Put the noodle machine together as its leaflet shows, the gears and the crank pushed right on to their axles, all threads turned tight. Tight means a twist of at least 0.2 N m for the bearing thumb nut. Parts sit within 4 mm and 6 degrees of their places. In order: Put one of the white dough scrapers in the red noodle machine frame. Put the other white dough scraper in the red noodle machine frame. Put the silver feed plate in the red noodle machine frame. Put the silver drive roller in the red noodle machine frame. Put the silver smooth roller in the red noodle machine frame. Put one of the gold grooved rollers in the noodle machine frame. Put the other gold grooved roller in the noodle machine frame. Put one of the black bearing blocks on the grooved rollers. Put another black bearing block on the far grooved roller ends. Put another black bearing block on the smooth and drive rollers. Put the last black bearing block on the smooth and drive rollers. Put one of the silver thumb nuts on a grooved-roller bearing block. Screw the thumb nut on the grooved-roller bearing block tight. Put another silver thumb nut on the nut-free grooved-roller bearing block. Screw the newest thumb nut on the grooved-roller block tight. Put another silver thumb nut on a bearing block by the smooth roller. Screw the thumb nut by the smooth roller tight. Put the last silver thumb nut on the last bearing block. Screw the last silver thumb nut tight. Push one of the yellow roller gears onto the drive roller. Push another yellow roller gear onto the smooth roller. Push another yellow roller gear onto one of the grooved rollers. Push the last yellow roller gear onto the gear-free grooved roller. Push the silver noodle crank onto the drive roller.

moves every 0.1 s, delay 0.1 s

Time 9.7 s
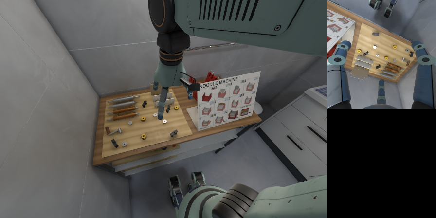C553 R506576316500600499401500484142t500418647i571541647m429541647e555507245

hold
R500497500
R500491500e500492500
R500483500e500483500
R500477501e500478499
R500473501500500500500e500478500
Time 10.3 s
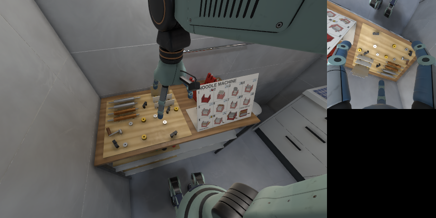C553 R506574316500600500401500484142t500418647i571541647m429541647e555507245

R500474501e500479500
R500480500e499479500
R500482500e499478500
R499481500e499477500
R500485500e499477500
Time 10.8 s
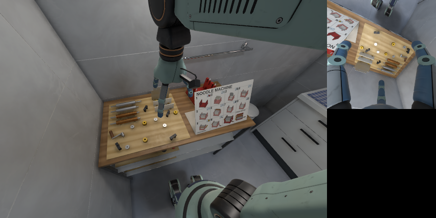C553 R505574317500600500401500484142t500418647i571541647m429541647e554506246

R500492499e499482500
R500499500
hold
hold
hold
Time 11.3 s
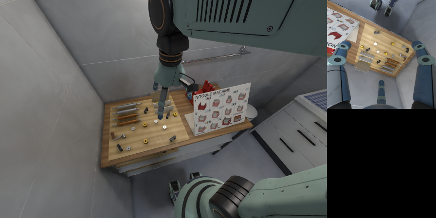C553 R505576317500600500401500484142t500418647i571541647m429541647e554506246

hold
B505498504
B517493514
B532488525
B540484531
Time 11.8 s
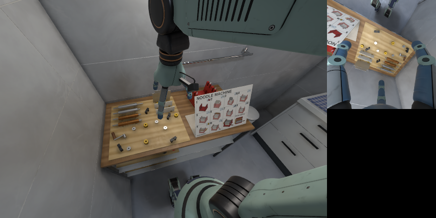C553 R505576318500600500401500484142t500418647i571541647m429541647e554506248

B539485530
B528489522
B512495510
hold
hold
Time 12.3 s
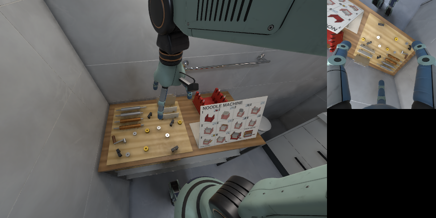C553 R505576317500600499401500484142t500418647i571541647m429541647e554506246

hold
hold
hold
R500500499
hold
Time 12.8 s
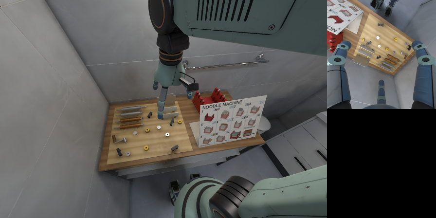C553 R505576317500600500401500484142t500418647i571541647m429541647e554506246

hold
hold
R500503502500501500500t500512500i490494500m510494500
R500506503500503500500
R501510506500506500500t500511499i491495499m509495499
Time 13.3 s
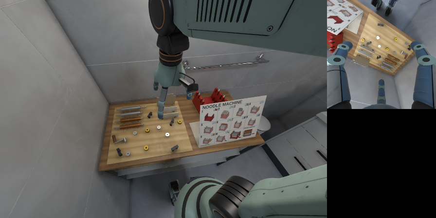C553 R505578318500600500401500486129t500428647i563536647m437536647e554506246

R501514509500508500500t500507499i491495499m509495499
R501518511499510500500t500506500i490495500m510495500
R501520512499511500500t500505500i489494500m511494500
R501520512500511500500t500506500i489494500m511494500
R502521513500512500500t500507500i490494500m510494500
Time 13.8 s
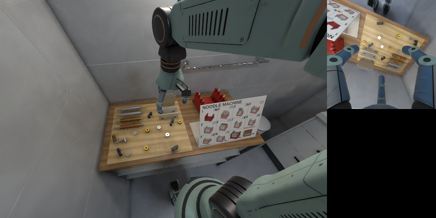C553 R506587324500600498400500504101t500437647i549528647m451528647e550507252

R502521512500512499500t500508500i490494500m510494500
R501521512500511499500t500508500i490494500m510494500
R501521513500511500500t500509500i490494500m510494500
R501521513500512500500t500509500i490494500m510494500
R501520512500512500500t500510500i490494500m510494500
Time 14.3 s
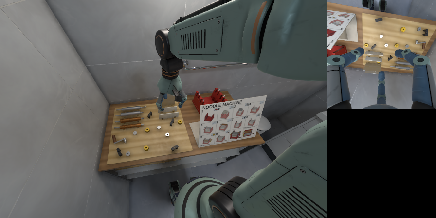C553 R507599330500600497404501527070t500450647i534520647m466520647e546509260

R501520512500511500500t500512500i490494500m510494500
R502521513500511500500t500512500i489494500m511494500
R501521513500512499500t500512500i491495500m509495500
R501521513500512499500t500512500i495497500m505497500
R501521512500512500500t500512500i497498500m503498500
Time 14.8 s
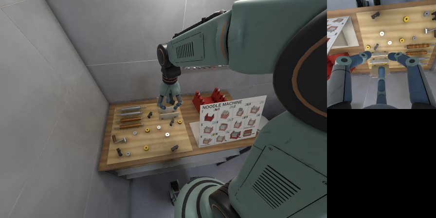C553 R507610337501600497412502547037t500468647i521512647m479512647e542512269

R501521512500511500500t500502499i495497498m505497498
R502520512500511499500t500509496i485491493m515491493
R502520513500512499500t500503499i496498498m504498498
R501521513500512500500t500511497i490494495m510494495
R501521512500511500500t500499503i508505504m492505504
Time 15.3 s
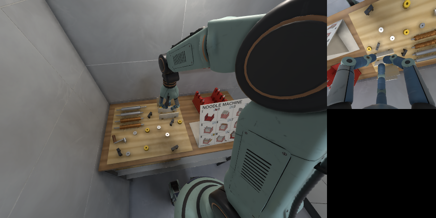C553 R508622344501600495425504566016t500479644i511507643m489507643e538516279

R501521512500511500500t500500501i501501501m499501501
R501521513500512499500t500497502i509505504m491505504
R502521513500512499500t500499501
R502521512500511500500
R501521512500511500500
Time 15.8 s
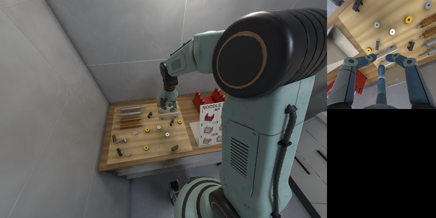C553 R509633351501600494441505580027t500478647i518511646m482511646e536522288

R501520512500511499500
R501520512500511499500
R501520512500511499500
R502519512500511499500
R502519511500511499500
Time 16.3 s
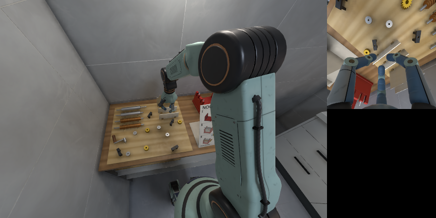C553 R510644358501600493459507591028t500478647i519511646m481511646e533529298

R501519511500510500500
R501519511500510500500
R501518511500510499500
R501516510500509499500
R501514509500508499500
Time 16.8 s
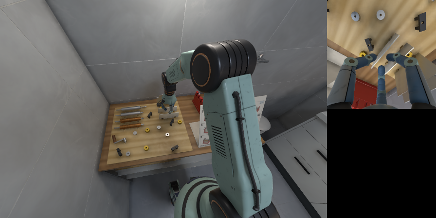C553 R510655364501600492479508597028t500478647i519511646m481511646e532537305

R501510506500506500500
R500507504
R500503502501501500500
R500501500
hold
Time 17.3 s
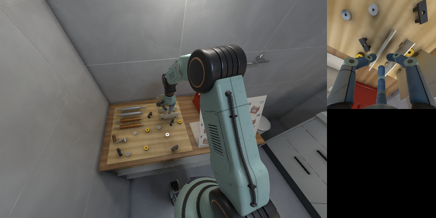C553 R510658366501600493483508598028t500478647i519511646m481511646e531539308

hold
R500504499501501500500
R500509498503501501500
R500516498505500501500
R501520499504500500500
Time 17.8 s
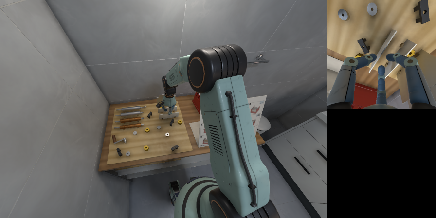C553 R510662365500600497484503599028t500478647i519511646m481511646e531539308

R500521499503501500500
R500519500
R500514500
R500509500
R500504500
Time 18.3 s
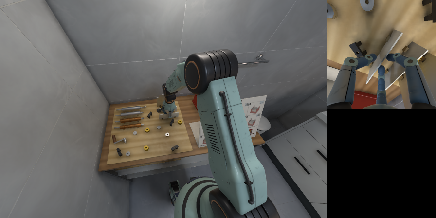C553 R511670365501600499485501599028t500478647i519511646m481511646e530543311

hold
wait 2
Rt500506500i496498500m504498500
hold
Rt500506500i496498500m504498500
Rt500506500i496498500m504497500
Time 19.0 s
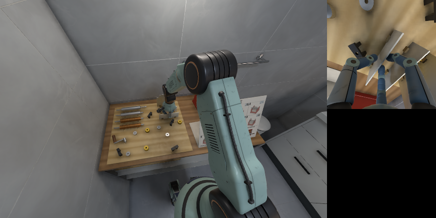C553 R511671365500600499485501599019t500484647i516509647m484509647e530543311

Rt500505500i496498500m504498500
Rt500506500i496497500m504497500
Rt500506500i496497500m504498500
Rt500506500i496497500m504497500
Rt500500499i499500500m505497500
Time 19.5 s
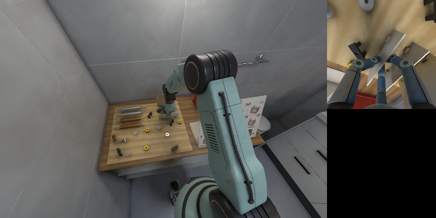C553 R511671365500600499485501599008t500490648i512507647m488507647e530543311

Rm505496499
Rm506496499
Rt500506497i494496497m507496496
Rt500516492i482489489m517490488
Rt500525485i473484479m525484477
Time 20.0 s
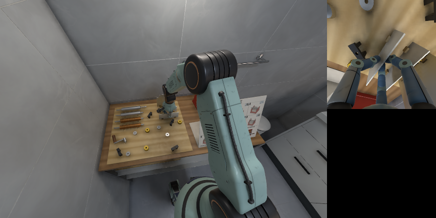C553 R511671365500600499485501599003t500490647i509506646m494505647e530543311

Rt500526483i473483476m527482474
Ri474484477m527482475
Rm526483476
hold
hold
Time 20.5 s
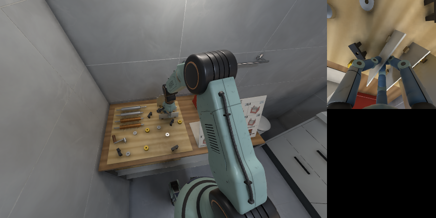C553 R511671365500600499485501599000t500492646i506505645m495505645e530543311

R500495500
R501488500
R504477501500499500500
R509465503500497500500
R516453504500495500500
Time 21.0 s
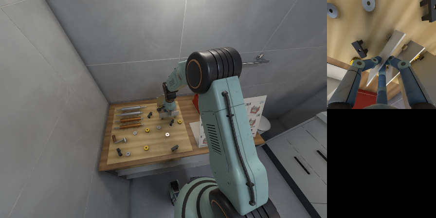C553 R512663365500600499484501599000t500492646i506505645m496505645e532538307

R523445506500494500500
R532443509499494500500
R540445511499493500500
R547450513500492500500
R552456514500492499500
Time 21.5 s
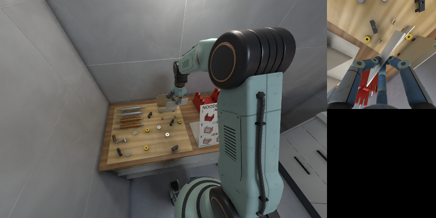C553 R528634370499600500472500596000t500492646i506505645m496505645e543526296

R557462515499493499500
R560468517500493499500
R563476518500493499500
R564485518500492499500m525482477
R563497517500493500500
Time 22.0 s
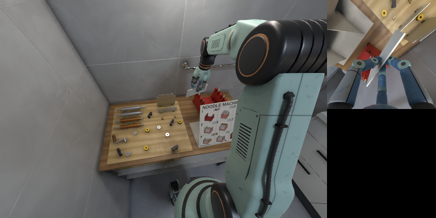C553 R560616379500600500458500591000t500492646i506505645m496505645e556527298

R560507516500493500500
R554519515500494499500
R546527512500495499500
R535529509501496499500
R523525506501497499500
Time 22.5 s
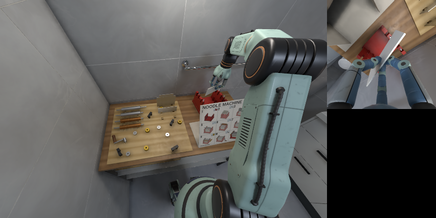C553 R590625387499600499448500585000t500492646i506505645m495505645e568538308

R511517503
R503511501
hold
R500501500
hold
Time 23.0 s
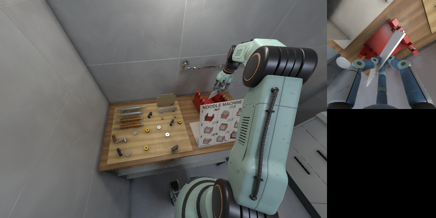C553 R594631388500600500446500584000t500492646i506505645m496505645e570540310

hold
R499502500
R499505499
R499509499
R499512498
R499517499500501499500
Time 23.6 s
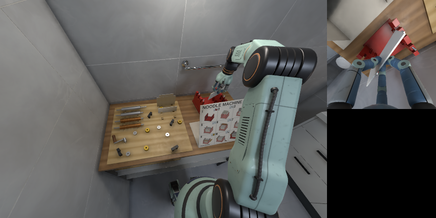C553 R594634388500600500446500584000t500492646i506505645m496505645e570541310

R499521499500502499500
R499524499500507500500
R500525500500514500500
R500524500500518500500
R500523500500519500500
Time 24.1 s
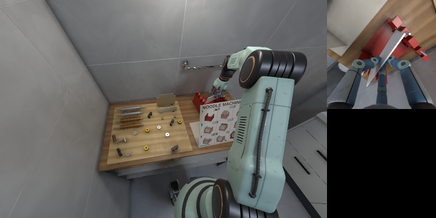C553 R594647387501600499460501592000t500492646i506505645m496505645e570545314

R500520500500513500500t500525483m524482478
R500516500501506500500
R500511500
R500507500500501500500
hold
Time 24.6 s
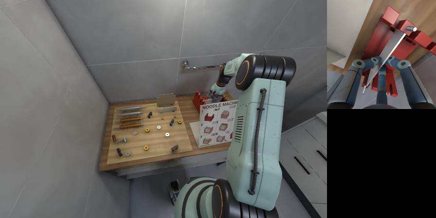C553 R594655387501600500476500597000t500492646i506505645m495505645e571549316

hold
R500500500
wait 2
R500500499
hold
R500502499
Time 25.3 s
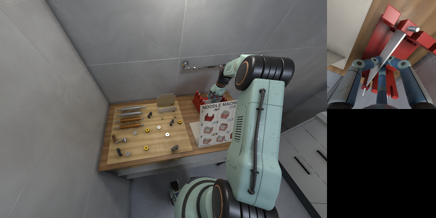C553 R594656387501600500476501597000t500492646i506505645m495505645e571549316

R500505500
R500506500
R500505500
R500506500
R500506500
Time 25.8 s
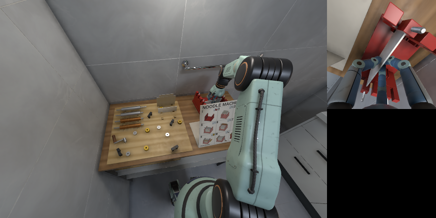C553 R594659387501600499476501597000t500492646i506505645m495505645e571550317

R500506500
R500505500
R500505500
R500505500
R500506500
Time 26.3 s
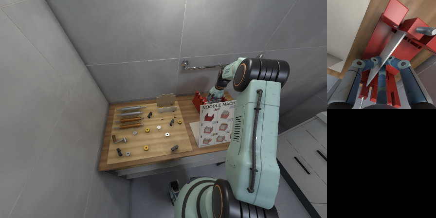C553 R594662387501600499476501597000t500492646i506505645m495505645e572552318

R500506500
R500505500
R500505500
R500506500
R500506500m524483479
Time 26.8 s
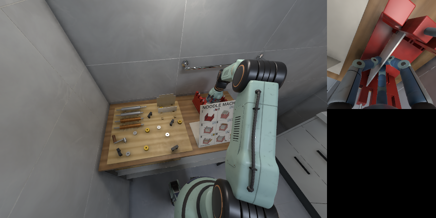C553 R594665387501600499476501597000t500492646i506505645m495505645e572554319

R500505499
R500505499
R500506500
R500506500
R500505500
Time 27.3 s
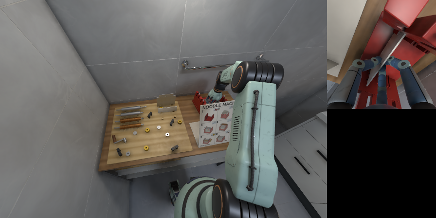C553 R594668387501600499476501597000t500492646i506505645m495505645e572555320

R500505500
hold
R500500500
hold
hold
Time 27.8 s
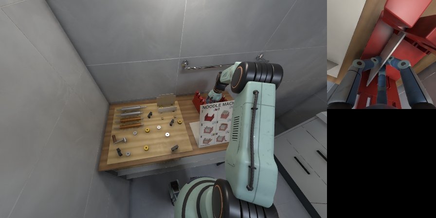C553 R594668387501600499476501597000t500492646i506505645m495505645e572555320

hold
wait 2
R501500498
R501500496
R502500493
R503500490
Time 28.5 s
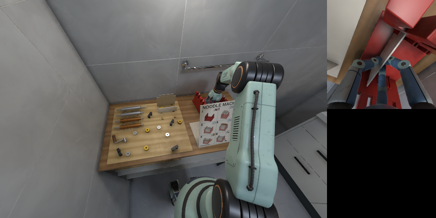C553 R594668386501600500476500597000t500493645i506506645m495506646e572554319

R504500487m523480479
R505500483t500520486m527479475
R506500480
R507501478i474476476
R507501479498499500500t500514489
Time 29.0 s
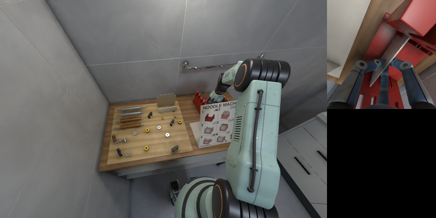C553 R595668382501600501476499597004t500501642i506514646m496514647e573551316

R506501481m526473473
Ri473473475
R504501487t500512491
R503501492
R501501496
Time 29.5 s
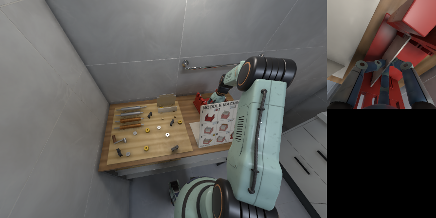C553 R596668380501600501475499597007t500502641i506515646m496515647e573550315

R501501498
R501501498
R501501498t500515489m526475474
Ri474477476
hold
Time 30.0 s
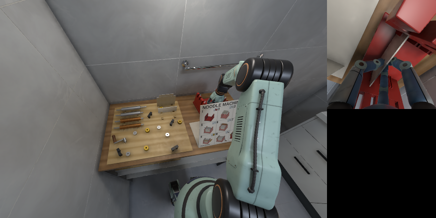C553 R596668381501600500475500597002t500499642i506512646m496512646e573551317

hold
R500501501t500509494i486487490m515487489
R499501504t500501500i499500500m501500500
Rt500498500i502501500m498502500
Rt500497500i503502500m497503500
Rt500490501i506501500m493501500
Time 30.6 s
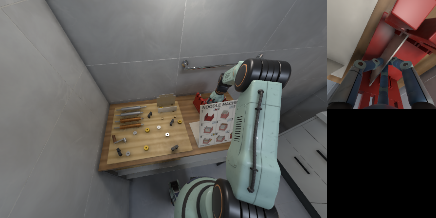C553 R595668382501600499475501597008t500495643i509513646m493514647e573552318

Rt500487502i505499500m493500500
R500500501t500487503i505497500m493497500
Rt500493502i503497500m495496500
Rt500494501i506499500m494499500
R500496500m495500500
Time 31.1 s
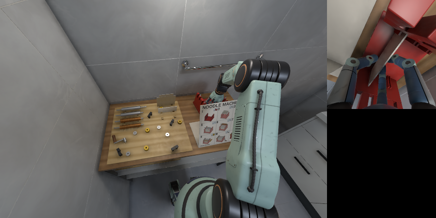C553 R595668383501600499475501597021t500481646i515510646m485510647e573552318

R500490500
R500480500
R500472500
R500467499
R499464500
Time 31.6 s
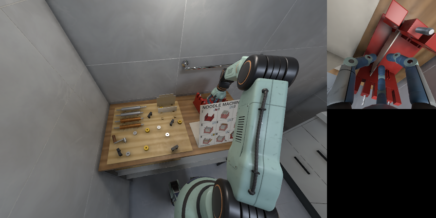C553 R595656382501600499475501597028t500478646i519511647m481511647e572546314

R496463500
R491467499
R477474499499501500500
R461483498499502500500
R445494498
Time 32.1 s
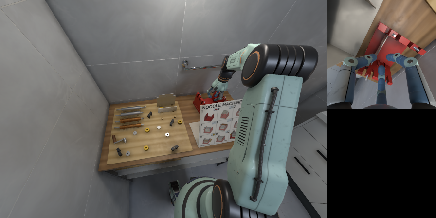C553 R585640382501600499477501597028t500478646i519511647m481511647e565537308

R434503498499502500500
R429510498
R428513498499502501500
R429515499499502501500
R429518499499502501500
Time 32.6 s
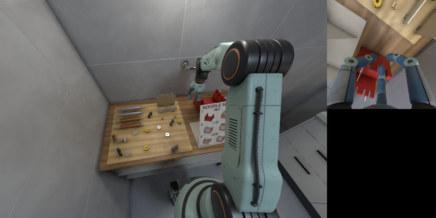C553 R547645381501600497480503598028t500478646i519511647m481511647e549537309

R431519499499502501500
R434519500499502501500
R441517500
R449515500500501500500
R463511499500501500500
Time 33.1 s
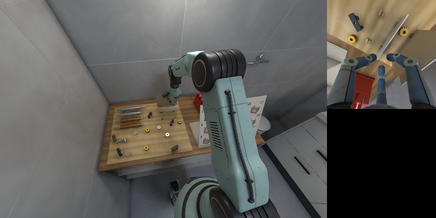C553 R512655380502600495483505598028t500478646i519511647m481511647e533545313

R478507499500501501500
R490503500
hold
hold
hold
R500503500
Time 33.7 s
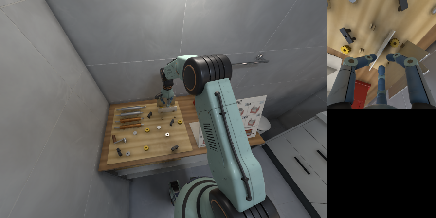C553 R507657380501600495484505599028t500478646i519511647m481511647e530547314

R501507499501500500500
R502512499502501500500
R501515499503501501500
R501517499
R501518499501500500500
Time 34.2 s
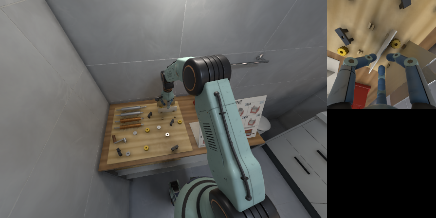C553 R508663380500600499485501599028t500478646i519511647m481511647e530549315

R500517499
R500514500
R500509500
R500506500
R500503500
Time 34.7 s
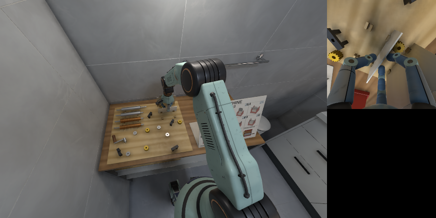C553 R508670380500600499485501599028t500478646i519511647m481511647e529552317

R500501500
hold
hold
Rt500504500i496497500m505497500
hold
Rt500504500i496498500m505497500
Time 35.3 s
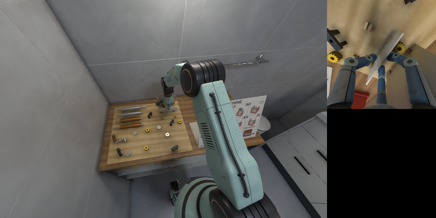C553 R508670380500600499485501599022t500481646i517509647m484510647e529552317

Rt500504501i495498500m505497500
Rt500504501i496498500m505497500
Rt500505500i496497500m505497500
Rt500506500i496497500m505497500
Rt500506500i495497500m505497500
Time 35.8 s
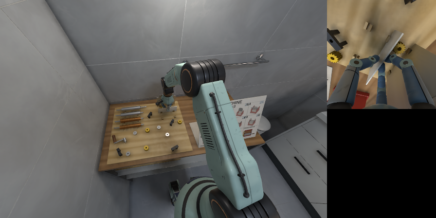C553 R508670380500600499485501599008t500488647i511506647m491506647e529552317

Rt500505500i495497500m505496500
Rt500502499i498499499m503498498
Rt500511493i488492491m514491490
Rt500520487i478486482m524485480
Rt500526483i472483476m528482474
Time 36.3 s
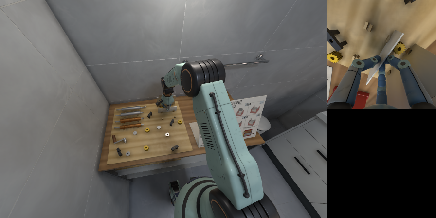C553 R508670380500600499485501599000t500491646i507504645m495504646e529552317

Ri474484477m527482475
Rm526482476
Rt500524484i474484477
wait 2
R500495500
R501489501
R504478502500499500500
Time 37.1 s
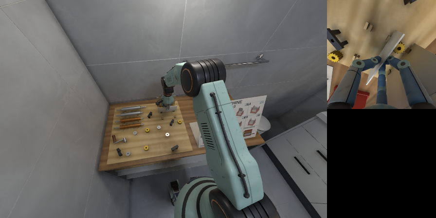C553 R508668380500600499485501599000t500491646i506504645m495504646e529551316

R507467504500497500500
R514454507500496500500
R521447509500495500500
R528444512499494500500
R535445515499493500500
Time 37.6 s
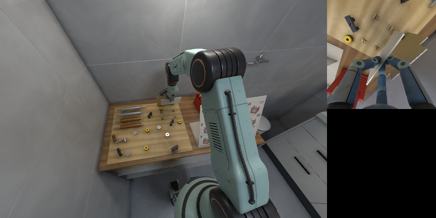C553 R517643384500600499477501597000t500491646i506504645m495504646e536540310

R542450516499492500500
R548455516499492499500
R554464515500492499500m525481477
R558474513500492500500
R563485510500492500500
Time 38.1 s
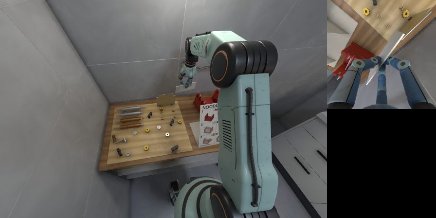C553 R544621392500600499462501592000t500491646i506504645m495504646e548537309

R567494509500492500500
R564503509500493500500
R562510510500493500500
R556517510500493499500
R549522510500494499500
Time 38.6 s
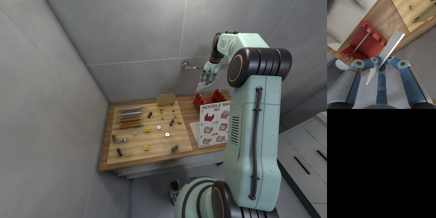C553 R581624398499600499448501586000t500491646i506504645m495504646e563545315

R537523508500496500500
R525520506501497500500
R512514503
R504509501
R500505500t501524483m524480477
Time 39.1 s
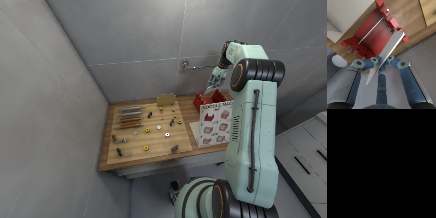C553 R591632400499600499445500584000t500491646i506504645m495504646e570553319

hold
hold
hold
R499501500500500499500
R499504500
R498508500501500498500
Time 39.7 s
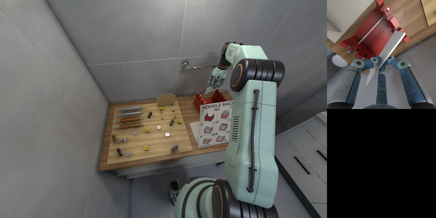C553 R590633400500600499445500584000t500491646i506504645m495504646e569553319

R498512500501500497500
R498516500501501498500
R499521500500504499500
R500523500500510499500
R500524500500516500500
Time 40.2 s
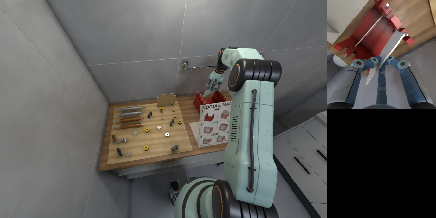C553 R590643400503600500452502587000t500491646i506504645m495504646e568554320

R500522500500518500500
R500520501501516500500
R500517500501510500500
R500513500500505500500t501524484m523479477
R500510500
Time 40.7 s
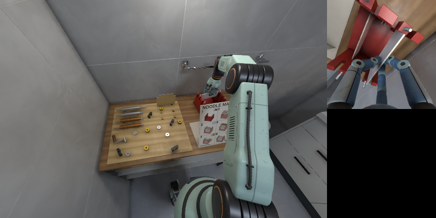C553 R590653400503600500473501596000t500491646i506504645m495504646e569559322

R500506500
R500502500
hold
Rt501524483
Rt501524483
Rt501524483
R500500500500499500500t501525483
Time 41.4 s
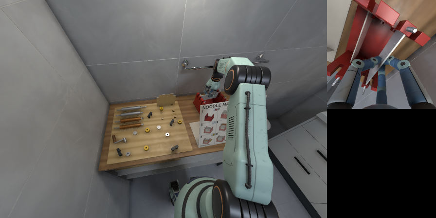C553 R590655400503600499474501596000t500491646i506504645m495504646e569560323

R500501500t501525483
R500503500500499500500t501525483
R500505500t501525483
R500505500t501525483m523479477
R500506500t501525483
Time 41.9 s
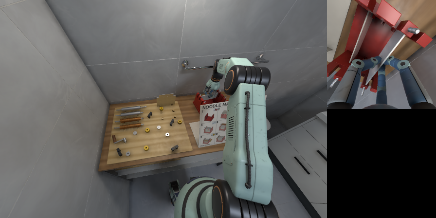C553 R590657400503600499472501596000t500491646i506504645m495504646e569561323

R500506500t501525483
R500506500t501525483
R500505500t501525483
R500506500t501525483
R500506500t501525483m522478477
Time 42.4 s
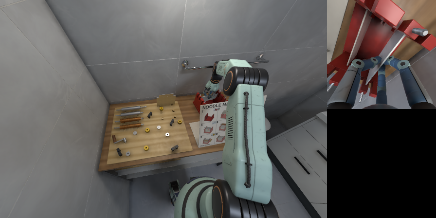C553 R590660400503600499472502596000t500491646i506504645m495504646e569562324

R500505500t501525483
R500505500t501525483
R500506500t502525483
R500506500t502525483
R500505500t502525483m522478478
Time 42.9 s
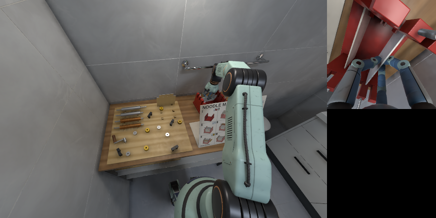C553 R590663401503600499472501596000t500491646i505504645m495504646e569564324

R499505500t502525483
R500506500t502525483
R500506500t502525483
R500505500t502525483
R500505500t502525483
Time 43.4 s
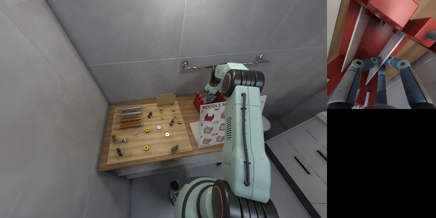C553 R590666400503600499472502596000t500491646i505504645m495504646e570565325

R500506500t502525483
R500506500t502525483
R500505500t502525483
R500505500t502525483
R500500500t502525483
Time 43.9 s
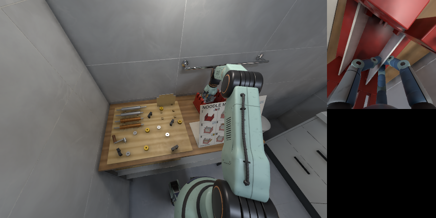C553 R590668401503600500472501596000t500491646i505504645m495504646e570567326

Rt502525483
Rt502525483
Rt502525483
Rt502525483
Rt502525483
Rt501516491i483490488m514486488
Rt500503499i497498499m503497499
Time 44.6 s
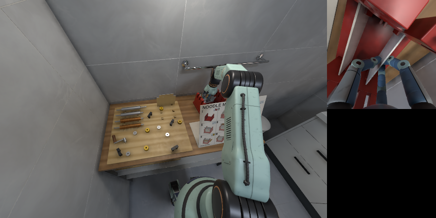C553 R590668401503600499472501596000t500491646i505504645m495504646e570566325

Rt500498500i501501500m499501500
Rt500497500i503502500m497502500
Rt500495499i504502499m494503499
Rt500495500i505502501m494503500
Ri505502501m495502500
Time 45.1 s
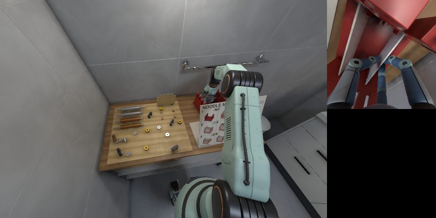C553 R590668400503600499472501596010t500485646i510507645m490507646e570566325

Rt500499501m497501501
hold
hold
Ri501500501m499500500
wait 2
R500496500t500494500i505503500m495503500
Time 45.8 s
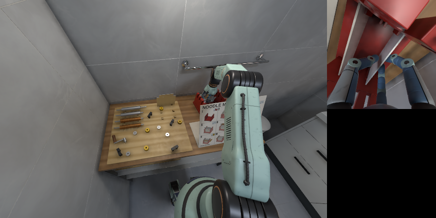C553 R590668401503600499472501596016t500484647i514508647m486508646e570566325

R500490500m495503500
R500481500
R500473500
R500467500m499501500
R500464500
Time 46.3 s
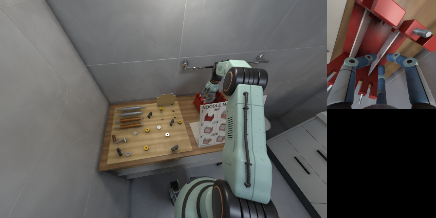C553 R590656401503600500472501596027t500478647i519511647m481511646e569560323

R497464499
R492467498
R480474497500501500500
R466482494
R450492491500502501500
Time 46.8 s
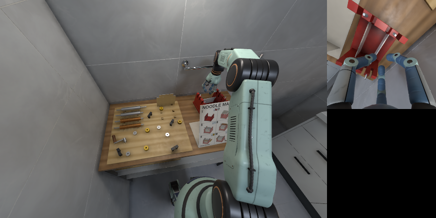C553 R578640398503600500473501596028t500478647i519511647m481511646e564550318

R438498488500503501500
R433502487500503501500
R431502488501503501500
R430500492501503501500
R430498495500503502500
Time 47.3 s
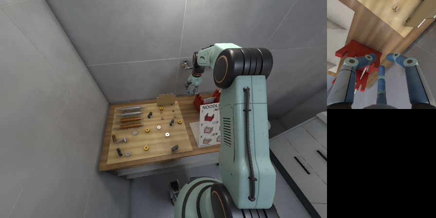C553 R545640393502600501479499598028t500478647i519511647m481511646e548542313

R431496500500503502500
R434495504
R440495506501502501500
R449496506501502502500
R464497505500502502500
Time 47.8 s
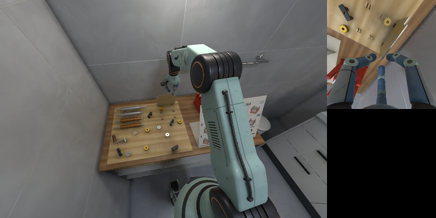C553 R511638394501600502483498599028t500478647i519511647m481511646e533547314

R478498504500501501500
R490499502
hold
R500500500
hold
hold
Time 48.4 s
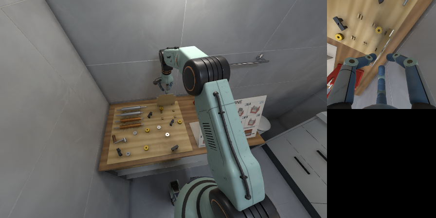C553 R505637395500600502484498599028t500478647i519511647m481511646e530549315

R501503500
R501507499501500500500
R501512499502500500500
R501515500502500501500
R501518500
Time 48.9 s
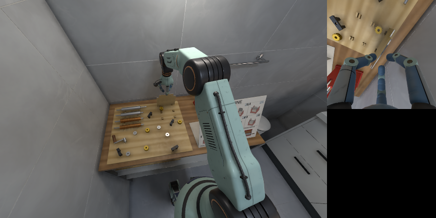C553 R506642395499600504484496599028t500478647i519511647m481511646e530549315

R501519500501501500500
R500517501
R499514501
R500509500
R500506500
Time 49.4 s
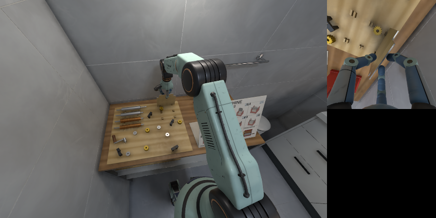C553 R506651395499600505485495599028t500478647i519511647m481511646e530552317

hold
R500501500
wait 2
Rt500506500i495497500m504498500
hold
Rt500506500m504497500
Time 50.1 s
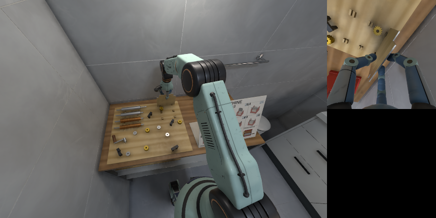C553 R506651395499600505485495599023t500481647i517510647m483510647e530552317

Rt500506500i495497500m504497500
Rt500506500i495497500m504497500
Rt500506500i495497500m504498500
Rt500506500i495497500m505498500
Rt500501499m505498500
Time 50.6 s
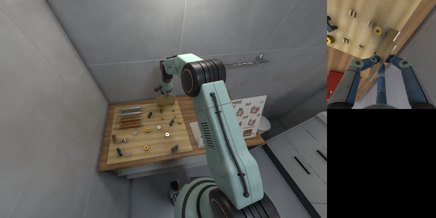C553 R506651395499600505485495599008t500489647i510506647m488507647e530552317

Ri500499499m505497500
Rm505496500
Rm505496499
Rt500510495i487492493m511493492
Rt500520489i476486484m521487483
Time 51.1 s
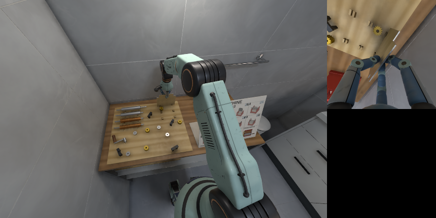C553 R506651395499600505485495599004t500488647i509505647m494505648e530552317

Rt500526483i469482474m528483473
Rm527483475
Ri472483476
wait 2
R500495500
R501489499
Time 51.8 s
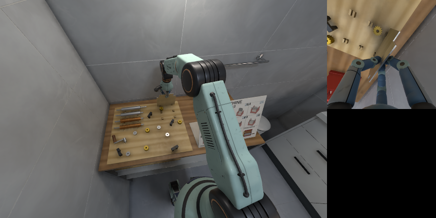C553 R506651395499600505485495599000t500491646i505504645m495504646e530552317

R505480495500499500500
R511471489500497500500
R520462482499496499500
R529457476499495499500
R539456474499494499500
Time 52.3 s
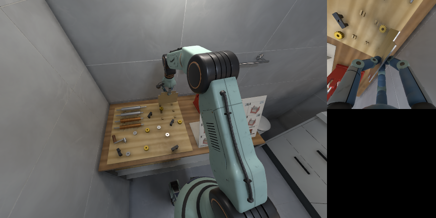C553 R512636389500600504480496598000t500491646i505504645m495504646e535538308

R547458475498493499500
R554461479497492499500
R557465484498492499500
R561468488498492499500
R564471492498492499500
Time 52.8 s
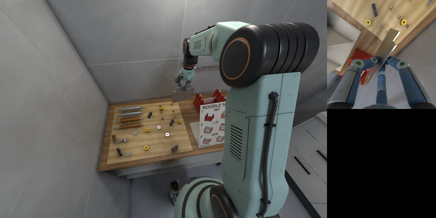C553 R540615378500600503467497594000t500491646i505504645m495504646e548524294

R566475499498492499500
R565481505498492500500
R563489512499492500500
R559497519499493499500
R552505524499493499500
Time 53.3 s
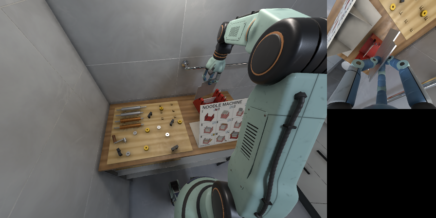C553 R577605382499600500452499588000t500491646i505504645m495504646e561527298

R544513526499494500500
R532516522500496500500
R522516516501497499500
R511512508501498499500
R503508502
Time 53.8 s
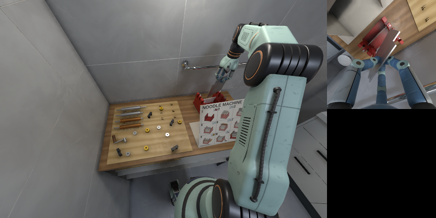C553 R593613392499600499445500583000t500491646i505504645m495504646e569540309

hold
R500501500
hold
hold
R499501500
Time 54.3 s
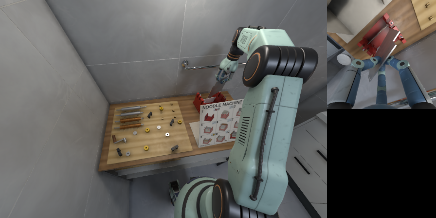C553 R593614392499600500445500583000t500491646i505504645m495504646e569540310

R498503500
R498507500
R498512500500501499500
R498517500500503499500
R499520500500505500500
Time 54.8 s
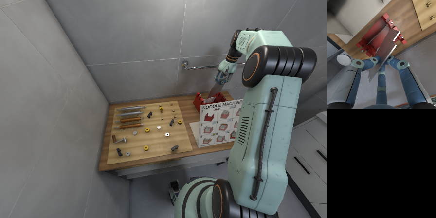C553 R592619392500600500447500585000t500491646i505504645m495504646e569540310

R500522500500510500500
R501523500500515500500
R500522500500517500500
R500519500500516500500
R500516500500511500500
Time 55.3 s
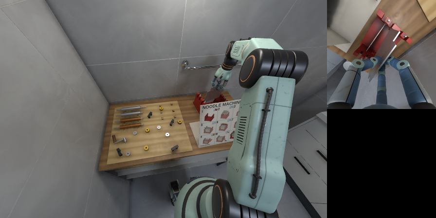C553 R592630392500600500467500594000t500491646i505504645m495504646e569544313

R500514500500505500500
R500509500
R500505500
R500502500
hold
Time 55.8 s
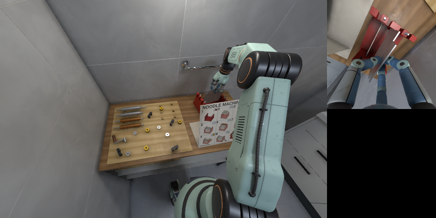C553 R592636392500600499474501597000t500491646i505504645m495504646e570545314

hold
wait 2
R500501499
R500504499
R500505500
R500505500
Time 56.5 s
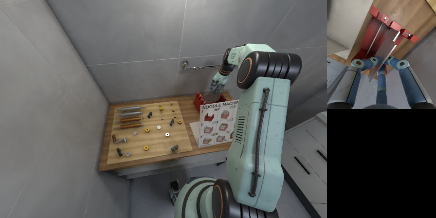C553 R592638392500600499474500597000t500491646i505504645m495504646e570545314

R500505500
R500505500
R500505500
R500505500
R500505500
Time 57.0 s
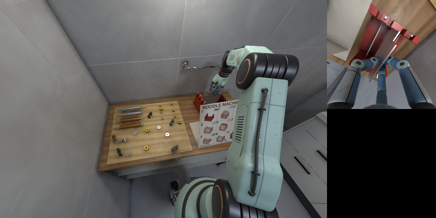C553 R592641392500600499474501597000t500491646i505504645m495504646e570547315

R500505500
R500505500
R500505500
R499505500
R499505500
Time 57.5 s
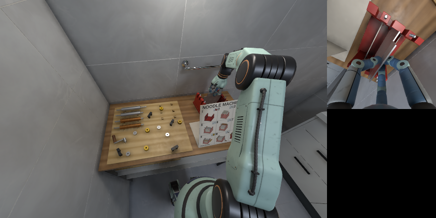C553 R592644392500600499474501597000t500491646i505504645m495504646e570548315

R500505500
R500506499
R500506499
R500505500
R499505500
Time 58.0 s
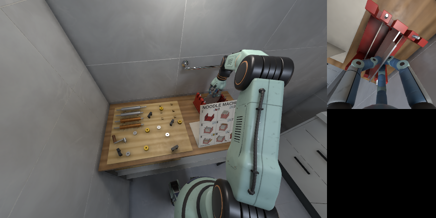C553 R592647392500600499474501597000t500491646i505504645m495504646e570549316

R499505500
R500505500
R500505500
R499505500
R500499500
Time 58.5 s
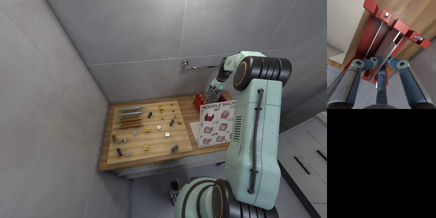C553 R592649392500600500474500597000t500491646i505504645m495504646e570550317

R500499500
hold
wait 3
Rt500517490i480488484m520488484
R499500499t500505497i493496496m506496496
Rt500499500i501501500m499501500
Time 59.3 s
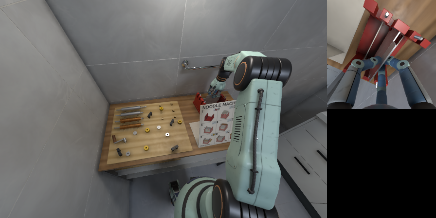C553 R592648392500600499474500597000t500490646i505504645m495504646e570550317

Rt500497500i503501500m498501500
R500501500t500495500i505503500m495503500
Rt500494500i506502500m494503500
Ri505502501m494502500
Rt500499500
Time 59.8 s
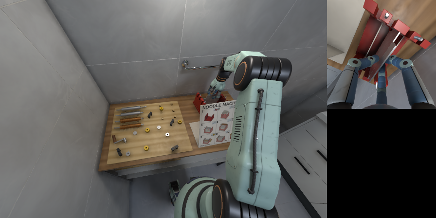C553 R592649392500600499474501597013t500483646i512507646m488508646e570550317

hold
Ri501500500
hold
hold
R500495500t500493500i507504500m493504500
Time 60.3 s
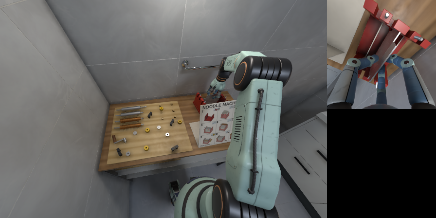C553 R592649392500600499474501597015t500484646i513508646m487508646e570550317

R499490500t500481500i518510500m483510500
R494485499500497500500
R487482498500493500500t500488500
R473483496501485500500
R458486495502478500500
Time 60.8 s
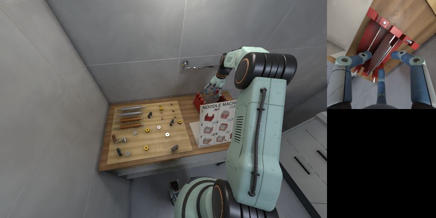C553 R586641391500600500463500593054t500465646i530517646m470517646e566544313

R445492494502471500500
R436498493501466500500
R432503493501464499500
R431506494502463499500
R432509495502463500500
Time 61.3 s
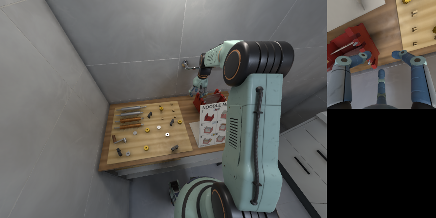C553 R552640387500600504415498553055t500465646i531518646m470518646e551536309

R432512496502462499500
R433514496503463499500
R432515496503463499500
R433515497502463498500
R433515497502463498500
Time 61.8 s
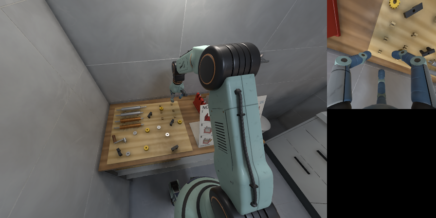C553 R515648385499600508401501483055t500465646i531518646m470518646e535540309

R432515497503463498500
R431515497503462497500
R433515496503463497500
R434515496503464497500
R434514497503464496500
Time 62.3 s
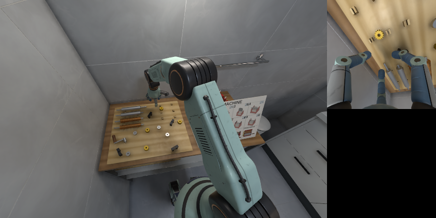C553 R477656383498599512437508423055t500465646i531518646m470518646e516551311

R436514497503465496500
R437514497503466496500
R440513497504467496500
R446513497503470497500
R454511497502475497500
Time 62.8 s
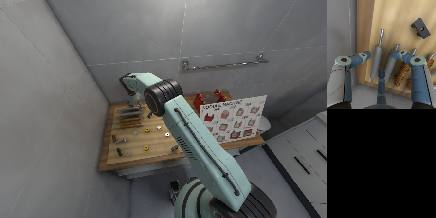C553 R444663382498599515496515401055t500465646i531518646m470518646e498571310

R467508498502482498500
R479505499502489499500
R490502500501494500500
hold
hold
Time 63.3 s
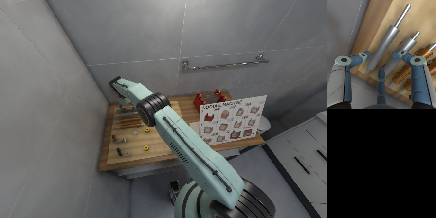C553 R434666381497599517516517403055t500465646i531518646m470518646e492581309

hold
hold
R501504501499500500500
R502508502498500500500
R503514502497500499500
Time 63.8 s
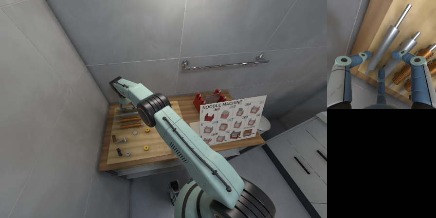C553 R434667381497599516516516403055t500465646i531518646m470518646e492583309

R503519503497500499500
R501520503
R500518502
R500513502
R500508501
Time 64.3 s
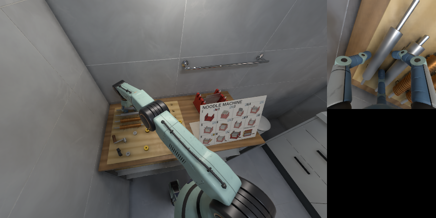C553 R435677383498599513516513402055t500465646i531518646m470518646e492595311

R500504501
hold
hold
hold
Rt500512500i490495500m510495500
hold
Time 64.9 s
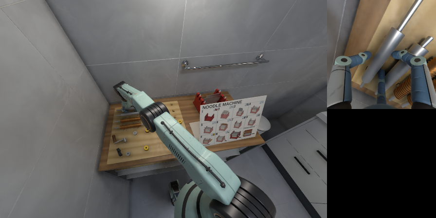C553 R435678383498599513516513402054t500465646i531517646m470517646e492596311

Rt500512500i490494500m510494500
Rt500499500i490494500m510494500
Rt500503499i494496500m500499500
Rt500513495i489492494m510492494
Rt500524490i481487487m520487487
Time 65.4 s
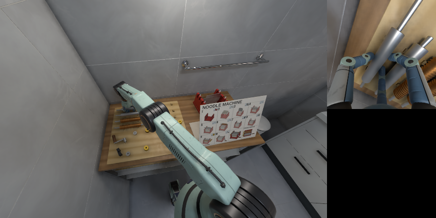C553 R435678383498599513516513402033t500472647i518513647m480513646e492596311

Rt500530485i475482481m527482481
Rt500530485i480482485m521482485
Rt500532484i488482490m512482490
Rt500530485i485485488m514485488
R500499500
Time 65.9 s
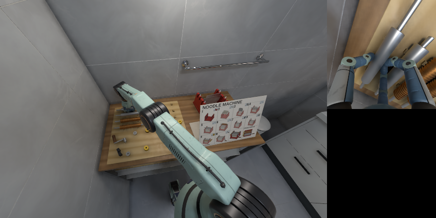C553 R435678383498599513516513402019t500473647i507511641m494511641e492596311

hold
R500496500
R500492500500501500500
R503487499500504501500
R508482499500510502500
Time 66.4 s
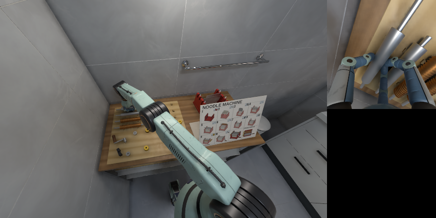C553 R435675383498599513513513402019t500474647i506512641m494512640e492593311

R517479498500521503500
R526480497500532505500
R533483496500542506500
R538487496499547507500
R541488496499550508500
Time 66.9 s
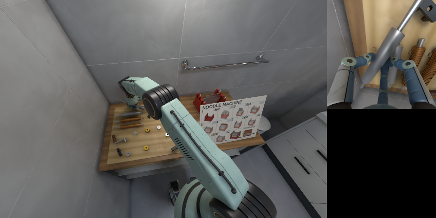C553 R450667381497599514451511414019t500474647i506512641m494512640e501568311

R542488495499552508500
R541488496499551508500
R543488497499552508500
R546487497499552509500
R548487497499552509500
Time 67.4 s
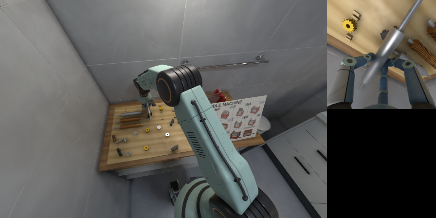C553 R474660379496599517400497494019t500474647i506512641m494512640e515549308

R549486498499551509500
R550486499499551509500
R549486499498550509500
R549486499498551510500
R550486498499551510500
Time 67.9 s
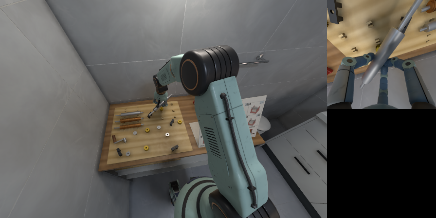C553 R501653379495598519440482578019t500474647i506511641m494511640e529537305

R551485497498551510500
R550485497498550510500
R550484496498550511500
R552483495498551511500
R552482494498551511500
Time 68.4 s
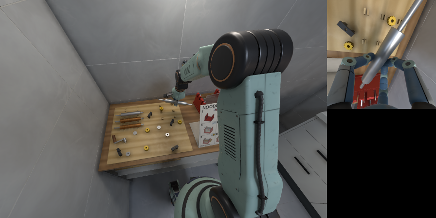C553 R529645377494598521535483592019t500474647i506511641m494511640e543528298

R551483494498551511500
R551483495498551511500
R552484495498550512500
R550486496498550512500
R549491498497550512500
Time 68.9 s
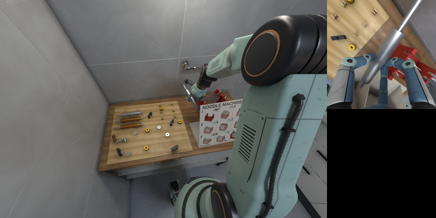C553 R559637374493597524599504513019t500474647i506511641m494511640e554522292

R548496501497550512500
R547501503497550512500
R547504504498550513500
R546506505498549513500
R544506505497548512500
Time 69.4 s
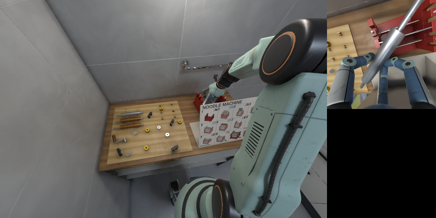C553 R583638376492596525571523434019t500474647i506512641m494512640e565525295

R537508504498541511500
R528509502499531508500
R518509501499520505500
R509507501499510502500
R503504501500503500500
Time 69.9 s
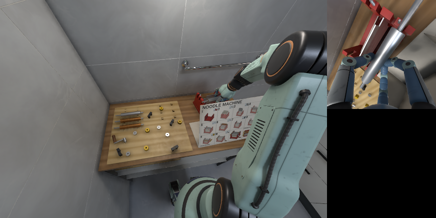C553 R596643378492596526526527407019t500474647i506512641m494512640e572530299

hold
hold
hold
R500500499
R501502498500501500500
R502504498
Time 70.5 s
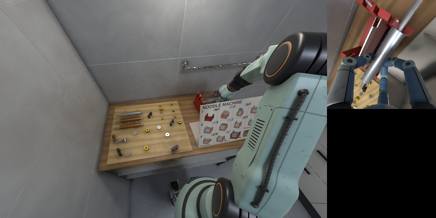C553 R596644377493596526525527407019t500474647i506512641m494512640e572530299

R502504499
R501504499
R500504499
R500504500
R500504500
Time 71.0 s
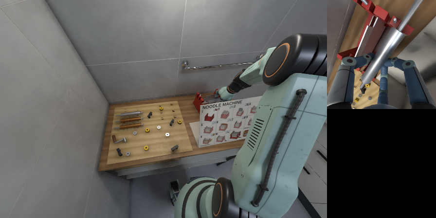C553 R597647377493596526525527407019t500474647i506512641m494512640e573531300

R500504500
R500504500
R500505500
R500505500
R500504499
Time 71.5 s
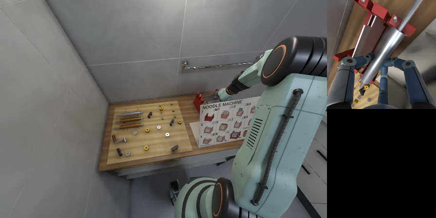C553 R597650377493596526525527407019t500474647i506512641m494512640e573533302

R500504499
R500504500
R500504500
R500504500
R500505499
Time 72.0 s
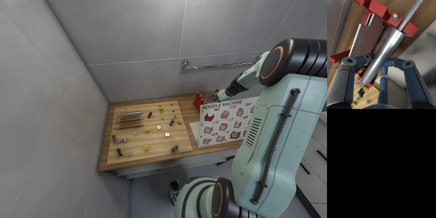C553 R597653377493596526525527407019t500474647i506512641m494512640e574534303

R500505500
R500504500
R500503500
R500504499
R500504499
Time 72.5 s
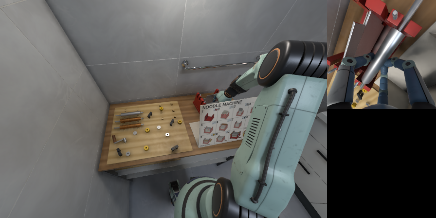C553 R597656377493596526525527407019t500474647i506512641m494512640e574536304

R499505500
R499505500
R500504500
R500504499
R500503500
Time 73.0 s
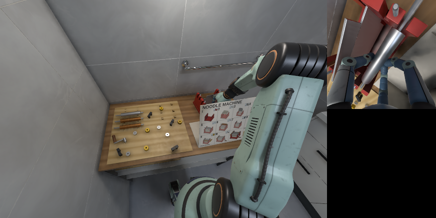C553 R597659377493596526525527407019t500474647i506511641m494511640e575537306

hold
hold
R500499500
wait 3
R500500500i485487488m515487488
Rt500523489i491491493m510491493
Rt500509496i504499502m496499502
Rt500498499i516505505m484505505
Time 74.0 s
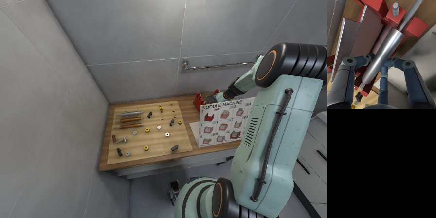C553 R597659377493596526525527407019t500474647i506512641m494512640e575537306

Rt500497500i518505506m481505506
R500501500t500497500i518505505m481505505
Rt500498500i511499502m489499503
Ri504498501m497498501
Rt500501500i500497500
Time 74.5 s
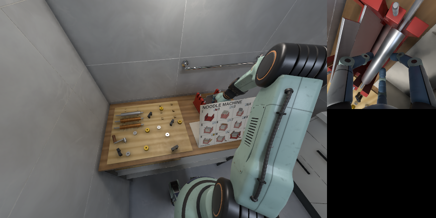C553 R597659377493596526525527407046t500470647i526516647m473516647e575537306

R500497499t500501500
R501494498m501499499
R501495498
hold
hold
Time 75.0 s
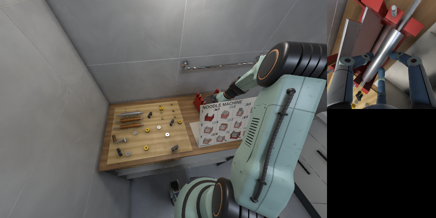C553 R597657377493596526525527407043t500471647i526515647m475514646e575536305

R500496500t500495500i504502500m496502501
R500490500t500493500i505503500m495503501
R500482500t500494500m495503500
R499476500
R493472500500496499500
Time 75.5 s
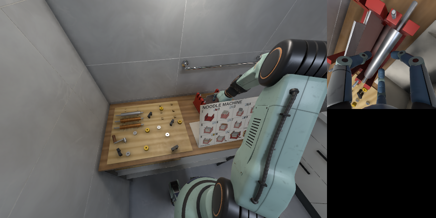C553 R597652377493596526525527407054t500464647i530517647m470517647e573533301

R483472502500491498500
R468478504499483495500
R454486505499475493500
R442493506499468491500
R434498506499463491500
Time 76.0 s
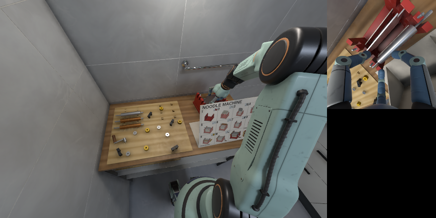C553 R581640378493597524554523419055t500464647i531518647m469518647e563527297

R430502505499462491500
R430506502499463492500
R431509500499464493500
R432511498498464493500
R432512497498464494500
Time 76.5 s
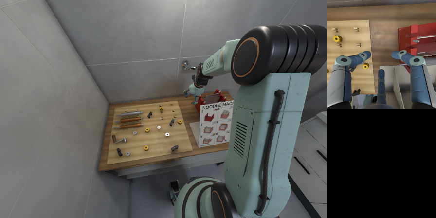C553 R539644379496599517598507482055t500464647i531518647m469518647e547529300

R431513497498464494500
R431513497499465495500
R432514496498465496500
R431514496498464496500
R432514497498464496500
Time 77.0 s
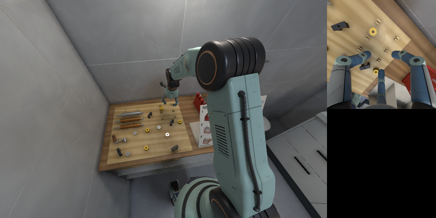C553 R505650377497599511591498542055t500464647i531518647m469518647e529537305

R431514496498464496500
R433514496498465497500
R433513496498465498500
R435513497498466498500
R437513496498466498500
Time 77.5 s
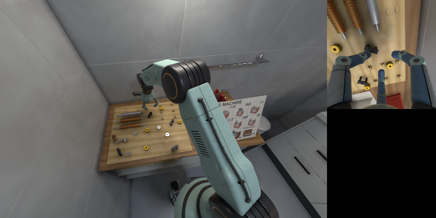C553 R468658375499600505543496590055t500464647i531518647m469518647e509555309

R440513496498468499500
R445511497498471499500
R454510498498476499500
R467507498499483500500
R478504499499489501500
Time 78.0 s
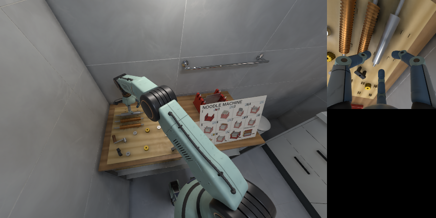C553 R438664372501600500488500599055t500464647i531518647m469518647e493580309

R490501501500495501500
R497501501500498500500
hold
hold
R500504500
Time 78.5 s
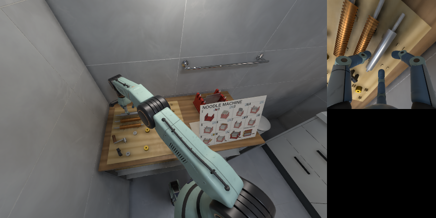C553 R435665373500600500483500599055t500464647i531518647m469518647e492585309

R501509500
R501515500500501500500
R500519501
R500520501
R500518500
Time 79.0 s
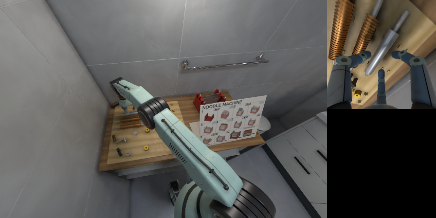C553 R435672373500600500484500599055t500464647i531518647m469518647e491590310

R500513500
R500508500
R500504500
hold
hold
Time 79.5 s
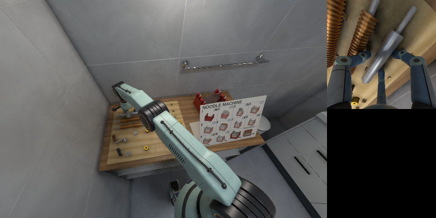C553 R435677373500600500484500599055t500464647i531518647m469518647e491593310

hold
Rt500512500i489494500m510494500
hold
Rt500513500i488493499m510494500
Rt500505500i489493499m511494500
Rt500500499i494495499m510493500
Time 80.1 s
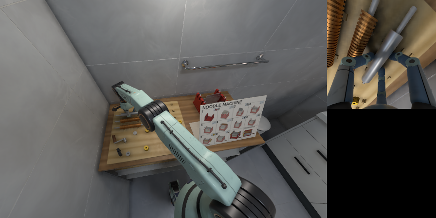C553 R435677373500600500484500599037t500473648i521514648m477514647e491593310

Ri494494499m506495499
Rt500510497i493493496m506494496
Rt500521492i482487489m517488489
Rt500530487i472481480m527482481
Rt500531484i472479478m527479479
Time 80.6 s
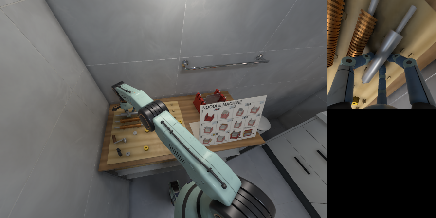C553 R435677373500600500484500599025t500473647i512513645m488513645e491593310

Rt500530485m521481482
Ri481481484
Rm518482484
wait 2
R500496500
R501491500
R508483500501500501500
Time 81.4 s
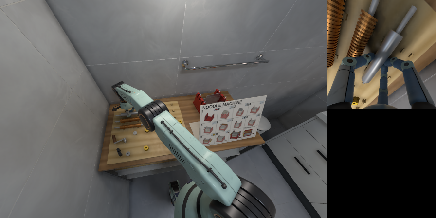C553 R435675373500600500484500599018t500474647i505511643m494511642e491591310

R518479501502500501500
R531474502503499501500
R544474501504499501500
R556475501504499501500
R563478501505499501500
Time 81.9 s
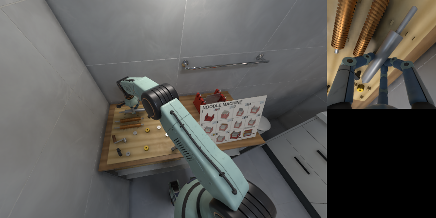C553 R451664373498600506483494598018t500474647i505511643m494511642e504560309

R565480501505499501500
R566480501505499500500
R566480501505499500500
R565479501505499501500
R565479502505499501500
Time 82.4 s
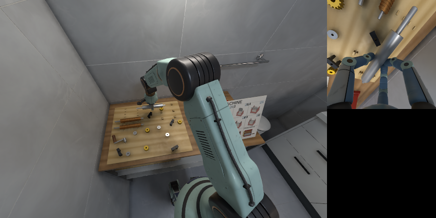C553 R486654375495599516481483597018t500474647i505511643m494511642e524537303

R565480502505499500500
R565481502505499500500
R565481502506499500500
R565481502506499501500
R565481502505499501500
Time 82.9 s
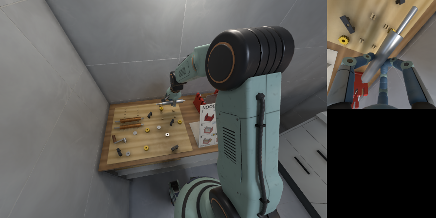C553 R522643376492596527480472594018t500474647i505511643m494511642e543525295

R565482502505499500500
R564483503505499500500
R564486504505499500500
R563491506506499500500
R562496509506499500500
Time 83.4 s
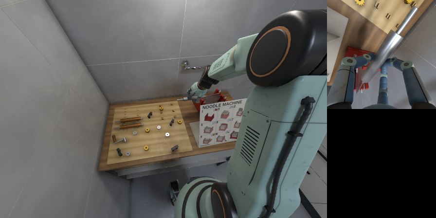C553 R557635378490592537479462590018t500474647i505511643m494511642e556521290

R560499510505498500500
R556503510505498501500
R552505510505499500500
R541507508504500500500
R529508505503500500500
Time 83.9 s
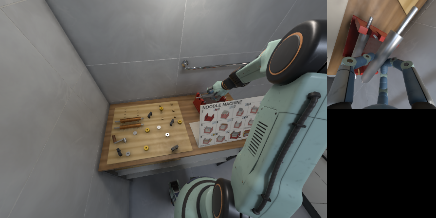C553 R588636384487588545477453585018t500474647i505511643m494511642e569526295

R516508503
R507505501
R501502500
hold
hold
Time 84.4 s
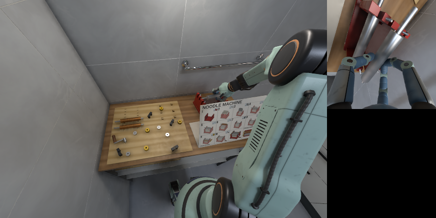C553 R594639386487587547477452584018t500473647i505511643m494511642e572529297

hold
R499500500500500499500
R498502500501499498500
R497504500501499497500
R498504500
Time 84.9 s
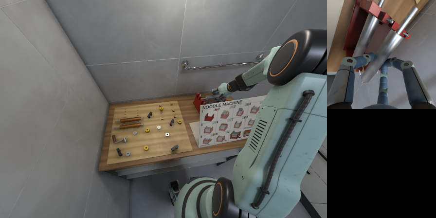C553 R594641386489587547475451584018t500473647i505511643m494511642e572529297

R499504500
R500504500
R500504500
R500504500
R500505499
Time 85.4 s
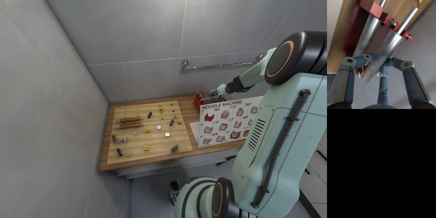C553 R593643386490587547475452584018t500473647i505511643m494511642e572530299

R500505499
R500504500
R500503500
R500503500
R500502500
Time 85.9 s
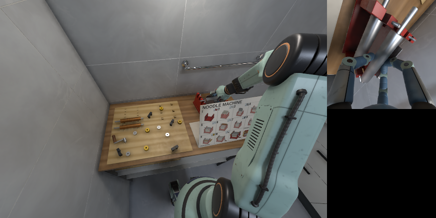C553 R593646386490587547475452584018t500473647i505511643m494511642e572531300

hold
R500499499
hold
R500500500t500525489i485487488m516487488
Rt500510497i494494496m506494496
Rt500499500i501500500m499500500
Rt500497500i503501500m498501500
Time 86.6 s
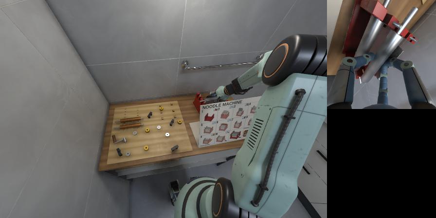C553 R593647386490587547475452584020t500472648i505511643m493511643e572531300

Rt500496499i504503500m496503500
Rt500495499i513505502m489504502
Rt500500499i515503503m487503503
Ri514504503m487504503
R500500500t500503500i513503503m487503503
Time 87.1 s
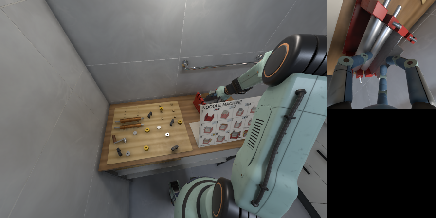C553 R593646386490587547475452584034t500468647i517513644m483513644e572531300

R500497499i511503503m489503503
R500494498t500501500i510502503m490503503
R500495498
hold
Ri497500499m499501500
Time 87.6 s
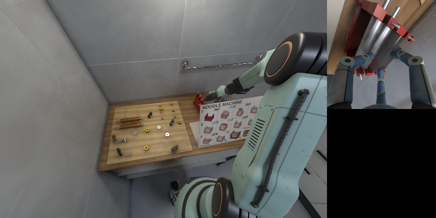C553 R593645385490587547475452584049t500471647i531516648m470515648e572530299

Ri495499499m500501500
Rt500495500i500502499m496504499
R500497500500499500500t500494500m495505499
R498492500
R490488500500495497500m497505500
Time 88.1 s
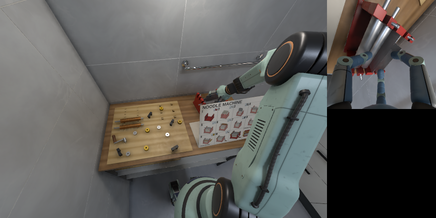C553 R592642385489587547473452583056t500465647i530517647m466519647e572529298

R478486500499490494500t500499500m501501500
R463487500499483491500m503499500
R449489499499477487500m503498500
R439493498499472485500
R434496498498468484500
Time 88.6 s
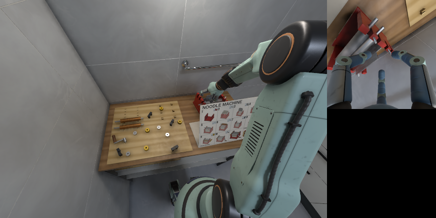C553 R571637385491590543437462568055t500465647i530517647m468519647e560524294

R432500495498467485500m501499500
R432501493498466485500
R431503490498465485500
R432504489498466486500
R432506487497465487500
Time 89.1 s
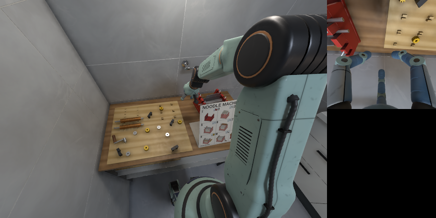C553 R533638380493594534402488515055t500465647i530517647m469518647e545523293

R432508486497464488500
R433511483497465488500
R435512481497465489500
R436515478497464490500
R437516477497465491500
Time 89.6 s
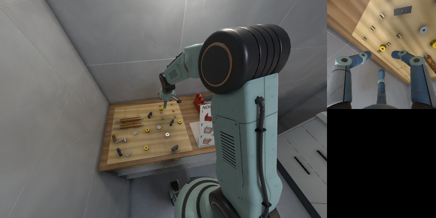C553 R497644370495597525414509449055t500465647i530517647m469518647e530528295

R439517476497466491500
R439518475496465492500
R441519474496466493500
R445520474497468494500
R448521472497469495500
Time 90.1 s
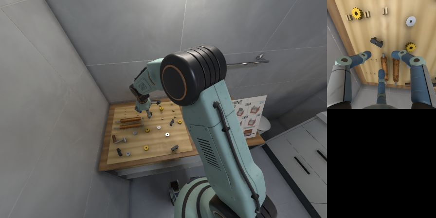C553 R465654356498599516464514408055t500465647i530517647m469518647e511537296

R449522471496470496500
R455520474496473496500
R461517477497477497500
R472512483498483499500
R482508489499489500500
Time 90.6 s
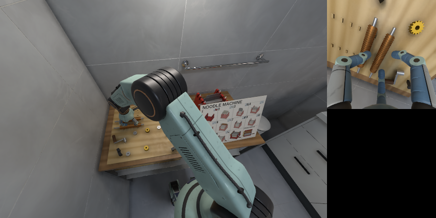C553 R443664342499600509511509401055t500465647i530517647m469518647e497548294

R491504495499495500500
hold
hold
hold
hold
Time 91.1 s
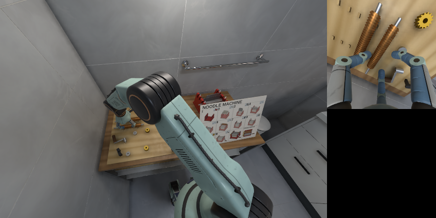C553 R440665341499600508516508402055t500465647i530517647m469518647e495549294

R501504501
R502509501
R503515501
R503518502
R501519502
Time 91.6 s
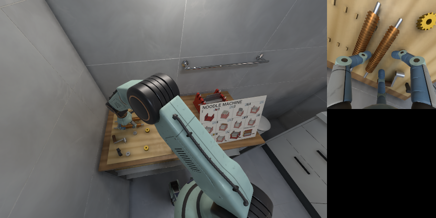C553 R441672341499600508516508402055t500465647i530517647m469518647e494552296

R500518501
R500514501
R500509501
hold
R500501500
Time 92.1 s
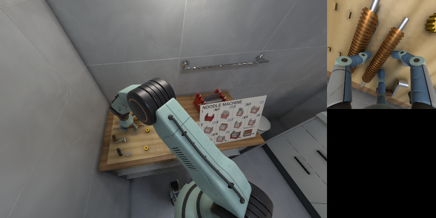C553 R441677342499600508516508402055t500465647i530517647m469518647e493557297

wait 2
Rt500506500i494497500m505497500
Rt500513500i489494500m510494500
Rt500513500i489494500m510494500
Rt500513500i489493500m511494500
Rt500502499i495496499m509495500
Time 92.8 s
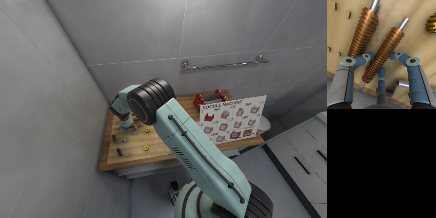C553 R441677342499600508516509402037t500473648i522514648m477514647e493556297

Rt500512494i488491493m511492494
Rt500522489i477485485m521486486
Rt500530484i471481478m527482478
Rt500529485i476482482m522483482
Rt500531484i485483487m514484488
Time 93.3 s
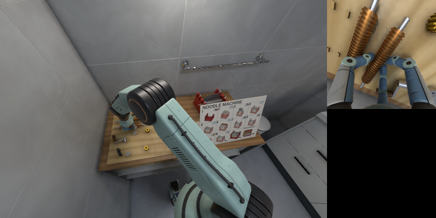C553 R441678342499600508516508402018t500473647i505511640m494511640e493557297

Rt500530485i488483490m511485491
Rm511484491
hold
Ri489481489m511483490
hold
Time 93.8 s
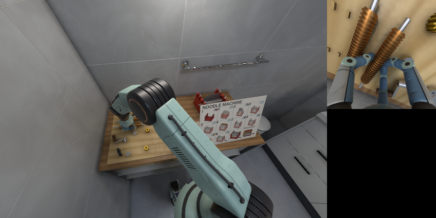C553 R441678342499600508516508402018t500473647i506511641m493511641e493557297

R500498500
Rt500531484i490480489m510482490
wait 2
R500494500
R501489500500501500500i491480490m509482491
R505484501500507501500
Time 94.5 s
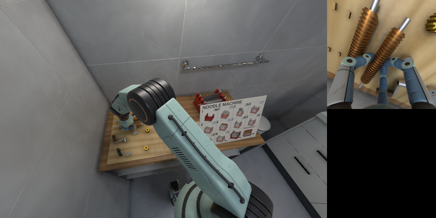C553 R441676342499600508515508402018t500473647i506511641m493510641e493555297

R510480503500515501500
R519480506499526502500
R526482509499536503500t500532483i492479490m508481491
R531485511499545503500
R534488512498549503500m507481492
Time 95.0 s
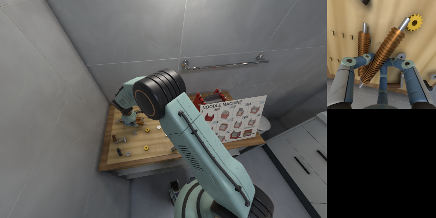C553 R451667345499600508469507405018t500473647i506511641m493510641e501546297

R535489512498551504500
R535488512499551504500i493479491m506481492
R535488512499551503500
R535489512498551502500
R536489512498552502500
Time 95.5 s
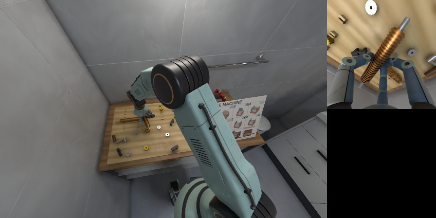C553 R470661352499600506404500472018t500473647i506510642m493510642e513539299

R536488512498552503500t500533482i494478490m505481492
R537488512499552502500
R537488513499551502500i495478491m505481493
R537488513498552502500
R538487513498552501500
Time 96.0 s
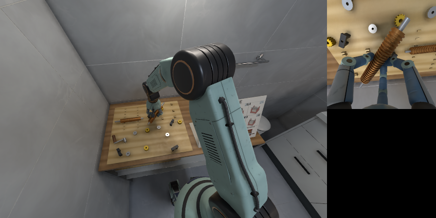C553 R489655359499600504423496564018t500473647i506510642m493510642e524534300

R538488513499551501500i496478492m504481493
R537488512499552501500
R537488512499552501500
R538488513499552501500i497477491m503480493
R537488513498552500500
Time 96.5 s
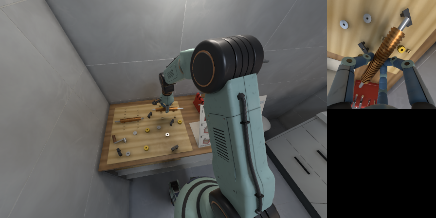C553 R510649365499600502511498599018t500473647i506510642m493510642e534531301

R537487513498552500500
R537488513499551500500i497478492m502480493
R537488512499552500500
R537488512499552499500
R537488512499551499500
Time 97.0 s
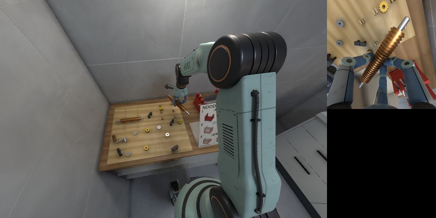C553 R530643372499600500589501545018t500472647i507510642m493510642e543531302

R537488512499551499500
R537488513499552499500
R537488513499552499500
R537488513500551498500
R538489513500549498500
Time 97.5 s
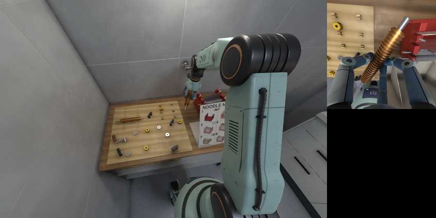C553 R550637379499600497588499452018t500472647i507510642m493510642e551533305

R539492515499546498500
R542496520499537499500t500534481m502480494
R544501524500527499500
R546507528500518499500
R545511529500510499500
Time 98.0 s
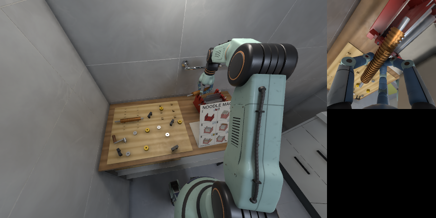C553 R573635390500600496536496407018t500472647i507510642m493510642e562544314

R538513525500506499500
R529512520501504499500
R517509512
R508506506
R503503502501500500500i498478493
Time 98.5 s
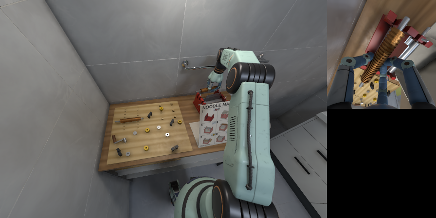C553 R589642401500600496527496404018t500472647i507510642m493510642e569558322

hold
hold
hold
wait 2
R499499500
hold
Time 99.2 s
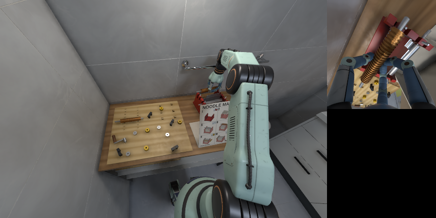C553 R590642401500600496527496404018t500472647i507510642m493510642e569559322

hold
hold
R500501499
R501503499
R501504499
R501504499500499501500
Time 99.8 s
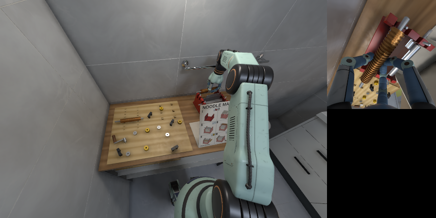C553 R590644401500600496527496404018t500472647i507510642m493510642e570559322

R501504500
R501504500
R500504500
R500504500
R500504500
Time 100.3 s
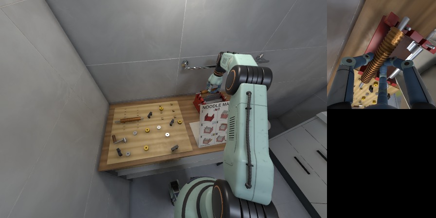C553 R590647401499600496528497404018t500472647i507510642m493510642e570560323

R500504500
R500504500
R500504500
R500504500
R500504500
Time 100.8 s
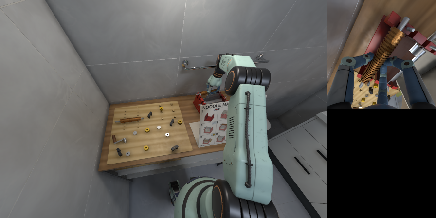C553 R590650401499600496528496404018t500472647i507510642m493510642e570561323

R500504500
R500504500
R500504500
R500504500
R500504499
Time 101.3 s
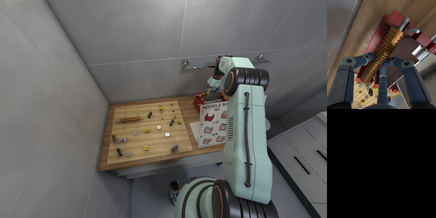C553 R590653401499600496528497404018t500472647i507510642m493510642e570563324

R500504499
R500504500
R500504500
R500504500
R500504500
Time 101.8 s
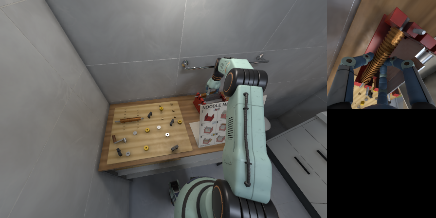C553 R590656401499600496528497404018t500472647i507510642m493510642e570564324

R499505500
R499504500
R500504500
R500504500
R500503500
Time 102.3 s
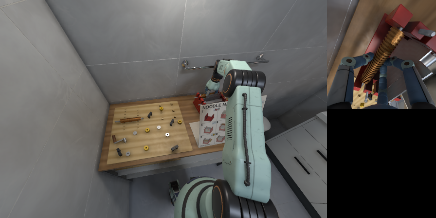C553 R590659401499600496528496404018t500472647i507510642m493510642e571565325

hold
hold
R500501500t500525488i495488495m504489496
Rt500508497i499496499m501496499
Rt500499500i501500500m499500500
Rt500496500i503501500m497501500
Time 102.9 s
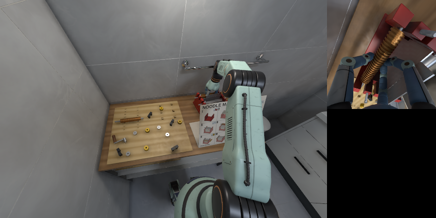C553 R590659401499600496528497404021t500471647i507511643m493511643e571565325

Rt500495500i507502501m493502501
Rt500496499i515504502m486504502
Rt500499499i518505503m483505503
Rt500504500i512502503m488502503
R500499500t500504500m494500502
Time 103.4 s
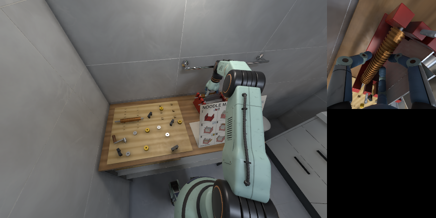C553 R590659401499600496528497404043t500468647i524515645m477515645e571566325

R500496500
R500493500
hold
hold
hold
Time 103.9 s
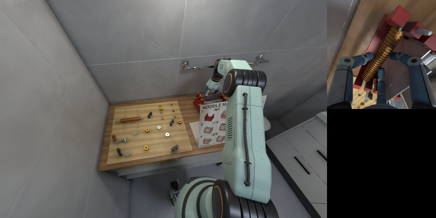C553 R590657401499600496528497404043t500470647i525515646m475514646e570565325

R500495500t500494499i506503500m494503500
R500490500t500493499
R500482500t500495500
R500477499i502501500
R496473499500495500500
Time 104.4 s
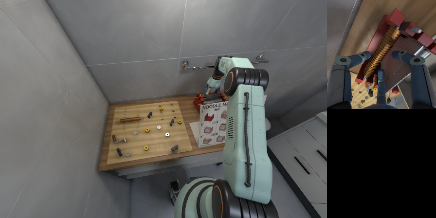C553 R590650401499600497528497404055t500464647i531518647m469517646e570561323

R491474497500489500500
R482481495500479500500
R472489492499468501500
R463497490499459502500
R459502489500453502500
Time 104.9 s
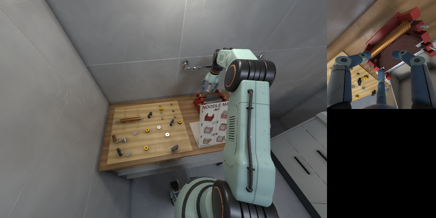C553 R578642398500600496569497428055t500464647i531518647m469517646e564552319

R457504488500450502500
R457505487500449502500
R456505487500449502500
R456505488500449502500
R456506488500449502500
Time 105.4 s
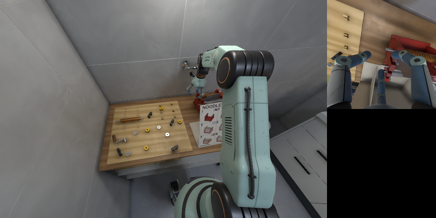C553 R554644391500600497599500515055t500464647i531518647m469517646e552544315

R456506487500449502500
R457506487500449502500
R457506487500450501500
R456506488500450501500
R456506487500449502500
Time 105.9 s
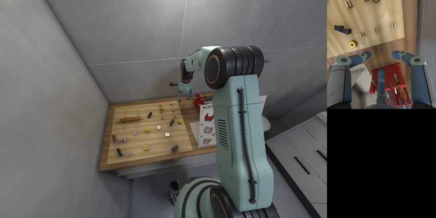C553 R530648384500600498543502590055t500464647i531518647m469517646e541541311

R457507487500449502500
R457506487500449501500
R456507487500449501500
R456507488500450501500
R456507487500450501500
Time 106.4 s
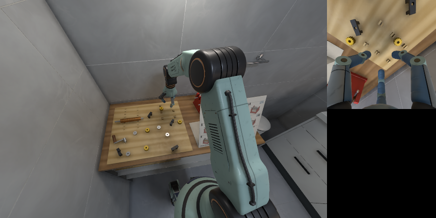C553 R506651377500600498450502586055t500464647i531518647m469517646e530541309

R457507487500450501500
R457508487500449501500
R457508488500450501500
R457508488500450501500
R456508487500449501500
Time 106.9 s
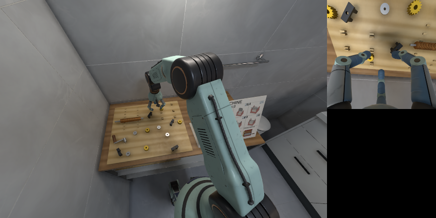C553 R483656370500600499400500508055t500464647i531518647m469517646e518545307

R456508486500449501500
R456508486500449501500
R457508487501449501500
R457509487501449500500
R456509487500449500500
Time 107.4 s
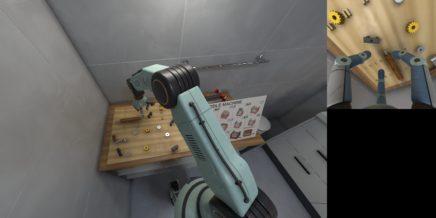C553 R459660362500600499437500422055t500464647i531518647m469517646e505552305

R457509487500450500500
R462508488501456501500
R467507490501462501500
R476505493500472500500
R485503495500482500500
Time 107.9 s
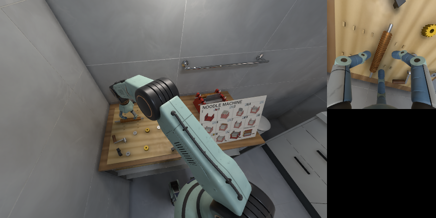C553 R439664356501600500509500400055t500464647i531518647m469517646e495562303

R494501498500492501500
hold
R500500500
R500500500500500500500
R500501500
R501504500
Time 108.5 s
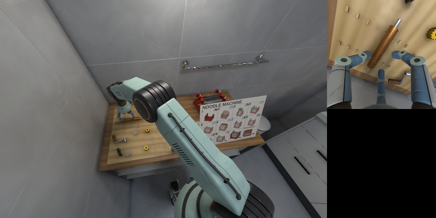C553 R438664356500600500516500401055t500464647i531518647m469517646e494562303

R501509500
R502515500
R502519500
R501520500
R501519500
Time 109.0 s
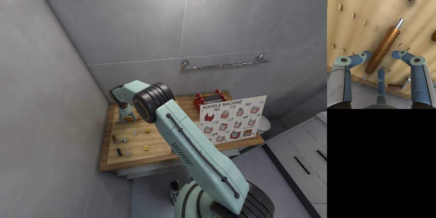C553 R439674356500600500516500401055t500464647i531518647m469517646e493567304

R500514500
R500508500
R500504500
hold
hold
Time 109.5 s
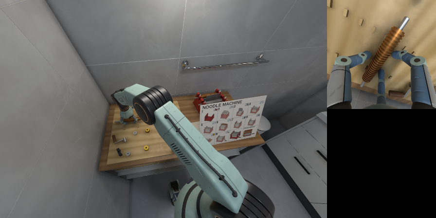C553 R439677356500600500516500401055t500464647i531518647m469517646e492569305

Rt500506500i495497500m505498500
Rt500512500i490494500m510495500
Rt500512500i490494500m510495500
Rt500512500i490494500m510494500
Rt500499499i489493500m499500500
Rt500511495i489492494m510493495
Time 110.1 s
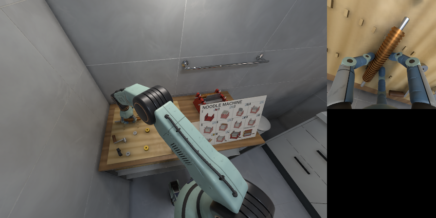C553 R439677356500600500516500401036t500473648i520514648m478514647e492569305

Rt500521489i480485486m521486487
Rt500530485i475482479m529481480
Rt500528486i478483482m524483483
Ri484484487m516484488
Ri486484489
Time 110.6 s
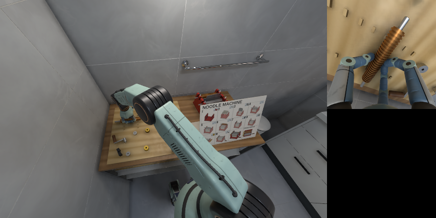C553 R439677356500600500516500401019t500473646i506512640m494512640e492569305

Rt500528487
hold
R500499500
R500495500
R501491500500502500500
R504485500500507500500
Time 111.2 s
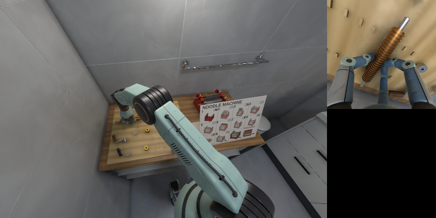C553 R439675356500600500515500401019t500474647i506512641m494512641e493568304

R509481501500514500500
R516480503500525500500
R523483504499535500500
R528486504499543499500
R531488504499548499500
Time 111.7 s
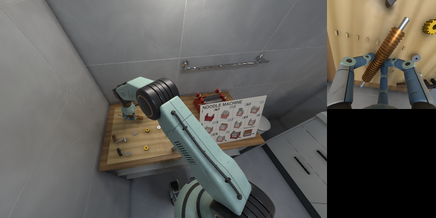C553 R447667357500600499471499404019t500474647i506512641m494512641e499558304

R532489505499550499500
R533490505499551499500
R532490504499550498500
R532490505499551498500
R533490505499551498500
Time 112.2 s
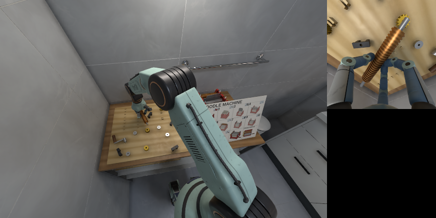C553 R465662359501600497405500468019t500474647i506512641m494512641e509549305

R534489505499550498500
R536489505499550497500
R537488506499551497500
R538488506499551497500
R539488506499550496500
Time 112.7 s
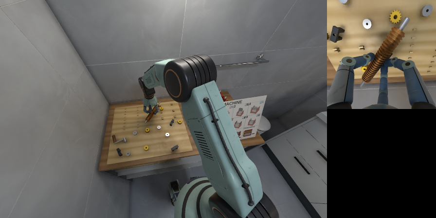C553 R484656362501600495420504560019t500474647i505512641m494512641e520542305

R539488507500550496500
R538488506500550496500
R538487506500551496500
R538488506499550495500
R540487507500550495500
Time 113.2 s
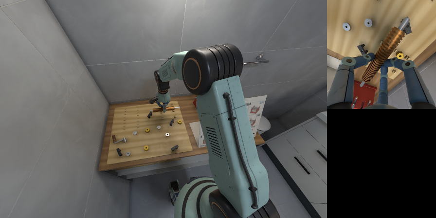C553 R507650366502600492514508599019t500474647i505512641m494512641e531537305

R541487508500550495500
R544486508500550495500
R548486510500551495500
R550485511500550494500
R553484513501550493500
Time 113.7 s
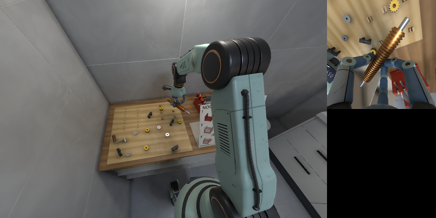C553 R530643371502599489584504553019t500474647i505512641m494512641e542534305

R553484513501550493500
R554484513501551494500
R554486514501549494500
R554489517500547493500
R553493521500545493500
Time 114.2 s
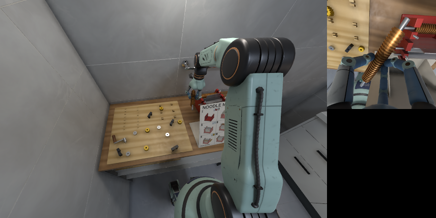C553 R559635378503599487592493463019t500474647i505512641m494512641e555537309

R552497524501543493500
R550501527501540493500
R545505527501536494500
R536508522501528495500
R526509516501520496500
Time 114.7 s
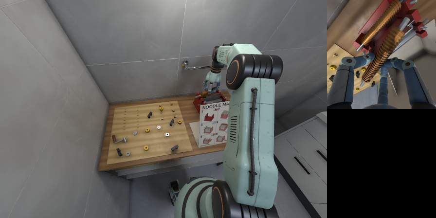C553 R586636392504599485541485410019t500474647i505512641m494512641e567554320

R514508509501511498500
R505506504501505499500
R501503501
hold
hold
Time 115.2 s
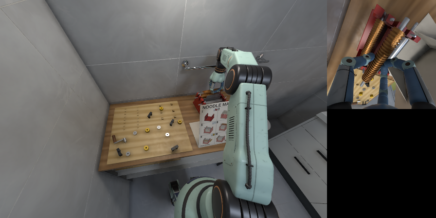C553 R591640395504599485526484405019t500474647i505512641m494512641e569559322

hold
R500500500
R500502500500499501500
R500504500500498502500
R500504500
R500504500
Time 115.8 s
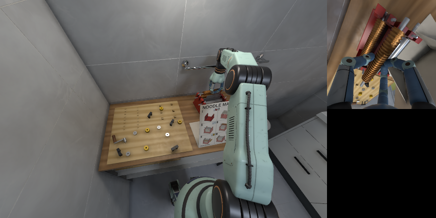C553 R591642396503599485528485405019t500474647i505512641m494512641e569560323

R500504500
R500503500
R500503499
R500504499
R500503499
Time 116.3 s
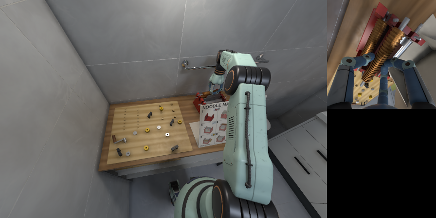C553 R591644396503599485528485405019t500474647i505512641m494512641e570561323

hold
R500499500
hold
hold
hold
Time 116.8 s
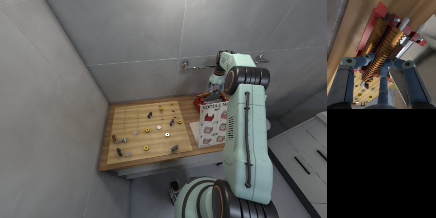C553 R591644396503599485528485405019t500474647i505512641m494512641e570561323

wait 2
R501500499t500523490i488489491m512489491
Rt500509497i496495497m505495497
Rt500499500i501500500m499500500
Rt500497500i503502500m497502500
Rt500496499i504503500m496503500
Rt500498500i509504502m492504502
Ri509504503m492504503
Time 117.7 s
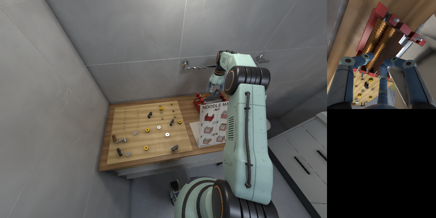C553 R591644396503599485528485405023t500470647i508512640m491512640e570561323

R500500499i509505503m492504503
R500500499t500501500i507505503m493505503
R500497499i507506503m494505503
R500494499m495505503
R500495499i505506502m496506502
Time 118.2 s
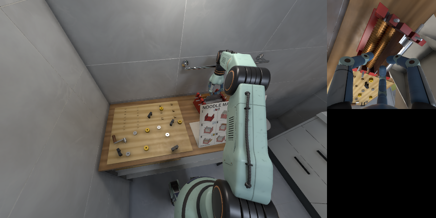C553 R591643396503599485528485405032t500471647i517513643m484513643e570560323

Ri503506502
Ri501505501
Rm499504501
R501500499i508501503m491501503
R500497499t500505499i502497502m497497502
R498494498500499500500t500509497i496493499m504493499
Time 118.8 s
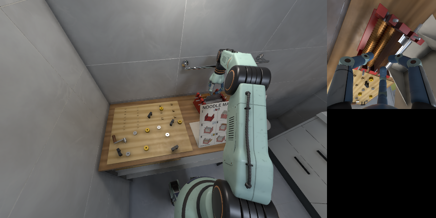C553 R591641396503599485528485405038t500472647i522515646m478514645e570560323

R490492494500497501500t500513495i487490494m513491494
R480490489501495502500t500498501i503500501m498501501
R467494482503491503500i507504503m493504503
R455499475503487504500
R446505472504485505500
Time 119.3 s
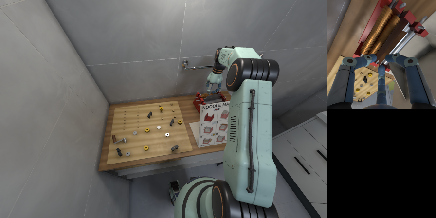C553 R580639390501599488538489408033t500475646i521512646m479512646e563546315

R442510471504483505500
R442515470505483505500
R443519469505483505500
R446523467505483505500
R448525466505483504500
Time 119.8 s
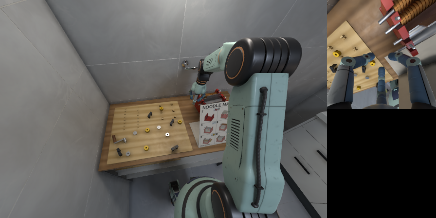C553 R549646373495600497566501425037t500473647i523514647m477514646e550532304

R450526465505483504500
R453526466505484504500
R459524469505486503500
R465520473505488503500
R475514481503492502500
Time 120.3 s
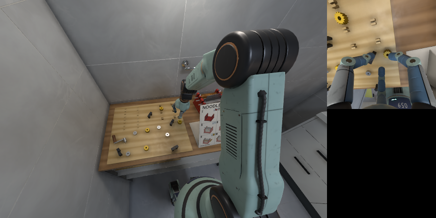C553 R524660355490599505585511448037t500473647i523514647m477514646e540529300

R485509489502495501500
R493505495
hold
hold
R500499500
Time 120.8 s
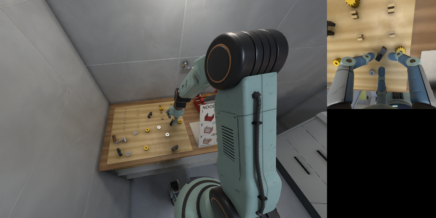C553 R518663351488599507588514454037t500473647i523514647m477514646e538529300

R500500500
R499503499
R499507499
R499513498500501500500
R499518498500502500500
R499518499
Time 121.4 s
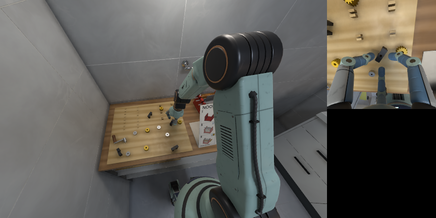C553 R518669350488599507587513452037t500473647i523514647m477514646e537532303

R500516500
R500513499
R500508500
R500504500
hold
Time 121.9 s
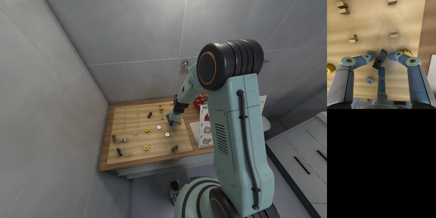C553 R518674350488599507587513452037t500473647i523514647m477514646e536536306

R500500500
hold
Rt500505500i496497500m504498500
Rm504497500
Rt500505500i496497500
Rt500505500i495498500m504497500
Rt500505500i496498500m504498500
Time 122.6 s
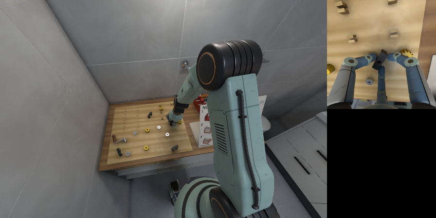C553 R518675350488599507587513452028t500478647i519511647m481511646e536536306

Rt500505500i495498500m504498500
Rt500500499i495497500m505497500
hold
Ri495496499m505496499
Ri494496499m505496499
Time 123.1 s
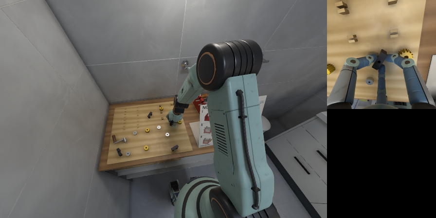C553 R518675350488599507587513452021t500479647i514509647m485509647e536536306

Rt500502499i497497498m502498498
Rt500507497i494495496m506496496
Rt500512495i490493493m510493494
Rt500512495i488492492m512492493
hold
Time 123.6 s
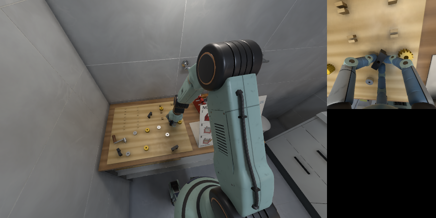C553 R518675350488599507587513452012t500480646i508507645m492507644e536536306

Ri493493495
hold
hold
R500495500
R500488498
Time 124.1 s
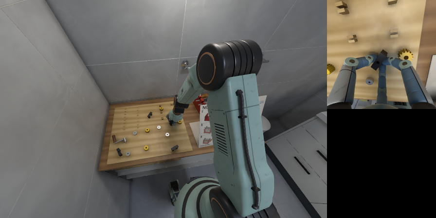C553 R518674350488599507587513452010t500480646i506506644m493507644e536535305

R502478491
R503467483
R505457471
R506452460
R508449452
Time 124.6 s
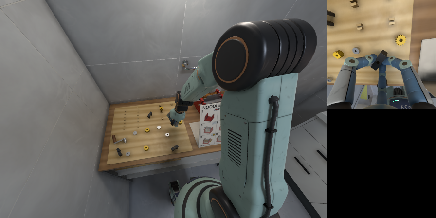C553 R520652335488599508587514452010t500480646i506506644m493506644e541520287

R509448450
R508453453
R506460460
R505471471
R503482482
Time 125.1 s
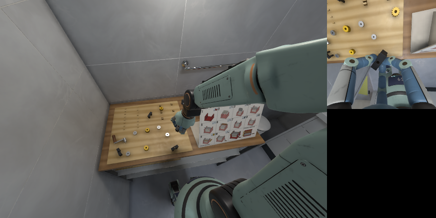C553 R524631314488599508587514452010t500480646i506506644m493506644e550507253

R501492492
R500497499
hold
R500500500
hold
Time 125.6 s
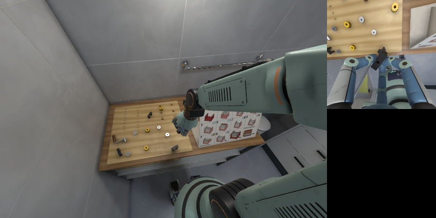C553 R524630313488599507587514452010t500480646i506506644m493506644e551507250

B500496500
B500490500
B500482500
B501476500
B501471500
B501468500
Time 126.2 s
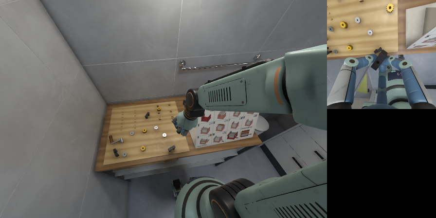C553 R524630313488599507587514452010t500480646i506506644m493506644e553507250

B501467500
B500468500
B500471500
B501475500
B501480500
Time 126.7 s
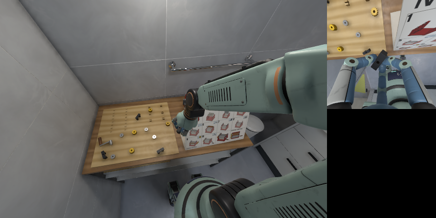C553 R524630313488599507587514452010t500480646i506506644m493506644e552507250

B500487500
B500494500
hold
hold
hold
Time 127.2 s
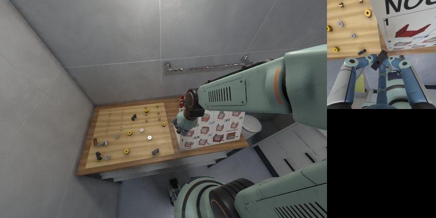C553 R524630313488599507587514452010t500480646i506506644m493506644e551507250

hold
R494500503501494499500
R484499508501487498500
R472499516502477497500
R463498523503467496500
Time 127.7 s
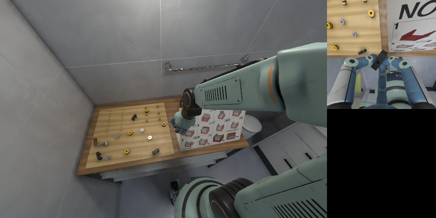C553 R519629316489599506593512465010t500480646i506506644m493506644e549508255

R462499528504459495500
R467500533504453495500
R480502537503450494500
R492504540503449494500
R501505540502450494500
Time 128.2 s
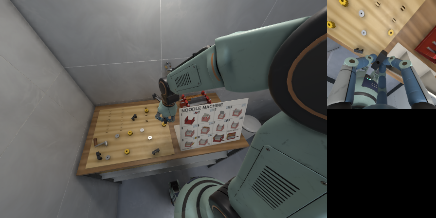C553 R503630333495600506588502547010t500480646i506506644m493506644e539513273

R506505540502450494500
R511504540501450495500
R516503540500450494500
R521501539500449494500
R525499538499449494500
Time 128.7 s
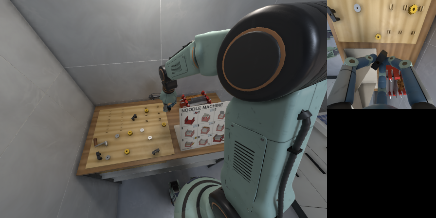C553 R509632355501600504513496599010t500480646i506506644m493506644e536521287

R529498537499449494500
R530498535498450494500
R529500533498450494500
R528504531497449494500
R527507528496449494500
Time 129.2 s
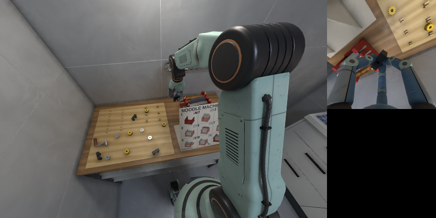C553 R525631375506600504426502567009t500480646i506506644m493506644e539529299

R525510525496451494500
R523512521496454495500
R520514518496459496500
R516515514496469496500
R511515509498479497500
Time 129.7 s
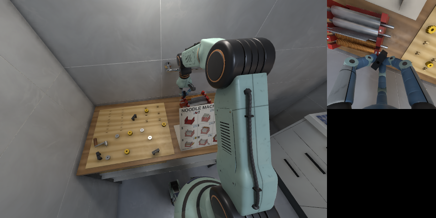C553 R538639387512599503402513484009t500480646i506506644m493506644e542537309

R505512504499489498500
R501508501500496499500
R500504500
hold
hold
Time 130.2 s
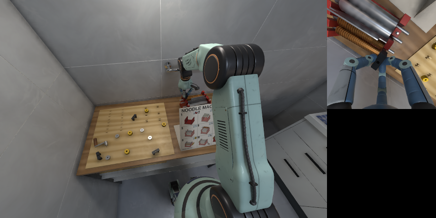C553 R540642388513599504405514474009t500480646i506506644m493506644e542539310

hold
R499500499502499498500
R498501498504499496500
R498501497505499495500
R498501498504498496500
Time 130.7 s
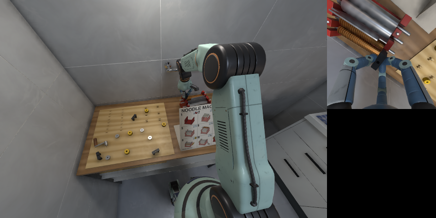C553 R539643388518598509406520473009t500480646i506506644m493506644e541538308

R499503498503499497500
R500505498501500499500
R500504499
R500504501
R499504502
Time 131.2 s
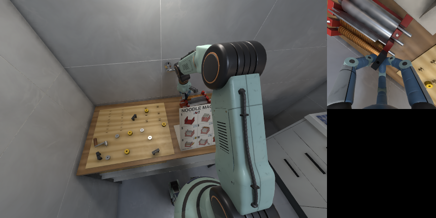C553 R539645387520597511406523473009t500480646i506506644m493506644e540537308

R499504502
R499504500
R500506499
R501505500
R501505500
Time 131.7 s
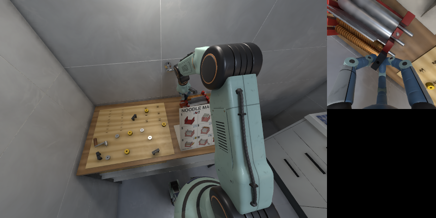C553 R539647388520597511406523473009t500480646i506506643m493506644e540539309

R500504500
R500504499
R500505499
R500505500
R500500500
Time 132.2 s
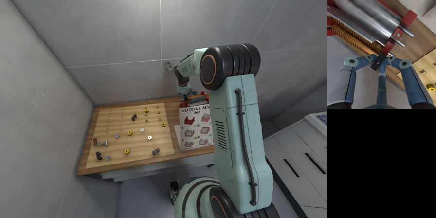C553 R539649388520597511406523473009t500479646i505506643m493506643e539539310

hold
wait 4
Ri494494496m506494496
Rt500508497i500497499m501497499
Rt500502499i508502502m493502502
Rt500498500i514505503m487505503
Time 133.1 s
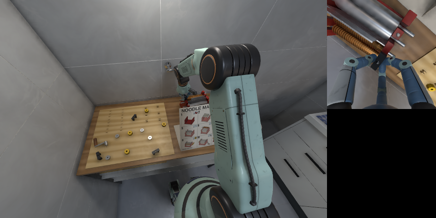C553 R539649388520597511406523473010t500479646i506506643m493506644e539539310

Rt500498500i515505504m486505503
Rt500498500i516505504m486505503
Rt500499500i507503502m495502501
Ri501501500m499501500
hold
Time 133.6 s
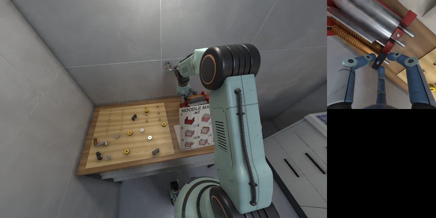C553 R539649387520597511406523473032t500477647i521512647m479512647e539539310

Rm501500500
Ri499499500
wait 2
Rt500505500i495497500m505497500
hold
Rt500505500i495497500m505497500
Rt500499500i495497500m505497500
Ri495497500m505497500
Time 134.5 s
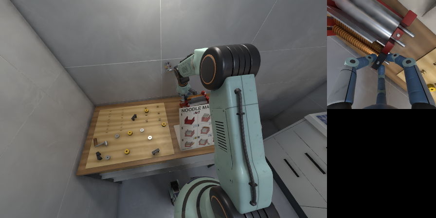C553 R539649388520597511406523473023t500480647i516510647m484509647e539539310

Ri494496499m501499499
Rt500502499i496497499m502499499
R500500500t500506498i495497497m505497497
Rt500509497i492495495m509494496
hold
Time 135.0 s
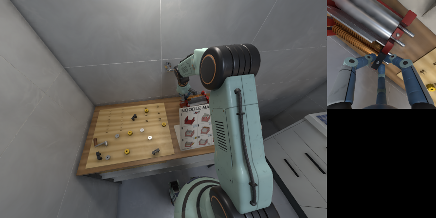C553 R539649387520597511406523473017t500479647i511508647m488508646e539539310

Rt500508497
hold
hold
R501500499499500504500
R501500500498500507500
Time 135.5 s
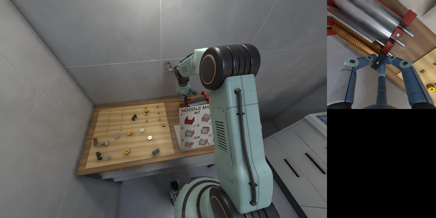C553 R539649387518598511406520473013t500479647i508508645m490507646e540539310

R502499500497500508500i497494498
R502499500497500509500
hold
hold
hold
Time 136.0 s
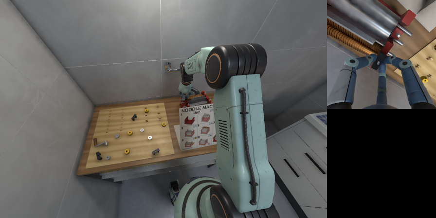C553 R539649387507599507404509472013t500479647i509507646m492507645e543539310

Rt500504499i498497499m502497499
Rt500501500i500501500m499500500
Rt500498500i502501500m498501500
Rt500496500i504502500m496502500
Rt500492499i512505500m488506500
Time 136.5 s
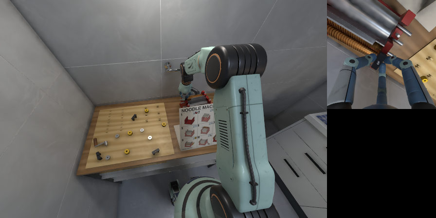C553 R539649387507599507404509472017t500477647i510509646m490508645e543539310

Ri512505501m488505501
Rt500499500
Rt500502500
Ri502500500
hold
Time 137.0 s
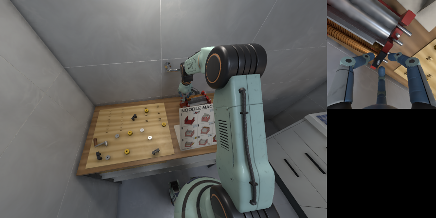C553 R539648387507599507404509472036t500473647i522513647m478513646e543539310

hold
R500495500i501500500m498500500
R498490499
R493487496500503501500
R485488491500507501500
R472494482499513501500
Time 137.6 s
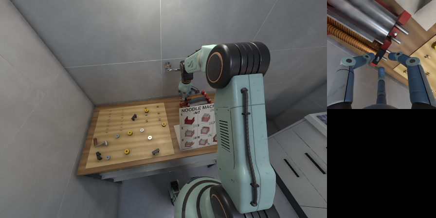C553 R536644385507600507403508477037t500473647i523513647m477513646e542536308

R461503473498519501500
R457512463498524501500
R458519454498528501500t500499500
R467522445498529501500
R476522438498529501500
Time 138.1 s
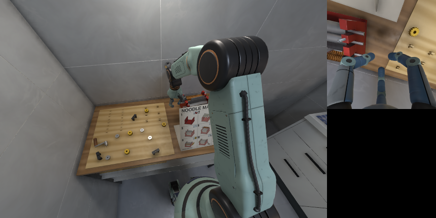C553 R516649367508600501402507517037t500473647i523513647m476513646e533532301

R482519434497527501500
R486515433497525500500
R486511432498524499500
R484508432498523499500
R478508436497522500500
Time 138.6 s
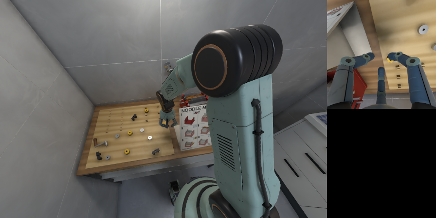C553 R507658330508600495421509561038t500473647i523513647m476513646e528524289

R472509441497521500500
R468510451497519499500
R468509460498516499500
R476507472498511499500
R484504482498507500500
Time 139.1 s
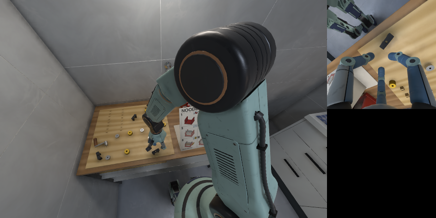C553 R492662302508599490447513584038t500473647i523513647m476513646e518524282

R492502492499504501500
hold
hold
hold
hold
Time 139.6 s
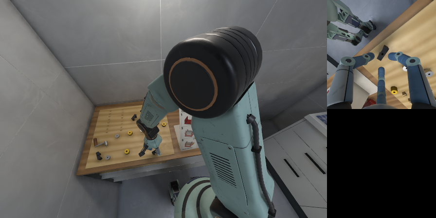C553 R489663299507599488451514586038t500473647i523513647m476513646e517524282

R499504501
R499509501
R499514500
R498517500
R499518501
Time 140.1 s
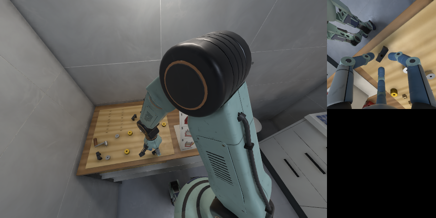C553 R489668299507599488451514586038t500473647i523513647m476513646e514528285

R500517501
R500512500
R499507500
R500503500
hold
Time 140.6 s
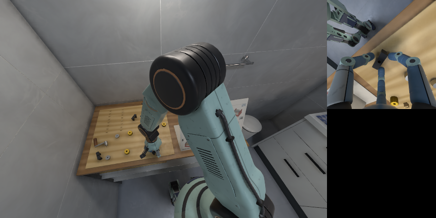C553 R489675299507599488451514586038t500473647i523513647m476513646e511532288

hold
hold
Rt500505500i496498500m504498500
hold
Rt500505500i496498500
Rt500505500i496497500m504498500
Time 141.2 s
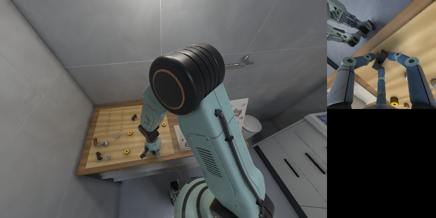C553 R489675299507599488451514586031t500477647i520512647m479512646e511532288

Rt500505500i496497500m504498500
Rt500505500i496497500m504498500
Rt500500499i499500500m504498500
Rt500500499m504497500
Rm504497500
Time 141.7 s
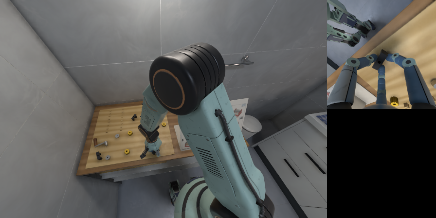C553 R489675299507599488451514586023t500479647i517510647m484510647e511532288

Ri499499500m501499500
Rt500505498i493496497m505497497
Rt500509496i488493494m509494494
Rt500512495i486491492m512492492
hold
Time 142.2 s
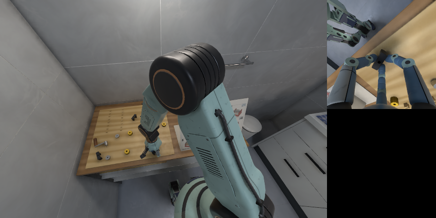C553 R489675299507599488451514586015t500480646i511508645m489508645e511532288

Ri495493497m506493497
Rt500512495i499494499m502494499
Rm502493498
Ri499493498
hold
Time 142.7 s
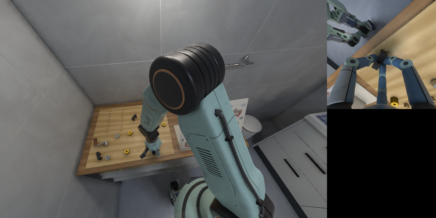C553 R489675299507599488451514586011t500481646i508508644m492507644e511532288

R500498500
R500494500t500511495i494494496m506494496
R500489505500501500500
R500486515500503500500
R500486529500505499500
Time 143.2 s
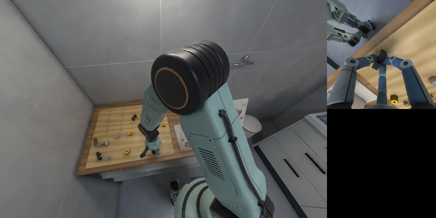C553 R489671301506599488452513587011t500481646i507508643m493508643e514529288

R501490544500508499500
R501495558501510499500
R501499566501511499500
R502499570501512499500
R505497569501512499500
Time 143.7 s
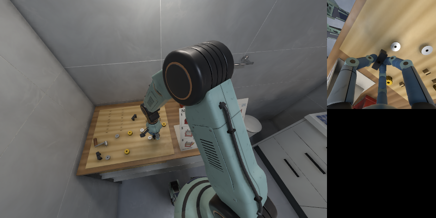C553 R489667330506599487468514594011t500481646i507508643m493508643e517537299

R511490562501510499500
R518481556501508499500
R527471550501505499500
R534462544501503499500
R538457539501502500500
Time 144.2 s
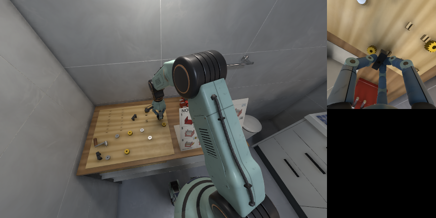C553 R498657361505599487482514597011t500481646i507508643m493508643e526541308

R540456537
R542459535501504499500
R546464532500508499500
R553473525500514499500
R559483518501521498500
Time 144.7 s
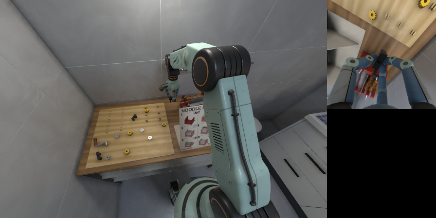C553 R522635380504599487492513599011t500481646i507508643m493508643e539540310

R565489513501526498500
R568493510500529499500
R569497509500531499500
R568499509501532499500
R561504512501534500500
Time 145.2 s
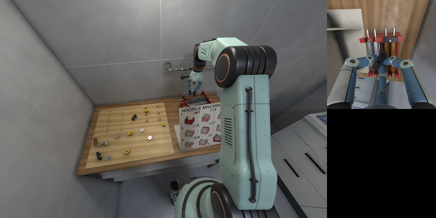C553 R558631387498599487543513589011t500481646i507508643m493508643e556542313

R552512516501538501500
R541519520501539501500
R529523521501537502500
R519522518502531502500
R511516513502522501500
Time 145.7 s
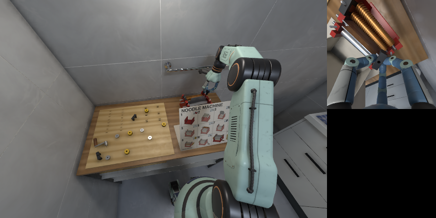C553 R581639397488599492590514541011t500481646i507508643m493508643e569556320

R506508508501512500500
R502504503
R500501501501500500500
R499500500
hold
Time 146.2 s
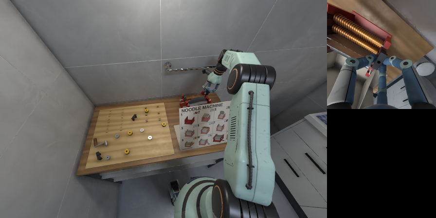C553 R583643400486599496595514526011t500481646i507508643m493508643e571558321

R499501501501500499500
R498502502501501497500
R497503503501501495500
R498503502501500496500
R500503500
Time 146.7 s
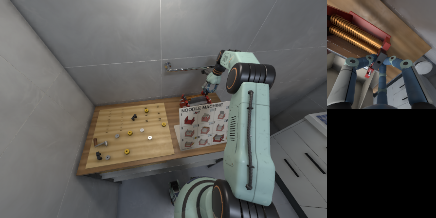C553 R582644401491600497596509526011t500481646i507508643m493508643e569557321

R501503499
R501503499
R500505499
R500500500
hold
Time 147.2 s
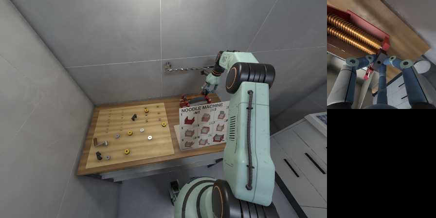C553 R583645401492600498596509526010t500481646i507508643m493508643e569557321

hold
R500500499
hold
hold
hold
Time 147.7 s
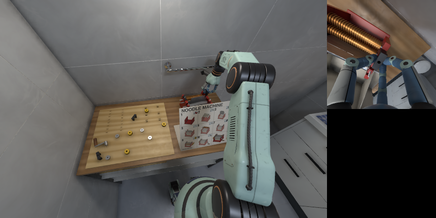C553 R583645400492600498596509526011t500481646i507508643m493508643e569556321

R500501500
R500501501
R500501501
R501501500
R501502499
hold
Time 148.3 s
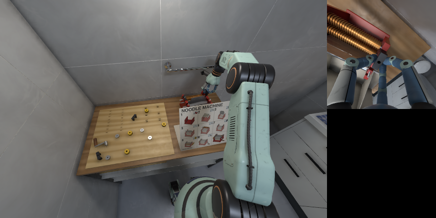C553 R583645400492600498596509526011t500481646i507508643m493508643e569557321

R500501499
R499501499
R499501499
R499502500
Rm504493496
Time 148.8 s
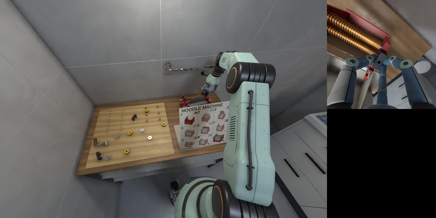C553 R583646400492600498596509526011t500481646i507508643m493508643e569557321

R499502501
hold
R501501500
hold
hold
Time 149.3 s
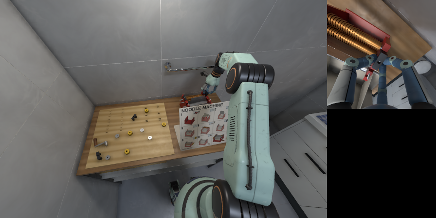C553 R583647400492600498596509526011t500481646i507508643m493508643e569557321

hold
R500501500
R500504500
R500505500
R500505500
R500505500
R500505500
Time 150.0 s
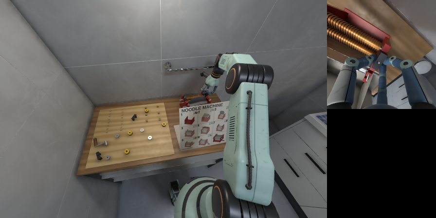C553 R583649400492600498596509526011t500481646i507508643m493508643e569558322

hold
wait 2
Rt500510496i496494497m504494497
Rt500505498i502497500m499497500
Rt500499499i509502502m491501502
Rt500497500i513504503m488504503
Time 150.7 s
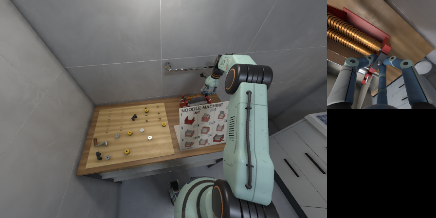C553 R583650400492600498596509526013t500480646i509508644m491508644e569558322

Rt500497500i513504503m487504503
Ri510503502m490503502
Ri503501501m496501501
Rm500500501
Rm501500500
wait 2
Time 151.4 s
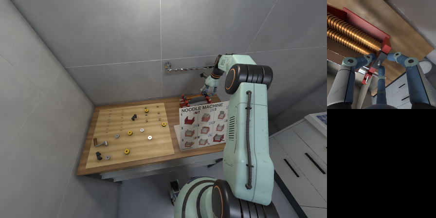C553 R583650400492600498596509526031t500477646i521512647m480512647e569558322

R499496500t500496500i503502500m497502500
R498491499500498500500
R490485496501493499500
R480479492501486499500
R467476488501476499500
R455477484501468498500
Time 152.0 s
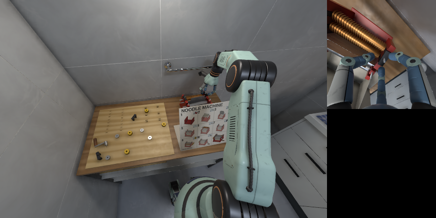C553 R577642398493600498591507541038t500473646i524514647m477514647e563549318

R445482481501465498500
R438488481500464498500
R435497482499466498500
R433503484499468499500
R434507485499470499500
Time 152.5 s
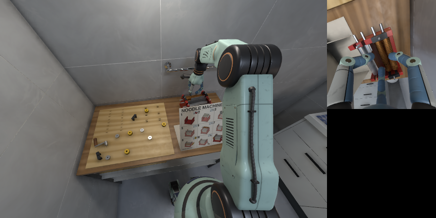C553 R545636388499600497547503588038t500473646i524514647m477514647e547538310

R434508486500470499500
R433511485499470499500
R434513484498470499500
R435516484498471499500
R436519484498471499500
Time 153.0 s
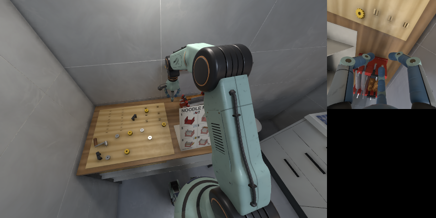C553 R505643378505600496486505599038t500473646i524514647m477514647e529541308

R436520484498470500500
R437520484498470500500
R439520484498472500500
R440520485497473500500
R441520486497472499500
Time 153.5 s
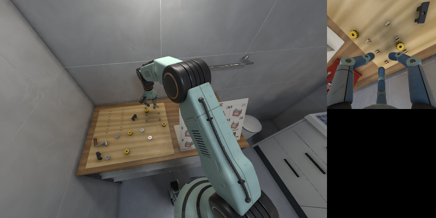C553 R474653370508600495441509580038t500473646i524514647m477514647e510553309

R443520486497473499500
R448518487497477500500
R457515490498481500500
R470511493499486500500
R481507495499491501500
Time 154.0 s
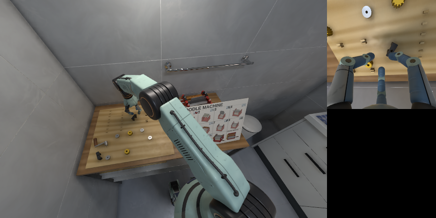C553 R447662364513599494412514546038t500473646i524514647m477514647e494572307

R491503498499495501500
hold
R500500500
hold
R500501500
R500504500500501500500
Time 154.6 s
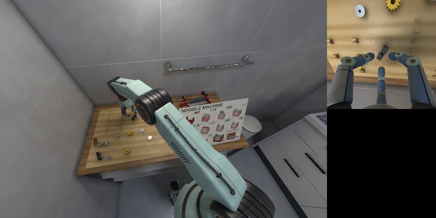C553 R444663363512599494410514540038t500473646i524514647m477514647e493574307

R499508500
R499513500500501500500
R499517500
R499518500
R500517500
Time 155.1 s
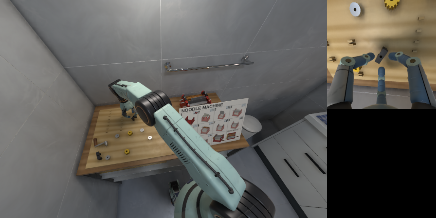C553 R443670363512599494410514542038t500473646i524514647m477514647e492579308

R500513500
R500508500
R500504500
hold
R500500500500501500500
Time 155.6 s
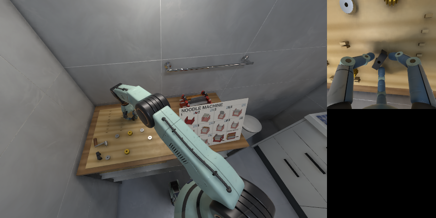C553 R443675363512599494410514542038t500473646i524514647m477514647e491581308

hold
hold
Rt500504500i495497500m505497500
hold
Rt500504500i495497500
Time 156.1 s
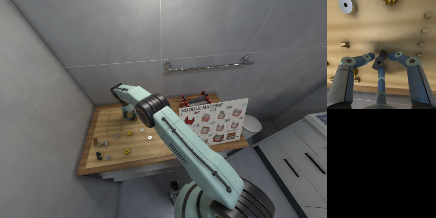C553 R443675363512599494411514542032t500476646i521512647m480512647e491581308

Rt500504501i495497500m505497500
Rt500504500i495497500m505497500
Rt500505500i495497500m505497500
Rt500501500i495497500m505497500
Ri494496499m505497499
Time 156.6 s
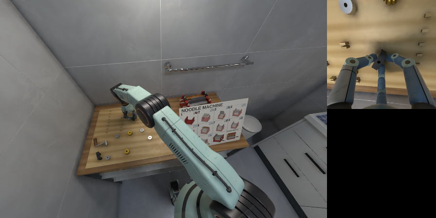C553 R443675363512599494411514542021t500479647i515509648m485509647e491581308

Ri494496499m506496499
Rt500505498i496497497m504497497
Rt500510496i492494495m508495495
Rt500514494i488492492m512492492
Ri488492492
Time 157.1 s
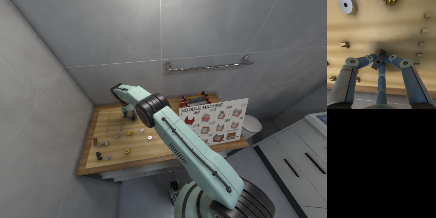C553 R443675363512599494411514542012t500480647i508507645m492507645e491581308

Ri491492494
hold
hold
R500495500
R502491500
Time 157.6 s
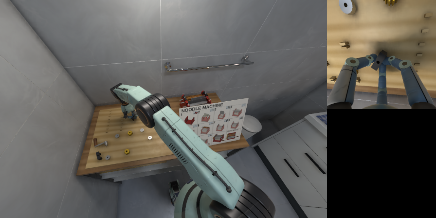C553 R443673363512599494411514542010t500480647i506507644m494507644e491581308

R509485500500498500500
R518481501500496500500
R531477503500493500500
R544477504500491500500
R556477505500489500500
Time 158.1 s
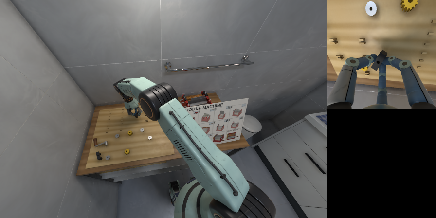C553 R459663364512599496406513532010t500480647i506507644m494507644e500563308

R563479506500487500500
R565480506500487500500
R564481506500487500500
R565480506499487499500
R565480505499487499500
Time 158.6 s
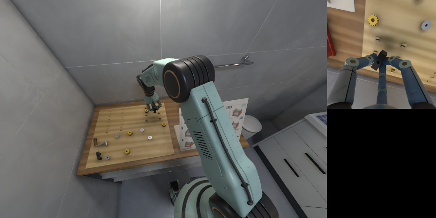C553 R491653367512599499401512510010t500480647i506507644m494507644e520542305

R565480506500487499500
R564481506500487499500
R563481505500487499500
R561482505500488499500
R556485505500489498500
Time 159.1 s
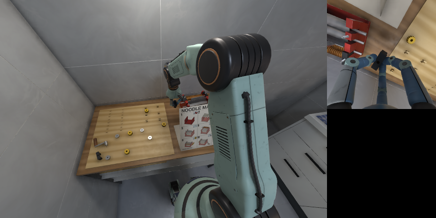C553 R526642370512599502402512485010t500480647i506507644m494507644e537530300

R548490505500490498500
R536497504500492499500
R524502502500495499500
R512505501
R504506501
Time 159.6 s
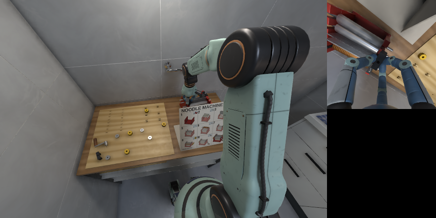C553 R544641372512599504404513474010t500480647i506507644m494507644e544528299

hold
R499502500
hold
hold
hold
R500500499500500497500
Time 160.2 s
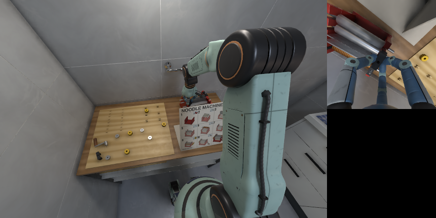C553 R544642372513599504404514474010t500480647i506507644m494507644e544529300

R499501498500500495500
R498502497501501494500
R499502497501501494500
R500502498501500496500
R501504498
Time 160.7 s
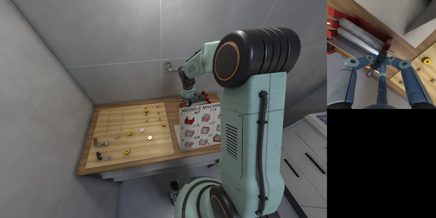C553 R543643370522597505406522474010t500480647i506507644m494507644e542529300

R501505500
R500504501
R499504501
R499504501
R500504501
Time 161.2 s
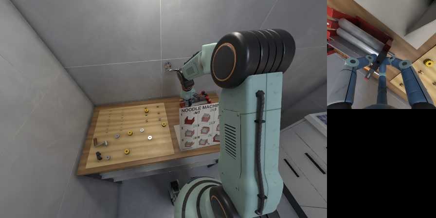C553 R543645370522597505406523475009t500480647i506507644m494507644e541530301

R500500500
hold
hold
hold
R500500501
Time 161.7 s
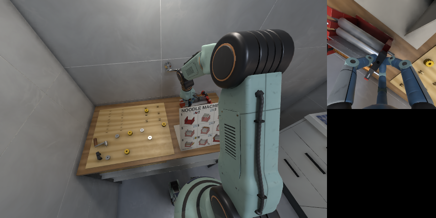C553 R543645370522597505406523475009t500480647i506507644m494507644e541530301

hold
hold
R499501501
hold
R501500501
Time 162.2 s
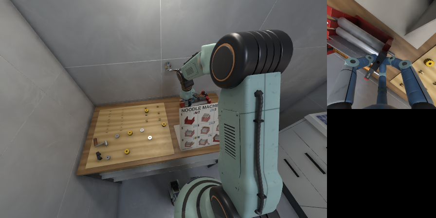C553 R543645371522597505406523475009t500480647i506507644m494507644e541530301

R501500500
hold
R500501499
R500501499
R500501499
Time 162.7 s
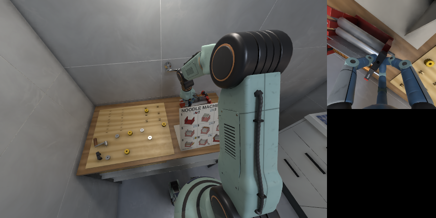C553 R543646371522597505406523475009t500480647i506507644m494507644e541530301

R499501499
R499501500
R499501501
R500501501
hold
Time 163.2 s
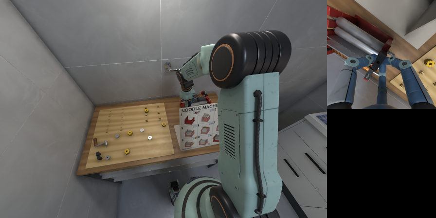C553 R543646371522597505406523475009t500480647i506507644m494507644e541530301

R501501500
hold
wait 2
R500501500
R500503500
R500505500
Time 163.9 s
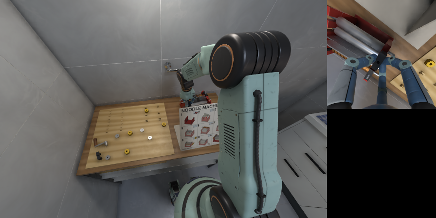C553 R543647371522597505406523475009t500480647i506507644m494507644e541531302

R500506500
R500506500
R500505500
R500500500
hold
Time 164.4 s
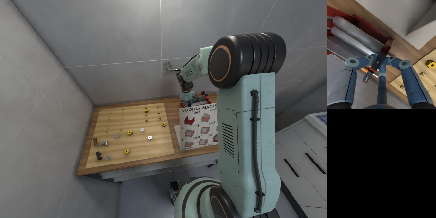C553 R543649371522597505406523475009t500480647i506506644m494506643e541532303

hold
hold
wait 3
Rt500508496i499496498m501496498
Rt500502498i508502501m492501501
Rt500498500i514505503m487505503
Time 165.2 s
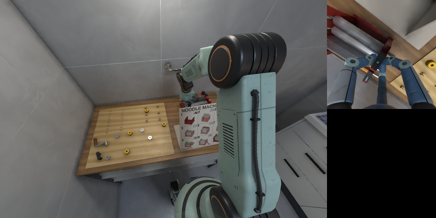C553 R543649371522597505406523475013t500479646i508508644m492508643e541531303

Rt500497500i515505503m486505503
Ri513504503m487504503
Ri505502501m495502501
Ri501500500m499500500
Ri499500500
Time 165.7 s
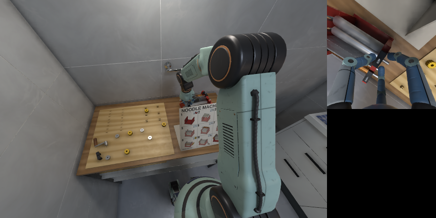C553 R543649371522597505406523475031t500476647i521512647m480512646e541531303

hold
Ri499500500m501500500
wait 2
R500495500t500496500i503502500m497502500
R499490499
R493485496t500497500
R485480492500499500500
R472479485499498500500
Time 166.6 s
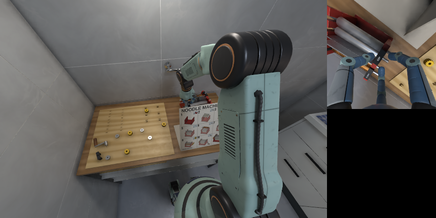C553 R541644370522597505406523474038t500473647i523513647m477513646e540528298

R460481477499497501500
R449484471499497501500
R442489468499496501500
R439496467499496501500
R440503467499496502500
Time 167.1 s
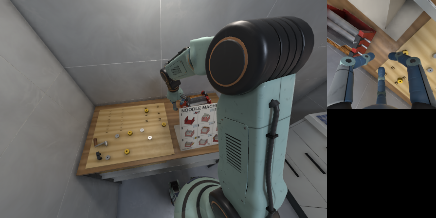C553 R516635355521598506408522468038t500473647i524514647m477513647e532522288

R439510467499496502500
R439516467499496502500
R439520468499496502500
R439521468499495502500
R439521467499495502500
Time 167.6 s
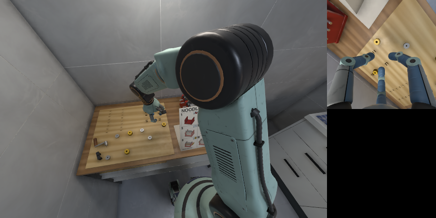C553 R480643336519598507411520460038t500473647i524514647m477513647e517526285

R439520466499496503500
R440517466499496503500
R440516465499496502500
R440516465500496502500
R440515466500496502500
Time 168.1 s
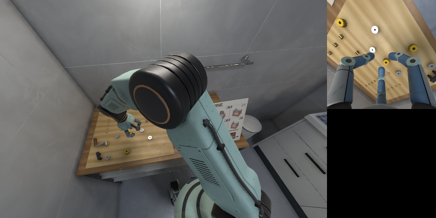C553 R450652319516598507413518454038t500473647i524514647m477513647e497536281

R441514466499495502500
R442515467499496502500
R444515468500496502500
R446514468500496502500
R451512471499496502500
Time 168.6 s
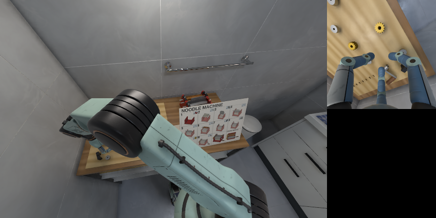C553 R416660299514599508417516446038t500473647i524514647m477513647e479552272

R458511476499497502500
R471508484500498502500
R481505490
R491503495
hold
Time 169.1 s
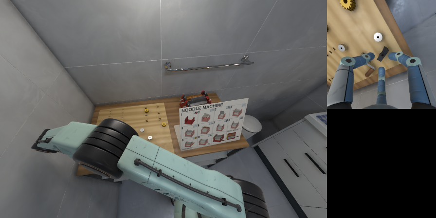C553 R402663290512599508419514443038t500473647i524514647m477513647e470564267

R500500500
hold
hold
R500504501
R500508501
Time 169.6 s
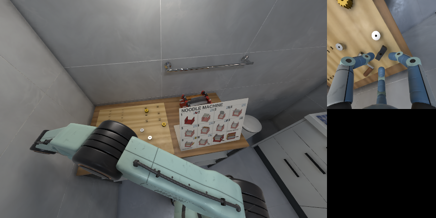C553 R401664290511599508419514443038t500473647i524514647m477513647e470564267

R500514501500501500500
R500518501
R500518501
R501516500
R500512500
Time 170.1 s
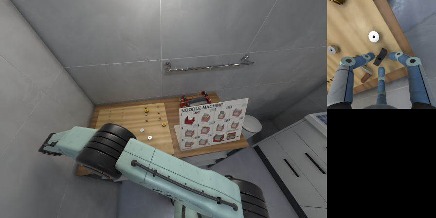C553 R402673291511599508418514444038t500473647i524514647m477513647e469569268

R500508500
R500504500
hold
hold
Rt500505500i495497500m504498500
hold
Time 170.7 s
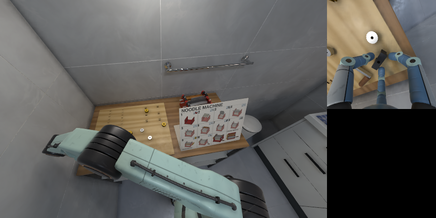C553 R401675291511599508418514444037t500474647i523513647m477513647e468570268

Rt500505500i495497500m504498500
Rt500505500i495497500m504497500
Rt500505500i495497500m504497500
Rt500505500i495497500m504497500
Rt500500499i499499500m505497500
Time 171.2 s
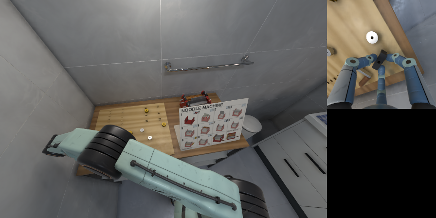C553 R401675291511599508418514444023t500480647i516510648m483510647e468570268

Rt500500499i500500499
Rm506496499
Ri498498499m502499499
Rt500506498i493495497m505496497
Rt500510496i488492494m510494494
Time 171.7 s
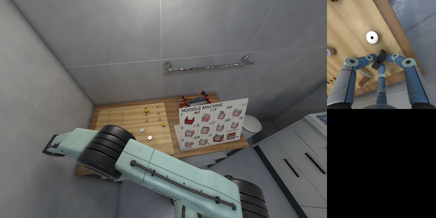C553 R401675291511599508418514444018t500480647i513508646m487508646e468570268

Rt500513495i487492493m513491493
Rt500512495i489492493m512492493
Ri492493495
hold
hold
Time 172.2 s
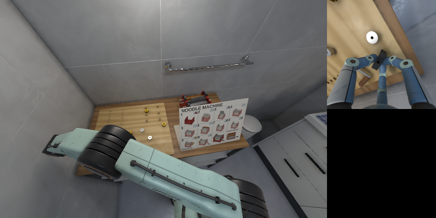C553 R401675291511599508418514444011t500480647i507507643m493507644e468570268

R500496501
R502491501500501500500
R509485504500505501500
R517482509501510501500
R530480518501517502500
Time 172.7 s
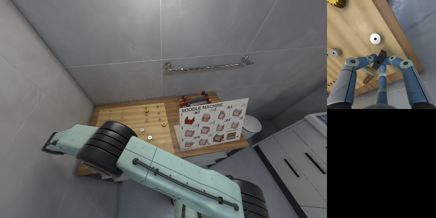C553 R405669293511599508414513451011t500480647i507507644m493507644e472563270

R541482524501524503500
R551483529501529504500
R558485532502533504500
R560486534501534504500
R559487534501534504500
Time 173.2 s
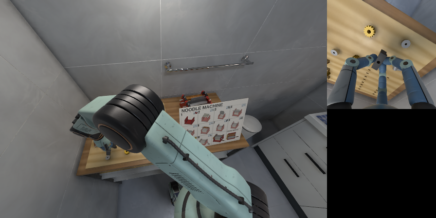C553 R433660309506600505400506504011t500480647i507507643m493507644e490542279

R559488534501534503500
R560488534500534503500
R559488535500533503500
R558488535500533503500
R559488535500534503500
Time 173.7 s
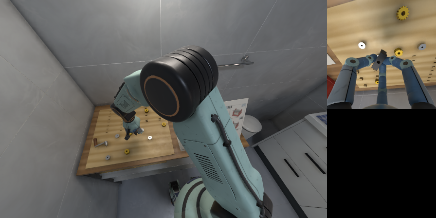C553 R466654328502600503423499564011t500480647i507507643m493507644e512530286

R559489534499533503500m506492496
R561488534499533502500
R561486532499533502500
R560484530498532502500
R560483529498531502500
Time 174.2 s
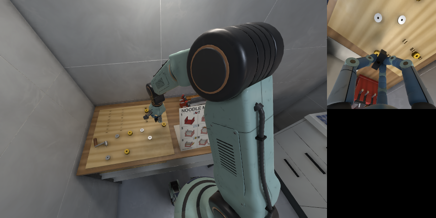C553 R501645347496600500481499598011t500480647i507507643m493507644e530524290

R561483528498531501500
R562482527498531501500
R562482527498531501500
R562483527497530501500
R560487525497529501500
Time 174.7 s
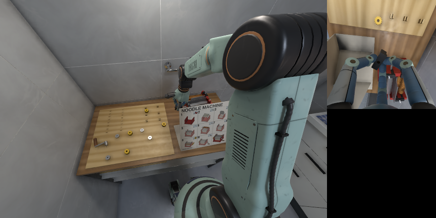C553 R531637360493600499533504594011t500480647i507507643m493507644e545523292

R561491525497530501500
R560497524497529501500
R559502524497529501500
R558504523496528500500
R557506522496527500500
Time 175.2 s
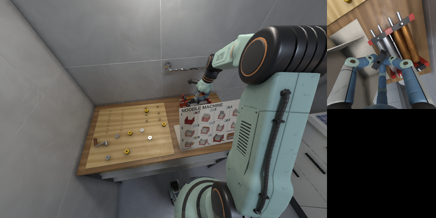C553 R567635375489599496581511558011t500480647i507507643m493507644e559530301

R553508520497526500500
R547509518497523500500
R537511514497517500500
R525512509498511500500
R512510505500506499500
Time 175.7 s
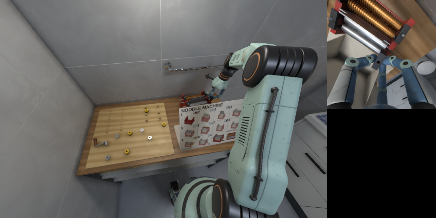C553 R587640382486599495595515528011t500480647i507507643m493507644e571542311

R503508501
R500504500
R500501500500500500500
hold
hold
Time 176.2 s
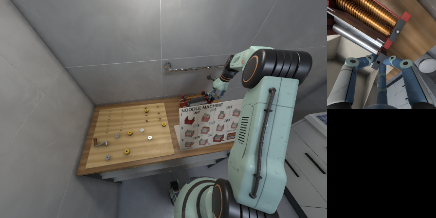C553 R588642383487599495595514526011t500480647i507507643m493507644e571543311

R500500501
R499501502
R498502504500501499500
R498503504
R499503501
R501503499
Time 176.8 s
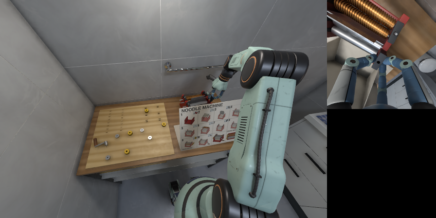C553 R587644384488599495596513526011t500480647i507507643m493507644e571544312

R501503498
R501504499
R500505500
R500505501
R500505500
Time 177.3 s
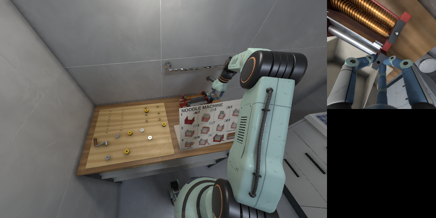C553 R587646384488599495596513526011t500480647i507507643m493507644e571545313

R500504500
R500505500
R500505500
R499505500
R499504500
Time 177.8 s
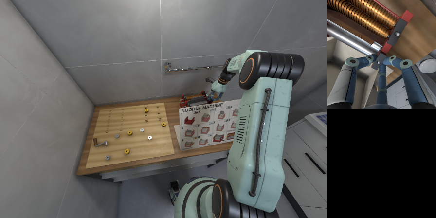C553 R587648384488599495596513526011t500480647i507507643m493507644e571546314

R500500500
hold
hold
hold
hold
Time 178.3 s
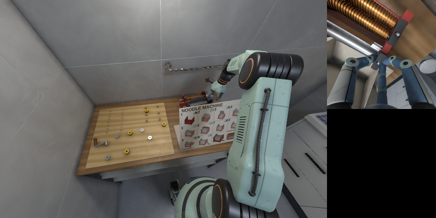C553 R587648384488599495596513526010t500480647i507507643m493507644e571546314

hold
Rm507493495
Rt500509496i496495497m504494496
Rt500504498i504499501m496499500
Rt500498500i511503503m489503502
Rt500497500i512504503m487504503
Rt500497500i513504503m487504503
Ri507503501
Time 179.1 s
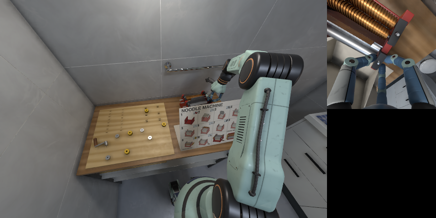C553 R587648384488599495596513526025t500478647i517510646m483510646e571546314

Ri502501500m498501500
Rt500501500
Rt500501500
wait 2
R500495500t500496500i503502500m497502500
R499490499
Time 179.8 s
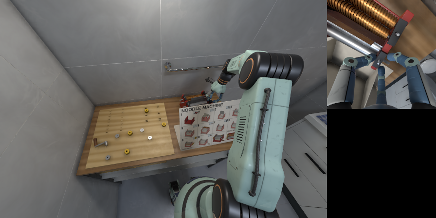C553 R587648384488599495596513526032t500477647i521512646m479512647e571545313

R494485495500496500500
R487481489501491500500
R474482479502484499500
R462485470503477499500
R452490465503471500500
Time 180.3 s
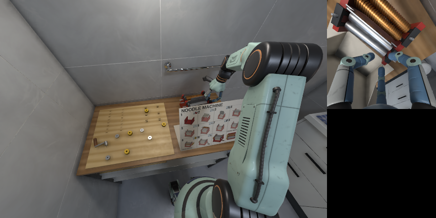C553 R577639375490599496587511548038t500473647i524514647m476514647e564533304

R445496464503467500500
R440502469503466500500
R436507476503466500500
R433513483503466500500
R432517487502467500500
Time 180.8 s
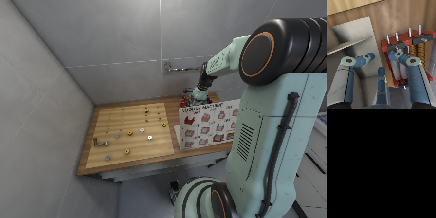C553 R540642359493600497536505593038t500473647i524514647m476514647e549524294

R435522487502468499500
R439528485502467500500
R442535481502467500500
R445538479502467500500
R448536474502468500500
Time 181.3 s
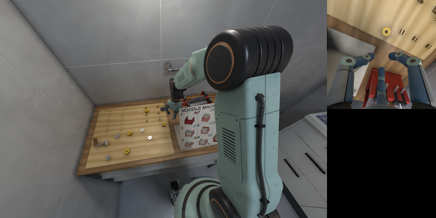C553 R511658350497600498480501598038t500473647i524514647m476514647e533529298

R450530470502469499500
R452521463502470499500
R454512459501471500500
R461506460500475500500
R467504463500478500500
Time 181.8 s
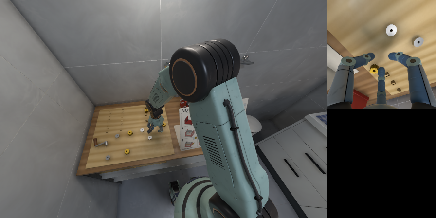C553 R486668330500600500431500572038t500473647i524514647m476514647e517533294

R476502474500485500500
R485501483500491500500
R493501492500495500500
R498500498
hold
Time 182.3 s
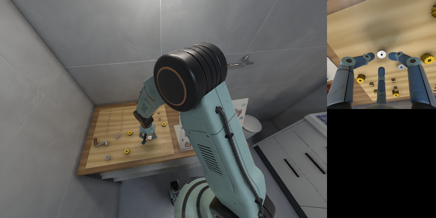C553 R478668322500600500420500559038t500473647i524514647m476514647e512532291

hold
hold
R500503500
R499507500
R499512500
R499515500
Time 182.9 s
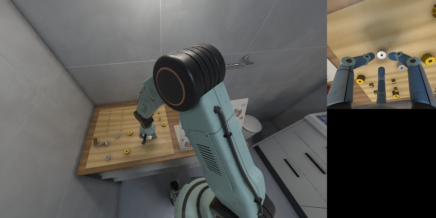C553 R478671322500600500420500560038t500473647i524514647m476514647e511534292

R500516500
R500514500
R500511500
R500507500
hold
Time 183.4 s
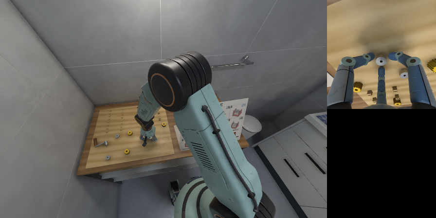C553 R478678322500600500420500560038t500473647i524514647m476514647e508539295

hold
hold
Rt500512500i490494500m510494500
hold
Rt500502499i498499499m502499499
Rt500506497i492495496m508495496
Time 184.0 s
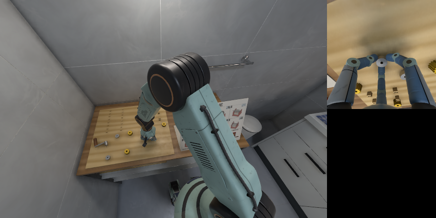C553 R478678322500600500420500560023t500482647i517510647m483510647e508539295

Rt500511494i486492492m514492492
Rt500514494i483490491m517490491
Ri485491492
Rm515491492
hold
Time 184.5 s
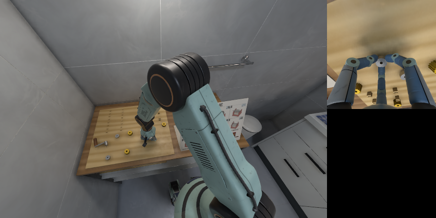C553 R478678322500600500420500560019t500483646i515509645m485509645e508539295

hold
R500496500
R501490501500499500500
R505483508500495500500
R511477517500489500500
R520473529500480500500
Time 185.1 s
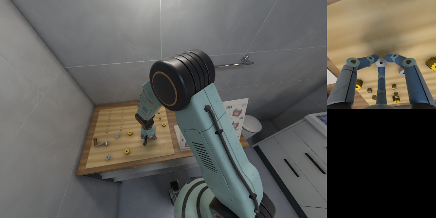C553 R480673324500600500416500555019t500483646i515509645m485509645e513534294

R529471540500472499500
R536471548500466499500
R539473551500462500500
R542473551500460499500
R544474549500460499500
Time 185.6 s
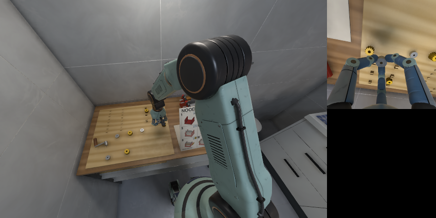C553 R497657348499600500400499498019t500483646i515509645m485509645e528531297

R546475548500458499500
R548476547501457499500
R549477544501456499500
R549478542500456499500m514490493
R546481539500459499500
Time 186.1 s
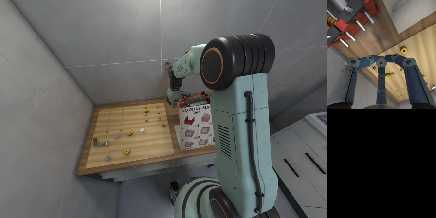C553 R523644374499600499432499427019t500483646i515509645m485509645e540533304

R541486534501463500500
R531493526501471500500
R521500517500481499500
R511504509500490499500
R503506504501496500500
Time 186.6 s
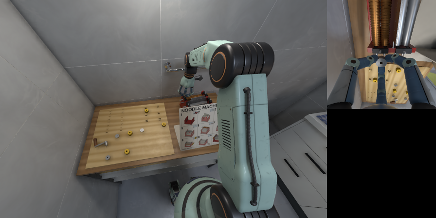C553 R540639388500600499480499402019t500482646i515509645m485509646e546539311

hold
hold
hold
R501501499
R501504499
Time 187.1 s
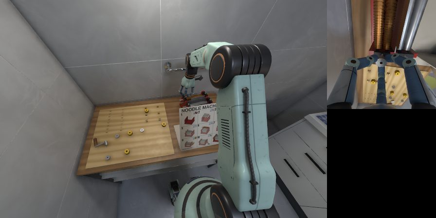C553 R541641389499600500481500402019t500482646i515509645m485509646e546540311

R501505499i487491493m515490491
R501505499
R501505499
R500505500
R500505500
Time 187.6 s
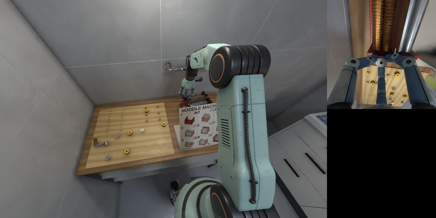C553 R541643388499600500481500402019t500482646i516509645m485509646e546540312

R500500500
Ri486491493m513490493
hold
hold
hold
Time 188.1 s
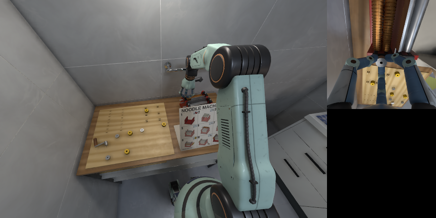C553 R541643388499600500481500402019t500482646i516508646m485509646e546540312

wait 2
R500502501
R500504501
R500505500
R500507500
R500500501
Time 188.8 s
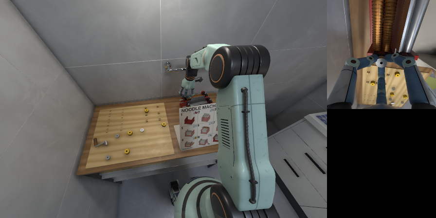C553 R541643389499600500481500402019t500482646i516508646m485509646e546540312

hold
hold
hold
R500501500
hold
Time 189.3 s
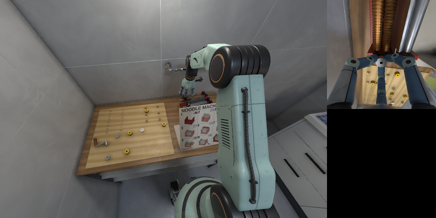C553 R541643388499600500481500402019t500482646i516508646m485509646e546540312

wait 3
R500500500
R500500501
hold
R501499499
hold
R500500499
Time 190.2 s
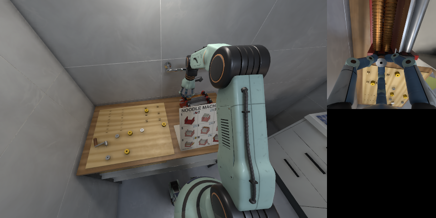C553 R541643388499600500481500402019t500482646i516508646m485509646e547540311

R499502500
R499502500
R500502500
R500503500
R499502500
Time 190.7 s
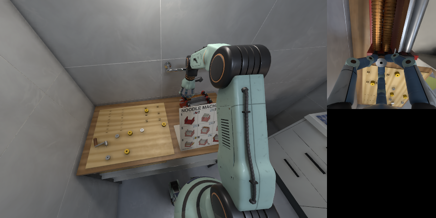C553 R541643388499600500481500402019t500482646i516508646m485509646e546540312

R498500500
R500501501
hold
R501502500
hold
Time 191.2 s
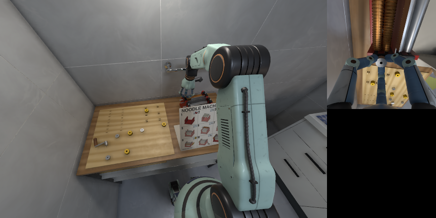C553 R541643388499600500481500402019t500482646i515508646m485508646e547540312

hold
R500502500
Ri487491493m514490491
R500502500
hold
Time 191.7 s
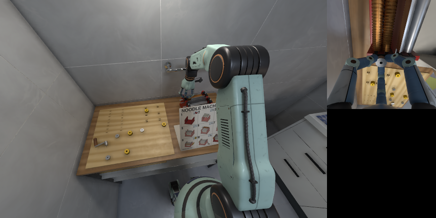C553 R541644388499600500481500402019t500482646i515508646m484508646e546541312

R501502500
R500502500
R500502500
hold
R501502500
R500503500
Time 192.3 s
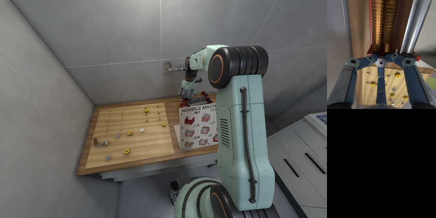C553 R541645388499600500481500402019t500482646i515509646m484508646e546541312

hold
R500503500
hold
hold
hold
R500502499
hold
hold
R500500500500500500500
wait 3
Ri488490493m515491492
R500500500500503500500
R500499500500510500500
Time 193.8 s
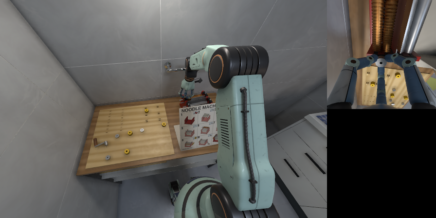C553 R541645388500600500477500403019t500482646i516508646m485509646e546541312

R500499500500521500500
R501499500500539500500
R501499499500552500500
R501500499500556500500
R501500499500557500500
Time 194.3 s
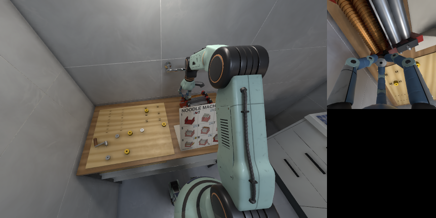C553 R541645388500600500418500442019t500482646i516508646m485509646e546541312

R501499499500558500500
R501500499500558500500
R501500498500558500500
R500500498500558501500t500513494i486491493m514489492
R500500498500557501500
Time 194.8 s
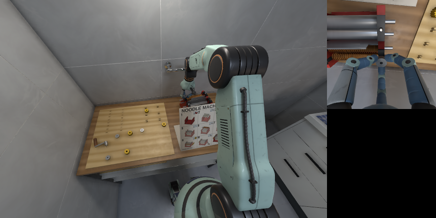C553 R540645388500600500417500556019t500483646i516508646m484509646e546541312

R500500498500557500500
R500500498500558500500
R500500498500558501500
R500500499500557501500
R499500499500558500500i486490491m514487491
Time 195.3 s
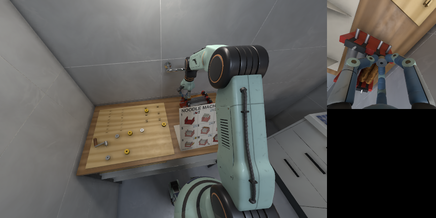C553 R540645388500600500499500600019t500483646i516509646m485510646e546541312

R499500499500558500500
R499500499500558500500
R499500499500557501500
R499500499500557501500
R499500499500558500500
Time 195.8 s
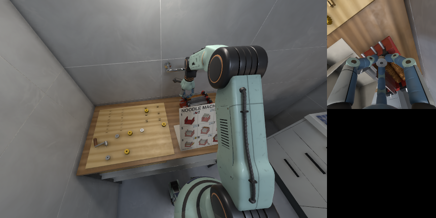C553 R540645388500600500593500537019t500483646i516509646m485509646e546541312

R499500499500558500500
R499500499500557500500
R500500500500557500500
R500500500501558500500
R500500500501557500500
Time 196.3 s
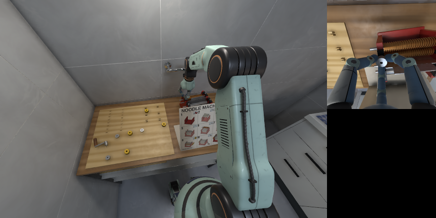C553 R541645388500600500583500444019t500483646i516508646m485509646e546541312

R500500500500558501500
R500500500500549501500
R500500500500526500500i485492492m513488492
hold
hold
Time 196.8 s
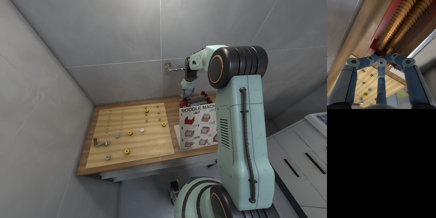C553 R541645388500600500529500404019t500483646i515509646m485509646e546541312

R500499499t500511495i488492494m511490493
R499498499500497500500t500505498i495497497m505496497
R499497499500485500500t500499500i501500500m500501500
R500496499500472500500t500498500i502501500m498502500
R500495499500458500500t500496500i504502500m496503500
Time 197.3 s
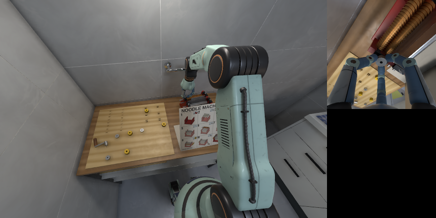C553 R540644388500600500550500413023t500480647i517510646m484509646e546541312

R500496500500448500500
R500498500500445500500t500498499i502501500
R500500500500444500500i501501500m498501500
R500500500500443500500t500499500
R500500500500443500500i501501500
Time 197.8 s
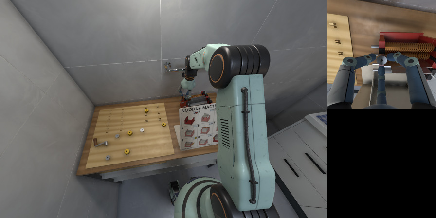C553 R540643388500600500600500498031t500477646i520511646m480512646e546540312

R500500500500444500500
R500500500500444500500t500499500
R500500500500443500500
R500500500500444499500
R500500500500444499500
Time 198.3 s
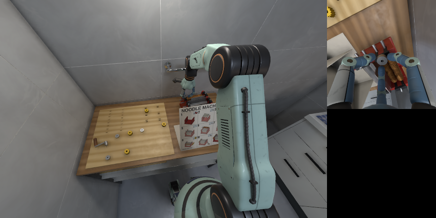C553 R540643388500600500541500591032t500475646i521512646m479512646e546540311

R500500500499443500500
R500500500499443500500
R500500500500443500500
R500500500500444500500
R500500500500443500500
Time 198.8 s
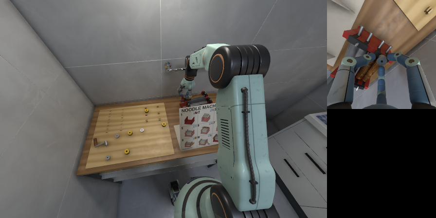C553 R540643388500600500439500579032t500475646i521512646m479512646e546540311

R500500500500443500500
R500500500500444499500
R500500500500444499500
R500500500499444500500
R500500500499444500500
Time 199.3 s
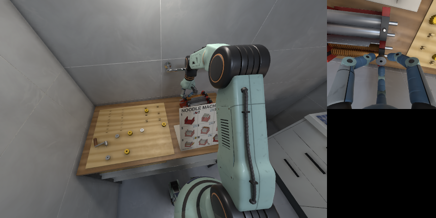C553 R540643388500600500400500495032t500475646i521512646m479512646e546540312

R500501500500444500500
R500501500500443500500
R500502500500444500500
R500503500500444500500
R500503500500448500500
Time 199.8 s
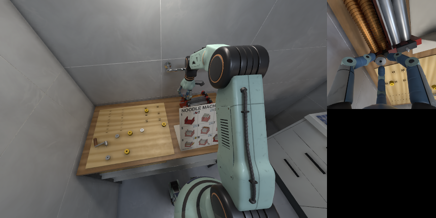C553 R540644388500600500456499410032t500475646i521512646m479512646e546541312

R500502500500467500500
R500500500501488500500
hold
hold
Rt500505500i496497500m504498500
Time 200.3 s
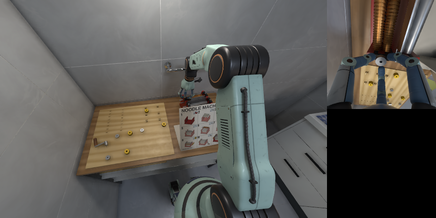C553 R540645388500600500485500401032t500475646i521512646m479512646e546540312

R500500500499502500500t500503500i499499500m501500500
R500500500500506500500t500505499i493496498m506496498
R500501500500514500500t500499500i496498500m503498500
R500500500500532500500
R500500500500549500500t500499500i502502501m502499501
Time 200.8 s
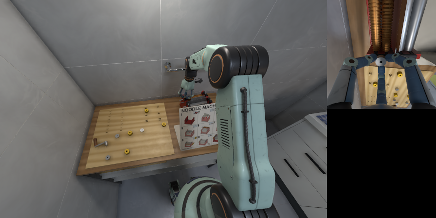C553 R540645388500600500451500413024t500478646i516509646m484510646e546541312

R500500500500557500500t500502499i498499499m501499499
R500500500500558500500t500507498i492495496m508495496
R501500500500558500500t500512495i485491492m514491492
R501500500500557500500t500512495i485492492m514490492
R500500500500558500500
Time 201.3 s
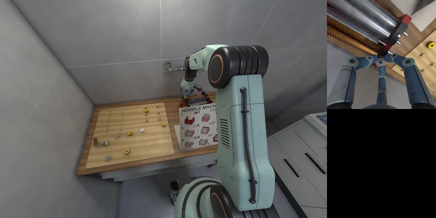C553 R540645388500600500400500492019t500482645i515508645m485511646e546541312

R501500500500559500500t500509496
R501500500501558500500i486494492m514489491
R501500500501558500500
R501500499500558501500i485494492
R501500499500558501500
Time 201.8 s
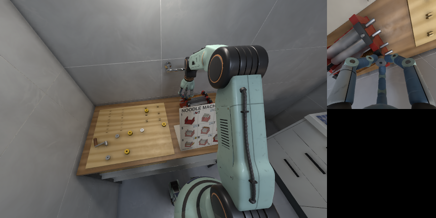C553 R540645388500600500449500586019t500482645i514508645m485511646e546541312

R502500499500557500500
R501500499500558500500
R501500498500559500500
R501500498500555500500m513488492
R501500498500542500500
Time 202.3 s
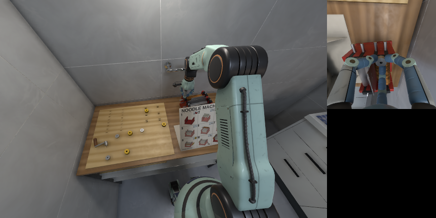C553 R540645388500600500558500581019t500482645i515508645m486511645e546541312

R501500498500527501500
R500500498500521501500
R500500497500519500500i484494492m512488492
R500500497500519500500
R500500498499522500500
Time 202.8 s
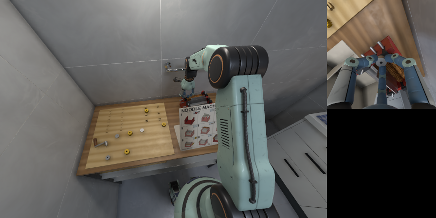C553 R540645388500600501583500555019t500482645i515509645m486511645e546541312

R500500498499535500500
R500500497500549500500
R500500497500556500500
R499500498500558500500
R499500498500558500500i483495491m511488492
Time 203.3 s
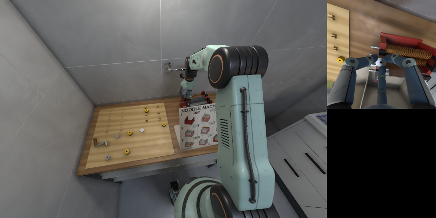C553 R541645388500600500595500470019t500482645i515509645m486510645e546541312

R499500498500559500500
R499500498500559500500
R498500499500554500500
R498500499500533500500
R498500499500512500500i485495492
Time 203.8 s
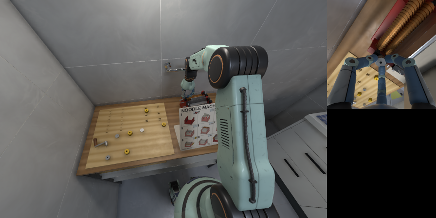C553 R541645388500600500530500405019t500481645i514509645m485509645e546541312

hold
hold
R500500500500500500500
hold
hold
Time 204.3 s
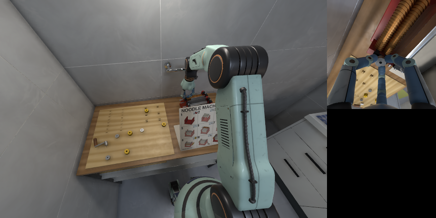C553 R541645388500600500529500404019t500481645i514509645m485509645e546541312

hold
R498500500t500508496i488496494m511491493
R498499499500497500500t500503499i495498498m505496498
R498498499500486500500t500499500i501500500m499500500
R498497500500472500500t500497500i502501500m497501500
R499497500500458500500m498501500
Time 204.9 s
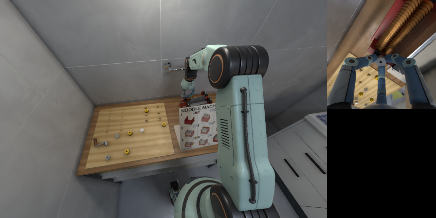C553 R540645388500600500549500413024t500479646i516510646m484510646e546541312

R500497500500448500500i500500499
R500498500499444500500t500501500m499501500
R500499500499443500500t500501500
R500500500500443500500
R500500500500443500500
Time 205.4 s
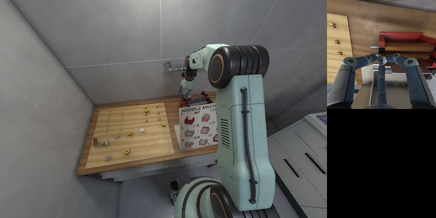C553 R540644388500600500600500497025t500479645i517511645m482511646e546540312

R500500500500443500500
R500500500500444500500
R500500500499444500500
R500500500499444500500
R500501500500444500500
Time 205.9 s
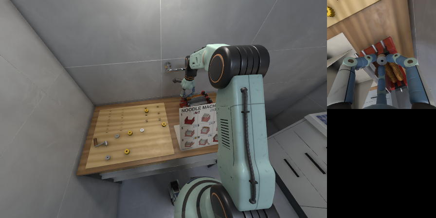C553 R541644388500600500551500586026t500479645i517511645m482511646e546540312

R500500500500443500500
R500500500500443500500
R500500500500444500500
R500500500500443499500
R500500500500443499500
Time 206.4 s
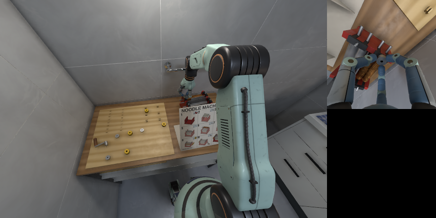C553 R540644388500600500439500579025t500479645i517510645m482511646e546540312

R500500500500443500500t500499500i502501500m499501500
R500500500499444500500i502501501
R500500500499444499500t500498501i503501501m498501501
R500500500500443500500t500498501i503501501
R500500500500443500500m498500501
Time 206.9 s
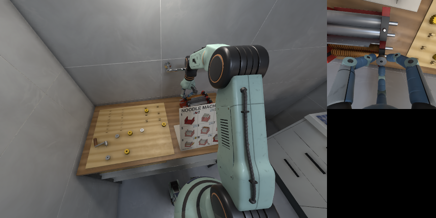C553 R541644388500600500401500484030t500477646i520511646m480512646e546540312

R500500500500444500500i502501501
R500501500500443500500t500499500m499500500
R500502500500443500500
R500503500500443500500
R500503500500447500500
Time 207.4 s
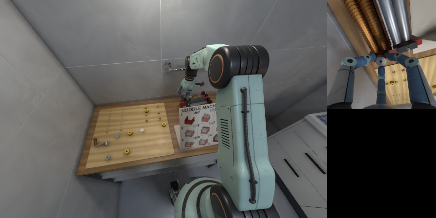C553 R540644388500600500457500409032t500476646i521512647m479512646e546541312

R500502500500468500500
R500501500500489500500
hold
hold
Rt500505500i495497500m505497500
Rt500502500i498499499m502499499
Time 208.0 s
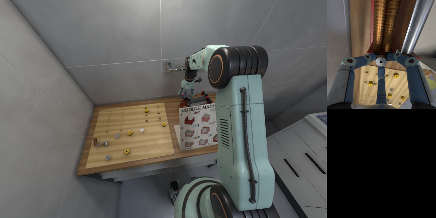C553 R540645388500600500485500401031t500477646i520512647m480512647e546541312

Rt500505498i493496497m507496497
Rt500509496i487492494m513493494
Rt500513495i484491492m516491492
R500499499t500507497i492495496m509495496
R500499499500501500500t500507498
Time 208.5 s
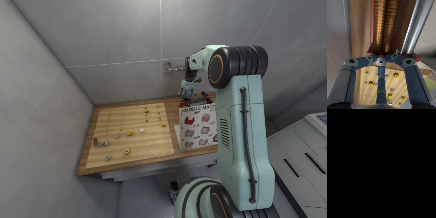C553 R540645388500600500485500401020t500481645i515509645m485508645e546541312

R500499500500506500500t500507497i492495496
R500499500500514500500t500508497i491495496
R500500500500532500500m509495496
R500500500500549500500
R500500499500556500500i490495495m509494495
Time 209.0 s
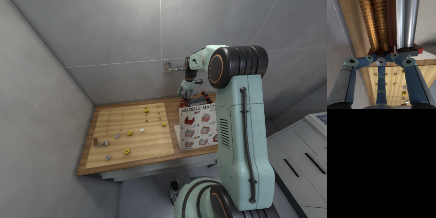C553 R540645388500600500434500425020t500480646i515508645m485509645e546541312

R501500499500558500500t500510496i488494494m511493494
R501500499500559500500t500511495i487493493m513492493
R500500499500558500500
R500500499500558500500
R501500499500558500500
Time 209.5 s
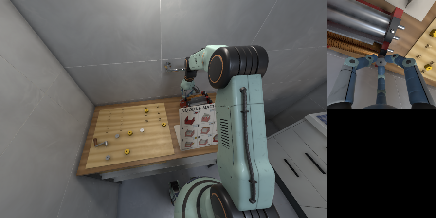C553 R540645388500600500401500515020t500481645i515509645m484509645e546541312

R500500499500558500500
R500500499500557501500
R500500499500557501500
R500500498500558500500
R500500498500558500500
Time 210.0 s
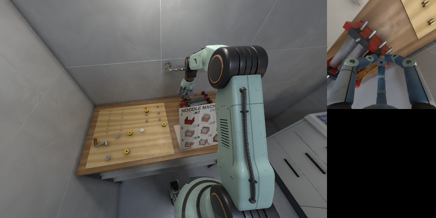C553 R540645388500600500468500595020t500482645i515509645m485509645e546541312

R500500499500558500500
R500500499500559501500
R500500499500558501500
R500500499500559500500
R499500499500558500500
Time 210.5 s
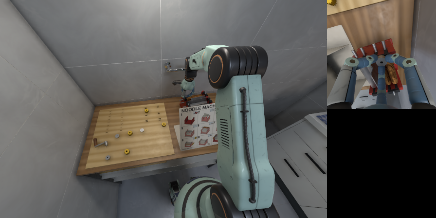C553 R541645388500600500570500571020t500482645i515509645m485509645e546541312

R499500499500558500500
R500500499500559500500
R499500499501558500500
R499500499501559500500
R500500499500558501500
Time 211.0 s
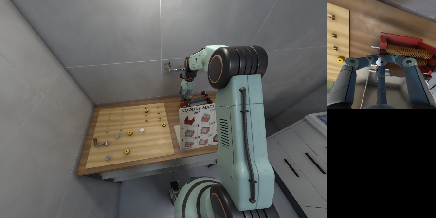C553 R540645388500600500591500460019t500481645i516509645m486509645e546541312

R500500500500558501500
R500500500500559500500
R500500500500554500500
R500500500500533500500
R500500499500512500500i485493493m512492493
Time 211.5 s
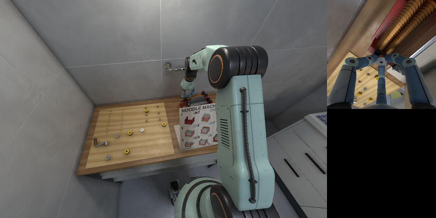C553 R540645388500600500531500405020t500481645i516509645m485508645e546541312

hold
hold
Rt500508497i489495495m509494495
R500499500500497500500t500503499i496498499m503498499
R500498500500485500500t500499500i501500500m499501500
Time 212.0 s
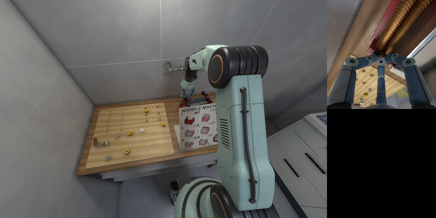C553 R540645388500600500531500405020t500480646i515509645m485508645e546541312

R500497500500472500500t500497500i503501500m498502500
R500497500500459500500
R500497500500449500500
R500498500500444499500t500501500
R500499500500442499500t500501500
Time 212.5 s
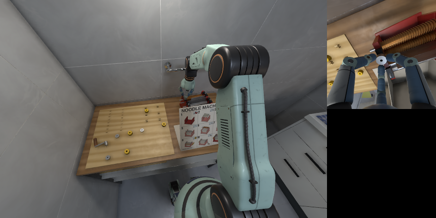C553 R540644388500600500590500456026t500478646i518510646m483510645e546540312

R500500500500443500500t500499500i501501500m498501500
R500500500499444500500i502502501m497502501
R500500500499444500500
R500501500500443500500
R500500500500444500500i501501500
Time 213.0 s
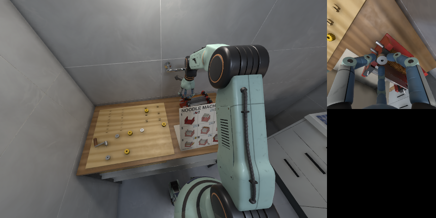C553 R541644388500600500581500559030t500477646i520512646m480511646e546540312

R500500500499444500500t500499500m499501500
R500500500499443500500
R500500501500444500500t500499501
R500500500500443500500m499500501
R500500500500443500500i501500500
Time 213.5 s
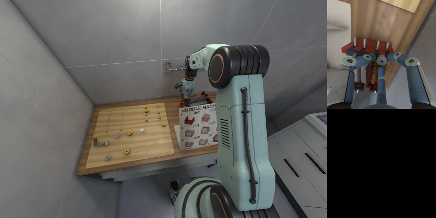C553 R540644388500600500487500599032t500476647i521512646m479512646e546540312

R500500500500444500500
R500500500500444499500
R500500500500444499500
R500500500499443500500
R500500500499444500500
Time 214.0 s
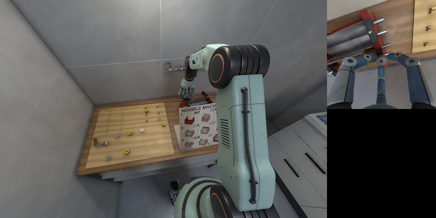C553 R541644388500600500404500526033t500476647i521512646m478512647e546540312

R500500500500444500500
R500500500500444500500
R500500500500443499500
R500501500500444499500
R500502500500444500500
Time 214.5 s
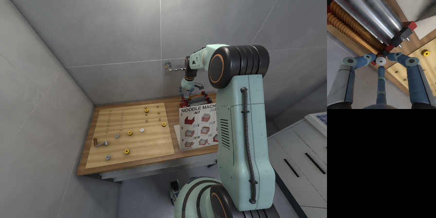C553 R540644388500600500423500436033t500476647i521512646m478512647e546540312

R500503500500443500500
R500503500500447500500
R500502500500467500500
R500501500500489500500
R500500500500498500500
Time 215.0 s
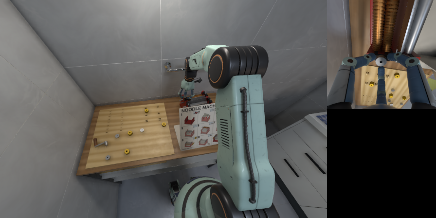C553 R540645388500600500484500401033t500476647i521512646m478512647e546541312

hold
hold
Rt500506500i496497501m505497500
R500500500500502500500i491495501
R500500500500507500500t500506500m506497500
R500500500500514500500t500501499i494497499m506497499
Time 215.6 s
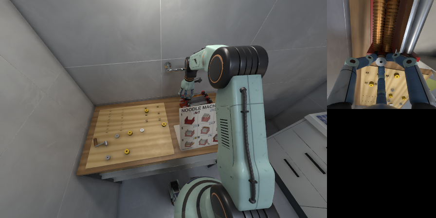C553 R540645388500600500480500402023t500480647i516509648m483509647e546541312

R500500500500532500500t500503499i496498498m504498499
R500500500500549500500t500508496i490495494m508495495
R500500500500556500500t500512495i486493492m512492493
R500500500500557500500t500513495i485492492m514491492
R500500500500557500500t500513494i484491491m515490491
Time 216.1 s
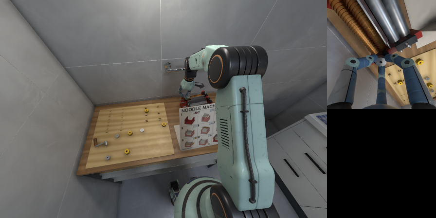C553 R540645388500600500413500451019t500482646i514509647m484509647e546541312

R500500500500558500500t500513494m516489491
R500500499500559500500i484490491
R500500499501559500500
R501500499501559500500
R501500499500558501500
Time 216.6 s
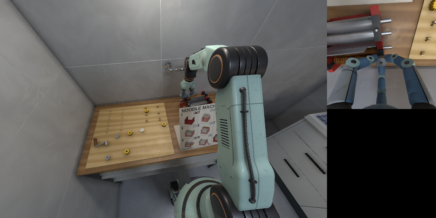C553 R540645388500600500423500564019t500482646i514509647m484510647e546541312

R501500499500558501500
R501500499500559500500
R500500499500559500500i484489490m515488490
R500500499500558500500
R501500498500558500500
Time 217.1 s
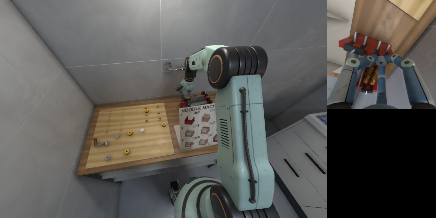C553 R540645388500600500512500599019t500482646i514509647m485510646e546541312

R500500498500558500500
R500500498500558501500
R500500498500558501500
R500500498500559500500
R500500498500558500500
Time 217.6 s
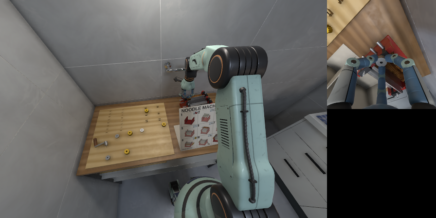C553 R540645388500600500594500534019t500482646i514509647m485510646e546541312

R499500498500558500500i484489490m514487491
R499500498500558500500
R499500499500558500500
R499500499500558500500
R499500499500558500500
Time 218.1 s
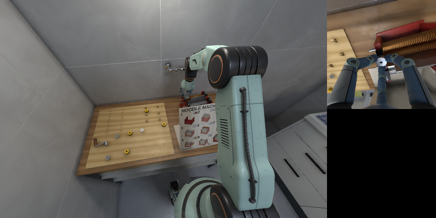C553 R541645388500600500573500432019t500482646i515508647m485509646e546541312

R499500499500554500500
R499500499500534500500
hold
hold
R499500500500500500500
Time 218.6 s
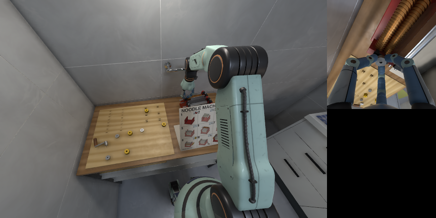C553 R541646388500600500529500404019t500481646i514508647m485509646e546541312

Rm513488492
Rt500510496i488492493m510491494
R499499500500499500500t500503499i496497498m503497498
R499499500500496500500t500499500i501500500m499501500
R499499500500486500500t500497500i503501500m497502500
R499497500500473500500t500495500i504502500m496502500
R500497500500458500500t500495499i506503499m496502500
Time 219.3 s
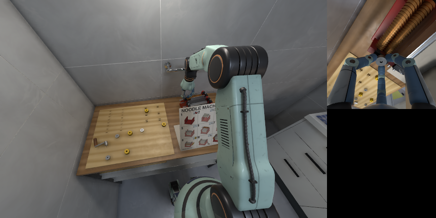C553 R540645388500600500549500413026t500478647i518510647m482510646e546541312

R500497500500448500500t500497500i505503499m497502500
R500498500499444500500i503502499
R500499500499443500500i501500500m499501500
R501501500500443500500i499500500
R501500500500443500500
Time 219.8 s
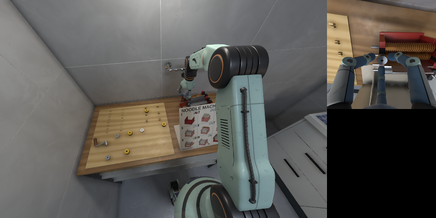C553 R540644388500600500600500497033t500475647i522512646m479512646e546541312

R500500500500443500500
R500500500500444500500
R500500500500444500500
R500500500500443500500
R500500500500443500500
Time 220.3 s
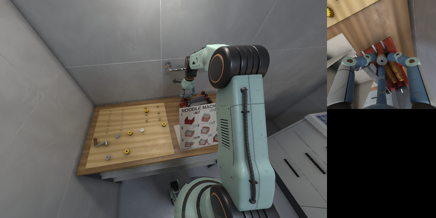C553 R540644388500600500550500586033t500475647i521513646m479512646e546540312

R500500500500443499500
R500500500500443499500
R500500500499443500500
R500500500499443500500
R500500500500444500500
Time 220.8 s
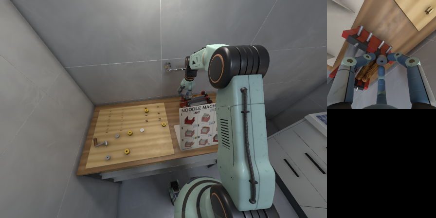C553 R540644388500600500438500579033t500475647i521513646m479512646e546541312

R500500500500444500500
R500500500500444499500
R500500500500444499500
R500500500500444500500
R500500500499444500500
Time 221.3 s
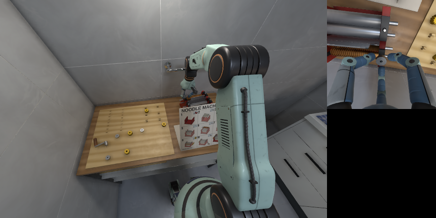C553 R540644388500600500400500495033t500475647i521513646m479512646e546540312

R500500500500444499500
R500501500500443500500
R500502500500443500500
R500503500500443500500
R500503500500447500500
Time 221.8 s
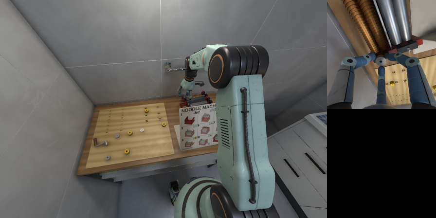C553 R540645388500600500457500410033t500475647i521513646m479512646e546541312

R500502500500467500500
R500501500500489500500
hold
Ri501499501
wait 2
Ri501499500
R501500500
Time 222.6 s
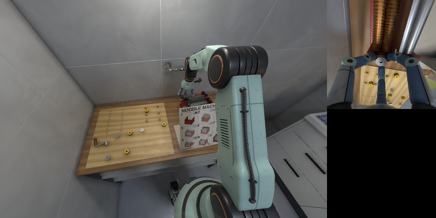C553 R540645388500600500485500401033t500475647i521512647m479512646e546541312

hold
Ri501499500
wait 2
Rt500511500i491495500m509495500
R500500500500501500500t500507498i492495497m507496497
R500500500500506500500t500515493i480489490m519489490
R500500500500514500500t500522487i473485481m526485481
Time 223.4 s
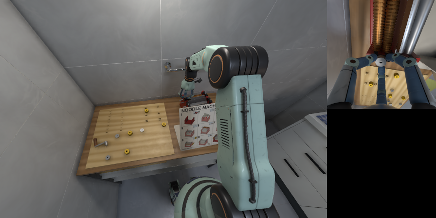C553 R541645388500600500483500402021t500480647i516509646m484510646e546541312

R500499500500531500500t500524487i472485480m527484481
R500499500500547500500t500522488
R500499500500555500500m526483481
R500499500500556500500i473487481
R500499500500556500500
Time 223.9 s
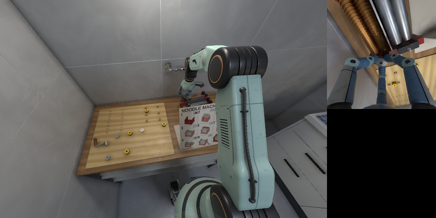C553 R541646388500600500420500440018t500483645i515507645m486510645e546541312

R500499500500555500500
R500499500500555500500
R500499500500556500500
R501499500501556500500
R501499500501556500500i472488481m525481481
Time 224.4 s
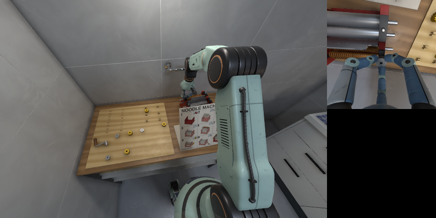C553 R540646388500600500413500549018t500483645i515507645m486510645e546541312

R501499500500556500500
R501499500500554500500
R501499499500542500500
R501499499500532500500
R502499499500527500500
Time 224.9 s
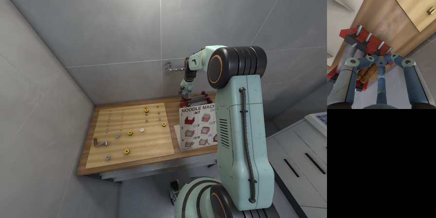C553 R540646388500600500481500598018t500483645i514508645m485509645e546541312

R502499499500525500500
R501499499500525500500
R501499499500525500500
R502499499500525500500
R502499499500525500500
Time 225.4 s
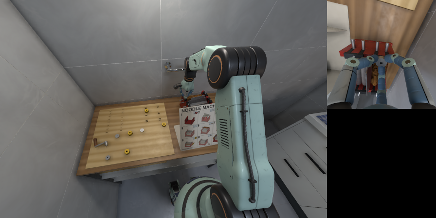C553 R540646388500600500524500597018t500483645i514508645m485509645e546542312

R501499498500526500500
R501499498500525500500
R501499498500525500500
R501499498500525500500
R501499498500525500500
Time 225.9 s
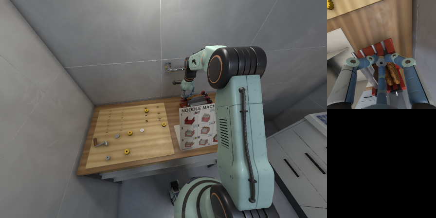C553 R540646388500600500566500575018t500483645i515507645m486510645e546541312

R501499498500526500500i471489480m525480480
R501499498500526500500
R501499498500525500500
R501499498500525500500i469491480m523479481
R500499498500524500500
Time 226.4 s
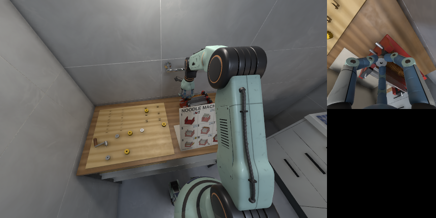C553 R541646388500600500593500536018t500483645i516506645m487511645e546541312

R500499499500519500500
R500499499500512500500m521477481
R500499499500509500500
R500499499500509500500m519475481
R500499499500509500500
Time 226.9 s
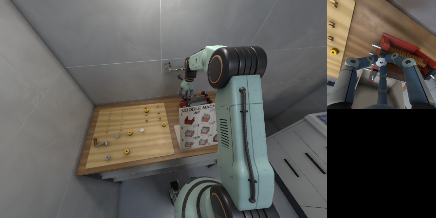C553 R541646388500600500600500509017t500483645i515508645m489512644e546541312

R500499499500509500500
R500499499500509500500
R499499499500509500500m518474481
R500500500500499500500
hold
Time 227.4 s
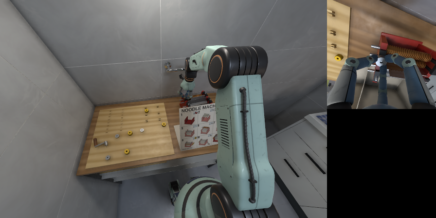C553 R541646388500600500600500496017t500482645i515508645m489511644e546541312

Ri471489480m517474481
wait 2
Rt501518491i477490486m516479485
R499499499t500507497i490496496m507492496
R498496499t500499500i501500500m499500500
R495492498500499500500t500497500i502502500m497501500
R485488493500493500500t500495500i503502499m495501500
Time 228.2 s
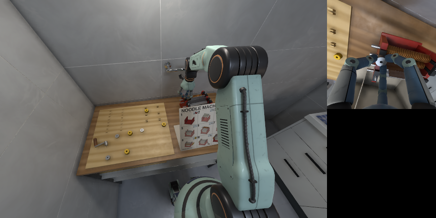C553 R540645388500600500600500500021t500481646i517510646m488513645e546541312

R473487487500487500500t500494500i505503499m492501500
R458494479500480500500t500495501i504500499m492501501
R448501473500474500500
R444510467500470500500t500498501i502500501m496500501
R444517464499470500500
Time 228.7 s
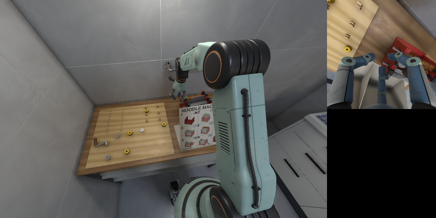C553 R520642378500600501594500535036t500474646i523513646m479513646e536534304

R445522462499471500500i500500501
R445525461500470500500
R446526461500470501500
R446526461499471501500
R447525461499471500500
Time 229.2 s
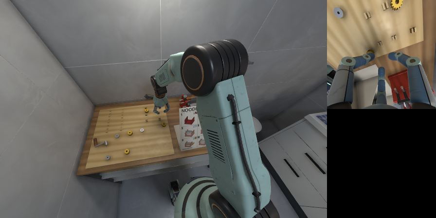C553 R491655357500600500560499580037t500473647i524513647m477513646e521535300

R448524462500472500500
R454522466500475501500
R461519471499479501500
R473513480499485501500
R483508488500491501500
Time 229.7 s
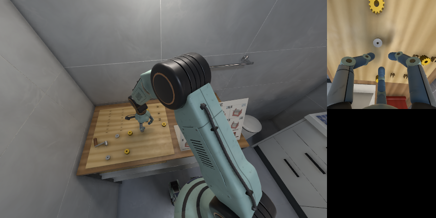C553 R465668338501600500516500599037t500473647i523513647m477513646e507541296

R492504494500496501500
hold
hold
R500499501500500500500
hold
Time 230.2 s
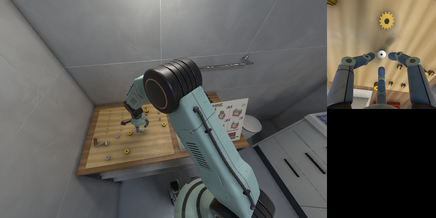C553 R463669336500600500512500599037t500473647i523513647m477513646e506542296

R500501500
R500504500
R500507500
R500511501
R500515500
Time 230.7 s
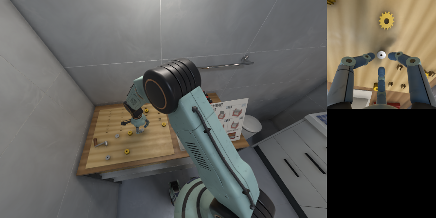C553 R463671336500600500512500599037t500473647i523513647m477513646e505543297

R500516500
R500515500
R501511500
R500506500
R500503500
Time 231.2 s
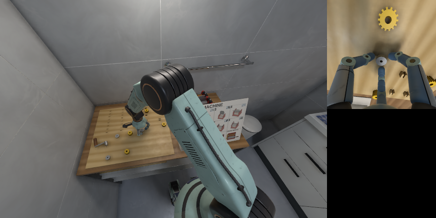C553 R463678336500600500512500599037t500473647i523513647m477513646e503548299

hold
hold
Rt500512500i490494500m509495501
hold
Rt500503499i497499499m502499499
Rt500506497i491495496m508495496
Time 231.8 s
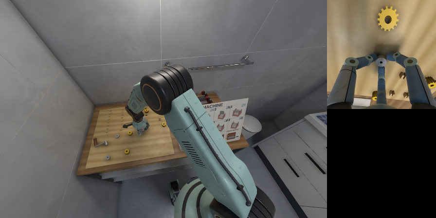C553 R463678336500600500512500599022t500482647i517509647m483510647e503548299

Rt500510495i485492492m514492492
Rt500513494i482490491m517490491
R500500500
Rm515492492
Rt500511495
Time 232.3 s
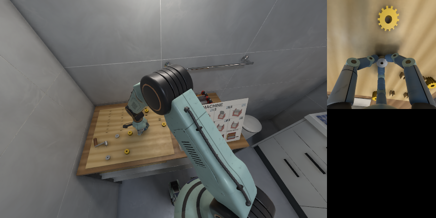C553 R463678336500600500512500599019t500483646i516509646m484508646e502548299

hold
Rm516493492
R500498500
R500494500
R504487502500497500500
R511481506500492500500
R521476513500486500500
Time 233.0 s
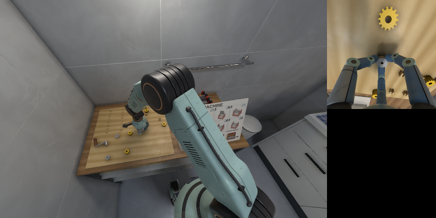C553 R464674337500600500508500600019t500483645i516509646m484509646e505544298

R533473520500478500500
R544473525500470500500
R551474529499465499500
R554474531499463499500
R556474533500461499500
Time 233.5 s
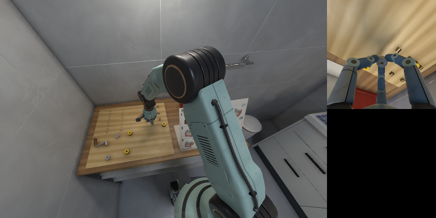C553 R489659351499600500452500588019t500483645i516509646m484509646e522535299

R554474532500462499500
R555473532500462499500
R555475531500462499500
R556476532500461499500
R557478531500461499500
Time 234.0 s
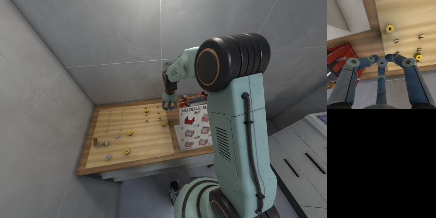C553 R519645369499600499406500534019t500483645i516509646m485509646e537531301

R558480531500461499500
R558482531500462499500
R558484531501462499500
R557489529501462499500
R557494527500462499500
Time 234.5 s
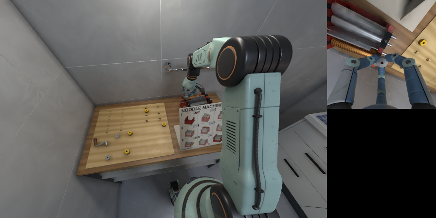C553 R548636384499600500405499469019t500483645i516509646m485509646e551535307

R556501526500463500500
R554507524500464500500
R548511521500468499500
R538512516501474499500
R526511511501482500500
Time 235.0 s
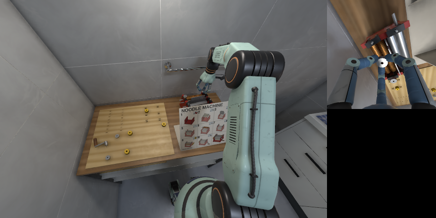C553 R578639398500600499447499415019t500483645i516509646m485509646e563549317

R514508506501490500500
R506505503501496499500
hold
hold
hold
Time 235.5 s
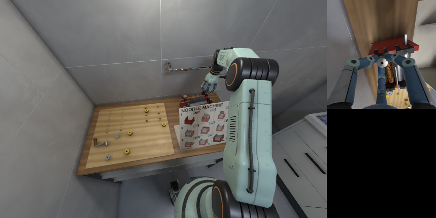C553 R582641400500600500455500411019t500483645i516509646m485509646e565552319

hold
R499501501
R498502502499499500500
R499504502
R500505501i482491490m515494493
R500505500
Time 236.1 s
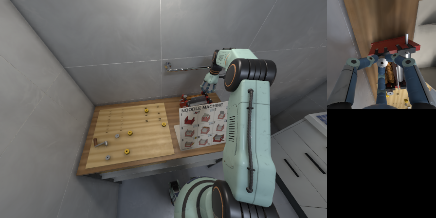C553 R582643400500600499456499410019t500483645i516509646m485509646e565553320

R499505499
R499505500
R500505500
R500504500
R500502500
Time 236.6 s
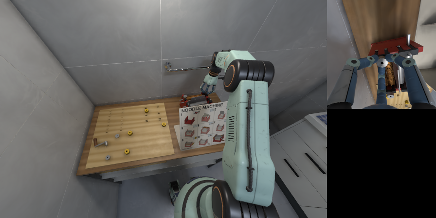C553 R581645400500600499456499410019t500484646i516509646m485509646e565554320

hold
hold
R500500500500508500500
R501500500501518500500
R501500499501535500500
R501500499501549500500
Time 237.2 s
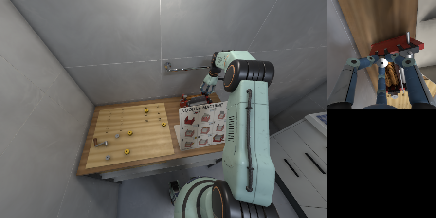C553 R582645400500600500432500427019t500484646i516509646m485510646e565554320

R501500499500556500500
R501500499500558500500
R501500498500558500500
R500500498500557500500m515492492
R500500498500558500500
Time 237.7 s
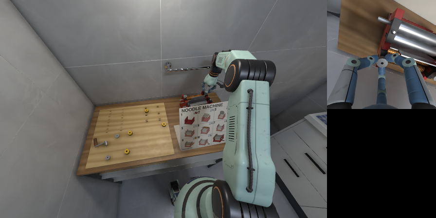C553 R582645400500600500401500515019t500484645i516509646m484510646e565553320

R500500498501557500500
R499500498501557500500
R499500499500557501500
R499500499500557501500
R499500499500558500500
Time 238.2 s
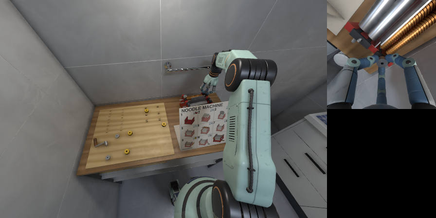C553 R581645399500600500466500594019t500484645i516509646m484510646e565553319

R499500499500558500500
R499500500500558500500
R499500500500557500500
R499500500501556500500
R499500500501557500500
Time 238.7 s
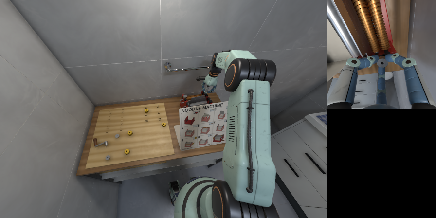C553 R581645399500600500575500566019t500484645i516509646m485510646e565553319

R499500501500558500500
R499500501500557500500
R499500501500557500500
R500500501501558500500
R500500501501558500500
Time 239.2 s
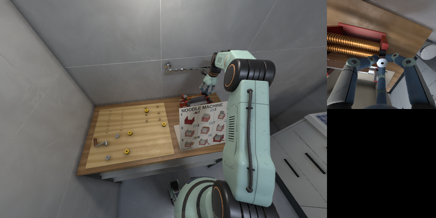C553 R581645400500600500597500474019t500484645i516509646m485510646e565553320

R500500501500558500500
R501500501500557500500
R501500500501557500500
R501500500501553500500
R501500500500534500500
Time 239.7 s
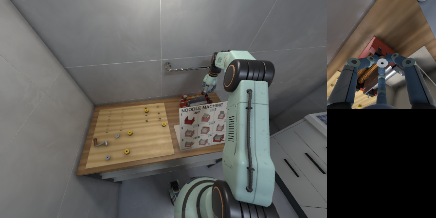C553 R581645400500600500513500401019t500484646i516509646m485510646e565553320

hold
Rt501510496i481492490
hold
Rt500507497i486493493m512494494
R500499499t500503499i495497498m504498498
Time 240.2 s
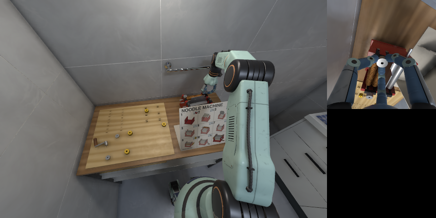C553 R581645400500600500503500400019t500484646i516509646m484509646e565554320

R500498498500498500500t500499500i501500500m499501500
R500497498500486500500t500497500i503502500m497502500
R500496499500472500500t500496499i504503500m497503500
R500496499500458500500
R500497500499449500500i502501500
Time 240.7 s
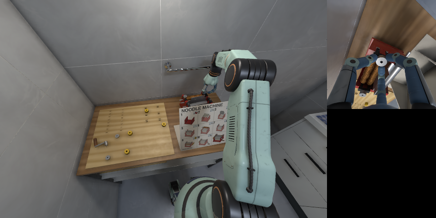C553 R581644400500600500532500405027t500479646i519511646m481511646e565552319

R500498500499444500500t500498500m499500500
R500500500500444500500t500498501i501500500m499500500
R500500500500444500500t500498501i501501500m499500500
R500500500499444500500
R500500500499443500500t500499500m499500500
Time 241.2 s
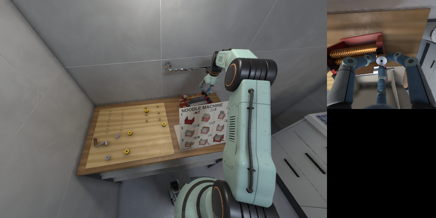C553 R581643400500600500598500481032t500476646i521512647m480512646e565552319

R500500500500443500500
R500500500500443501500
R500500500499443500500
R501500500500444500500
R500500500500443500500
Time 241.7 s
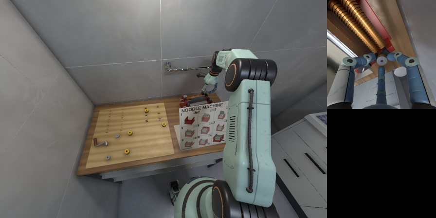C553 R581643400500600500564500577033t500476646i521512647m479512646e565552319

R500500500500444500500
R500500500499443500500
R500500500499444500500
R500500500500443500500
R500500500500444500500
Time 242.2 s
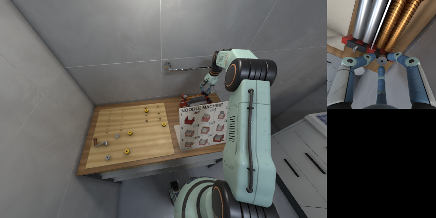C553 R581643400500600500463500593033t500476646i521512647m479512646e565552319

R500500500500443500500
R500500500500444500500
R500500500500443499500
R500500500500443499500
R500500500500443500500
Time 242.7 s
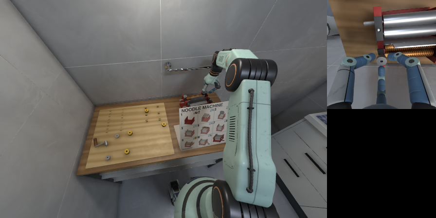C553 R581643400500600500400500501033t500476646i521512647m479512646e565552319

R500501500500443500500
R500503500500444500500
R500503500499444500500
R500502500500448500500
R500502500500466500500
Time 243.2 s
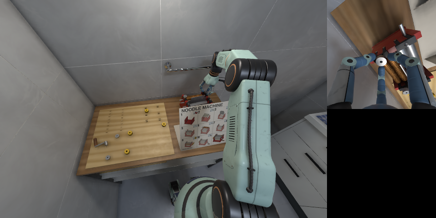C553 R581644400500600500441499419033t500476646i521512647m479512646e565553320

hold
hold
hold
Rt500510500i491495500m509495500
R499500500500501500500t500503499i496498499m504498499
R499500500500506500500t500503500i497498500m503499500
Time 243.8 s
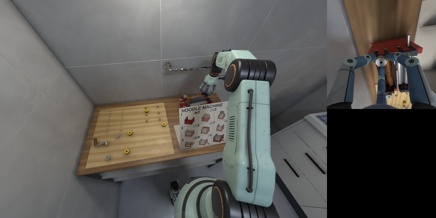C553 R581645400500600500458500409025t500480647i518511647m482510647e565553320

R500500500500514500500i499499500
R500500500500532500500t500506498i493496497m507496497
R500500500500549500500t500511496i487492494m513492494
R500500500500556500500t500514494i484491491m516489491
R500500500500558500500
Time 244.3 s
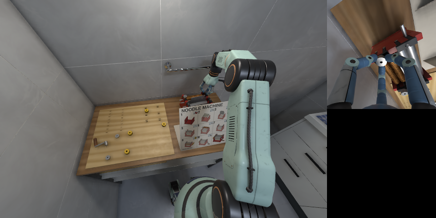C553 R581645400500600500410500456020t500482646i515508646m485510646e565553320

R501500500500558500500
R501500499500558500500m514490492
R500500499500559500500
R500500499500559500500
R500500499500557500500
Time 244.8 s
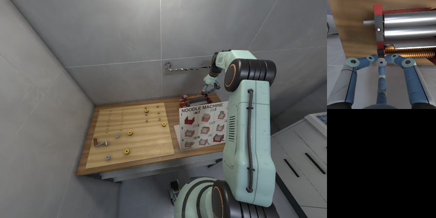C553 R581645400500600500414500551019t500482646i514509646m485510646e565553320

R500500499500558500500
R500500499500558500500
R500500499500559500500
R500500499500559500500
R500500499501558500500
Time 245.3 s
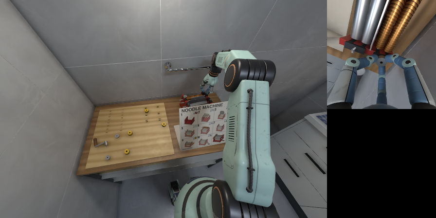C553 R581645400500600500507500600019t500482646i515509646m485510646e565553320

R500500499501557500500
R500500499500558501500
R500500499500558501500
R500500499500558500500
R499500499500559500500
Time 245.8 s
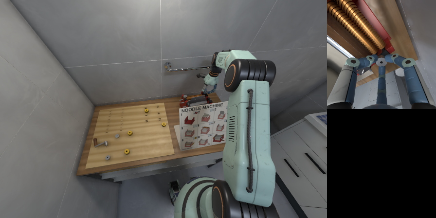C553 R581645400500600500592500540019t500482646i515509646m485510646e565553320

R499500500501558500500
R500500500501557500500
R500500500500559500500i486491492m514488491
R500500500500559500500
R500500500500559500500
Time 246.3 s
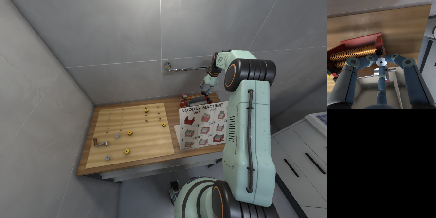C553 R581645400500600500569500428019t500482646i515509646m485510646e565553320

R500500500500558500500
R500500500500553500500
R500500500500534500500
hold
hold
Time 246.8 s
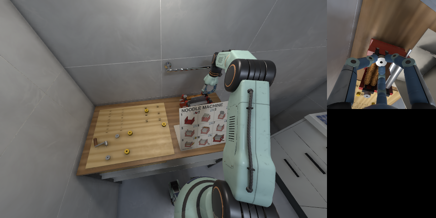C553 R581645400500600500503500400019t500482646i515509646m485510646e565553320

hold
Rt500506497i493495496m507494496
R500499500500497500500t500499500i499500500m501500500
R500498500500485500500t500498500i502501500m498501500
R500497500500472500500t500496500i504502500m497502500
R500497500500459500500m497502500
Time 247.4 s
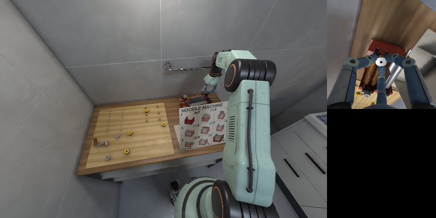C553 R581645400500600500518500402023t500480646i516510646m484510646e565553320

R500498500500449500500
R500499500500444500500t500499500i502501500m498501500
R500499500500444500500t500499500m498500500
R500499500500443500500i502501500m498500500
R500500500500443500500t500499500
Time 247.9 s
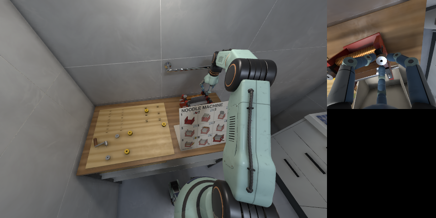C553 R581644400500600500592500461030t500477646i520511646m480512646e565552319

R500500500500444500500
R500500500500444500500
R500500500500444500500
R500500500500444500500
R500500500499443500500
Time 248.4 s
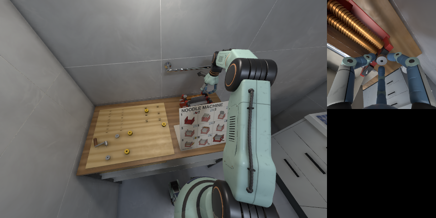C553 R581644400500600500578500562032t500476646i521512646m479512646e565552319

R500500500499444500500
R500500500500444500500
R500500500500444500500
R500500500500443500500
R500500500500444500500
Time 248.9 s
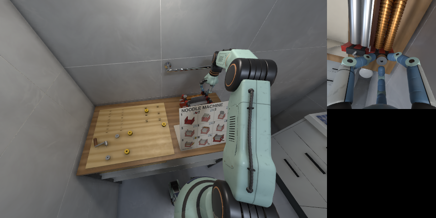C553 R581644400500600500473500596032t500476646i521512646m479512646e565553319

R500500500500443499500
R500500500500443499500
R500500500499444500500
R500500500499444500500
R500500500500443500500
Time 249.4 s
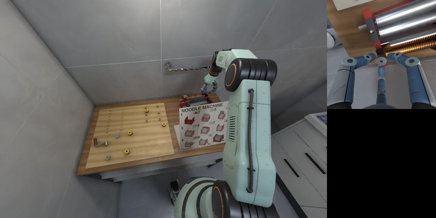C553 R581644400500600500405500533032t500476646i521512646m479512646e565553320

R500500500500443500500
R500501500500444500500
R500503500500444500500
R500503500500444500500
R500503500500448500500
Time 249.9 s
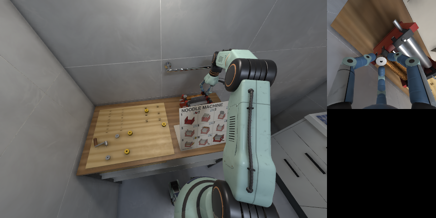C553 R581644400500600500427500432032t500476646i521512646m479512646e565553320

R500502500500468500500
R500501500500489500500
hold
hold
Rt500505500i496498500m504497500
R500500500500501500500t500502500i499500500m501499500
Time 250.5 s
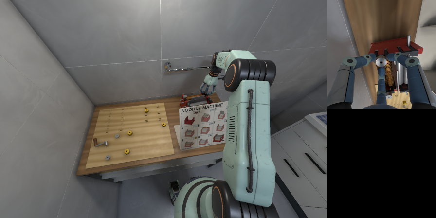C553 R581645400500600500458500409032t500476646i521512646m479512646e565553320

R500500500500506500500t500505499i494497498m507496498
R500500500500514500500t500504500i497498500m504498500
R500500500500532500500
R500500500500549500500t500499500i501501501m499500500
R500500500500557500500t500504498i495497498m505495497
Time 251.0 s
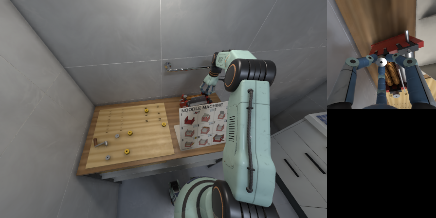C553 R581645400500600500422500438023t500481647i517510646m484511647e565553320

R500500500500558500500t500509495i489494494m511491493
R500500499500557500500t500512494i486492492m515490491
R500500499500558500500m514492492
R500500499500558500500
R500499499500559500500i488493494
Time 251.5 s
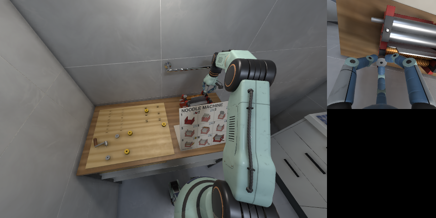C553 R581645400500600500405500531020t500482645i515509645m485509645e565553320

R500499500500558500500
R500499500500558500500m513491493
R500499499501559500500
R500500499501558500500
R500500500500557501500
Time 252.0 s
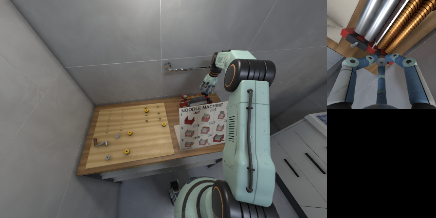C553 R581645400500600500485500599020t500482645i516509645m485509645e565553320

R500499500500558501500
R500499500500558500500
R499500500500558500500
R500500500501558500500
R500500500501558500500
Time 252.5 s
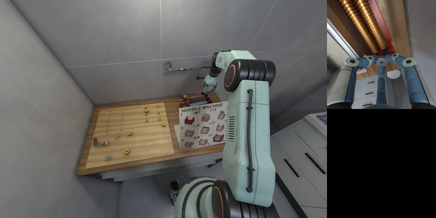C553 R581645400500600500581500558020t500482645i516509645m485509645e565553320

R500500500500558500500
R500500500500559500500i487494493
R500500500500559500500
R500500500500557500500
R500500500500557500500
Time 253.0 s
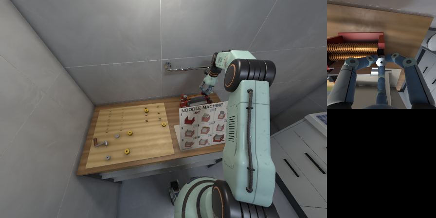C553 R581645400500600500589500454019t500482645i516509645m485509645e565553320

R500500500501558500500
R500500500501559500500
R500500499500554500500
R500500500500534500500
R500500500500512500500
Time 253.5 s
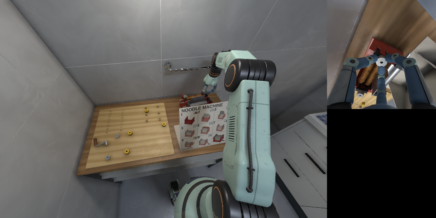C553 R581645400500600500504500400019t500482645i515509645m485508645e565553320

hold
hold
R500499499t500505498i494497497m507496497
R500499499500497500500t500499500i500499500m501500500
R500498500500486500500t500498500i502501500m498501500
R500497500500472500500t500498500i502502500m498502500
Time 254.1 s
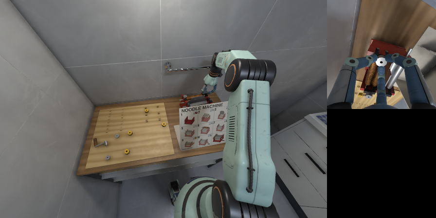C553 R581645400500600500512500401023t500480646i517509646m484508646e565553320

R500497500500458500500
R501497500500449500500
R500498500500445500500
R500499500500443499500i501500500m498501500
R500500500500443499500t500498501i502501501m497501501
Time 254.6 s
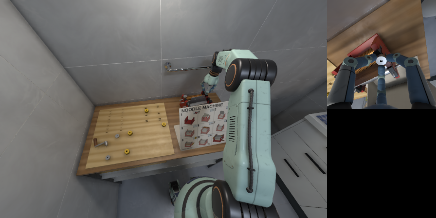C553 R581644400500600500587500451026t500479646i518511645m482510646e565552319

R500500500499443500500m497502501
R500500500499443500500t500498501i502501501
R500500500500444500500
R500500500500443500500t500499500
R500500500499443500500m499500500
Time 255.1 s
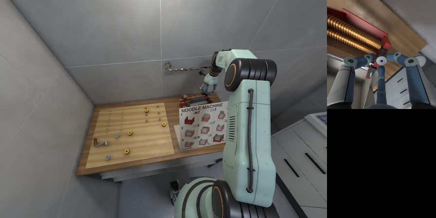C553 R581644400500600500585500553031t500476647i520512646m480512646e565552319

R500500500499444500500t500499500
R500500500500444500500
R500500500500444500500
R500500500499444500500
R500500500499443500500
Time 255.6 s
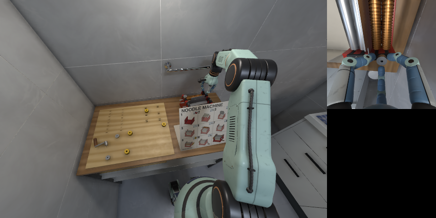C553 R581644400500600500505500600032t500476647i520512646m479512646e565553320

R500500500500443500500
R500500500500444500500
R500500500500443500500
R500500500500444500500
R500500500500443499500
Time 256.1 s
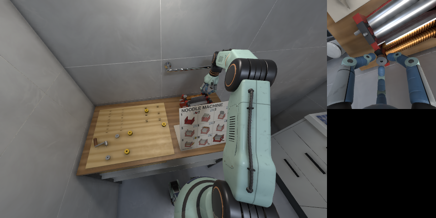C553 R581644400500600500414500552032t500476647i520512646m479512646e565552319

R500500500500443499500
R500500500499444500500
R500501500499444500500
R500503500500443500500
R500503500500444500500
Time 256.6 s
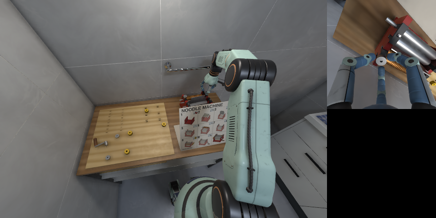C553 R581644400500600500414500449032t500476647i520512646m479512646e565553320

R500503500500448500500
R500502500500467500500
R500501500500489500500
hold
R500500500500500500500
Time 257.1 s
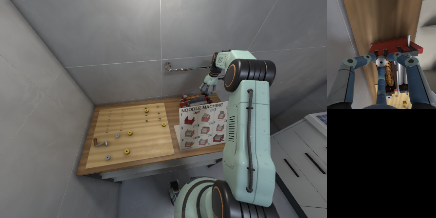C553 R581645400500600500458500409032t500476647i520512646m479512646e565553320

Rt500506500i495497500m505497500
Rt500502499i498499499m502499499
R500500500500502500500t500506498i493496497m508496497
R500500500500507500500t500505500i496498500m504498500
R500500500500514500500t500503501i498499501m502499501
R500500500500532500500t500499500i499500500m501499500
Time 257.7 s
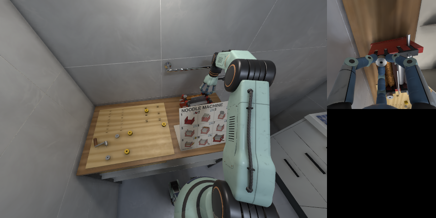C553 R581645400500600500452500412022t500481646i516509646m483510646e565553320

R500501500500549500500t500504497i493496496m507495496
R500501500500557500500t500510494i487493492m513491492
R500500500500558500500t500511494i486493492m514491491
R500499499500557500500m513491492
R500499499500558500500t500510496
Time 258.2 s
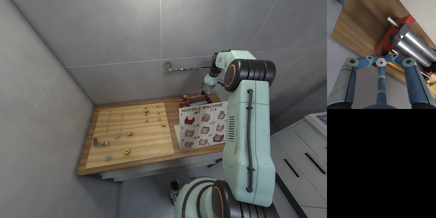C553 R581645400500600500400500499020t500482645i515508645m484509645e565553320

R500499499500558500500
R500499499500559500500
R500499499500558500500
R500499499500558500500
R500499499501558500500
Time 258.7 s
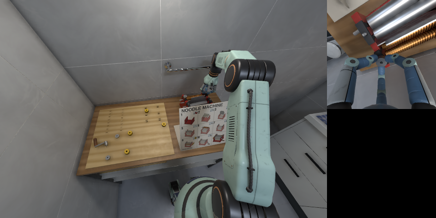C553 R581646400500600500444500583020t500482645i515509645m484509645e565553320

R500499499501558500500
R500499499500558500500
R500499500500558500500
R500499500500558500500
R500499499501558500500
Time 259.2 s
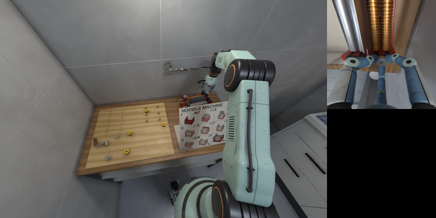C553 R581646400500600500548500587020t500482645i515509645m485509645e565553320

R500499499501558500500
R500499500501558500500
R500499500500558500500
R500499500500558500500
R500500500501558500500
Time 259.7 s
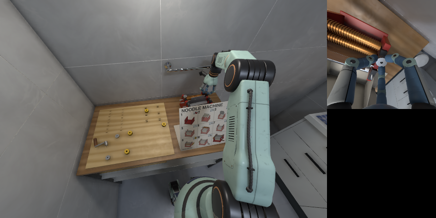C553 R581646400500600499600500497020t500482645i515509645m485509645e565554320

R500499499501559500500
R500499499500558500500
R500500500500557500500
R500500500500558500500
R500499500500554500500
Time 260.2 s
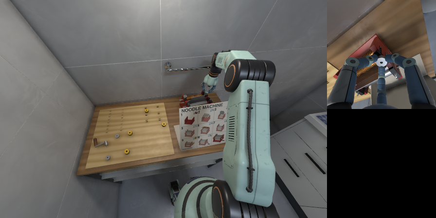C553 R581646400500600500542500409020t500482646i515509645m485509645e565553320

R500499500500534500500
hold
hold
hold
hold
hold
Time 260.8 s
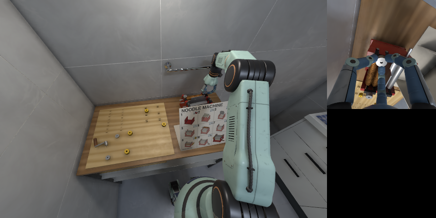C553 R581646400500600500503500400020t500482646i515509645m485509645e565553320

R500499499
R500498499
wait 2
Rt500505498i493497497m506496497
R500498499500497500500t500501500i499500500m501500500
R500497500500485500500t500498500i502501500m498501500
R500496500500472500500t500497500i503502500m498501500
R500496499500459500500
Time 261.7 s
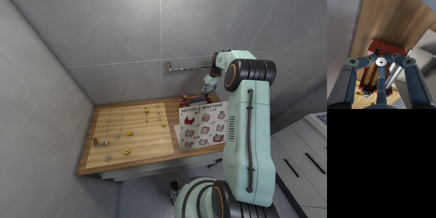C553 R581645400500600500518500402024t500480646i517510646m483510646e565553320

R500498499500448500500
R500499500500445500500t500499500m498501500
R500499501500443500500t500498500i502501500
R500500500500444500500i502501501m497502501
R500500500500444500500i502501501
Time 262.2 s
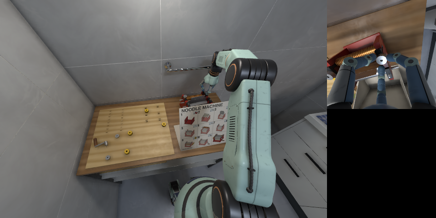C553 R581644400500600500592500461029t500477646i519511645m481511646e565552319

R500500500500443500500
R500500500500443500500
R500500500499444500500
R500500500499444499500
R500500500500444500500
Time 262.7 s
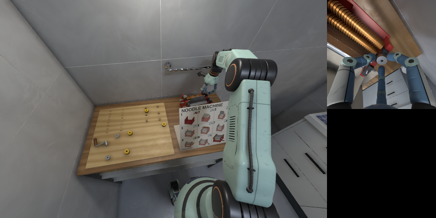C553 R581644400500600500579500562032t500476646i521512646m479512646e565553320

R500500500500443500500
R500500500500444500500
R500500500500444500500
R500500500499444500500
R500500500499443500500
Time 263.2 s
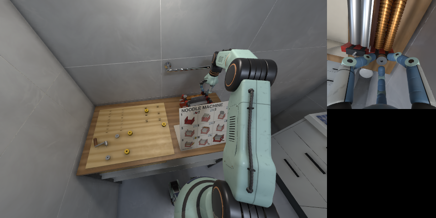C553 R581644400500600500472500596032t500476646i521512646m479512646e565552319

R500500500500444500500
R500500500500443500500
R500500500500443500500
R500500500500444500500
R500500500500444500500
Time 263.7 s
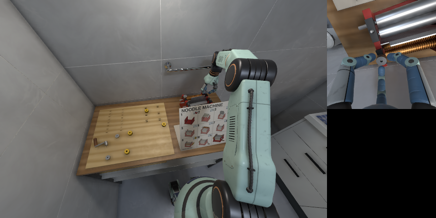C553 R581644400500600500405500532032t500476646i521512646m479512646e565552319

R500500500500444499500
R500501500500444499500
R500502500500443500500
R500503500499444500500
R500503500500448500500
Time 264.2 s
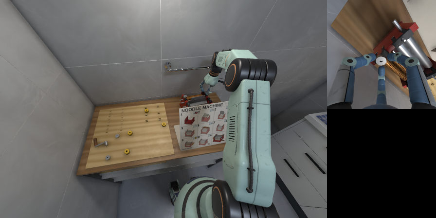C553 R581645400500600500434500425032t500476646i521512646m479512646e565553320

R500502500500468500500
R500501500500488500500
hold
R500500500
Rt500505500i495497500m505497500
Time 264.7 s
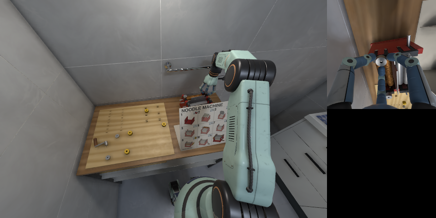C553 R581645400500600500459500409032t500476646i521512646m479512646e565553320

Rt500503500i498499499m503498499
R500500500500501500500t500509496i487493494m513492494
R500500500500506500500t500504500i496498500m504498500
R500500500500514500500t500499501i502501501m499501501
R500499500500532500500t500508497i491495495m510494495
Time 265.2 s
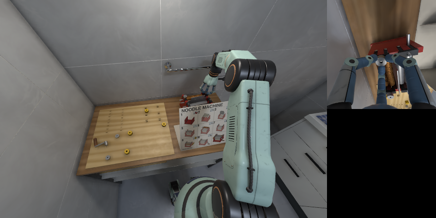C553 R581645400500600500444500417023t500480646i517510646m484511646e565553320

R500501500500548500500t500518491i478488486m521486486
R500501500500554500500t500521488i475486483m525483482
R500500500500555500500t500522487i475485482m525482480
R500499500500557500500i476485483
R500499500500556500500
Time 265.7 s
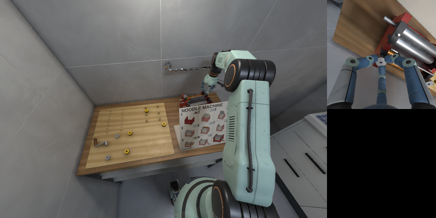C553 R581645400500600500400500495018t500482645i513509644m486510645e565553320

R501499500500556500500
R501499499500556500500
R500499499501556500500
R500499499501557500500
R500499499500557500500
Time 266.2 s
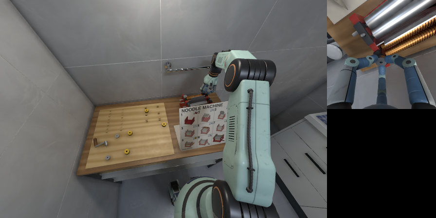C553 R581645400500600500457500590018t500483645i513509644m486510645e565553319

R500499499500554500500
R500499499500543500500i477484483m524481480
R500499499500531501500
R500499498500526501500
R500499498500525500500
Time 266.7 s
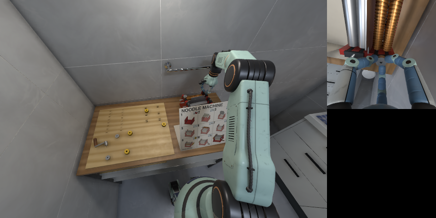C553 R581645400500600500521500598018t500483645i514509644m486510645e565553320

R500499498500525500500
R500499498500525500500
R500499498500525500500m524480480
R499499499500525500500
R499499499500525500500
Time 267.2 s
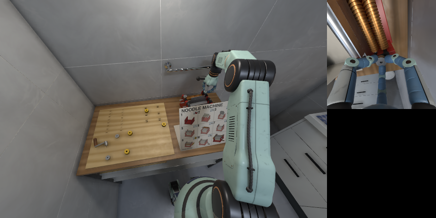C553 R581645400500600500563500577018t500482645i514509644m487510645e565553320

R499499498500525500500
R499499498500525500500m523479481
R499499499500525500500
R499499499500525500500
R499499499500526500500
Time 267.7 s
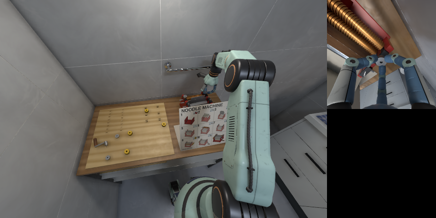C553 R581645400500600500594500535018t500482645i515508644m487510645e565553320

R499499499500526500500
R498499499500525500500i476486484m521478481
R498499499501525500500
R498499500501524500500i474488484m519476481
R498499500500519500500
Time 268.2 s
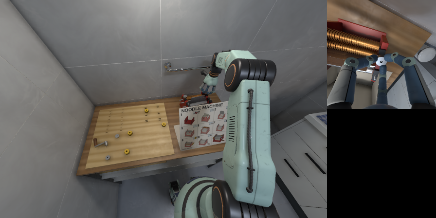C553 R581645400500600500600500494018t500482645i517506645m489511644e565553320

R499499501500513500500i472490483
R499499501500509500500
R499499501500509500500i471491482m518475481
R500500500500499500500
Ri469491481m519482483
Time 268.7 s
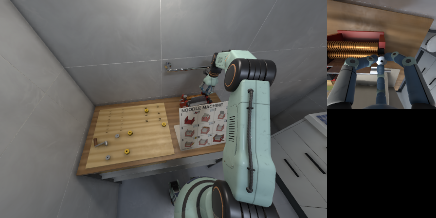C553 R582645399500600500598500481018t500482645i518505645m487504643e565553320

hold
Rm520485484
hold
Rt500517491i476492487m516488489
Rt500506498i491497497m506496497
R500500500500500500500t500499500i501500500m499500500
R500496498500497500500t500497500i502502500m497501500
R499491494500492500500t500495500i503503500m496502500
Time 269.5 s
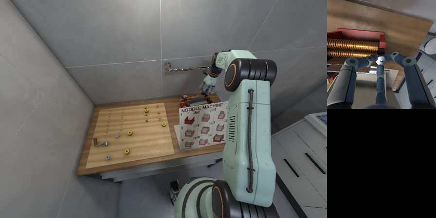C553 R581645399500600500599500485023t500480646i521507646m485505644e565552319

R497483485500483500500
R495477477499474500500t500498500i501501499
R488475471499465500500t500499500i501502500m497503501
R480478467499461500500t500498501i501503501m496505502
R468487468499464500500i501504501m496505502
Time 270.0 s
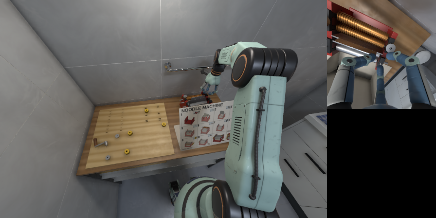C553 R577635388500600501596499529030t500476646i522509646m481508644e561536308

R456497471499468500500t500498501m497504502
R446506475499472500500t500498500m498503501
R441511477499475501500
R439513477499477501500t500499500
R437514477499477500500
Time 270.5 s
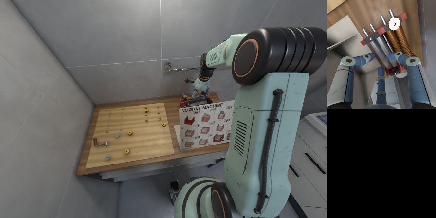C553 R547637372500600500562500579037t500473646i523513646m477513647e549527298

R438514477500477500500
R437514477500477501500i500501500
R438514477499477501500
R438515477499477501500
R439515478500478501500
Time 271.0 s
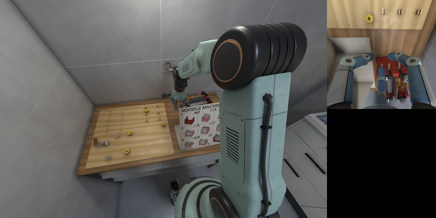C553 R516644360501600500526500597037t500473646i523514647m477513647e535527296

R438515478500478501500
R437515477500478501500
R438515477500478501500
R439515478499478501500
R440516478499478501500
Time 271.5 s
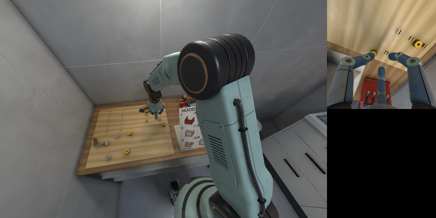C553 R483652347501600500484500599037t500473646i523514647m477513647e518532295

R440516478500478501500
R441515479500479501500
R442514479500480501500
R444515479500480501500
R444515479500480501500
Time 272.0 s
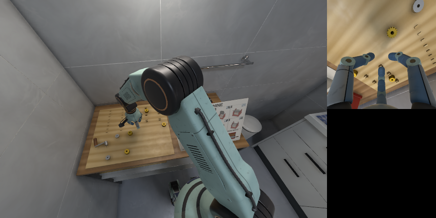C553 R447661334501600500443500582037t500473646i523514647m477513647e500544293

R446514480500481501500
R452513483500483501500
R459511485500486501500
R470508489500490501500
R482505493500493501500
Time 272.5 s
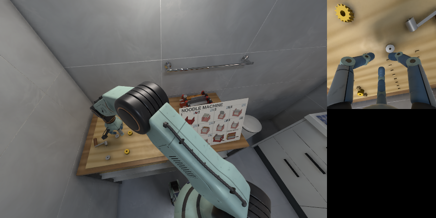C553 R423668326500600500422500562037t500473646i523514647m477513647e486557289

R491502497
hold
R500500500500500500500
hold
R500501500
R500503501
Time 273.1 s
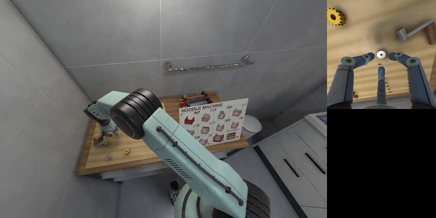C553 R421668325500600500420500560037t500473646i523514647m477513647e484558288

R500507501
R500512500
R500515500
R500516501
R501515500
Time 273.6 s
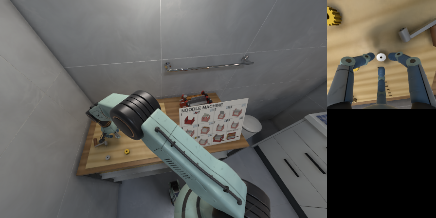C553 R421675325500600500420500560037t500473646i523514647m477513647e483562290

R501511500
R500506500
R500503500
hold
hold
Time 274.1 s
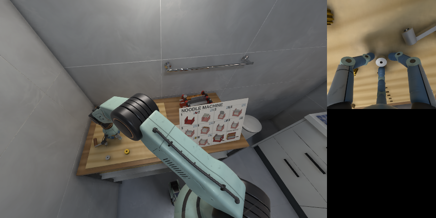C553 R421678325500600500420500560037t500473646i523514647m477513647e482564290

hold
hold
hold
R500501500
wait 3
Rt500512500i490494500m510494500
hold
Rt500502499i498498499m503498499
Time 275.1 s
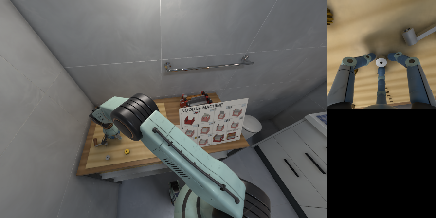C553 R421678325500600500420500560023t500481647i517510647m483510647e482564290

Rt500504497i493496496m507496496
Rt500509495i487493493m513493493
Rt500513495i484491492m516491492
hold
Rt500510496i485491492
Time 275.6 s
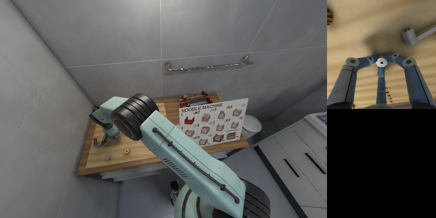C553 R421678325500600500420500560019t500483645i516509646m485508645e482564290

hold
Rt500510495m514493492
hold
R500497500
R500493500
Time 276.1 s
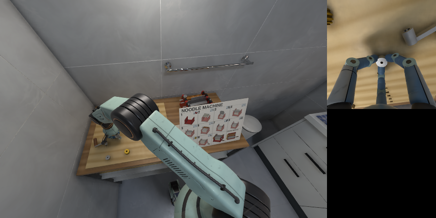C553 R421677325500600500420500560019t500483645i516509646m485508645e482564290

R505488501500498500500
R512483504500494500500
R524479510500489500500
R538478515500483500500
R549479519500477500500
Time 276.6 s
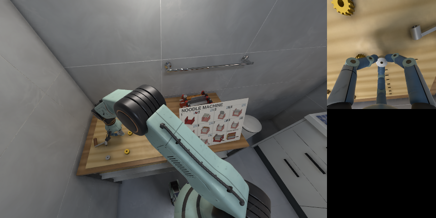C553 R434668330499600500409499542019t500483645i516509646m485508645e490553291

R558480521500473499500
R562482523500472499500
R562483524500472499500
R562482524500471499500
R563482524500471499500
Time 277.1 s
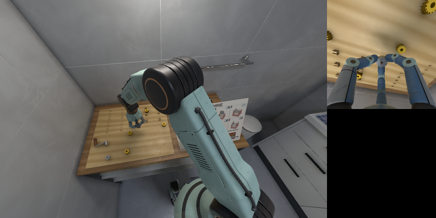C553 R464658341499600500400499495019t500483645i516509646m485508645e510537295

R563483523500471498500
R563483523500471498500
R563482524500471499500
R563482524500471499500
R562483524500471499500
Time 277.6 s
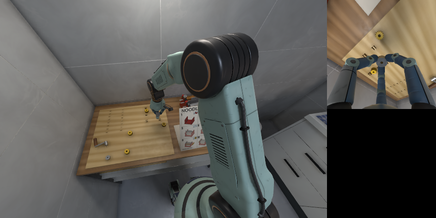C553 R498649354499600500418499443019t500483645i516509646m485508645e529529296

R562483524500471499500i484492492m514494493
R560483523500473498500
R560483523500473498500
R556486521500474499500
R551489519500476499500
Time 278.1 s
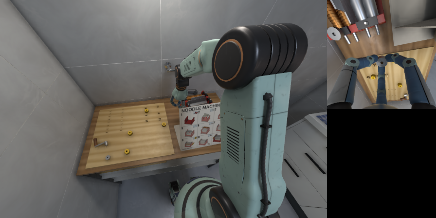C553 R531640366499600500457499410019t500483645i516509646m485509645e543527297

R541494515500481499500
R529500511500487499500
R517505507500492499500
R507507503501496500500
R501505500
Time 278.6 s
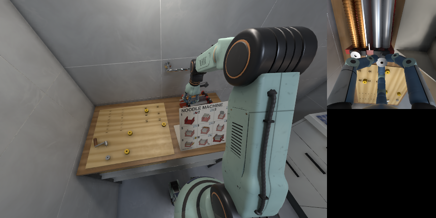C553 R545640372500600500478500402019t500483645i516509646m485509645e548529300

R500502499
hold
hold
R500501501500500499500
R500503501500500498500
R500505501
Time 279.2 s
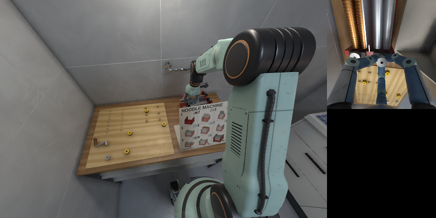C553 R545641372501600500479500402019t500483645i516509646m485509645e548529301

R500506500
R500505500500501500500
R500505500
R500505500
R500506500
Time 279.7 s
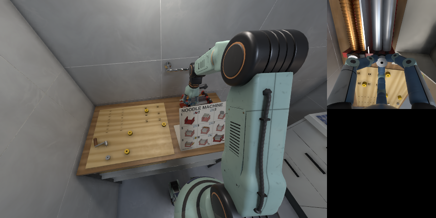C553 R545644372501600500478500403019t500483645i516509646m485509645e548530302

R500504500
R500502500
hold
hold
R501500500500509501500
R501499500500520501500
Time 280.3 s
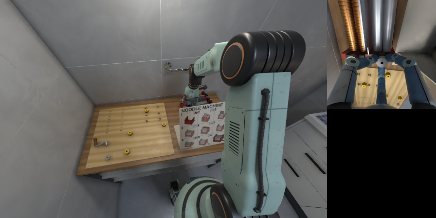C553 R545645372501600500473500404019t500483645i516509646m485509646e548530302

R501500499500536501500
R501500499500550501500
R501500499500556500500i483492491m515494493
R501500499500557500500
R501500499500557500500
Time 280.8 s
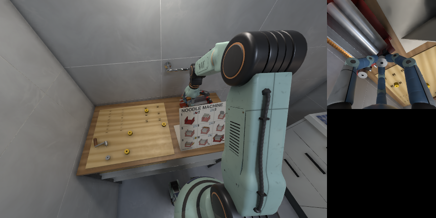C553 R545645372500600500408500461019t500483645i516509646m485509646e548530302

R501500498500558500500
R501500498500557500500
R501500498500557500500
R500500498500557500500
R500500498500557500500t500508496i484491491m516493491
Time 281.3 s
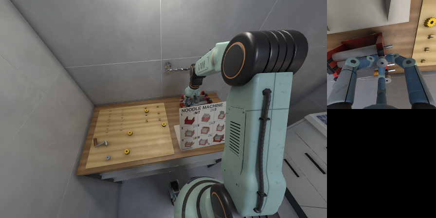C553 R546645371500600500422500563019t500484645i515510646m485510646e548530302

R500500498501557501500
R500500498501557501500
R499500498500557500500
R499500499499557500500
R499500499500557500500
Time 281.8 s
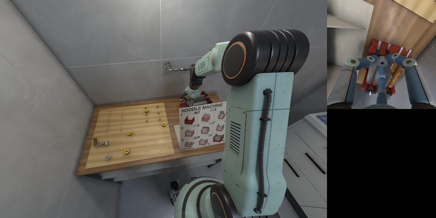C553 R545645371500600500519500598019t500484645i516510646m485510646e548530302

R499500499500558500500
R499500499500558501500
R499500500501557501500
R499500500500556500500
R499500500500558500500
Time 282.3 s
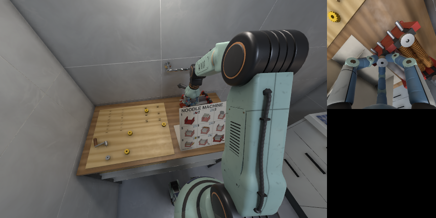C553 R545645371500600500598500518019t500483645i516509646m486510645e548530302

R499500500500558500500
R500500500500557500500t501508497m514492493
R500500500500556500500
R500500501500558500500
R500500501500558500500t501509496i481493490
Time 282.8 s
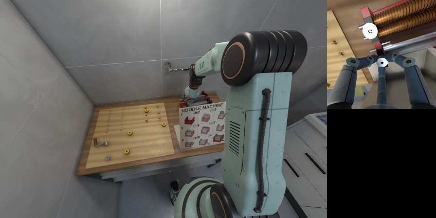C553 R545645371500600500570500429019t500483645i517509646m486509646e548530302

R500500501500553500500
R500500500500533500500
R500500500500512500500
hold
hold
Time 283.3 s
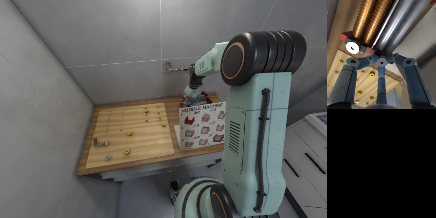C553 R545645372500600500526500404019t500483645i516509646m485509646e548531302

R501499499t501507497i486494493m511495494
R501497499500497500500t500502499i495498498m504498498
R501496499500486500500t500499500i501501500m499501500
R501496499500472500500t500497500i503502500m498502500
R500495499500458499500t500497500i504502500m498503500
R500496500500449499500i503501500
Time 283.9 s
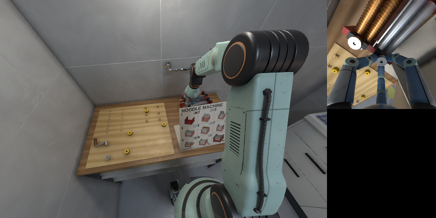C553 R545644371500600500554500416024t500480646i517511646m483510646e548530301

R500499500500445500500
R500500500500443500500m498501500
R500500500500444500500t500499500m498501500
R500500500499444500500t500498500i501501500m498501500
R500500500499444500500
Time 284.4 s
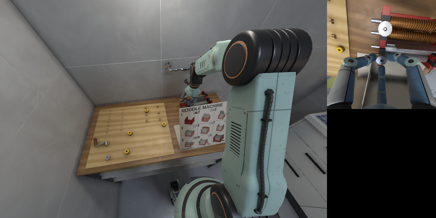C553 R545643371500600500600500505029t500478646i520512646m481512646e548529301

R500500500500444500500t500498501
R500500500500443500500
R500500500500443500500m499500500
R500500500499443500500
R500500500499443500500
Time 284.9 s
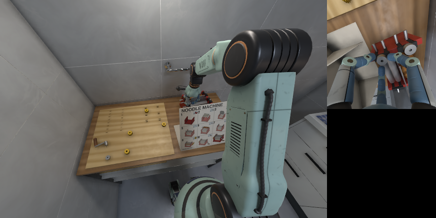C553 R545643371500600500543500590032t500475647i521512646m479512646e548529301

R500500500500444500500
R500500500500444500500
R500500500500443499500
R500500500500443499500
R500500500500444500500
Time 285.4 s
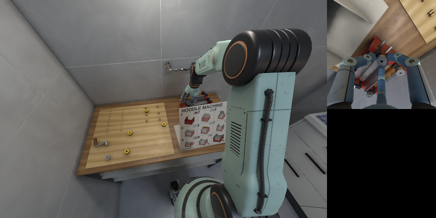C553 R545643371500600500442500581033t500475647i521512646m479512646e548529301

R500500500499443500500
R500500500500443500500
R500500500500444500500
R500500500500444499500
R500501500500444499500
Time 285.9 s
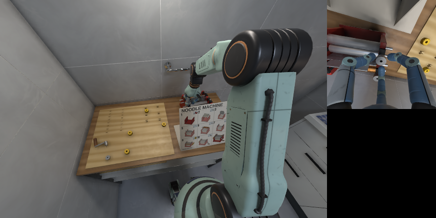C553 R545643371500600500401500487033t500475647i521512646m479512646e548529301

R500501500500443500500
R500502500499444500500
R500503500500444500500
R500503500500447500500
R500501500500467500500
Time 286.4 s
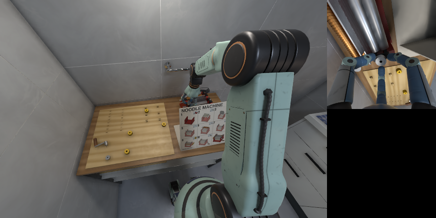C553 R545644371500600500463500407033t500475647i521512646m479512646e548530302

R500500500500489500500
hold
hold
Rt500506500i496497501m505497501
R500500500500502500500t500503500i500499500m501499500
R500500500500506500500t500506498i494496498m507496498
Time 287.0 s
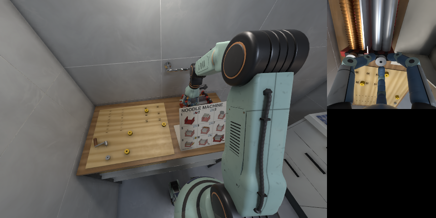C553 R545645371500600500480500402027t500479647i519511647m481511647e548530302

R500500500500514500500t500506500i495497500m505497500
R500500500500532500500t500501500i497498500m504498500
R500500500500549500500t500499500i500500501m498501500
R501501500500556500500t500505497i495498497m505496496
R501501500500558500500t500511495i489494494m511492493
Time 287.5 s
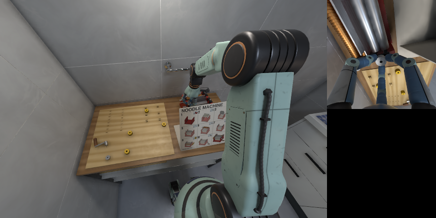C553 R545645371500600500431500428023t500479647i516509646m483511647e548530302

R500500500500559500500t500514494i485492492m516489492
R500500500500558500500m515489492
R500500500500558500500i486494493
R500500500500558500500
R500500500500558500500
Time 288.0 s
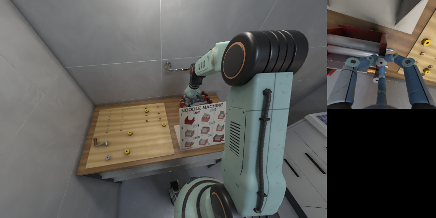C553 R545645371500600500404500529019t500482646i515507645m485510646e548530302

R500500500500558500500i486495493
R500500500500558500500
R501500499501558500500
R501500499501557500500
R501500499500559501500i485495493m514487491
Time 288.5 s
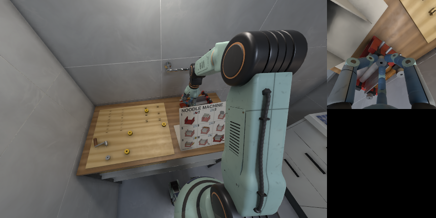C553 R545645371500600500482500598019t500483646i515508645m485511646e548530302

R501500500500558501500
R501500499500559500500
R500500499500559500500
R501500499500558500500
R501500499500558500500
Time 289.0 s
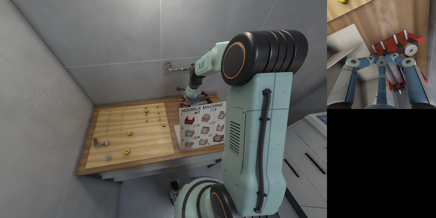C553 R545645371500600500580500560019t500483646i515508646m485510646e548530302

R500500499500558500500
R500500499500558500500i484496492
R500500498500558500500
R500500498501558500500
R500500498501558500500
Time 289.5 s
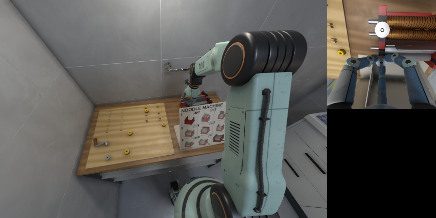C553 R545645371500600500590500457019t500482646i515508645m485510646e548530302

R500500498500558500500
R500500499500554500500
R499500499500534500500i485497493m513487491
R499500499500512500500
hold
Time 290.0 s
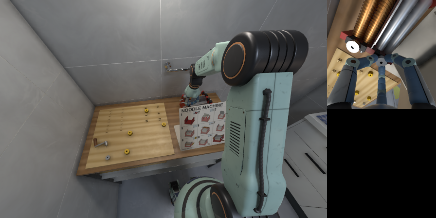C553 R545645371500600500527500404019t500482646i515508645m485509646e548530302

hold
Rt500509496i489497495m511491494
R499499499500497500500t500503499i496499499m504497498
R499498499500486500500t500499500i501501500m499500500
R499498499499472500500t500497500i503502500m497501500
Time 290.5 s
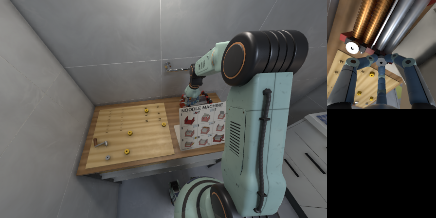C553 R545645371500600500530500405021t500481646i515508646m484510646e548530302

R499497499499458500500t500497500i503502500m497502500
R500497500500447500500
R500498500500444500500
R500499500500444500500
R500500500500444500500
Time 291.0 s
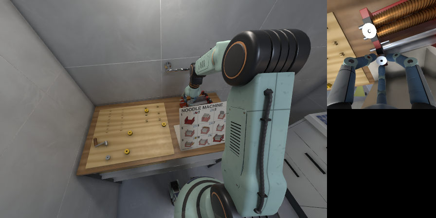C553 R545644371500600500596500473028t500478647i519511646m481512646e548530301

R500500500500443500500t500499500i501501500m499500500
R500500500500443500500t500498500i502501500m498500500
R500500500499444500500
R501500500499443500500
R500500501500444500500
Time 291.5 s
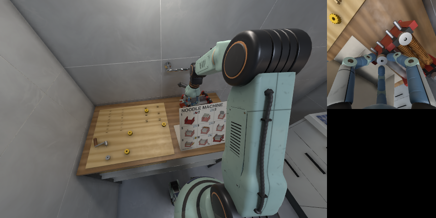C553 R545644371500600500577500564031t500476647i520511646m479512646e548530301

R500500500500443500500
R500500500500443500500i501501501
R500500500500443500500
R500500500500443500500
R500500500500443499500
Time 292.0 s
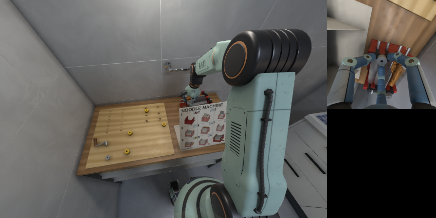C553 R545644371500600500480500598032t500476647i521512647m479512646e548530301

R500500500500444499500
R500500500500444500500
R500500500499443500500
R500500500499443499500
R500500500500443500500
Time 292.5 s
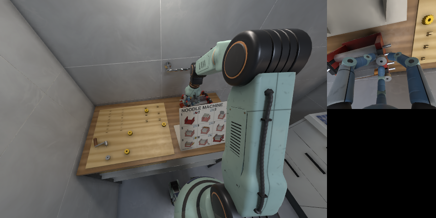C553 R545644371500600500405500530033t500476647i522512647m479512646e548530301

R500500500500443500500
R500500500500443500500
R500501500500443500500
R500502500500443500500
R500503500500443500500
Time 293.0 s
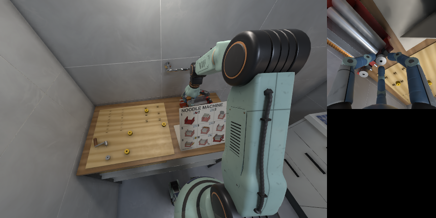C553 R545644371500600500428500430033t500476647i522512647m479512646e548530302

R500503500500447500500
R500502500500467500500
hold
hold
R500500500500500500500
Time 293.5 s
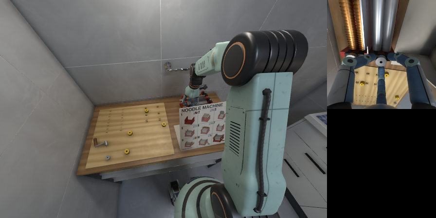C553 R545645371500600500482500402033t500476647i522512647m479512646e548530302

hold
Rt500506500i494497500m504498501
Rt500502500i498499499m501500500
R500500500500501500500t500506498i492495497m507496498
R500500500500506500500t500505500i495497500m505497500
R500500500500515500500t500502500i497498500m503498500
R500500500501532500500t500501499m501499499
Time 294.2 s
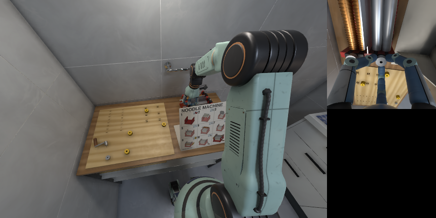C553 R545645371500600500475500403022t500480647i516509646m484510646e548530302

R501501500500549500500t500506496i492496495m507496495
R501500500500557500500t500511494i487493492m513492492
R500500500500558500500t500512494i486493491m514491492
R500500499500558500500t500511495i487493492
R500499499500558500500
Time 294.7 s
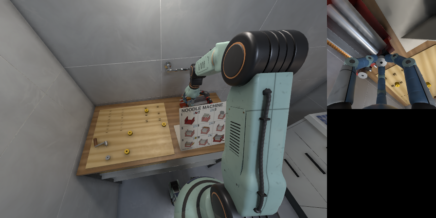C553 R545645371500600500407500464020t500481645i515508645m484509645e548530302

R500499500500558500500i487493493
R500499500500558500500
R500499499500558500500
R500499499500558500500
R500499499500559500500
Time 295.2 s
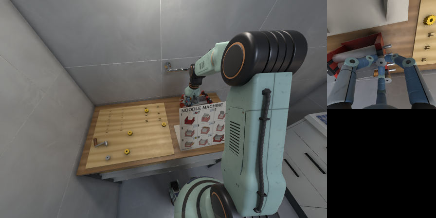C553 R545645371500600500433500574020t500482645i515509645m484509645e548530302

R500499499501558500500
R500499499501558501500
R500499499500558501500
R501499499500558500500
R500500499500557500500
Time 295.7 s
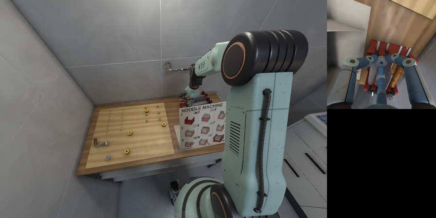C553 R545645371500600500536500593020t500482645i515509645m485509645e548530302

R500499499500559500500
R500499499500559500500
R500500499501558500500t500509496i485492492
R500500499501557500500
R500499499500558500500
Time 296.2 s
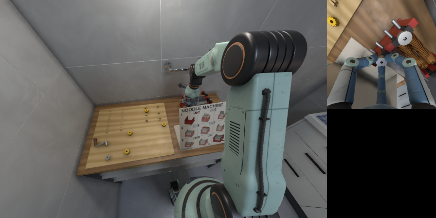C553 R545645371500600500598500521020t500482645i516509645m485509645e548530302

R500499500500558500500
R500500500501558500500
R500500499501558500500
R500499499500558500500
R500500500500554500500
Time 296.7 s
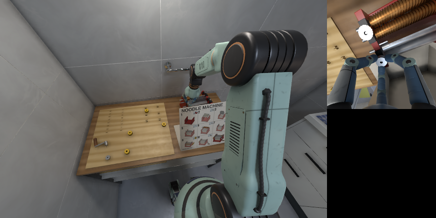C553 R545645371500600500554500416020t500481646i516508645m485508645e548530302

R500500500500534500500
R500499500500512500500
hold
hold
Rt500508497i488495494m509494495
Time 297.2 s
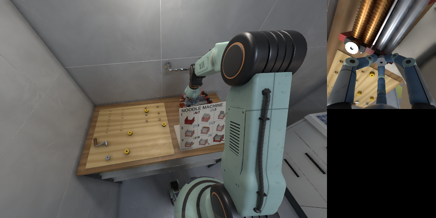C553 R545645371500600500526500404020t500481645i515508645m485508645e548530302

R500499500500497500500t500503499i496498498m503498498
R500498500500486500500t500499500i501500500m499501500
R500497500500473500500t500497500i503501500m498502500
R500496500500459500500
R500497500500449500500
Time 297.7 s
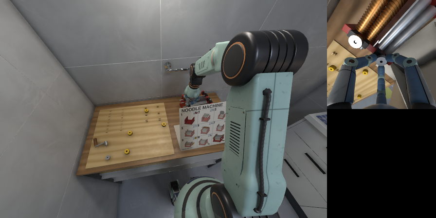C553 R545644371500600500561500421025t500478646i518510646m483510645e548530302

R500499500500444500500
R500500500500444500500i501501500m499500500
R500500500500443500500t500499501i502502501m498501501
R500500500499443500500t500498501i502502501m497501501
R500500500499443500500
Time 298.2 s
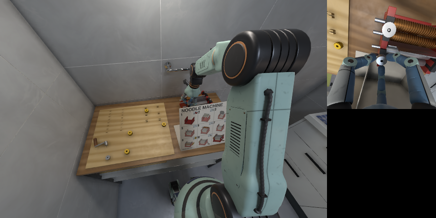C553 R545644371500600500599500516029t500477646i520511646m481511646e548530302

R500500500500444500500m498501501
R500500500500443500500i501501500
R500500500500444500500
R500500500500443500500
R501500500500443500500
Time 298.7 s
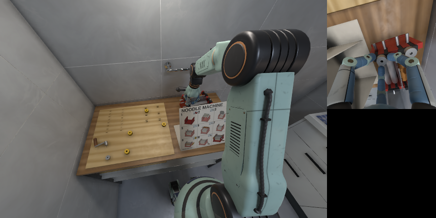C553 R545644371500600500533500594032t500476647i521512646m479512647e548530301

R500500500500444499500
R500500500500444499500
R500500500499443500500
R500500500499443500500
R500500500500443500500
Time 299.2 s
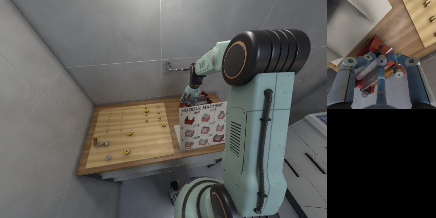C553 R545644371500600500433500574032t500476647i521512646m479512647e548530302

R500500500500444500500
R500500500500444500500
R500500500500443499500
R500500500500443499500
R500500500500444500500
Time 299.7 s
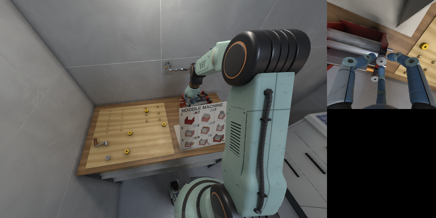C553 R545644371500600500403500477032t500476647i521512646m479512647e548530301

R500501500500444500500
R500502500500444500500
R500503500500443500500
R500503500500447500500
R500501500500468499500
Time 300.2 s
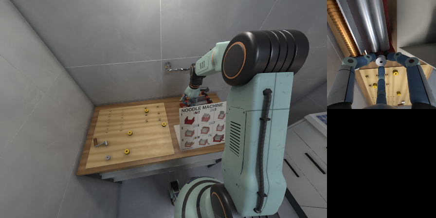C553 R545645371500600500472500404032t500476647i521512646m479512647e548530302

R500500500500489500500
hold
R500500500500500500500
Rt500505500i495497500m505498500
Ri491495500
R500500500500501500500t500505500m505497500
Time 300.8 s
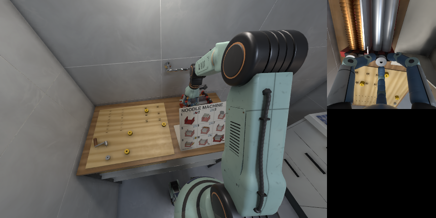C553 R545645371500600500482500402025t500480647i517510647m482511647e548530302

R500500500500506500500t500505500i496498500m505497500
R500500500500514500500t500501499i498499499m501499499
R500501500500532500500t500506497i492495496m507496496
R500501500500549500500t500510495i487493493m512493493
R500500500500557500500t500511495i486493492m512492493
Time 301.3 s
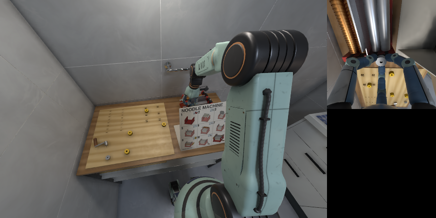C553 R545645371500600500448500414020t500481647i515508647m485510646e548530302

R500500500500558500500t500511495i485492492m513491493
R500500500500558500500t500512494i484491491m514490492
R500500500500558500500t500513494m515490491
R501500500500558500500i484490491
R501500500501558500500
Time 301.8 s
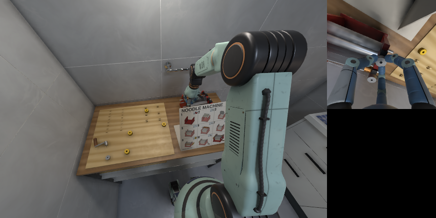C553 R545645371500600500400500507019t500482646i514509646m485510646e548530302

R501500499501558500500
R501499499500557500500
R501500499500559501500
R501500499500559501500
R501499499500558500500
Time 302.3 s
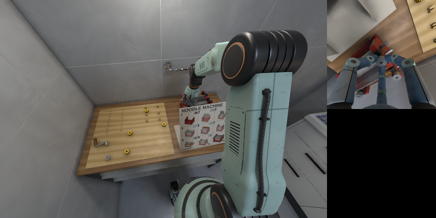C553 R545645371500600500472500596019t500483646i514509646m485510646e548530302

R500500499500557500500t500511495m514488492
R500500499500558500500
R501500499500558500500
R500500498500559500500
R500500498500559500500
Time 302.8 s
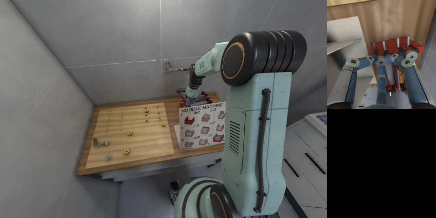C553 R545645372500600500564500577019t500482646i515509647m485510646e548530302

R500500498500559500500
R500500498500558500500
R500500499501558500500
R499500499501558500500
R499500499500558501500
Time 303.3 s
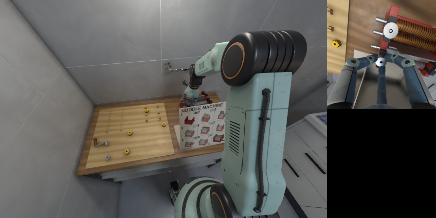C553 R545645371500600500597500477019t500482646i515508647m486509646e548530302

R499500499500558501500
R499500499500559500500
R499500499500554500500
R500500500500533500500
R500500500500511500500
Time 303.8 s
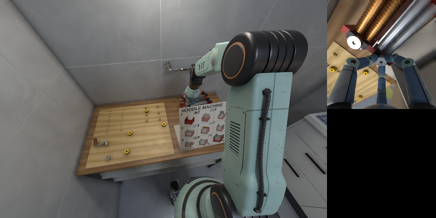C553 R545645371500600500530500405019t500482646i515508646m486509646e548530302

Rt500511495i486492492m511490493
Rt500509496i488494494m508491495
Rt500507497i491495495m506493496
Rt500502499i497498499m503498499
R499499500500497500500t500499500i501500500m500501500
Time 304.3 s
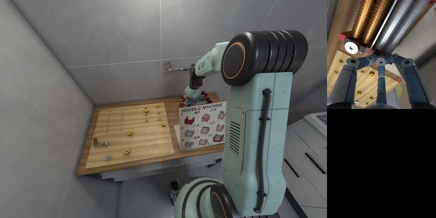C553 R545645371500600500527500404020t500481646i515508646m485509646e548530302

R499498500500486500500t500497500i503501500m498502500
R500498500500472500500t500495500i504502500m496503500
R500497500500458500500t500495500i506503499m495503500
R500497500500448500500t500498500m496502500
R500498500500445500500i503502500
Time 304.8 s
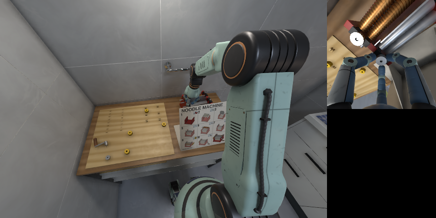C553 R545644371500600500569500428031t500475647i520511646m481512647e548530301

R500500500500444500500
R500500501500443500500i499500500
R500500500500443499500
R500500500500443499500
R500500500499444500500
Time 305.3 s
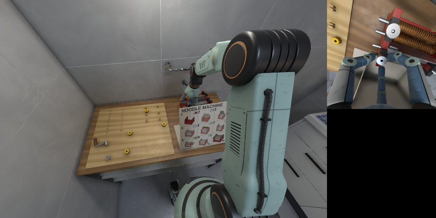C553 R545644371500600500596500526033t500476647i521513646m479513646e548530301

R500500500499443500500
R500500500500444500500
R500500500500444500500
R500500500500443500500
R500500500500443500500
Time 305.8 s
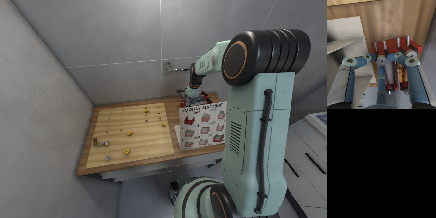C553 R545644371500600500523500597033t500476647i521513646m479513646e548530301

R500500500500444500500
R500500500499444499500
R500500500499443499500
R500500501500444500500
R500500500500444500500
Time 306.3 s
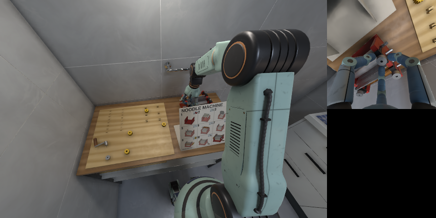C553 R545644371500600500426500567033t500476647i521513646m479513646e548530302

R500500500500443500500
R500500500500443500500
R500500500500443500500
R500500500500444499500
R500501500500444499500
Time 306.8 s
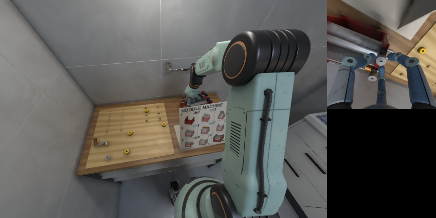C553 R545644371500600500406500466033t500476647i521513646m479513646e548530302

R500503500500444500500
R500503500500443500500
R500502500500447500500
R500502500500467500500
hold
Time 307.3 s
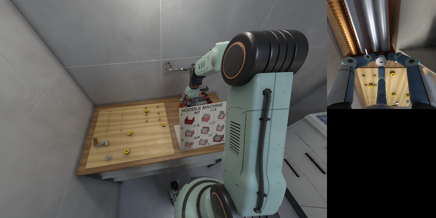C553 R545645371500600500477500403033t500476647i521513646m479513646e548530302

hold
R500499500500500500500
hold
R500500500t500506500i495497500m505497500
Rt500503499i498498499m502498499
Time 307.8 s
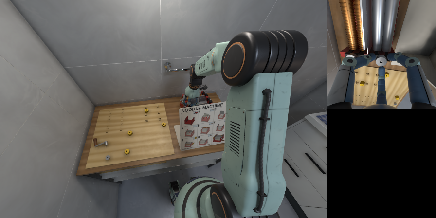C553 R545645371500600500482500402032t500476647i521512646m479512646e548530302

R500500500500502500500t500510496i488493494m513492494
R500500499500507500500t500501500i496498500m504497500
R500500499500514500500t500498501i503502502m499501502
R500500500500531500500t500508497i492496496m508495496
R500501500500547500500t500518491i479489487m520488487
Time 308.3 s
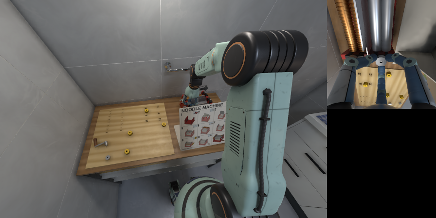C553 R545645371500600500465500406024t500479647i517510646m484510647e548530302

R500500500500554500500t500522489i475486483m525485482
R501499500500556500500t500522487i475485482m525483480
R501499500500557500500i476485483m525483481
R501499500500557500500t500521488
R501499499500556500500m524482481
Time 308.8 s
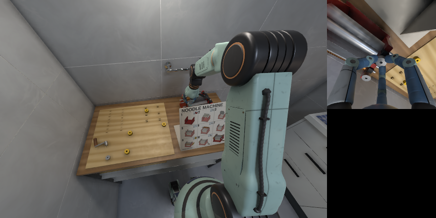C553 R545646371500600500402500482018t500483645i514509644m487510645e548530302

R501499499500555500500
R501499499500556501500
R501499499501556501500
R501499499500556500500
R500499499500555500500
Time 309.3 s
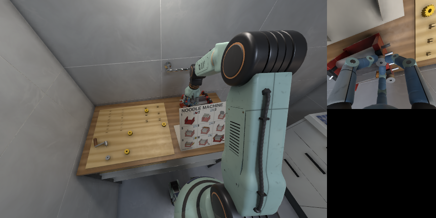C553 R545646371500600500436500577018t500483645i514509644m487510645e548530302

R500499499500544500500
R501499498500532500500
R501499498500526500500m523481481
R500499498500525500500
R500499498500525500500
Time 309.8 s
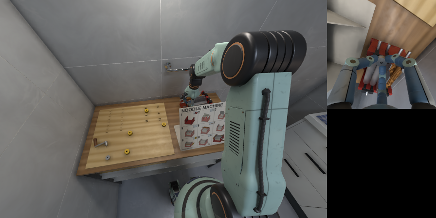C553 R545646371500600500501500600018t500483645i514509644m487510645e548530302

R500499498500525501500
R500499498500525501500
R500499498500526500500
R500499498500525500500m523480481
R500499498500525500500
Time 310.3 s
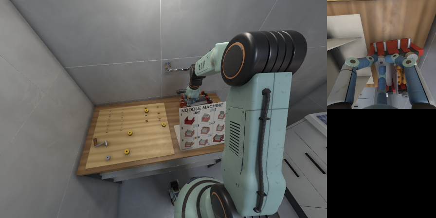C553 R545646371500600500547500588018t500483645i514509644m487510645e548530302

R500499498500525500500
R500499498500525500500i475485482m522479481
R499499499500525500500
R499499499500525500500
R499499499500526500500
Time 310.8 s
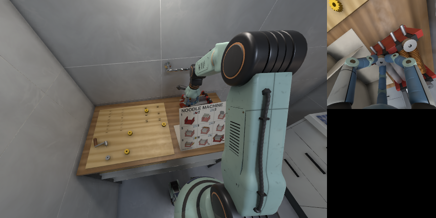C553 R545646371500600500582500557018t500482645i515508644m488511645e548530302

R499499499500525500500i474487482m520478481
R499499499500518500500
R499499499500512500500
R499499499500510500500t500521488i473489482m518476482
R499499500500509500500
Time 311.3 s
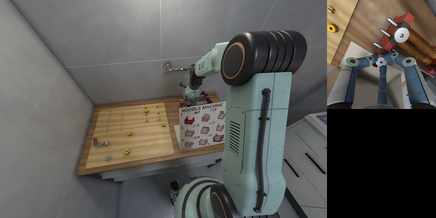C553 R545646371500600500596500526018t500482645i516507644m489511644e548530302

R499499500500509500500
R499499500500509500500i472490482m517475482
R500500500500498500500
R500500500500494500500
Ri472491482m517474482
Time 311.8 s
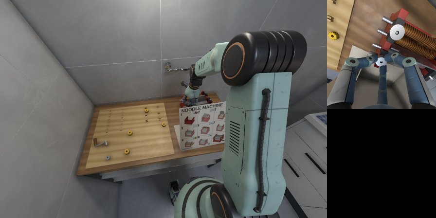C553 R545646371500600500598500521018t500482645i515507644m488511644e548530302

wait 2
Rt500515493i482493490m514483489
R499499500t500504498i495498498m503496498
R499495499t500498500i501501500m499501500
R498491499500500500500t500496500i502502500m497501500
R491488495500495500500t500495500i503502500m496501500
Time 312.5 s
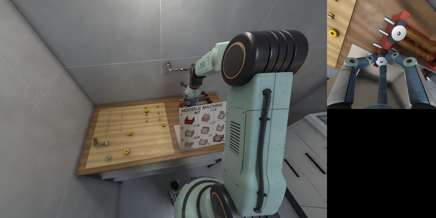C553 R545644371500600500598500521023t500480645i518509645m487513645e548530301

R482489489500490500500t500497500
R468495480500482500500t500497501i503502501m494501501
R456501474500475500500t500497501i503503501m494501501
R447508468500469500500i503503501m494501501
R441512465500466500500
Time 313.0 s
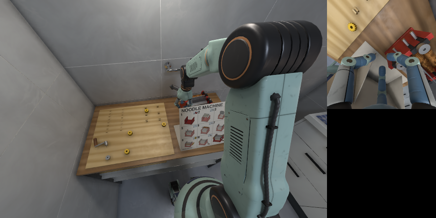C553 R523644357500600501579499562035t500474646i522512646m479514646e541525294

R441514464499466500500m497500501
R440514462499465500500
R441514463499466501500t500499500
R440514463499466501500
R440514463500465501500
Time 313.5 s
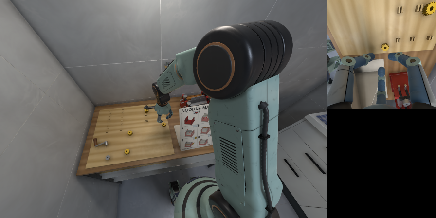C553 R493650339501600500530500595037t500473646i523513646m477513647e526525289

R441514463500465501500
R441514463499466501500
R440514463499466501500
R440514463499465501500
R441514463500465500500
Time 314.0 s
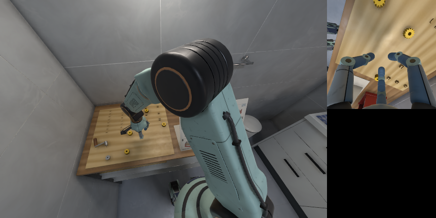C553 R461658318501600500465500594037t500473646i523513646m477513647e508531285

R441513463500466500500
R442513464499467501500
R445513465499468501500
R447513467500469501500
R452512469500472501500
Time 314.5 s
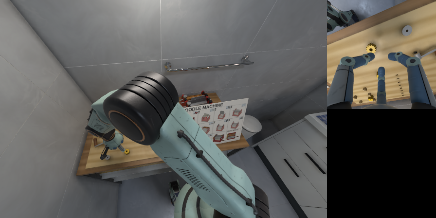C553 R430665299501600501417501555037t500473646i523513646m477513647e488542277

R458510474499476501500
R470507482499482501500
R482504489500489501500
R491502494500495501500
hold
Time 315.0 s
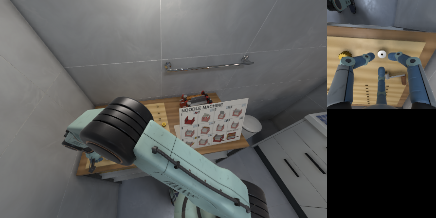C553 R416669289500600500404500529037t500473646i523513646m477513647e480550272

hold
hold
hold
R500503501
R500507501
R500511501
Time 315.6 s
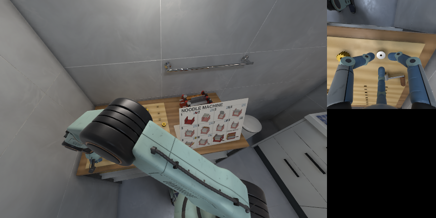C553 R416670290500600500404500529037t500473646i523513646m477513647e480551272

R501515501
R501516501
R500515501
R500511501
R500507500
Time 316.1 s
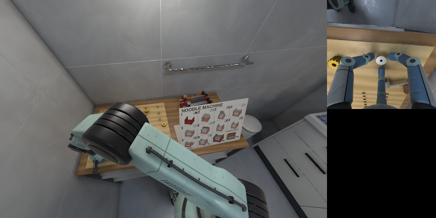C553 R416678290500600500404500529037t500473646i523513646m477513647e477555273

hold
hold
hold
Rt500511500i491495500m510494500
hold
Rt500506500i496498500m505497499
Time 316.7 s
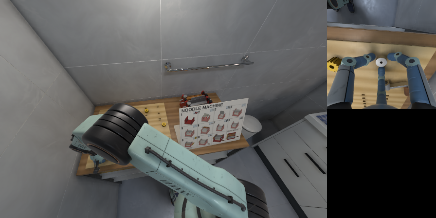C553 R416678290500600500404500529022t500482647i517510647m483510647e477556273

Rt500503499i495497498m506497497
Rt500507496i489494494m511494494
Rt500512494i483491491m516491491
hold
Ri485492492
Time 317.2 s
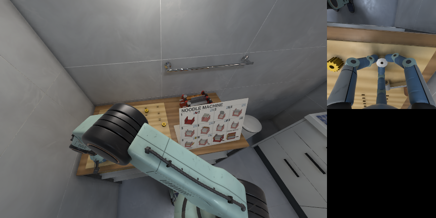C553 R416678290500600500404500529019t500483646i516509646m485508646e477556273

Rt500510495
Ri485491492
hold
R500498500
R501494500
R505487503500499500500
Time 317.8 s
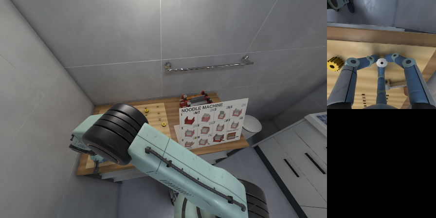C553 R416677290500600500404500529019t500483645i516509646m485508646e477555273

R512479508500497500500
R523475515500494500500
R535472522500492499500m515493493
R545472529500490499500
R551473534500488499500
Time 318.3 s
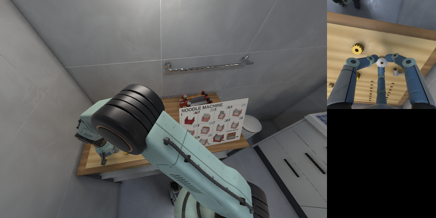C553 R431664300500600500401500517019t500483645i516509646m485508646e490541277

R554473536500487499500
R555473537500487499500
R555473536500487499500
R556473537500487499500
R556473536500487499500
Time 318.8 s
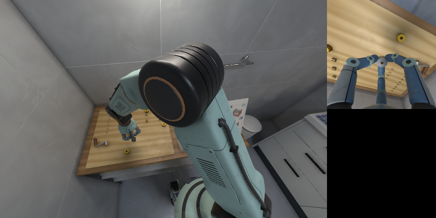C553 R461649319499600500400499493019t500483645i516509646m485508646e512527282

R556472537500487499500
R556473537500487499500
R556474537500487499500
R556477537500486498500
R557484536501486498500
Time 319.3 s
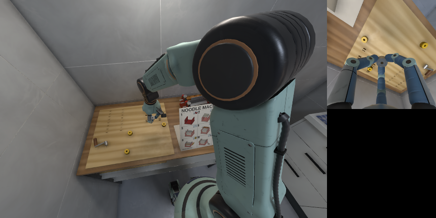C553 R491635339499600500405499468019t500483645i516509646m485508646e530520282

R559492537501486499500
R559499537500486499500
R560505537500486499500
R561509537500486499500
R562509535501486499500
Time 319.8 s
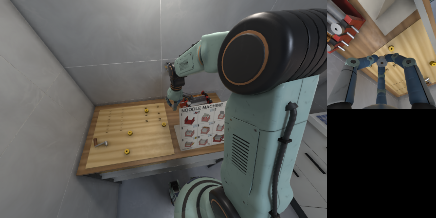C553 R523635359499600499417499444019t500483645i516509646m485508646e541522290

R563508533501486499500
R563505530501486499500
R562503526500487499500i485491491m515494492
R561501522500488499500
R562499520501488499500
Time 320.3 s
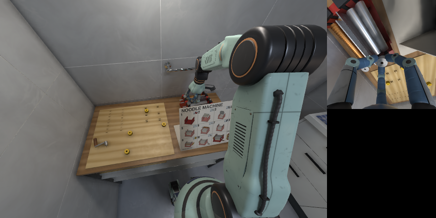C553 R560637375499600499435499424019t500483645i516508646m485509646e553529301

R560499518501489499500
R556501515500490499500
R547504513500491499500
R533507510501494499500
R520509506501496499500
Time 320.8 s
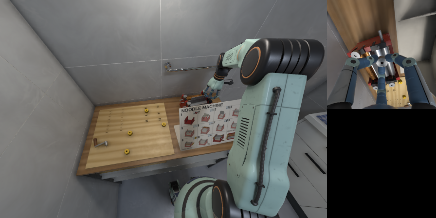C553 R585639382500600500448500414019t500483645i516508646m485509646e565536307

R508508502
R502506500
hold
hold
R500500500
Ri484492491m514493493
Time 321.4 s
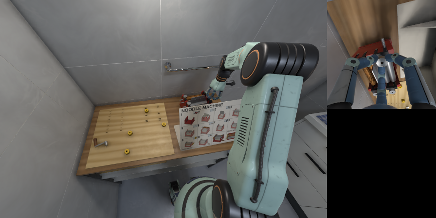C553 R586641383500600500449500414019t500483645i516508646m485509646e566538308

R500501501
R500503501499500500500
R499505502
R499505502499500500500
R500505501
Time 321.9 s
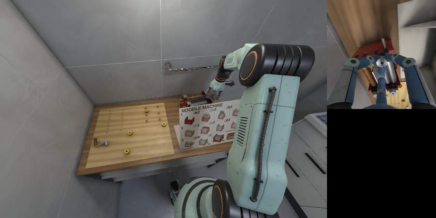C553 R586643383500600499449499414019t500483645i516509646m485509646e566539310

R500505500
R500505500
R500505500
R500505500
hold
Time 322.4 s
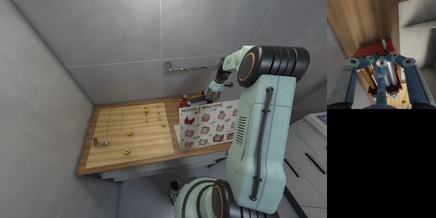C553 R586645383500600499449499414019t500483645i516509646m485509646e566540311

R500502499
hold
R500500500
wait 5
R500500500500501500500
R500500500501508500500
R500499499501518500500
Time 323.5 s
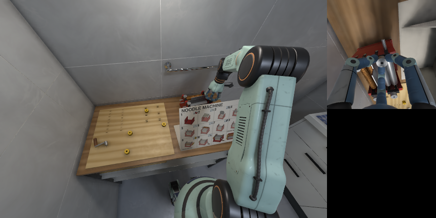C553 R586645383500600499445500416019t500483645i516508645m485509646e566540310

R500499499501535500500
R501500499501549500500
R501500499500556500500
R500500499500558500500
R500500499500557500500
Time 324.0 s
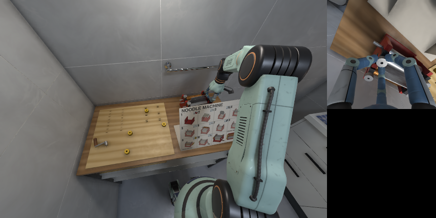C553 R586645383500600500401500489019t500483645i516508645m485509646e566540310

R500499498500558500500
R500500498500558500500
R500500498500557500500i484493491m514491492
R499500498501557500500
R499500498501557500500
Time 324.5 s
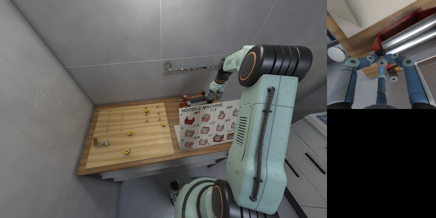C553 R586645382501600500445500583019t500483645i516509645m484509646e566539310

R499500499500557501500
R499500499500557501500
R499500499500557500500
R499500499500557500500
R499500499500557501500
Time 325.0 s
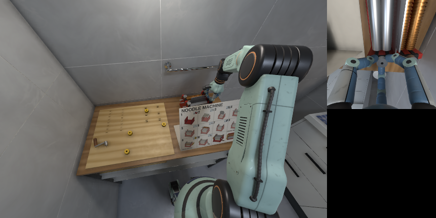C553 R586645382500600500548500588019t500483645i516509645m484509646e566539310

R499500500500557501500
R499500500500557500500
R499500500501557500500
R499500500501557500500
R499500500500557500500
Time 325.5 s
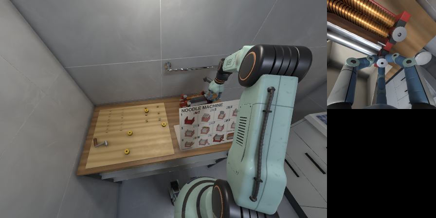C553 R586645383500600500600500499019t500483645i516509645m485509646e566539310

R499500501500557500500
R499500501500558500500
R500500500501557500500
R500500500501557500500
R500500500500558500500
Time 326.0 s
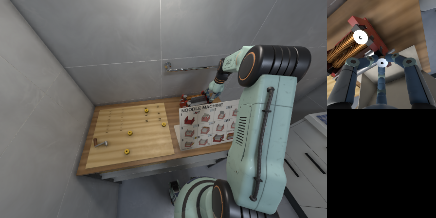C553 R586645383500600500536500407019t500483645i516509645m485509646e566540310

R500500500500553500500
R500500500500534500500
R500500500500512500500
hold
hold
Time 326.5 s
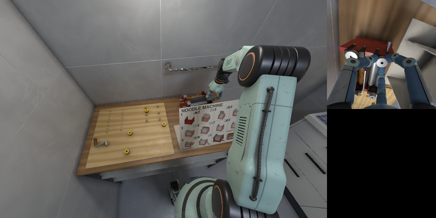C553 R586645383500600500496500400019t500483645i516508645m485508646e566540310

R500498499t501507497i487495494m510494495
R500497498500497500500t500502499i495498498m504498498
R500496498500486500500t500499500i501501500m499501500
R500495499500473500500t500498500i503502500m498502500
R500495499500459500500t500498500i503502500m498503500
R500497500500448500500
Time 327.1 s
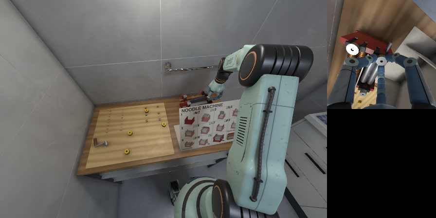C553 R586643383500600500544500410026t500479646i519510646m482510646e566539309

R500499500500444500500i501500500
R500500500500444500500m498501500
R500500500499443500500t500498500i501501500m498501500
R500500500499444500500m498501500
R500501500500444500500t500497501i501501501
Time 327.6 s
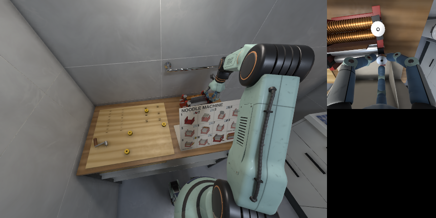C553 R586643383500600500600500496030t500477646i520511646m480512646e566539309

R500501500500444500500i501501501m499501501
R500500500500444500500
R500500500500444500500m499500500
R500500500500444500500
R500500500499443500500
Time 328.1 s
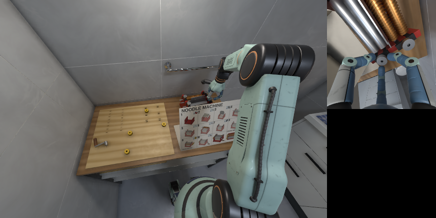C553 R586643383500600500561500579032t500476647i521512647m479512647e566539309

R500500500499443500500
R500500500500444500500
R500500500500444500500
R500500500500443500500
R500500500500443500500
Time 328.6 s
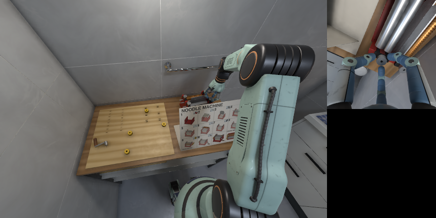C553 R586643383500600500459500591032t500476647i521512647m479512646e566539309

R500500500500444499500
R500500500500444499500
R500500500499443500500
R500500500499443500500
R500500500500443500500
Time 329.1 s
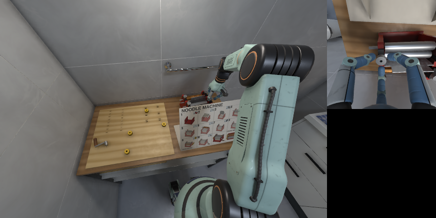C553 R586643383500600500400500507032t500476647i521512647m479512646e566539309

R500501500500444500500
R500502500500444500500
R500503500500444500500
R500503500500446500500
R500502500500467499500
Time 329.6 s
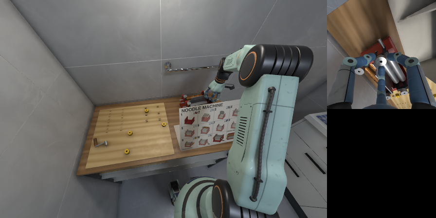C553 R586645383500600500444500417032t500476647i521512647m479512646e566539310

hold
R500500500500498500500
hold
hold
R500499500500501500500t500506500i495497500m505498500
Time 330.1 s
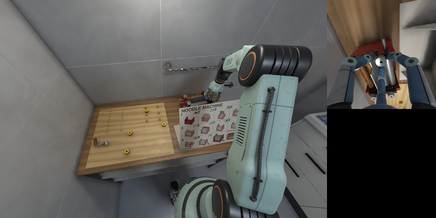C553 R586645383500600500453500412032t500476647i521512647m479512646e566539310

R500500500500502500500i491495500m509495500
R500500500500506500500t500506500i495497500
R500500500500514500500t500501500i495497500m504497500
R500500500500532500500t500504498i496498498m503498498
R500501500501549500500t500509496i489495495m509494495
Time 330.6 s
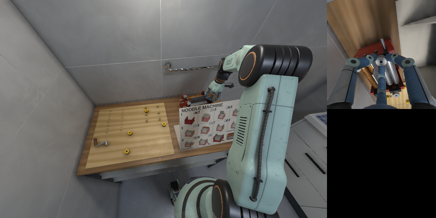C553 R586645383500600500431500427022t500480647i516509648m484510647e566539310

R500501500501556500500t500512494i486493492m512492492
R500500499500558500500t500512495i486492492m513491492
R500500500500559500500t500513494i485491491m514490491
R500500500500559500500m515490491
R500499499500558501500t500513494
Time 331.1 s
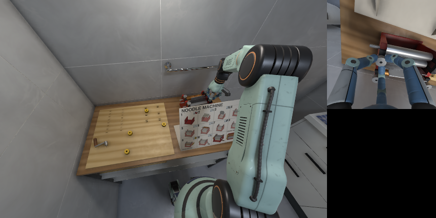C553 R586645383500600500404500527019t500482646i514509646m485509646e566539310

R500499499500557501500
R500500499500558500500
R500499499500559500500
R500499499500559500500
R500500499501558500500
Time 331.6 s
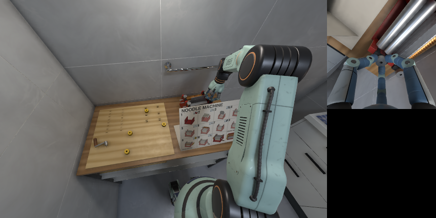C553 R586645383500600500481500598019t500482646i514509646m485510646e566540310

R500499498501557500500
R500499498500558500500
R499500499500559501500i485489491m515488491
R499500499500559500500
R499499499500558500500
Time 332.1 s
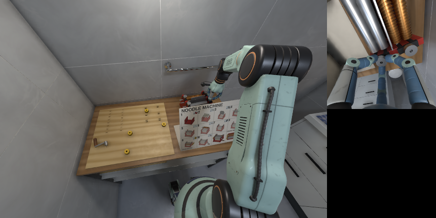C553 R586645383500600500579500562019t500483646i515509646m485510646e566540310

R499499499501557500500
R499500499501558500500
R499500499500558500500
R499499499500557500500
R499500499500558500500
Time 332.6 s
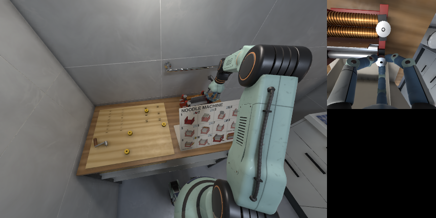C553 R586645383500600500586500449019t500482646i515509646m486510646e566540310

R499500499501558500500
R499499500501559500500m513488491
R499500500500558500500
R499500500500554500500
R499499500500534500500
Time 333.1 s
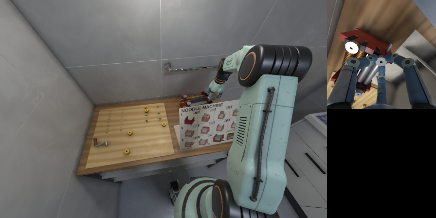C553 R586645383500600500500500400019t500482646i515508646m486509646e566539310

R500500500500511500500
R500500500
R500499500500500500500
Rt500510496i488493494m510491494
Rt500503499i496497498m503497498
R500499500500497500500t500499500i501500500m499501500
R500498500500486500500t500497500i503502500m497502500
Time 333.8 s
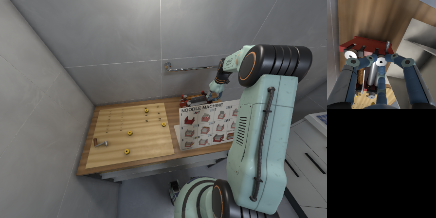C553 R586645383500600500498500400021t500480647i516509647m485510646e566539310

R499497500500472500500t500495500i504502500m496502500
R499497500500458500500t500495500i505503500m495502500
R500498500500448500500t500497500i505503500
R501499500500445500500i502501500
R500500500499443500500
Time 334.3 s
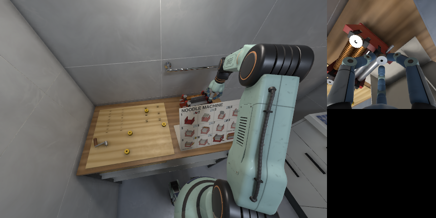C553 R586644383500600500562500422033t500475647i521512647m480512646e566539309

R500500500499444500500
R500500500500444500500
R500500500500443500500
R500500500500443500500
R500500500500443500500
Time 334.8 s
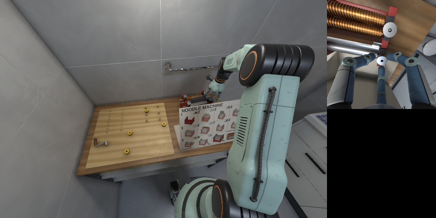C553 R586644383500600500596500527033t500475647i521512647m479512646e566539309

R500500500499443500500
R500500500499443500500
R500500500500443500500
R500500500500444500500
R500500500500444500500
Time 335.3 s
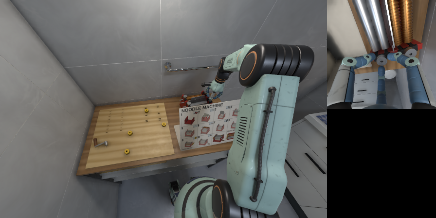C553 R586644383500600500532500595033t500475647i521512647m479512646e566539309

R500500500500444500500
R500500500499444500500
R500500500499443499500
R500500500500443500500
R500500500500444500500
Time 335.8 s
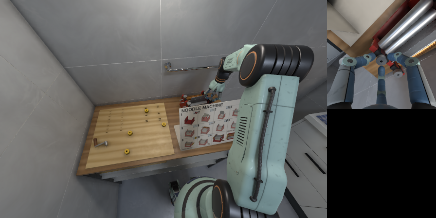C553 R586644383500600500432500574033t500475647i521512647m479512646e566539309

R500500500500443500500
R500500500500444500500
R500500500500444500500
R500502500500443499500
R500503500500444499500
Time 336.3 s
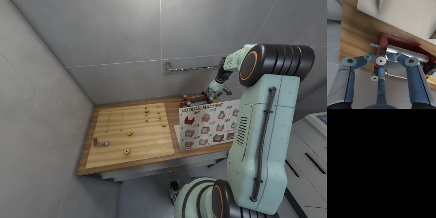C553 R586644383500600500403500476033t500475647i521512647m479512646e566539309

R500503500500443500500
R500502500500448500500
R500501500500467500500
R500500500500488500500
R500500500
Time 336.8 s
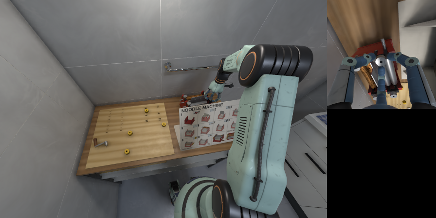C553 R586645383500600500452500412033t500475647i521512647m479512646e566539310

hold
Rt500507500i494497500m505497500
Rt500502499i497499499m502499499
R500500500500501500500t500506497i492496496m507496497
R500500500500506500500t500501500i495497500m504498500
R500500500500514500500t500499501i502501501m502499501
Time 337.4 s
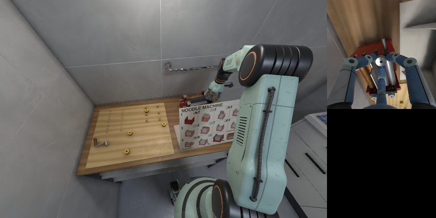C553 R586645383500600500451500413023t500479645i517510645m484509645e566539310

R500500500500532500500t500499500i501500500m498501501
R500501500500549500500t500504497i494497496m504497497
R500500500500557500500t500509496i488493494m510494494
R500500500500558500500t500511495i486492492m514491492
R500500500500558500500i488493494
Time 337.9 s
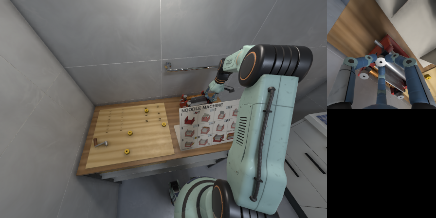C553 R586645383500600500404500473020t500480645i514508645m485510645e566539310

R501499500500558500500
R501499499500558500500
R501500499500558500500
R500499499500558500500m512491493
R500499499501558500500
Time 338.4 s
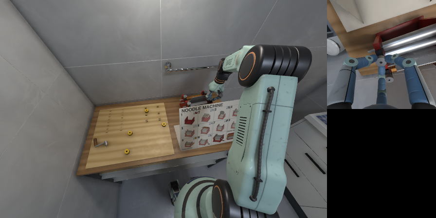C553 R586645383500600500432500574020t500481645i514509645m485510645e566540310

R500500498501557500500
R500499498500558500500
R500499498500559501500
R500500498500558501500
R500500498500558500500
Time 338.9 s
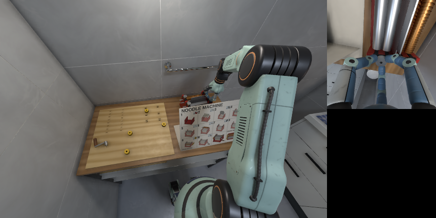C553 R586645383500600500534500594020t500481645i514509645m485510645e566540310

R499500499500559500500
R499500499500558500500
R499499498500558500500
R499500499500558500500
R499500499501559500500
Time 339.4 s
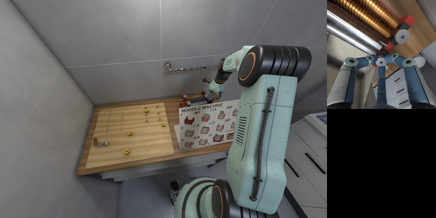C553 R586645383500600500599500512020t500481645i515509645m485510645e566540310

R499499499501558500500
R499500499500559500500
R499500500500558500500t500509497i487492493
R499500500500558500500
R499500500501558500500
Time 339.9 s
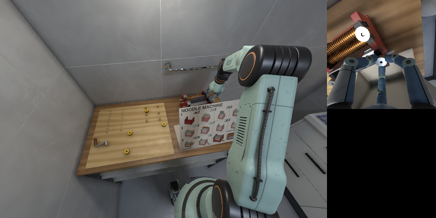C553 R586645383500600500555500417020t500481645i515509645m485510645e566540310

R499500500501554500500
R499500500500535500500
hold
Rt500508496i490494494m508492495
R500500500500500500500t500506498i492496496m506494497
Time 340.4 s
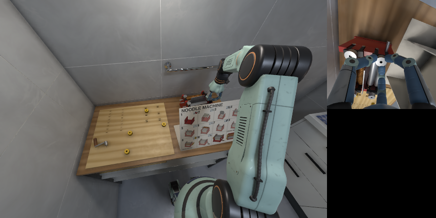C553 R586645383500600500496500400020t500481646i515508645m485509645e566540310

Rt500504498i494497497m505495497
Rt500502499i498499499m502499499
R499499501500497500500t500499500i501500500m500501500
R499498501500486500500t500497500i502501500m498502500
R500498500500472500500
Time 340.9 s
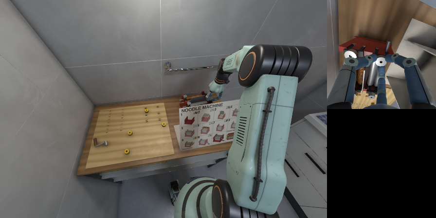C553 R586645383500600500505500400024t500479646i517510646m484511645e566539310

R500497500500458500500t500499500
R500497500500449500500m499500500
R500498500500445500500
R500500500499443500500
R500501500499443500500
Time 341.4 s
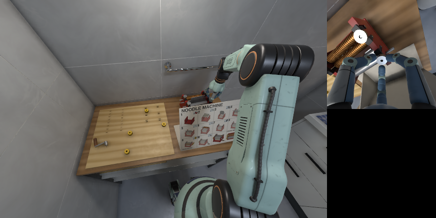C553 R586644383500600500577500436026t500478646i518510645m483511645e566539309

R500501500500443500500
R500500500500443500500
R500499500500443500500
R500500500499443500500
R500500500499443500500
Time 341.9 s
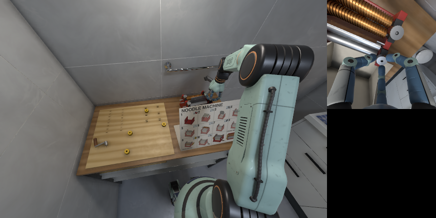C553 R586644383500600500588500547026t500478646i518510645m482511645e566539310

R500500500500443500500
R500500500500443500500t500499500i501501500m499500500
R500500500500443500500
R500501500499443500500
R500500500499444500500i502501501m498501501
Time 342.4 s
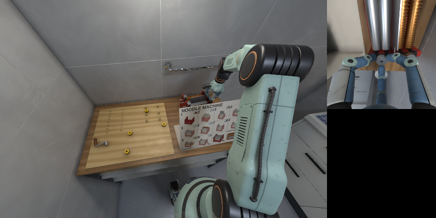C553 R586644383500600500511500599027t500477646i518511645m482511645e566539310

R500500500500443500500t500499501i502501501
R500500500500443500500
R500500500500443500500i502501501
R500500500500444500500t500499500m499501500
R500500500500443500500
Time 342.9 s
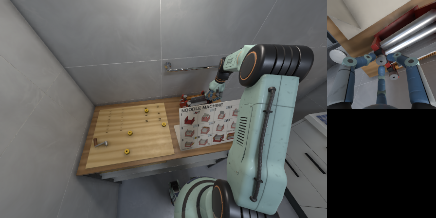C553 R586644383500600500418500557031t500476647i520512646m480512646e566539309

R500500500500444499500
R500500500500443499500
R500501500500444500500
R500502500500444500500
R500503500500443500500
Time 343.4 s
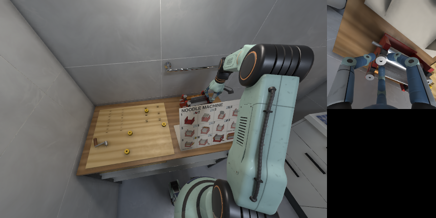C553 R586644383500600500410500456033t500475646i521512647m479513646e566539310

R500503500500447500500
R500502500500467500500
hold
hold
hold
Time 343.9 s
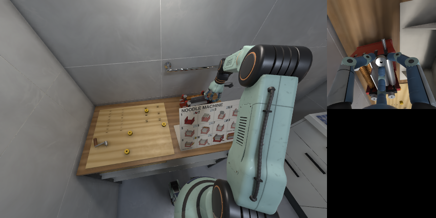C553 R586645383500600500453500412033t500475646i521512647m479513646e566540310

Rt500511500i495497500m509494500
hold
Rt500505500m504497500
Rt500499499i495497500
Rt500506497i495497497m505497497
Rt500512495i490494494m512493494
R500500500t500513495i489494494m513492494
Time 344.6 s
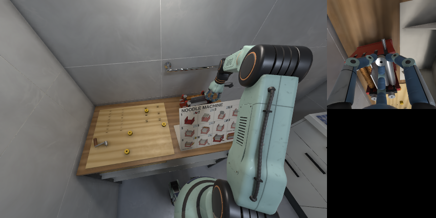C553 R586645383500600500452500412020t500482647i516509646m485509646e566540310

hold
R500499499500503499500
R500499499500508499500i490493495
R500500500500522500500t500512495i489493494m512492493
R500500500500542500500t500514494i487492493m513490492
R500500499500554500500i486492493m514489492
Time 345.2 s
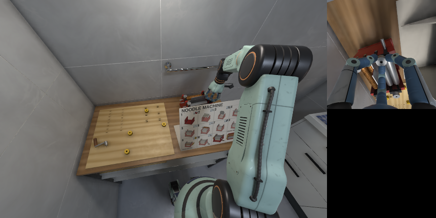C553 R586645383500600500432500427019t500482647i516509646m486509646e566540310

R500500499500557500500t500515493i485491491m515488490
R500500499500557500500
R500500499500558501500i485492492
R500500499500559501500
R500500499500558500500
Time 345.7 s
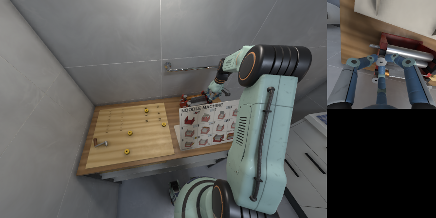C553 R586645383500600500404500527019t500482647i515509646m486509646e566540310

R500500499500557500500
R500499499500558500500
R500500499500558500500i486491492m515487490
R499500499500558500500
R499500499501558500500
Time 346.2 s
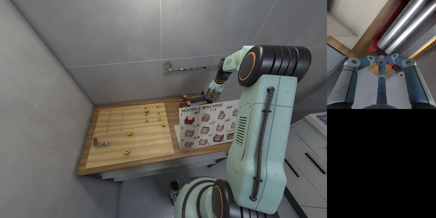C553 R586645383500600500480500598019t500483647i515510646m486509646e566540310

R499500499501559500500
R499500499500558501500
R499500499500557501500
R499500499501558500500
R499500499501558500500
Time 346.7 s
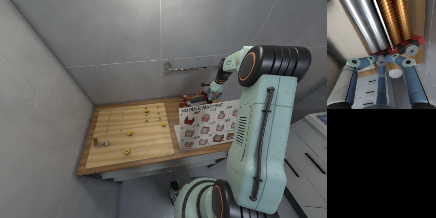C553 R586645383500600500578500562019t500483647i515510646m486509646e566540310

R499500499500558500500i486489491m514486490
R499500500500558500500
R499500500500557500500
R499500500501557500500
R499500500501558500500
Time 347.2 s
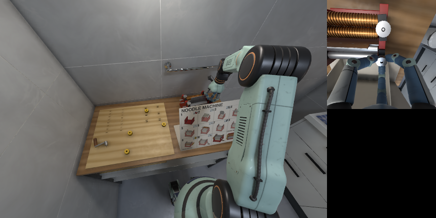C553 R586646383500600500586500449019t500483647i516509646m486509646e566540310

R499500500500559500500
R500500500500558500500
R500500500501558500500
R500500500500545500500i485491492m513485491
R500500500500522500500
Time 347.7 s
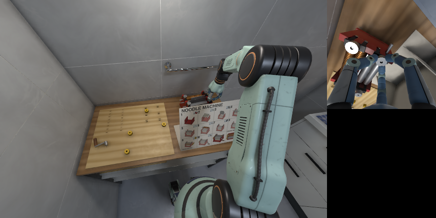C553 R586646383500600500507500400019t500482647i516509646m486509646e566540310

hold
hold
Rt500511495i489493494m511490493
R500499500500497500500t500504498i496498498m504496498
R500498500500485500500t500499500i501500500m499501500
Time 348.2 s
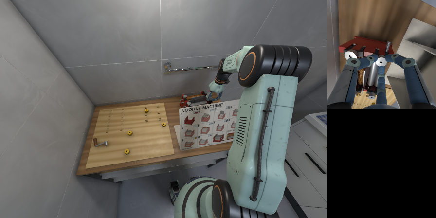C553 R586645383500600500498500400020t500482647i516510646m485509646e566539310

R500497500499472500500t500497500i503501500m497502500
R500496500499459500500t500495500i504502500m496503500
R499497500500449500500t500495500i505503500m495503500
R500499500500444500500t500496499i503502500
R500500500500443500500t500499499
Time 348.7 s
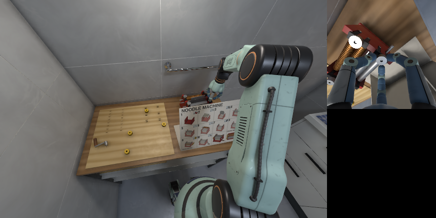C553 R586644383500600500562500421031t500476647i520512646m481511647e566539310

R500500500500444500500
R500500500500444500500
R500500499500443500500
R500500500500443500500
R500500500500444500500
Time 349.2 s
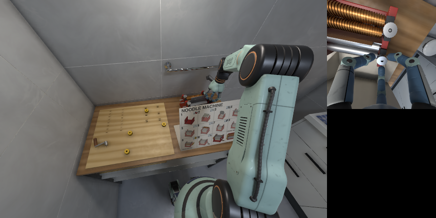C553 R586644383500600500596500528033t500475646i521513646m479512647e566539309

R500500500499444500500
R500500500499444500500
R500500500500443500500
R500500500500443500500
R500500500500443500500
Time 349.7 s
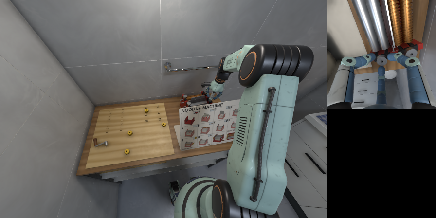C553 R586644383500600500532500595033t500475646i521513646m479512647e566539309

R500500500500444500500
R500500500500443500500
R500500500500443499500
R500500500500443499500
R500500500499443500500
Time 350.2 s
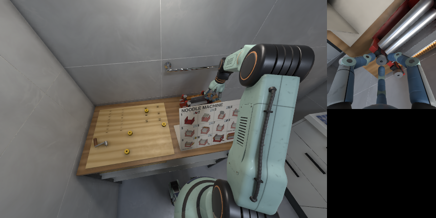C553 R586644383500600500425500566033t500475646i521513646m479512647e566539309

R500500500499443500500
R500500500500444500500
R500500500500444500500
R500502500500444500500
R500503500500443500500
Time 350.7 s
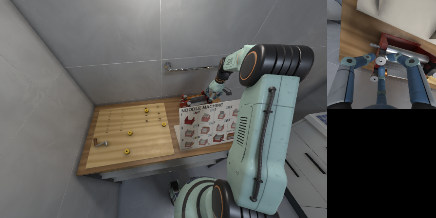C553 R586644383500600500403500476033t500475646i521513646m479512647e566539310

R500503500500444500500
R500502500500448499500
R500501500500467499500
R500500500500488500500
hold
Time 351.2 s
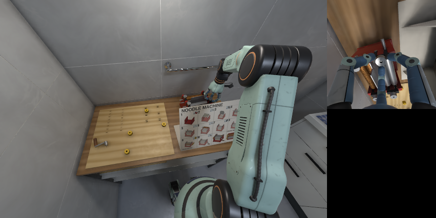C553 R586645383500600500453500412033t500475646i521513646m479512647e566540310

hold
hold
Rt500511500i491494500m509495500
R500500500500502500500t500505498i493496497m508495497
R500500500500506500500t500502500i497498500m503498500
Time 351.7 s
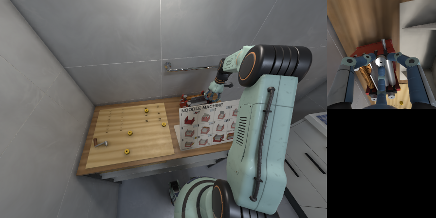C553 R586645383500600500452500412023t500480647i516510646m484509647e566540310

R500500500500514500500t500502499i498499499m502499499
R500500500500531500500t500513496i486492494m513492494
R500500500500547500500t500522490i475486484m525486484
R500500500500555500500t500525486i470483478m529482478
R500500500501556500500i471484479
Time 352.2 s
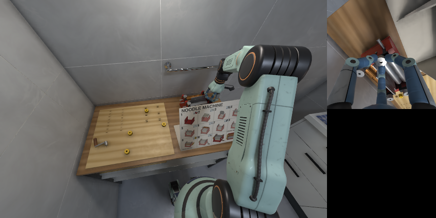C553 R586645383500600500408500460018t500482646i515508645m487510646e566540310

R500500499501556500500m526481479
R500500499500556500500
R500500499500555500500
R500500499500555501500
R500500499500556501500
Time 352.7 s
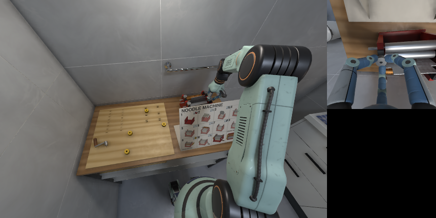C553 R586646383500600500414500551018t500482646i514509645m487510645e566540310

R500500499500556500500
R500500499500556500500
R500500499500554500500t500523487m526480479
R500500498500543500500
R499500498500531500500
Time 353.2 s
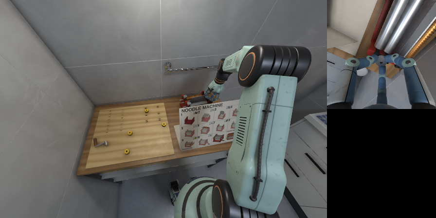C553 R586646383500600500499500600018t500483646i514509645m487510645e566540310

R499500498500526501500
R499500498500525501500
R499500498500525500500m525479479
R499500499500525500500
R499500499500525500500
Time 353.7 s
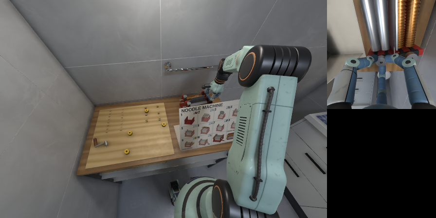C553 R586646383500600500547500588018t500483645i514509645m487510645e566540310

R499500498500525500500
R499500498500525500500
R499500499500525500500
R499499499500525500500m524478479
R499499499500525500500
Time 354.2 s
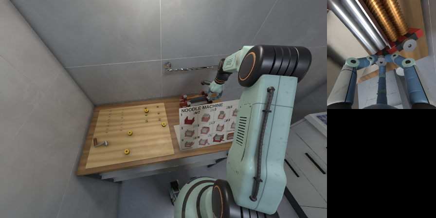C553 R586646383500600500585500553018t500483646i515508645m488510645e566540310

R499500499500526500500
R498500499500525500500i470486479m523476479
R498499499500519500500
R498499499500512500500
R498500499500509500500i469488479m521475480
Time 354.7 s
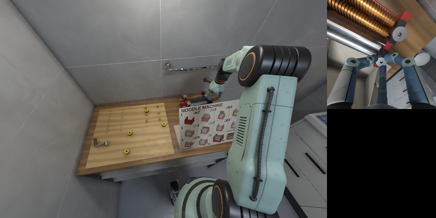C553 R586646383500600500598500519018t500483646i516507645m489511645e566540310

R498500500500509500500
R498499500500509500500t501523487m520473480
R499499500500508500500
R499500500500508500500
R498499500500509500500t501523487i468489479
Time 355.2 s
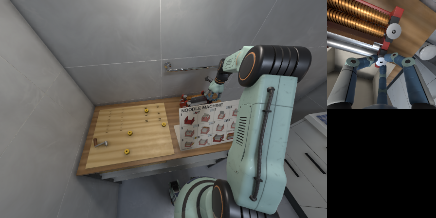C553 R586646383500600500600500502018t500482646i516506645m489511645e566540310

R500500500500499500500t501523487i468490479m520472480
hold
Rt501523487m519472479
hold
hold
Rt501519490i475489484m518477483
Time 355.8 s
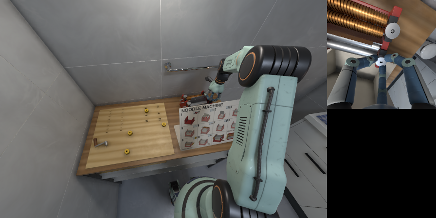C553 R586646383500600500600500504018t500482646i515507645m488511645e566540310

R499499500t500508497i489496496m508492496
R499496500t500499500i501500500m499500500
R498491499500499500500t500497500i502502500m497501500
R494485497501494498500t500495499i503502499m495501499
R487481494502486496500t500488500i511507500m486505500
R477482490504475494500i510507501m487505501
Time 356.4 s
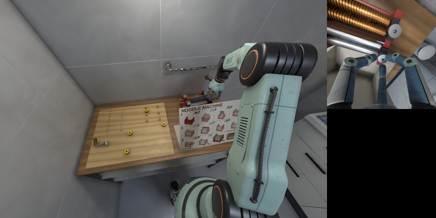C553 R583640382503600502599497514030t500476646i520510646m483513645e564535307

R467484487504465491500m490503501
R459488484504458487500
R455493483503454484500
R452499485500452483500
R449504487498453481500
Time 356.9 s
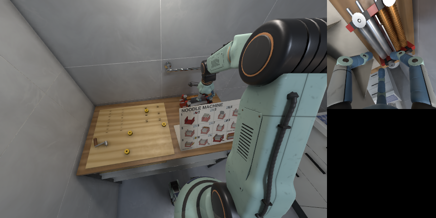C553 R562635374520596517555474580047t500468646i527516647m473516646e550523293

R446509488497454479500
R445512488495454477500
R450517487493456476500
R456520486492457475500
R462524485490458472500
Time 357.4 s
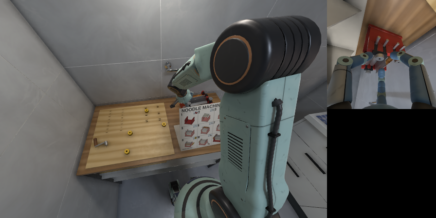C553 R535642367539586534463481591047t500468646i527516647m473516646e534524292

R467527483488460471500
R470530481486462470500
R471530481485463468500
R470528480484464467500
R470525478483467466500
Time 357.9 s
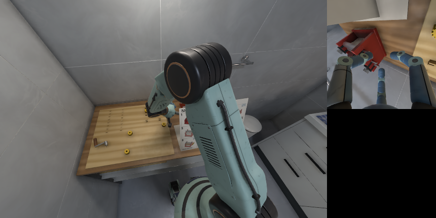C553 R517658356556566550417546533047t500468646i527516647m473516646e513538297

R470522476481469464500
R469518476481472464500
R471515477481476466500
R476513481483481470500
R483509486488487479500
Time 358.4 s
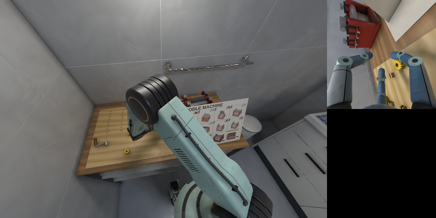C553 R504666345566548558454587480047t500468646i527516647m473516646e491555294

R489506491492492487500
R495503496496496493500
hold
hold
R502503501500496501500
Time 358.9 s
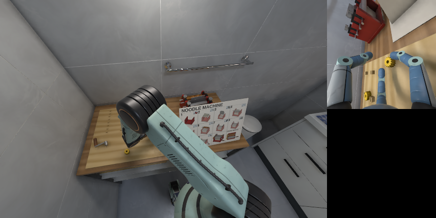C553 R501667343567544560468590471047t500468646i527516647m473516646e487559292

R503506502500492501500
R504508504500490500500
R504511506500488500500
R503513507500491500500
R502512507500495500500
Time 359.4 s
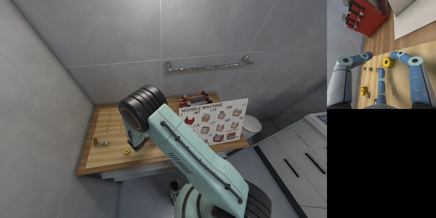C553 R502672345556544571473590465047t500468646i527516647m473516646e487561294

R501509506
R500506504
R500503502
hold
hold
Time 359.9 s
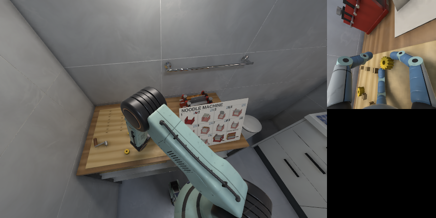C553 R502675347554544572474590465047t500468646i527516647m473516646e487563296

Rt500511500i490494500m510494500
hold
Rt500511500i489494500m510494500
Rt500511500i491495500m508495500
Rt500500499i496498498m504499498
Rt500501498i491496495m509496495
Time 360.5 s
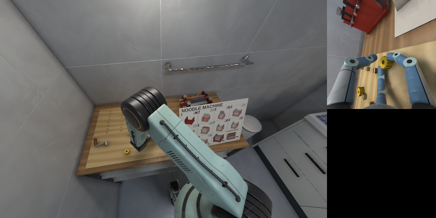C553 R502675347554544572474590465025t500483646i520510649m479510648e487563296

Rt500504496i485493491m515494492
Rt500508496i482492490m517492491
hold
R500499500i483496492
R500496500
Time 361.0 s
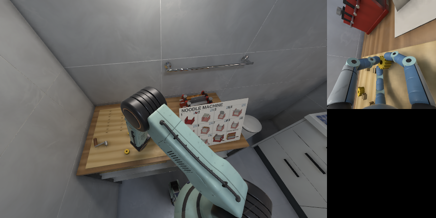C553 R502675347554544572474590465018t500489642i519504645m480505645e487563296

R500491500501501501500i484498493m517497493
R502486501503504505500
R504483503505507511500
R507483505509513520500
R510484506513520527500
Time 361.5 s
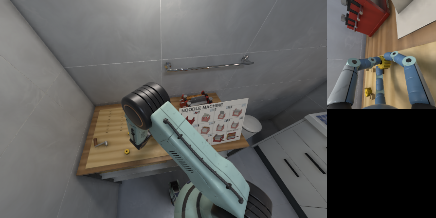C553 R503669348554546570460588473017t500490641i519504645m480505645e492555295

R512486507516526532500
R513489508518529534500
R514490509520532535500
R514490509520534534500
R513490509519535532500
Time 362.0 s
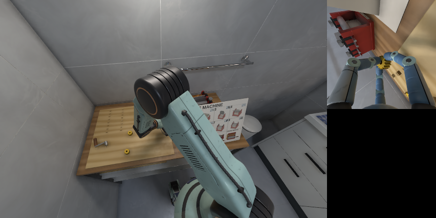C553 R510662352556559558417546532017t500490641i519504645m480505645e503544296

R514490509519536530500
R514490509519537529500
R514490509519538528500
R514490509519539526500
R514490508519541524500
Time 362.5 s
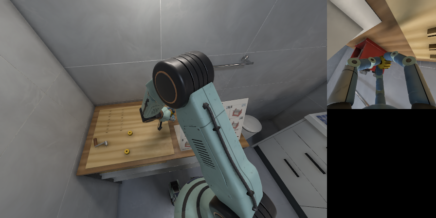C553 R518657357555573541462478590017t500490641i519504645m480505645e514537297

R514490509519542523500
R514491509518542521500
R514490509518543519500
R514491508517544517500
R514492508517543515500
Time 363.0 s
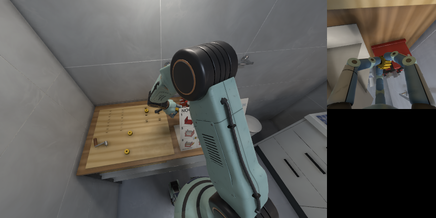C553 R525652361552582526541450576017t500490641i519504645m480505645e523534299

R512495508515539512500
R510502506511532509500
R507509504508523506500
R504514502505513503500
R501517501502505501500
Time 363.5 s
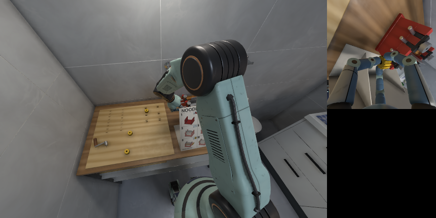C553 R530654363549586513583450524017t500490641i519504645m480505645e526536303

R500514500
R500510500
hold
R500501500
hold
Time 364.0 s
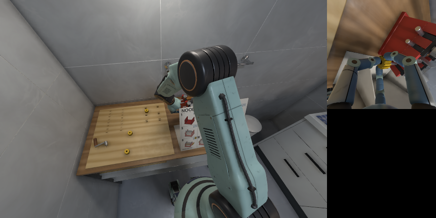C553 R530659364549586513583450523017t500490641i519504645m480505645e525539305

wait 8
R501500501
R504500501501501500500
R505500501
R505499501501501499500
R505499501
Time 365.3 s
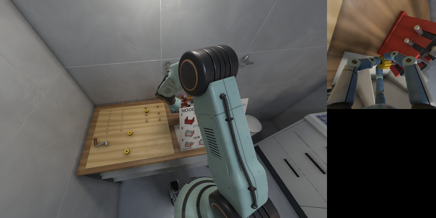C553 R532659364549586514583449522017t500490641i519504645m480505645e526538305

R505500502
R506500502
R506500501
R505500501
R505500502
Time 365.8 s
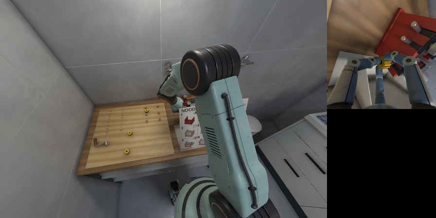C553 R535659365550586514583449521017t500490641i519504645m480504645e527538305

R505500501
R503500501
hold
hold
Ri488497495m513497495
Ri495500498m505499498
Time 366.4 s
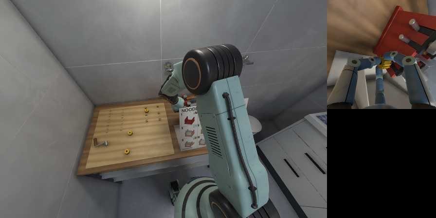C553 R536659365550586514583449521017t500490641i519503644m480504645e528538306

Rt500499500i501501500m499501500
Rt500497500i502502500m498502500
Rt500496500i503502500m498502500
hold
Ri503502501
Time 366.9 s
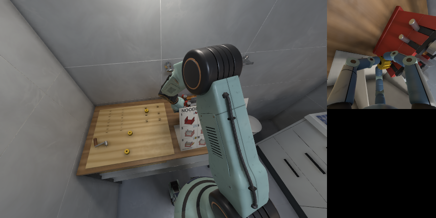C553 R536659365550586514583449521022t500486641i520503643m477505645e528538306

Ri503503501
Ri503503502
R499500500i504503502
R498500499i504504502
R495500499
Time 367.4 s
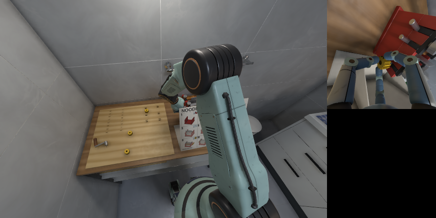C553 R536658365550586514583449521024t500485641i521504644m476506645e527538305

R493498498500500501500i503503501m501500500
R492496497499499502500i502501500
R492494497498499503500t500495503i499502501m501503501
R493495497498499503500t500492504i498504501m501505501
R496496498499499502500t500492504i498504501m501505501
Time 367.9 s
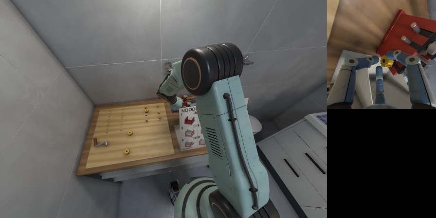C553 R532657364547587513584452523028t500483643i524508646m477507646e527536304

R498498499t500494503i499504501m500504501
hold
hold
Rt500499500m500501500
Rt500505500i495498500m505498500
hold
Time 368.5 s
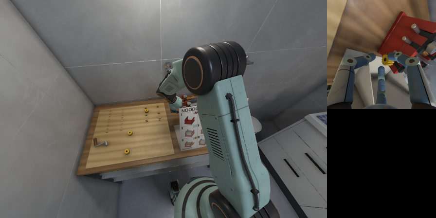C553 R531656363546588513585453523033t500476647i522512647m479512647e527536303

Rt500505500i495497500m505497500
Rt500505500i495497500m505497500
Rt500505500i495497500m505497500
Rt500505500i495497500m505497500
Rt500505500i495497500m505497500
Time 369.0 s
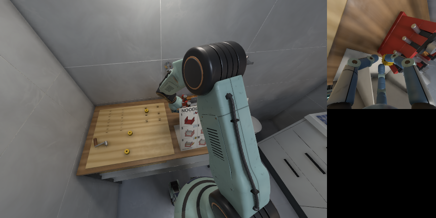C553 R531656363546588513585453523015t500485647i514508647m486508647e527536303

Rt500505500i495497500m505497500
Rt500505500i495497500m505497500
Rt500505500i495497500m506497500
Rt500505500i495497500m506497500
Ri497498499m503498499
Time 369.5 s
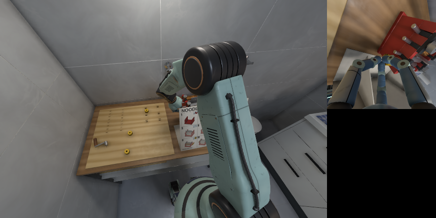C553 R531656363546588513585453523001t500492647i508504648m493504648e527536303

Rt500505498i493496496m507496496
R502500501t500505497i493496496
R504500502
R506500502t500505498
R506500501
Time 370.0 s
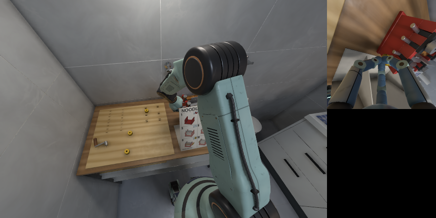C553 R533656364546588513585453524000t500493647i507504647m494504647e528536303

R506499501
R505499502
R505500502
R505501501
R506500501
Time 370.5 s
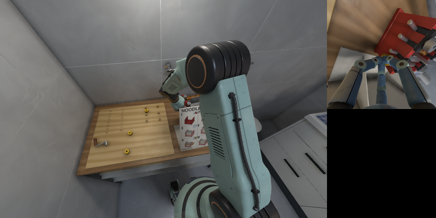C553 R535656365545588513585453523000t500493647i507504647m494504647e529536304

R506500502t500504498
hold
R503501501
Rt500505497i494498497
Rm506499497
Rt500505497
R501498500t500498499i500502499m500503499
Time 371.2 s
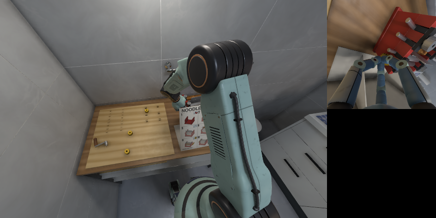C553 R537655365545588513585453523000t500491647i507502647m494502647e530535304

R499494499t500486499i512509500m488510500
R494489499499497500500t500477500i520514500m479514500
R488485498498492499500t500479500i520513500m478514500
R483487499496484498500m486509500
R479491500494474496500i506503500m494503500
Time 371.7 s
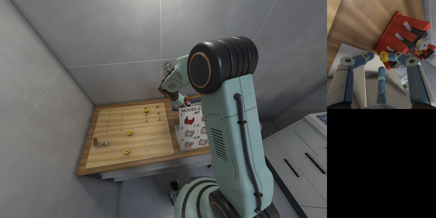C553 R532650365545588516580453536046t500468647i526515646m473516646e529532300

R476498502491464493500t500499500
R474505502490458490500t500501500m500499500
R473509503490454488500
R472509503490453486500
R473509503490455483500
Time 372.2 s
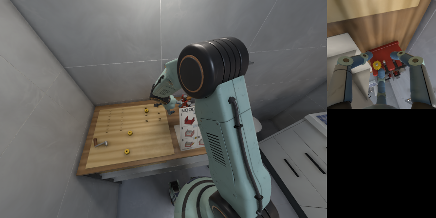C553 R518652366541584535519455587048t500468647i528516647m472516646e522533297

R474509503491455482500
R474508503491455480500
R473509503492456477500
R472509503493457476500
R473509503493458474500
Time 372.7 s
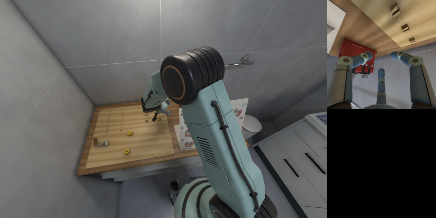C553 R503657369536576555432481571048t500468647i528516647m472516646e513538297

R474509503494459472500
R473510504495460470500
R473509504496462469500
R473509503496463468500
R474509503497465466500
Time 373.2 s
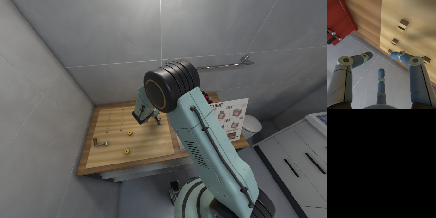C553 R488661371528564572407536504048t500468647i528516647m472516646e503546298

R474509503498466465500
R473510503499466463500
R474510503500468462500
R476508503501472464500
R480507502501477469500
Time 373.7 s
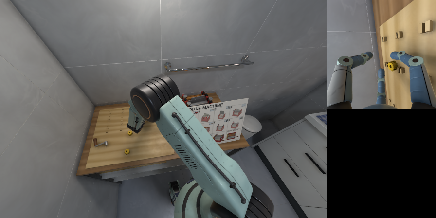C553 R474666373519549585463584460048t500468647i528516647m472516646e494557299

R485505502501484477500
R491503501502490485500
R496502500501495493500
hold
hold
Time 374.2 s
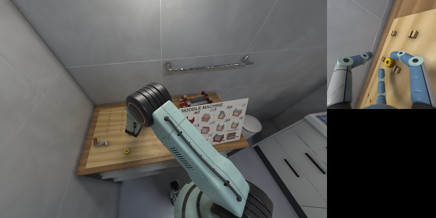C553 R469667374515544589493590457048t500468647i528516647m472516646e491561299

R499503502500503500500
R498506503500505500500
R496510505500506501500
R496512507500507501500
R496513508500506500500
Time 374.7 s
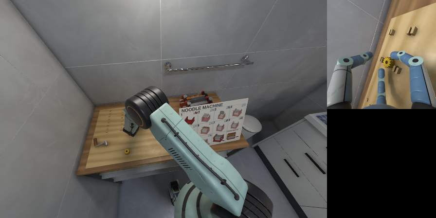C553 R468672377524544587488590458048t500468647i528516647m472516646e488567299

R497511508
R498508506500501500500
R499505504
hold
hold
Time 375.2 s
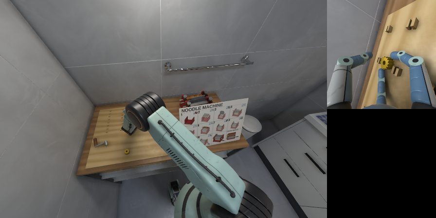C553 R467675379526544586487590458048t500468647i528516647m472516646e487573301

R500500500
hold
Rt500506500i495497500m505497500
Rt500512500i490494500m510494500
Rt500512500i490494500m510494500
Rt500512500i489494500m510494500
Rt500504499i498499499m501500499
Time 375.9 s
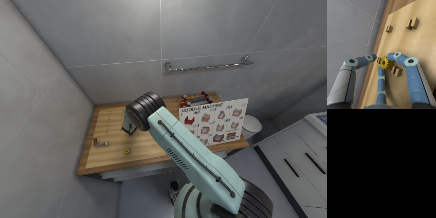C553 R467675379526544586487590458027t500481647i520511648m479511647e487572301

Rt500501498i494498497m506498497
Rt500504496i489495493m512495493
Rt500508495i483492491m517492491
Ri484493492
Rm516495493
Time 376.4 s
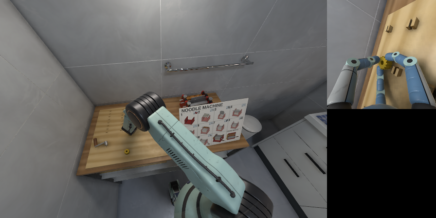C553 R467675379526544586487590458018t500490641i519505645m480506645e487572301

Rt500501500
R500496500
R501491500500501501500
R504486499500504505500
R507484499501507511500
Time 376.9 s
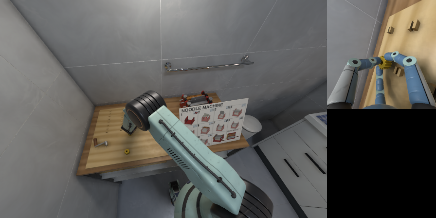C553 R468672379526545586483589458017t500490642i519505645m480505645e488569300

R513483499502514520500
R519484498503520528500
R524487498504525534500
R526490498504530537500
R527491498505533538500
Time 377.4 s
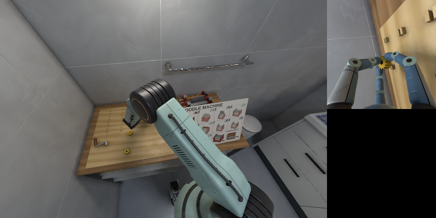C553 R478664378532555577427566483017t500490642i519505645m480505645e495557300

R527491498507534537500
R527491497508536535500
R527491497507537533500
R527491498508538532500
R528490498509539530500
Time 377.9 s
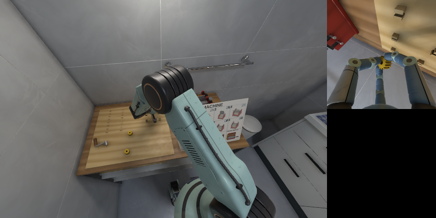C553 R493660376539569561413506549017t500490642i519505645m480505645e505547301

R527491497510540528500
R527491497510541526500
R527491498511542524500
R527491498511543523500
R527491498512544521500
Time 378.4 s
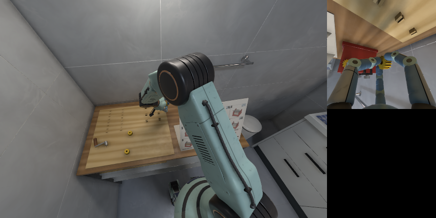C553 R508655374544579543481462590017t500490642i519505645m480505644e515540301

R528491498512545519500
R527492498512545517500
R528492497513546515500
R526493497513544512500
R523496498512541509500
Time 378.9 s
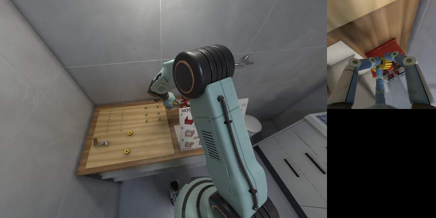C553 R523651372547585523564449557017t500490642i519505645m480505644e523537303

R518503499509533507500
R514510499506523504500
R508515499503512502500
R503517500501505501500
R500513500
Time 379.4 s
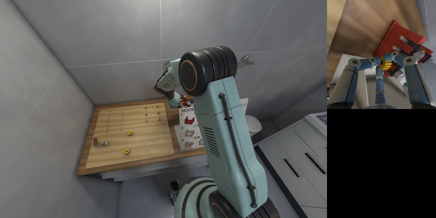C553 R530656371548587513584450523017t500490642i519505645m480505644e525541307

R500508500
R500504499
hold
hold
hold
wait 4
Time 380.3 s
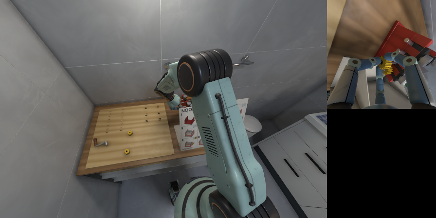C553 R530658371548587513584450523017t500490642i519505645m480505644e525542308

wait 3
R501501501
R503501502
R505501503
R505500502
R505500501501500499500
R506500501
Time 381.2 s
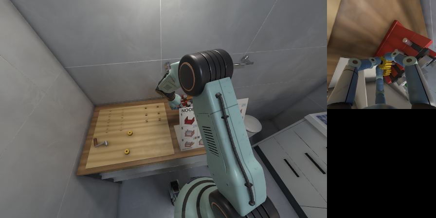C553 R532659372548586514583450523017t500490642i519505645m480505644e526542308

R506500502500500500500
R505500502
R503500501
hold
hold
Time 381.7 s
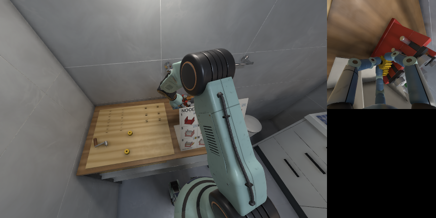C553 R534659372548586514583450523017t500490642i519505645m480504644e527542309

Ri486496494
Rt500498501i489497495m512500496
Rt500491503i496502499m505504499
Rt500486505i503505502m499507502
Rt500487504i504506502m497508502
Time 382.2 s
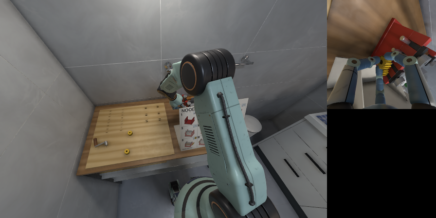C553 R534659372548586514583450523026t500480645i522508646m480506645e527542309

Rt500492502i503506501m496507502
Ri501506500m496508502
Ri499503500m496508502
Rm496509502
R501500500m496510503
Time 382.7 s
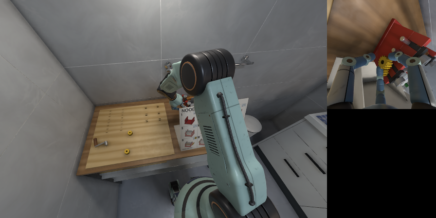C553 R534659372548586514583450523033t500475646i522513647m479507645e527542309

R499500499m496511503
R497499498m496512503
R495498498m497512502
R494496498499500502500
R493494497499500503500
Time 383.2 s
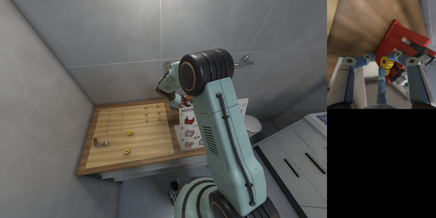C553 R531658372547587513584451523038t500475646i522513647m476518648e526541308

R495494498
R496495498499500502500m501496500
Rm502493499
Rm502493499
R500500500
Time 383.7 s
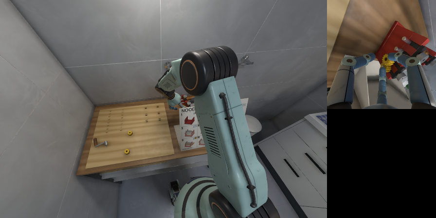C553 R529656371545589512585453524036t500475646i522513647m477514647e526540306

hold
Rt500503500i497498500m504497499
Rt500505500i496497500m505497500
Ri496497500m505497500
Rt500505500i496497500m504497500
Rt500505500i495498500m505497500
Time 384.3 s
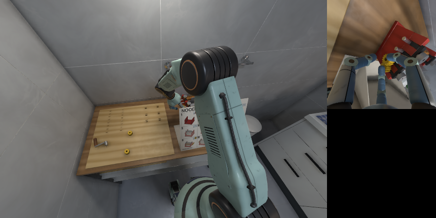C553 R529656371545589512585453524026t500479646i518510647m482511647e526540306

Rt500505500i495498500m505497500
Rt500505500i495498500m505497500
Rt500505500i495497500m505497500
Rt500505500i495497500m505497500
Rt500505500i495497500m505497500
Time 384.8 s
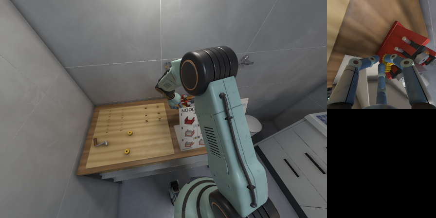C553 R529656371545589512585453524011t500487647i512507647m488507647e526540306

Rt500505500i495497499m505497499
Rt500505500i495497499m506497499
Rt500505500i495497500
R502500501t500503499i496497498m504497498
R504500502t500505498i494496497m506496497
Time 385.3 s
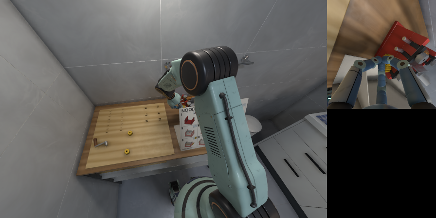C553 R529656371545589512585453524000t500493648i507504648m493504648e527540306

R505500502t500505497i494496496m507496496
R506500501
R506500501
R505500501
R505500502
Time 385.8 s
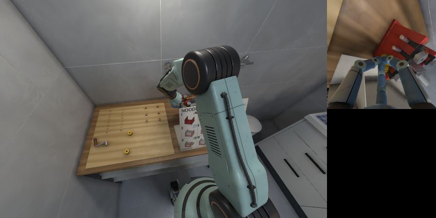C553 R532656372545589512585454524000t500493647i506504647m494504647e528539307

R506500502
R506500501
R505500501
R504500501
hold
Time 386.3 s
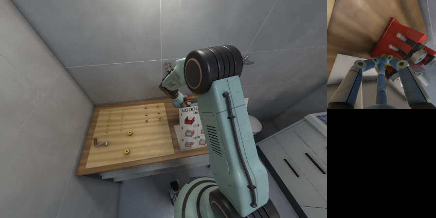C553 R535655372545589512585454524000t500492647i507502647m494502647e529539307

hold
R500496500
R496491499t500500499i499502499m501502499
R488487496498499502500t500487499i510508500m489508500
R478486492494498506500t500476500i519512500m480512500
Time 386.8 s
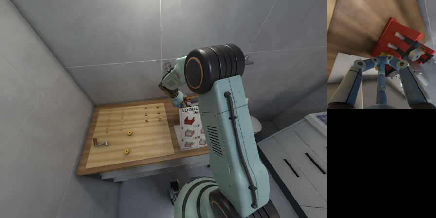C553 R532652371544589511586455525003t500489647i508505646m492505647e529537305

R465491487489497512500t500479500i520512500m480512500
R453499482484496517500t500487500
R444507479480495523500i507503500m494503500
R438514476478494528500
R435517475478493531500m499500500
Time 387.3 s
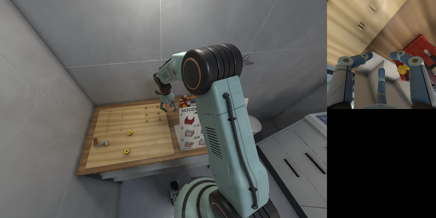C553 R505653361511598485591496540047t500468647i527516647m473516647e526540306

R435517475479493532500
R436518475480493534500
R435518474482494535500
R436518475484496535500
R438518475485497535500
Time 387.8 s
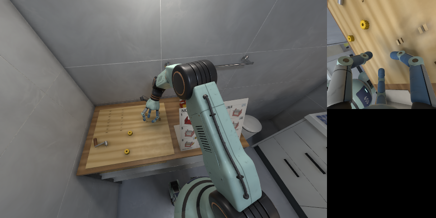C553 R468662346460578452569560541048t500468647i528516647m472516647e521556316

R444517477487498532500
R451515480490499528500
R465511485493500521500
R478507490496501514500
R490503495498501507500
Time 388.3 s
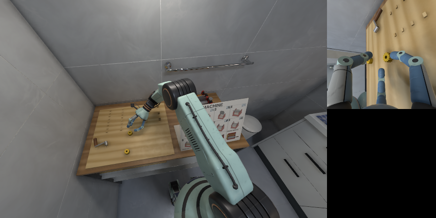C553 R445667336434545440534589530048t500468647i528516647m472516647e514575321

hold
R500501500
R500501500
hold
hold
R499503498500503501500
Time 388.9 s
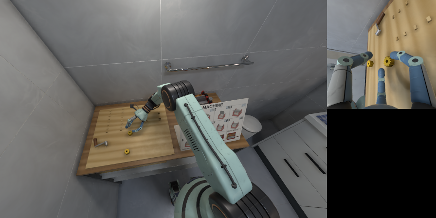C553 R444667336433544440533590529048t500468647i528516647m472516647e514576321

R499506495500506501500
R498509492500508500500
R497511491500509500500
R497512491500507500500
R497511492500504500500
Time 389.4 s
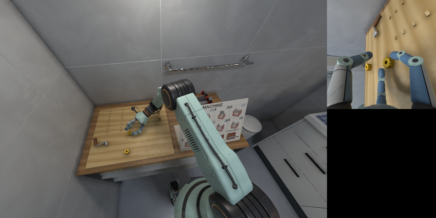C553 R443672333426544449536590525048t500468647i528516647m472516647e514574321

R497508494
R498505496
R499503498
R500501499
hold
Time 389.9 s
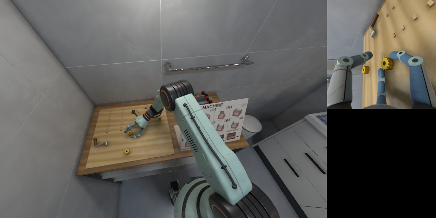C553 R442675330425544451537590524048t500468647i528516647m472516647e513575321

hold
Rt500506500i495497500m505497500
Rt500513500i490494500m511494500
Rt500513500i489494500
Rt500513500i489494500m511494500
Rt500502499i498499499m503499499
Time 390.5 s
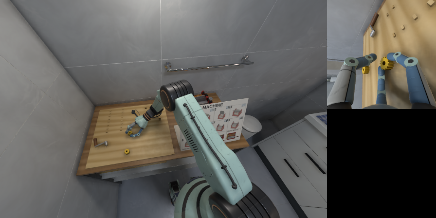C553 R442675330425544451537590524027t500482647i520510648m479511648e513575321

Rt500502498i493497496m508497496
Rt500505495i487495492m514494492
Rt500509495i483492491m517492491
hold
R500499500
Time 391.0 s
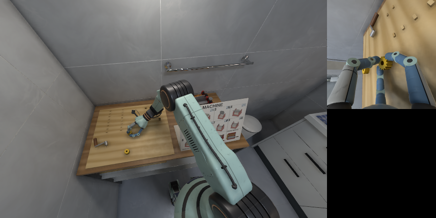C553 R442675330425544451537590524017t500490642i519505645m480505646e513575321

R500496500t500501500
R502491501500500499500
R508485505501500495500
R517480511503500490500
R531479519506500483500
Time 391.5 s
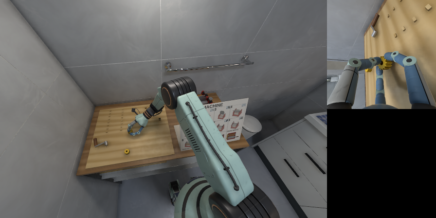C553 R446669333428550452543586526017t500491642i519505645m480505645e515567319

R542479525507500476500
R551481531509501471500
R555484534511502468500
R557484535513502467500
R557484535514503467500
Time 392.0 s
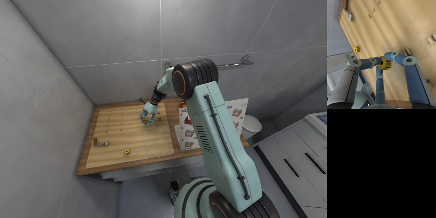C553 R474660349464587466580548536017t500491642i519505645m480505645e524548312

R557485535515504468500
R557486535516504468500
R556486534516504468500
R555486534517504469500
R552489532517503471500
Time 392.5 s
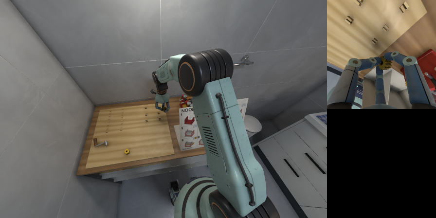C553 R507653368516598494593487534017t500491642i519505645m480505645e526541308

R548492530516503474500
R537499524514502480500
R527507516510501485500
R515514509506501491500
R507518504503500495500
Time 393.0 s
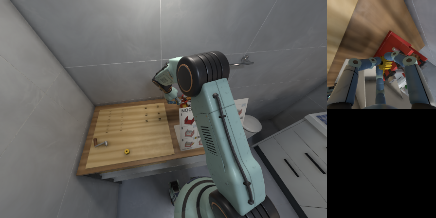C553 R526654380546588512584452524017t500491642i519505645m480505645e524545310

R502515502
R500511500
R500505500501500500500
hold
hold
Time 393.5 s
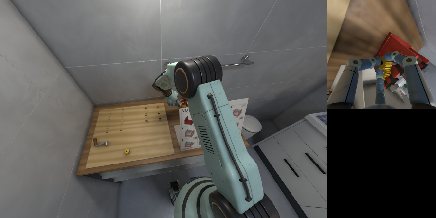C553 R526658381548587514583450524017t500491642i519505645m480505645e523548312

hold
R501501500
R503502501500501499500
R504502502501502498500
R505502502501502498500
R505501501
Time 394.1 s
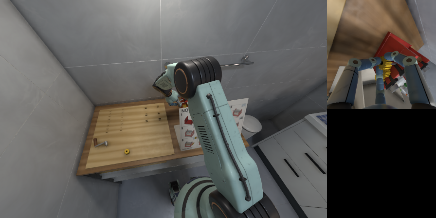C553 R528659381550585513583448521017t500491642i519505645m480505645e523549313

R505500501
R505500501
R506500501
R506500502
Ri485499494
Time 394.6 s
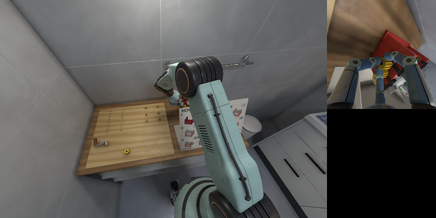C553 R531659382550585513583448521017t500490642i519502644m480505645e525549313

R500500500i485501495
Rt500501499i485502495
hold
Ri485502495
Rm516496493
hold
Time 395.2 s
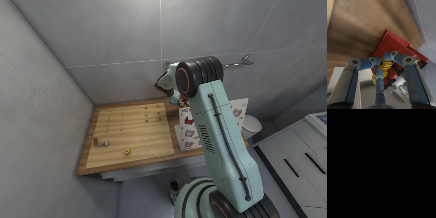C553 R531659382550585513583448521017t500490641i519502644m480505645e525549313

hold
Ri485502495
R501499500
hold
R501500499
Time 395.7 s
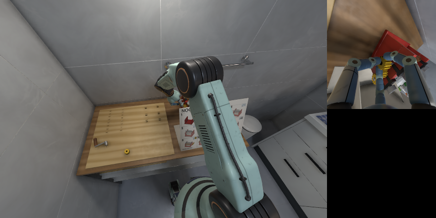C553 R531659382550585513583448521017t500490641i519503644m480504645e525548313

R501501499i485503495
R501502500
Ri485502495
R501502501
R501502502
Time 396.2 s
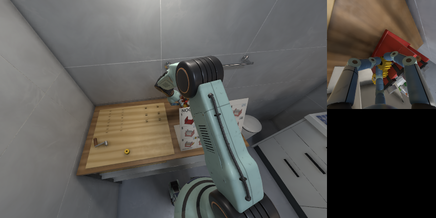C553 R531659382550585514583448521017t500490641i518504644m480504645e525549313

Rm517497492
R501501502
R501500502
R501499501
R501499500m518498493
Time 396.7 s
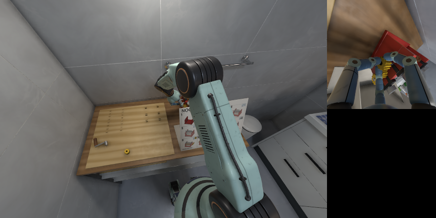C553 R531659382550585514583448521017t500490641i518504644m479503645e525549313

hold
R501501500i486501495
hold
hold
R501501500m518499493
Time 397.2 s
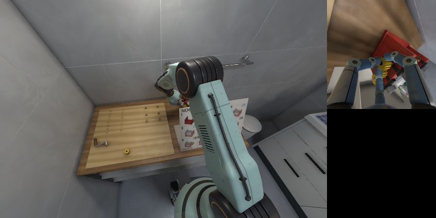C553 R531659382550585514583448521017t500490641i518504644m480503645e525549313

R502501500
R503501501
R503501501
Rm518498492
hold
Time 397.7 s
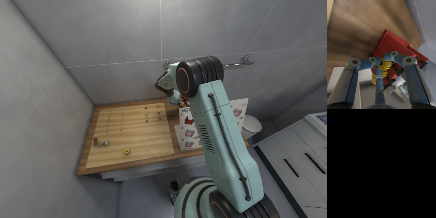C553 R531659382550585514583448521017t500490641i518503644m480504645e525548313

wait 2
R502500501
hold
R501500500
R501501499i486502496
hold
R502502500t499501500
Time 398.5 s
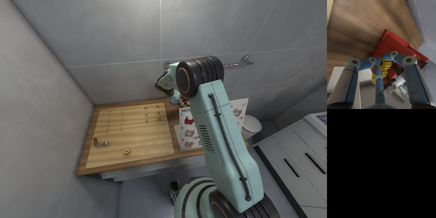C553 R531659382550585514583448521017t500490641i519503645m480504645e525548313

R501502501t499501500
R501503502t499501500
R501502502
R501501502t499501499
Rt499501499
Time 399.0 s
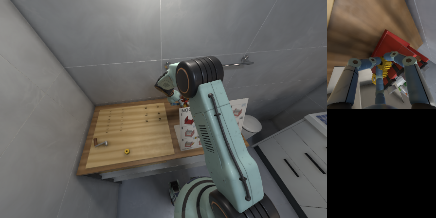C553 R531659382550585514583448521016t500491642i518504644m480504645e525549313

R501500502m518498492
R501500501t499500500
Rt499500500
Rt499500500m519498492
R501501501t499501500
Rt499501500
hold
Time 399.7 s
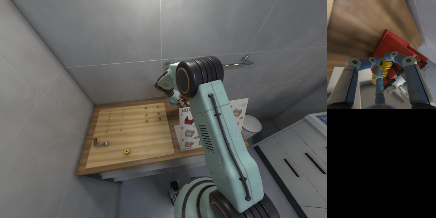C553 R531659382550585514583448521017t500490641i518504644m480504645e525549313

Rt499501499
Rt499501499
Rt499500499
R502501501t499500500
Rt499500500
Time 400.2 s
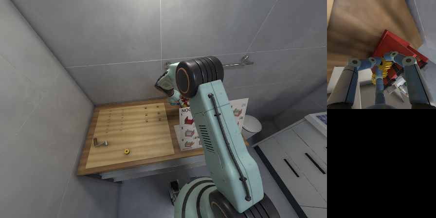C553 R531659382550585514583448521017t500490641i518504644m480504645e525548313

R502501501t499501500
Rt499501500
Rt499501500
Rt499501500
Rt499501500
R502500501t499501500
R502499501t499501500i487501496
R501500500t499501500
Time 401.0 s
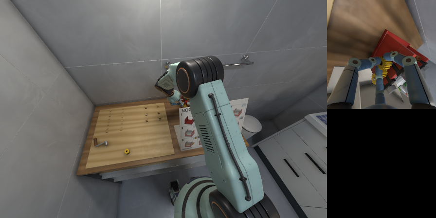C553 R531659382550585514583448521017t500491642i518503644m480504645e525548313

R501501499t499501500m520498492
R502502499t499501499
R501503500t499500499i486501495
R501503501t499500499
R501503502t499500500m518497492
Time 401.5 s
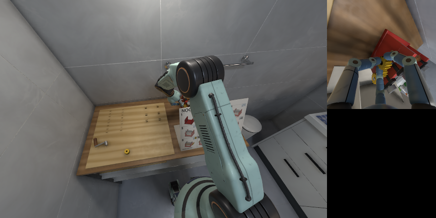C553 R531659382550585514583448521017t500491641i519503645m480505645e525548313

R501503503t499500500
R500502504t499500500i487502496
R500500503t499501500
R501499502t499501500
Rt499501500
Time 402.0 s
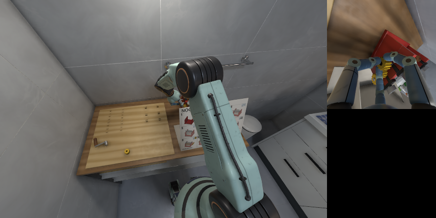C553 R531659382550585514583448521017t500490641i518503644m479505646e525549313

R501499500t499500500
R501500500t499500499
R501502500t499500500m520496491
Rt499501500
Rt499501500m520497491
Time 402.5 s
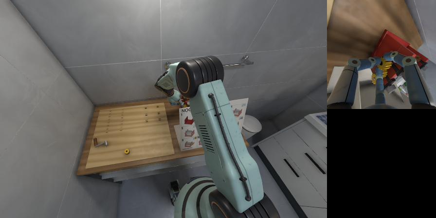C553 R531659382550585514583448521017t500490641i518504645m480505645e525548313

Rt499501500
Rt499500500m519497491
Rt499500500
R502501501t499500499
R503501502t499501500
Rt499501500i488502496
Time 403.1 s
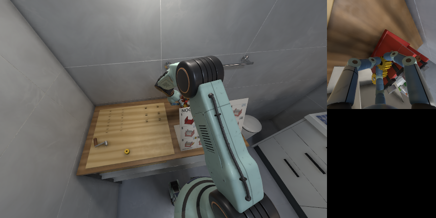C553 R531659382550585514583448521017t500490641i518503644m480504645e525548313

Rt499501500m518498492
Rt499501499
Rt499501499
R500500500500500500500t499501500i488503497m519497492
Rt499501500
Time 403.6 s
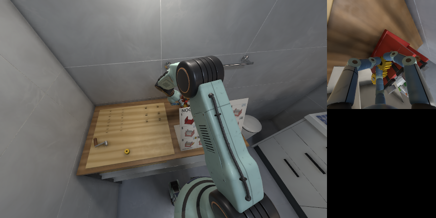C553 R531659382550585514583448521017t500490641i519503644m480505645e525548313

R501500501t499500500m520496491
Rt499500499
R500500500t499501499
Rt499501499m519497491
Rt499501500
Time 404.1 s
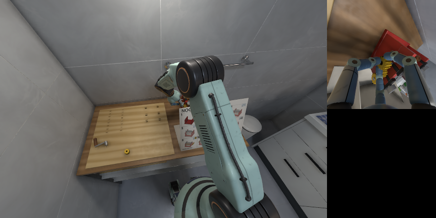C553 R531659382550585514583448521017t500490641i519503645m480504645e525548313

Rt499500500
R500500500t499500500
Rt499500500
Rt499500500i486502495m519497491
Rt499500500
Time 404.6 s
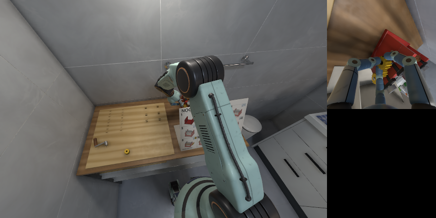C553 R531659381550585514583448521017t500490641i519504645m481504645e525548313

Rt499500500
Rt499500500i493500498m510498496
Ri500500501m500500501
Rt500498500i502501500m498501500
Rt500496500i504503500m497502499
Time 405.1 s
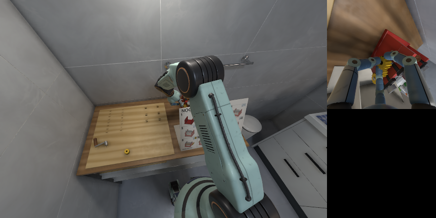C553 R531659382550585514583448521019t500490641i520503645m479505646e525548313

Ri503503500m498502499
hold
Ri503503501
Ri504503501m501500500
Ri504504501
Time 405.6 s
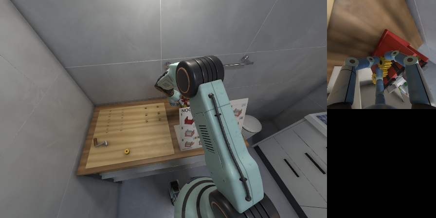C553 R531659381550585514583448521023t500486641i521504644m477506645e525548313

R500502501i504504502
R498501501499500500500i505504502
R495499500499500501500
R493497499499500502500i506503502
R492494498499499503500
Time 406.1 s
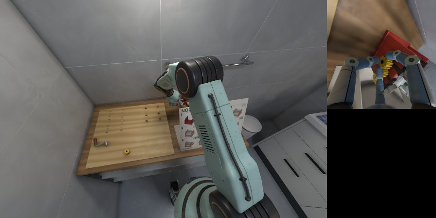C553 R529658381549586513583449522026t500486641i525508646m478506645e524548312

R493492498499499503500t500495503i499502501m500502501
R495493499499499503500t500492504i497503500m500504501
R497496500t500491504i496503500m500505501
Rt500494502m500504501
Rt500496501i498501500m500503501
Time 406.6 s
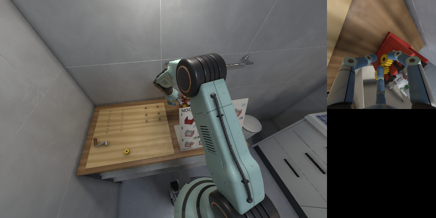C553 R526656381545588513585453524033t500477646i523511646m478511646e525546311

Ri499501500
Rt500498501
Rt500503501i496498500m505498500
Ri496498500
Rt500505500i496498500
Rt500506500i496498500m505497500
Rt500505500i496498500m505497500
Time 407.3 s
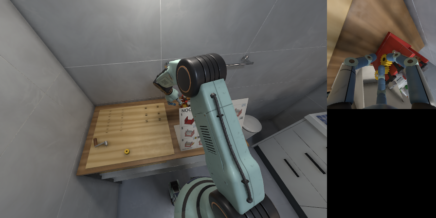C553 R526656381545588513585453524025t500479647i518510646m482510647e525546311

Rt500505500i496498500
Rt500505500i496498500m501500500
Rt500505500i496498500
Rt500505500i496498500
Rt500505500i496498500
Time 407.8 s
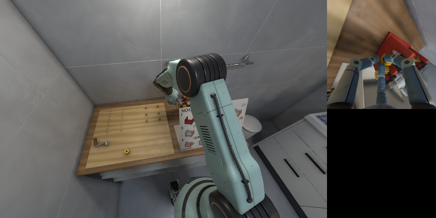C553 R526656381545588513585453524013t500488647i512507647m485509647e525546311

Rt500505500i496498500
Rt500505500i496497500
Rt500505500i495497500
Ri495497500
R501500500t500502499i498499499m502499499
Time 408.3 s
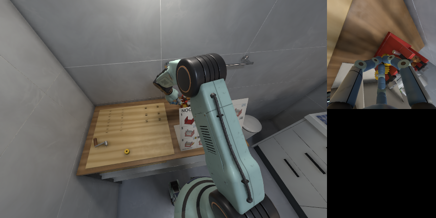C553 R526656381545588513585453524006t500494648i508505648m485509647e525546311

R504500501t500505497i494496496m507496497
R506500501
R506500502t500505498m506497498
R506501502
R506501502
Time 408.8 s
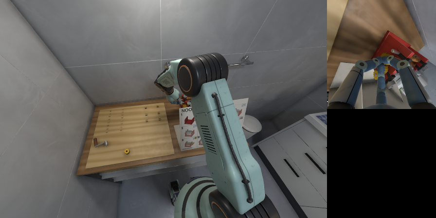C553 R528655381545588513585453524002t500495647i507504647m487506646e526545311

R507501503i495499498
R500501501t500505497
Rt500505497i496501498
hold
hold
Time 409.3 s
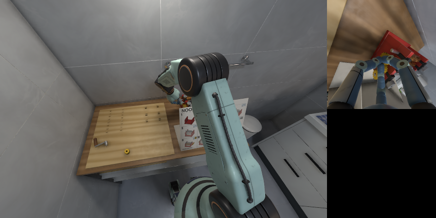C553 R529655381545588513585453524003t500494647i507503646m487506646e526545311

Rt500504497i496500498
hold
Rt500503498
R503501502
R505501503
R506501503t500503498i497501499
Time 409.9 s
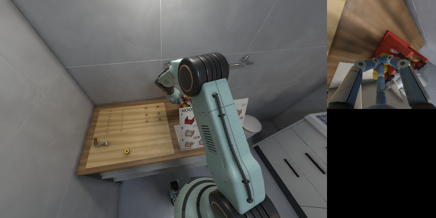C553 R529655381545588513585453524003t500493647i507502645m487504646e526545311

R507502503i497502499
R508502503
R509502504t500504498i497504500
R510502504
R510502504t500504497i498507500
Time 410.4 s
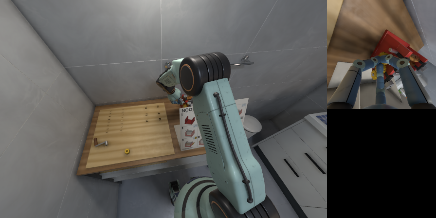C553 R531655382545588513585453524005t500490647i507498644m486503646e528545312

R501501501500500500500t500505497
R500502501t500505497
Ri498507501
hold
hold
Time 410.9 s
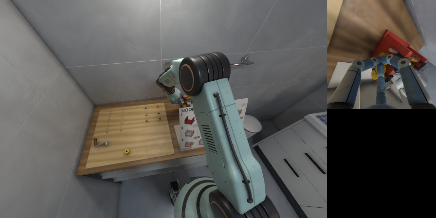C553 R530655382545588513585453524005t500491646i508500644m486506647e527545311

hold
Rt500503498i498507501
hold
hold
Ri499507501
Rt500502499
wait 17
R498503501500501500500
R495503500
R494503500
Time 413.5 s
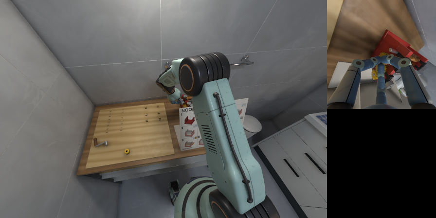C553 R529656381545588512585453524006t500492646i508502644m486508647e526546311

R495502500t500504498i496503499m508495496
Ri496501499
hold
R499501501t500502499
Rt500500501i501500500m505498498
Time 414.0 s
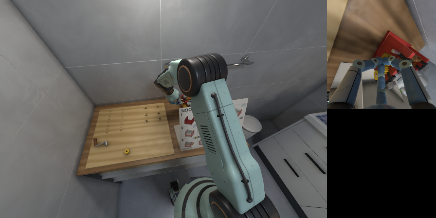C553 R528656381546588512585453523003t500494644i506507644m487506646e525546311

hold
hold
Rt500503498i497498498m508497496
hold
hold
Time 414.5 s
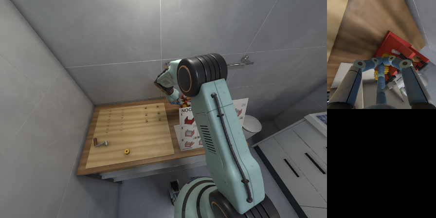C553 R528656381545588512585453523003t500495645i506507644m487506646e525546311

Rt500499500i500499500m505499498
Ri500499501m501500500
hold
Rt500497502i505502503m501499502
Ri504502502
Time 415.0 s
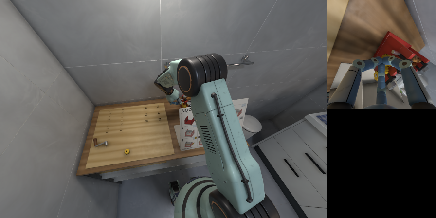C553 R528656381545588512585453524002t500493645i507507645m491505645e525546311

Rt500499501i502500501m502499501
Rt500501500m504498500
Rt500502500i499498500m505498500
R498500499t500498500i498498500
R496501499i500499500m504498499
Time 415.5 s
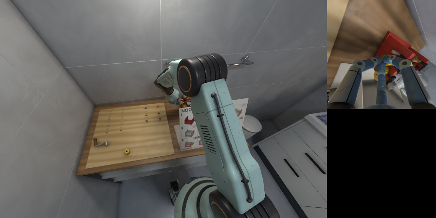C553 R527656381545588512585453524002t500492647i509506646m494504648e525546311

R496502499t500503498i497498498m506496496
R498503499t500508496i492495495m511494493
R500503500t500513494i486492491m516491489
R501503500t500506497i494497496m508495494
Rt500501501i499500502m501499500
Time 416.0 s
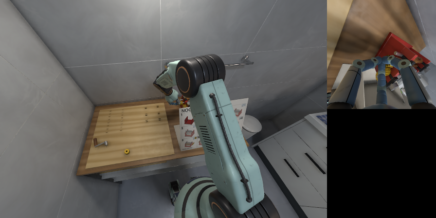C553 R526658381545588512585453524000t500493646i507504645m496503647e525547312

Rm501500500
hold
Rt500500499i498499499m502499499
R501500501t500503498i495498497m506496497
R502500501
R504500501m506496496
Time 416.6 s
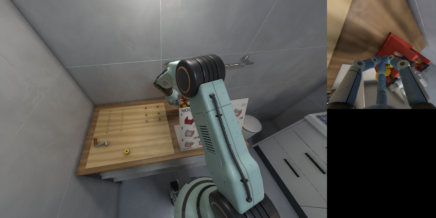C553 R527658381545588512585453524000t500492647i507504647m495504648e525547312

R505500501
R505500501
R505500501
R505500501
R505500501
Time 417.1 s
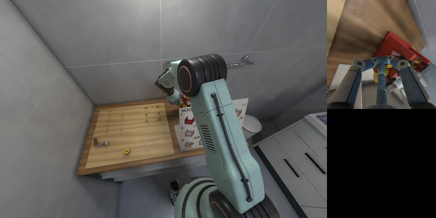C553 R530658381545588512585453524000t500492647i507504647m495504647e526547312

R504500501
R501499501
R499497500
R498496499
R499496500
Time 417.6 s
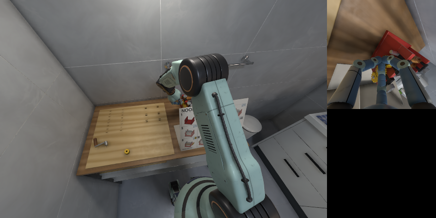C553 R530657382545588512585453524000t500492647i507504647m495504647e527546312

R502497501
R504499501
R504500501
R504500501
R504500501m505497497
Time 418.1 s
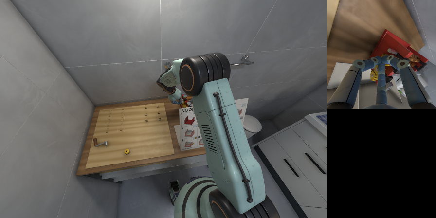C553 R531656382545588512585453524000t500492647i507504647m495502647e527545312

R505500501t500503498i496499498
Rt500503498m505499498
Ri497500498
Rm505501498
Rt500504498
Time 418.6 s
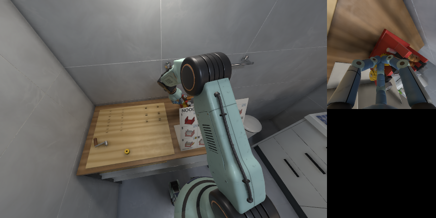C553 R532656382545588512585453524000t500490647i507502646m495500646e528545312

Rt500503498
R501497500t500498499i501503500m499504500
R499493500t500486500i511509501m487511501
R492489496498499500500t500481500i519514501m478516501
R484486491495498501500t500479500i520513501m477515501
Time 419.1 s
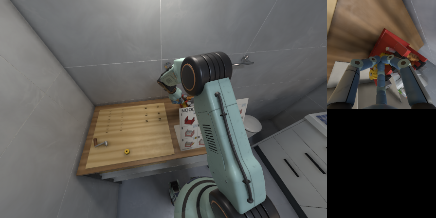C553 R531654382545588512585453524013t500482646i512506646m490506646e527544310

R475488483490496502500m485509500
R466493475483493504500t500494500i506503500m494503500
R457501467477490506500t500499500
R452509461473488509500
R450513457472487512500t500501500
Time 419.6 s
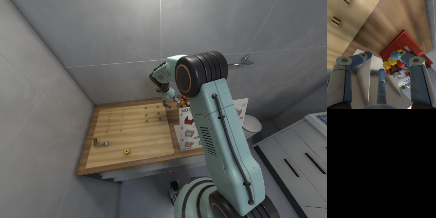C553 R513650368538592491583470547051t500466646i528516646m471517647e521546309

R449513456471487514500t500501500
R449513455472487516500m501499500
R450514456473488518500t500501500
R449514456474488520500i499500500
R449514456475489522500
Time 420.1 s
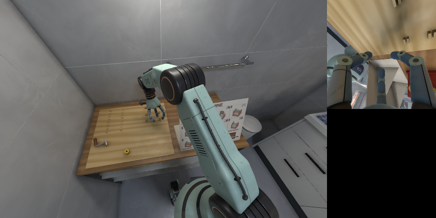C553 R486657343520586453569522569049t500467646i528516646m472516647e511557312

R449514455476490523500
R450515456477491524500
R451515457478493526500
R451514457480494527500
R457512461483496524500
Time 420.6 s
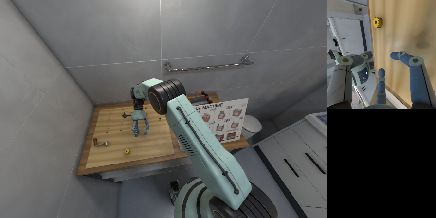C553 R455664316496560420531577556048t500468646i527516646m472516647e500573312

R464511467486498521500
R473509476490499517500
R482506484494500511500
R491503491496500506500
R497501497
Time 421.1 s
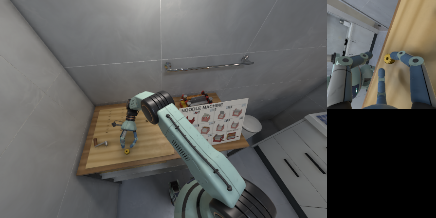C553 R442667304485545412508589544048t500468646i527516646m472516647e495582311

hold
hold
R500503499500499500500
R501506497500497500500
R501509494500496500500
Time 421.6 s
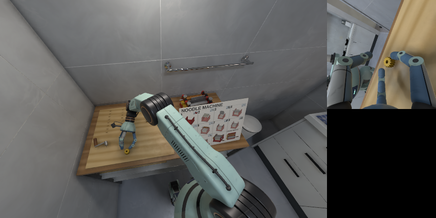C553 R442669303487544411506590543048t500468646i527516646m472516647e494584311

R502511492500496500500
R503512491
R503511492500499500500
R503508495500499500500
R502505497
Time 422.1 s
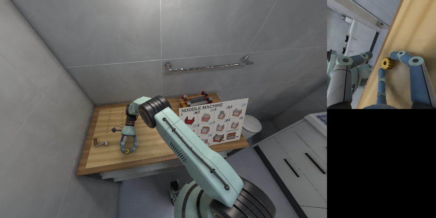C553 R443674299491544410505590543048t500468646i527516646m472516647e492587310

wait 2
R500500500
hold
Rt500505500i496497500m506497499
Rt500511500i490494500m511494499
Rt500511500m511494500
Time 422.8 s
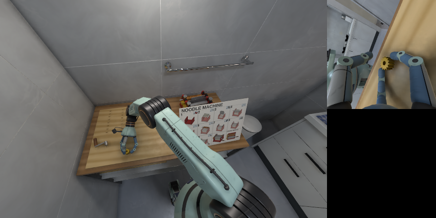C553 R443675299491544410505590543034t500475646i522513647m479513646e492587310

Rt500512500i490494500m510494500
Rt500511500i501500500m499500500
Rt500501499i495498497m505498497
Rt500501497i489495494m511495494
Rt500504495i483492492m517492492
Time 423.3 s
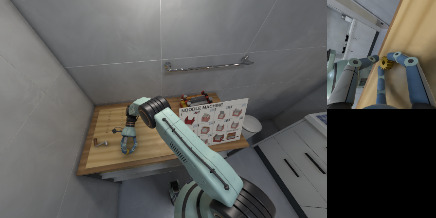C553 R443675299491544410505590543025t500483645i521510646m480509646e492587310

Rt500507496i483492492m517492492
hold
Rt500502499
R500496500
R501491501501500499500
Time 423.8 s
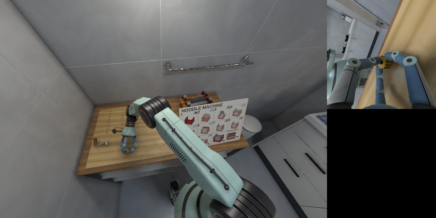C553 R443674299491544410505590543017t500490641i520505645m481504645e493586310

R506486506502500496500m516498493
R512483513504501493500
R521482524508502487500
R530482534512502481500
R538484541516504477500
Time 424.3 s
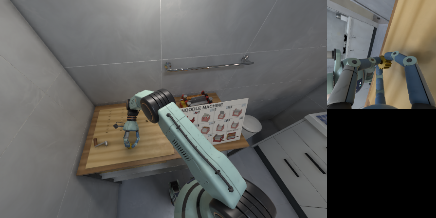C553 R455665311500558418526579556017t500490641i520505645m481504645e497575311

R542487546519505475500
R544488549520506475500
R545489549522508476500
R545489549523509477500
R544488548524509479500
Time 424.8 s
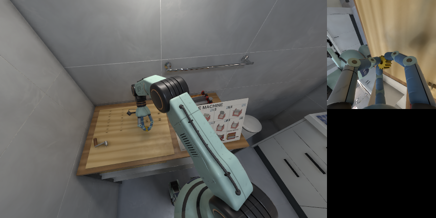C553 R477660336518579441560539570017t500490641i520505645m481504645e507563313

R544489548525510480500
R544489548526511482500
R545489548527512484500
R544489547527512485500
R544490547528512487500
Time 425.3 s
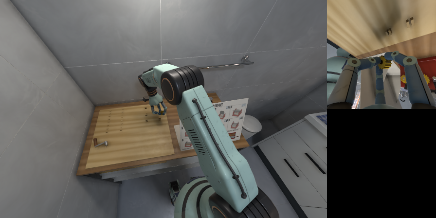C553 R502654362536590475579484559017t500490641i520505645m481504645e516554313

R542491546528511490500
R539493542526510492500
R535495538524509494500
R528503530520507496500
R520510521514505497500
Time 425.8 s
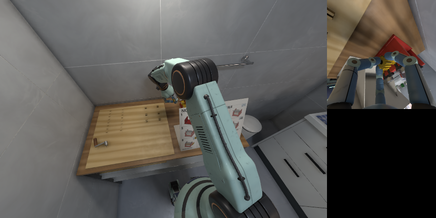C553 R522652385546588507584453529017t500490641i520505645m481504645e523550313

R510515511508503498500
R503517505504501499500
R501514502
R500509501
R500505500
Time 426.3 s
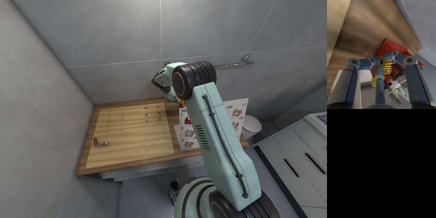C553 R525659388548587513583450523017t500490641i520505645m481504645e523554315

hold
hold
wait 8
R501499500
R504499500501500499500
R506499500502500498500
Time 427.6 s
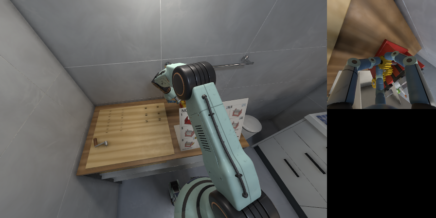C553 R526659388549586513583449523017t500490641i520505645m481504645e523554315

R505500500
R505500501
R505500502
R506500502i484499494
R500500500
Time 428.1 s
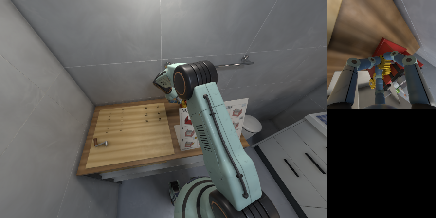C553 R528659388550586514583448523017t500489642i519501644m481502645e524553316

Ri485502496
Ri485502495
hold
Ri484501494
hold
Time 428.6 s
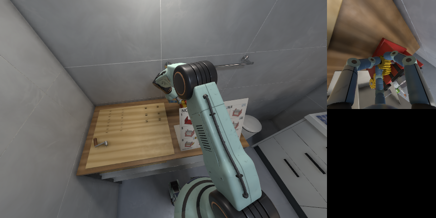C553 R528659388550586514583448523017t500489641i520503645m481503645e523553315

hold
R501499500
hold
R501499500
R501500499
hold
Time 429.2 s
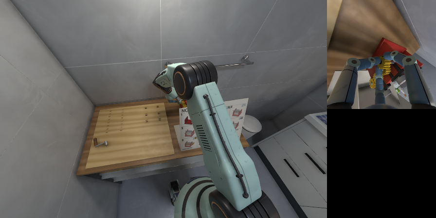C553 R528659388550586514583448523017t500489641i520503645m481503645e523553315

R501501500
hold
R501502501
R501501502
R501500502
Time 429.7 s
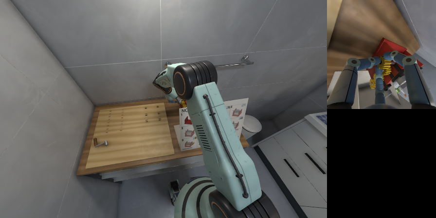C553 R528659388550586514583448523017t500489641i519503644m481503645e523553316

R501499501i484502495
R501498501
R501498500
Ri484499493
R500500499
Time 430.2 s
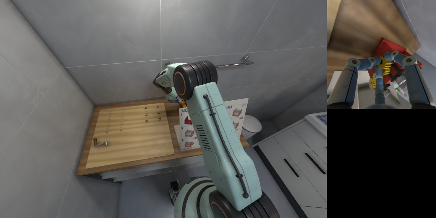C553 R528659388550586514583448523017t500490641i520505645m481503645e523553315

R500501499
Ri484498493
hold
hold
R501500500
R503500501
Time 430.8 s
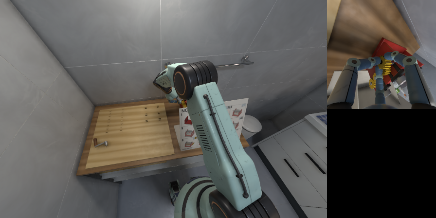C553 R528659388550586514582448523017t500490641i520504645m481503645e524553315

R504500501
R505500501
R505500501
R504500501
Rm515502495
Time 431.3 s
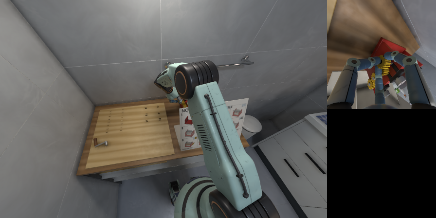C553 R530659389550586514583448523017t500489641i520504645m481501644e525553316

hold
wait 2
R502499500m515503495
Ri484498493
R502499499
R503500498
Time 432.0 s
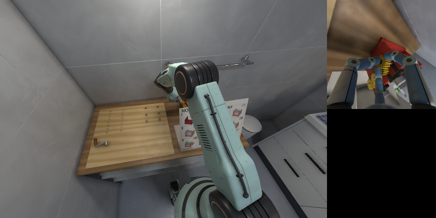C553 R529659389550586514583448522017t500489641i520504645m482501644e524553315

R502501499i484497493
R502501499m515504496
R502501500
R502501501
hold
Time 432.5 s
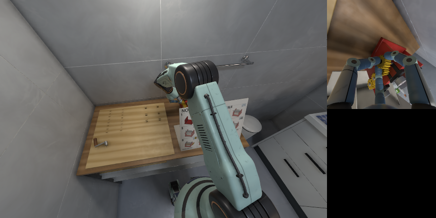C553 R529659389550586514583448522017t500489641i520504645m482501644e524553316

R501500501
R501499501
hold
R502499500
hold
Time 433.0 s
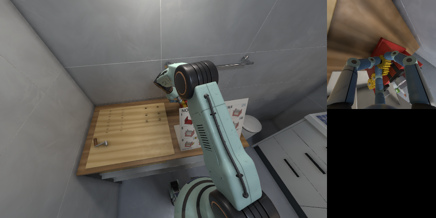C553 R529659389550586514583448522017t500489641i520504645m481502644e524553316

R502500500
hold
hold
hold
R503501500
hold
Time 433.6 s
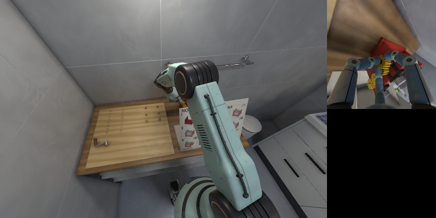C553 R529659389550586514583448522017t500489641i520504645m482502644e524553316

R503500500m515504495
hold
hold
hold
R503499500t500502499
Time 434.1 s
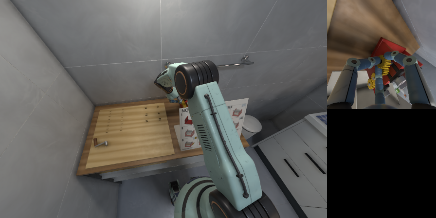C553 R530659389550586514583448522017t500489641i520503645m482501644e525553316

R502498500m515505496
hold
R503500499
R503501498
R502502498
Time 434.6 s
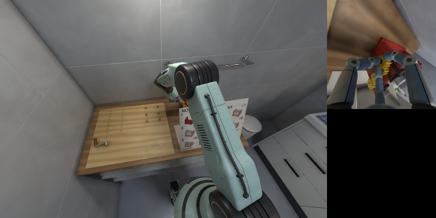C553 R529659389550586514583448522017t500489641i521503645m482502644e525553315

R502502500
R502502501
R501501502
R501500503t500499501i483499494m515498494
R501499502t500499501
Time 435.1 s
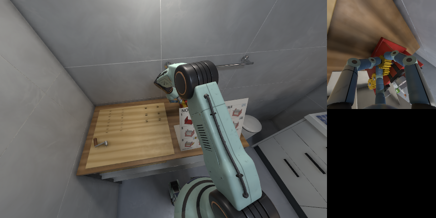C553 R529659389550586514583448522017t500490641i520503645m482503645e524553316

R501499501
R501498500
R501498499
R501500499
R501501499i483498493
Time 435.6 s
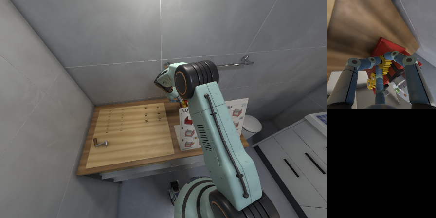C553 R530659389550586514583448523017t500489642i520504645m482503645e524553316

hold
hold
hold
R501501500
R502501501
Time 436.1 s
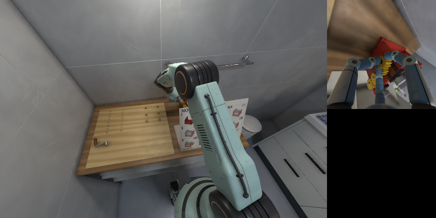C553 R530659389550586514583448523017t500489642i520504645m482503645e524553316

hold
Rm515500494
Rm515501494
hold
Ri487496494m512500495
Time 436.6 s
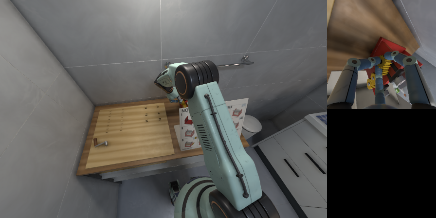C553 R530659389550586514583448522017t500489642i520504645m482502644e525553316

Ri494499498m505500498
Rt500499500i500501500m499500500
Rt500497500i502502500m498502500
Rt500496500i503503500m497503500
Ri502502500m497503501
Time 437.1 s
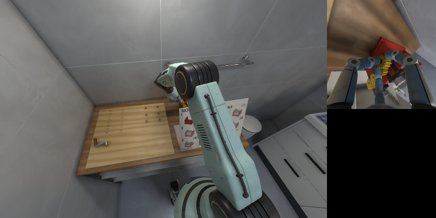C553 R530659389550586514583448523021t500487642i523505645m481501643e525553316

hold
Rm496504502
Ri499500500
R500500499m495505502
R498500499
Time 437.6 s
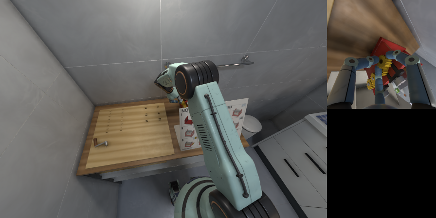C553 R530659389550586514583448522023t500485642i524506645m480502643e525553316

R495499498m494505503
R493498498500500501500
R491496498499500502500
R489495498499500503500t500497501i499501500m501501500
R491495498499500503500t500494503i499504501m503503500
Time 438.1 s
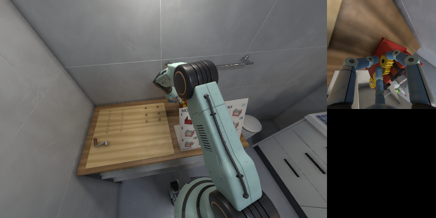C553 R526658388548587513583450523027t500485642i523506645m475507646e523552315

R494496499499500503500t500492504i499505501m503504500
R497497500t500493503i499505501m502504500
hold
Rt500497501m500502500
hold
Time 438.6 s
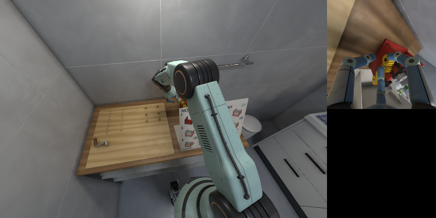C553 R524656388545588513585453523034t500475646i521512646m478512646e523551314

Rt500502500i497499500m503500500
R501500500t500504500i496498500m504499500
R502500500t500504500i496498500
R501501500t500504500i496498500m503498500
R499502500t500504500i496498500m503498500
R498502500t500504500i496498500m503498500
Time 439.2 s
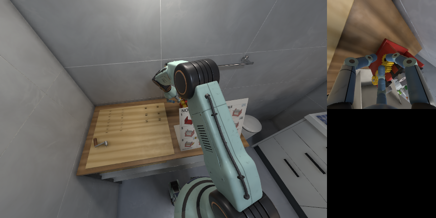C553 R524657388545588513585453523023t500481646i516509647m482510646e523551314

R499502500t500504500i496498500m503498500
R501502500t500504500i496498500m503498500
R502502500t500504500i496497500m503498500
R502502500t500504500i496497500m504498500
Rt500504500i496497500m504498500
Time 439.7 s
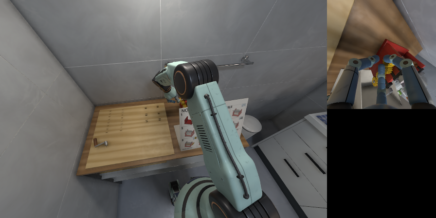C553 R525658388545588513585453523010t500487646i510506647m487507646e524552315

Rt500504500i495498500m504498500
Rt500504500i495498500m504498500
Rt500504500i495497499m504498500
R501500501t500504500m504498500
R503500501t500505500i497498499m504497500
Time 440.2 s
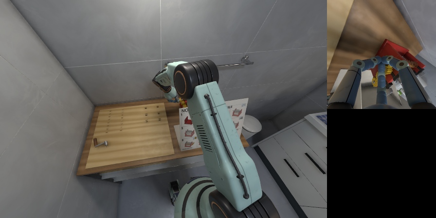C553 R525658388545588513585453523000t500492647i506504647m492505647e524552315

R505500501m505497500
R505500501t500504498i495496497m504497497
R505500502t500505497i493495496m506496496
R505500502
R505500501
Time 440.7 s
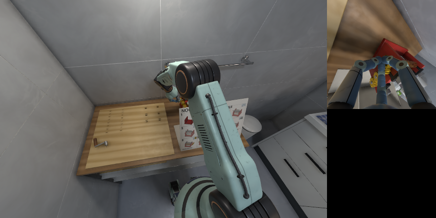C553 R527658389545588513585453523000t500493647i506504647m493504647e525552315

R505500501t500505498
R503499501
R500497500i493496497
R499496500i493497497m506497497
R500495500t500505497
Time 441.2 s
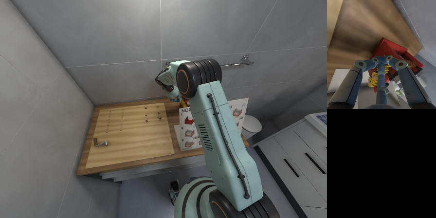C553 R528657389545588513585453523000t500493647i506503648m493504647e526551315

R501496500i494497496
R503499501
R504500501
R504500501t500504498
R504500501i494497497
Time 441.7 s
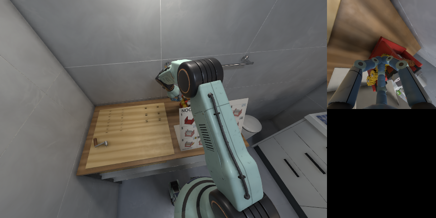C553 R530656389545588513585453523000t500493647i506503647m493503647e526550315

R504500501
R504500501
hold
Rt500505497i494500497
hold
Rt500505497i495500497
R502498500t500502498i497502498m503501498
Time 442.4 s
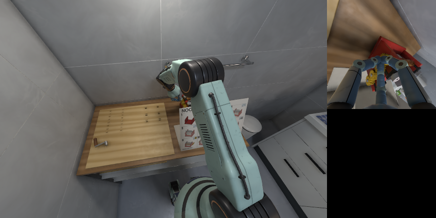C553 R530655389545588513585453523000t500491647i506501646m493501646e527550315

R500495500t500492499i507508500m495506500
R495490498499498500500t500483500i516513501m486511501
R489485495497495500500t500482500i517513501m484511501
R480486490493487499500i514509501m487508501
R472490486489478499500i507504500m494504500
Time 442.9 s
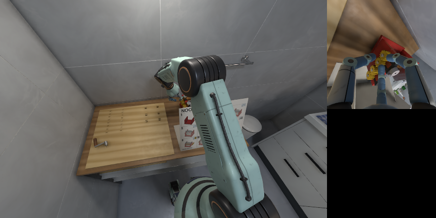C553 R525650387544589512582454534035t500473646i522514647m479512647e525547312

R465496481484469499500t500499500i502501500
R460503477480461499500i500499500
R458506475479456499500t500501500
R458507474479455499500
R458507474479454499500
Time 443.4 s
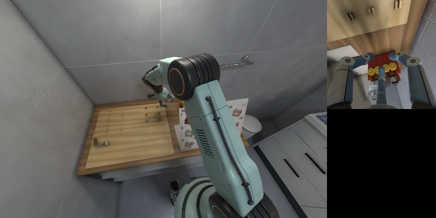C553 R504651374538592511532476592038t500472646i524514647m477514647e517544306

R457508474480453500500t500501500i499499500
R457508475481453500500
R458508475482452500500
R457508474483451501500
R457508474483452501500
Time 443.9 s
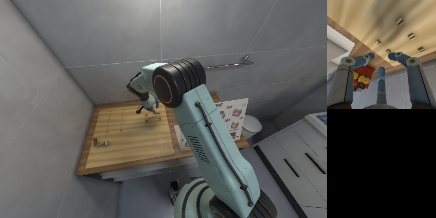C553 R480655360529595509445509583037t500473646i523513647m477514647e508545301

R458508475484452501500
R458508474486451501500
R458507474487451502500
R457508474487450502500
R458508475488451502500
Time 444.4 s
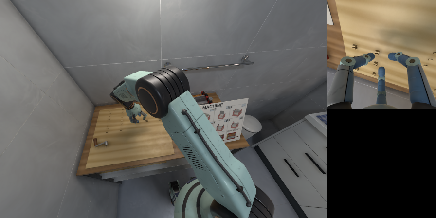C553 R457660346520598506402520502037t500473646i523513647m477514647e498549296

R458508475490451502500
R458508474491450503500
R458508474491450503500
R458508474492449503500
R458508475493450504500
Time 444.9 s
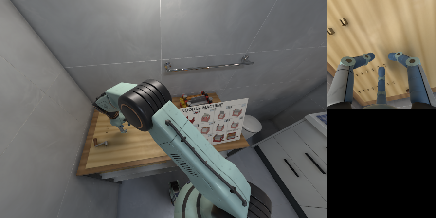C553 R431665330510599503450508414037t500473646i523513647m477514647e488555290

R458507475494450504500
R458508474495450504500
R460507475496453504500
R466506479498458504500
R474505484499468504500
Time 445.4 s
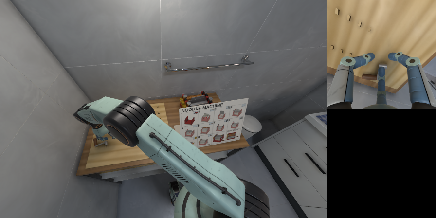C553 R410668317502600501533500406037t500473646i523513647m477514647e478564284

R482504489499478503500
R490501495499488501500
hold
hold
hold
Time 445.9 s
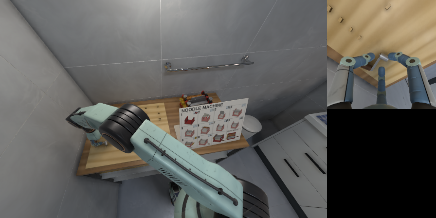C553 R406669315501600500547500412037t500473646i523513647m477514647e476567283

R501503500
R500507499
R500510498
R500512497
R499514496500501501500
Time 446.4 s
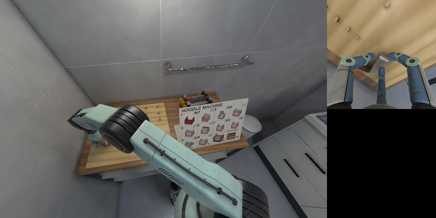C553 R406673314501600500547500411037t500473646i523513647m477514647e475569283

R499513497
R499510498
R499506499
hold
hold
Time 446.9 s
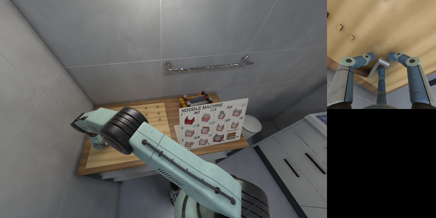C553 R406677313500600500546500411037t500473646i523513647m477514647e474571283

hold
Rt500511500i489494500m510494500
hold
Rt500512500i489493500m511493500
Rt500503499i495497498m505497498
Rt500507496i487493492m513493492
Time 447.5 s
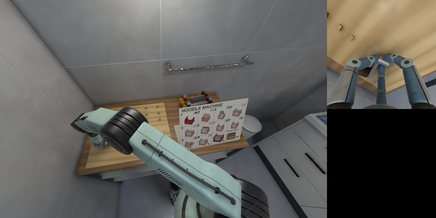C553 R406677313500600500546500411019t500484647i515508648m484509648e474571283

Rt500514490i478488484m522488484
Rt500518489i475487482m525487482
hold
Rt500515492i476490485m524491485
Rt500514492
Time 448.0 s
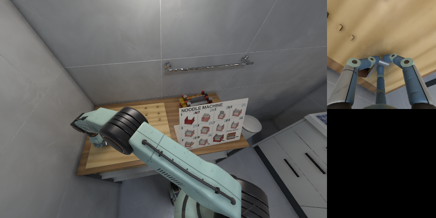C553 R406677313500600500546500411012t500487644i513506645m486505645e474571283

Rm525491485
R500499500
R500495500
R504489502500501500500
R512482506500503500500
R524478512499506500500t500513493m525492484
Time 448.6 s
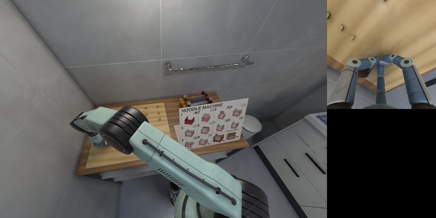C553 R407674314500600500545500411011t500488643i513505645m486505645e477566283

R537476519498509501500
R549477524498511501500
R556479527498513500500
R559481529497514500500i476491485m525492484
R561481530497515500500
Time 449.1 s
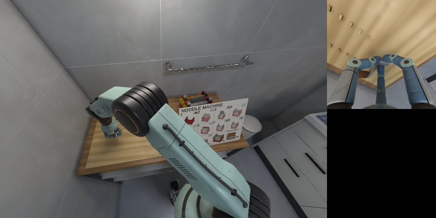C553 R431662326498600497526497403011t500488643i513505645m486506645e494547290

R562482529497515499500
R561482528497514499500
R561483527497514499500
R563483526497514499500t500512493i475492484m526492483
R564484525497514499500
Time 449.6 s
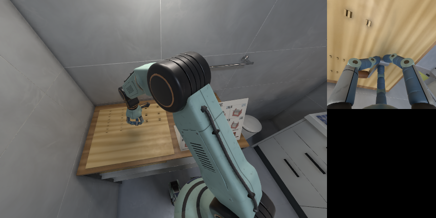C553 R468651342496600491496491400011t500489643i513506645m486506645e514535295

R565484525497513498500
R564484524497513498500
R563485524497514499500
R564484525497514499500
R564485524497513498500
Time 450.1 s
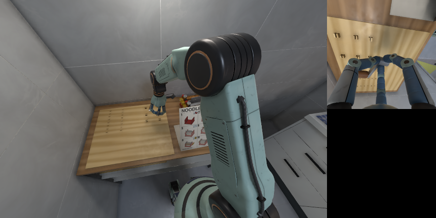C553 R500644354495599487473486405011t500489643i513506645m486506645e532530298

R565486524497513498500t500511494m527492483
R566487522497514498500
R566489520497514497500
R566491518497513497500
R568491518497513498500
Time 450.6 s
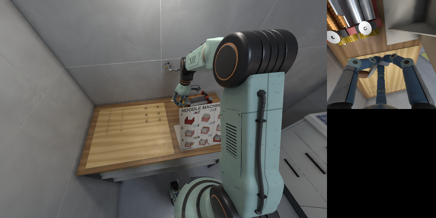C553 R539636367494598482447482417011t500488643i513506645m486506645e547531303

R568492517497513498500i474492484m528492482
R567492517497513497500
R566492516497513497500
R566494517497513497500
R564499517497514497500
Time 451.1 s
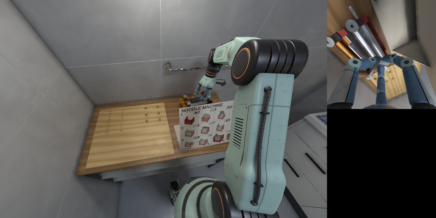C553 R573632375492597479429480433011t500489643i513506645m486506645e564540310

R557508515496516496500t500510494
R550520513496518496500
R542532512496519496500
R533542511495520495500
R524544509495518495500
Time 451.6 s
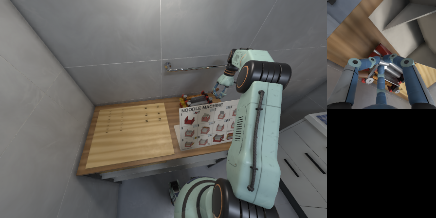C553 R600642383490596473410480461011t500488643i513506645m486506645e579563322

R516538506497512496500t500509495i473493484m528493482
R509526503499507498500
R504515501500503499500
R501507501
hold
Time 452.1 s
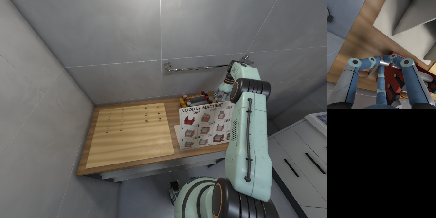C553 R607657385490595470404483478011t500488643i513506645m486506645e582576325

hold
R500500500
hold
R499500500502501503500
R497499499505501509500t500508496i474494484
R497499498508501513500
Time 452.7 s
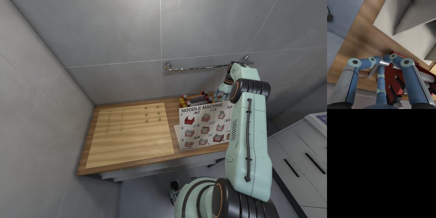C553 R606657385484595474405478478011t500488643i513506645m486506645e584574324

R496500497508501513500
R496499498505500508500
R495500499
R494500499i473494484m529494482
R495499499
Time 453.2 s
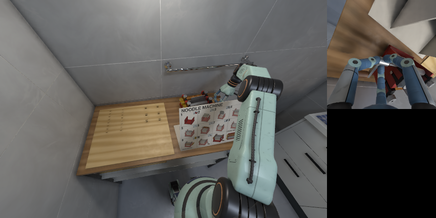C553 R603657384472594481408468476011t500488644i513506645m486506645e586569322

R495499499
R495500499
R495500499
R495500498
R495500498
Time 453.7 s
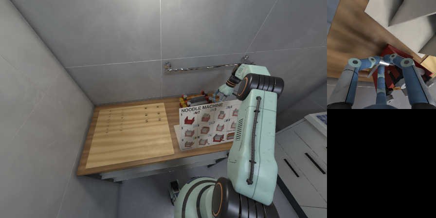C553 R600657383472594481408468476011t500488644i513506645m486506645e584567321

R495499499
R495500499
R495500499t500507496i474495484
R495500499
R496499499
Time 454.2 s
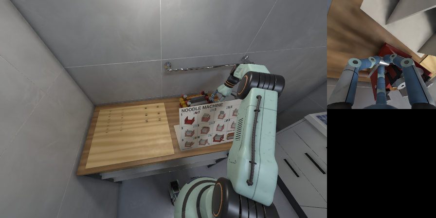C553 R598657383472594481408468476011t500488644i513506645m486506645e583565321

R498499499
hold
hold
R500500500t500505498i481492489m522492487
Rt500502499i492499497m508499496
Rt500499500i501501500m499501500
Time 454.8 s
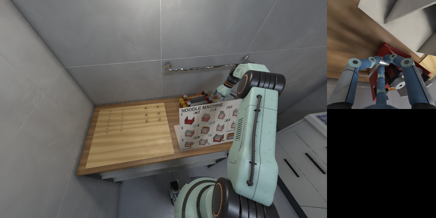C553 R597657382472594481408468476012t500488644i513506645m486506645e583564321

Rt500497500i503502500m497502500
Rt500495500i504502500m496502500
Rt500490501i508505501m494505500
Rt500490502i507505501m494505501
Rm496504501
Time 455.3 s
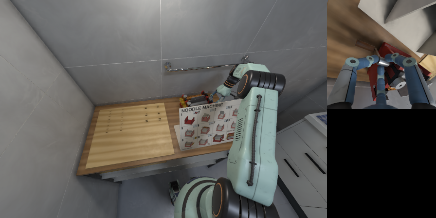C553 R597657382472594481408468476027t500480645i519510646m480510646e583564321

hold
R501500500501500501500m500501500
R504500501503500501500
R508500501505500501500t500499500
R510500501506500502500
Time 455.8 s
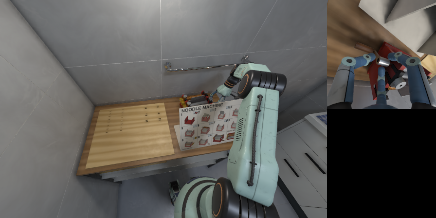C553 R598657383471594484409468475035t500475646i523513646m478513646e584563320

R512502502506501503500
R513505502504501505500
R511508502501501506500
R508509502499501506500
R505507501498501505500
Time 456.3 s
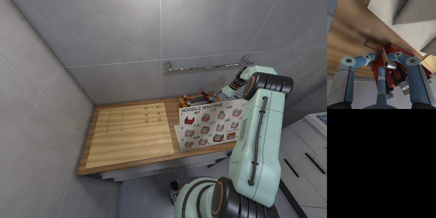C553 R604660384464593490411462475036t500474646i523513646m478513646e590568320

R502505501498501504500
R500503500
hold
R500500500
hold
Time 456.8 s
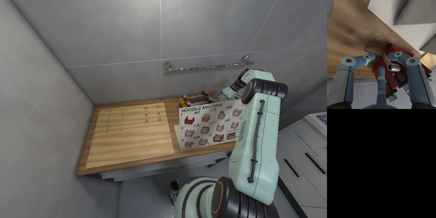C553 R605661384459591489413458476036t500474646i523513646m478513646e591572320

Rt500504500i496498500m504498500
hold
Rt500504500m504498500
Rt500504500i496498500m504497500
Rt500504500i496498500m504497500
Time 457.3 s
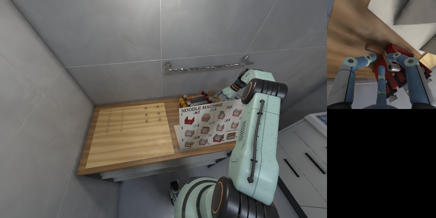C553 R605662384459591489413458476027t500478646i519511646m482511646e591573320

Rt500504500m504497500
Rt500504500i496498500m504498500
Rt500504500i496498500m504498500
Rt500504500i496498500m504498500
Rt500504500i496498500m504498500
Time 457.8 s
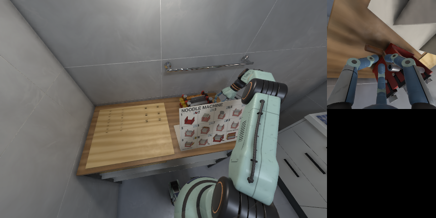C553 R605661384459591489413458476015t500485646i514508646m487507647e591573320

Rt500504500i496498500m504497500
Rt500504500i496498500m504497500
Rt500504500i496498500m504497500
Rt500504500i496497500m505498500
Rt500504500i496497500m505498500
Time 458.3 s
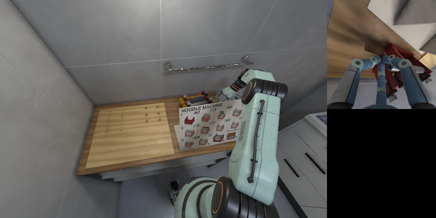C553 R605661384459591489413458476002t500491646i508505647m493504647e591573320

Rt500504500i496497500
Rt500502499i496498498m504497498
R498500499t500505498i494496497m507496496
R496500499i493496496
R495500499m507496496
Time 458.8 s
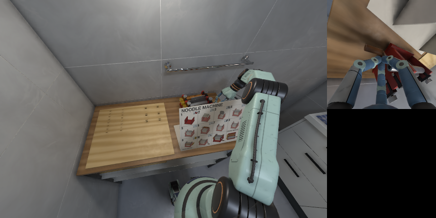C553 R604662384459591489413458476000t500492647i507504647m494503648e591572320

R496500499
R496500499
R496500499
R495500499
R495500499
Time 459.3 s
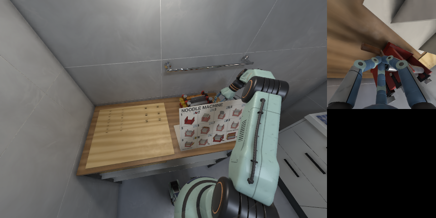C553 R602662383459591489412458476000t500492647i507503647m494502648e590570320

R495500499i494497497
R495500499m507498497
R496500499
hold
Rt500504497
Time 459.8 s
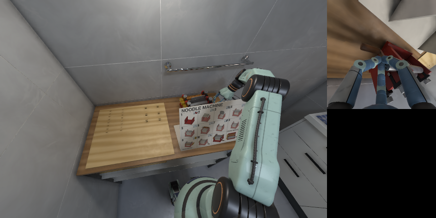C553 R600661383459591489412458476000t500492647i507503647m494503648e589568320

hold
R500499500i495497497m506498497
R502496500t500497499i501501498m499502498
R504492501t500484501i513508500m486510500
R507486501t500480500i521513500m479514500
R509481500t500479500i520512500m479513500
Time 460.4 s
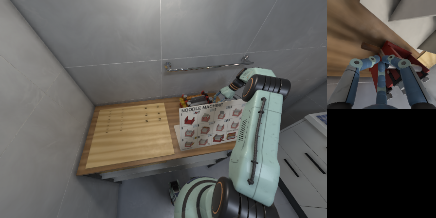C553 R601658383459591489412458476023t500479647i516509647m484510647e589567319

R509478499
R507477497
R504479494m498501500
R502482491m500499500
R502484490m500499500
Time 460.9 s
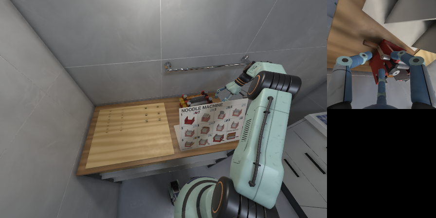C553 R605647381459591489412458476051t500466646i529516646m471517647e590561316

R502483490t500501500
R501484491
R501484492
R501486492
R501488493
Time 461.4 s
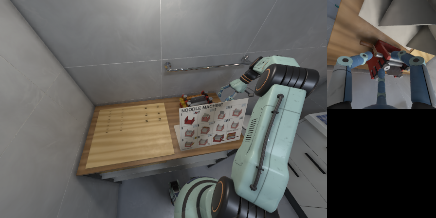C553 R605638376459591489412458476050t500467646i529516646m471517647e589553312

R501491495
R501495497
hold
hold
hold
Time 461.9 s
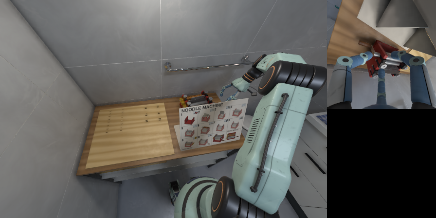C553 R606635374459591489413458476050t500467646i529516646m471517647e589551311

hold
hold
hold
hold
hold
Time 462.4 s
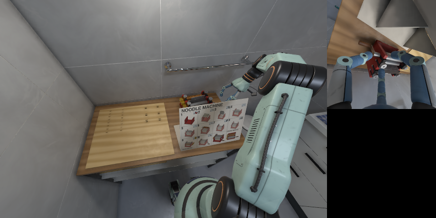C553 R606635374459591489413458476050t500467646i529516646m471517647e589551311

hold
hold
hold
hold
hold
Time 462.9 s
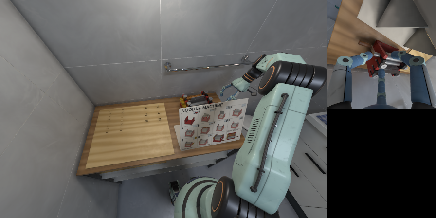C553 R606635374459591489413458476050t500467646i529516646m471517647e589551311

done
